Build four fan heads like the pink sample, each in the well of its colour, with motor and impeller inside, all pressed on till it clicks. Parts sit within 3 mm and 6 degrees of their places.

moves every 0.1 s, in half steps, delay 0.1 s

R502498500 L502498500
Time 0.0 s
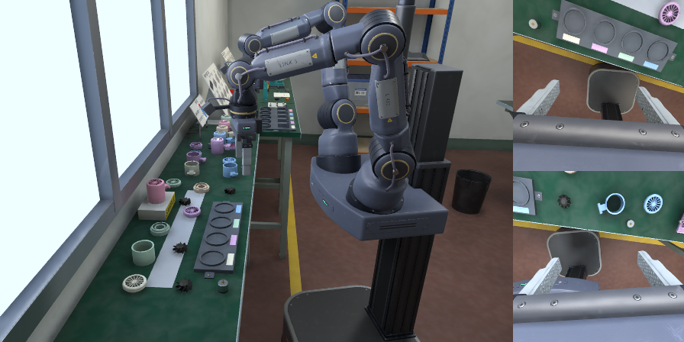C523 R495596596500600500482500598110e565516626 L493601489500600500481500598110e567519475

B505499495
B517496482
B533491466
B546487452
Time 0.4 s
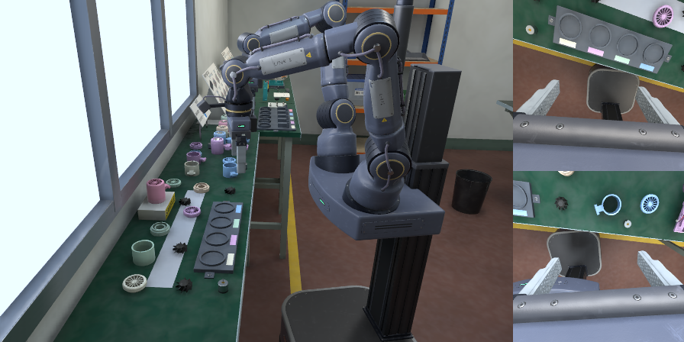C523 R493595600500600500485500599110e563516626 L487600493499600500485500599110e562519476

B550486447
B550486447
B542489456
B529492469
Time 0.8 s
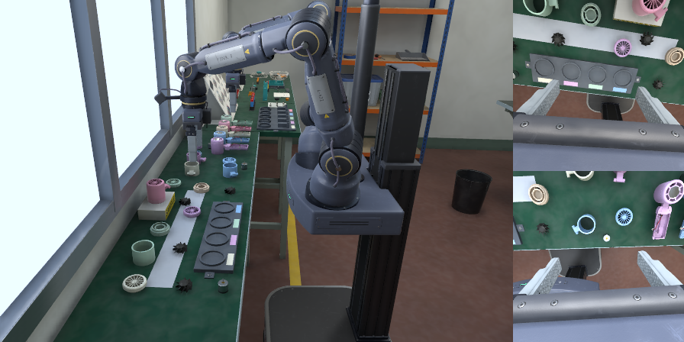C523 R478596618500600500500500600110e554516633 L457601513500600500499500600110e530519484

B514496484
R506498497
hold
hold
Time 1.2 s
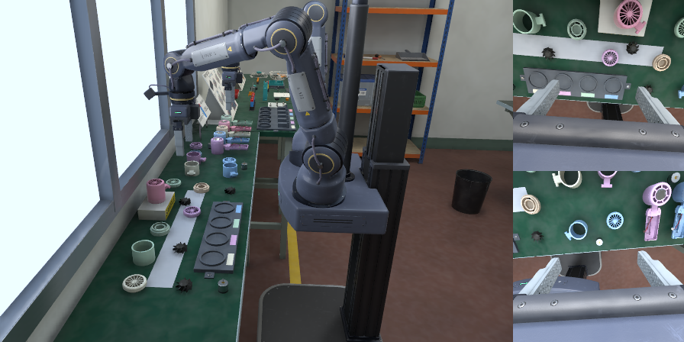C523 R477596623500600500504500600110e552516636 L451600519500600500504500600110e519519488

hold
hold
hold
hold
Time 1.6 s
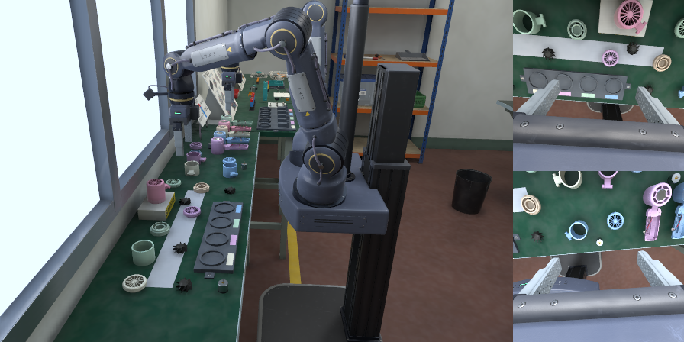C523 R476596623500600500504500600110e551516636 L450601519500600500504500600110e519519488

R492510513 L504512517
R480522530500504502466 L503528535500500500466
R465540548501512504500 L504548559
R455550562501518508500 L506560577
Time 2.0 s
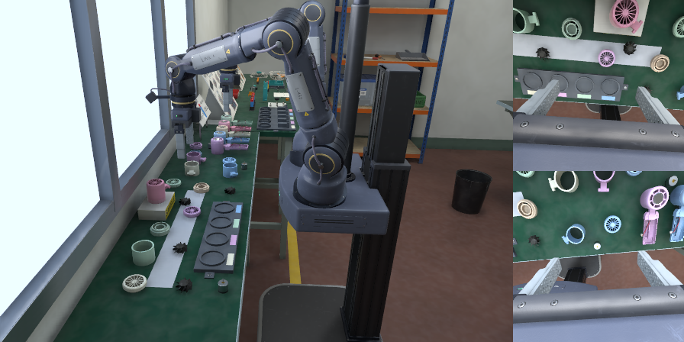C523 R473599627499600500506500600110e549516636 L451605524500600500503500600110e517520490

R450554570501520510500 L507566584
R450556572503520510500 L508568586
R450556570502522512500 L508568586
R450556570502522512500 L508568586
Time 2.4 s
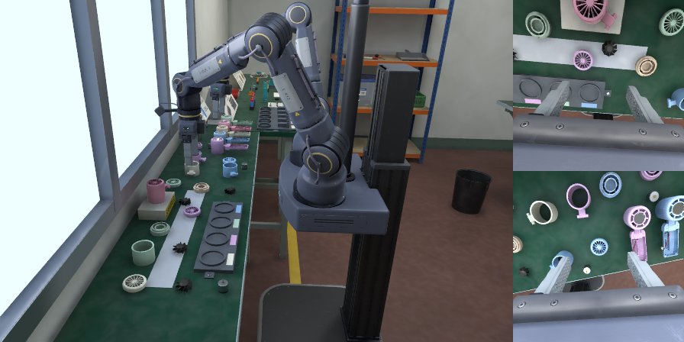C523 R462611641493600501520500598076e538518636 L452619542500600500503500600076e508523499

R450554570505522511500 L509568584
R450556570505522511500 L506570586
R450556570505522511500 L505568583
R450556570505520511500 L508566578
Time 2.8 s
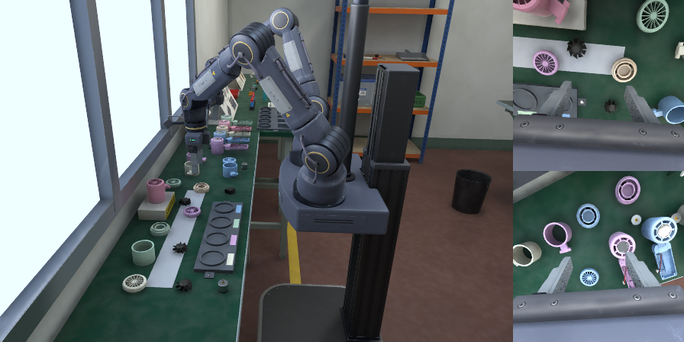C523 R452624656487599505536500593076e526522638 L453634560501600500503500600076e498529512

R448554568505520511500 L506556559
R448554568505522511500 L505542539
R451556566505522511500 L504522517
R453558564507522509500
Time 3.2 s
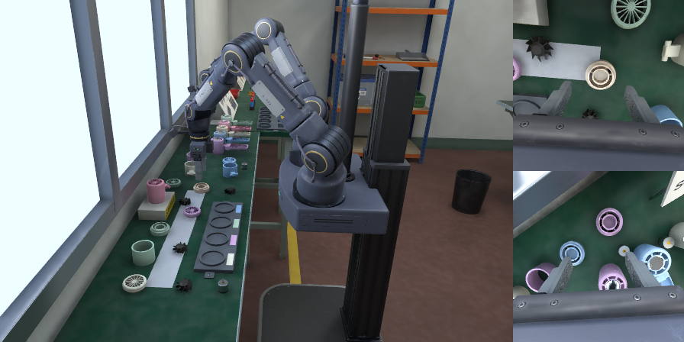C523 R441636671481598510550500587076e512530642 L454645572500600500503500600076e492536525

R463548549507518509500
R476534531505514507500
R488516514
hold
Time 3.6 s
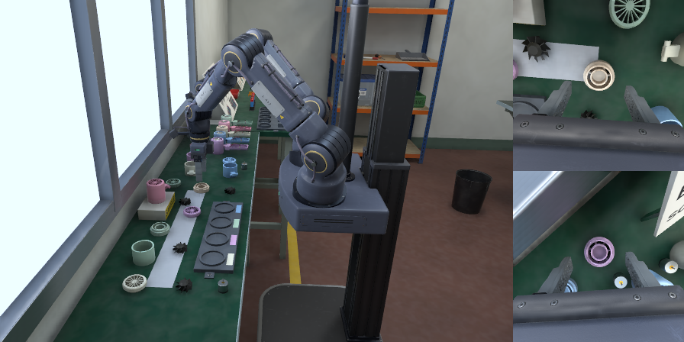C523 R434646681479596516560500580076e502539645 L454646572500600500503500600076e492536525

hold
hold
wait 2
R505494497 L502498498
hold
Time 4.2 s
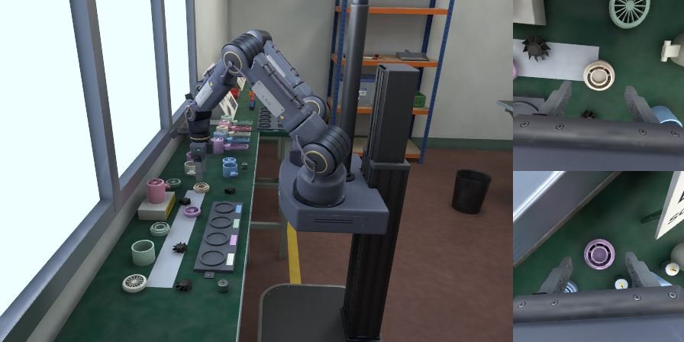C523 R433646681478596516560500580076e502540645 L454646572500600500503500600076e492536525

R503496496
hold
hold
L500518498
L498538500
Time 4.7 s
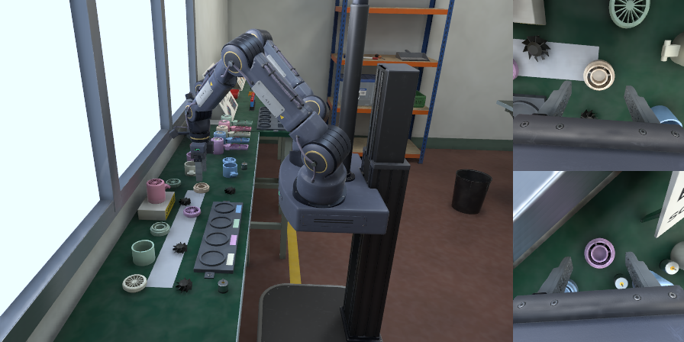C523 R434645681478596516560500580076e502540644 L454646572500600500503500600076e492536525

L498548500
L500544498500500502485
L500534498
L502522498
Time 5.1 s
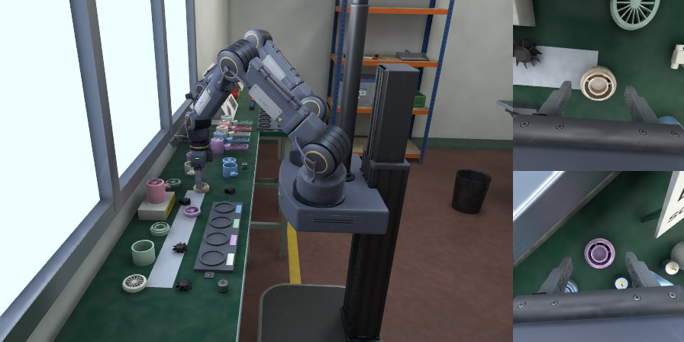C523 R434645681478596516560500580076e502540645 L453655572500600500503500600076e489541528

L502510498
hold
hold
L500498498500500500482
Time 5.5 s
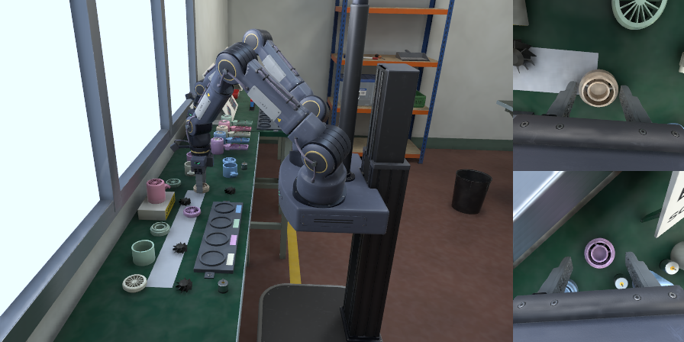C523 R434645681478596516560500580076e502540644 L453658572500600500504500600061e488542530

hold
hold
hold
L502496498
L503478494
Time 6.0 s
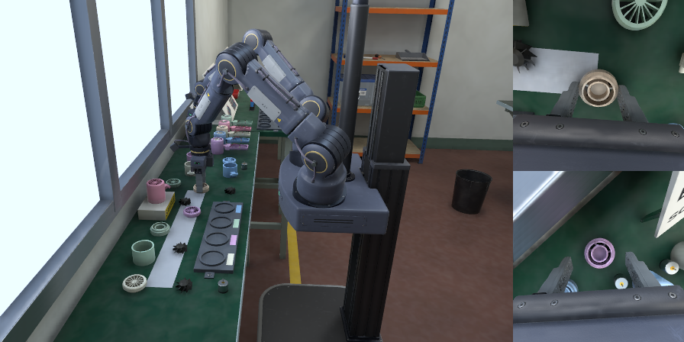C523 R434645681478596516560500580076e502540645 L453658572500600500503500600054e488542530

L504456488
L509438465
L517432438
L520444412
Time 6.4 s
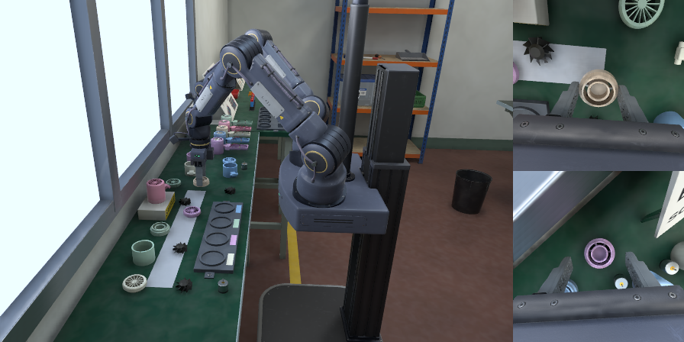C523 R434645681478596516560500580076e502540644 L454650569499600500504500600054e491537525

L522468398
L523486388
L523496388
L523498388
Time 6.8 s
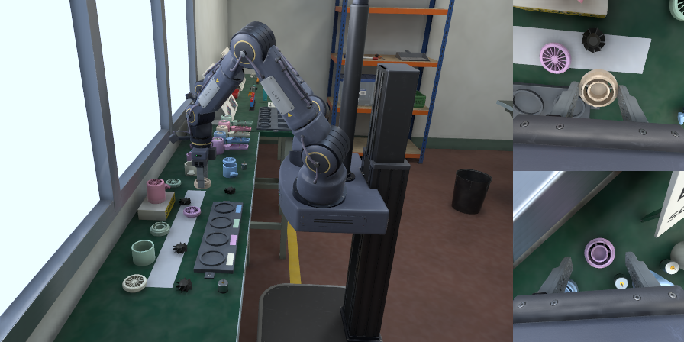C523 R434645681478596516560500580076e502540645 L459642545499600500504500600054e499528509

L523498390
L524500386
L523500390
L523500390
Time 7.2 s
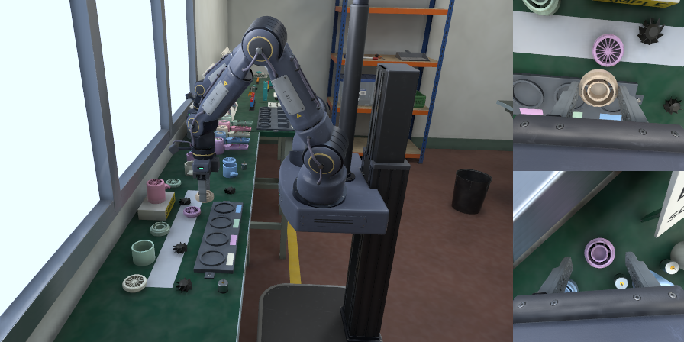C523 R434645681478596516560500580076e502540645 L463642522499600500504500600054e506524495

L523500390
L525500388
L525498388
L523500388
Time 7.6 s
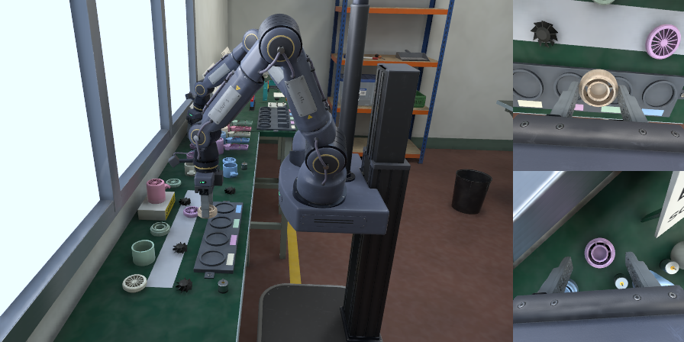C523 R434645681478596516560500580076e502540645 L467642502499600500504500600054e514523484

L523502390
L523504390
L523508392
L517516420
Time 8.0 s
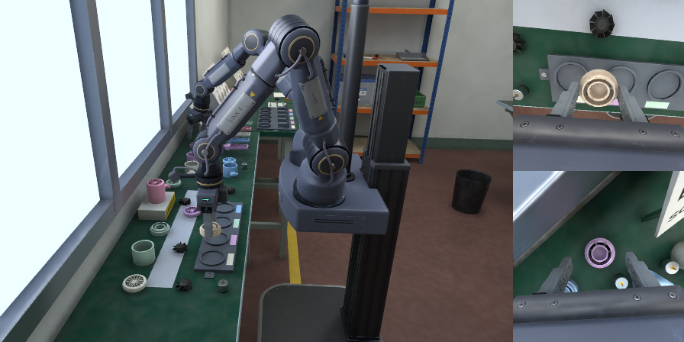C523 R434645681478596516560500580076e502540645 L472643478499600500503500600054e521522476

L511520449
L507514477
L503504492500500500500
hold
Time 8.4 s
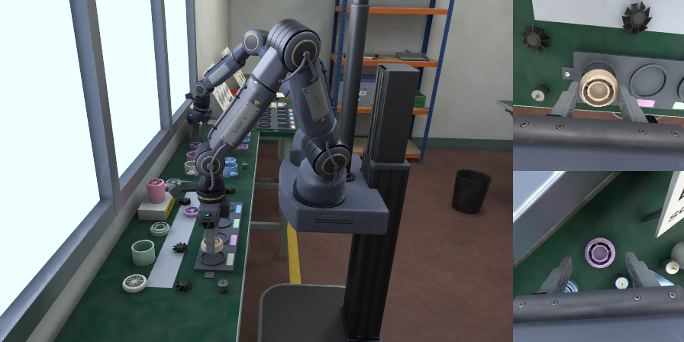C523 R434645681478596517560500580076e502540645 L474646466500600500504500600054e521524472

hold
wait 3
L502500502
hold
hold
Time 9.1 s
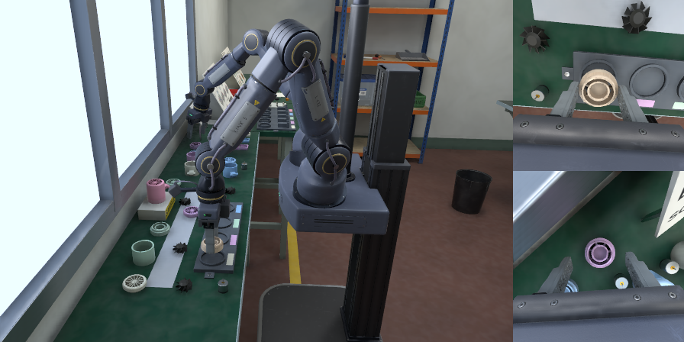C523 R434645681478596517560500580076e502540645 L474646466500600500504500600054e521524472

hold
R500518502 L500512498
R499538506500502502500 L500526498
R499548504 L500530500
R500540502 L502524500
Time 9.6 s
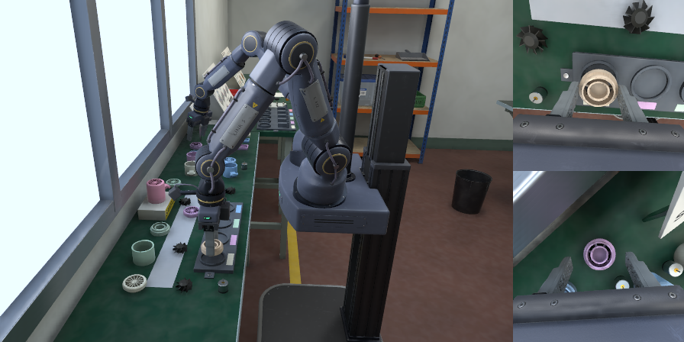C523 R433649681478596517560500580076e500542645 L474649466500600500504500600054e518526472

R502532500 L502520500
R502522500 L502516500
L502512500
R502502498 L502510500
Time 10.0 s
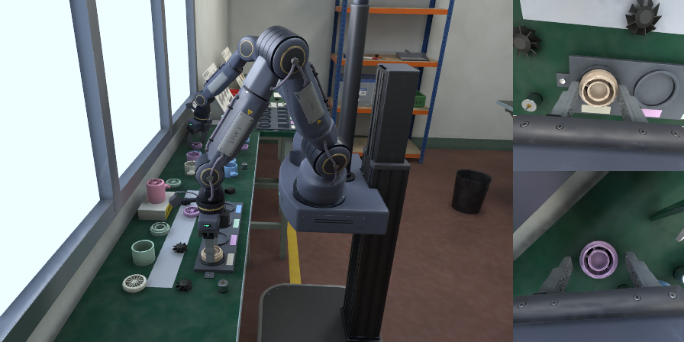C523 R433656682478596517561500580076e497546647 L474653466500600500504500600054e514528471

L502506500
hold
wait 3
R502498502
hold
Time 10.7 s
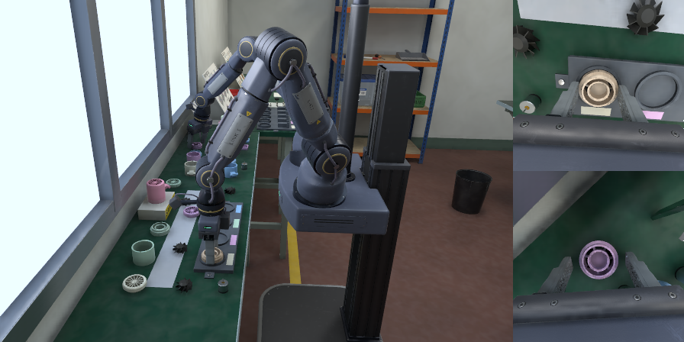C523 R433657681478596517561500580076e497546647 L474655466500600500504500600054e513528471

hold
hold
R500498498500500500485 L502500500
R500498498500500500467 L502498500500500500514
hold
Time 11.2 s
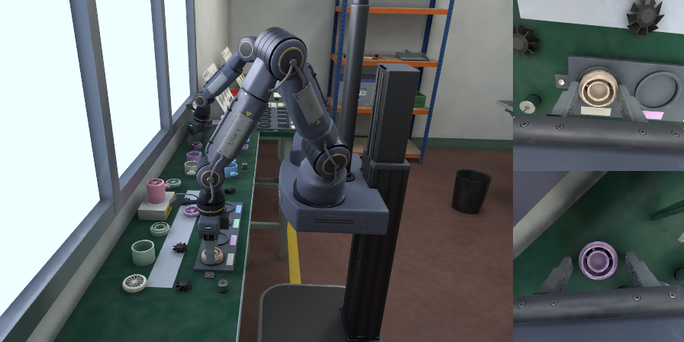C523 R433657682478596517561500580076e497546647 L474655466500600500504500600054e513528471

hold
hold
R502500500
hold
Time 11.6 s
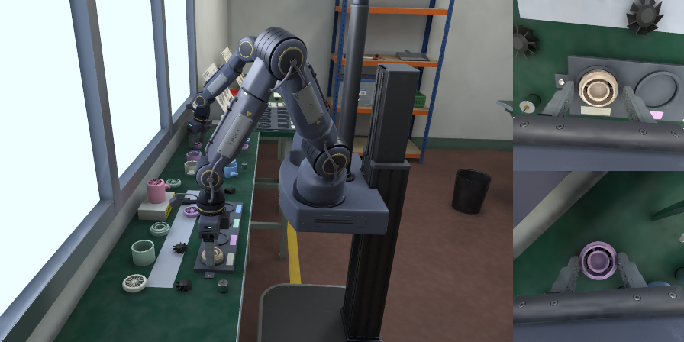C523 R433657682478596517561500580054e497546647 L474655466500600500504500600068e514528471

R502496500 L500494498
R503478496500498500500 L500478498
R503458490 L499460496500502500500
R509436467500496500500 L486438484500504500500
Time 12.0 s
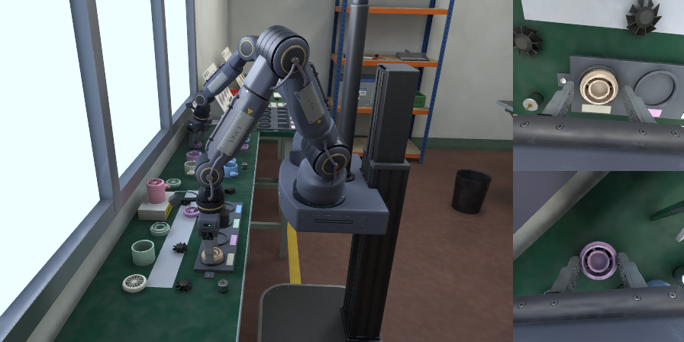C523 R433655681478596516560500580054e498546646 L474652466500600500504500600068e515527471

R514430441500492500500 L468428465500506500507
R520442416500490500500 L449434447500508500500
R523468402500490498500 L440452437500508500500
R524486396500492498500 L433464432500508500500
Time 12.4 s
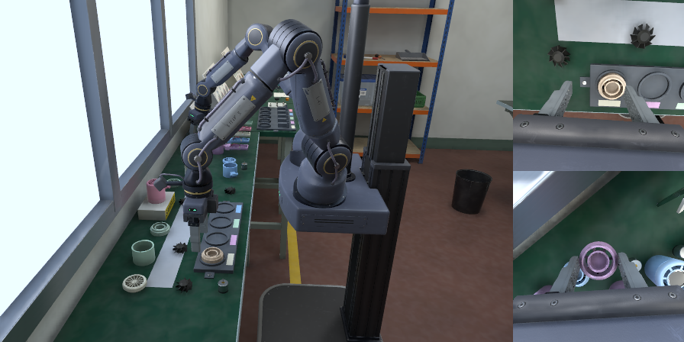C523 R436642668476596515555500583054e504535640 L466638458500600500509500600075e521525471

R525494394500492500500 L431470430500508500500e465530473
R525498394500490500500 L429472428500508500500
R525498392498490500500 L429472426500508500500
R525500394498490500500 L431474430500510500500
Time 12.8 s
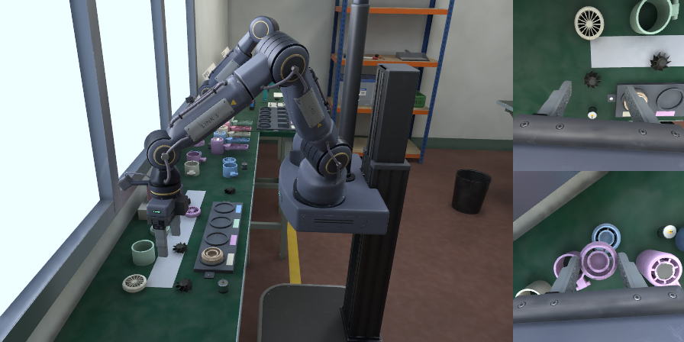C523 R441641645476596514550500587054e508528629 L451632443500600500514500599075e514530466

R527500393500490500500 L431478432500510502500
R527500391500490500500 L445488444
R525498392500492500500 L463496461498504502500
R525500394500492500500 L482498481
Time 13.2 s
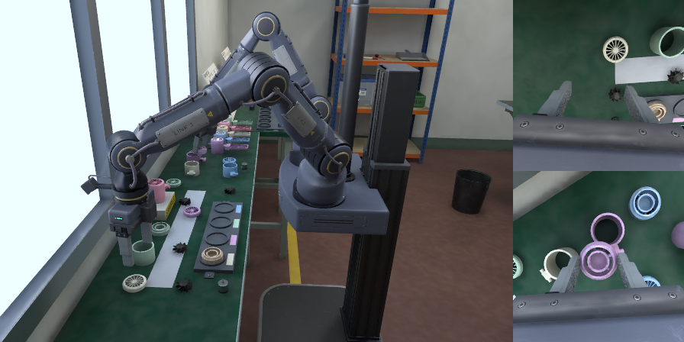C523 R446641622475596512543500590054e510524618 L438629430500600501520499598075e505540462

R525500394500490500500 L495498495500502500500
R527500395498490500500
R527498395498490500500
R527500395500490500500
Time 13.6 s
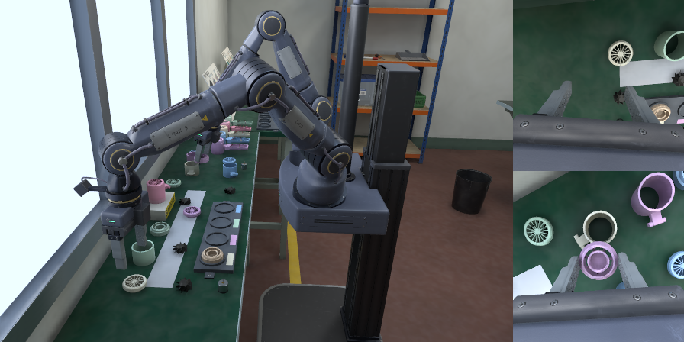C523 R451641600474596510538500593054e512522604 L436629428500600501521499598075e502543461

R525500392500490500500
R524500396498492500500
R525498394498490500500
R525498394500490500500
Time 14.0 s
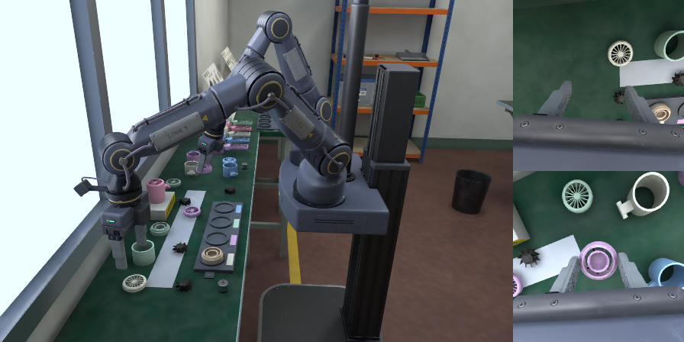C523 R456642577473596509531500595054e515522591 L436629428500600500521500598075e502543461

R525500394500490500500e511512449
R527500395498490500500
R524500396498490500500
R525498392500490500500
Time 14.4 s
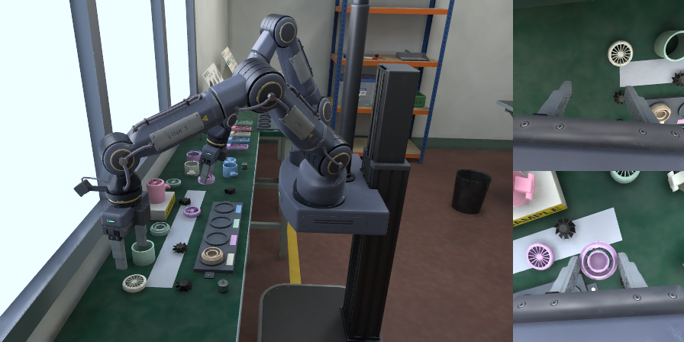C523 R460642557473596507525500597054e518524580 L436629428500600500521500598075e502543461

R525498394500490500500
R524498396498490500500
R527500395498492500500
R526500397500492500500
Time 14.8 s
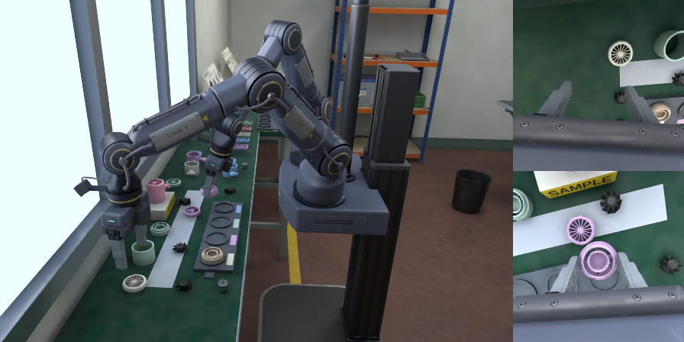C523 R465642531473596505517500598054e521528568 L436629428500600500521500598075e502543461

R524500396500490500500
R524498396498490500500
R524500396498490500500
R524504398500490502500
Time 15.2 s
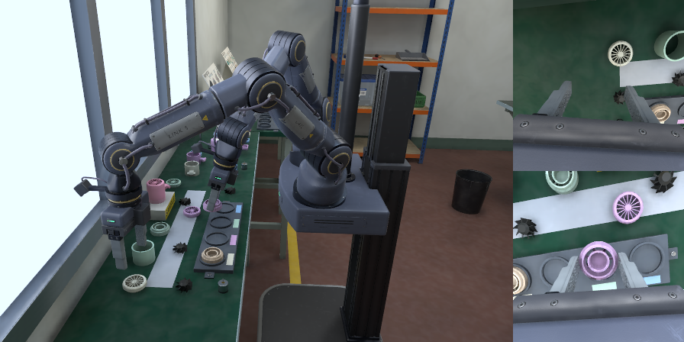C523 R470642512473596503512500599054e523535557 L436629428500600500521500598075e502543461

R523510402500490502500
R519516424498492500500
R513518451498494500500
R507512479
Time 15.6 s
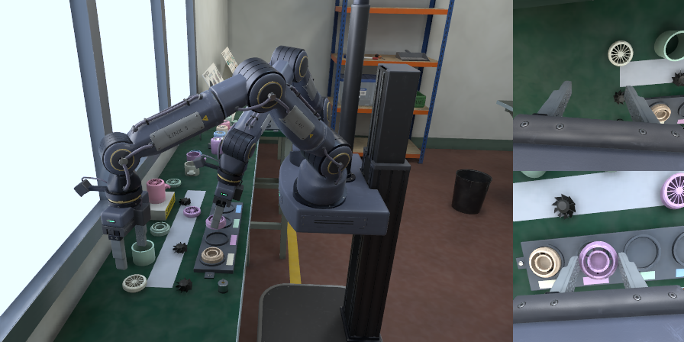C523 R474644491473596502505499600054e525545547 L436629428500600500521500598075e502543461

hold
hold
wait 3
R501500504 L502496502
hold
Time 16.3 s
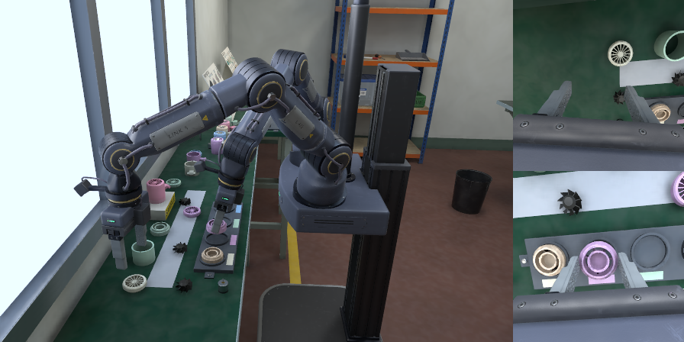C523 R475646488473596501504500600054e525547545 L436629428500600500521500598075e502543461

hold
hold
R502512502
R502524502
R501530504
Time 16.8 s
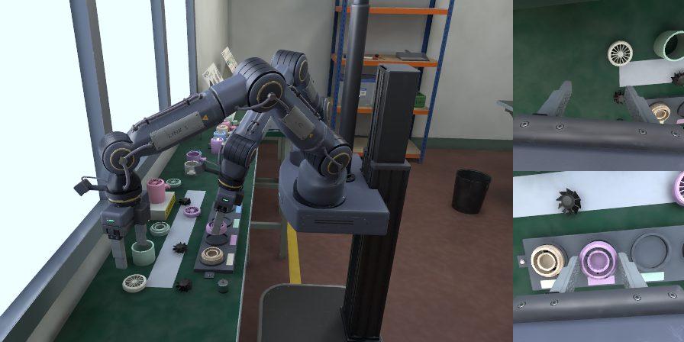C523 R475647489473596501504500600054e524547545 L436629428500600500521500598075e502543461

R500524502
R502520502
R502514502
R502510502
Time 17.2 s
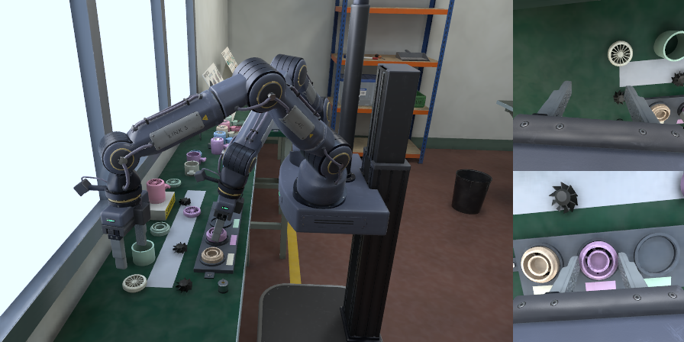C523 R475653489473596501504500600054e524550543 L436629428500600500521500598075e502543461

R502508500
R502508502
hold
hold
R502502502499500494500
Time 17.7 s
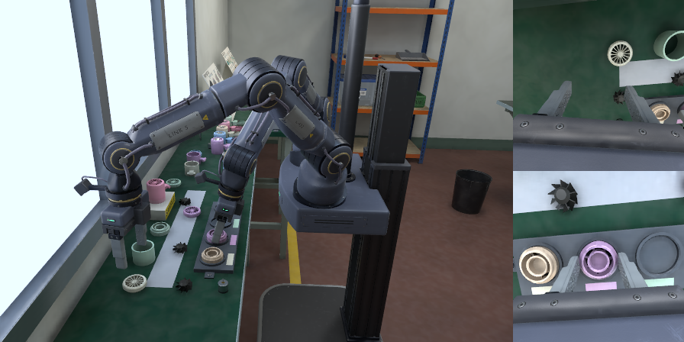C523 R475654489472596501504500600054e524551542 L436628428500600500521500598075e502543461

R502498502500500488500
hold
hold
R502502502
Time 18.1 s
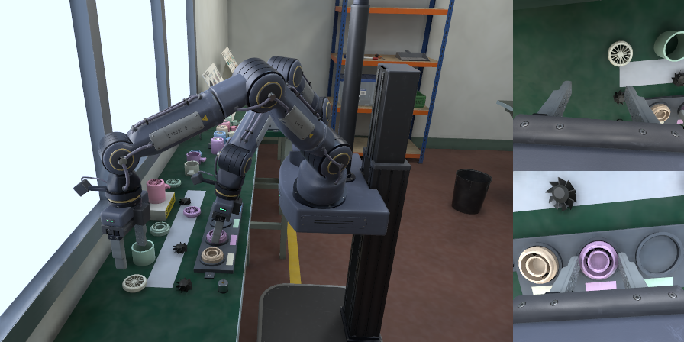C523 R475654489478597501504500600054e520551544 L436629428500600500521500598075e502543461

R502504502
R502504502
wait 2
R502500502
R502498502500500500514
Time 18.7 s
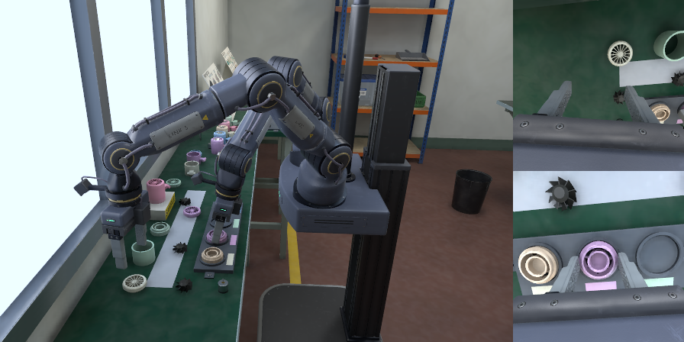C523 R475654489478597500504500600054e520551544 L436629428500600500521500598075e502543461

hold
hold
hold
hold
hold
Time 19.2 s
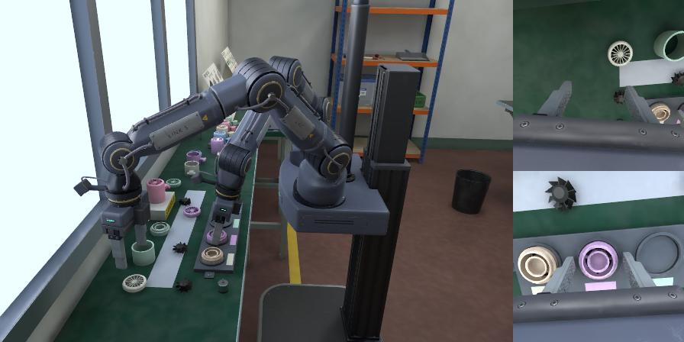C523 R475654489478597501504500600068e520551544 L436629428500600500521500598075e502543461

R502494500 L503498505
R502476502 L501502520
R502458512500500498500 L500506542
R508454547 L498510570
R511460582499500496476 L497514593
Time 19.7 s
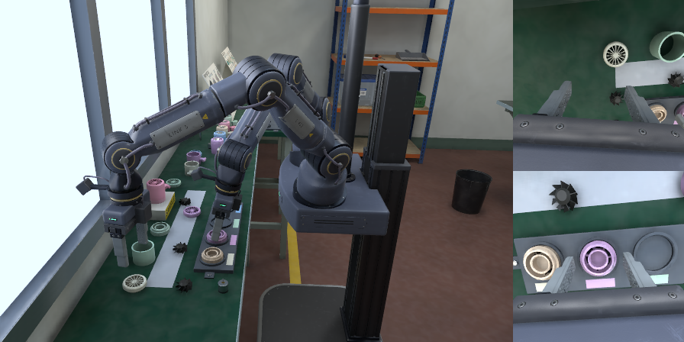C523 R475650489478598501504500600068e521548546 L436630432500600500521499598075e503541462

R514472605499500496500 L496518604
R513486611501500494500 L496518602
R513496611501500494500 L496520602
R513498613501500494500 L496520604
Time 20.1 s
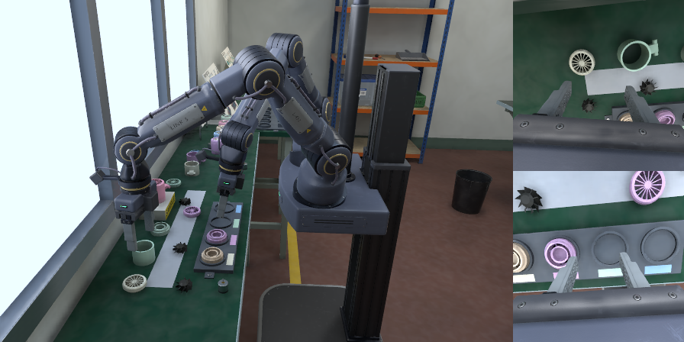C523 R477644509481598500503501600052e521535558 L435633452500600500521500598075e502537469

R515498615501500494500 L496520604
R515498611501500494500 L496518602
R515498615 L497520607
R515500615501500496500 L498520605
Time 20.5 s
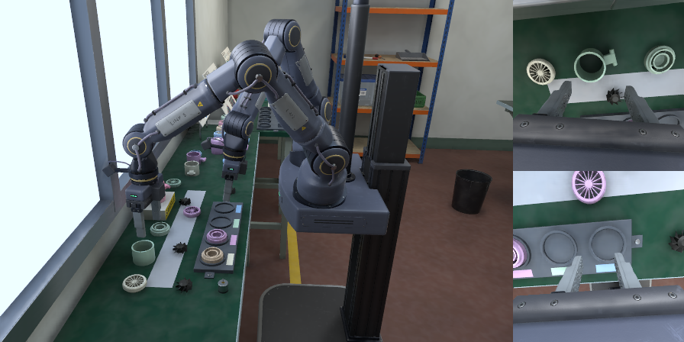C523 R480644532485599500503501600044e520526573 L434638474500600500521500598075e499536476

R515500613501500494500 L498522603
R513498613501500494500 L495522598
R513498609501500494500 L498522576
R515500609501500494500 L499518550
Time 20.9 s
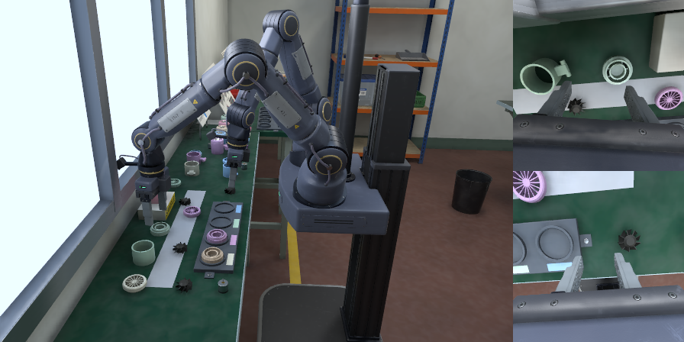C523 R482644556489599500503501600044e520521588 L433643496500600500521500598075e494536485

R515500613501502494500 L500510526
R515498611501500496500 L501502510
R515498613501500496500
R515498611501500494500
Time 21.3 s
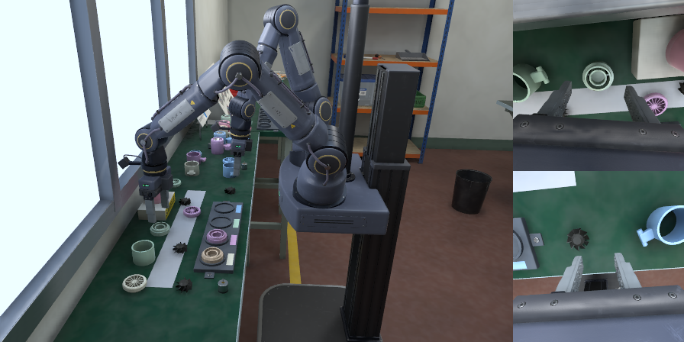C523 R485644580493600499503501600044e521518604 L432646502500600500521500598075e491537488

R513500613501502494500
R513500611503500494500
R513502611503500494500
R514504607501500496500
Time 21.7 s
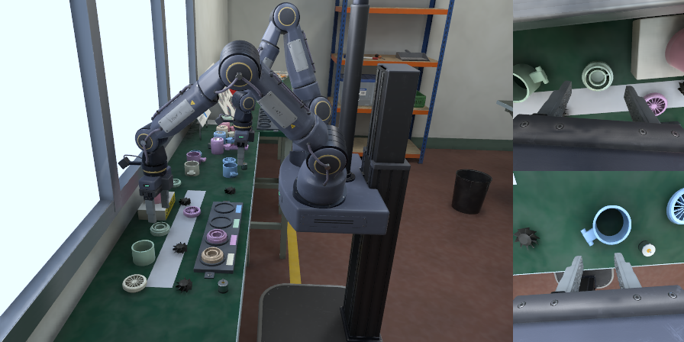C523 R488644603497600499504501600044e525517620 L432646503500600500521500598075e491537488

R511508584501500496500
R508508558
R504506529
hold
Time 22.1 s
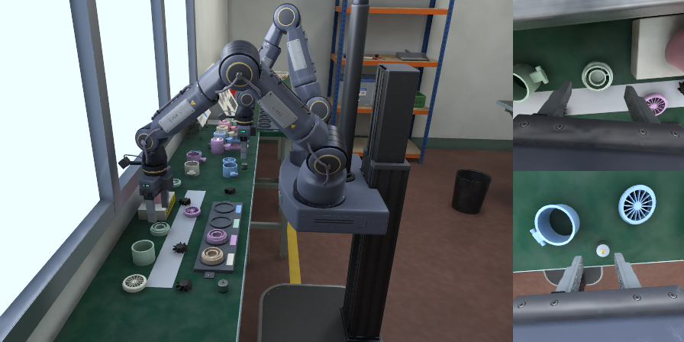C523 R490646621500600499503501600044e528518629 L432646503500600500521500598075e491537488

hold
hold
R502500500
hold
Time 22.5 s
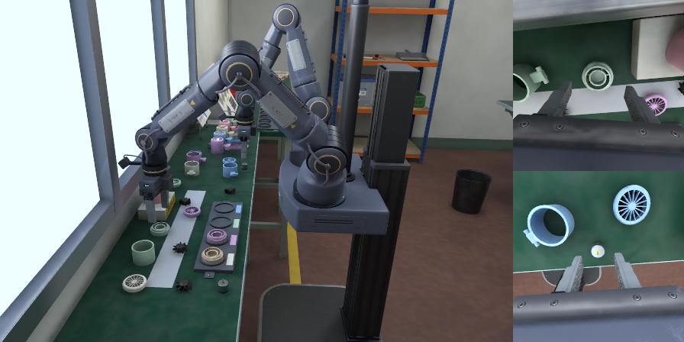C523 R490646622499600500503500600044e527518629 L432646503500600500521500598075e491537488

L502508500
R502498500 L500528498
L500542498
L500544500
L502540500498500502485
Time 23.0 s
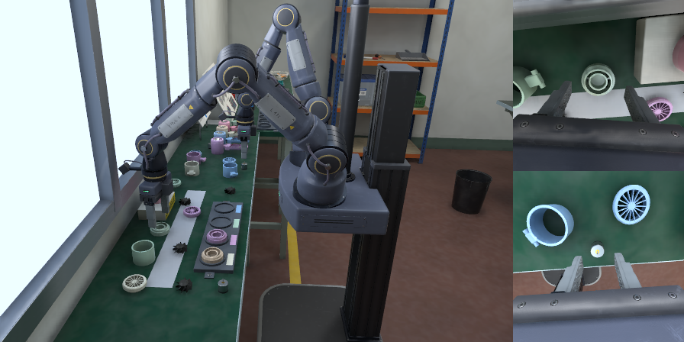C523 R490646622499600500503500600044e527518629 L432651502500600500521499598075e489540488

L502530500
L502516500500500500500
hold
hold
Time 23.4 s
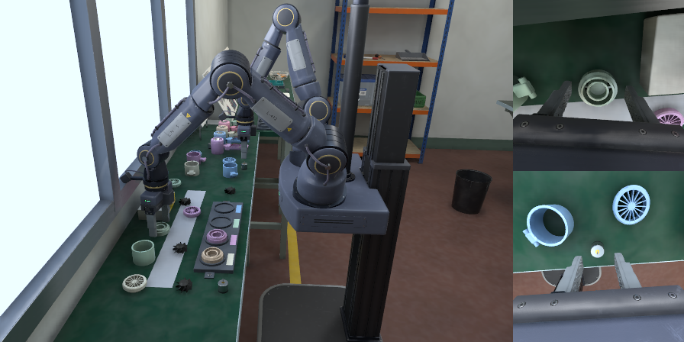C523 R490646622499600500503500600044e528518629 L432658502500600500521500598073e486543489

hold
L502498500500500500482
hold
hold
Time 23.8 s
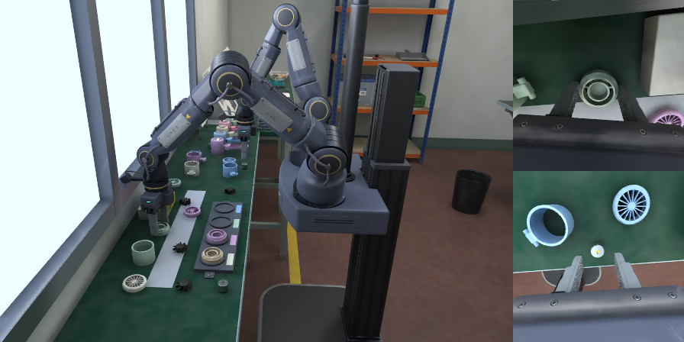C523 R490646622499600500503500600044e528518629 L432658502500600500521500598055e486543489

hold
L504488501
L506470501
L520450503500496500500
L543432508500492500500
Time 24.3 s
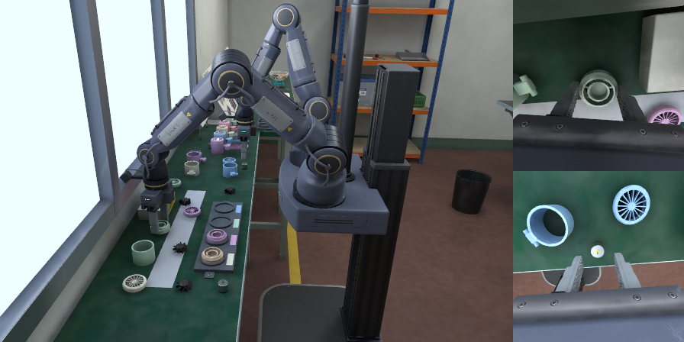C523 R490646622500600500503500600044e527518629 L432655502500600500521500598054e487542489

L569436513500490500500
L588454518500490500500
L600476520500490500500
L604490520500490500500
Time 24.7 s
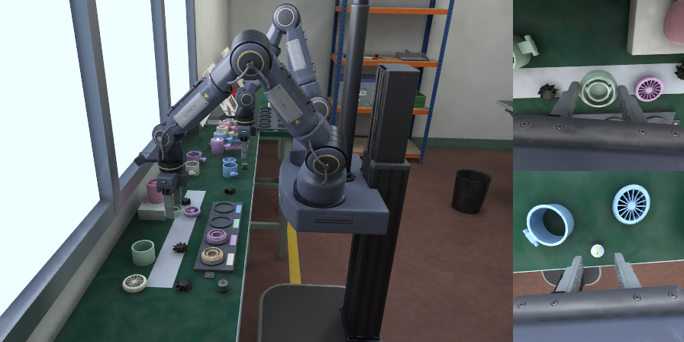C523 R490646622500600500503500600044e527518629 L445643505500600500515500599054e500530489

L604500522500490498500
L604508522500490498500
L590514518500492500500
L565520513500494500500
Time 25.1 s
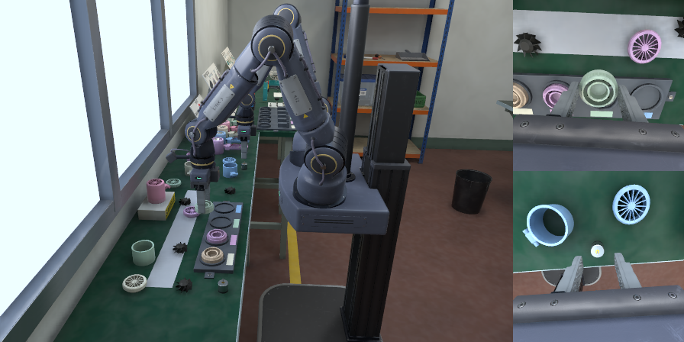C523 R490646622500600500503500600044e527519629 L467643510500600500507500600054e511523490

L537518507500494498500
hold
hold
hold
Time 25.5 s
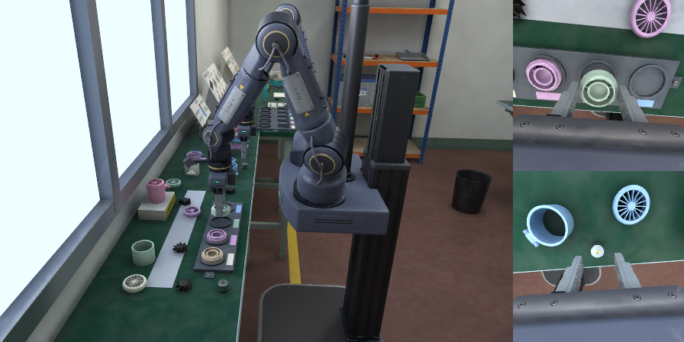C523 R490646622500600500503500600044e527519629 L476646511500600500503500600054e513521491

hold
hold
L502500498
hold
L502500498
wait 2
R502514498 L500514500
R502530498 L500528498
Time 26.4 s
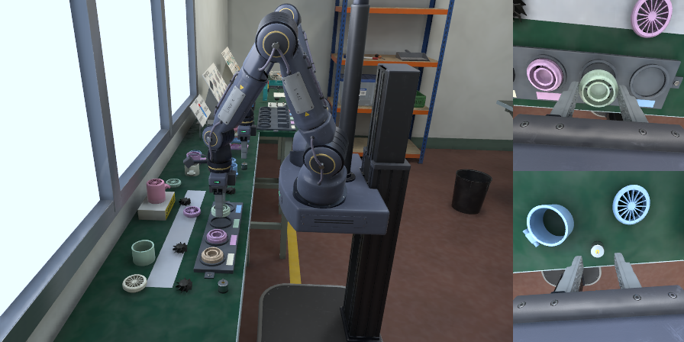C523 R490646622499600500503500600044e527519629 L476647511500600500503500600054e513522491

R502538500 L500530498
R502536500 L502526500
R502528500 L502520500
R502518500 L502516500
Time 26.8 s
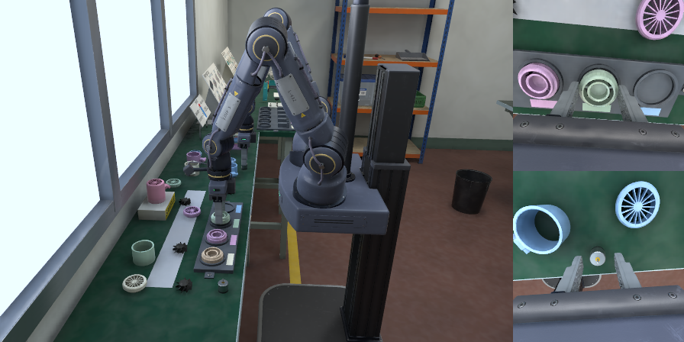C523 R490654622500600500503500600044e519522628 L476653511501600500503500600054e507524493

R502508500500500500500 L502510500
L502508500500500502500
L502506498
hold
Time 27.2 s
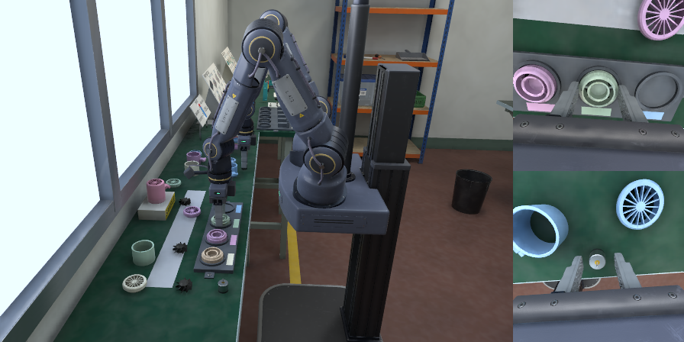C523 R490656622500600500503500600044e515523627 L476655511500600500504500600054e505525494

hold
hold
R500498498
R501498496
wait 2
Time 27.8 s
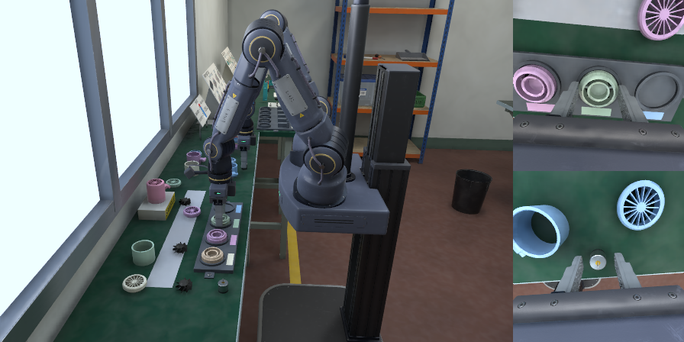C523 R490656622500600500503500600044e515523627 L476655511500600500504500600054e505525495

R502498498
hold
R502498498500500500485
L502502498
R502500498500500500467 L502500498500500500514
hold
R502498500 L502498500
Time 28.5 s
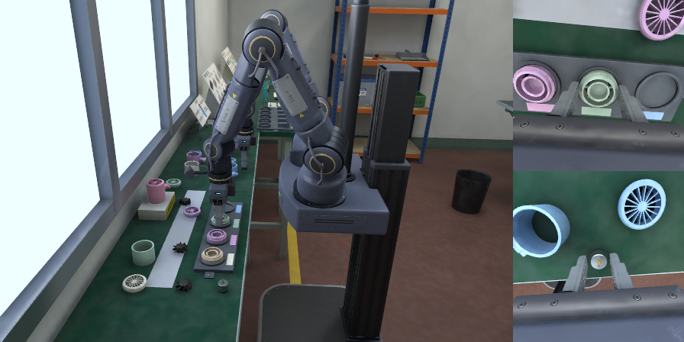C523 R490656622500600500503500600032e515523627 L475655511500600500504500600054e505525495

L502498500
R500496500 L502494500
R500480498 L502480500
R501458492 L503460496
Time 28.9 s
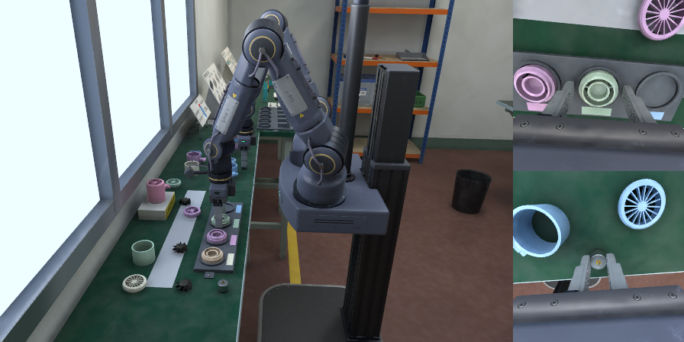C523 R490656622500600500503500600022e516523627 L476654511500600500503500600068e505525494

R500436472 L498438484
R497426449 L495428465500500500492
R492436424 L486442438
R488458408 L481466415
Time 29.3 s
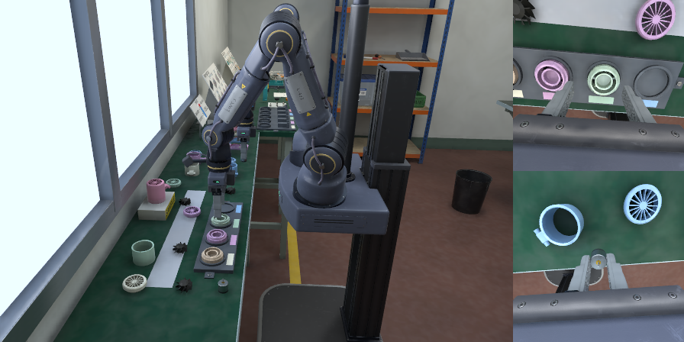C523 R490646618500600500503500600022e528518627 L475645509499600500504501600068e516520488

R486480399 L479490404
R488494395 L479500402500500500500
R488500393 L479506400
R488500393 L479508400
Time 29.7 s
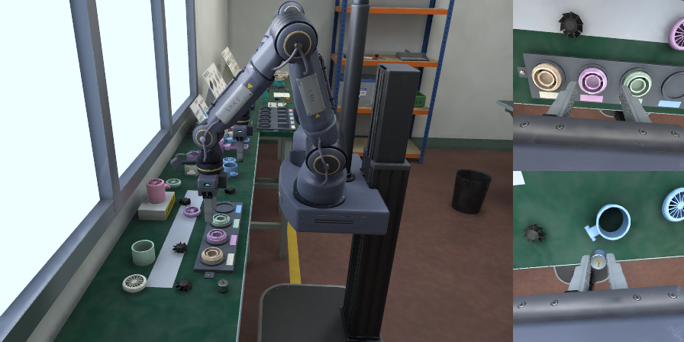C523 R487638596500600501503499600022e527516619 L470639489500600500504500600060e521521481

R488500397 L479510404
R488502397 L479508404
R488502393 L479508400
R490502396 L481510405
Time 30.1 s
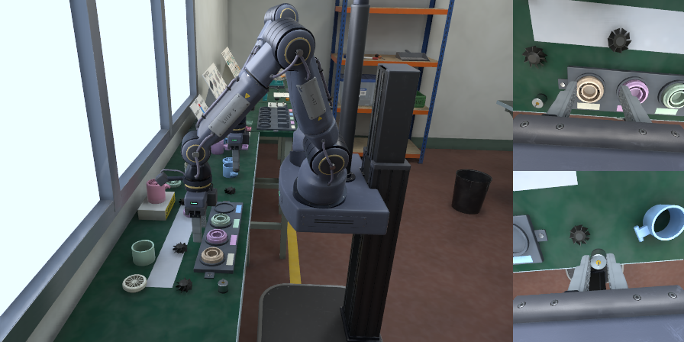C523 R484639573500600500503500600022e520518605 L465641468500600500504500600060e518524475

R488500395 L481512405
R488500395 L481512406
R488500399 L485514429
R488500397 L490514452
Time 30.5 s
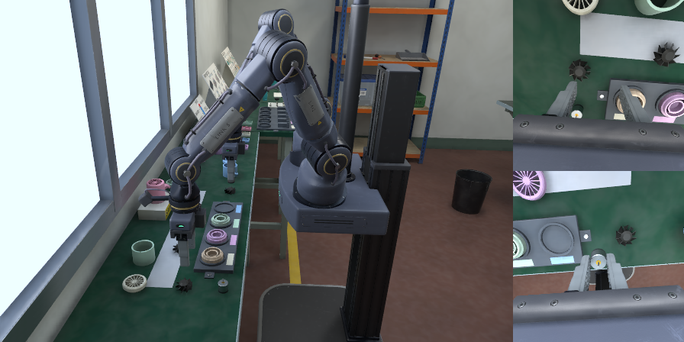C523 R481639551500600501503499600022e516522590 L461644447500600500504500600060e513530469

R488502397 L495508477
R490502398
R490502396
R490504400
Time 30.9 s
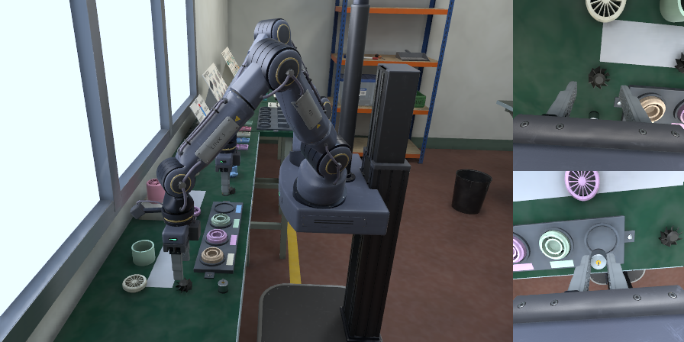C523 R478639529500600500503500600022e513529576 L459646440500600500504500600060e511533466

R491510422
R495512449
R497506477
R501500494
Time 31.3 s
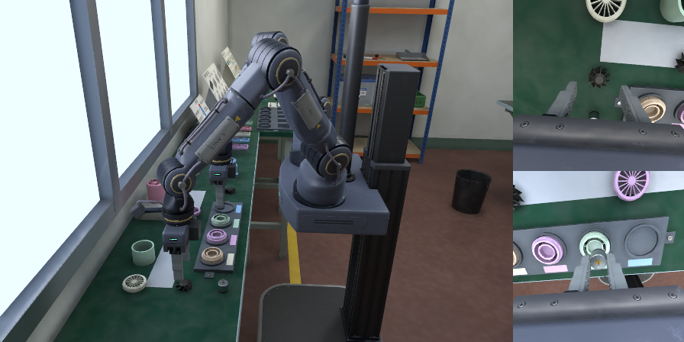C523 R476641513500600500503500600022e511537565 L459646440500600500504500600060e511533466

hold
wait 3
R501498504 L501496504
hold
hold
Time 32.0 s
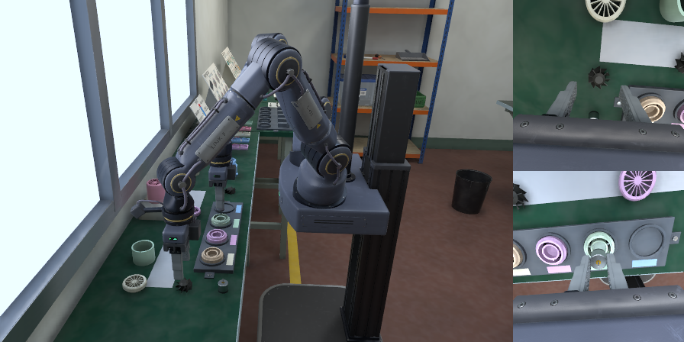C523 R476642511500600500503500600022e511537564 L459646441500600500504500600060e511533466

hold
R502514502 L504520501
R502528502498500498500 L504542501
R502532502 L504552501
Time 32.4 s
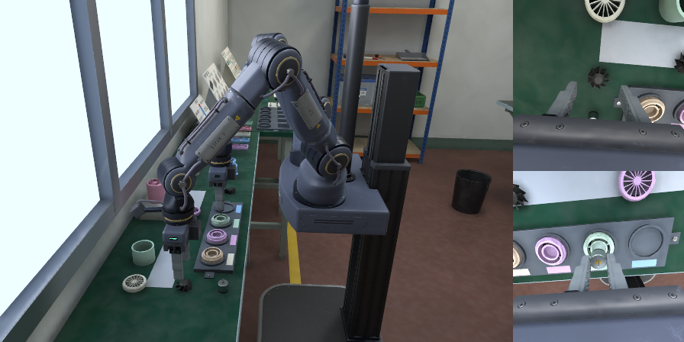C523 R476643511500600500503500600022e511537564 L460647441500600500504500600060e510533466

R502526502 L502548502
R504522503 L504538503
R502520502 L502524502
R502518502 L502510502
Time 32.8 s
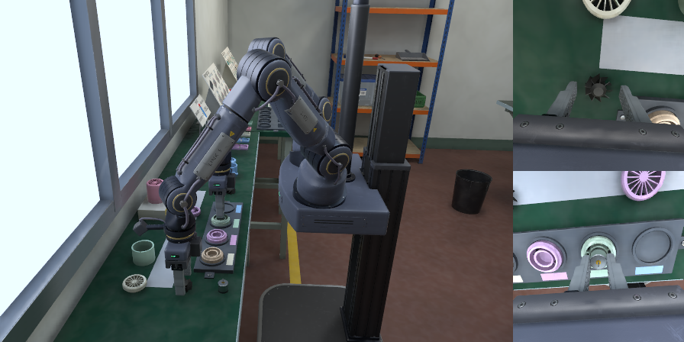C523 R476649511501600499503501600022e509540562 L460658441500600500504500600060e505539463

R502516502
R502510502
hold
hold
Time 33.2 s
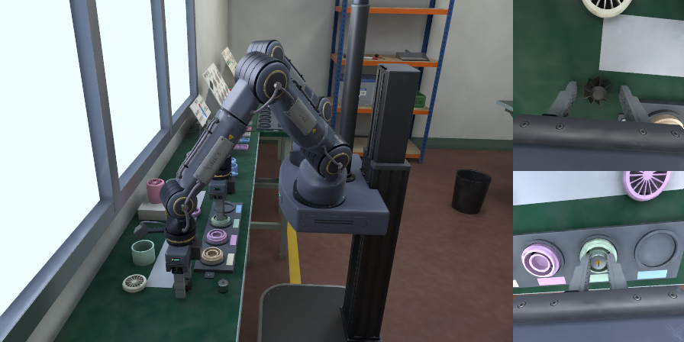C523 R476652511501600499503501600022e508542561 L460659441500600500504500600060e504539463

R502502502 L502498500500500500485
R502498502500500500514 L502498500500500500467
hold
hold
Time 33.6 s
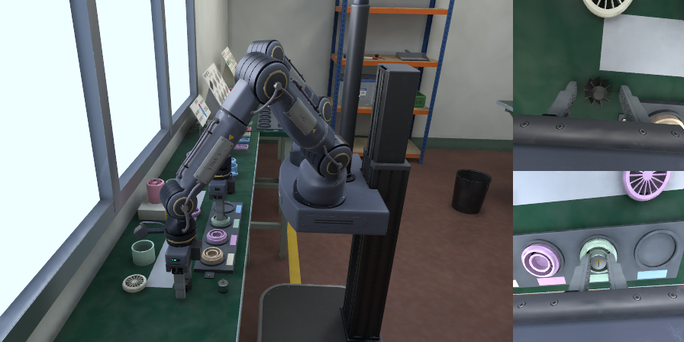C523 R476652511501600499503501600022e508542561 L460659441500600500504500600060e504540463

hold
hold
hold
R502494500 L502494502
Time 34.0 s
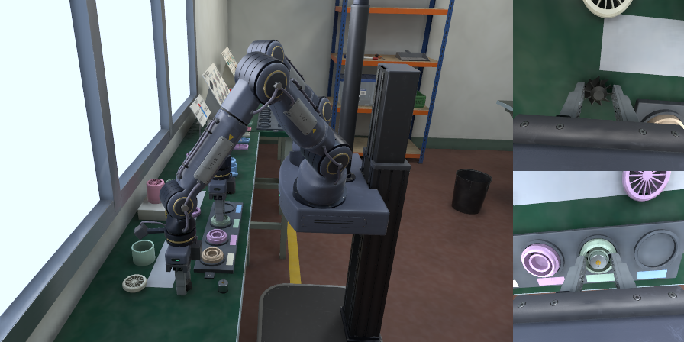C523 R476652511501600499503501600036e508542561 L460659441500600500504500600038e504539463

R502478500 L501478504
R502458502500502500500 L504456513
R500432514500504500500 L509434536
R494418529500506500540 L514422560
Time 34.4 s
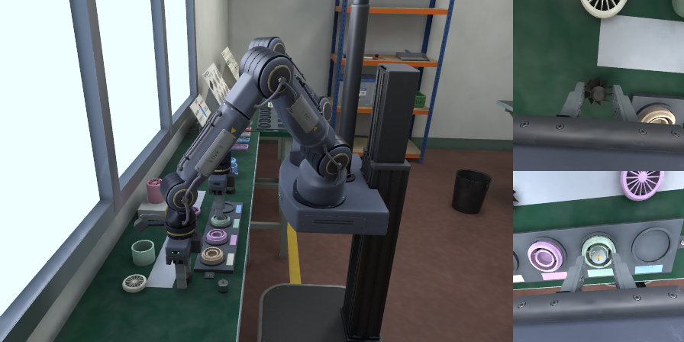C523 R476646511501600499504501600036e509540563 L460653442500600500504500600038e506537464

R486434561500506500500 L521436584
R478462586500506500500 L523458598
R474484601500506500500 L525476608
R472494603500506500500 L525484608
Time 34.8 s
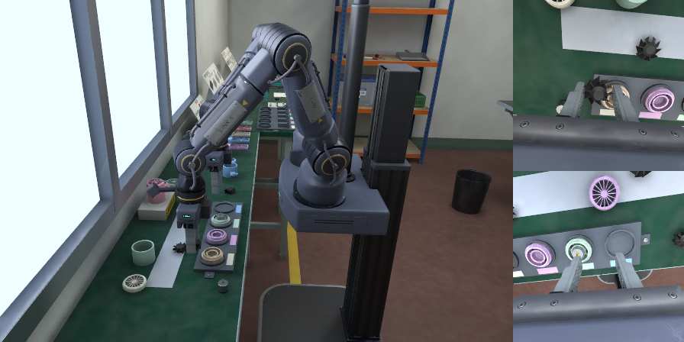C523 R472634525501600499509501600055e511531574 L464642460499600499504501600038e516526473

R471498607502506500500 L527488613
R474500603502506500500 L527488613
R474502601500508500500 L527488611
R474500603500508500500 L525488608
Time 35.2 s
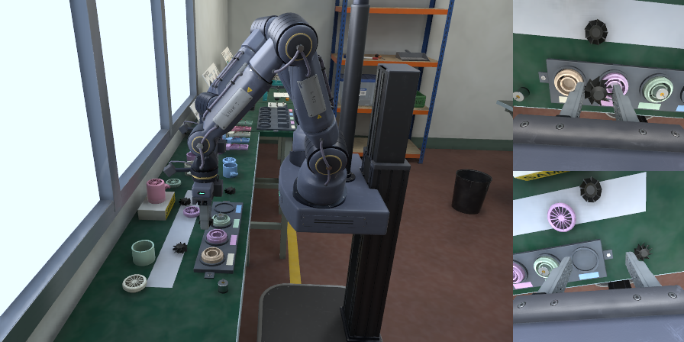C523 R466634547501600499513501599076e510526587 L469639483500600499504501600038e520521480

R473500605502506500500 L525492610
R473500605502506500500 L525494608
R474500603500506500500 L520500588
R474500603500506500500 L514504558
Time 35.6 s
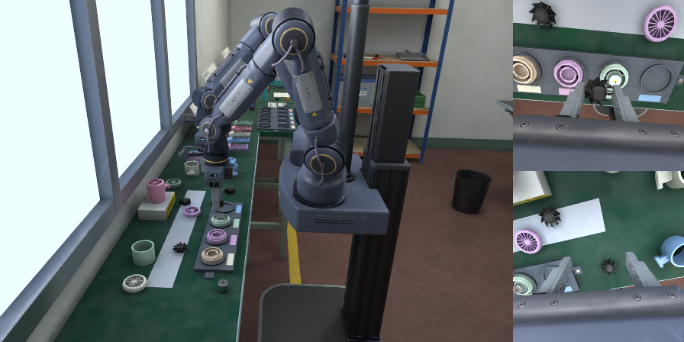C523 R460635568501600499518500598076e509524599 L474638506500600499504501600038e521519486

R471502605500506502500 L510504530
R471500605502508502500
R474500601502508500500
R474500599500506500500
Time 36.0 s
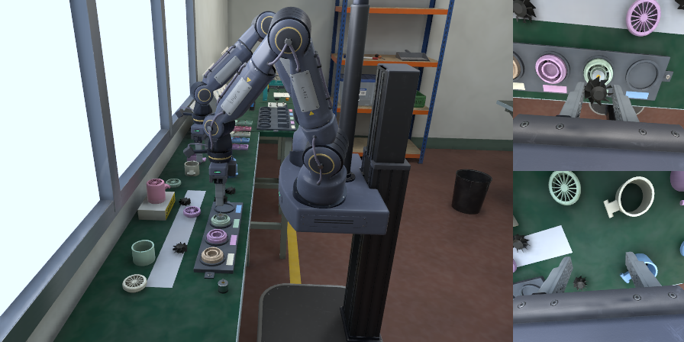C523 R454635590500600500523500597076e509524610 L476639511500600500504500600038e520519489

R474500603500506500500
R474500603500506500500
R472500603502506500500
R472500599502506500500
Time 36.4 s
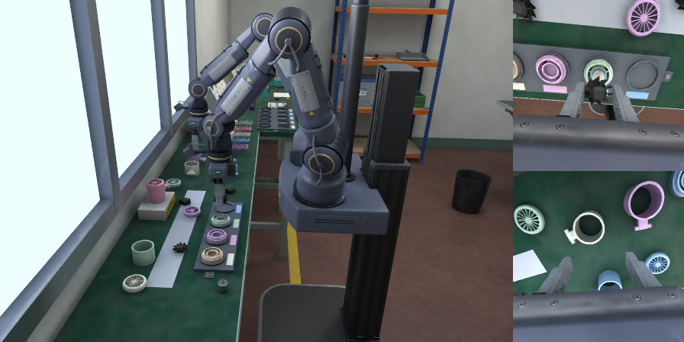C523 R449635610500600499527501596076e508526620 L476639511500600500504500600038e520519489

R474500603500508500500
R474502603500508500500
R474504603502506500500
R474510599502506502500
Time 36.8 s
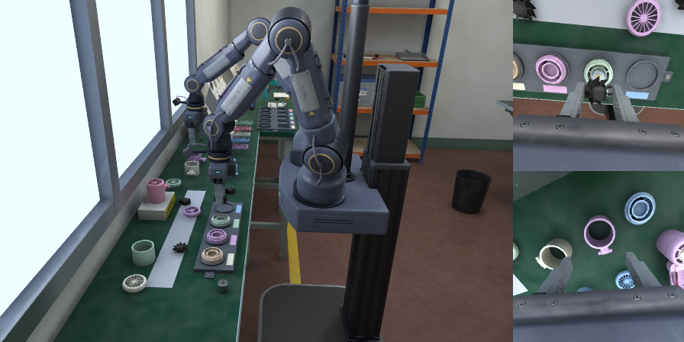C523 R442636634501600499532500595076e505530628 L476639511500600500504500600038e520519489

R475522595500506502500
R478536588500506500500
R484542560502506500500
R492540529
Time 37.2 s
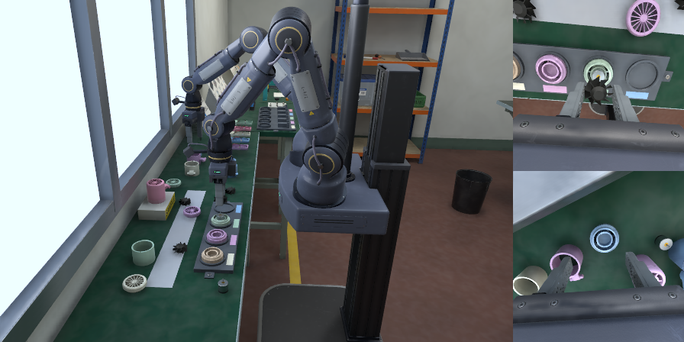C523 R437642653501600499536500593076e499537635 L476639511500600500504500600038e520519489

R499524510502502502500
hold
hold
hold
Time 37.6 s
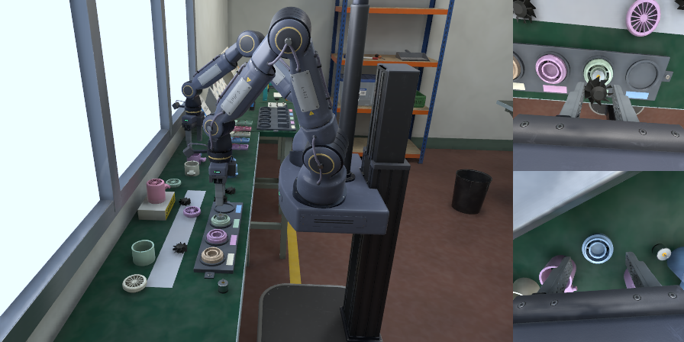C523 R436646656500600500537500593076e496541637 L476639511500600500504500600038e520519489

hold
hold
R502498498
R503498496 L500500498
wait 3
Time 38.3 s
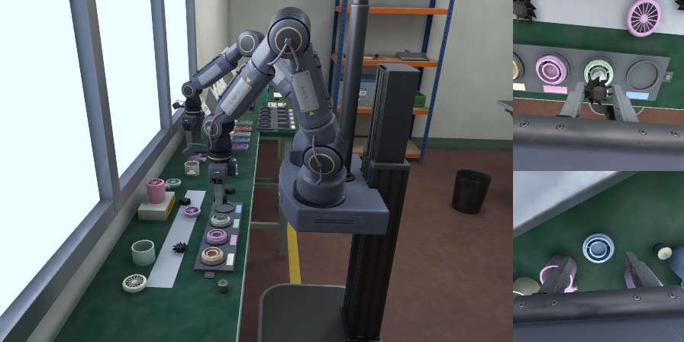C523 R436646655500600500537500593076e497540637 L476639511500600500504500600038e519519489

R502518498 L502516500502500500500
R502536498 L500532500
R502548498 L500538498502500500500
R500544500 L502532498
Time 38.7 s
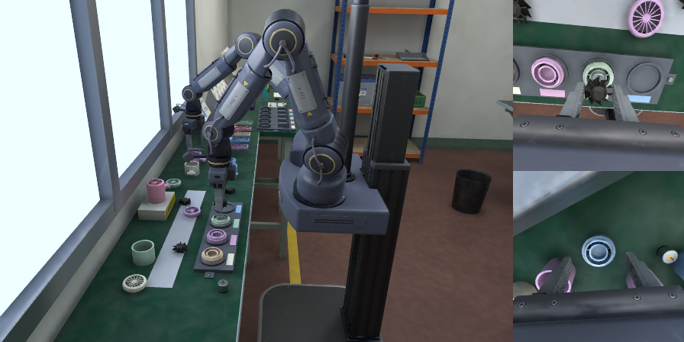C523 R436651655500600500537500593076e495542637 L475643511500600501504499600038e516520489

R502534498 L504526499
R502522498 L502524500
R502510498 L502524500
L502522500
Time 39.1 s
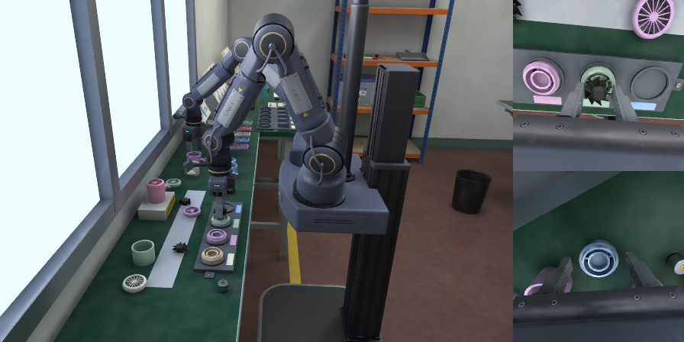C523 R436658655500600500537500593076e492546638 L475649511500600501504499600038e511522491

L502518498
hold
hold
hold
R500498500500500500485 L502508498
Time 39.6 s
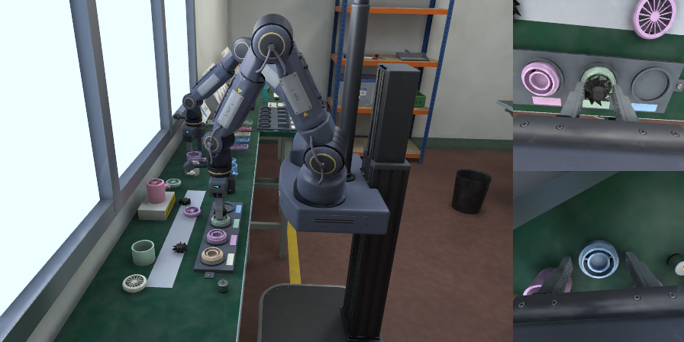C523 R436658655500600500537500593076e492547638 L475650511499600501504499600038e510523492

R500496500500500500467 L502500498500500500514
R502496498
L502500500
hold
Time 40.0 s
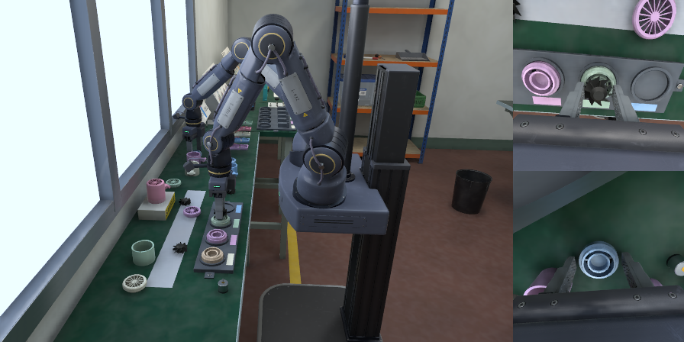C523 R436658655500600500537500593058e492547638 L475650511500600501504499600047e510523492

hold
hold
R502496500 L502494498
R502480500 L502478498
R502456498 L500458498500498500500
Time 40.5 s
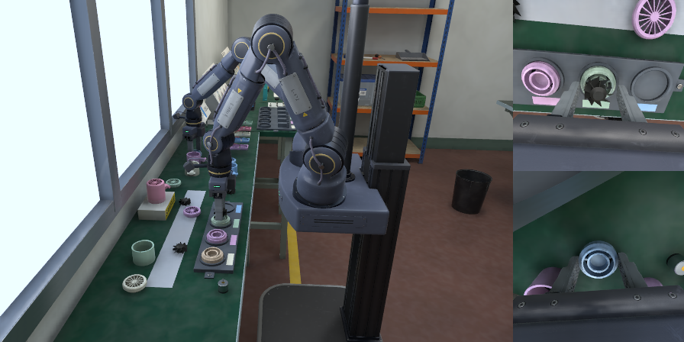C523 R436658655500600500537500593054e492546638 L475649511500600501504499600052e510523492

R505430493500496500500 L489434488500492500500
R507414481500494500500 L477422477500488500523
R517426450500492500500 L454440455500486500500
R529454421500492500500 L436470437500486500500
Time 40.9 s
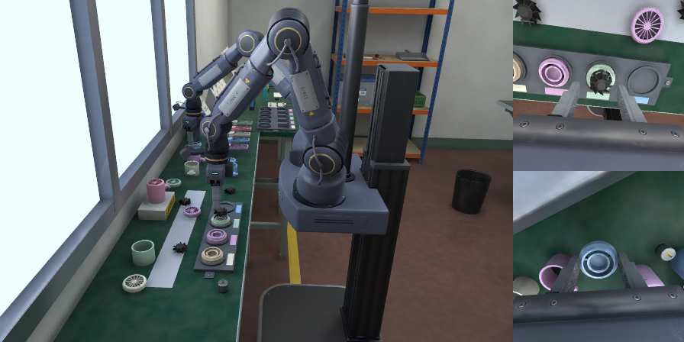C523 R437645653500600500535500594054e498539636 L473637509499600501499499600052e521519487

R533480404500492498500 L425496427500486498500
R534492400500494498500 L425510427500486500500e448526485
R534498400500494500500 L425518429498486500500
R536500398498492500500 L425518427498486500500
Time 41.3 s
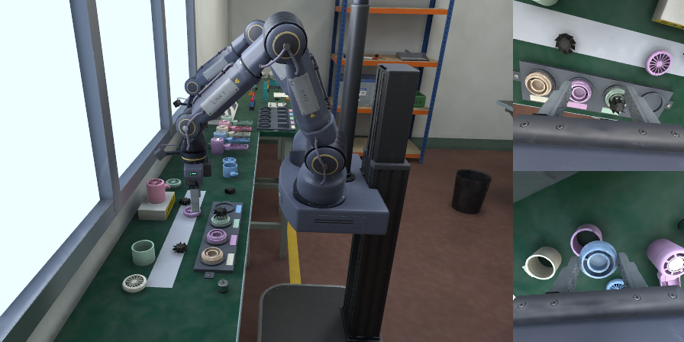C523 R443639635500600500530499595054e503531629 L458634495500600501489499599075e515522484

R536502400498492500500 L425520429500486502500
R536502398500492500500 L425520427500486502500
R536504398500492500500 L425522429498486502500
R536504400500492500500 L428524434498486502500
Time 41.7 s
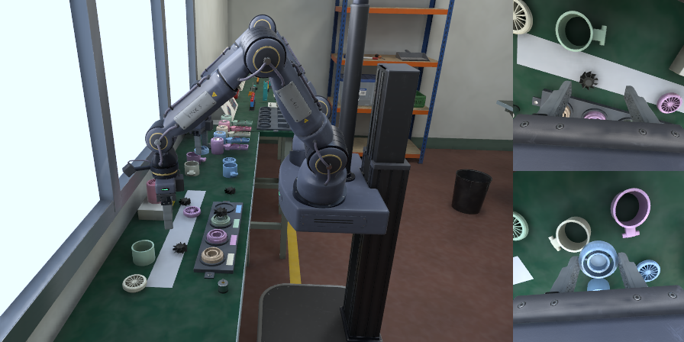C523 R450639614500600500525500597054e506527621 L442639480500600501479499598075e503530481

R536502402498492500500 L447522448498488502500
R536502398498492500500 L463520463500490500500
R536502400500492500500 L482510483
R536502400500492500500 L495504495500498502500
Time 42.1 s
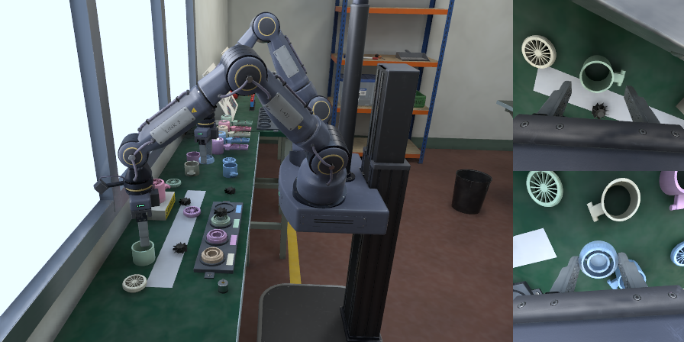C523 R457640592500600500519500598054e508525611 L430643469500600500470500595075e493539479

R538502400498492500500 L502498502
R536504402498492500500
R534502402500494500500
R534502400500494500500
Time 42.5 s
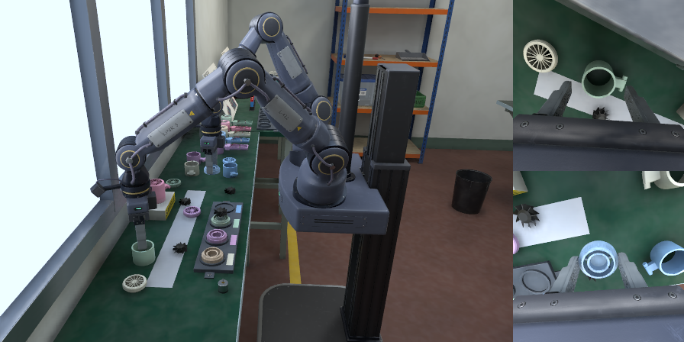C523 R464641571500600500514500599054e509524600 L429644468500600500469500595075e493540478

R536504402500492500500
R536504400498492500500
R536508402498492500500
R533512410498492500500
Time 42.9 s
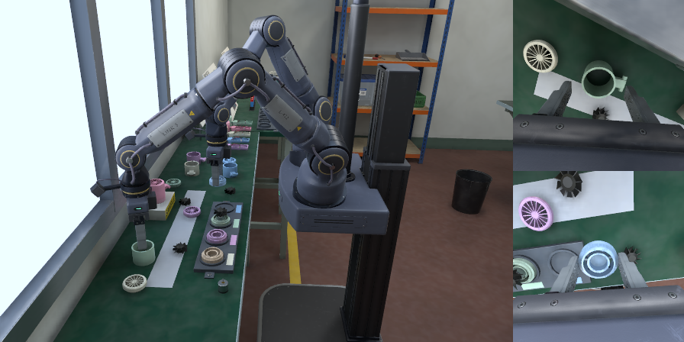C523 R471642550500600501509499600054e510526587 L429644468500600500469500595075e493540479

R526520429500494500500
R516520456500496500500
R509514479
R505504495498498502500
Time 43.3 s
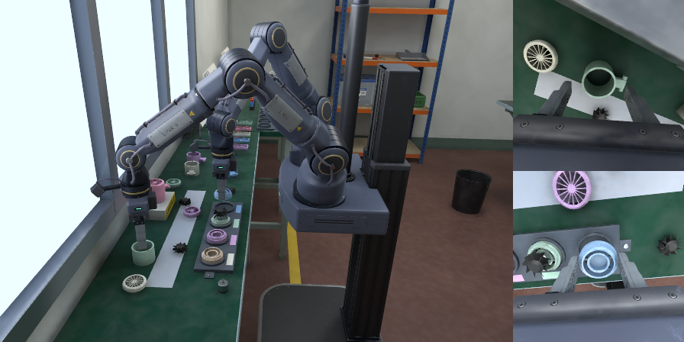C523 R476645535500600501504499600054e510530576 L429644468500600500469500595075e493540479

hold
hold
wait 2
R499498504 L502496502
hold
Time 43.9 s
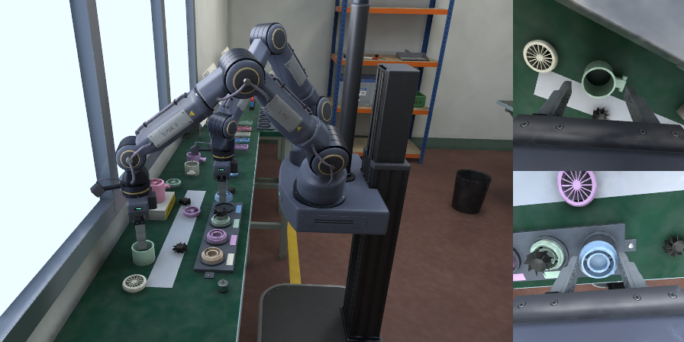C523 R476646533500600500503500600054e510530575 L429644468500600500469500595075e493540479

R501498504
L502498502
hold
hold
R504514503 L504512503
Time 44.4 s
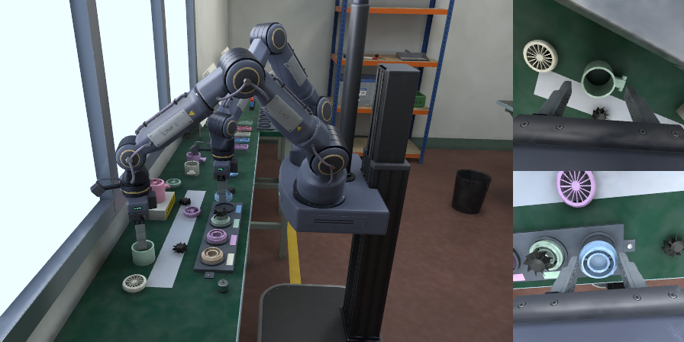C523 R476646534500600500503500600054e510530576 L429644468500600500469500595075e493540479

R504528503 L504526503
R504532503 L502532500
R502526502 L502530500
R502520502 L502522500
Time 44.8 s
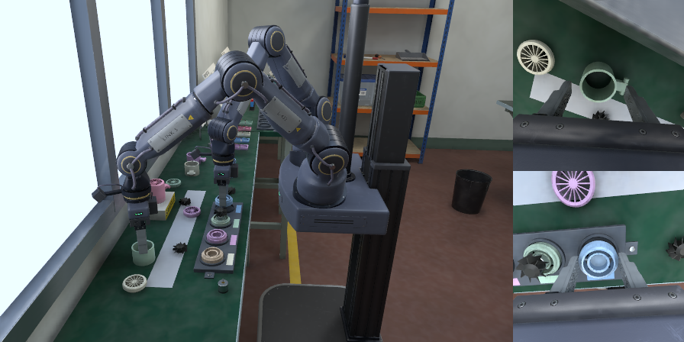C523 R477651534500600500503500600054e508533574 L429649468500600500469500595075e491542478

R502516502 L504514503
R502512502 L502506502
R502510502
hold
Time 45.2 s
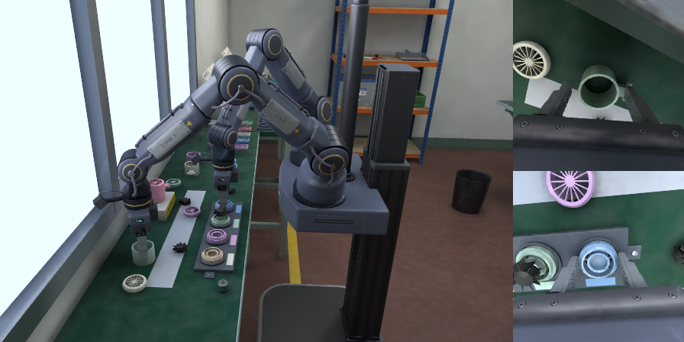C523 R477655534500600500503500600054e507534572 L429652468500600500469500595075e489544478

hold
R502500502 L502498502500500500485
R502498502500500500514 L502498502500500500467
hold
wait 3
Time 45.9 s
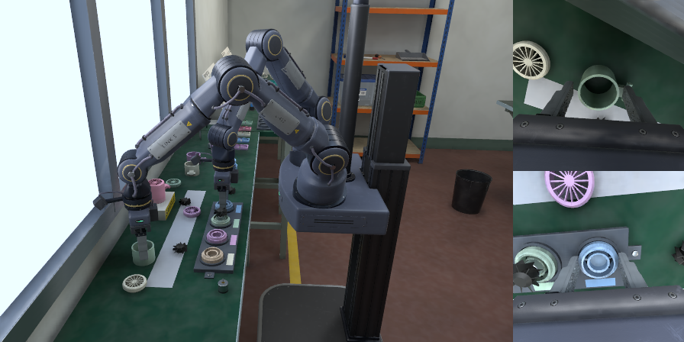C523 R477655534500600500503500600060e507535572 L429653468500600500469500595063e489544478

hold
R502494500 L502496500
R502478502500502500500 L502486502500504500500
R501458504500506500500 L503474505500512500500
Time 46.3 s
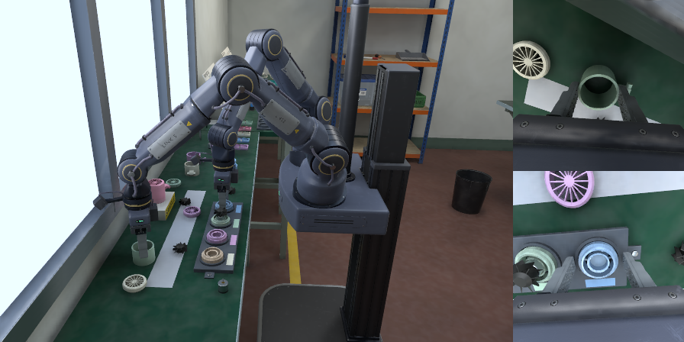C523 R477655534500600500503500600068e507534572 L429652468500600500469500595054e489544478

R499432520500516500500 L511454512498530500500
R497420540500528500476 L522440519498548500500
R491434567500534500500 L538436535500558500500
R486456591500534500500 L554444548500562500500
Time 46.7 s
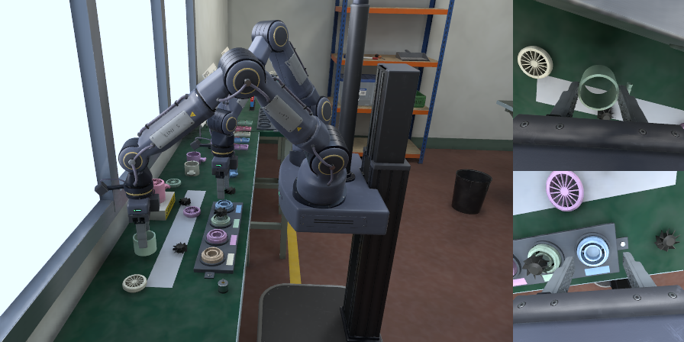C523 R476642538500600500515500599068e513527579 L431644470500600500490500599054e494539478

R482476602500534500500 L565458559500562500500
R481486606500534500500 L570470566500562498500
R481492608500536500500 L573482569500562498500
R483494609500536500500 L575488571500564500500
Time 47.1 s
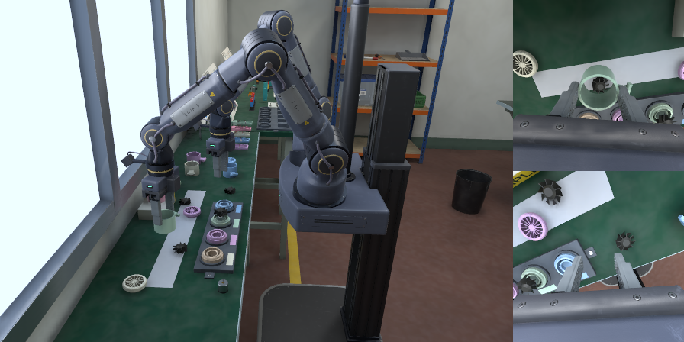C523 R472636558500600500539500592044e516521592 L443635481500600500534500594054e506529478

R483494609500534500500 L575490569500562500500
R483494609502534500500 L575490569500562498500
R481494608502536500500 L575492569500564498500
R481494606500534500500 L573492569500562500500
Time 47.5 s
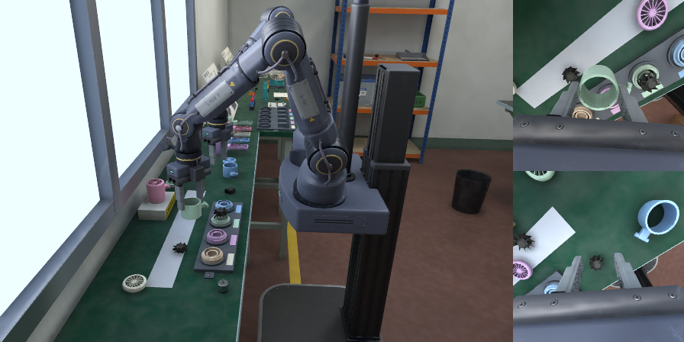C523 R468635580500600500561500579044e518519603 L459633496500600500572500569054e516523479

R481494608500534500500 L568496562500562500500
R481494606502534500500 L557498552500560498500
R481494606502536500500 L541502538502554498500
R482494604500534500500 L525504522502540500500
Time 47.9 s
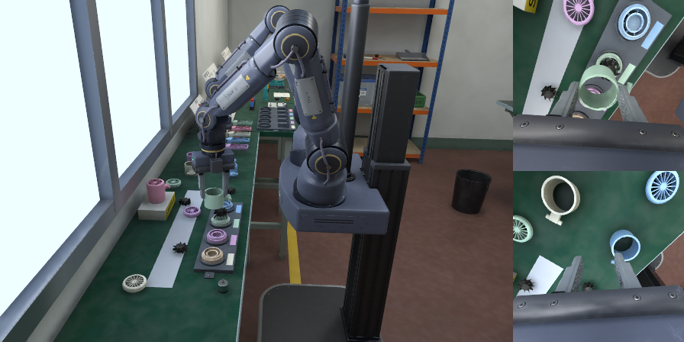C523 R465634600500600500577500564044e518519612 L472632507500600499594501535054e523520480

R482494604500534500500 L513504510500522500500
R484494605502534500500
R484492605502534500500
R482492604500534500500
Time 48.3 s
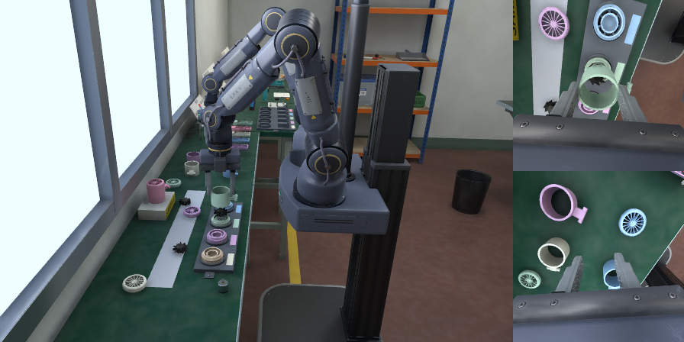C523 R460633626500600500592500539044e517520619 L476633512500600500599500511054e523520480

R481494606500534500500
R482496604502534502500
R483494607502536502500
R482496604500534500500
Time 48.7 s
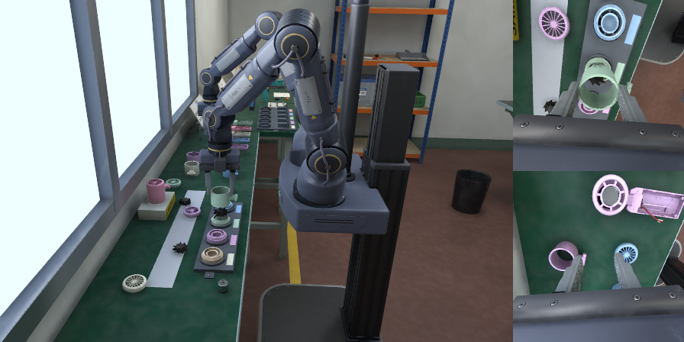C523 R456632648500600500599500515044e512524625 L476633512500600500599500511054e523520480

R482504602500534500500
R484516599502534500500
R486540591502536500500
R488560573500534500500
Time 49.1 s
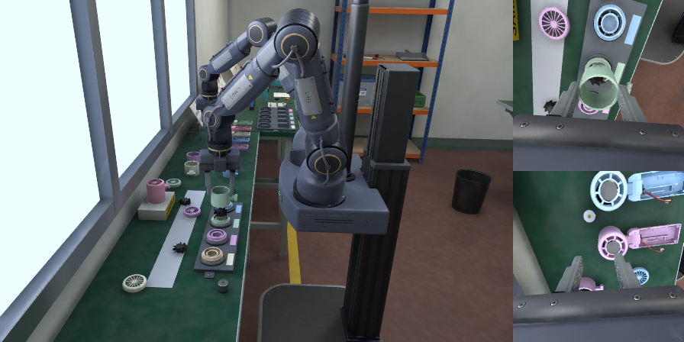C523 R452633670500600500599500489044e505531632 L476633512500600500599500511054e523520480

R494562542500528502500
R499550520502522502500
R499526504502512502500
hold
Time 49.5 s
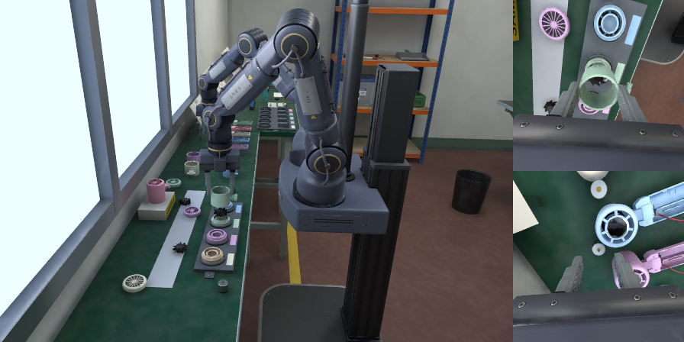C523 R450645681500600500595500468044e497540637 L476633512500600500599500511054e523520480

R502500498
R502498498500500500500
R502498498
hold
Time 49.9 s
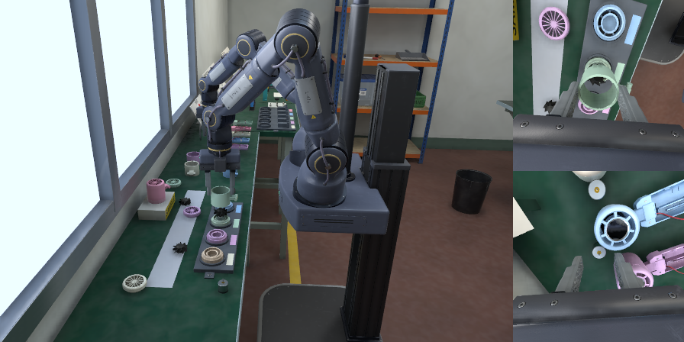C523 R450646681500600500594500466044e496541637 L476633512500600500599500511054e523520480

R503498496 L502500498
R503498496 L503500496
R503498496
hold
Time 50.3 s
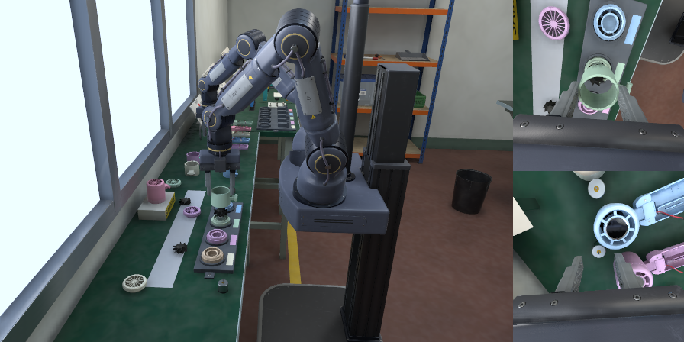C523 R450646680500600500594500466044e496541637 L476633511500600500599500511054e523520480

hold
hold
R502514498 L500512500
R500530498 L500526500
R500538500 L500536500
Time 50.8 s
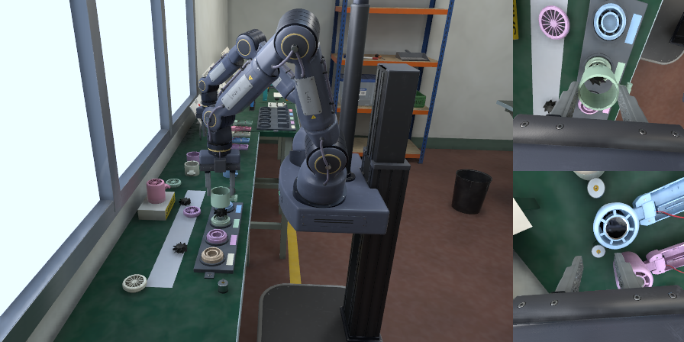C523 R450647680500600500594500466044e496541637 L476634511500600500599500511054e522520480

R500534500 L502538498
R502526498 L502534498
R502518498 L502530498
R502508498 L502526500
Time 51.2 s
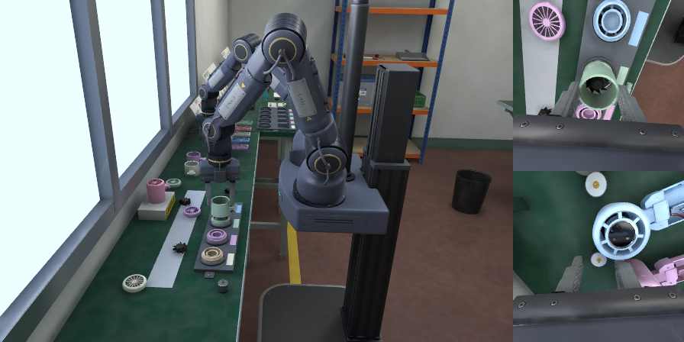C523 R450654680500600500594500466044e493545638 L476642511500600500599500511054e516523481

L502524500
L502522498
L502526498
L502524498
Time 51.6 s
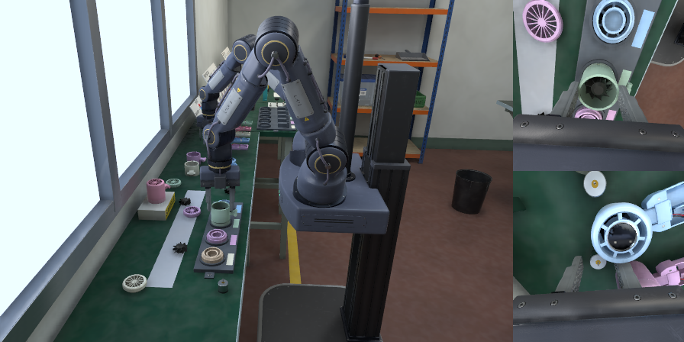C523 R450656680500600500594500466044e493546639 L476646511500600499599500511054e512524482

hold
hold
R500498500500500500485 L502508498
R500498500500500500467 L502500498500502500514
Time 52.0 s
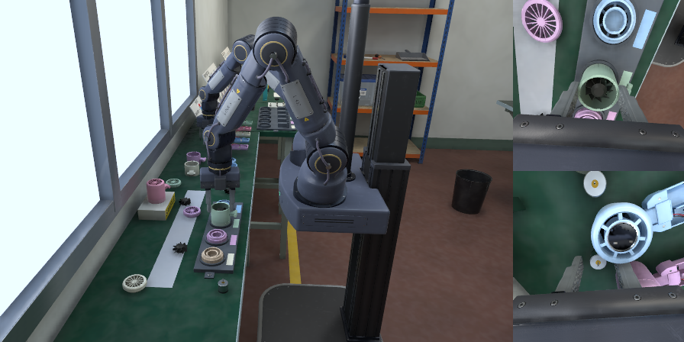C523 R450656680500600500594500466044e492546639 L476647511500600500599500512054e511524482

hold
hold
hold
hold
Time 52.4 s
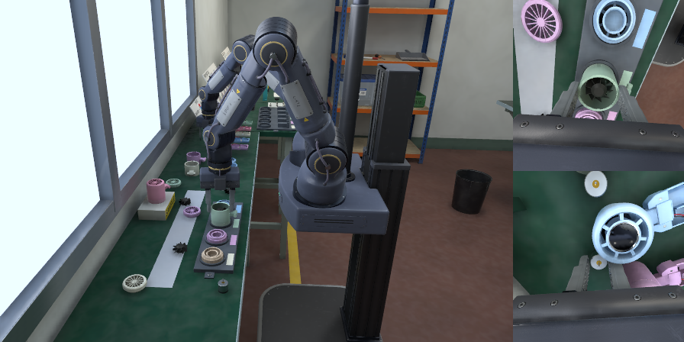C523 R450656680500600500594500466023e492546639 L476647511500600500599500511061e511524482

R502498498 L502498500
R502494498 L503496496500498500500
R502478498500498500500 L504492482500496500500
R502456498500494500500 L505488460500490500476
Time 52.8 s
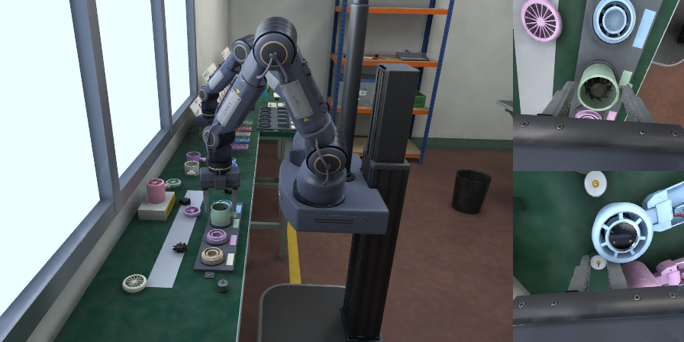C523 R450655680500600500594500466022e493546639 L476646511500600500599500511068e511524482

R503426494500484500500 L509488433502472500500
R506410487500474500500 L512492413502456500500
R509410461500466500500 L512496401500446500500
R513426433500464500500 L512498399500442500500
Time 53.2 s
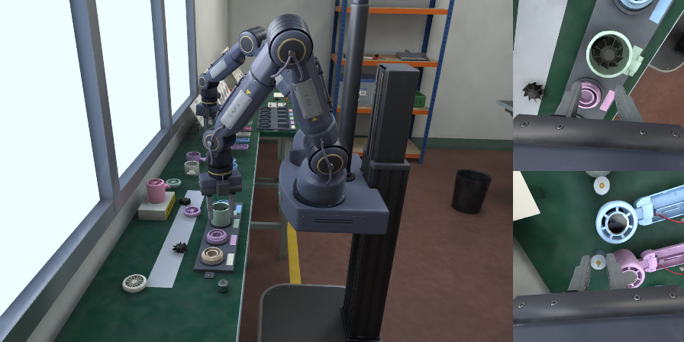C523 R450642679500600500597500477022e498538636 L477645499500600500596500529047e519523477

R516454411500466498500 L512498399500442500500
R520476400500466498500 L512498397498442500500
R522494398500466500500 L512498401498442500500
R521502394500464500500 L512498399500442500500
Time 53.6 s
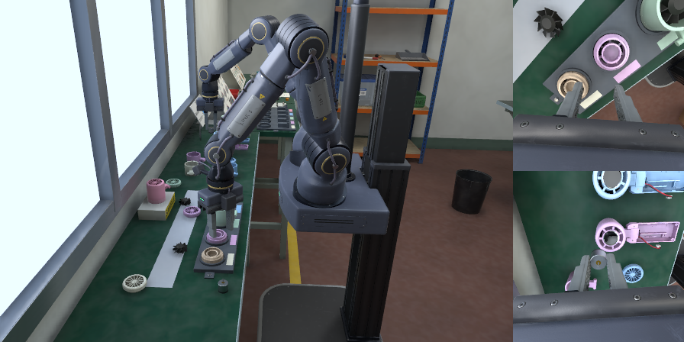C523 R454631659500600500600500505022e508528629 L479644475500600500572500570044e525522473

R521506394500464500500 L512498399500442500500
R520506396498466500500 L511500403500444500500
R523506394498466500500 L512500401498442500500
R522506398500466500500 L513502407498444500500
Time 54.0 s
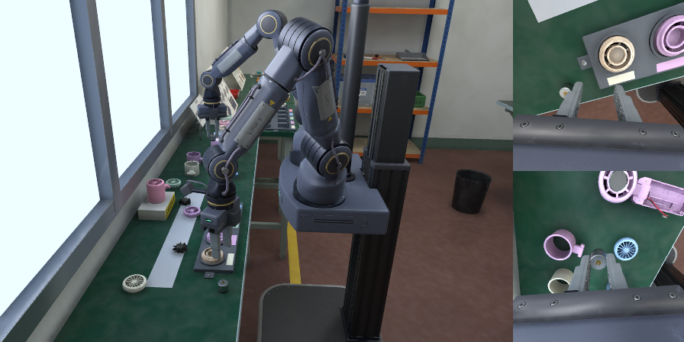C523 R458633637500600500595500531022e514522623 L482644454500600501536499593044e527523470

R520506396500466500500 L510506425500452500500
R520506398498466500500 L507510448500464500500
R520506396498466500500 L504506474498478500500
R522506396500466500500 L503502492
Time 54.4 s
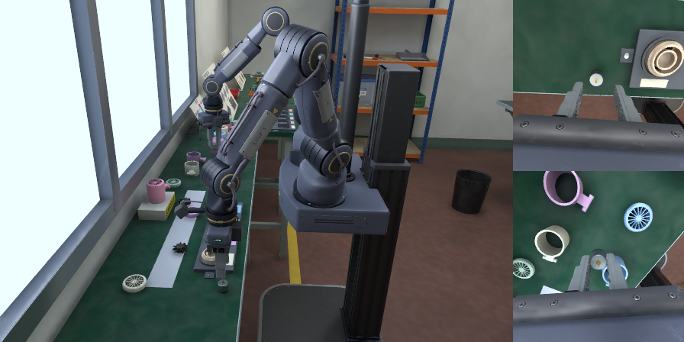C523 R462634615500600500584500554022e517520617 L483646439500600501505499600044e524526466

R522506398500466500500
R522506396500464500500
R520506398498466500500
R520506396498466500500
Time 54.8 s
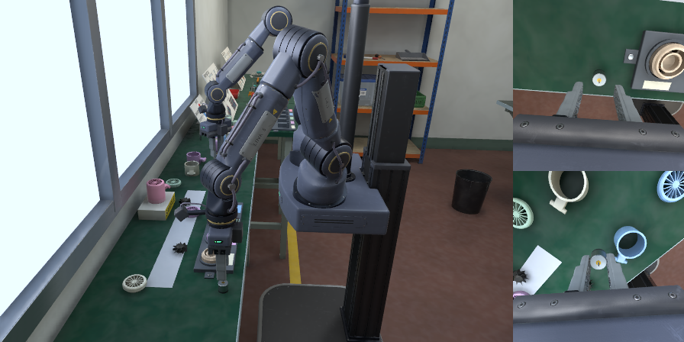C523 R465635596500600501570500571022e517519609 L483646439500600500503500600044e524526466

R520506398498466500500
R522506400500466500500
R522506396500464500500
R520506396498464500500
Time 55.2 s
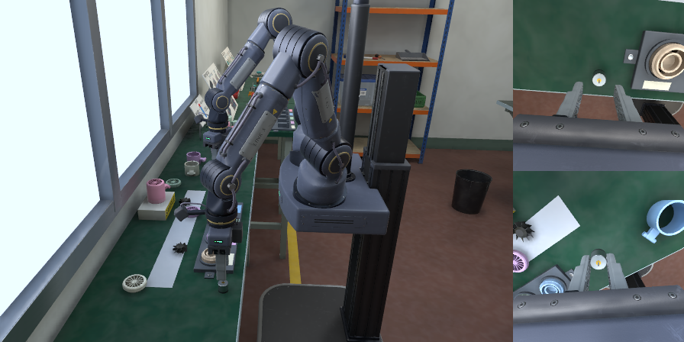C523 R470637571500600501547499588022e515521599 L483646439500600500504500600044e524526466

R520506398498466500500
R522506398498466500500
R522508398498466500500
R520510402500466500500
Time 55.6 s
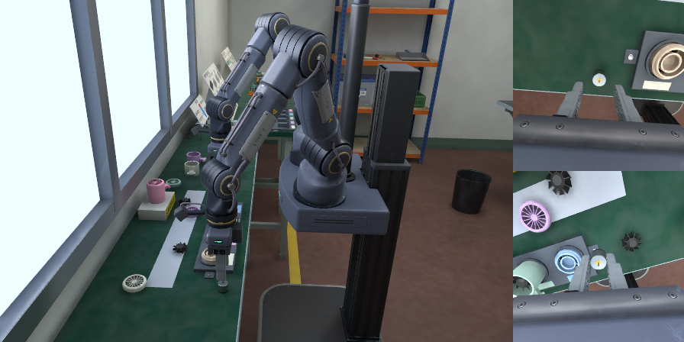C523 R474639549500600500524500597022e514524588 L483646439500600500504500600044e524526466

R517512424500470500500
R511514447498478502500
R507508475498488502500
hold
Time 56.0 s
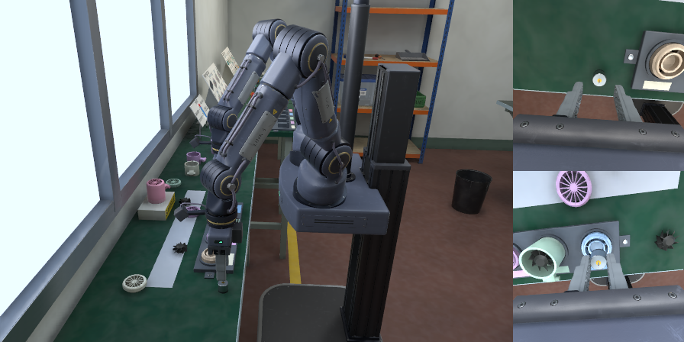C523 R476641535500600500506500600022e512528578 L483646439500600500504500600044e524526466

hold
hold
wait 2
R499500506 L502496502
L501496504
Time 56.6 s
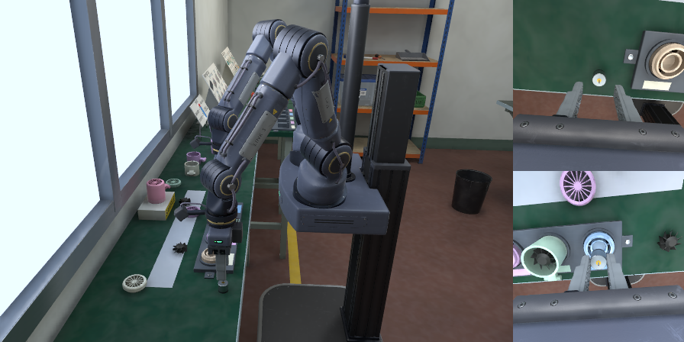C523 R477642533500600500504500600022e512528578 L483646439500600500504500600044e524526466

hold
hold
hold
R502512500498500498500 L502514500
R504528501 L502530502
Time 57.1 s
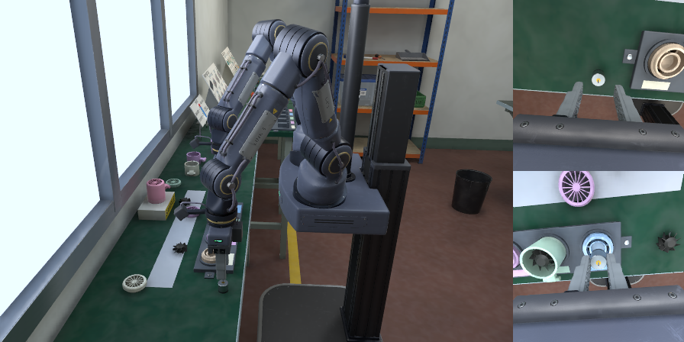C523 R476642534500600500504500600022e512528578 L483646439500600500504500600044e524526467

R502532502 L502538502
R502526502 L502536502
R502522502 L502528502
R502520502 L502518502
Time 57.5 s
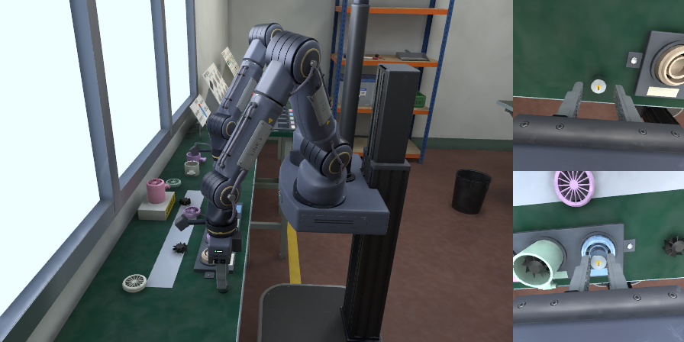C523 R476648534501600499504500600022e509531576 L483653439500600500504500600044e519529464

R502518502
R502516502
R502510502
hold
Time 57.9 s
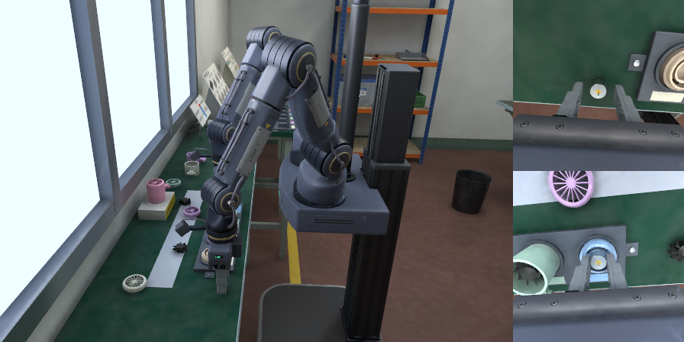C523 R477652534501600499504501600022e507533574 L483656439500600500504500600044e518531463

hold
R502502502 L502500500500500500485
R502498502500500500514 L502498500500500500467
hold
hold
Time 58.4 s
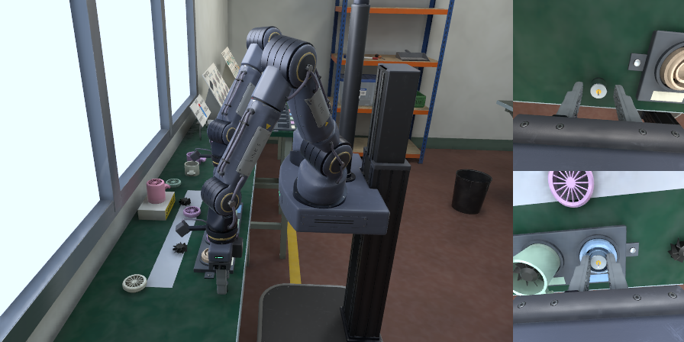C523 R477652534501600499504501600022e507533574 L483656439500600500504500600044e518531463

L502498502
hold
hold
R502496500 L502496502
R502488500 L501488504
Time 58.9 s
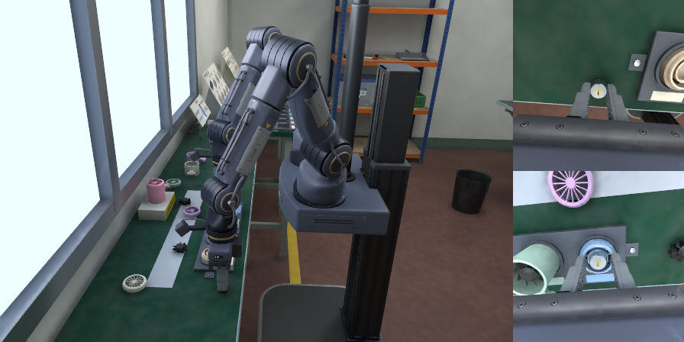C523 R476652534501600499504501600036e507533574 L483656439500600500504500600022e518531463

R502474502 L499476510
R503448508 L494458527
R503432519500500500525 L488448547
R505442551 L478448572
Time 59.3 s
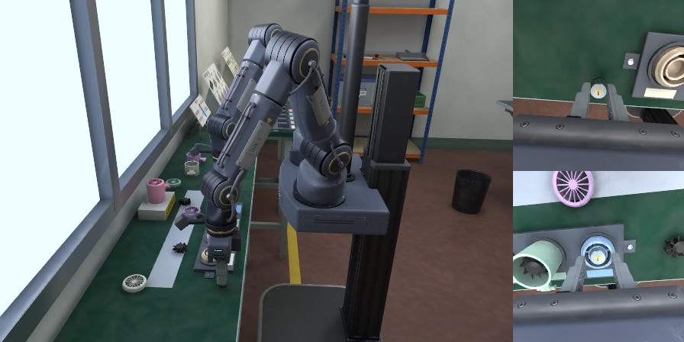C523 R477646534501600499504501600036e510530577 L482651441500600500504500600022e520528465

R506466586 L472458589
R508496604502500500500 L473470591
R508518604 L477480580
R509528594 L484492556
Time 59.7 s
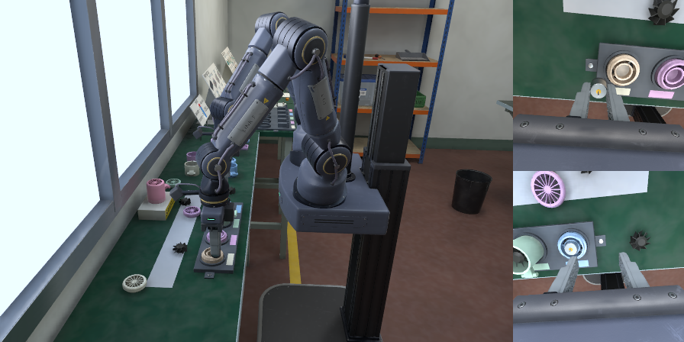C523 R478639550501600500504500600061e514523590 L477642458500600500504500600022e524523473

R507528582 L489500535
R506524557 L496502518
R504518531
R502508514
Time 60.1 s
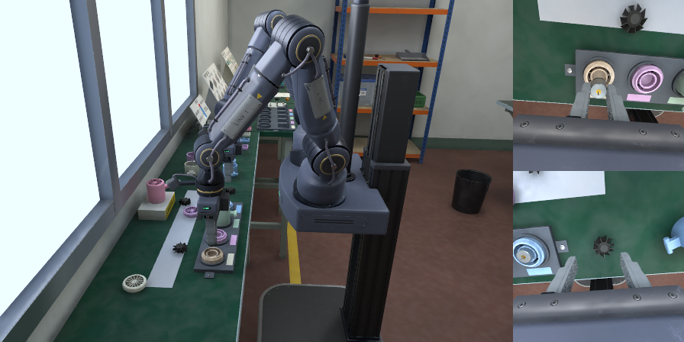C523 R479645566501600500504500600061e513522597 L474642466501600500504500600022e523522475

R503502506
R502500502500500502500
hold
R502498500
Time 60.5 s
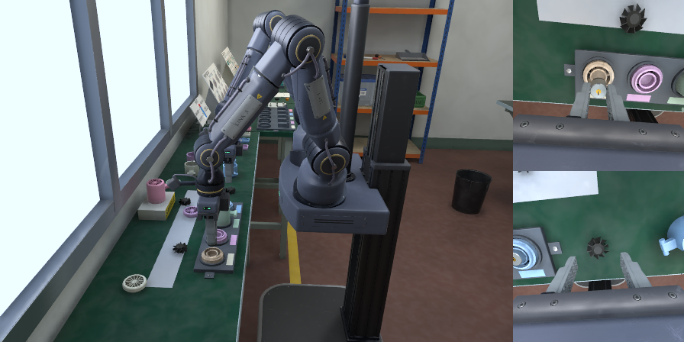C523 R479646568500600500504500600061e512523597 L474642466500600500504500600022e523522475

hold
hold
R502520502 L502512502
R502542502 L502526502
R502552502 L500530500
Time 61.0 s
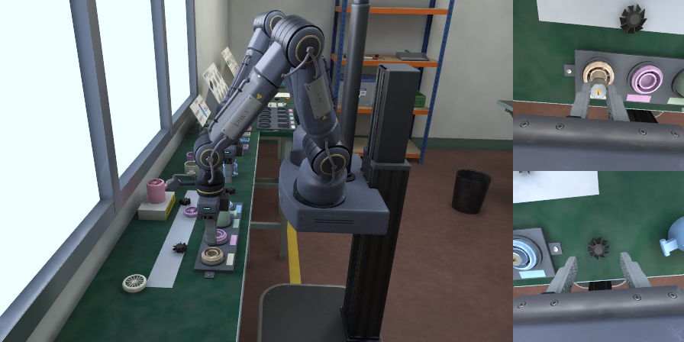C523 R479646568500600500504500600061e511523596 L474642466500600500504500600022e522523475

R502548500 L502526500
R504538501 L502522500
R502526502 L502520502
R502512502 L502518502
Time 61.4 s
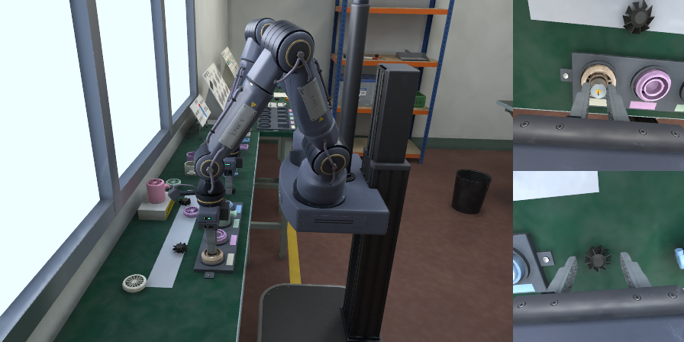C523 R479657568500600500504500600061e505528591 L474649466500600500504500600022e517525474

L502516502
hold
L502504500
hold
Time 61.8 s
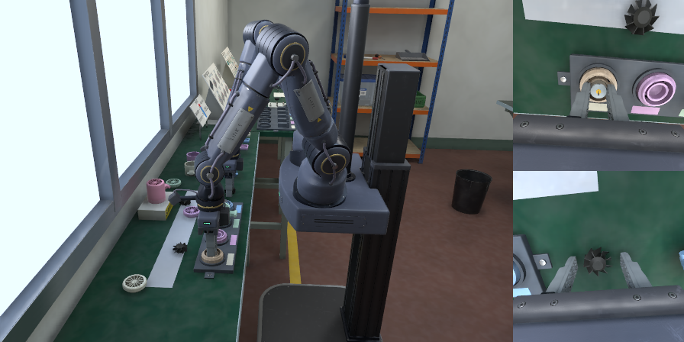C523 R479659568500600500504500600061e504529590 L474652466500600500504500600022e514526473

hold
hold
hold
R500500498
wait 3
R502498502500500500485 L502500500
R502498502500500500467 L502498500500500498514
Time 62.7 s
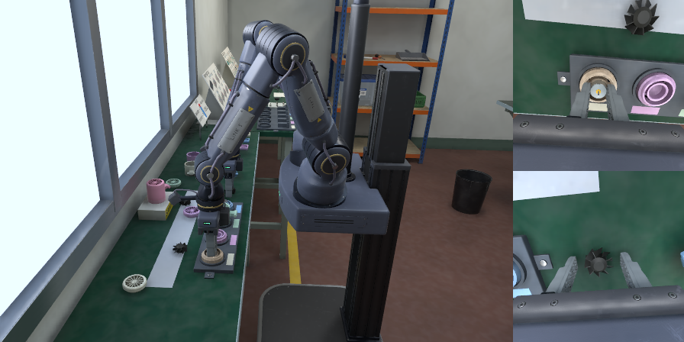C523 R479659568500600500504500600061e504530590 L474652466500600500504500600022e514526473

hold
hold
hold
hold
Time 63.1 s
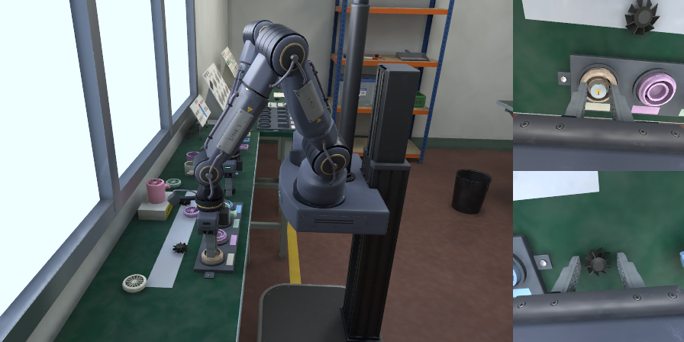C523 R479659568500600500504500600044e504530590 L474652466501600500504500600036e514527473

R502500500
R502496498 L502496502
R501484490 L500486502
R499468478 L495474503500500502500
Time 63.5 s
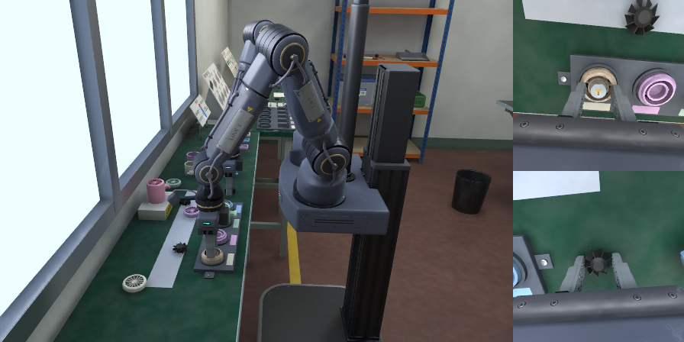C523 R479659567500600500504500600038e504529590 L474652466501600500504500600036e514527473

R498456455 L479456507
R497448433 L462440513500500500525
R495448419 L441432518500500500500
R493452416 L428430522
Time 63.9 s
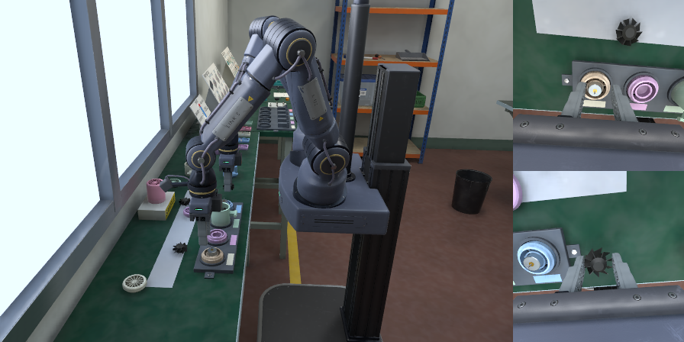C523 R478649556500600500504500600038e509526588 L468641468501600500504500600036e518524475

R496454415 L426438522
R495458419 L437450520
R497470431 L453468516500500502500
R499484451 L470484512
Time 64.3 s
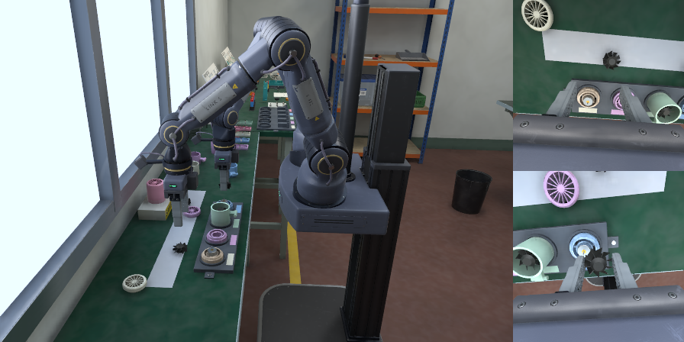C523 R477640538500600500504500600038e513526582 L453629472500600500504500600061e516524477

R499494478
hold
L502498502
hold
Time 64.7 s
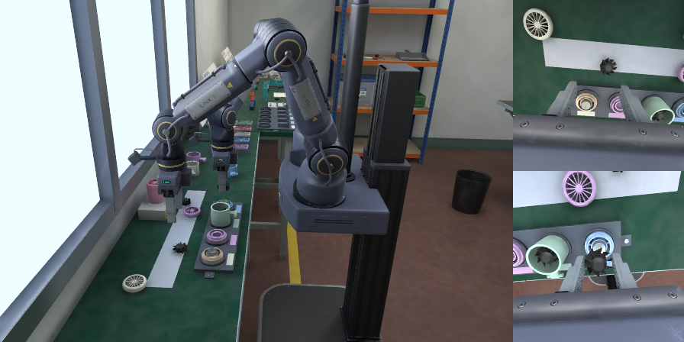C523 R476639533500600500504500600038e513527579 L451629473500600500504500600061e514524478

hold
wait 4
R503516505
R503532505
R503534505
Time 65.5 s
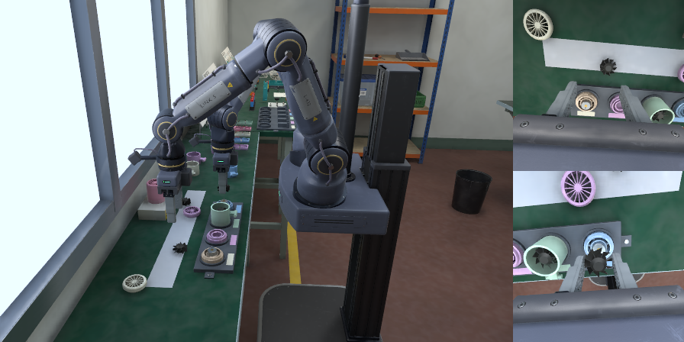C523 R476641534500600500504500600038e512528578 L450629473500600500504500600061e514524478

R502528502
R502526502
R502524502
R502522500
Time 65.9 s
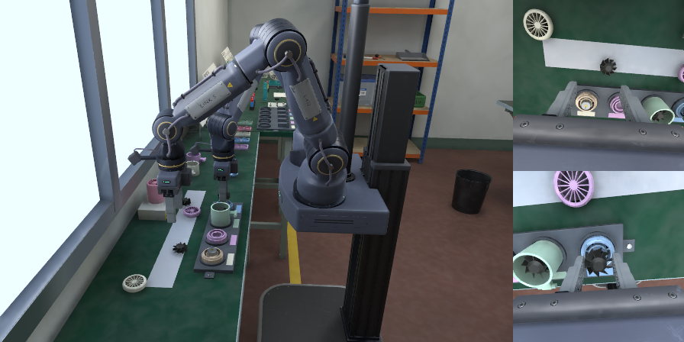C523 R476648534500600500504500600038e510531575 L450629473500600500504500600061e514524478

R502522500
R502518502
hold
R502516502
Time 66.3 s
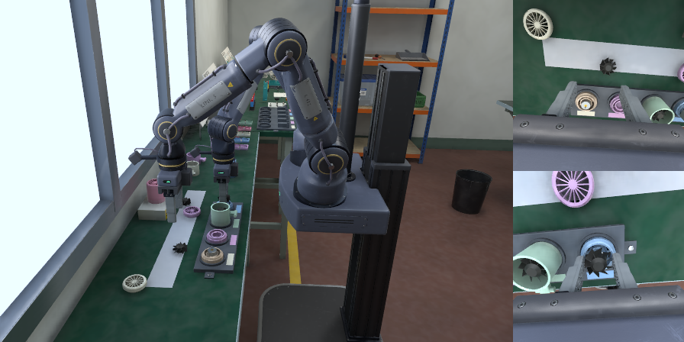C523 R476649534500600500504500600038e509532574 L451629473500600500504500600061e514524478

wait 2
R502508502
R504500503500500500514
R504498503
hold
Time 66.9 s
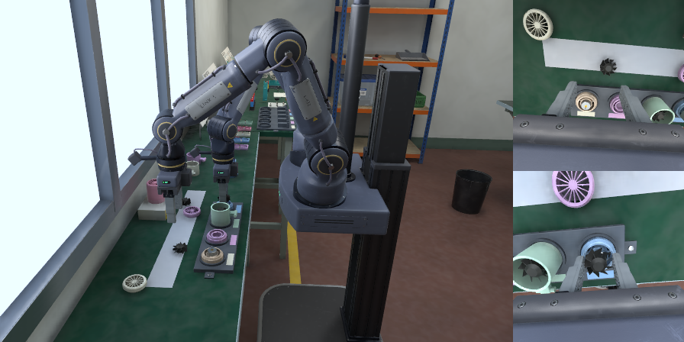C523 R476649534500600500504500600038e509532574 L450629473500600500504500600061e514525478

hold
R502500502
hold
R502496502 L502500502
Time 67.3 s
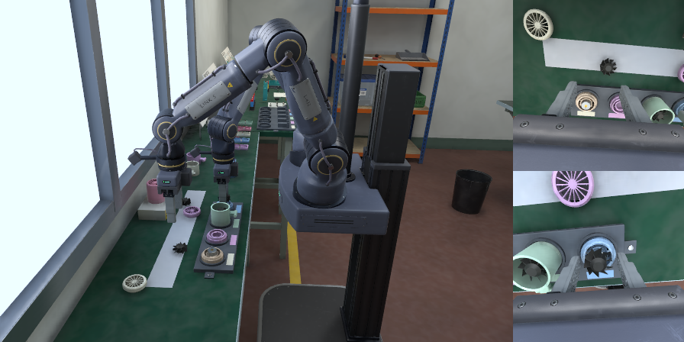C523 R477649534500600500504500600052e509532574 L450629473500600500504500600061e514524478

R502478502 L503512506
R501458504500502500500 L502530512
R502438518500508500500 L503556521
R501428538500512500524 L502576527
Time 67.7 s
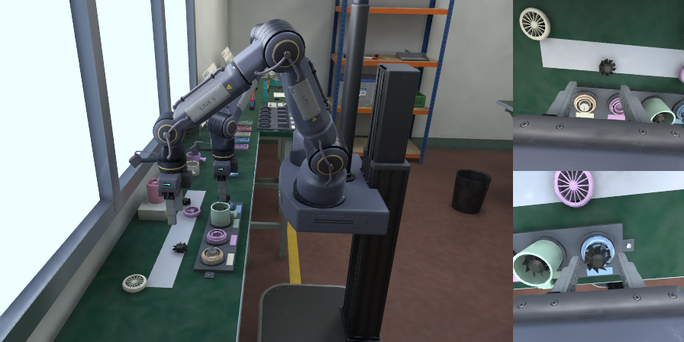C523 R476645534500600500504500600052e511530576 L451632474500600500504500600061e513525478

R503444567500514500500 L503566525
R502470591500516500500 L502544518
R502494601500516500500 L503520510
R503506599500514500500
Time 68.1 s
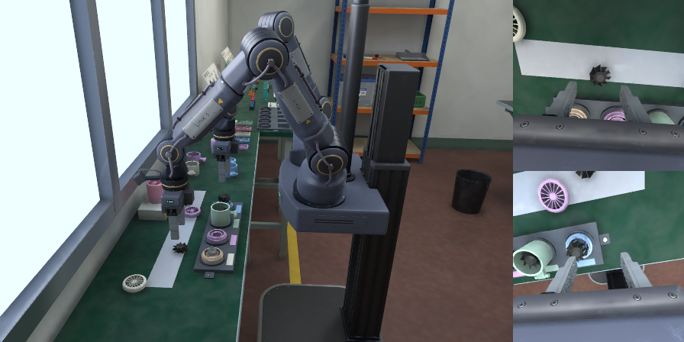C523 R476634547500600500515500599069e517522588 L451645478500600500504500600061e505529479

R502512601500514500500
R502514605502516500500
R502514601502516500500
R502514601500516500500
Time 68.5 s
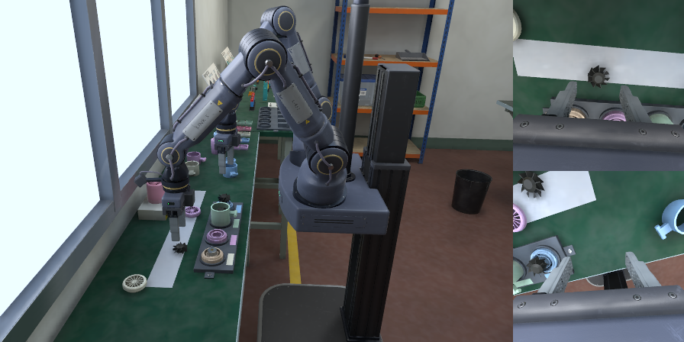C523 R477636568500600500525500597076e518519600 L451646479500600500504500600061e504530479

R502514601500514500500
R502514601500514500500
R500516601502516500500
R501518595502516500500
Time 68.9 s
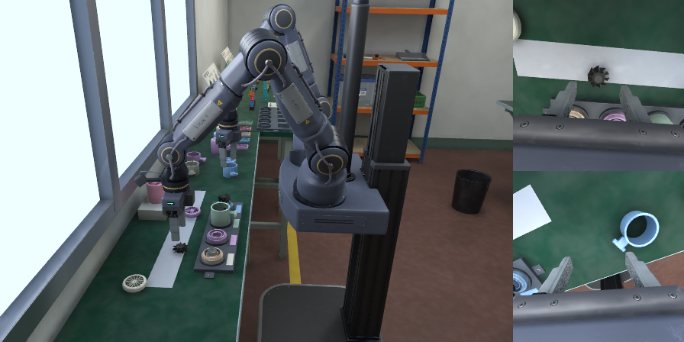C523 R477639590500600499536501593076e520518611 L451646479500600500504500600061e504530479

R502518573500512500500
R503516551500510500500
R502510527
hold
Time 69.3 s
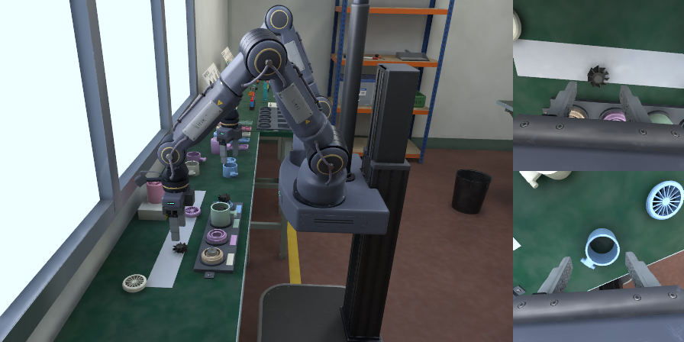C523 R477643606500600499545500589076e519519617 L451646479500600500504500600061e504530479

hold
hold
hold
hold
hold
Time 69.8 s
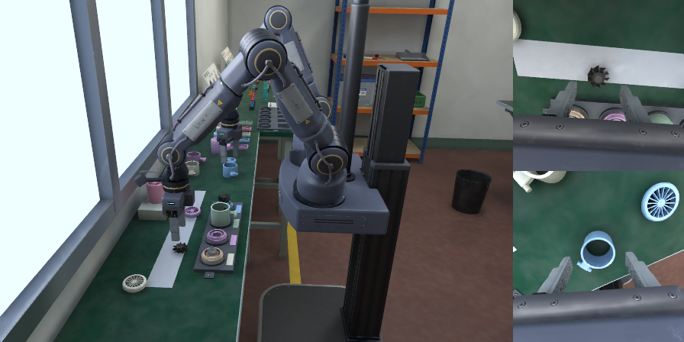C523 R477644606500600500545500589076e518519617 L451646479500600500504500600061e504530479

hold
L502520500
L502542500
L502552500
L502548500500500500485
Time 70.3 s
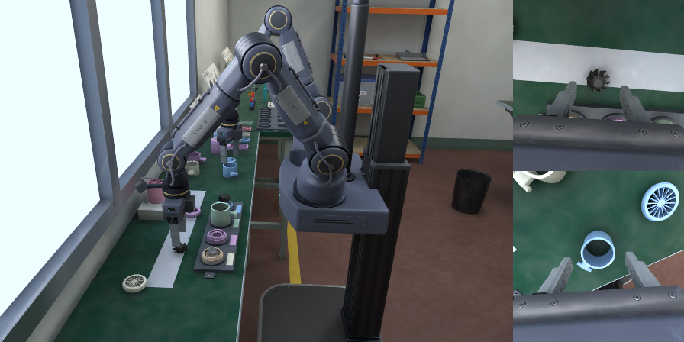C523 R477644606500600500545500589076e518519617 L451652479500600500504500600061e502532479

L502536500
L502526500
hold
L502502500
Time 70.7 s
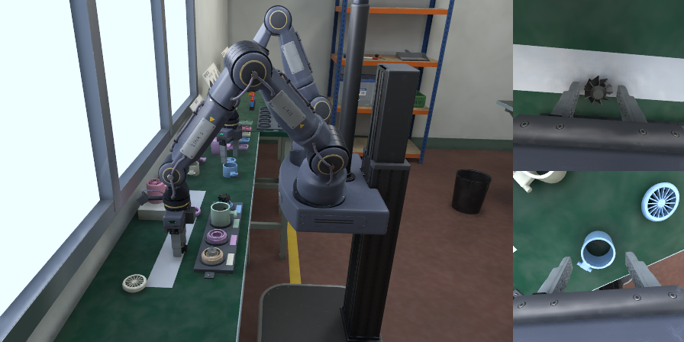C523 R477644606500600500545500589076e518519617 L451659479500600500504500600046e496536479

hold
L502498500500500500482
hold
hold
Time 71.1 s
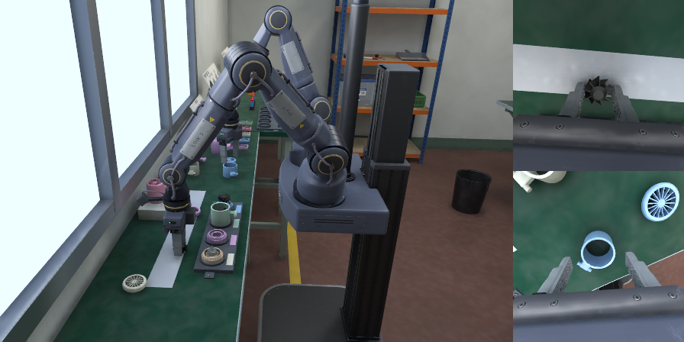C523 R477644606500600500545500589076e518519617 L451659479500600500504500600038e496536479

hold
L502492500
L504482501
L515464494
L530446486
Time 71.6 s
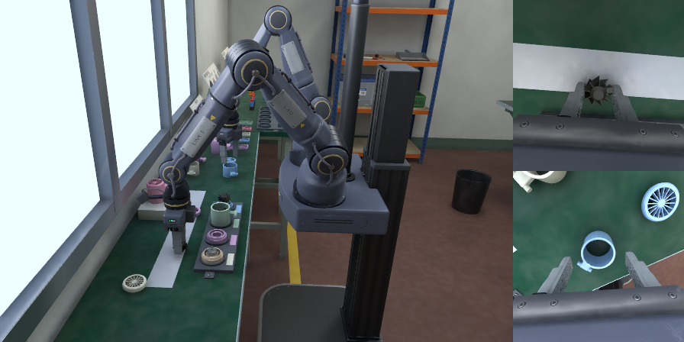C523 R477644606500600500545500589076e518519617 L451658479500600500504500600038e497535479

L552436475
L572436463
L578444460
L576454462
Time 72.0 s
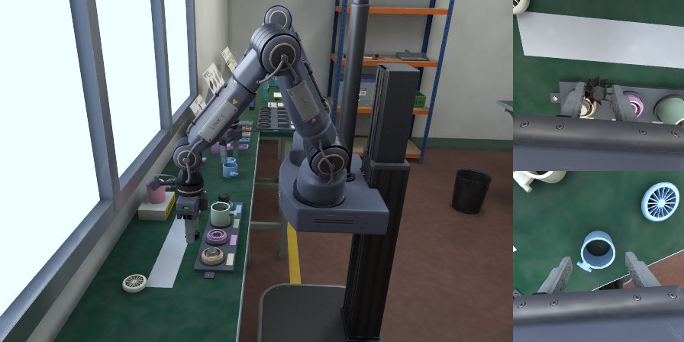C523 R477644606500600500545500589076e518519617 L463644472500600500504500600038e511527477

L561470470
L541486479
R500500500 L524496489
hold
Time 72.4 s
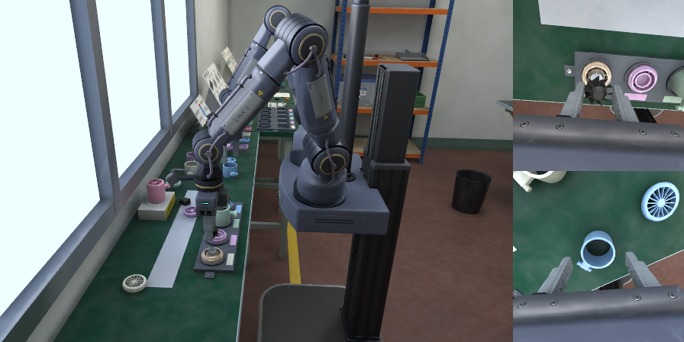C523 R477644606500600500545500589076e518519617 L474639467500600500504500600038e524521475

hold
hold
R502516500 L502514500
R502534500 L502530498
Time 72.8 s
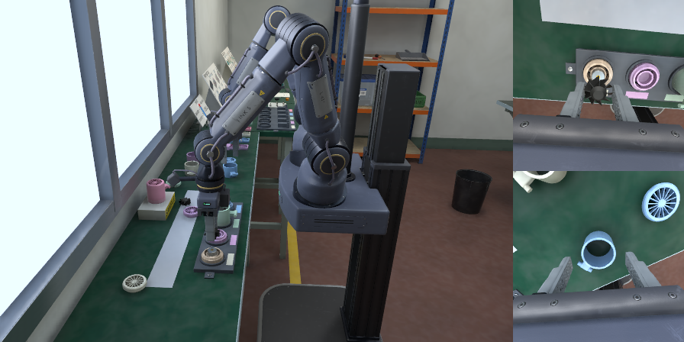C523 R477644606500600500545500589076e518520617 L474639466500600500504500600038e525521475

R502544500 L502536498498500500500
R502542500 L502530500
R504532501 L502526502
R504520501 L502524500
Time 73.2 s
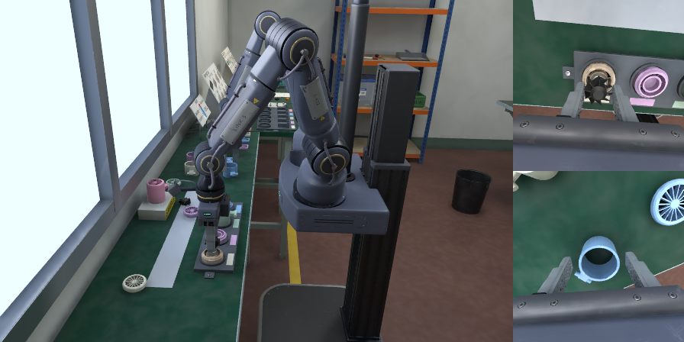C523 R477653606500600500545500589076e510523615 L474646466500600499504501600038e520524474

R502510500 L502522500
L502520500
L502516500
L502516500
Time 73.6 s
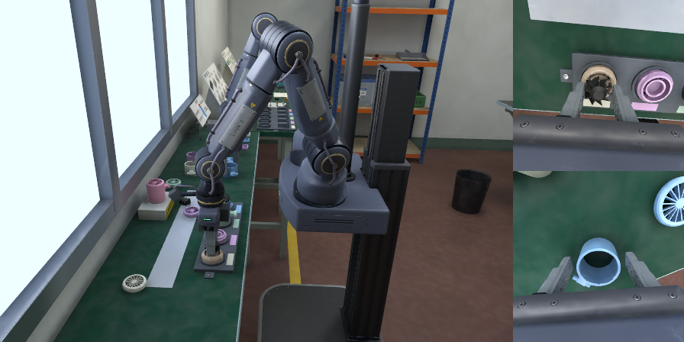C523 R477655606500600500545500589076e507525614 L474649466500600499504501600038e517525474

hold
hold
R502498500500500500485 L502508500
R502498500500500500467 L502500500500500500514
L504498501
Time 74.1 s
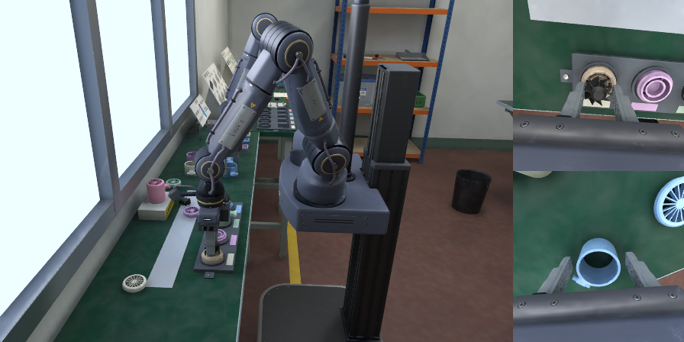C523 R477655606500600500545500589076e507525614 L474649466500600499504501600038e517525474

hold
R502498500 L502498500
hold
hold
R502498500
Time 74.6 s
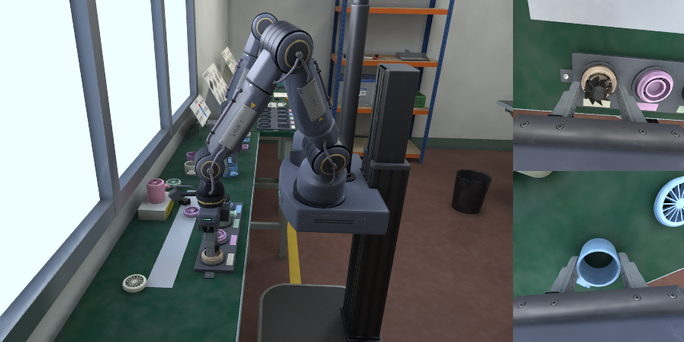C523 R477655606500600500545500589055e508525614 L474649466500600499504501600052e517525474

R502490500500498500500 L500490502500502500500
R502478498500494500500 L496480501500506500500
R501458490500482500500 L481468503500516502500
R501442476500472500500 L465460507500526502524
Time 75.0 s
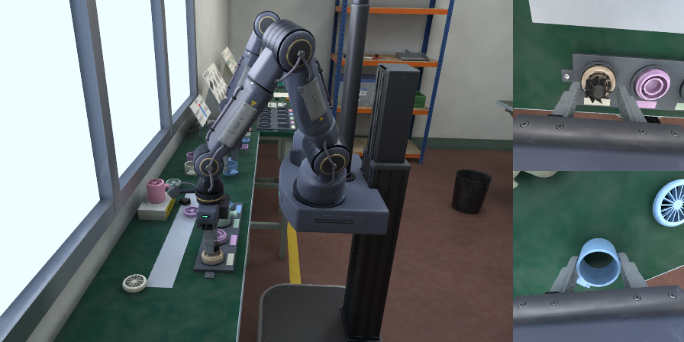C523 R477652606500600500542500591055e510524614 L473647466500600499507501600052e518524474

R501438452500466500500 L450456511500532500500
R501444432500464500500 L438456514500534500500
R502460415500464500500 L431460515500532500500
R502474409500464500500 L429462517500532500500
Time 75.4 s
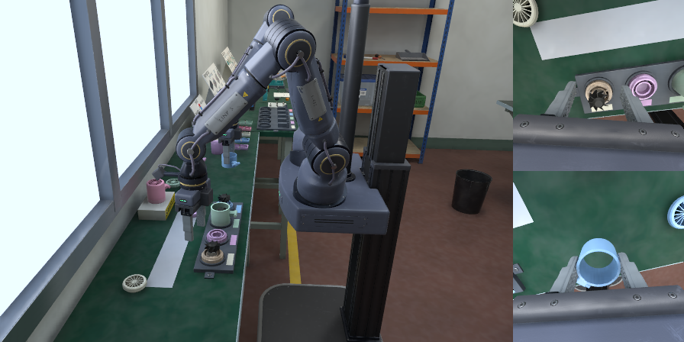C523 R477640594500600500519500598055e519519615 L462638468500600499530501596070e518524475

R501484403500464500500 L425464516502534500500
R501490403498464500500 L427468514500534500500
R501492403498464500500 L434472513500532500500
R503492404500464500500 L444476514500532500500
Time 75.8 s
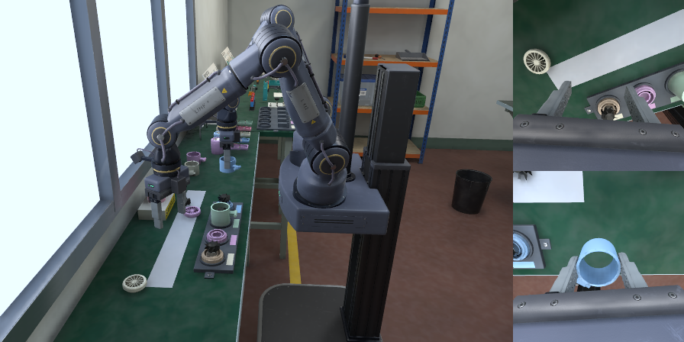C523 R476637574500600500492500600055e518519607 L446631471500600500552500585076e512527475

R503492404500464500500 L462488509500528500500
R503494404498464500500 L477496507500522500500
R501494403498464500500 L490500503
R501494405498464500500 L498498502500504502500
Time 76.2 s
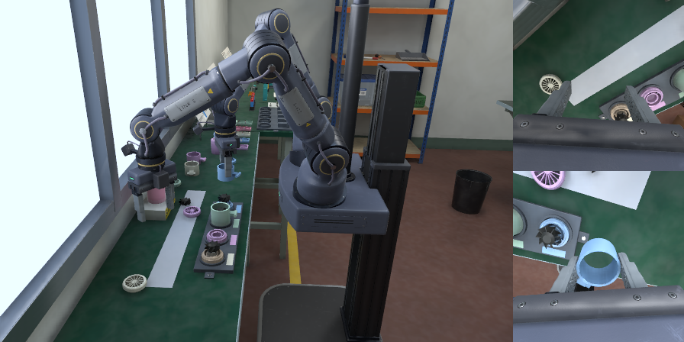C523 R477635553500600500466500594055e514522597 L438629473501600500567499574076e506530475

R502496413500464500500
R502500428500464502500
R501504450498470502500
R502506472498476500500
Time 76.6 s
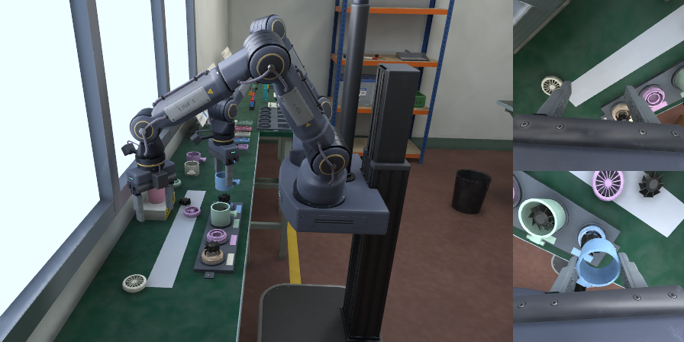C523 R476635536500600501443500582055e510526587 L438629473500600500567500574076e506530475

R501504490
R502500498
hold
hold
hold
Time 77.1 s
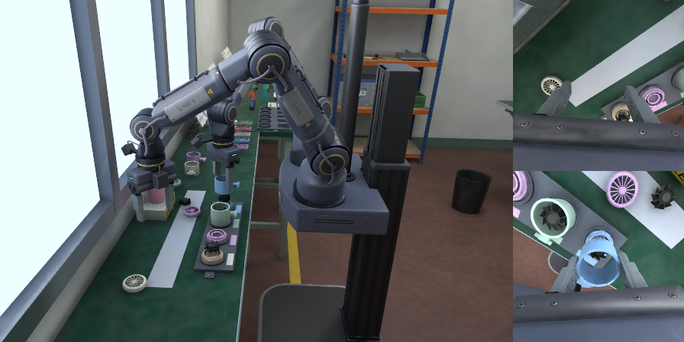C523 R476636533500600500437500577055e508528585 L438629473500600500567500574076e506530475

hold
hold
R501498504
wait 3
R504512503500498500500
R503524505
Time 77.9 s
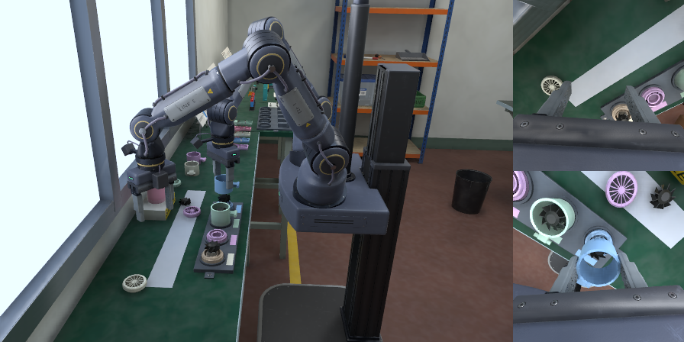C523 R476636534500600500437500577055e508528585 L438629473500600500567500574076e506530475

R503534505
R504538503
R504534503
R502532502 L502498502
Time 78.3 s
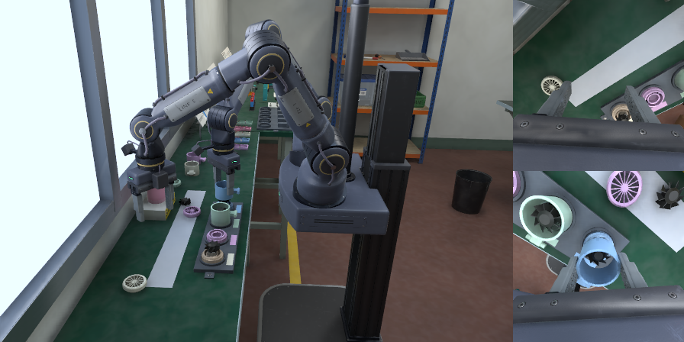C523 R477642534501600500436500577055e506530583 L438629473500600500567500574076e506530475

R500526502
R502524502
R502522502
R502526502
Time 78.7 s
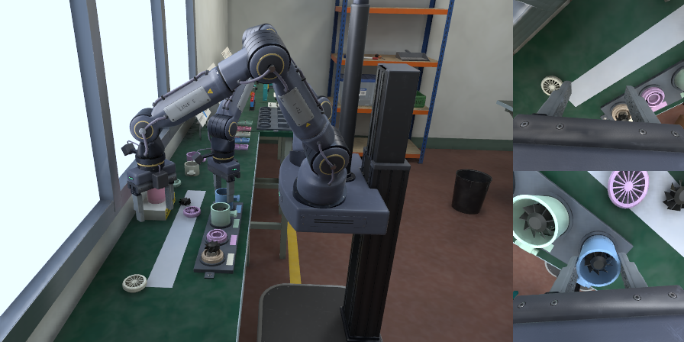C523 R477648534501600500436500577055e504532581 L438629473500600500567500574076e506530475

R502524502
R504520503
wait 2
R504510503
R504500503500500500514
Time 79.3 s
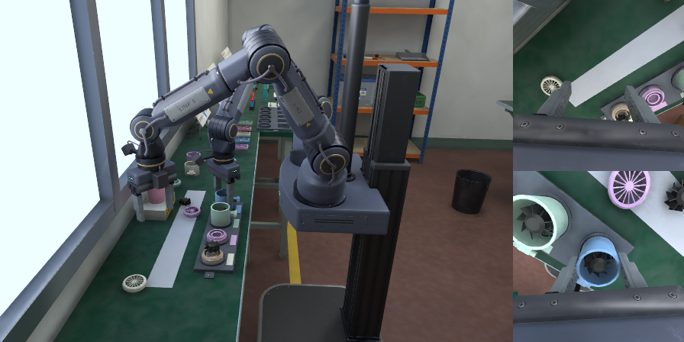C523 R477649534500600500436500577055e503533580 L438629473500600500567500574076e506531475

R504498503
hold
hold
hold
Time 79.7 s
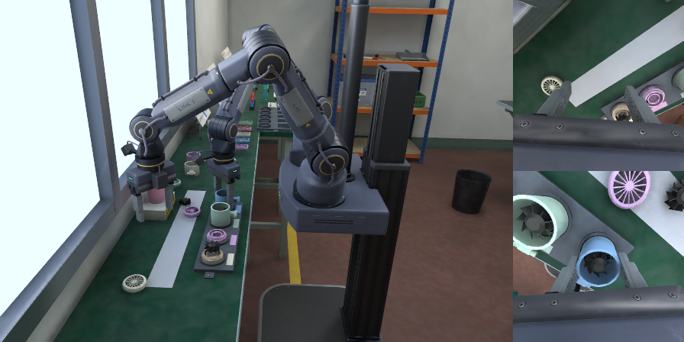C523 R477649534500600500436500577060e504533580 L438629473500600500567500574076e506530475

hold
R502496502
R502480502500502500500
R501460504500508500500
R500436516500520500500
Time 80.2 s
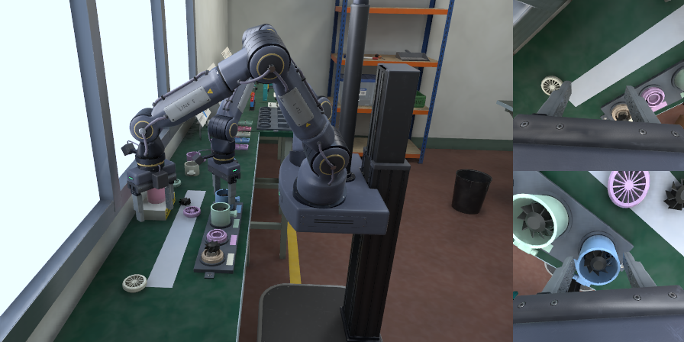C523 R477648534500600500436500577069e504532581 L438629473500600500567500574076e506530475

R497426536500530500475 L503498506
R495442564500536500500 L503498523
R492468588500538500500 L502500547
R490488600500538500500 L502500577
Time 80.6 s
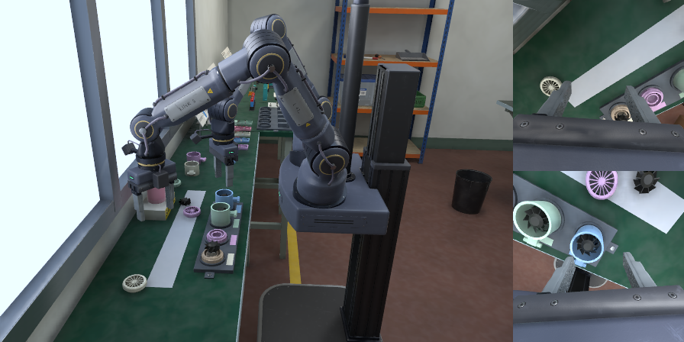C523 R476634541500600500453500588069e511525590 L438629475500600500567500574076e506530476

R490494604500538500500 L503502599
R492498604500538500500 L503500609
R492498604500540500500 L503500613
R492498604502540500500 L504502616
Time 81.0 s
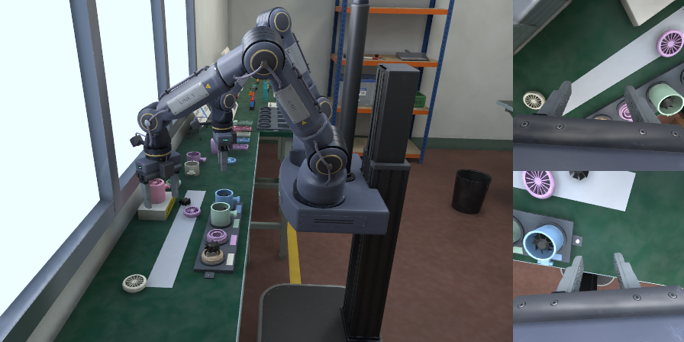C523 R474633562500600499479501598044e515520602 L438629493500600500567500574076e504529482

R490500604502538500500 L504502616
R490500604502538500500 L503502613
R490500604500538500500 L503500613
R490498602500538500500 L503500611
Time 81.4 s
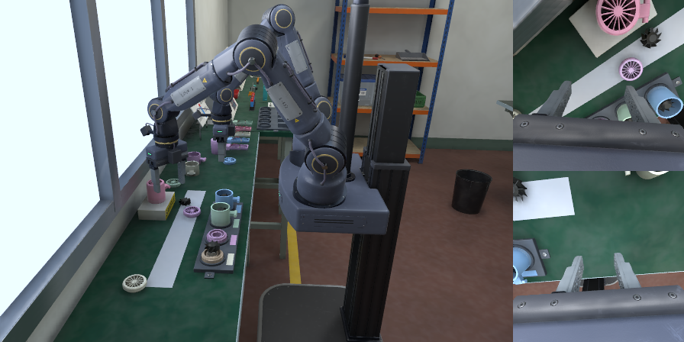C523 R471633584500600500508500600044e519518612 L439630518500600500567500574076e500529492

R492498602502538500500 L503502611
R490498602502540500500 L503502613e472518555
R490500602500538500500 L503502613
R490500602500538500500 L503502609
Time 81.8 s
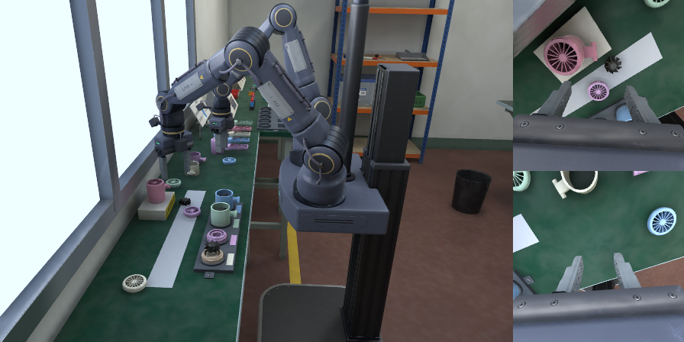C523 R469633606500600500536500593044e522518620 L439630542500600500567500574076e495531504

R492498602502538500500 L503502611
R490498602502540500500 L503500613
R490498602502540500500 L503500613
R490500602500540500500 L503502611
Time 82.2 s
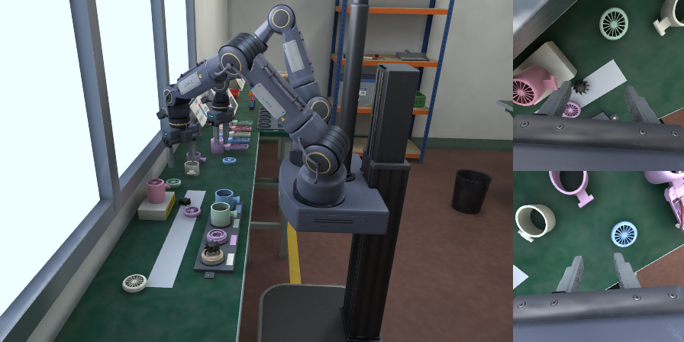C523 R467633627500600500560500580044e523519626 L439631565500600500567500574076e490536518

R490498600500538500500 L503504607
R490498602502538500500 L503506611
R490498600502538500500 L503512609
R491498598502538500500 L503530599
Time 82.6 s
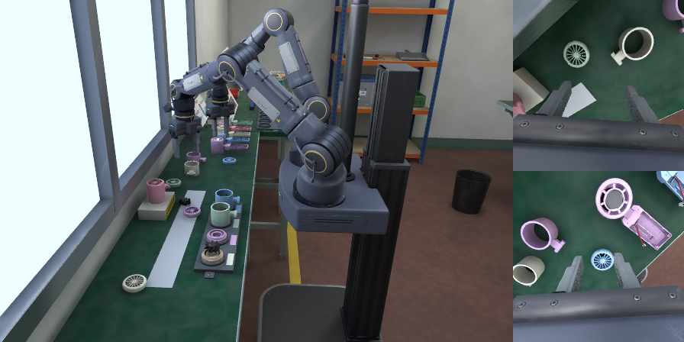C523 R464633649500600500581500559044e520522631 L439632589500600500567500574076e488545535

R490498600500538502500 L504546589
R490498600500538500500 L502552559
R490500600502538500500 L500544526
R490500600502540500500 L499528504
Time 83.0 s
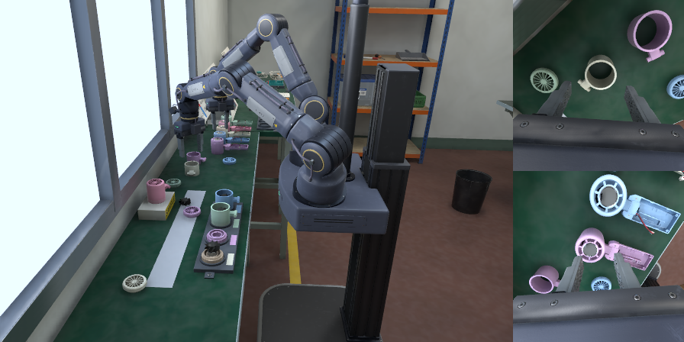C523 R462633671500600499594500535044e514526636 L440640608500600499567500574076e487558550

R490504600502540500500
R493514596500538500500
R492524588500536502500
R496532562502532502500 L502498498
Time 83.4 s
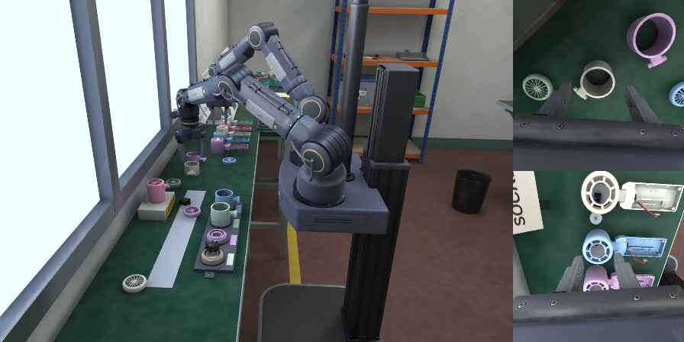C523 R460635692501600499600499506044e506535643 L440644609500600500567500574076e487560551

R497532534502526500500
R501520510502514500500
hold
hold
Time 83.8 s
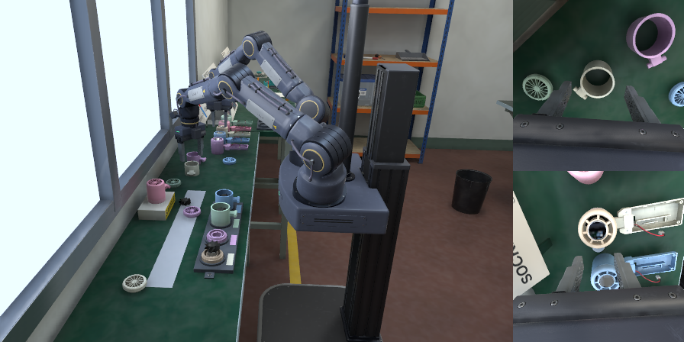C523 R459641702500600500599499488044e501543648 L440644609500600500567500574076e487560550

hold
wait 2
R501496496 L503498496
R501496494
hold
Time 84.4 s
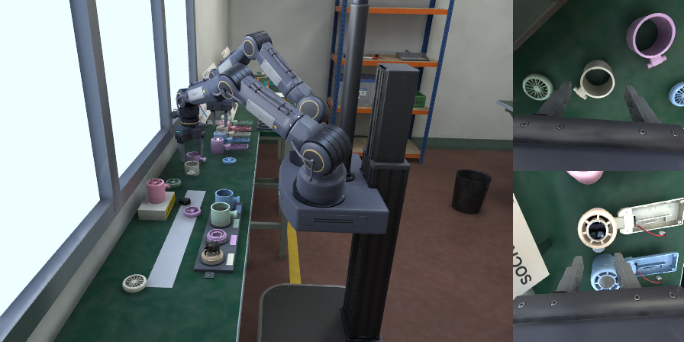C523 R459641701500600500599500488044e501543648 L440644609500600500567500574076e487560550

hold
hold
L501516496
L501534496
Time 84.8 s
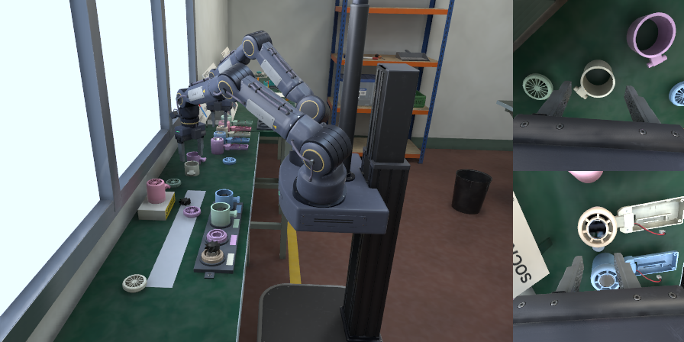C523 R459641701500600500599500488044e502542648 L440644609500600500567500574076e487560550

L503544496
L502540498500500500485
L502532498
L502522498
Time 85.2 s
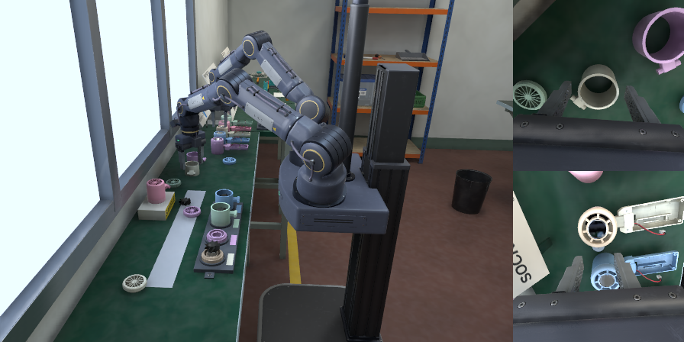C523 R459641701500600500599500488044e502542648 L440652608500600500567500574076e485563551

hold
L502502498
hold
L502498498500500500482
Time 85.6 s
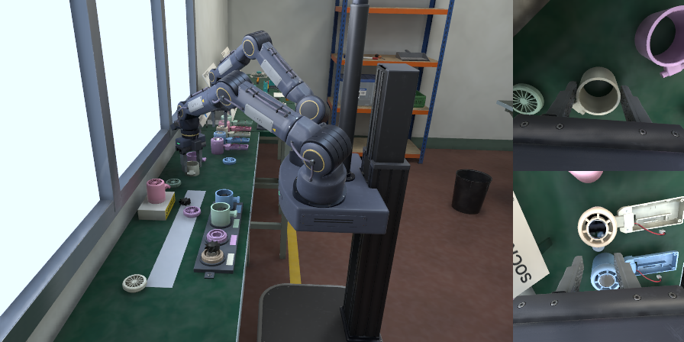C523 R459641701500600500599500488044e502542648 L440655608500600500567500574061e485565552

hold
hold
hold
L503488496
L503470494500496500500
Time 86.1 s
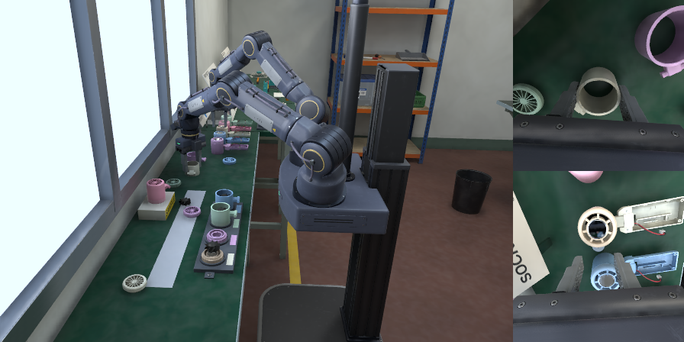C523 R459641701500600500599500488044e502542648 L440655608500600500567500574054e485565552

L507446481500490500500
L512428457500482500500
L517430432500476500500
L522446410500472500500
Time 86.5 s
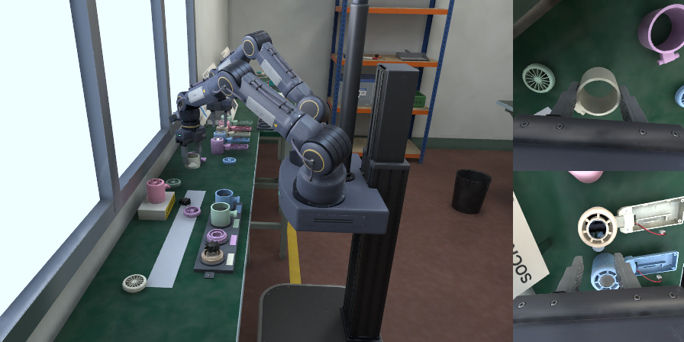C523 R459641701500600500599500488044e502542648 L441644603500600500560500580054e487557548

L526468399500472500500
L527480395500470500500
L527488395500472500500
L529492393500472500500
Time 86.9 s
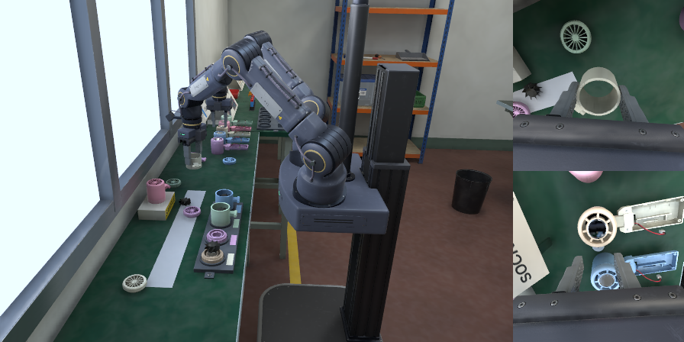C523 R459641701500600500599500488044e501542648 L446637582499600500542500591054e491540533

L529492393500472498500
L529492395498472498500
L526492397498472500500
L527492395500472500500
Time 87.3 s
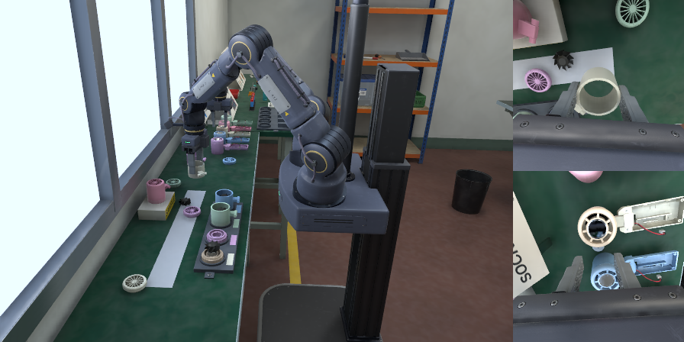C523 R459641701500600500599500488044e501542648 L452636560500600500523500597054e497530519

L527492391500470500500
L528492397500472500500
L529492395498472500500
L529492395498472500500
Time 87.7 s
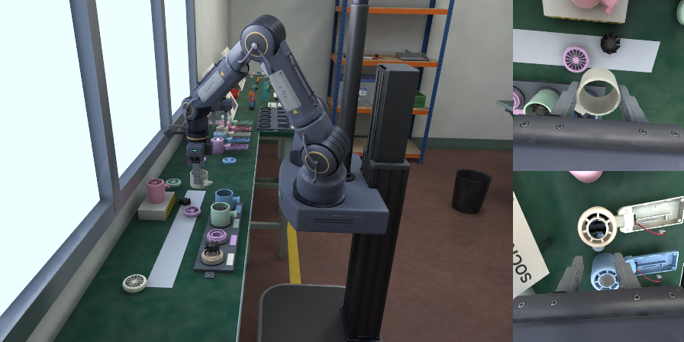C523 R459641701500600500599500488044e501543648 L456635540499600500504500600054e505524507

L527492395500472500500
L527492395500472500500
L527492395500472498500
L529492395500472498500
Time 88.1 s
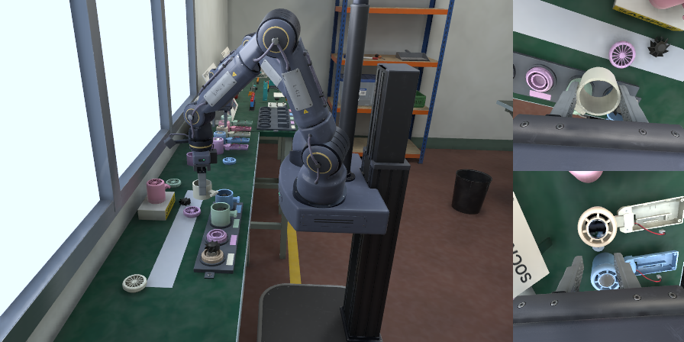C523 R459641701500600500599500488044e501543648 L462633516499600500481500598054e514520496

L529492393500472500500
L527492393498470500500
L526492397498472500500
L526494397498472500500
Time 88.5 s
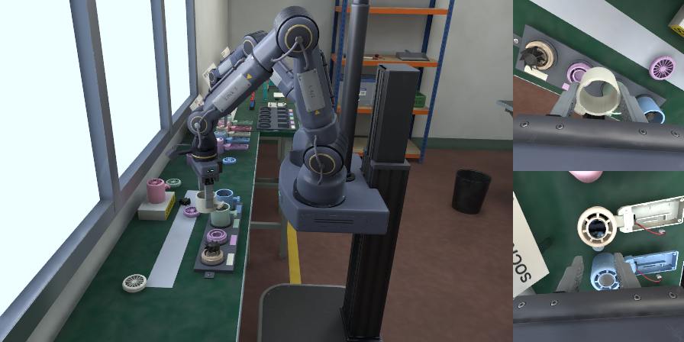C523 R459641701500600500599500488044e501543648 L468632493500600500460500592054e523518487

L528498397500472500500
L529506395500472500500
L522514412500474500500
L516524442498478500500
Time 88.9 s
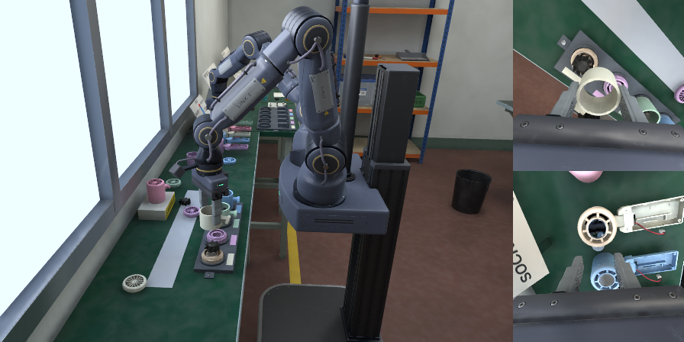C523 R459641701500600500599500488044e501543648 L473632472500600501443499582054e528518481

L508524471498486500500
L504512488
hold
hold
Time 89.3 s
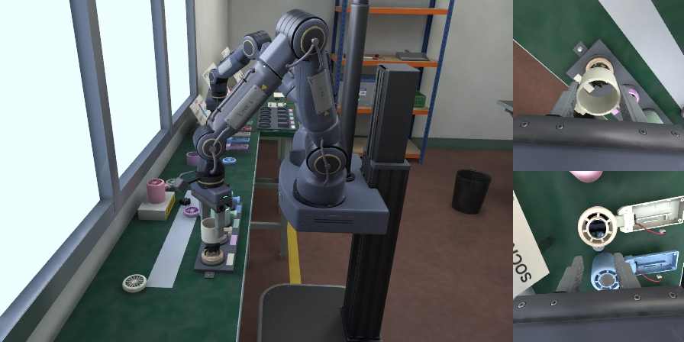C523 R459641701500600500599500488044e501543648 L475636466500600500436500577054e526519480

hold
hold
L502500500
L502500502
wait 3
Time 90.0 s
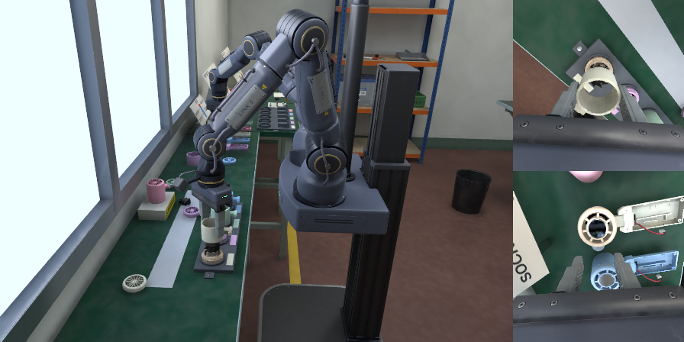C523 R459641701500600500599500488044e501543648 L475636466500600500436500577054e526519480

L500512498500496500500
L498526498
L498534498500496500500
L500536500
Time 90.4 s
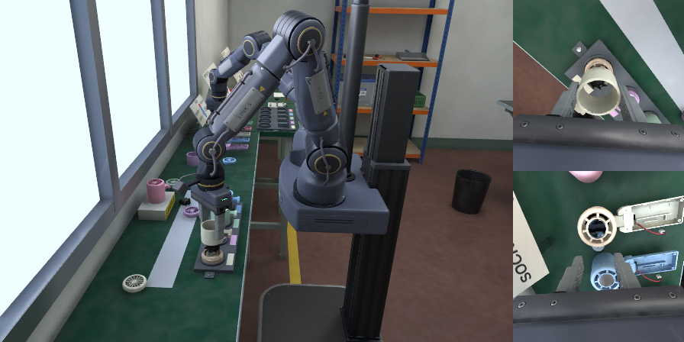C523 R459641701500600500599500488044e501543648 L474639466500600500435500576054e523520480

L502534500
L502532500
L502526498
L502524498
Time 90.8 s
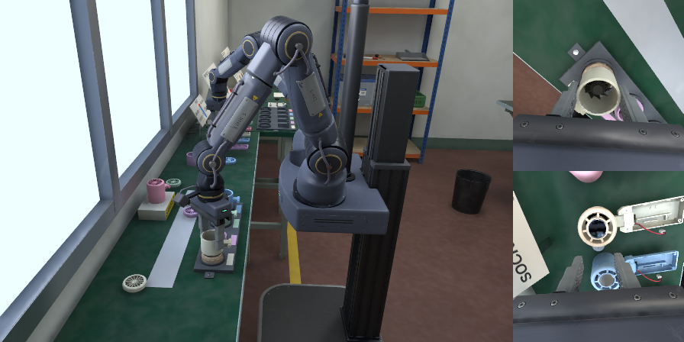C523 R459641701500600500599500488044e501543648 L474646466500600500434500575054e516523480

L502524500
L502526500
L502524500
hold
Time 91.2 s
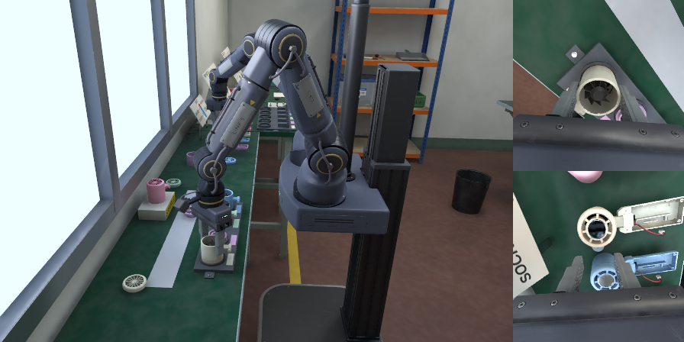C523 R459641701500600500599500488044e501543648 L474649466500600499434500575054e514524479

hold
hold
R500506498 L502510500
R500518498 L502502500
R500532498 L502500500
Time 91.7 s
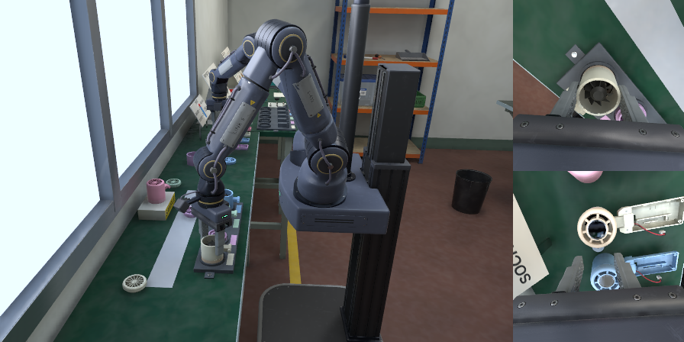C523 R459642701500600500599500488044e501543648 L474649466500600499434500575054e514524479

R502540500
R504544501
R504544499500500500485
R502534498
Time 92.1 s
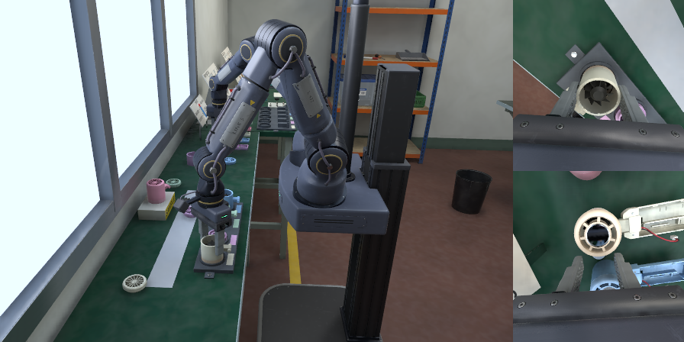C523 R459650701500600500599500488044e499547650 L474649466500600500434500575054e514524479

R502524498
hold
R502502500
R500498500
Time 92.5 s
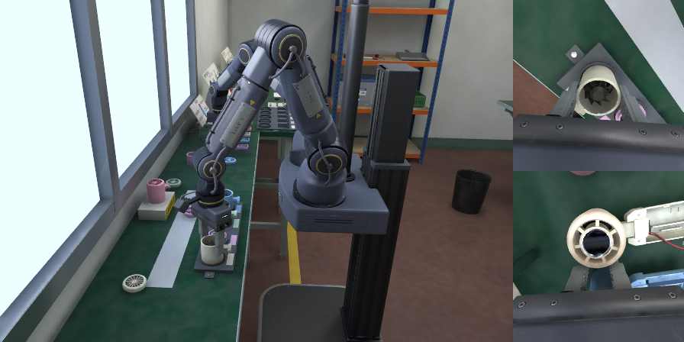C523 R459656701500600500599500488029e497550651 L474649466500600500434500575054e514524479

R500498500500500500482 L502500500502500500514
hold
hold
R502500498
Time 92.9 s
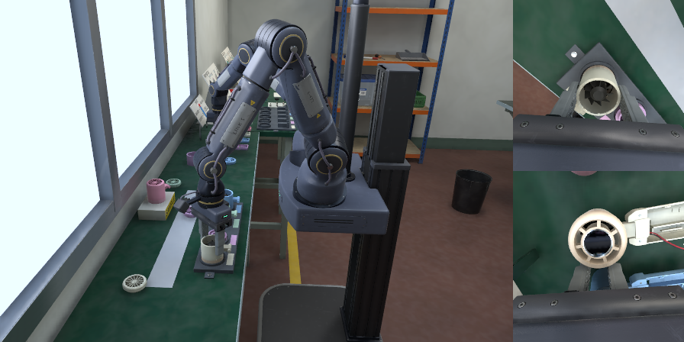C523 R459656701500600500599500488022e497550651 L474649466500600500434500575054e514524479

hold
hold
R502488498 L497490494500502500500
R503468496500498500500 L488476484
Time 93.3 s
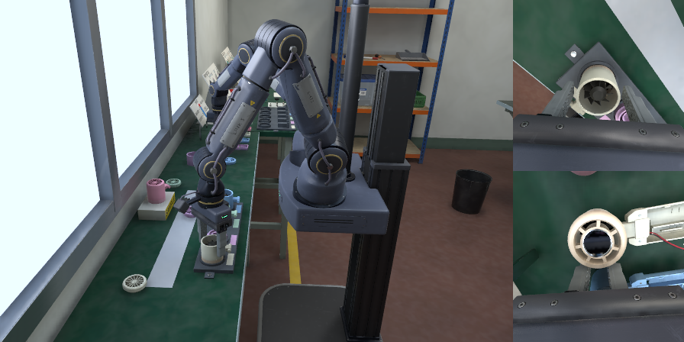C523 R459656701500600500599500488022e497550651 L474649466500600500434500575068e514524479

R503438496500492500500 L470464466500508500492
R500408498500486500500 L451458445500516500500
R501394496500482500500 L439456431500520500500
R501390494500478500500 L433460426500522500500
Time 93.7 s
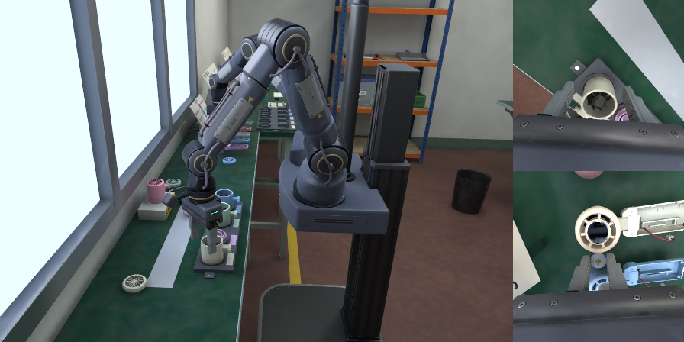C523 R459644701500600500600500493022e501544649 L468642460500600500439500579068e515524477

R506408475500478500500 L430462422500524500500
R509444437500478500500 L432464424500524502500
R509472402500478500500 L430464422500524502500
R511490390498478500500 L432466424500522500500
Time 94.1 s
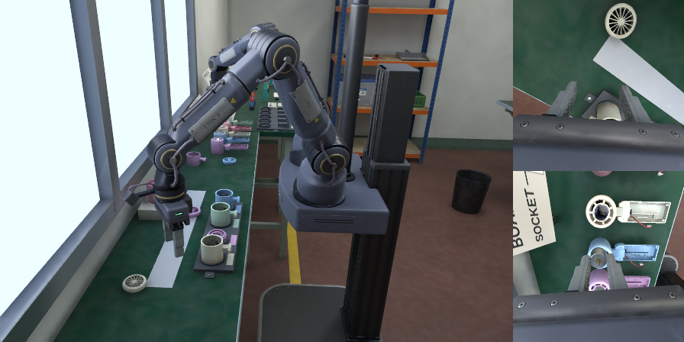C523 R459626694500600500600500509022e509533643 L453634444500600500453500588060e509530473

R511500388498478500500 L437472433500522500500
R511504390500480500500 L454486449498518502500
R509504388500478500500 L472494468498512502500
R512504387498478500500
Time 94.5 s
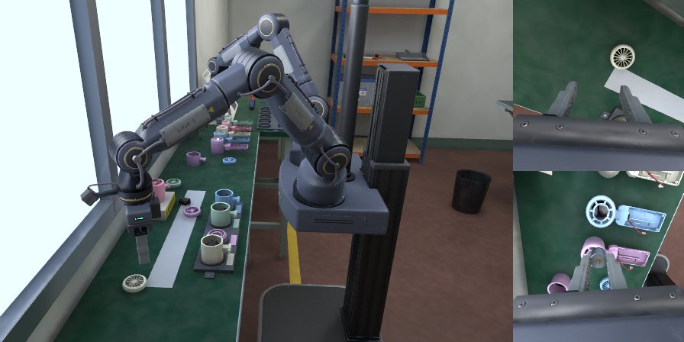C523 R461625674500600500597500523022e517524635 L441629431501600501466499594060e501539468

R511504388498478500500 L498498498
R511504390500478500500
R509504390500478500500
R511504392500478500500
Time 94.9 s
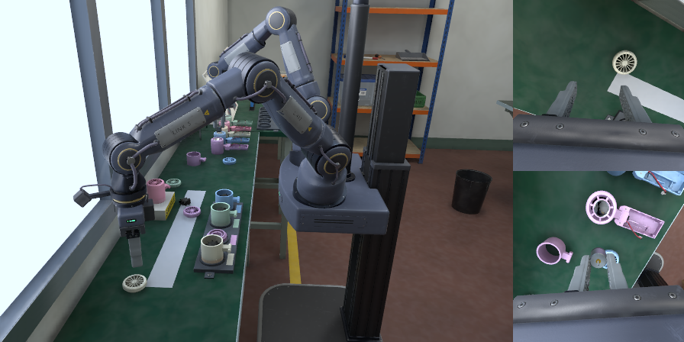C523 R463626647500600500592500540022e523520629 L438629428500600500469500595060e500540467

R511504388498478500500
R511504388498478500500
R511504392498480500500
R509504392500480500500
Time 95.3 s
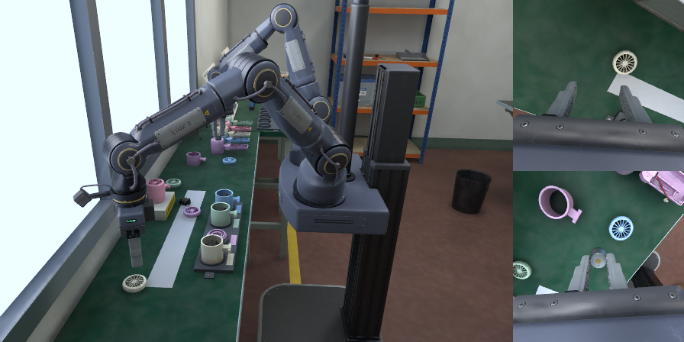C523 R465627624500600500584500554022e525518624 L438629428500600500469500595060e500540467

R511504390500478500500
R511504388500478500500
R511504392498478500500
R511504390498478500500
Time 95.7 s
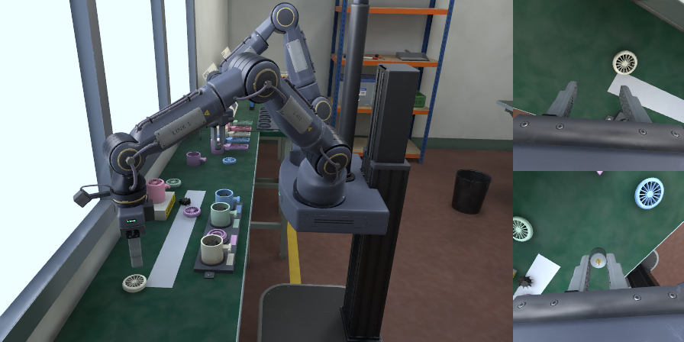C523 R466628601500600501575500567022e523517616 L438629428500600500469500595060e500540467

R511504390498478500500
R511504388500478500500
R511504392500478500500
R511504390498478500500
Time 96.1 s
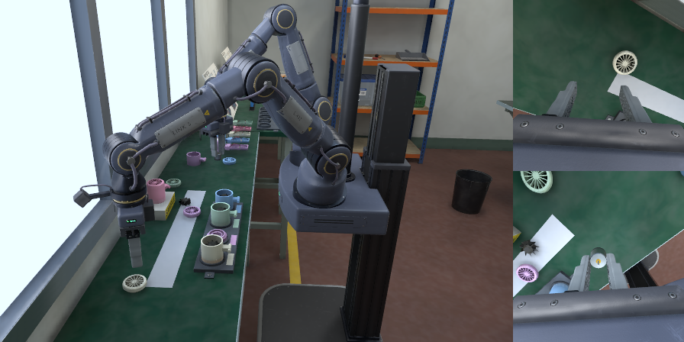C523 R468629577500600501563499578022e519518605 L438629428500600500469500595060e500540467

R509504392498478500500
R509504392498478502500
R511504390498478502500
R511504390498478500500
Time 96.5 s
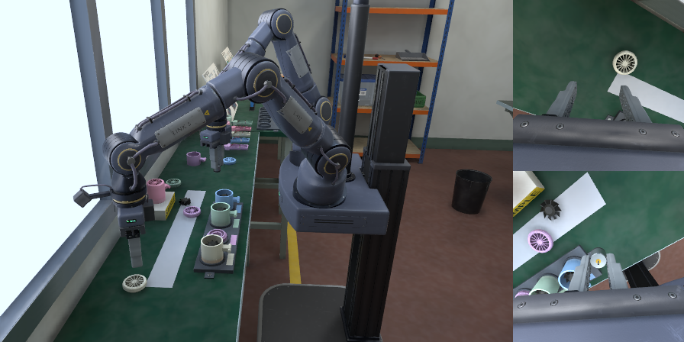C523 R470630557500600501551499586022e516521593 L438629428500600500469500595060e500540467

R510504394500480500500
R511504392500478500500
R511502392498478502500
R511504390498478500500
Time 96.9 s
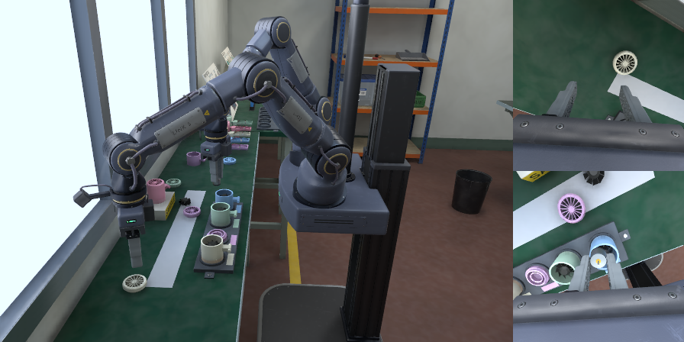C523 R472632530500600501535499594022e513527579 L438629428500600500469500595060e500540467

R509502417500484500500
R506502458
R503498492498498502500
hold
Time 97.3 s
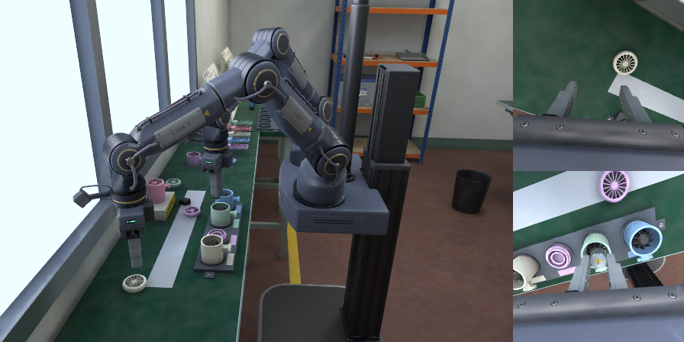C523 R473632513500600501524499597022e512534568 L438629428500600500469500595060e500540467

hold
hold
hold
R499500506
hold
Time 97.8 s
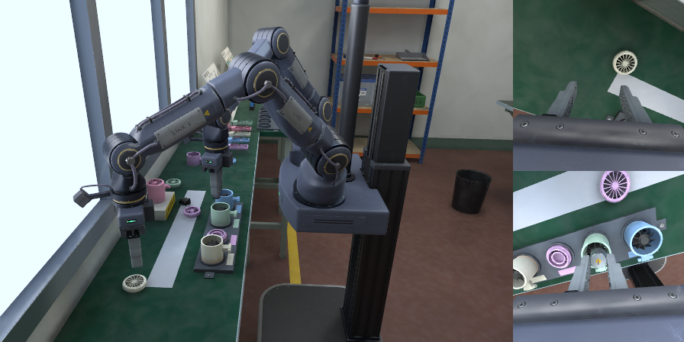C523 R473632513500600500524500597022e512533569 L438629428500600500469500595060e500540467

hold
hold
R506502456500490500500
R510508413500482500500
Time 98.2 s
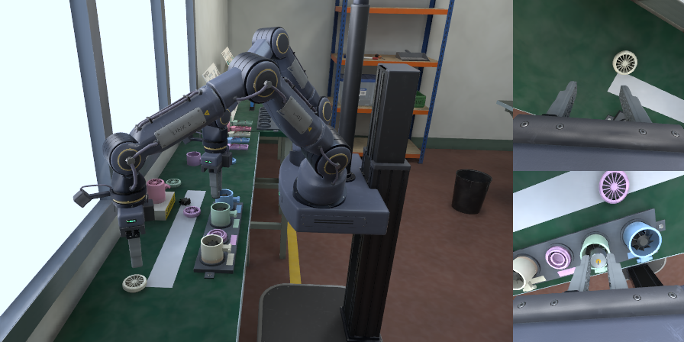C523 R473633514500600500524500597022e512533569 L438629428500600500469500595060e500540467

R513520391500478500500
R509528402500478500500
R507536432498482500500
R505536462498486502500
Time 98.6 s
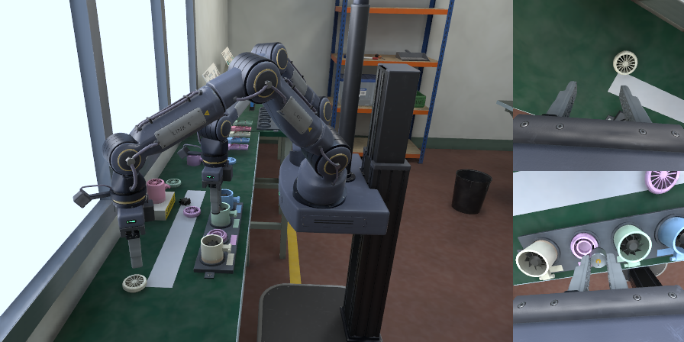C523 R474636494501600501510499600022e510545555 L438629428500600500469500595060e500540467

R504524486498492502500
hold
hold
hold
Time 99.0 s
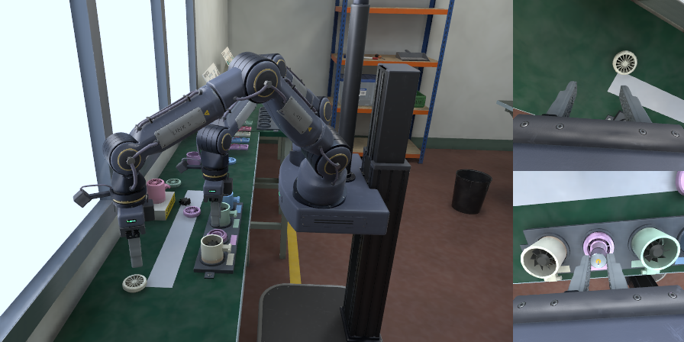C523 R475642489500600500503500600022e510550551 L438629428500600500469500595060e500540467

R502498500
hold
hold
L502496502
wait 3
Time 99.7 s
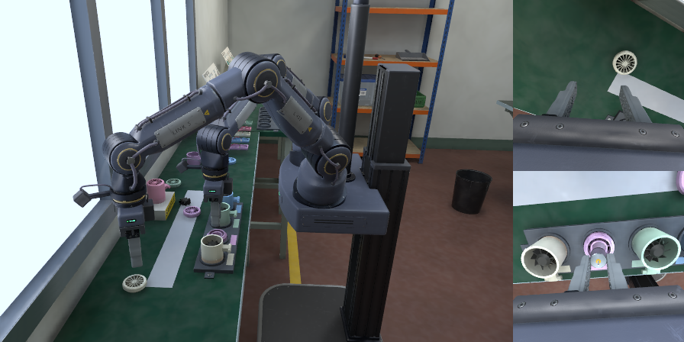C523 R475642488500600500503500600022e510550551 L438629428500600500469500595060e500540467

R504512503
R506526503500500498500
R505532505
R504526503
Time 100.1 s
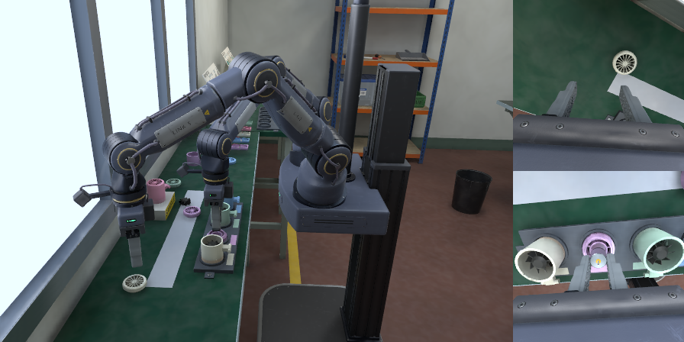C523 R475645489501600500503500600022e509552551 L438629428500600500469500595060e500540467

R502520502
R502518502
R502518502
R502518502
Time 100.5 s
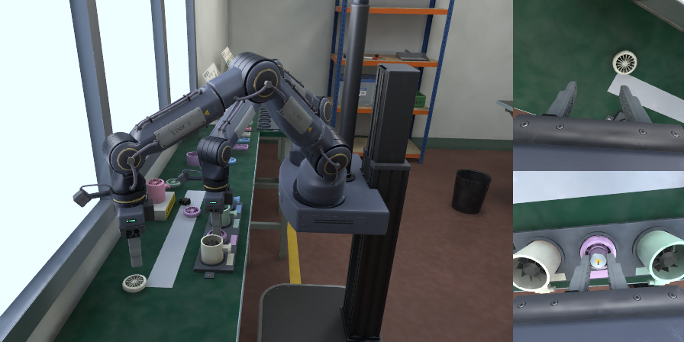C523 R475650489501600500503500600022e508554549 L438629428500600500469500595060e500540467

hold
R502504502
L502498502
hold
hold
R502502502
R502498502500500500514
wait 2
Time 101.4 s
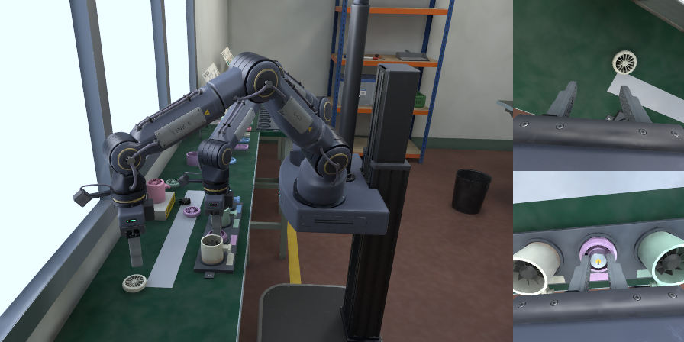C523 R475652489501600500503500600022e508555549 L438629428500600500469500595060e500540467

hold
hold
hold
R502494500
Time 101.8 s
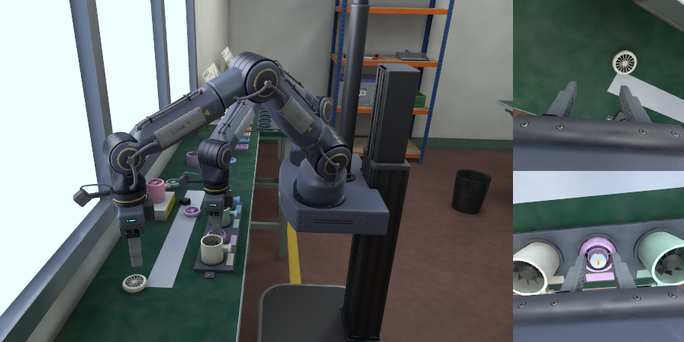C523 R475652489501600500503500600036e508555549 L438629428500600500469500595060e500540467

R502476500
R502454502 L503498505
R498426512 L503498523
R496412528500500500540 L504500545
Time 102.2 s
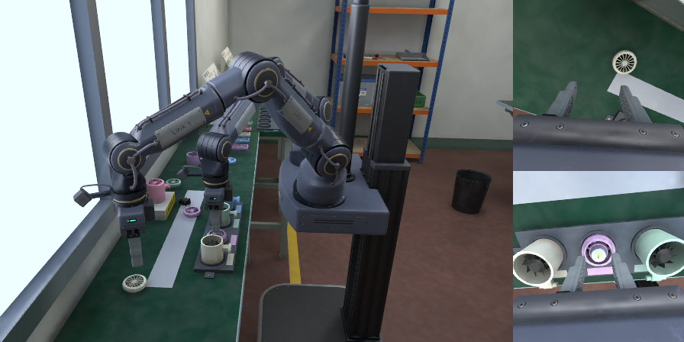C523 R475647489501600500504500600036e509552550 L438629428500600500469500595060e500540467

R488428561 L504500575500500502500
R479460592 L505502598
R473486609 L505502610499500504500
R473498609 L507502610
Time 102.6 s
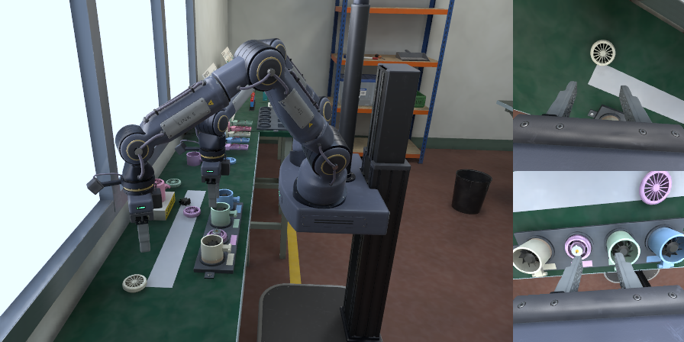C523 R472633503501600500504500600053e509541561 L439629445499600500469500595060e502534473

R473504609 L508502606499500504500
R473506609 L505502608
R472506613 L505502610499500504500
R475506612 L505502610
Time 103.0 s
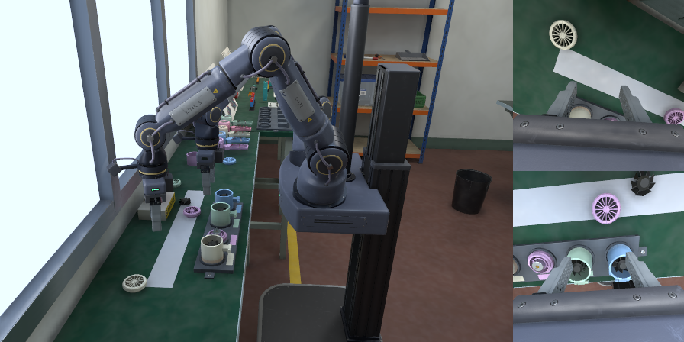C523 R466634526501600500503500600076e507533575 L440630468497600499469500595060e506528480

R473506611 L507504610500500502500
R473506609 L505504608498500502500
R473506609 L505504608497502504500
R473506609 L507502610
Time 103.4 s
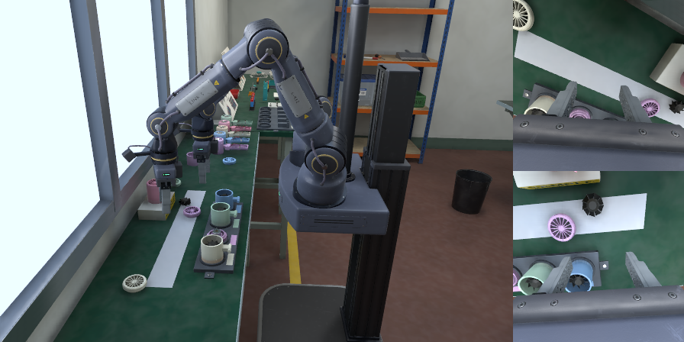C523 R460636549501600500503500600076e505529589 L441631490495600498469501595060e506525489

R473508611 L507502610499500504500
R473508611 L505502610
R475506608500500502500 L506504606499500504500
R473506607 L506504606
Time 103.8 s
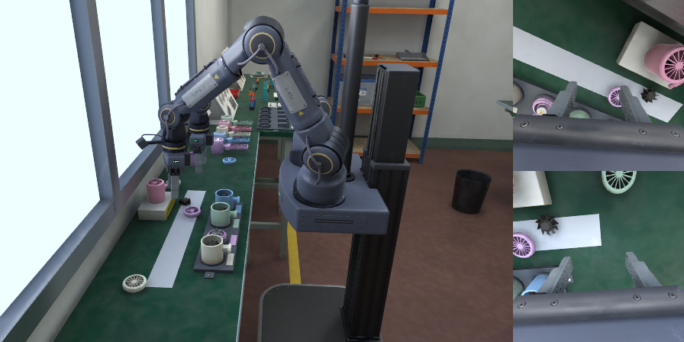C523 R454638572501600500503500600076e504528602 L441632513492600497469501595060e505524499

R473506611 L507508608
R473506609 L506516606499500504500
R473506609 L505532598
R473506609 L504546585499500504500
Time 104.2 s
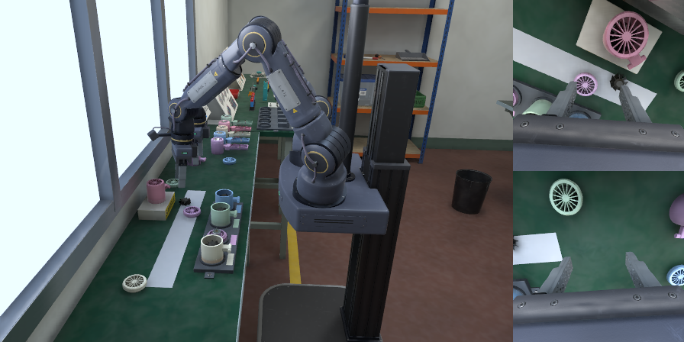C523 R448639595500600499503501600076e503528614 L443635536490599496469501595060e503525511

R473506607 L503552555
R473506607 L502546527502500502500
R473508605 L501526506
R476512602
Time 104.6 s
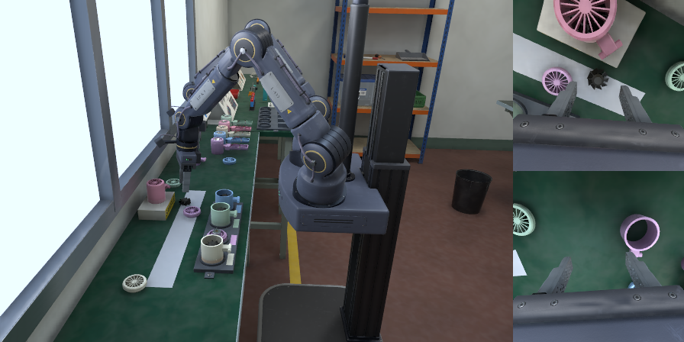C523 R442641618500600499503501600076e502531625 L443646546489599496469500595060e498530522

R481514582
R486512555
R494506525
hold
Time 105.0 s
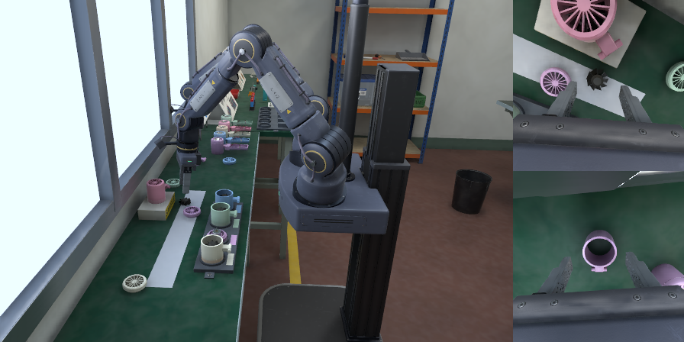C523 R438644634500600499504501600076e499536632 L443646546489599496469500595060e497531522

hold
hold
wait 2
R501498496 L503500496
R503498494
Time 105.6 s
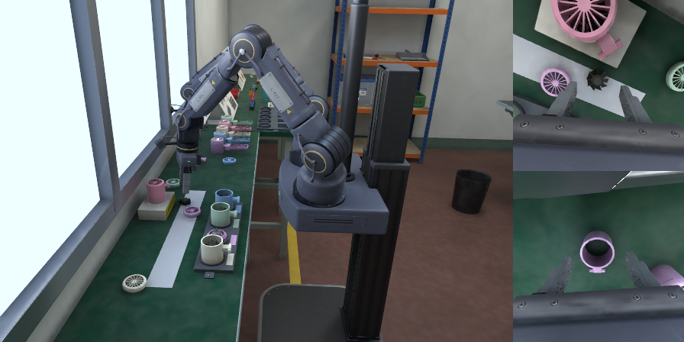C523 R438644634500600500504500600076e499536633 L443646546489599496469500595060e497531522

hold
R502498498
hold
L502502498
L502520498
L502540498
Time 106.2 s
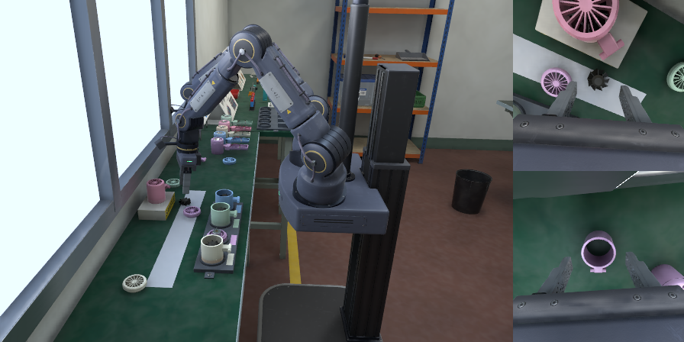C523 R438644634500600500504500600076e499536632 L443646546489599496469500595060e497531522

L500548498
L500546498500500500485
L502536498
L502526500
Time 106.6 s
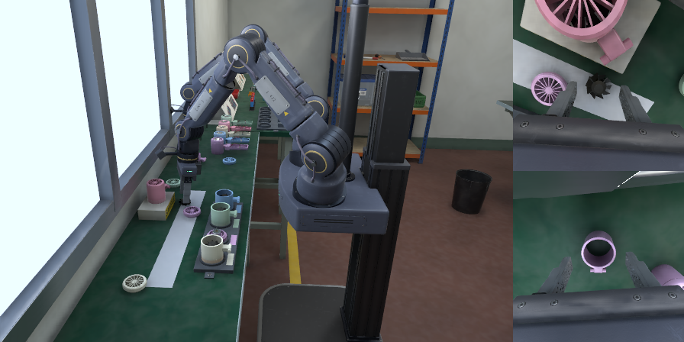C523 R438644634500600500504500600076e499536632 L443655546489599496469500595060e493536525

L502512500
hold
hold
L502498498500500502482
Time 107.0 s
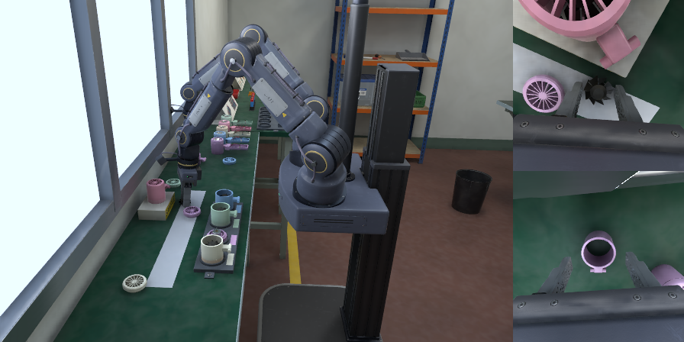C523 R438644634500600500504500600076e499536632 L443659546489599496469500595045e491538526

hold
hold
hold
L502496500
L502480498
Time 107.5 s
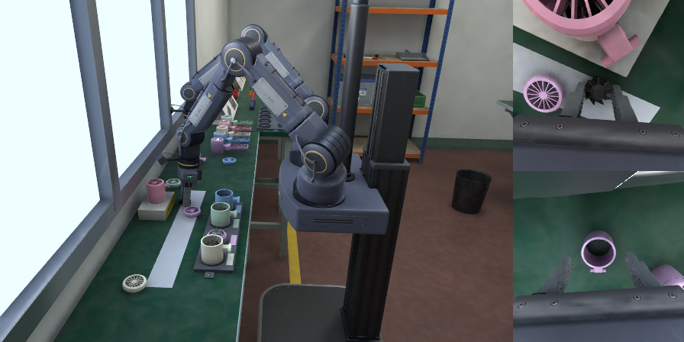C523 R438644634500600500504500600076e499536632 L443659546488599496469500595037e492537527

L505458493500502500500
L513434476500508500500
L524422459500512500500
L537428436500514498500
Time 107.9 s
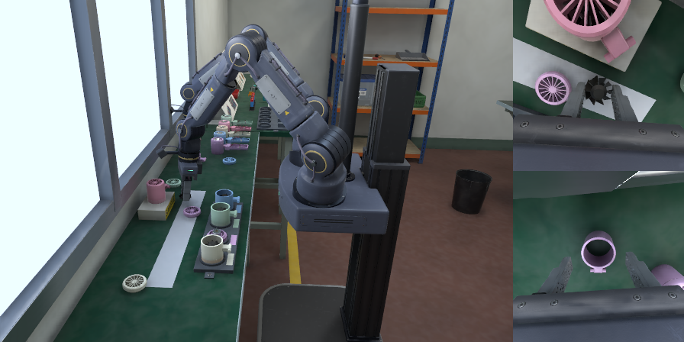C523 R438644634500600500504500600076e499536632 L443653545488599496470500595037e496532523

L545448421500514498500
L551466410500514500500
L553480406500514500500
L555488409498514500500
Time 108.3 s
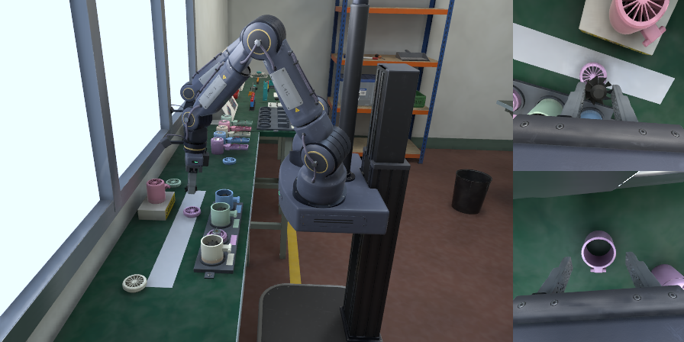C523 R438644634500600500504500600076e499536632 L451640531488599498480499598037e507523507

L555488407498514500500
L555488405500514500500
L553490408500514498500
L553496408498514498500
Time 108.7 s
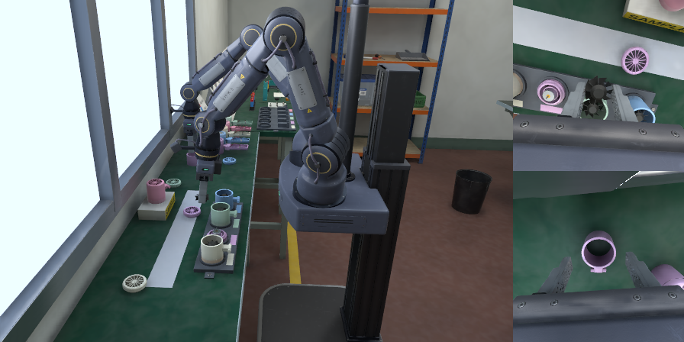C523 R438644634500600500504500600076e499536632 L464637509487599499492500600037e519518492

L552500412498512500500
L542508431500510500500
L526514455500508500500
L513512478498506500500
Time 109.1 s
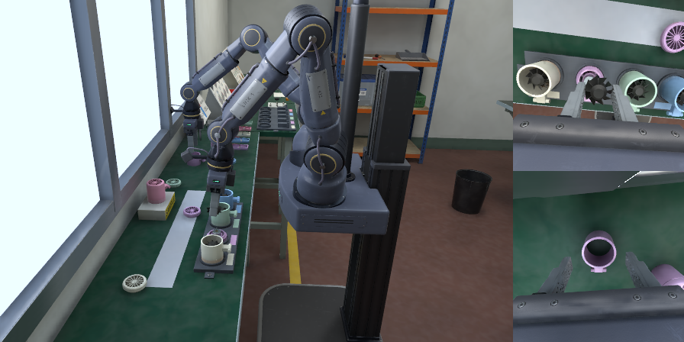C523 R438644634500600500504500600076e499536632 L474637491487599501501500600037e529517483

hold
hold
hold
R502516500 L500516502
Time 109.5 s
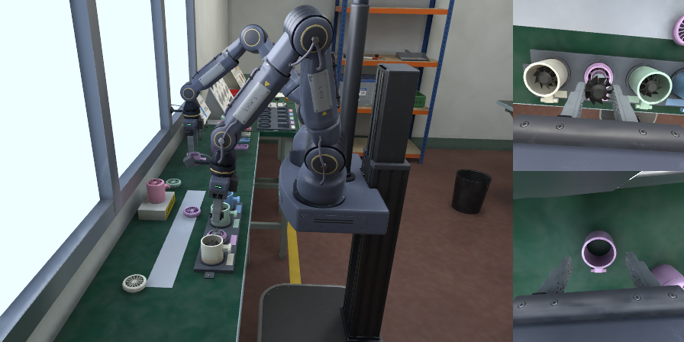C523 R438644634500600500504500600076e499536632 L475639489488599500504500600037e529518482

R502534500 L498532502502500500500
R502544500 L500536500
R502542500 L502528500
R502532500 L504526501
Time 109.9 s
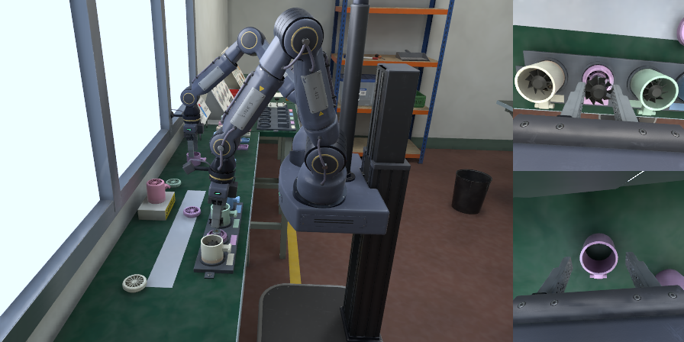C523 R438650634500600500503500600076e496539632 L475644489488599501504500600037e523519483

R502522500 L502524500
L502522498
L502520500
R502500498 L502518500
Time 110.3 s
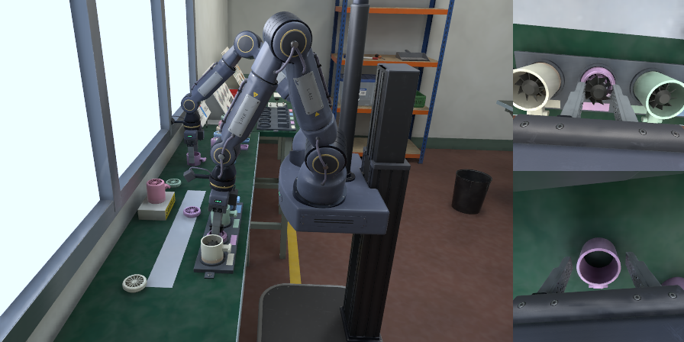C523 R438655634500600500503500600076e494541633 L475649489488599501504500600037e518521484

R500500498
hold
hold
R500498498500500500485 L502508498
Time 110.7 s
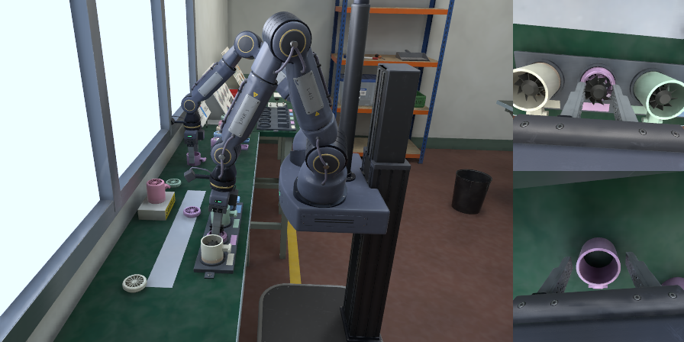C523 R438655634500600500504500600076e493542633 L475649489487599501504500600037e517521484

R502498498500500500467 L502500498500500500514
hold
R502496500 L502500498
hold
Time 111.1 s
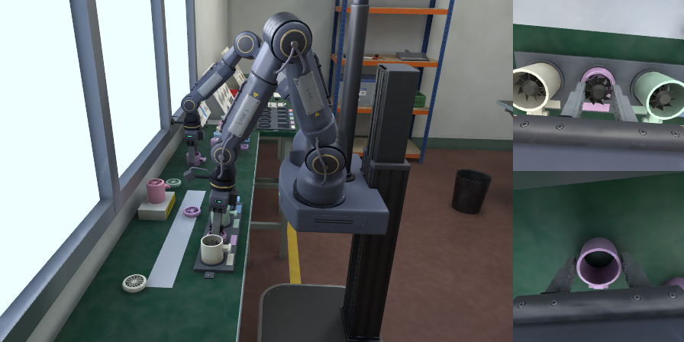C523 R438655634500600500504500600056e494542633 L475649489487599501504500600037e518521484

L502500500
hold
R502496498 L502494500
R503478496 L502478500
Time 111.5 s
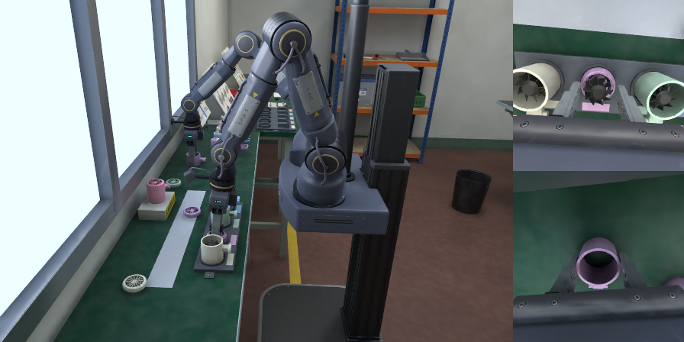C523 R438655634500600500504500600055e494541633 L475649489487599501504500600051e517521484

R505458491 L501460496500500498500
R510436469 L491442475
R516428444500498500500 L479432451501500496525
R521440420 L470444427501500494500
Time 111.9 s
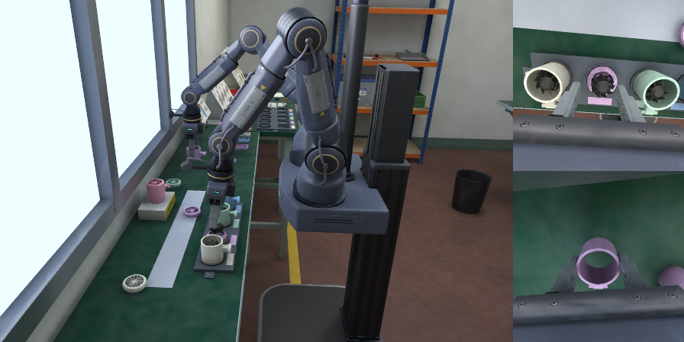C523 R438647631500600500504500600055e498537631 L474641487488599501504500600051e525519482

R525460407500498500500 L463464414499500494500
R528476397500496500500 L458478407499500496500
R529486395 L458484405499500496500
R531492393500498500500 L459484403499500496500
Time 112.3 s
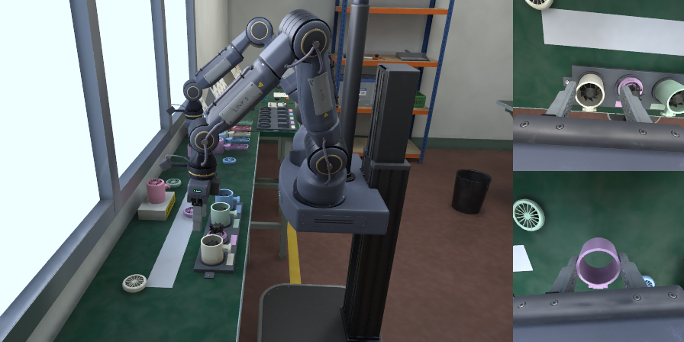C523 R444638609500600500501500600055e503530623 L465632467492600501504500600069e527520478

R531492393500498500500 L460486406499500496500
R531492393 L459486403499500496500
R529492395498496500500 L459486403499500496500
R529494395 L458488405499500496500
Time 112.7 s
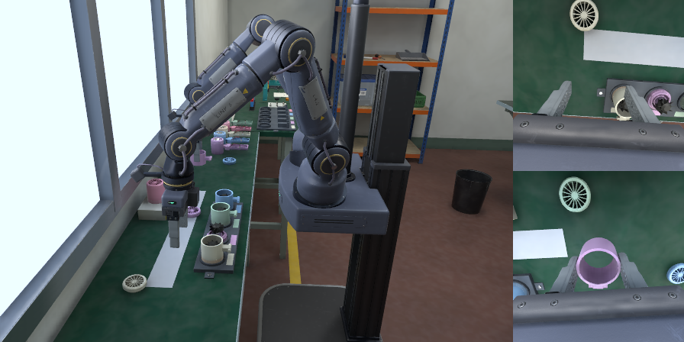C523 R450636587500600500500500600055e505527613 L456629447496600500504500600076e518524474

R528492397500498500500 L462492412499500496500
R531492395500498500500 L469498429499500496500
R531492395 L480502451
R531492395498496500500 L491502477
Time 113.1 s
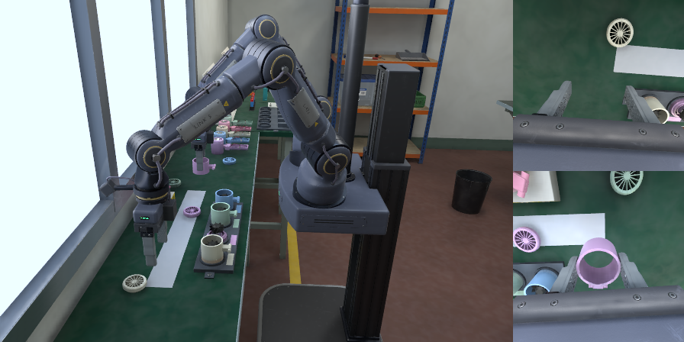C523 R455635567500600500498500600055e505527602 L449628431499600500504500600076e508533469

R528492399 L499500494500498500500
R531492395
R529492395500498500500 L502498502
R529492395500496500500
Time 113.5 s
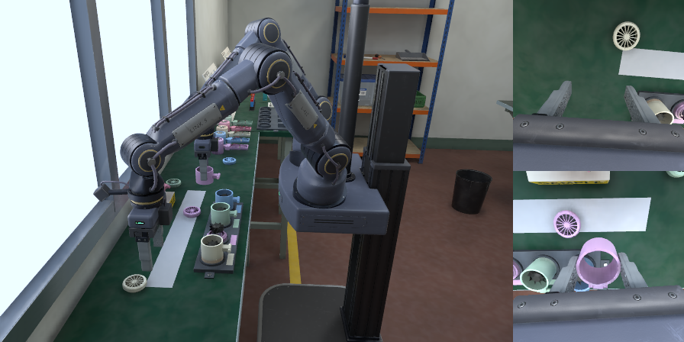C523 R461633542500600500496500600055e506528589 L447629428500600500503500600076e506535467

R529492395
R530492397498498500500
R531492395498498500500
R528494399500498500500
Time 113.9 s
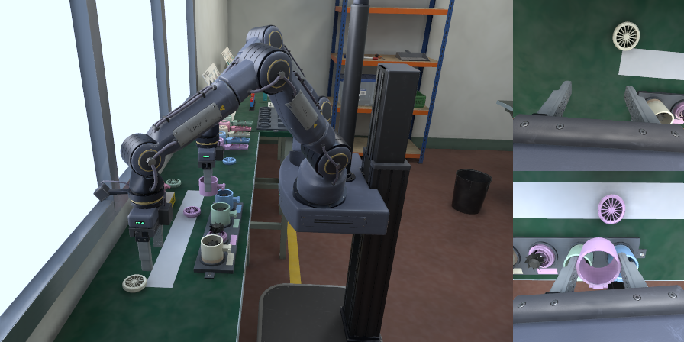C523 R467632519500600500494500600055e507533575 L447629428500600500503500600076e506535467

R529494395500496500500
R531500395
R527510403498498502500
R520520430498498502500
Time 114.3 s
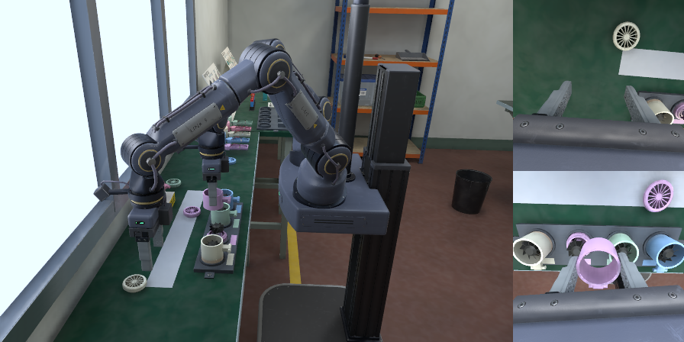C523 R473632497501600501492499600055e509541561 L447629428500600500503500600076e506535467

R514526456
R506518483
hold
R502498502
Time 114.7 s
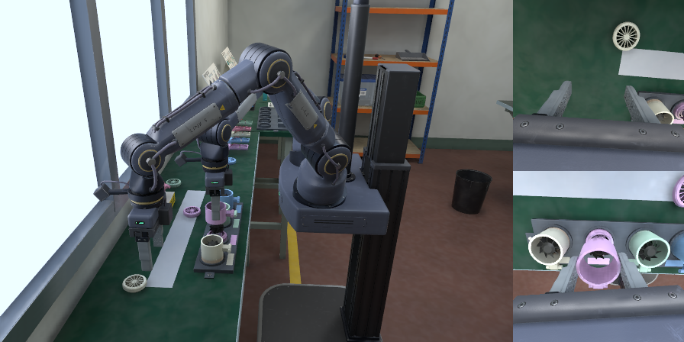C523 R475636488500600500492500600055e510548553 L447629428500600500503500600076e506535467

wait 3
R501498504 L502496502
R501498506 L501496504
hold
hold
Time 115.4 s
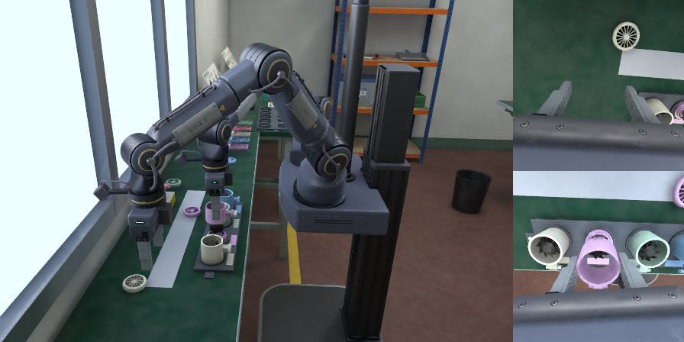C523 R475636489500600500491500600055e510548553 L447629428500600500503500600076e506535467

hold
R504512503
R506526503
R504534503
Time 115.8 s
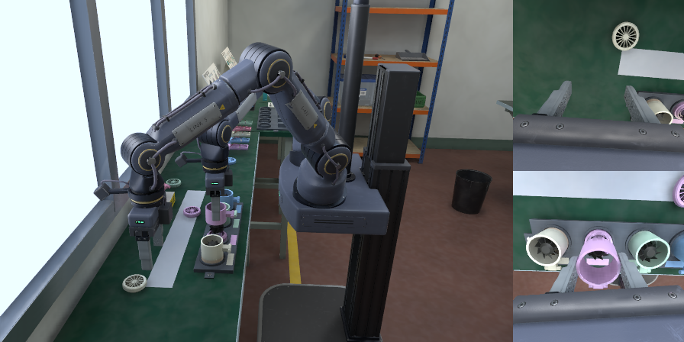C523 R475637489500600500491500600055e510548553 L447629428500600500503500600076e506535467

R504536503
R502534502
R502530502
R502526502
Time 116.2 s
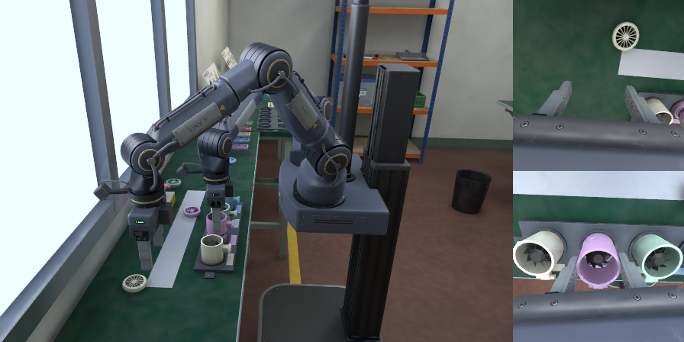C523 R475645489500600500492500600055e509551551 L447629428500600500503500600076e506535467

R502522502
R502522502
R502528502
R502526502
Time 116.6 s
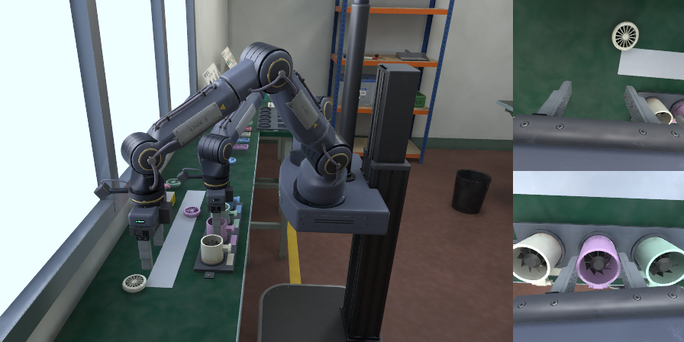C523 R475648489500600500492500600055e508553550 L447629428500600500503500600076e506535467

hold
hold
R502510502
R502500502500500500514
R502498502
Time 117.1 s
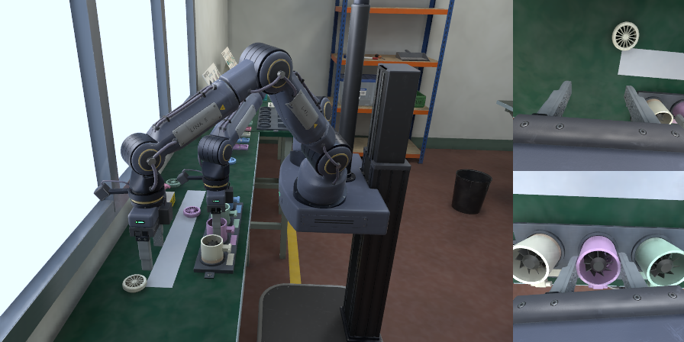C523 R475649489500600500491500600055e508553550 L447629428500600500503500600076e506535467

R502498502500500500500
hold
hold
hold
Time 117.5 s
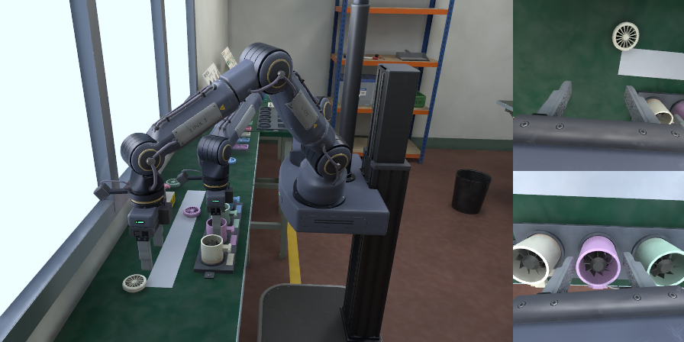C523 R475649489500600500491500600069e508553550 L447629428500600500503500600076e506535467

R504494503
R504478503
R501456504 L503498506
R500432512500502500500 L503500523
R502422529500502500507 L504504543
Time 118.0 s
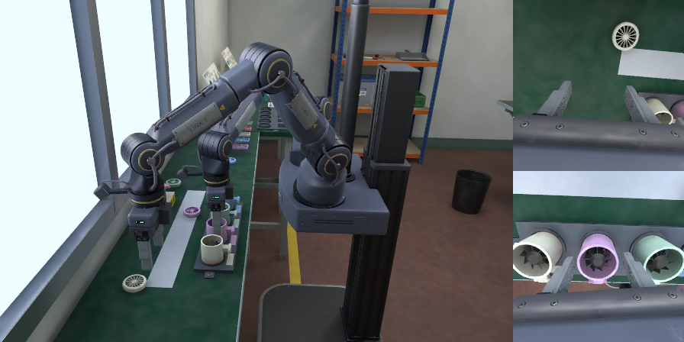C523 R475645489500600500492500600069e509551551 L447629428500600500503500600076e506535468

R501444565500502500500 L504508573
R501480597500502500500 L505512598
R501500611 L505514608
R501504613500502500500 L507514612
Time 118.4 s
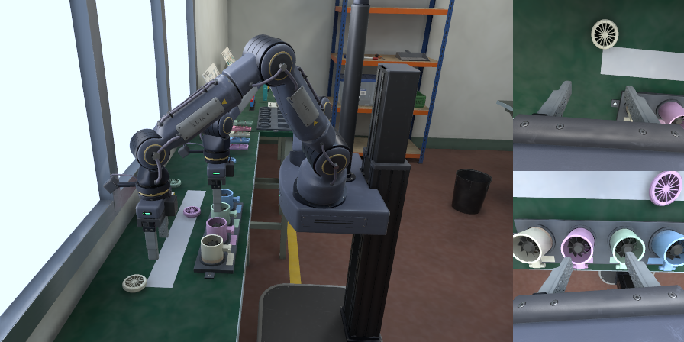C523 R475634501500600500493500600076e511539561 L448631442500600500503500600076e508531472

R501506611500504500500 L505514608
R501508611 L505514608
R501508611 L505514608
R501506613502502500500 L507514612
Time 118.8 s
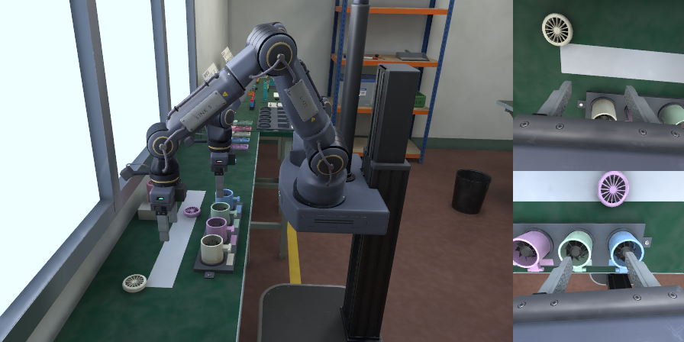C523 R475635522500600499495501600076e511530576 L449634462500600500503500600076e509527479

R501506613 L507514610
R501506611500504500500 L505514608
R501508613 L505516610
R501508613 L507514610
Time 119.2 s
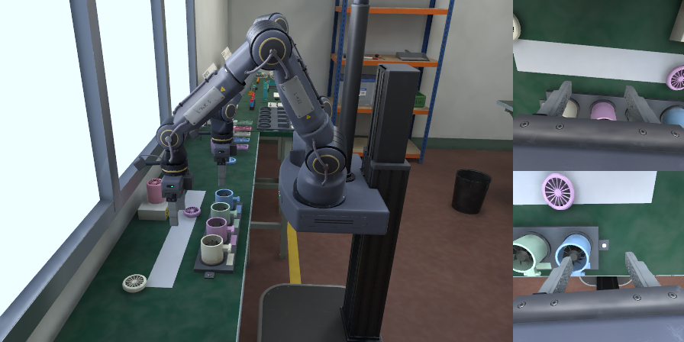C523 R475637548500600499497501600076e512524591 L450638488500600500503500600076e507525487

R501508613502502498500 L507514610
R501506611 L505514608
R501506611500504500500 L505518608
R501506611 L506520602
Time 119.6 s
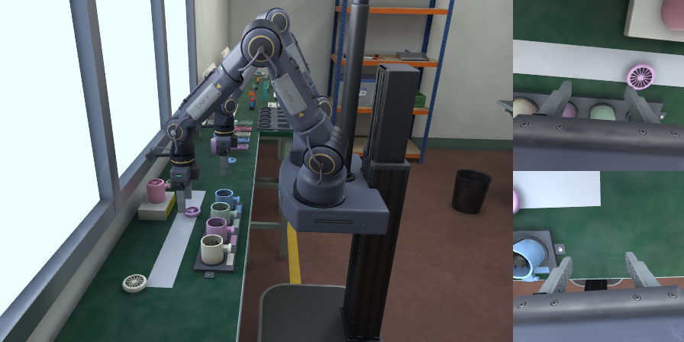C523 R475639571500600500498500600076e514521604 L450641510500600500503500600076e503526497

R499506611 L505520581
R499508609502502500500 L503516553
R501508611502504500500 L502510527
R501506609 L503502508
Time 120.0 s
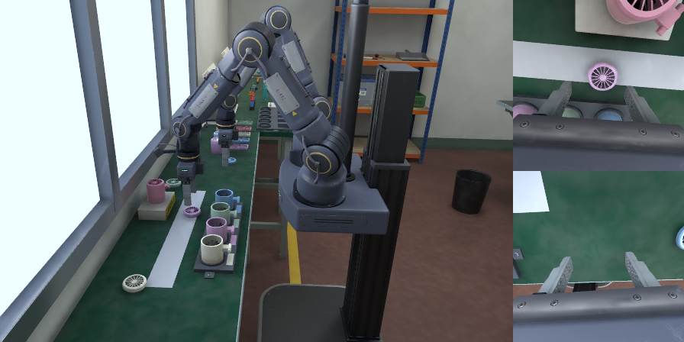C523 R474641595500600499500501600076e517520618 L451645528500600500503500600076e499528507

R501506607502502500500
R499508611
R499510611500504500500
R500510605
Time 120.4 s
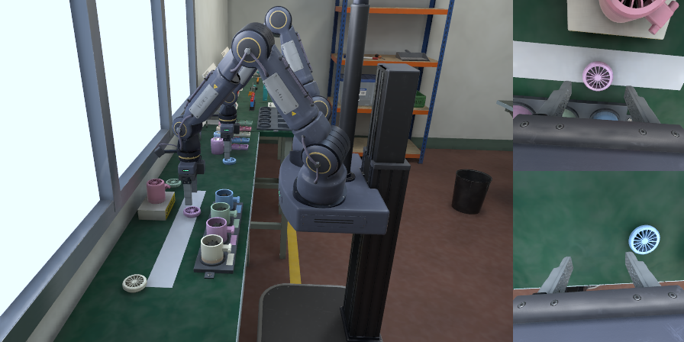C523 R474643618500600500501500600076e520521628 L451646529500600500503500600076e499528508

R501512583
R503514555502502500500
R502510527
R501502508
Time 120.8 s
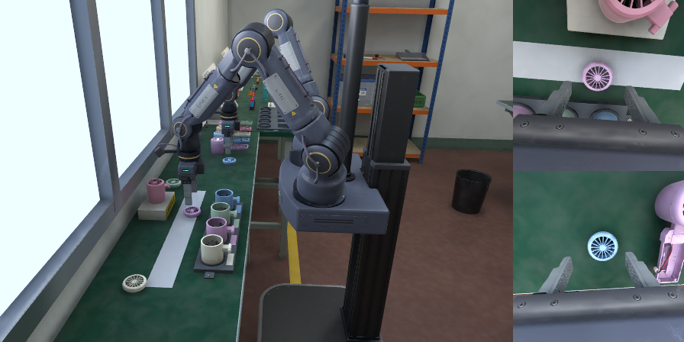C523 R474645636500600499503501600076e520523635 L451646529500600500503500600076e499528508

hold
R502498498
hold
hold
R503498496 L500500498
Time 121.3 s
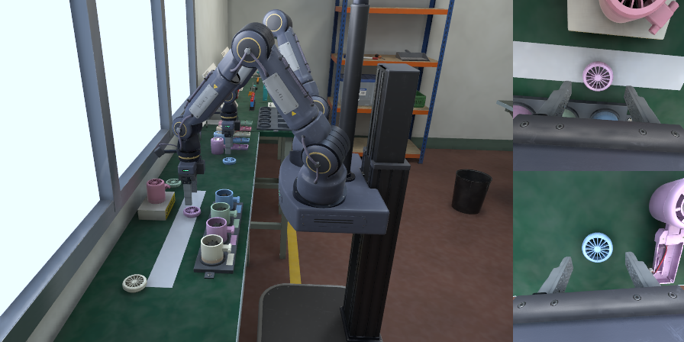C523 R474646637500600500504500600076e520523635 L451646529500600500503500600076e499528508

hold
hold
hold
L502518498
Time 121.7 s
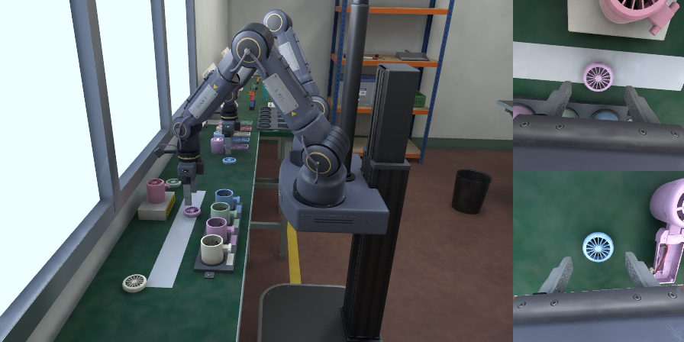C523 R474646637500600500504500600076e520523635 L451646529500600500503500600076e499528508

L502538498
R500500498 L502548498
L502544500500502500485
L502532500
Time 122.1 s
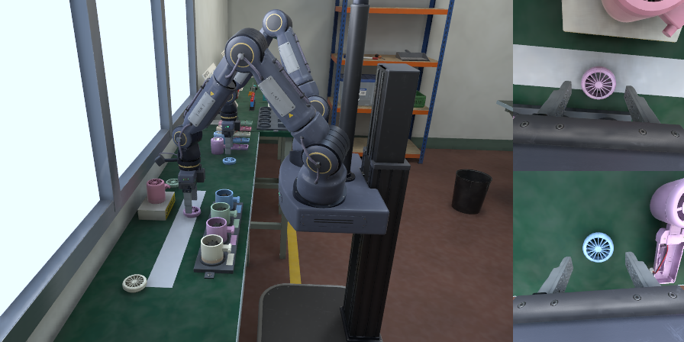C523 R474646637500600500504500600076e520523635 L451654529500600500503500600076e495531510

L502522498
L500510498
hold
hold
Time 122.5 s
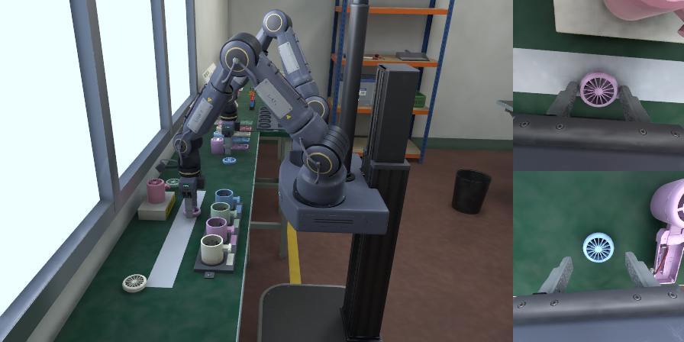C523 R474646637500600500504500600076e519523635 L451658529500600500504500600061e492534511

L502498500500500500482
hold
L502500498
L502500498
L502496498
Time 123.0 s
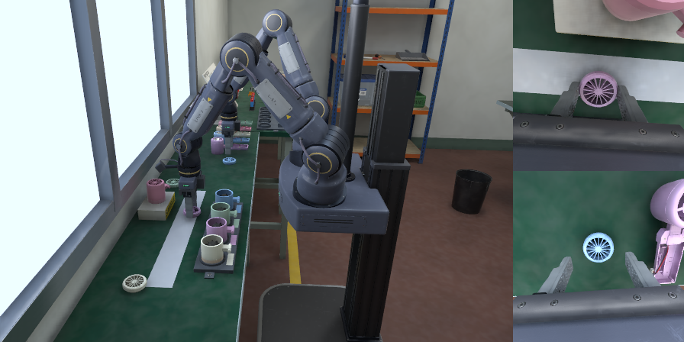C523 R474646637500600500504500600076e519523635 L451658529500600500504500600054e492534511

L502482498
L505462495
L510438485
L518422472
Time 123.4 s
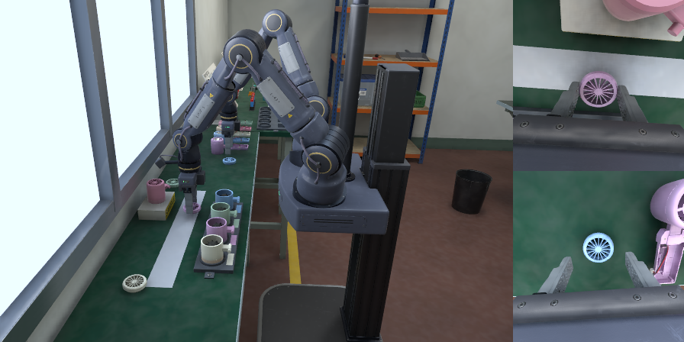C523 R474646637500600500504500600076e519523635 L452653528500600500504500600054e494532510

L528424455
L536436440
L544456429
L547468422
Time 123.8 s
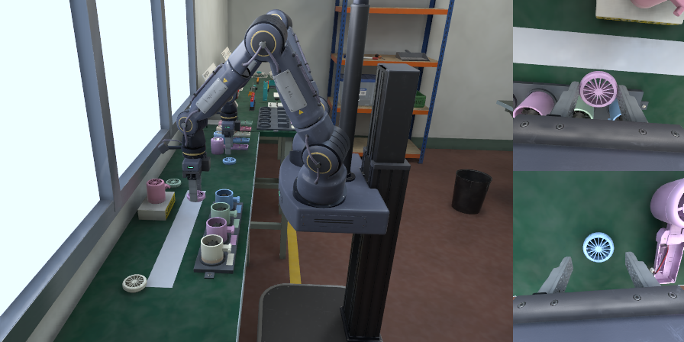C523 R474646637500600500504500600076e519523635 L458638518500600501504499600054e507523501

L552478418
L552484418
L552490418
L549494420
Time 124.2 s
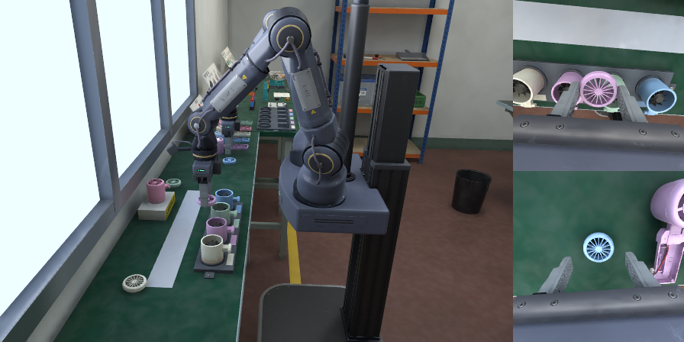C523 R474646637500600500504500600076e519523635 L468634501500600501504499600054e519519490

L539498437
L526502459
L513504480
hold
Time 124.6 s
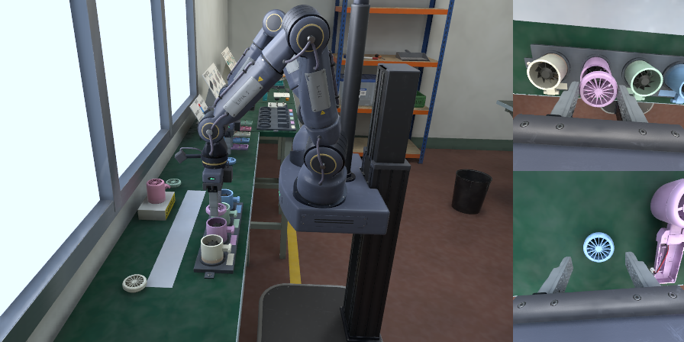C523 R474646637500600500504500600076e519523635 L475634490500600501504499600054e527517484

hold
L502498500
R502502500 L502500500
R502518500 L500514500
R502536498 L500526500
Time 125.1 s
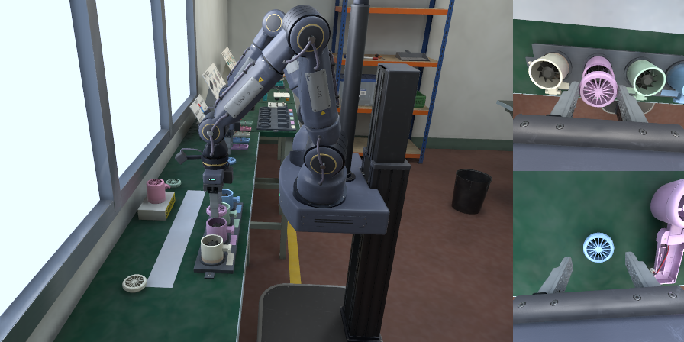C523 R474647637500600500504500600076e519523635 L475634489500600500504500600054e527517484

R502546498 L500530500
R502544500 L500526500
R502532500 L502524500
R500520500 L504524501
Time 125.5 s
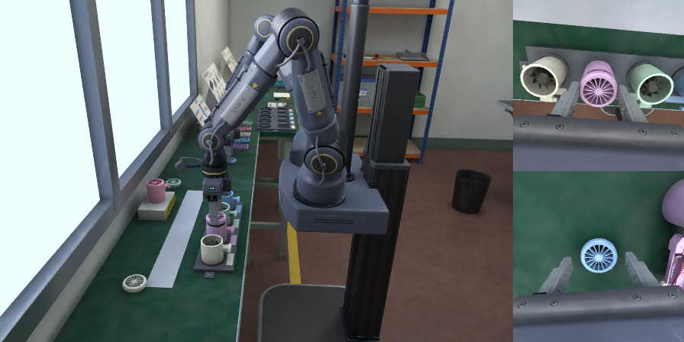C523 R474656637501600500504500600076e512528635 L474641489500600500504500600054e522519485

R500510500 L502524498
L502524498
L502524498
R500498498
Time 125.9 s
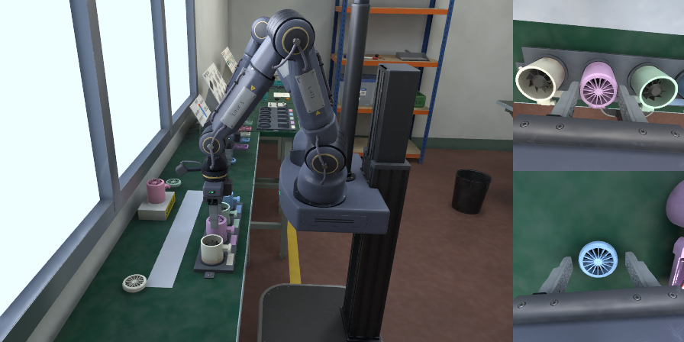C523 R474658637500600500504500600076e509529635 L475643489500600500504500600054e519520485

L502522498500500500500
hold
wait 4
R498498498
hold
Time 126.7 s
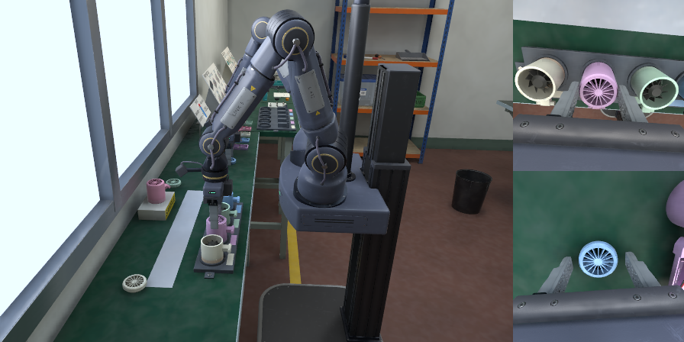C523 R474658637500600500504500600076e509529635 L475643489500600500503500600054e519520485

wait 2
R500498498500500500486 L504510499
R500498498500500500467 L504502499500500500514
L504500501
hold
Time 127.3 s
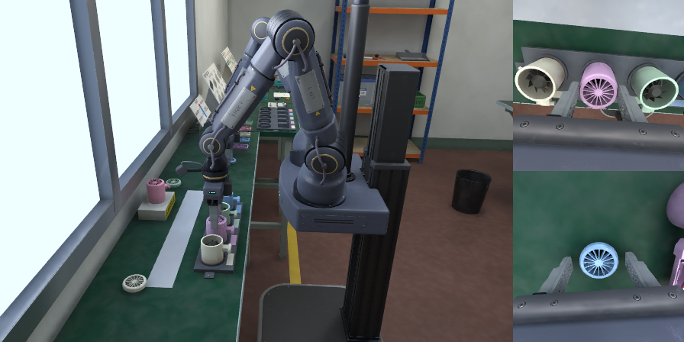C523 R474658637500600500504500600073e509529636 L475643489500600500503500600054e519520485

L502498500
hold
hold
R502496500 L502496498
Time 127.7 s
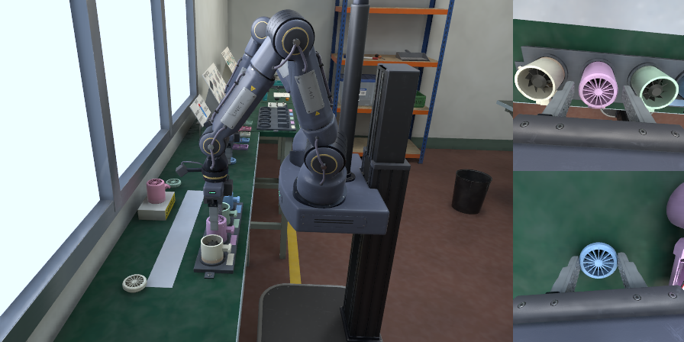C523 R474658637500600500504500600054e509529635 L475643489500600500503500600068e519520485

R503480496 L502482498
R501458490 L497466495500500500508
R502438470 L476468472
R503428446 L452480449
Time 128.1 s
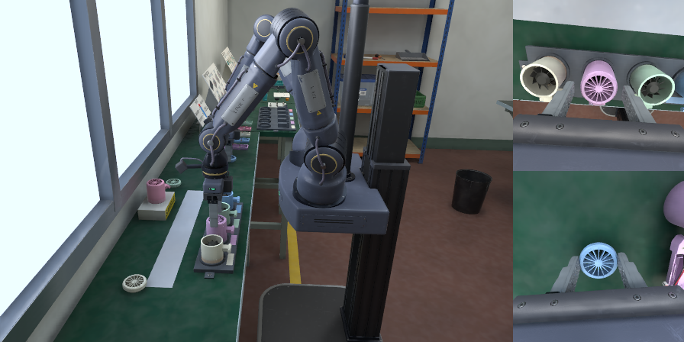C523 R474653636500600500504500600053e513527635 L474639488500600500503500600068e523519485

R503438420 L439496433
R503456404 L435504429
R504476398 L437510429
R505484392 L437512429
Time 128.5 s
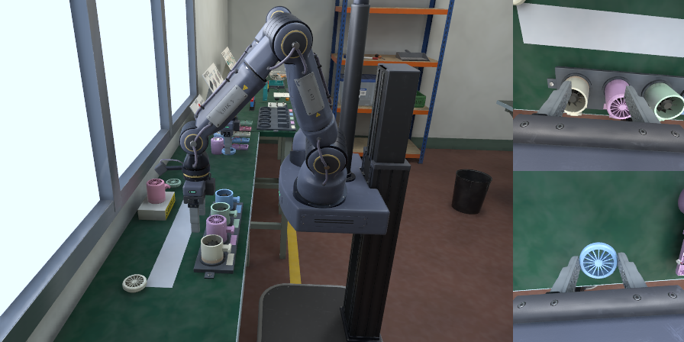C523 R474641621500600500504500600053e522520629 L463637476500600500503500600076e516522482

R505488392 L437512429
R505488392 L437512431
R505490392 L435512431
R505490392 L435514431
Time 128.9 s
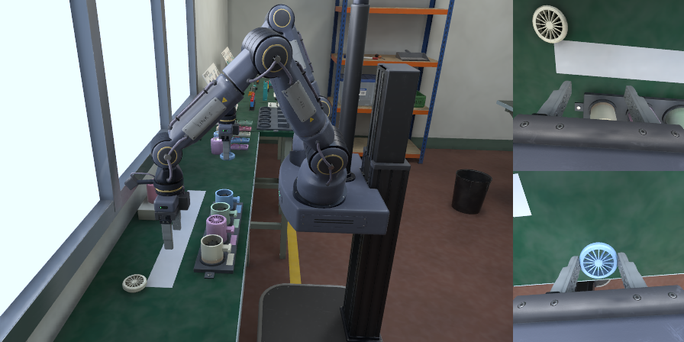C523 R475638601500600500504500600053e520519619 L450640463500600500504500600076e505530478

R504490394 L437516431
R506490396 L442516436
R504488394 L452516449
R504488394 L468514465
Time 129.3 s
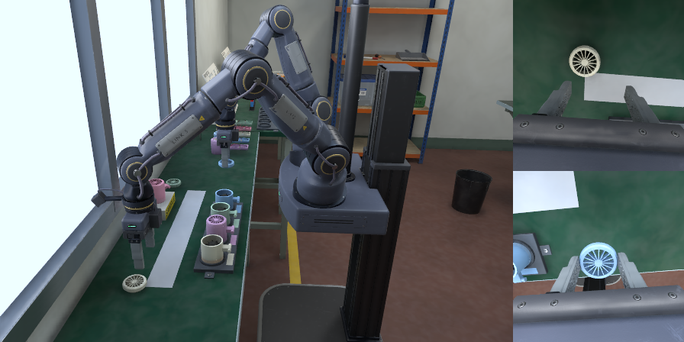C523 R475636575500600500504500600053e517519608 L435644446500600500504500600076e495541473

R504490394 L486508484
R504490396
R504490396 L502498502
R506494398
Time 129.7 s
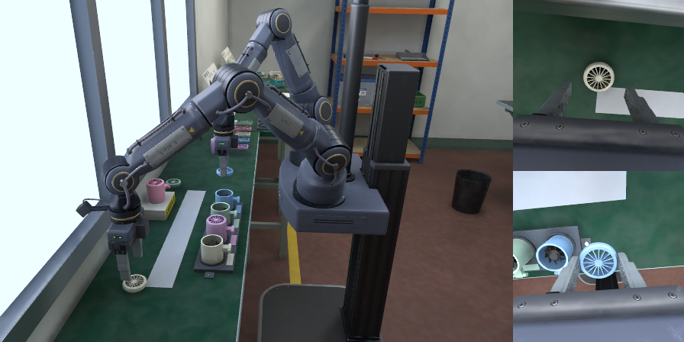C523 R476634552500600500504500600053e515522594 L430646441500600500504500600076e491546471

R505500418
R503506446
R502504474
R501500494
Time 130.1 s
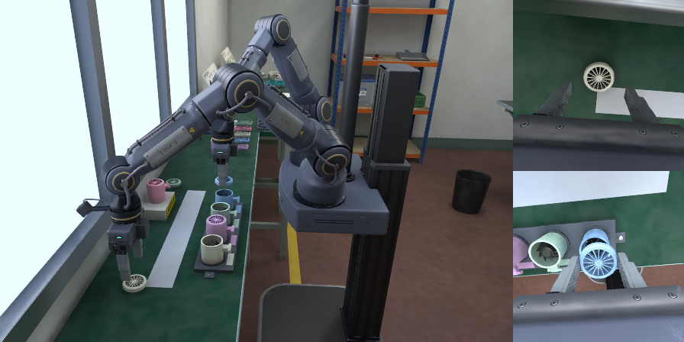C523 R476634534500600500504500600053e513526583 L431646441500600500504500600076e491546471

hold
hold
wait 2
R503500505
L501496504
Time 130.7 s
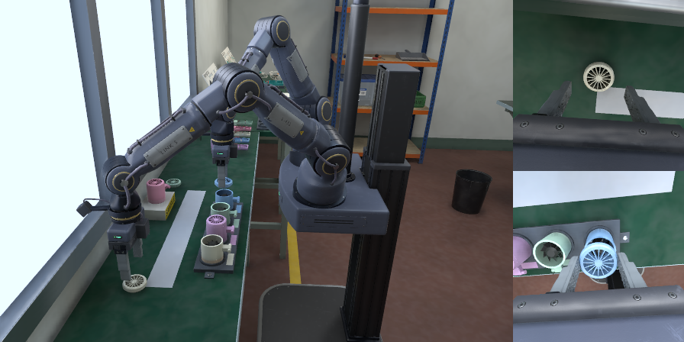C523 R476634533500600500504500600053e513526582 L431646441500600500504500600076e491546471

R503500505
hold
hold
hold
R502514502 L502518500
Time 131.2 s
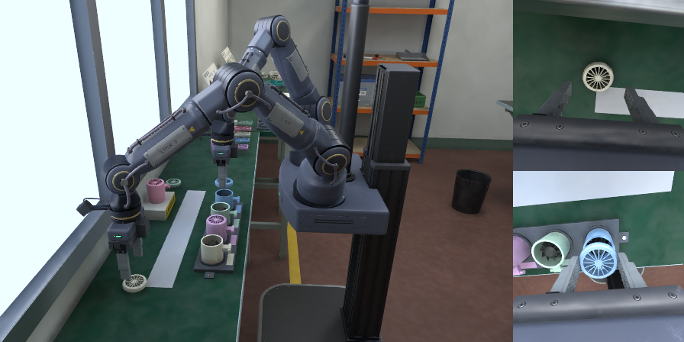C523 R476634534500600500504500600053e513526582 L430646442500600500504500600076e491546471

R501526504 L502536500
R501532504 L502548500
R502526502 L502544502
R504524503 L502532502
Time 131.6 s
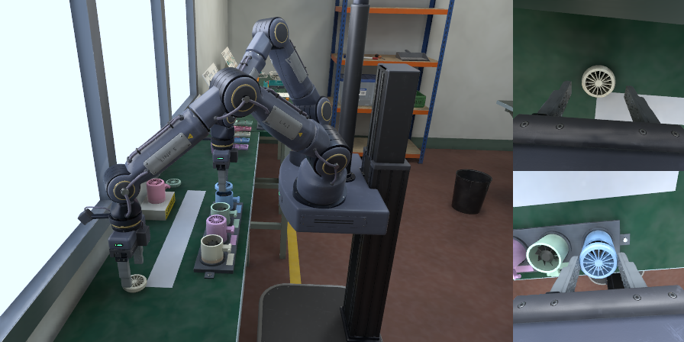C523 R476639534500600500504500600053e511527581 L430652441500600500504500600076e489549470

R502522502 L502520502
R502524502 L502508502
R502524502 L502502502
R502526502
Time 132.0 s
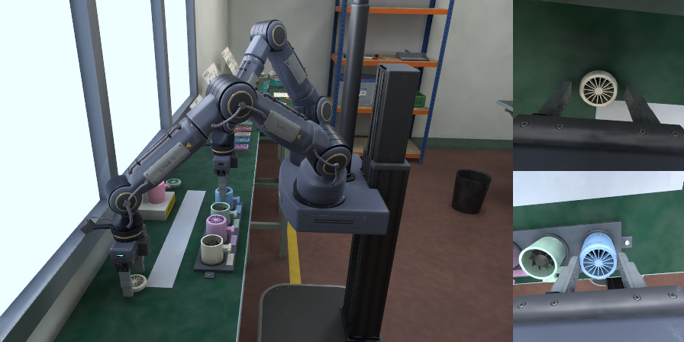C523 R476642534500600500504500600053e510529579 L431658441500600500504500600076e487552469

hold
hold
hold
R502512502 L502498500500500500485
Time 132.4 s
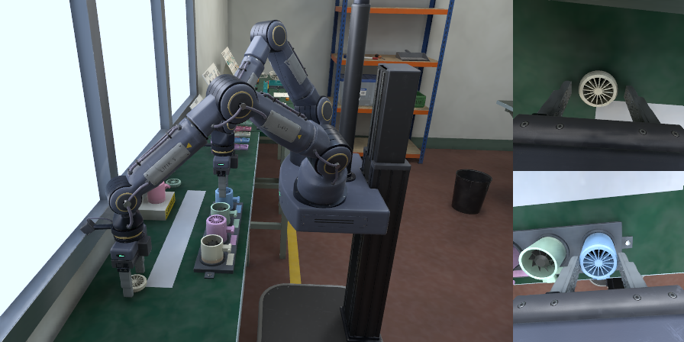C523 R476643534500600500504500600054e510529579 L430658442500600500504500600076e487553469

R502500502500500500514 L502496500500500500467
R502498502 L502496502
hold
hold
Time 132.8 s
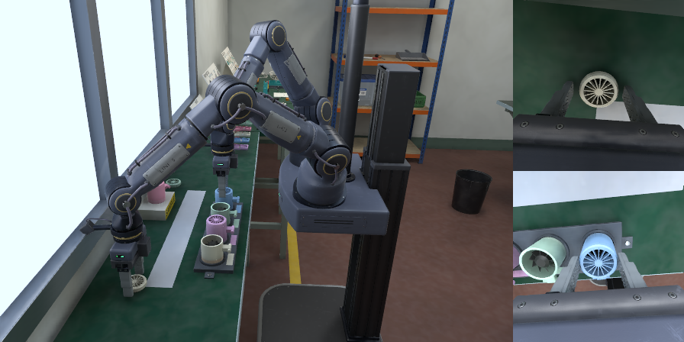C523 R476643534501600500504500600054e510529579 L430658441500600500504500600063e487553469

hold
hold
hold
hold
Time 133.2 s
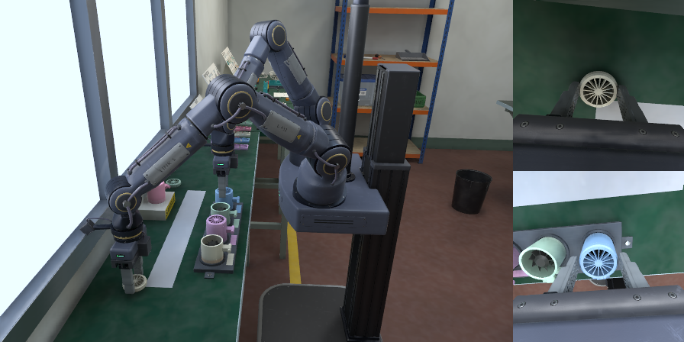C523 R476643534500600500504500600065e510529579 L430658441500600500504500600054e488552469

R502496502 L502496502
R502480502500500502500 L504480503
R497466506500500502508 L509460505
R474472529500500502500 L524438513e526456518
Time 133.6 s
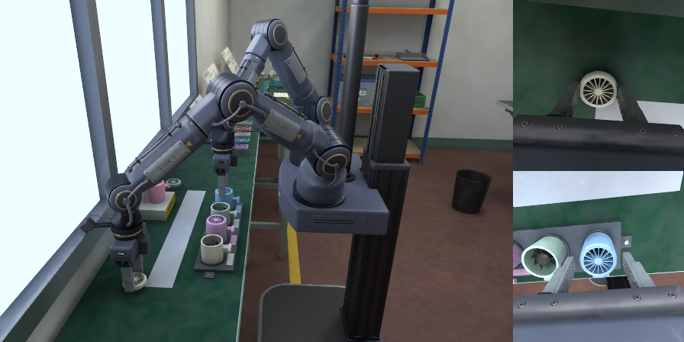C523 R476640534500600500504500600074e511528579 L431655442500600500504500600054e488551469

R446490555500500502500 L539426524
R430504571500500502500 L556432534
R427508573499500504500 L571444540
R428508571 L579460543
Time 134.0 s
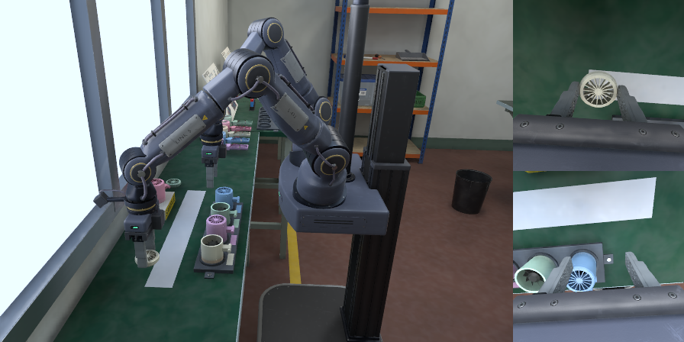C523 R464638545498600500504500600075e508528586 L440642447499600500504500600054e497539473

R428508569501500504500 L583470546
R428510569 L584478548
R428510571 L586480550
R427510573499500504500 L586482550
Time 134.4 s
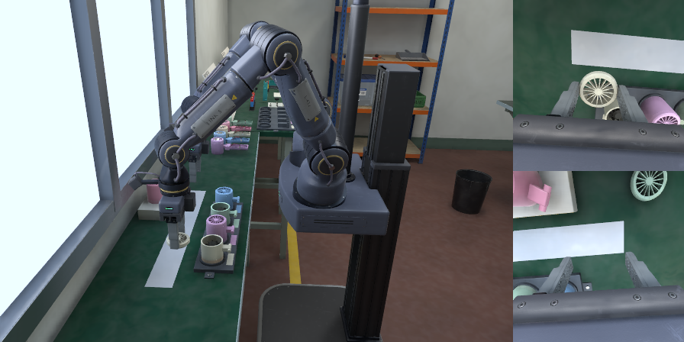C523 R449640560496600500504500600075e501531593 L457636456499600500504500600054e511527477

R427512573 L584484548
R430512569499500504500 L567492540
R432514565 L545500526
R447516551501500504500 L524502513
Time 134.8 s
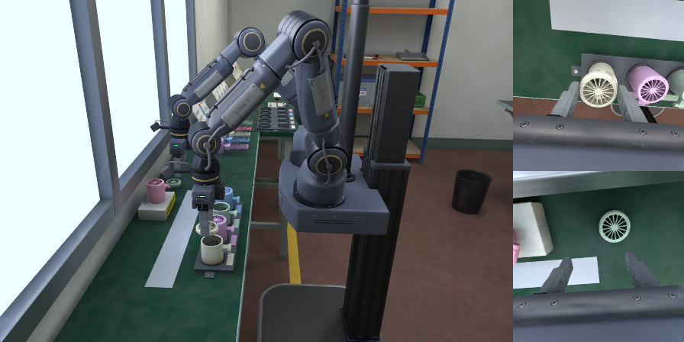C523 R433643575494600500504500600075e494536601 L472634465499600500504500600054e526520479

R463516537
R483508518
hold
hold
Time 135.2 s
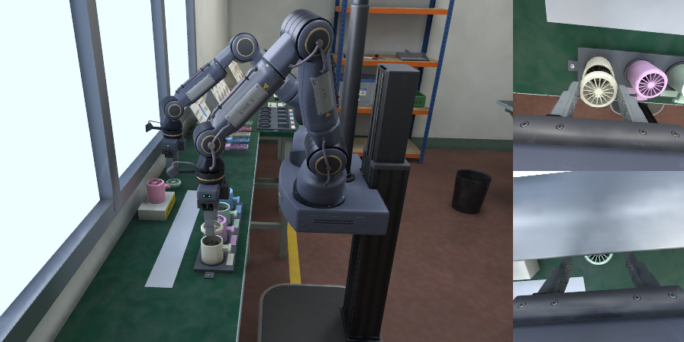C523 R426646581493600501503500600075e489541604 L474634466500600500503500600054e528519479

hold
hold
R502518500 L500514502
R504536501 L500528502
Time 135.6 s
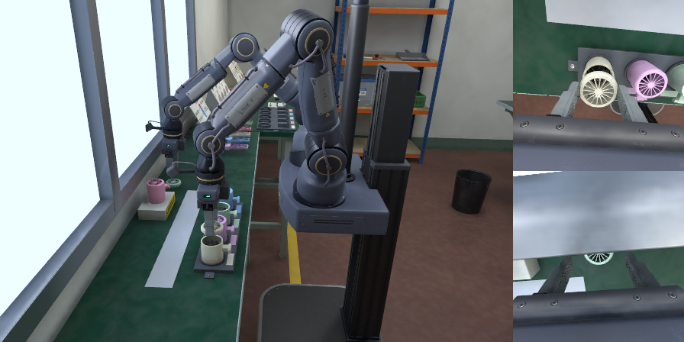C523 R426646581493600501504500600075e489541604 L474634466500600500503500600054e528519479

R502548502 L500532502
R502544502 L502526500
R502532502 L502522500
R504522501 L502522502
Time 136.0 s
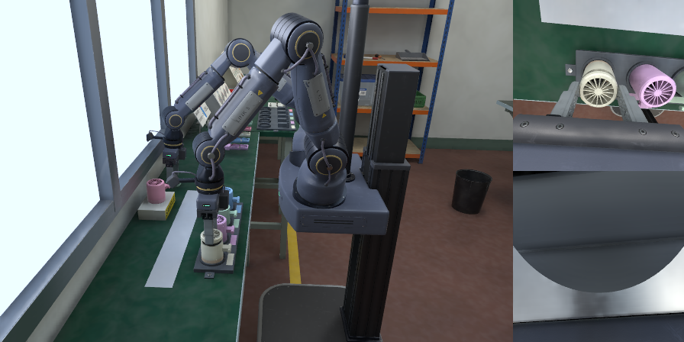C523 R427656581493600501504500600075e486545603 L474641466500600500504500600054e523521478

R502510500 L502524502
L504524501
L502524500
R500500500
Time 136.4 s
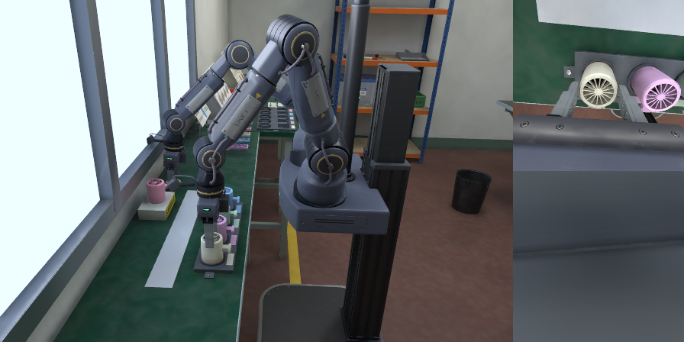C523 R427658581493600501504500600075e485546602 L474643466499600500503500600054e520522478

hold
hold
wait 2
R501498496
hold
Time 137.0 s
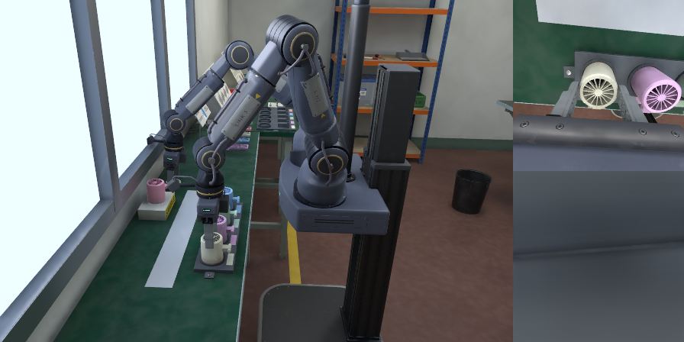C523 R427658581493600501504500600075e485547602 L474643466500600500503500600054e520522478

hold
R500496498
hold
hold
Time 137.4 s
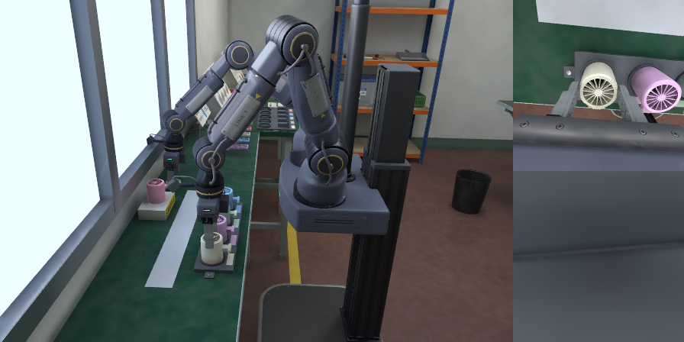C523 R427658581493600501504500600075e485547602 L474643466500600500503500600054e520522478

R502500500500500500486 L504510501
R502500500500500500467 L504500501500500500514
R502498500 L504498501
hold
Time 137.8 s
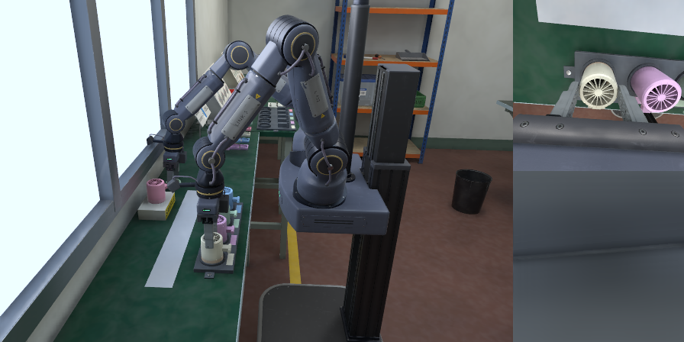C523 R427658581493600501504500600075e485547602 L474643466500600500503500600054e520522478

hold
L502498502
hold
R502496500 L502496502
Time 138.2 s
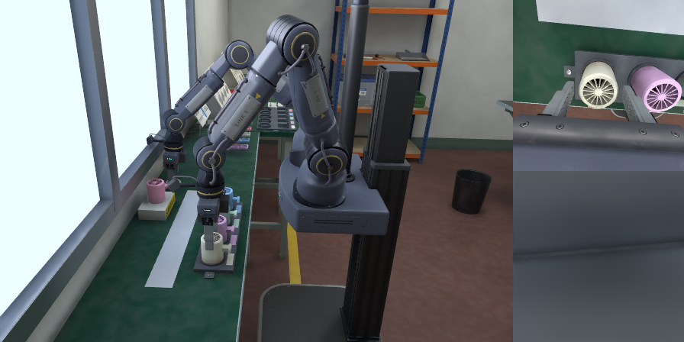C523 R427657581493600501504500600054e485546602 L474643466500600500503500600068e520522478

R502480498 L502486500
R507460495 L501474496
R519440480e525466506 L501456476
R529426462 L500444454
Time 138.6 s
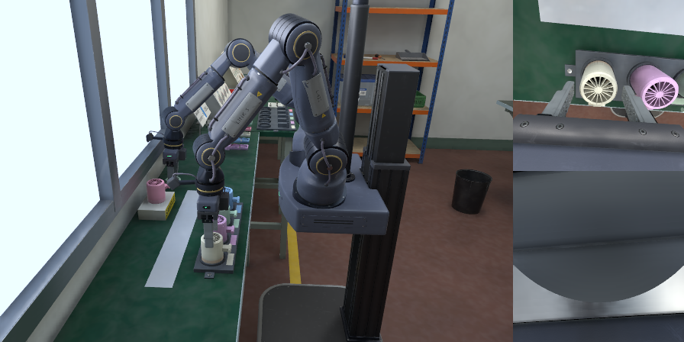C523 R427654580493600501504500600054e487544602 L474641466500600500503500600068e523521478

R542434441 L500444437
R552452430 L499456433
R557468423 L499474445
R559478421 L500490468
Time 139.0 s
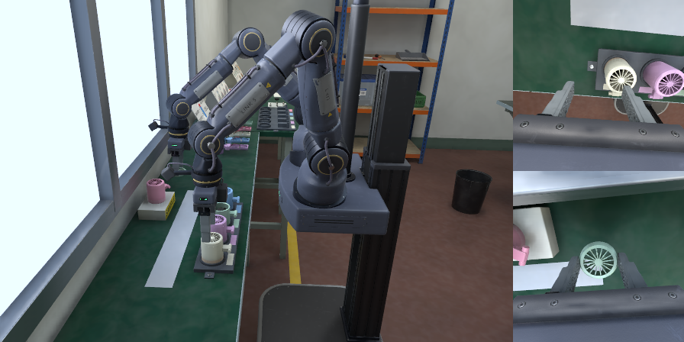C523 R435641569493600501504500600054e495535599 L473630454500600500503500600068e529520477

R560484419 L500498486
R560484419
R562486416
R562484418
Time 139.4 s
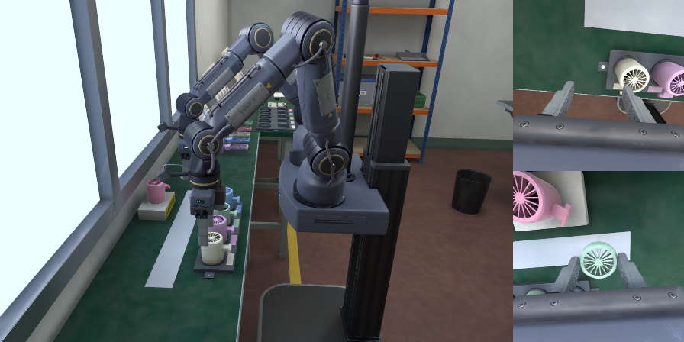C523 R447637552493600501504499600054e501532590 L473629449500600500503500600068e528520476

R560484417
R560486417
R560486417
R560486419498500500500
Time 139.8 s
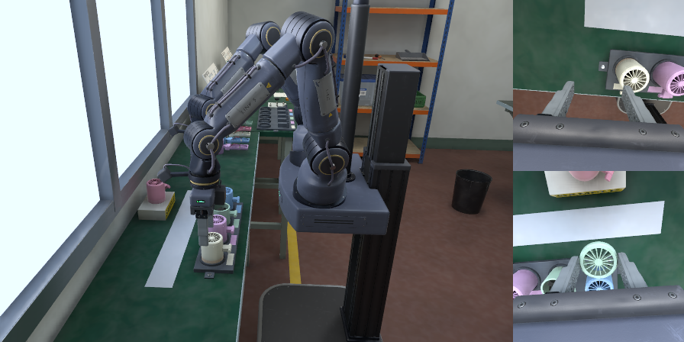C523 R460634533493600501504499600054e507530581 L473629449500600500503500600068e528520476

R561490420
R557496423
R547506438
R531514462
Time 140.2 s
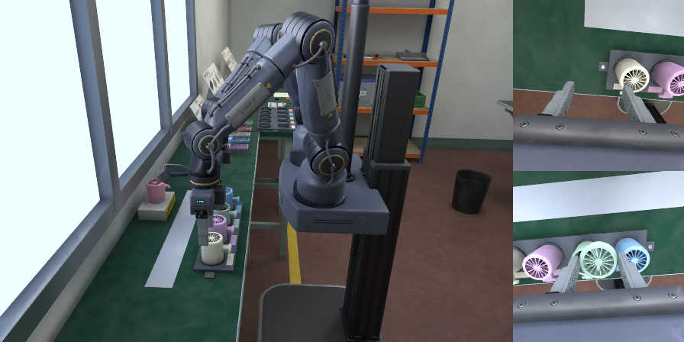C523 R472632516493600500504500600054e513531571 L473629449500600500503500600068e528520476

R514510484
hold
hold
hold
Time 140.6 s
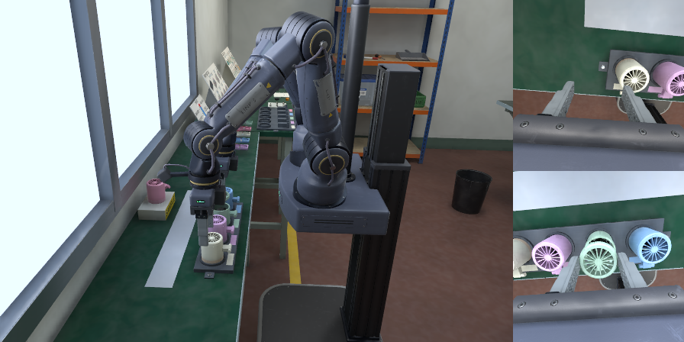C523 R475634511493600500504500600054e514533567 L473629449500600500503500600068e528520476

hold
hold
R503500505
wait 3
R502512502
R501526504
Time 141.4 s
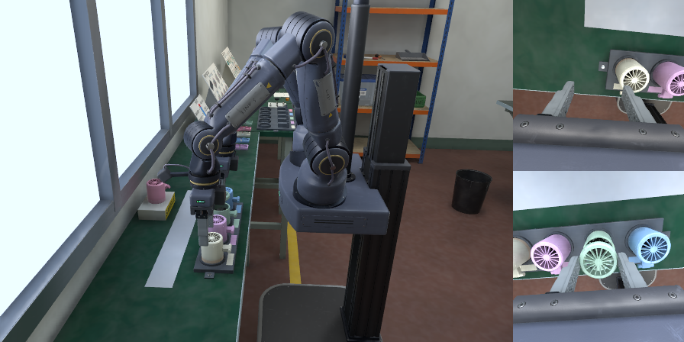C523 R476634511493600500504500600054e514533567 L473629449500600500503500600068e528520476

R501532504
R501528504
R502524502
R502522502
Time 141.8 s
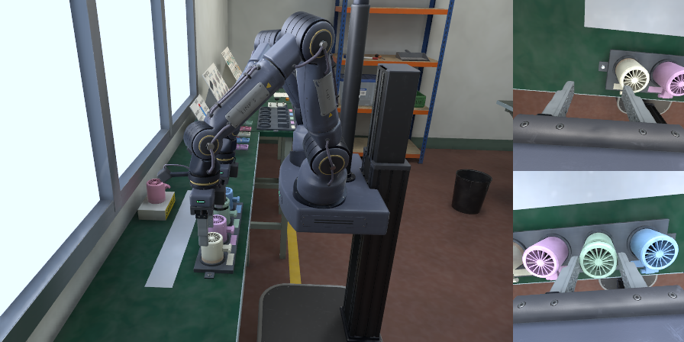C523 R476640511493600500504500600054e513535565 L473629449500600500503500600068e528520476

R502524502
R502524502
R502526502
hold
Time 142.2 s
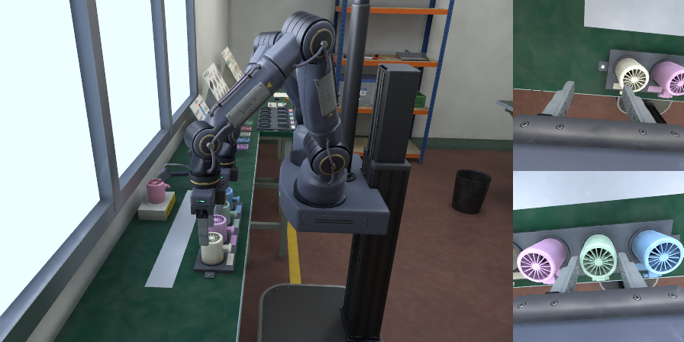C523 R476642511493600500504500600054e512536564 L473629449500600500503500600068e528520476

hold
hold
R504510503
R504500503500500500514
R504498503
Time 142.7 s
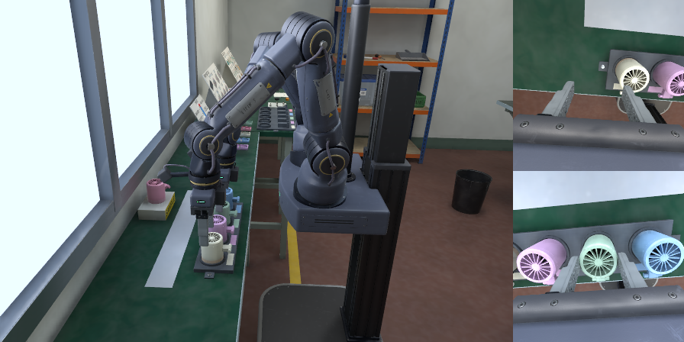C523 R476643511493600500504500600054e512536564 L473629449500600500503500600068e528520476

hold
hold
R502494502
R502484502
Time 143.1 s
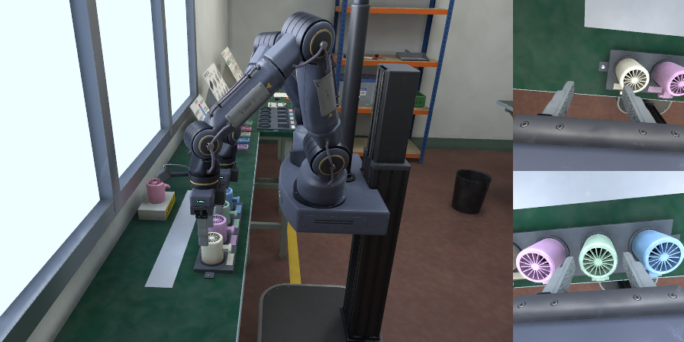C523 R476643511493600500504500600068e513536564 L473629449500600500503500600068e528520476

R501470504
R501446508
R502424514500500500522
R503410519
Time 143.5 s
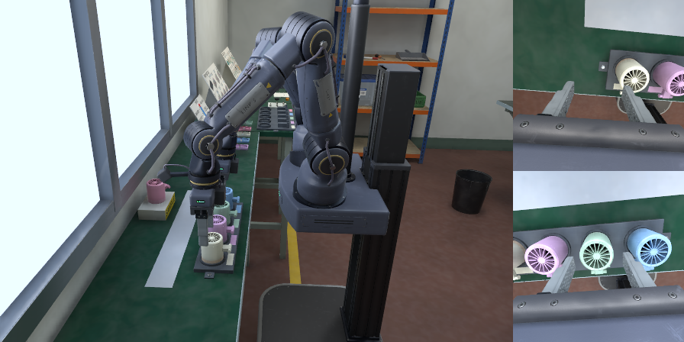C523 R476637512493600500504500600068e514533567 L473629449500600500503500600068e528520476

R503414523
R502436518
R502460512
R503482506
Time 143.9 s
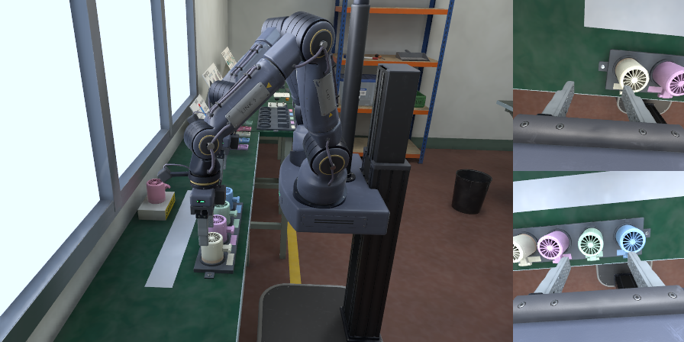C523 R476619516493600500504500600089e518526575 L473629449500600500503500600068e528520476

hold
hold
hold
hold
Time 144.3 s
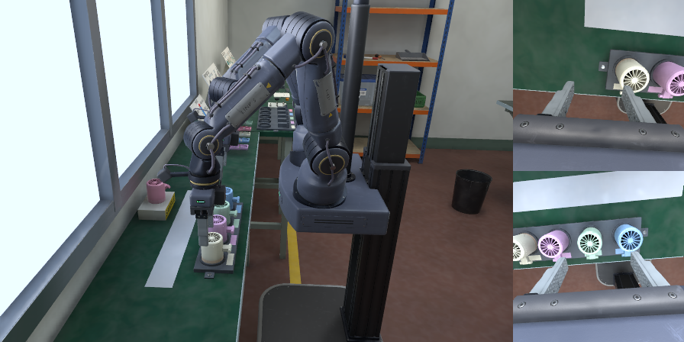C523 R476617516493600500504500600090e519525576 L473629449500600500503500600068e528520476

R502498502
hold
hold
hold
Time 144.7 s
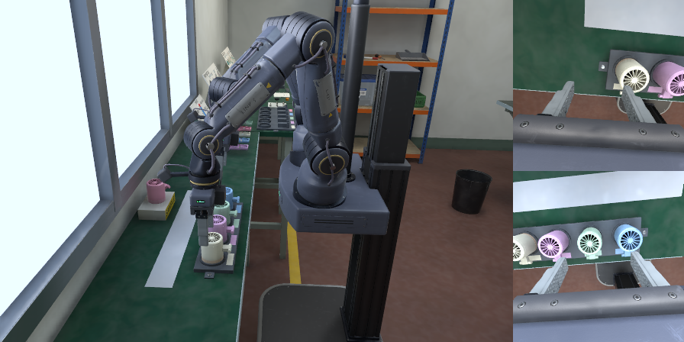C523 R476617516493600500504500600090e519525576 L473629449500600500503500600068e528520476

done
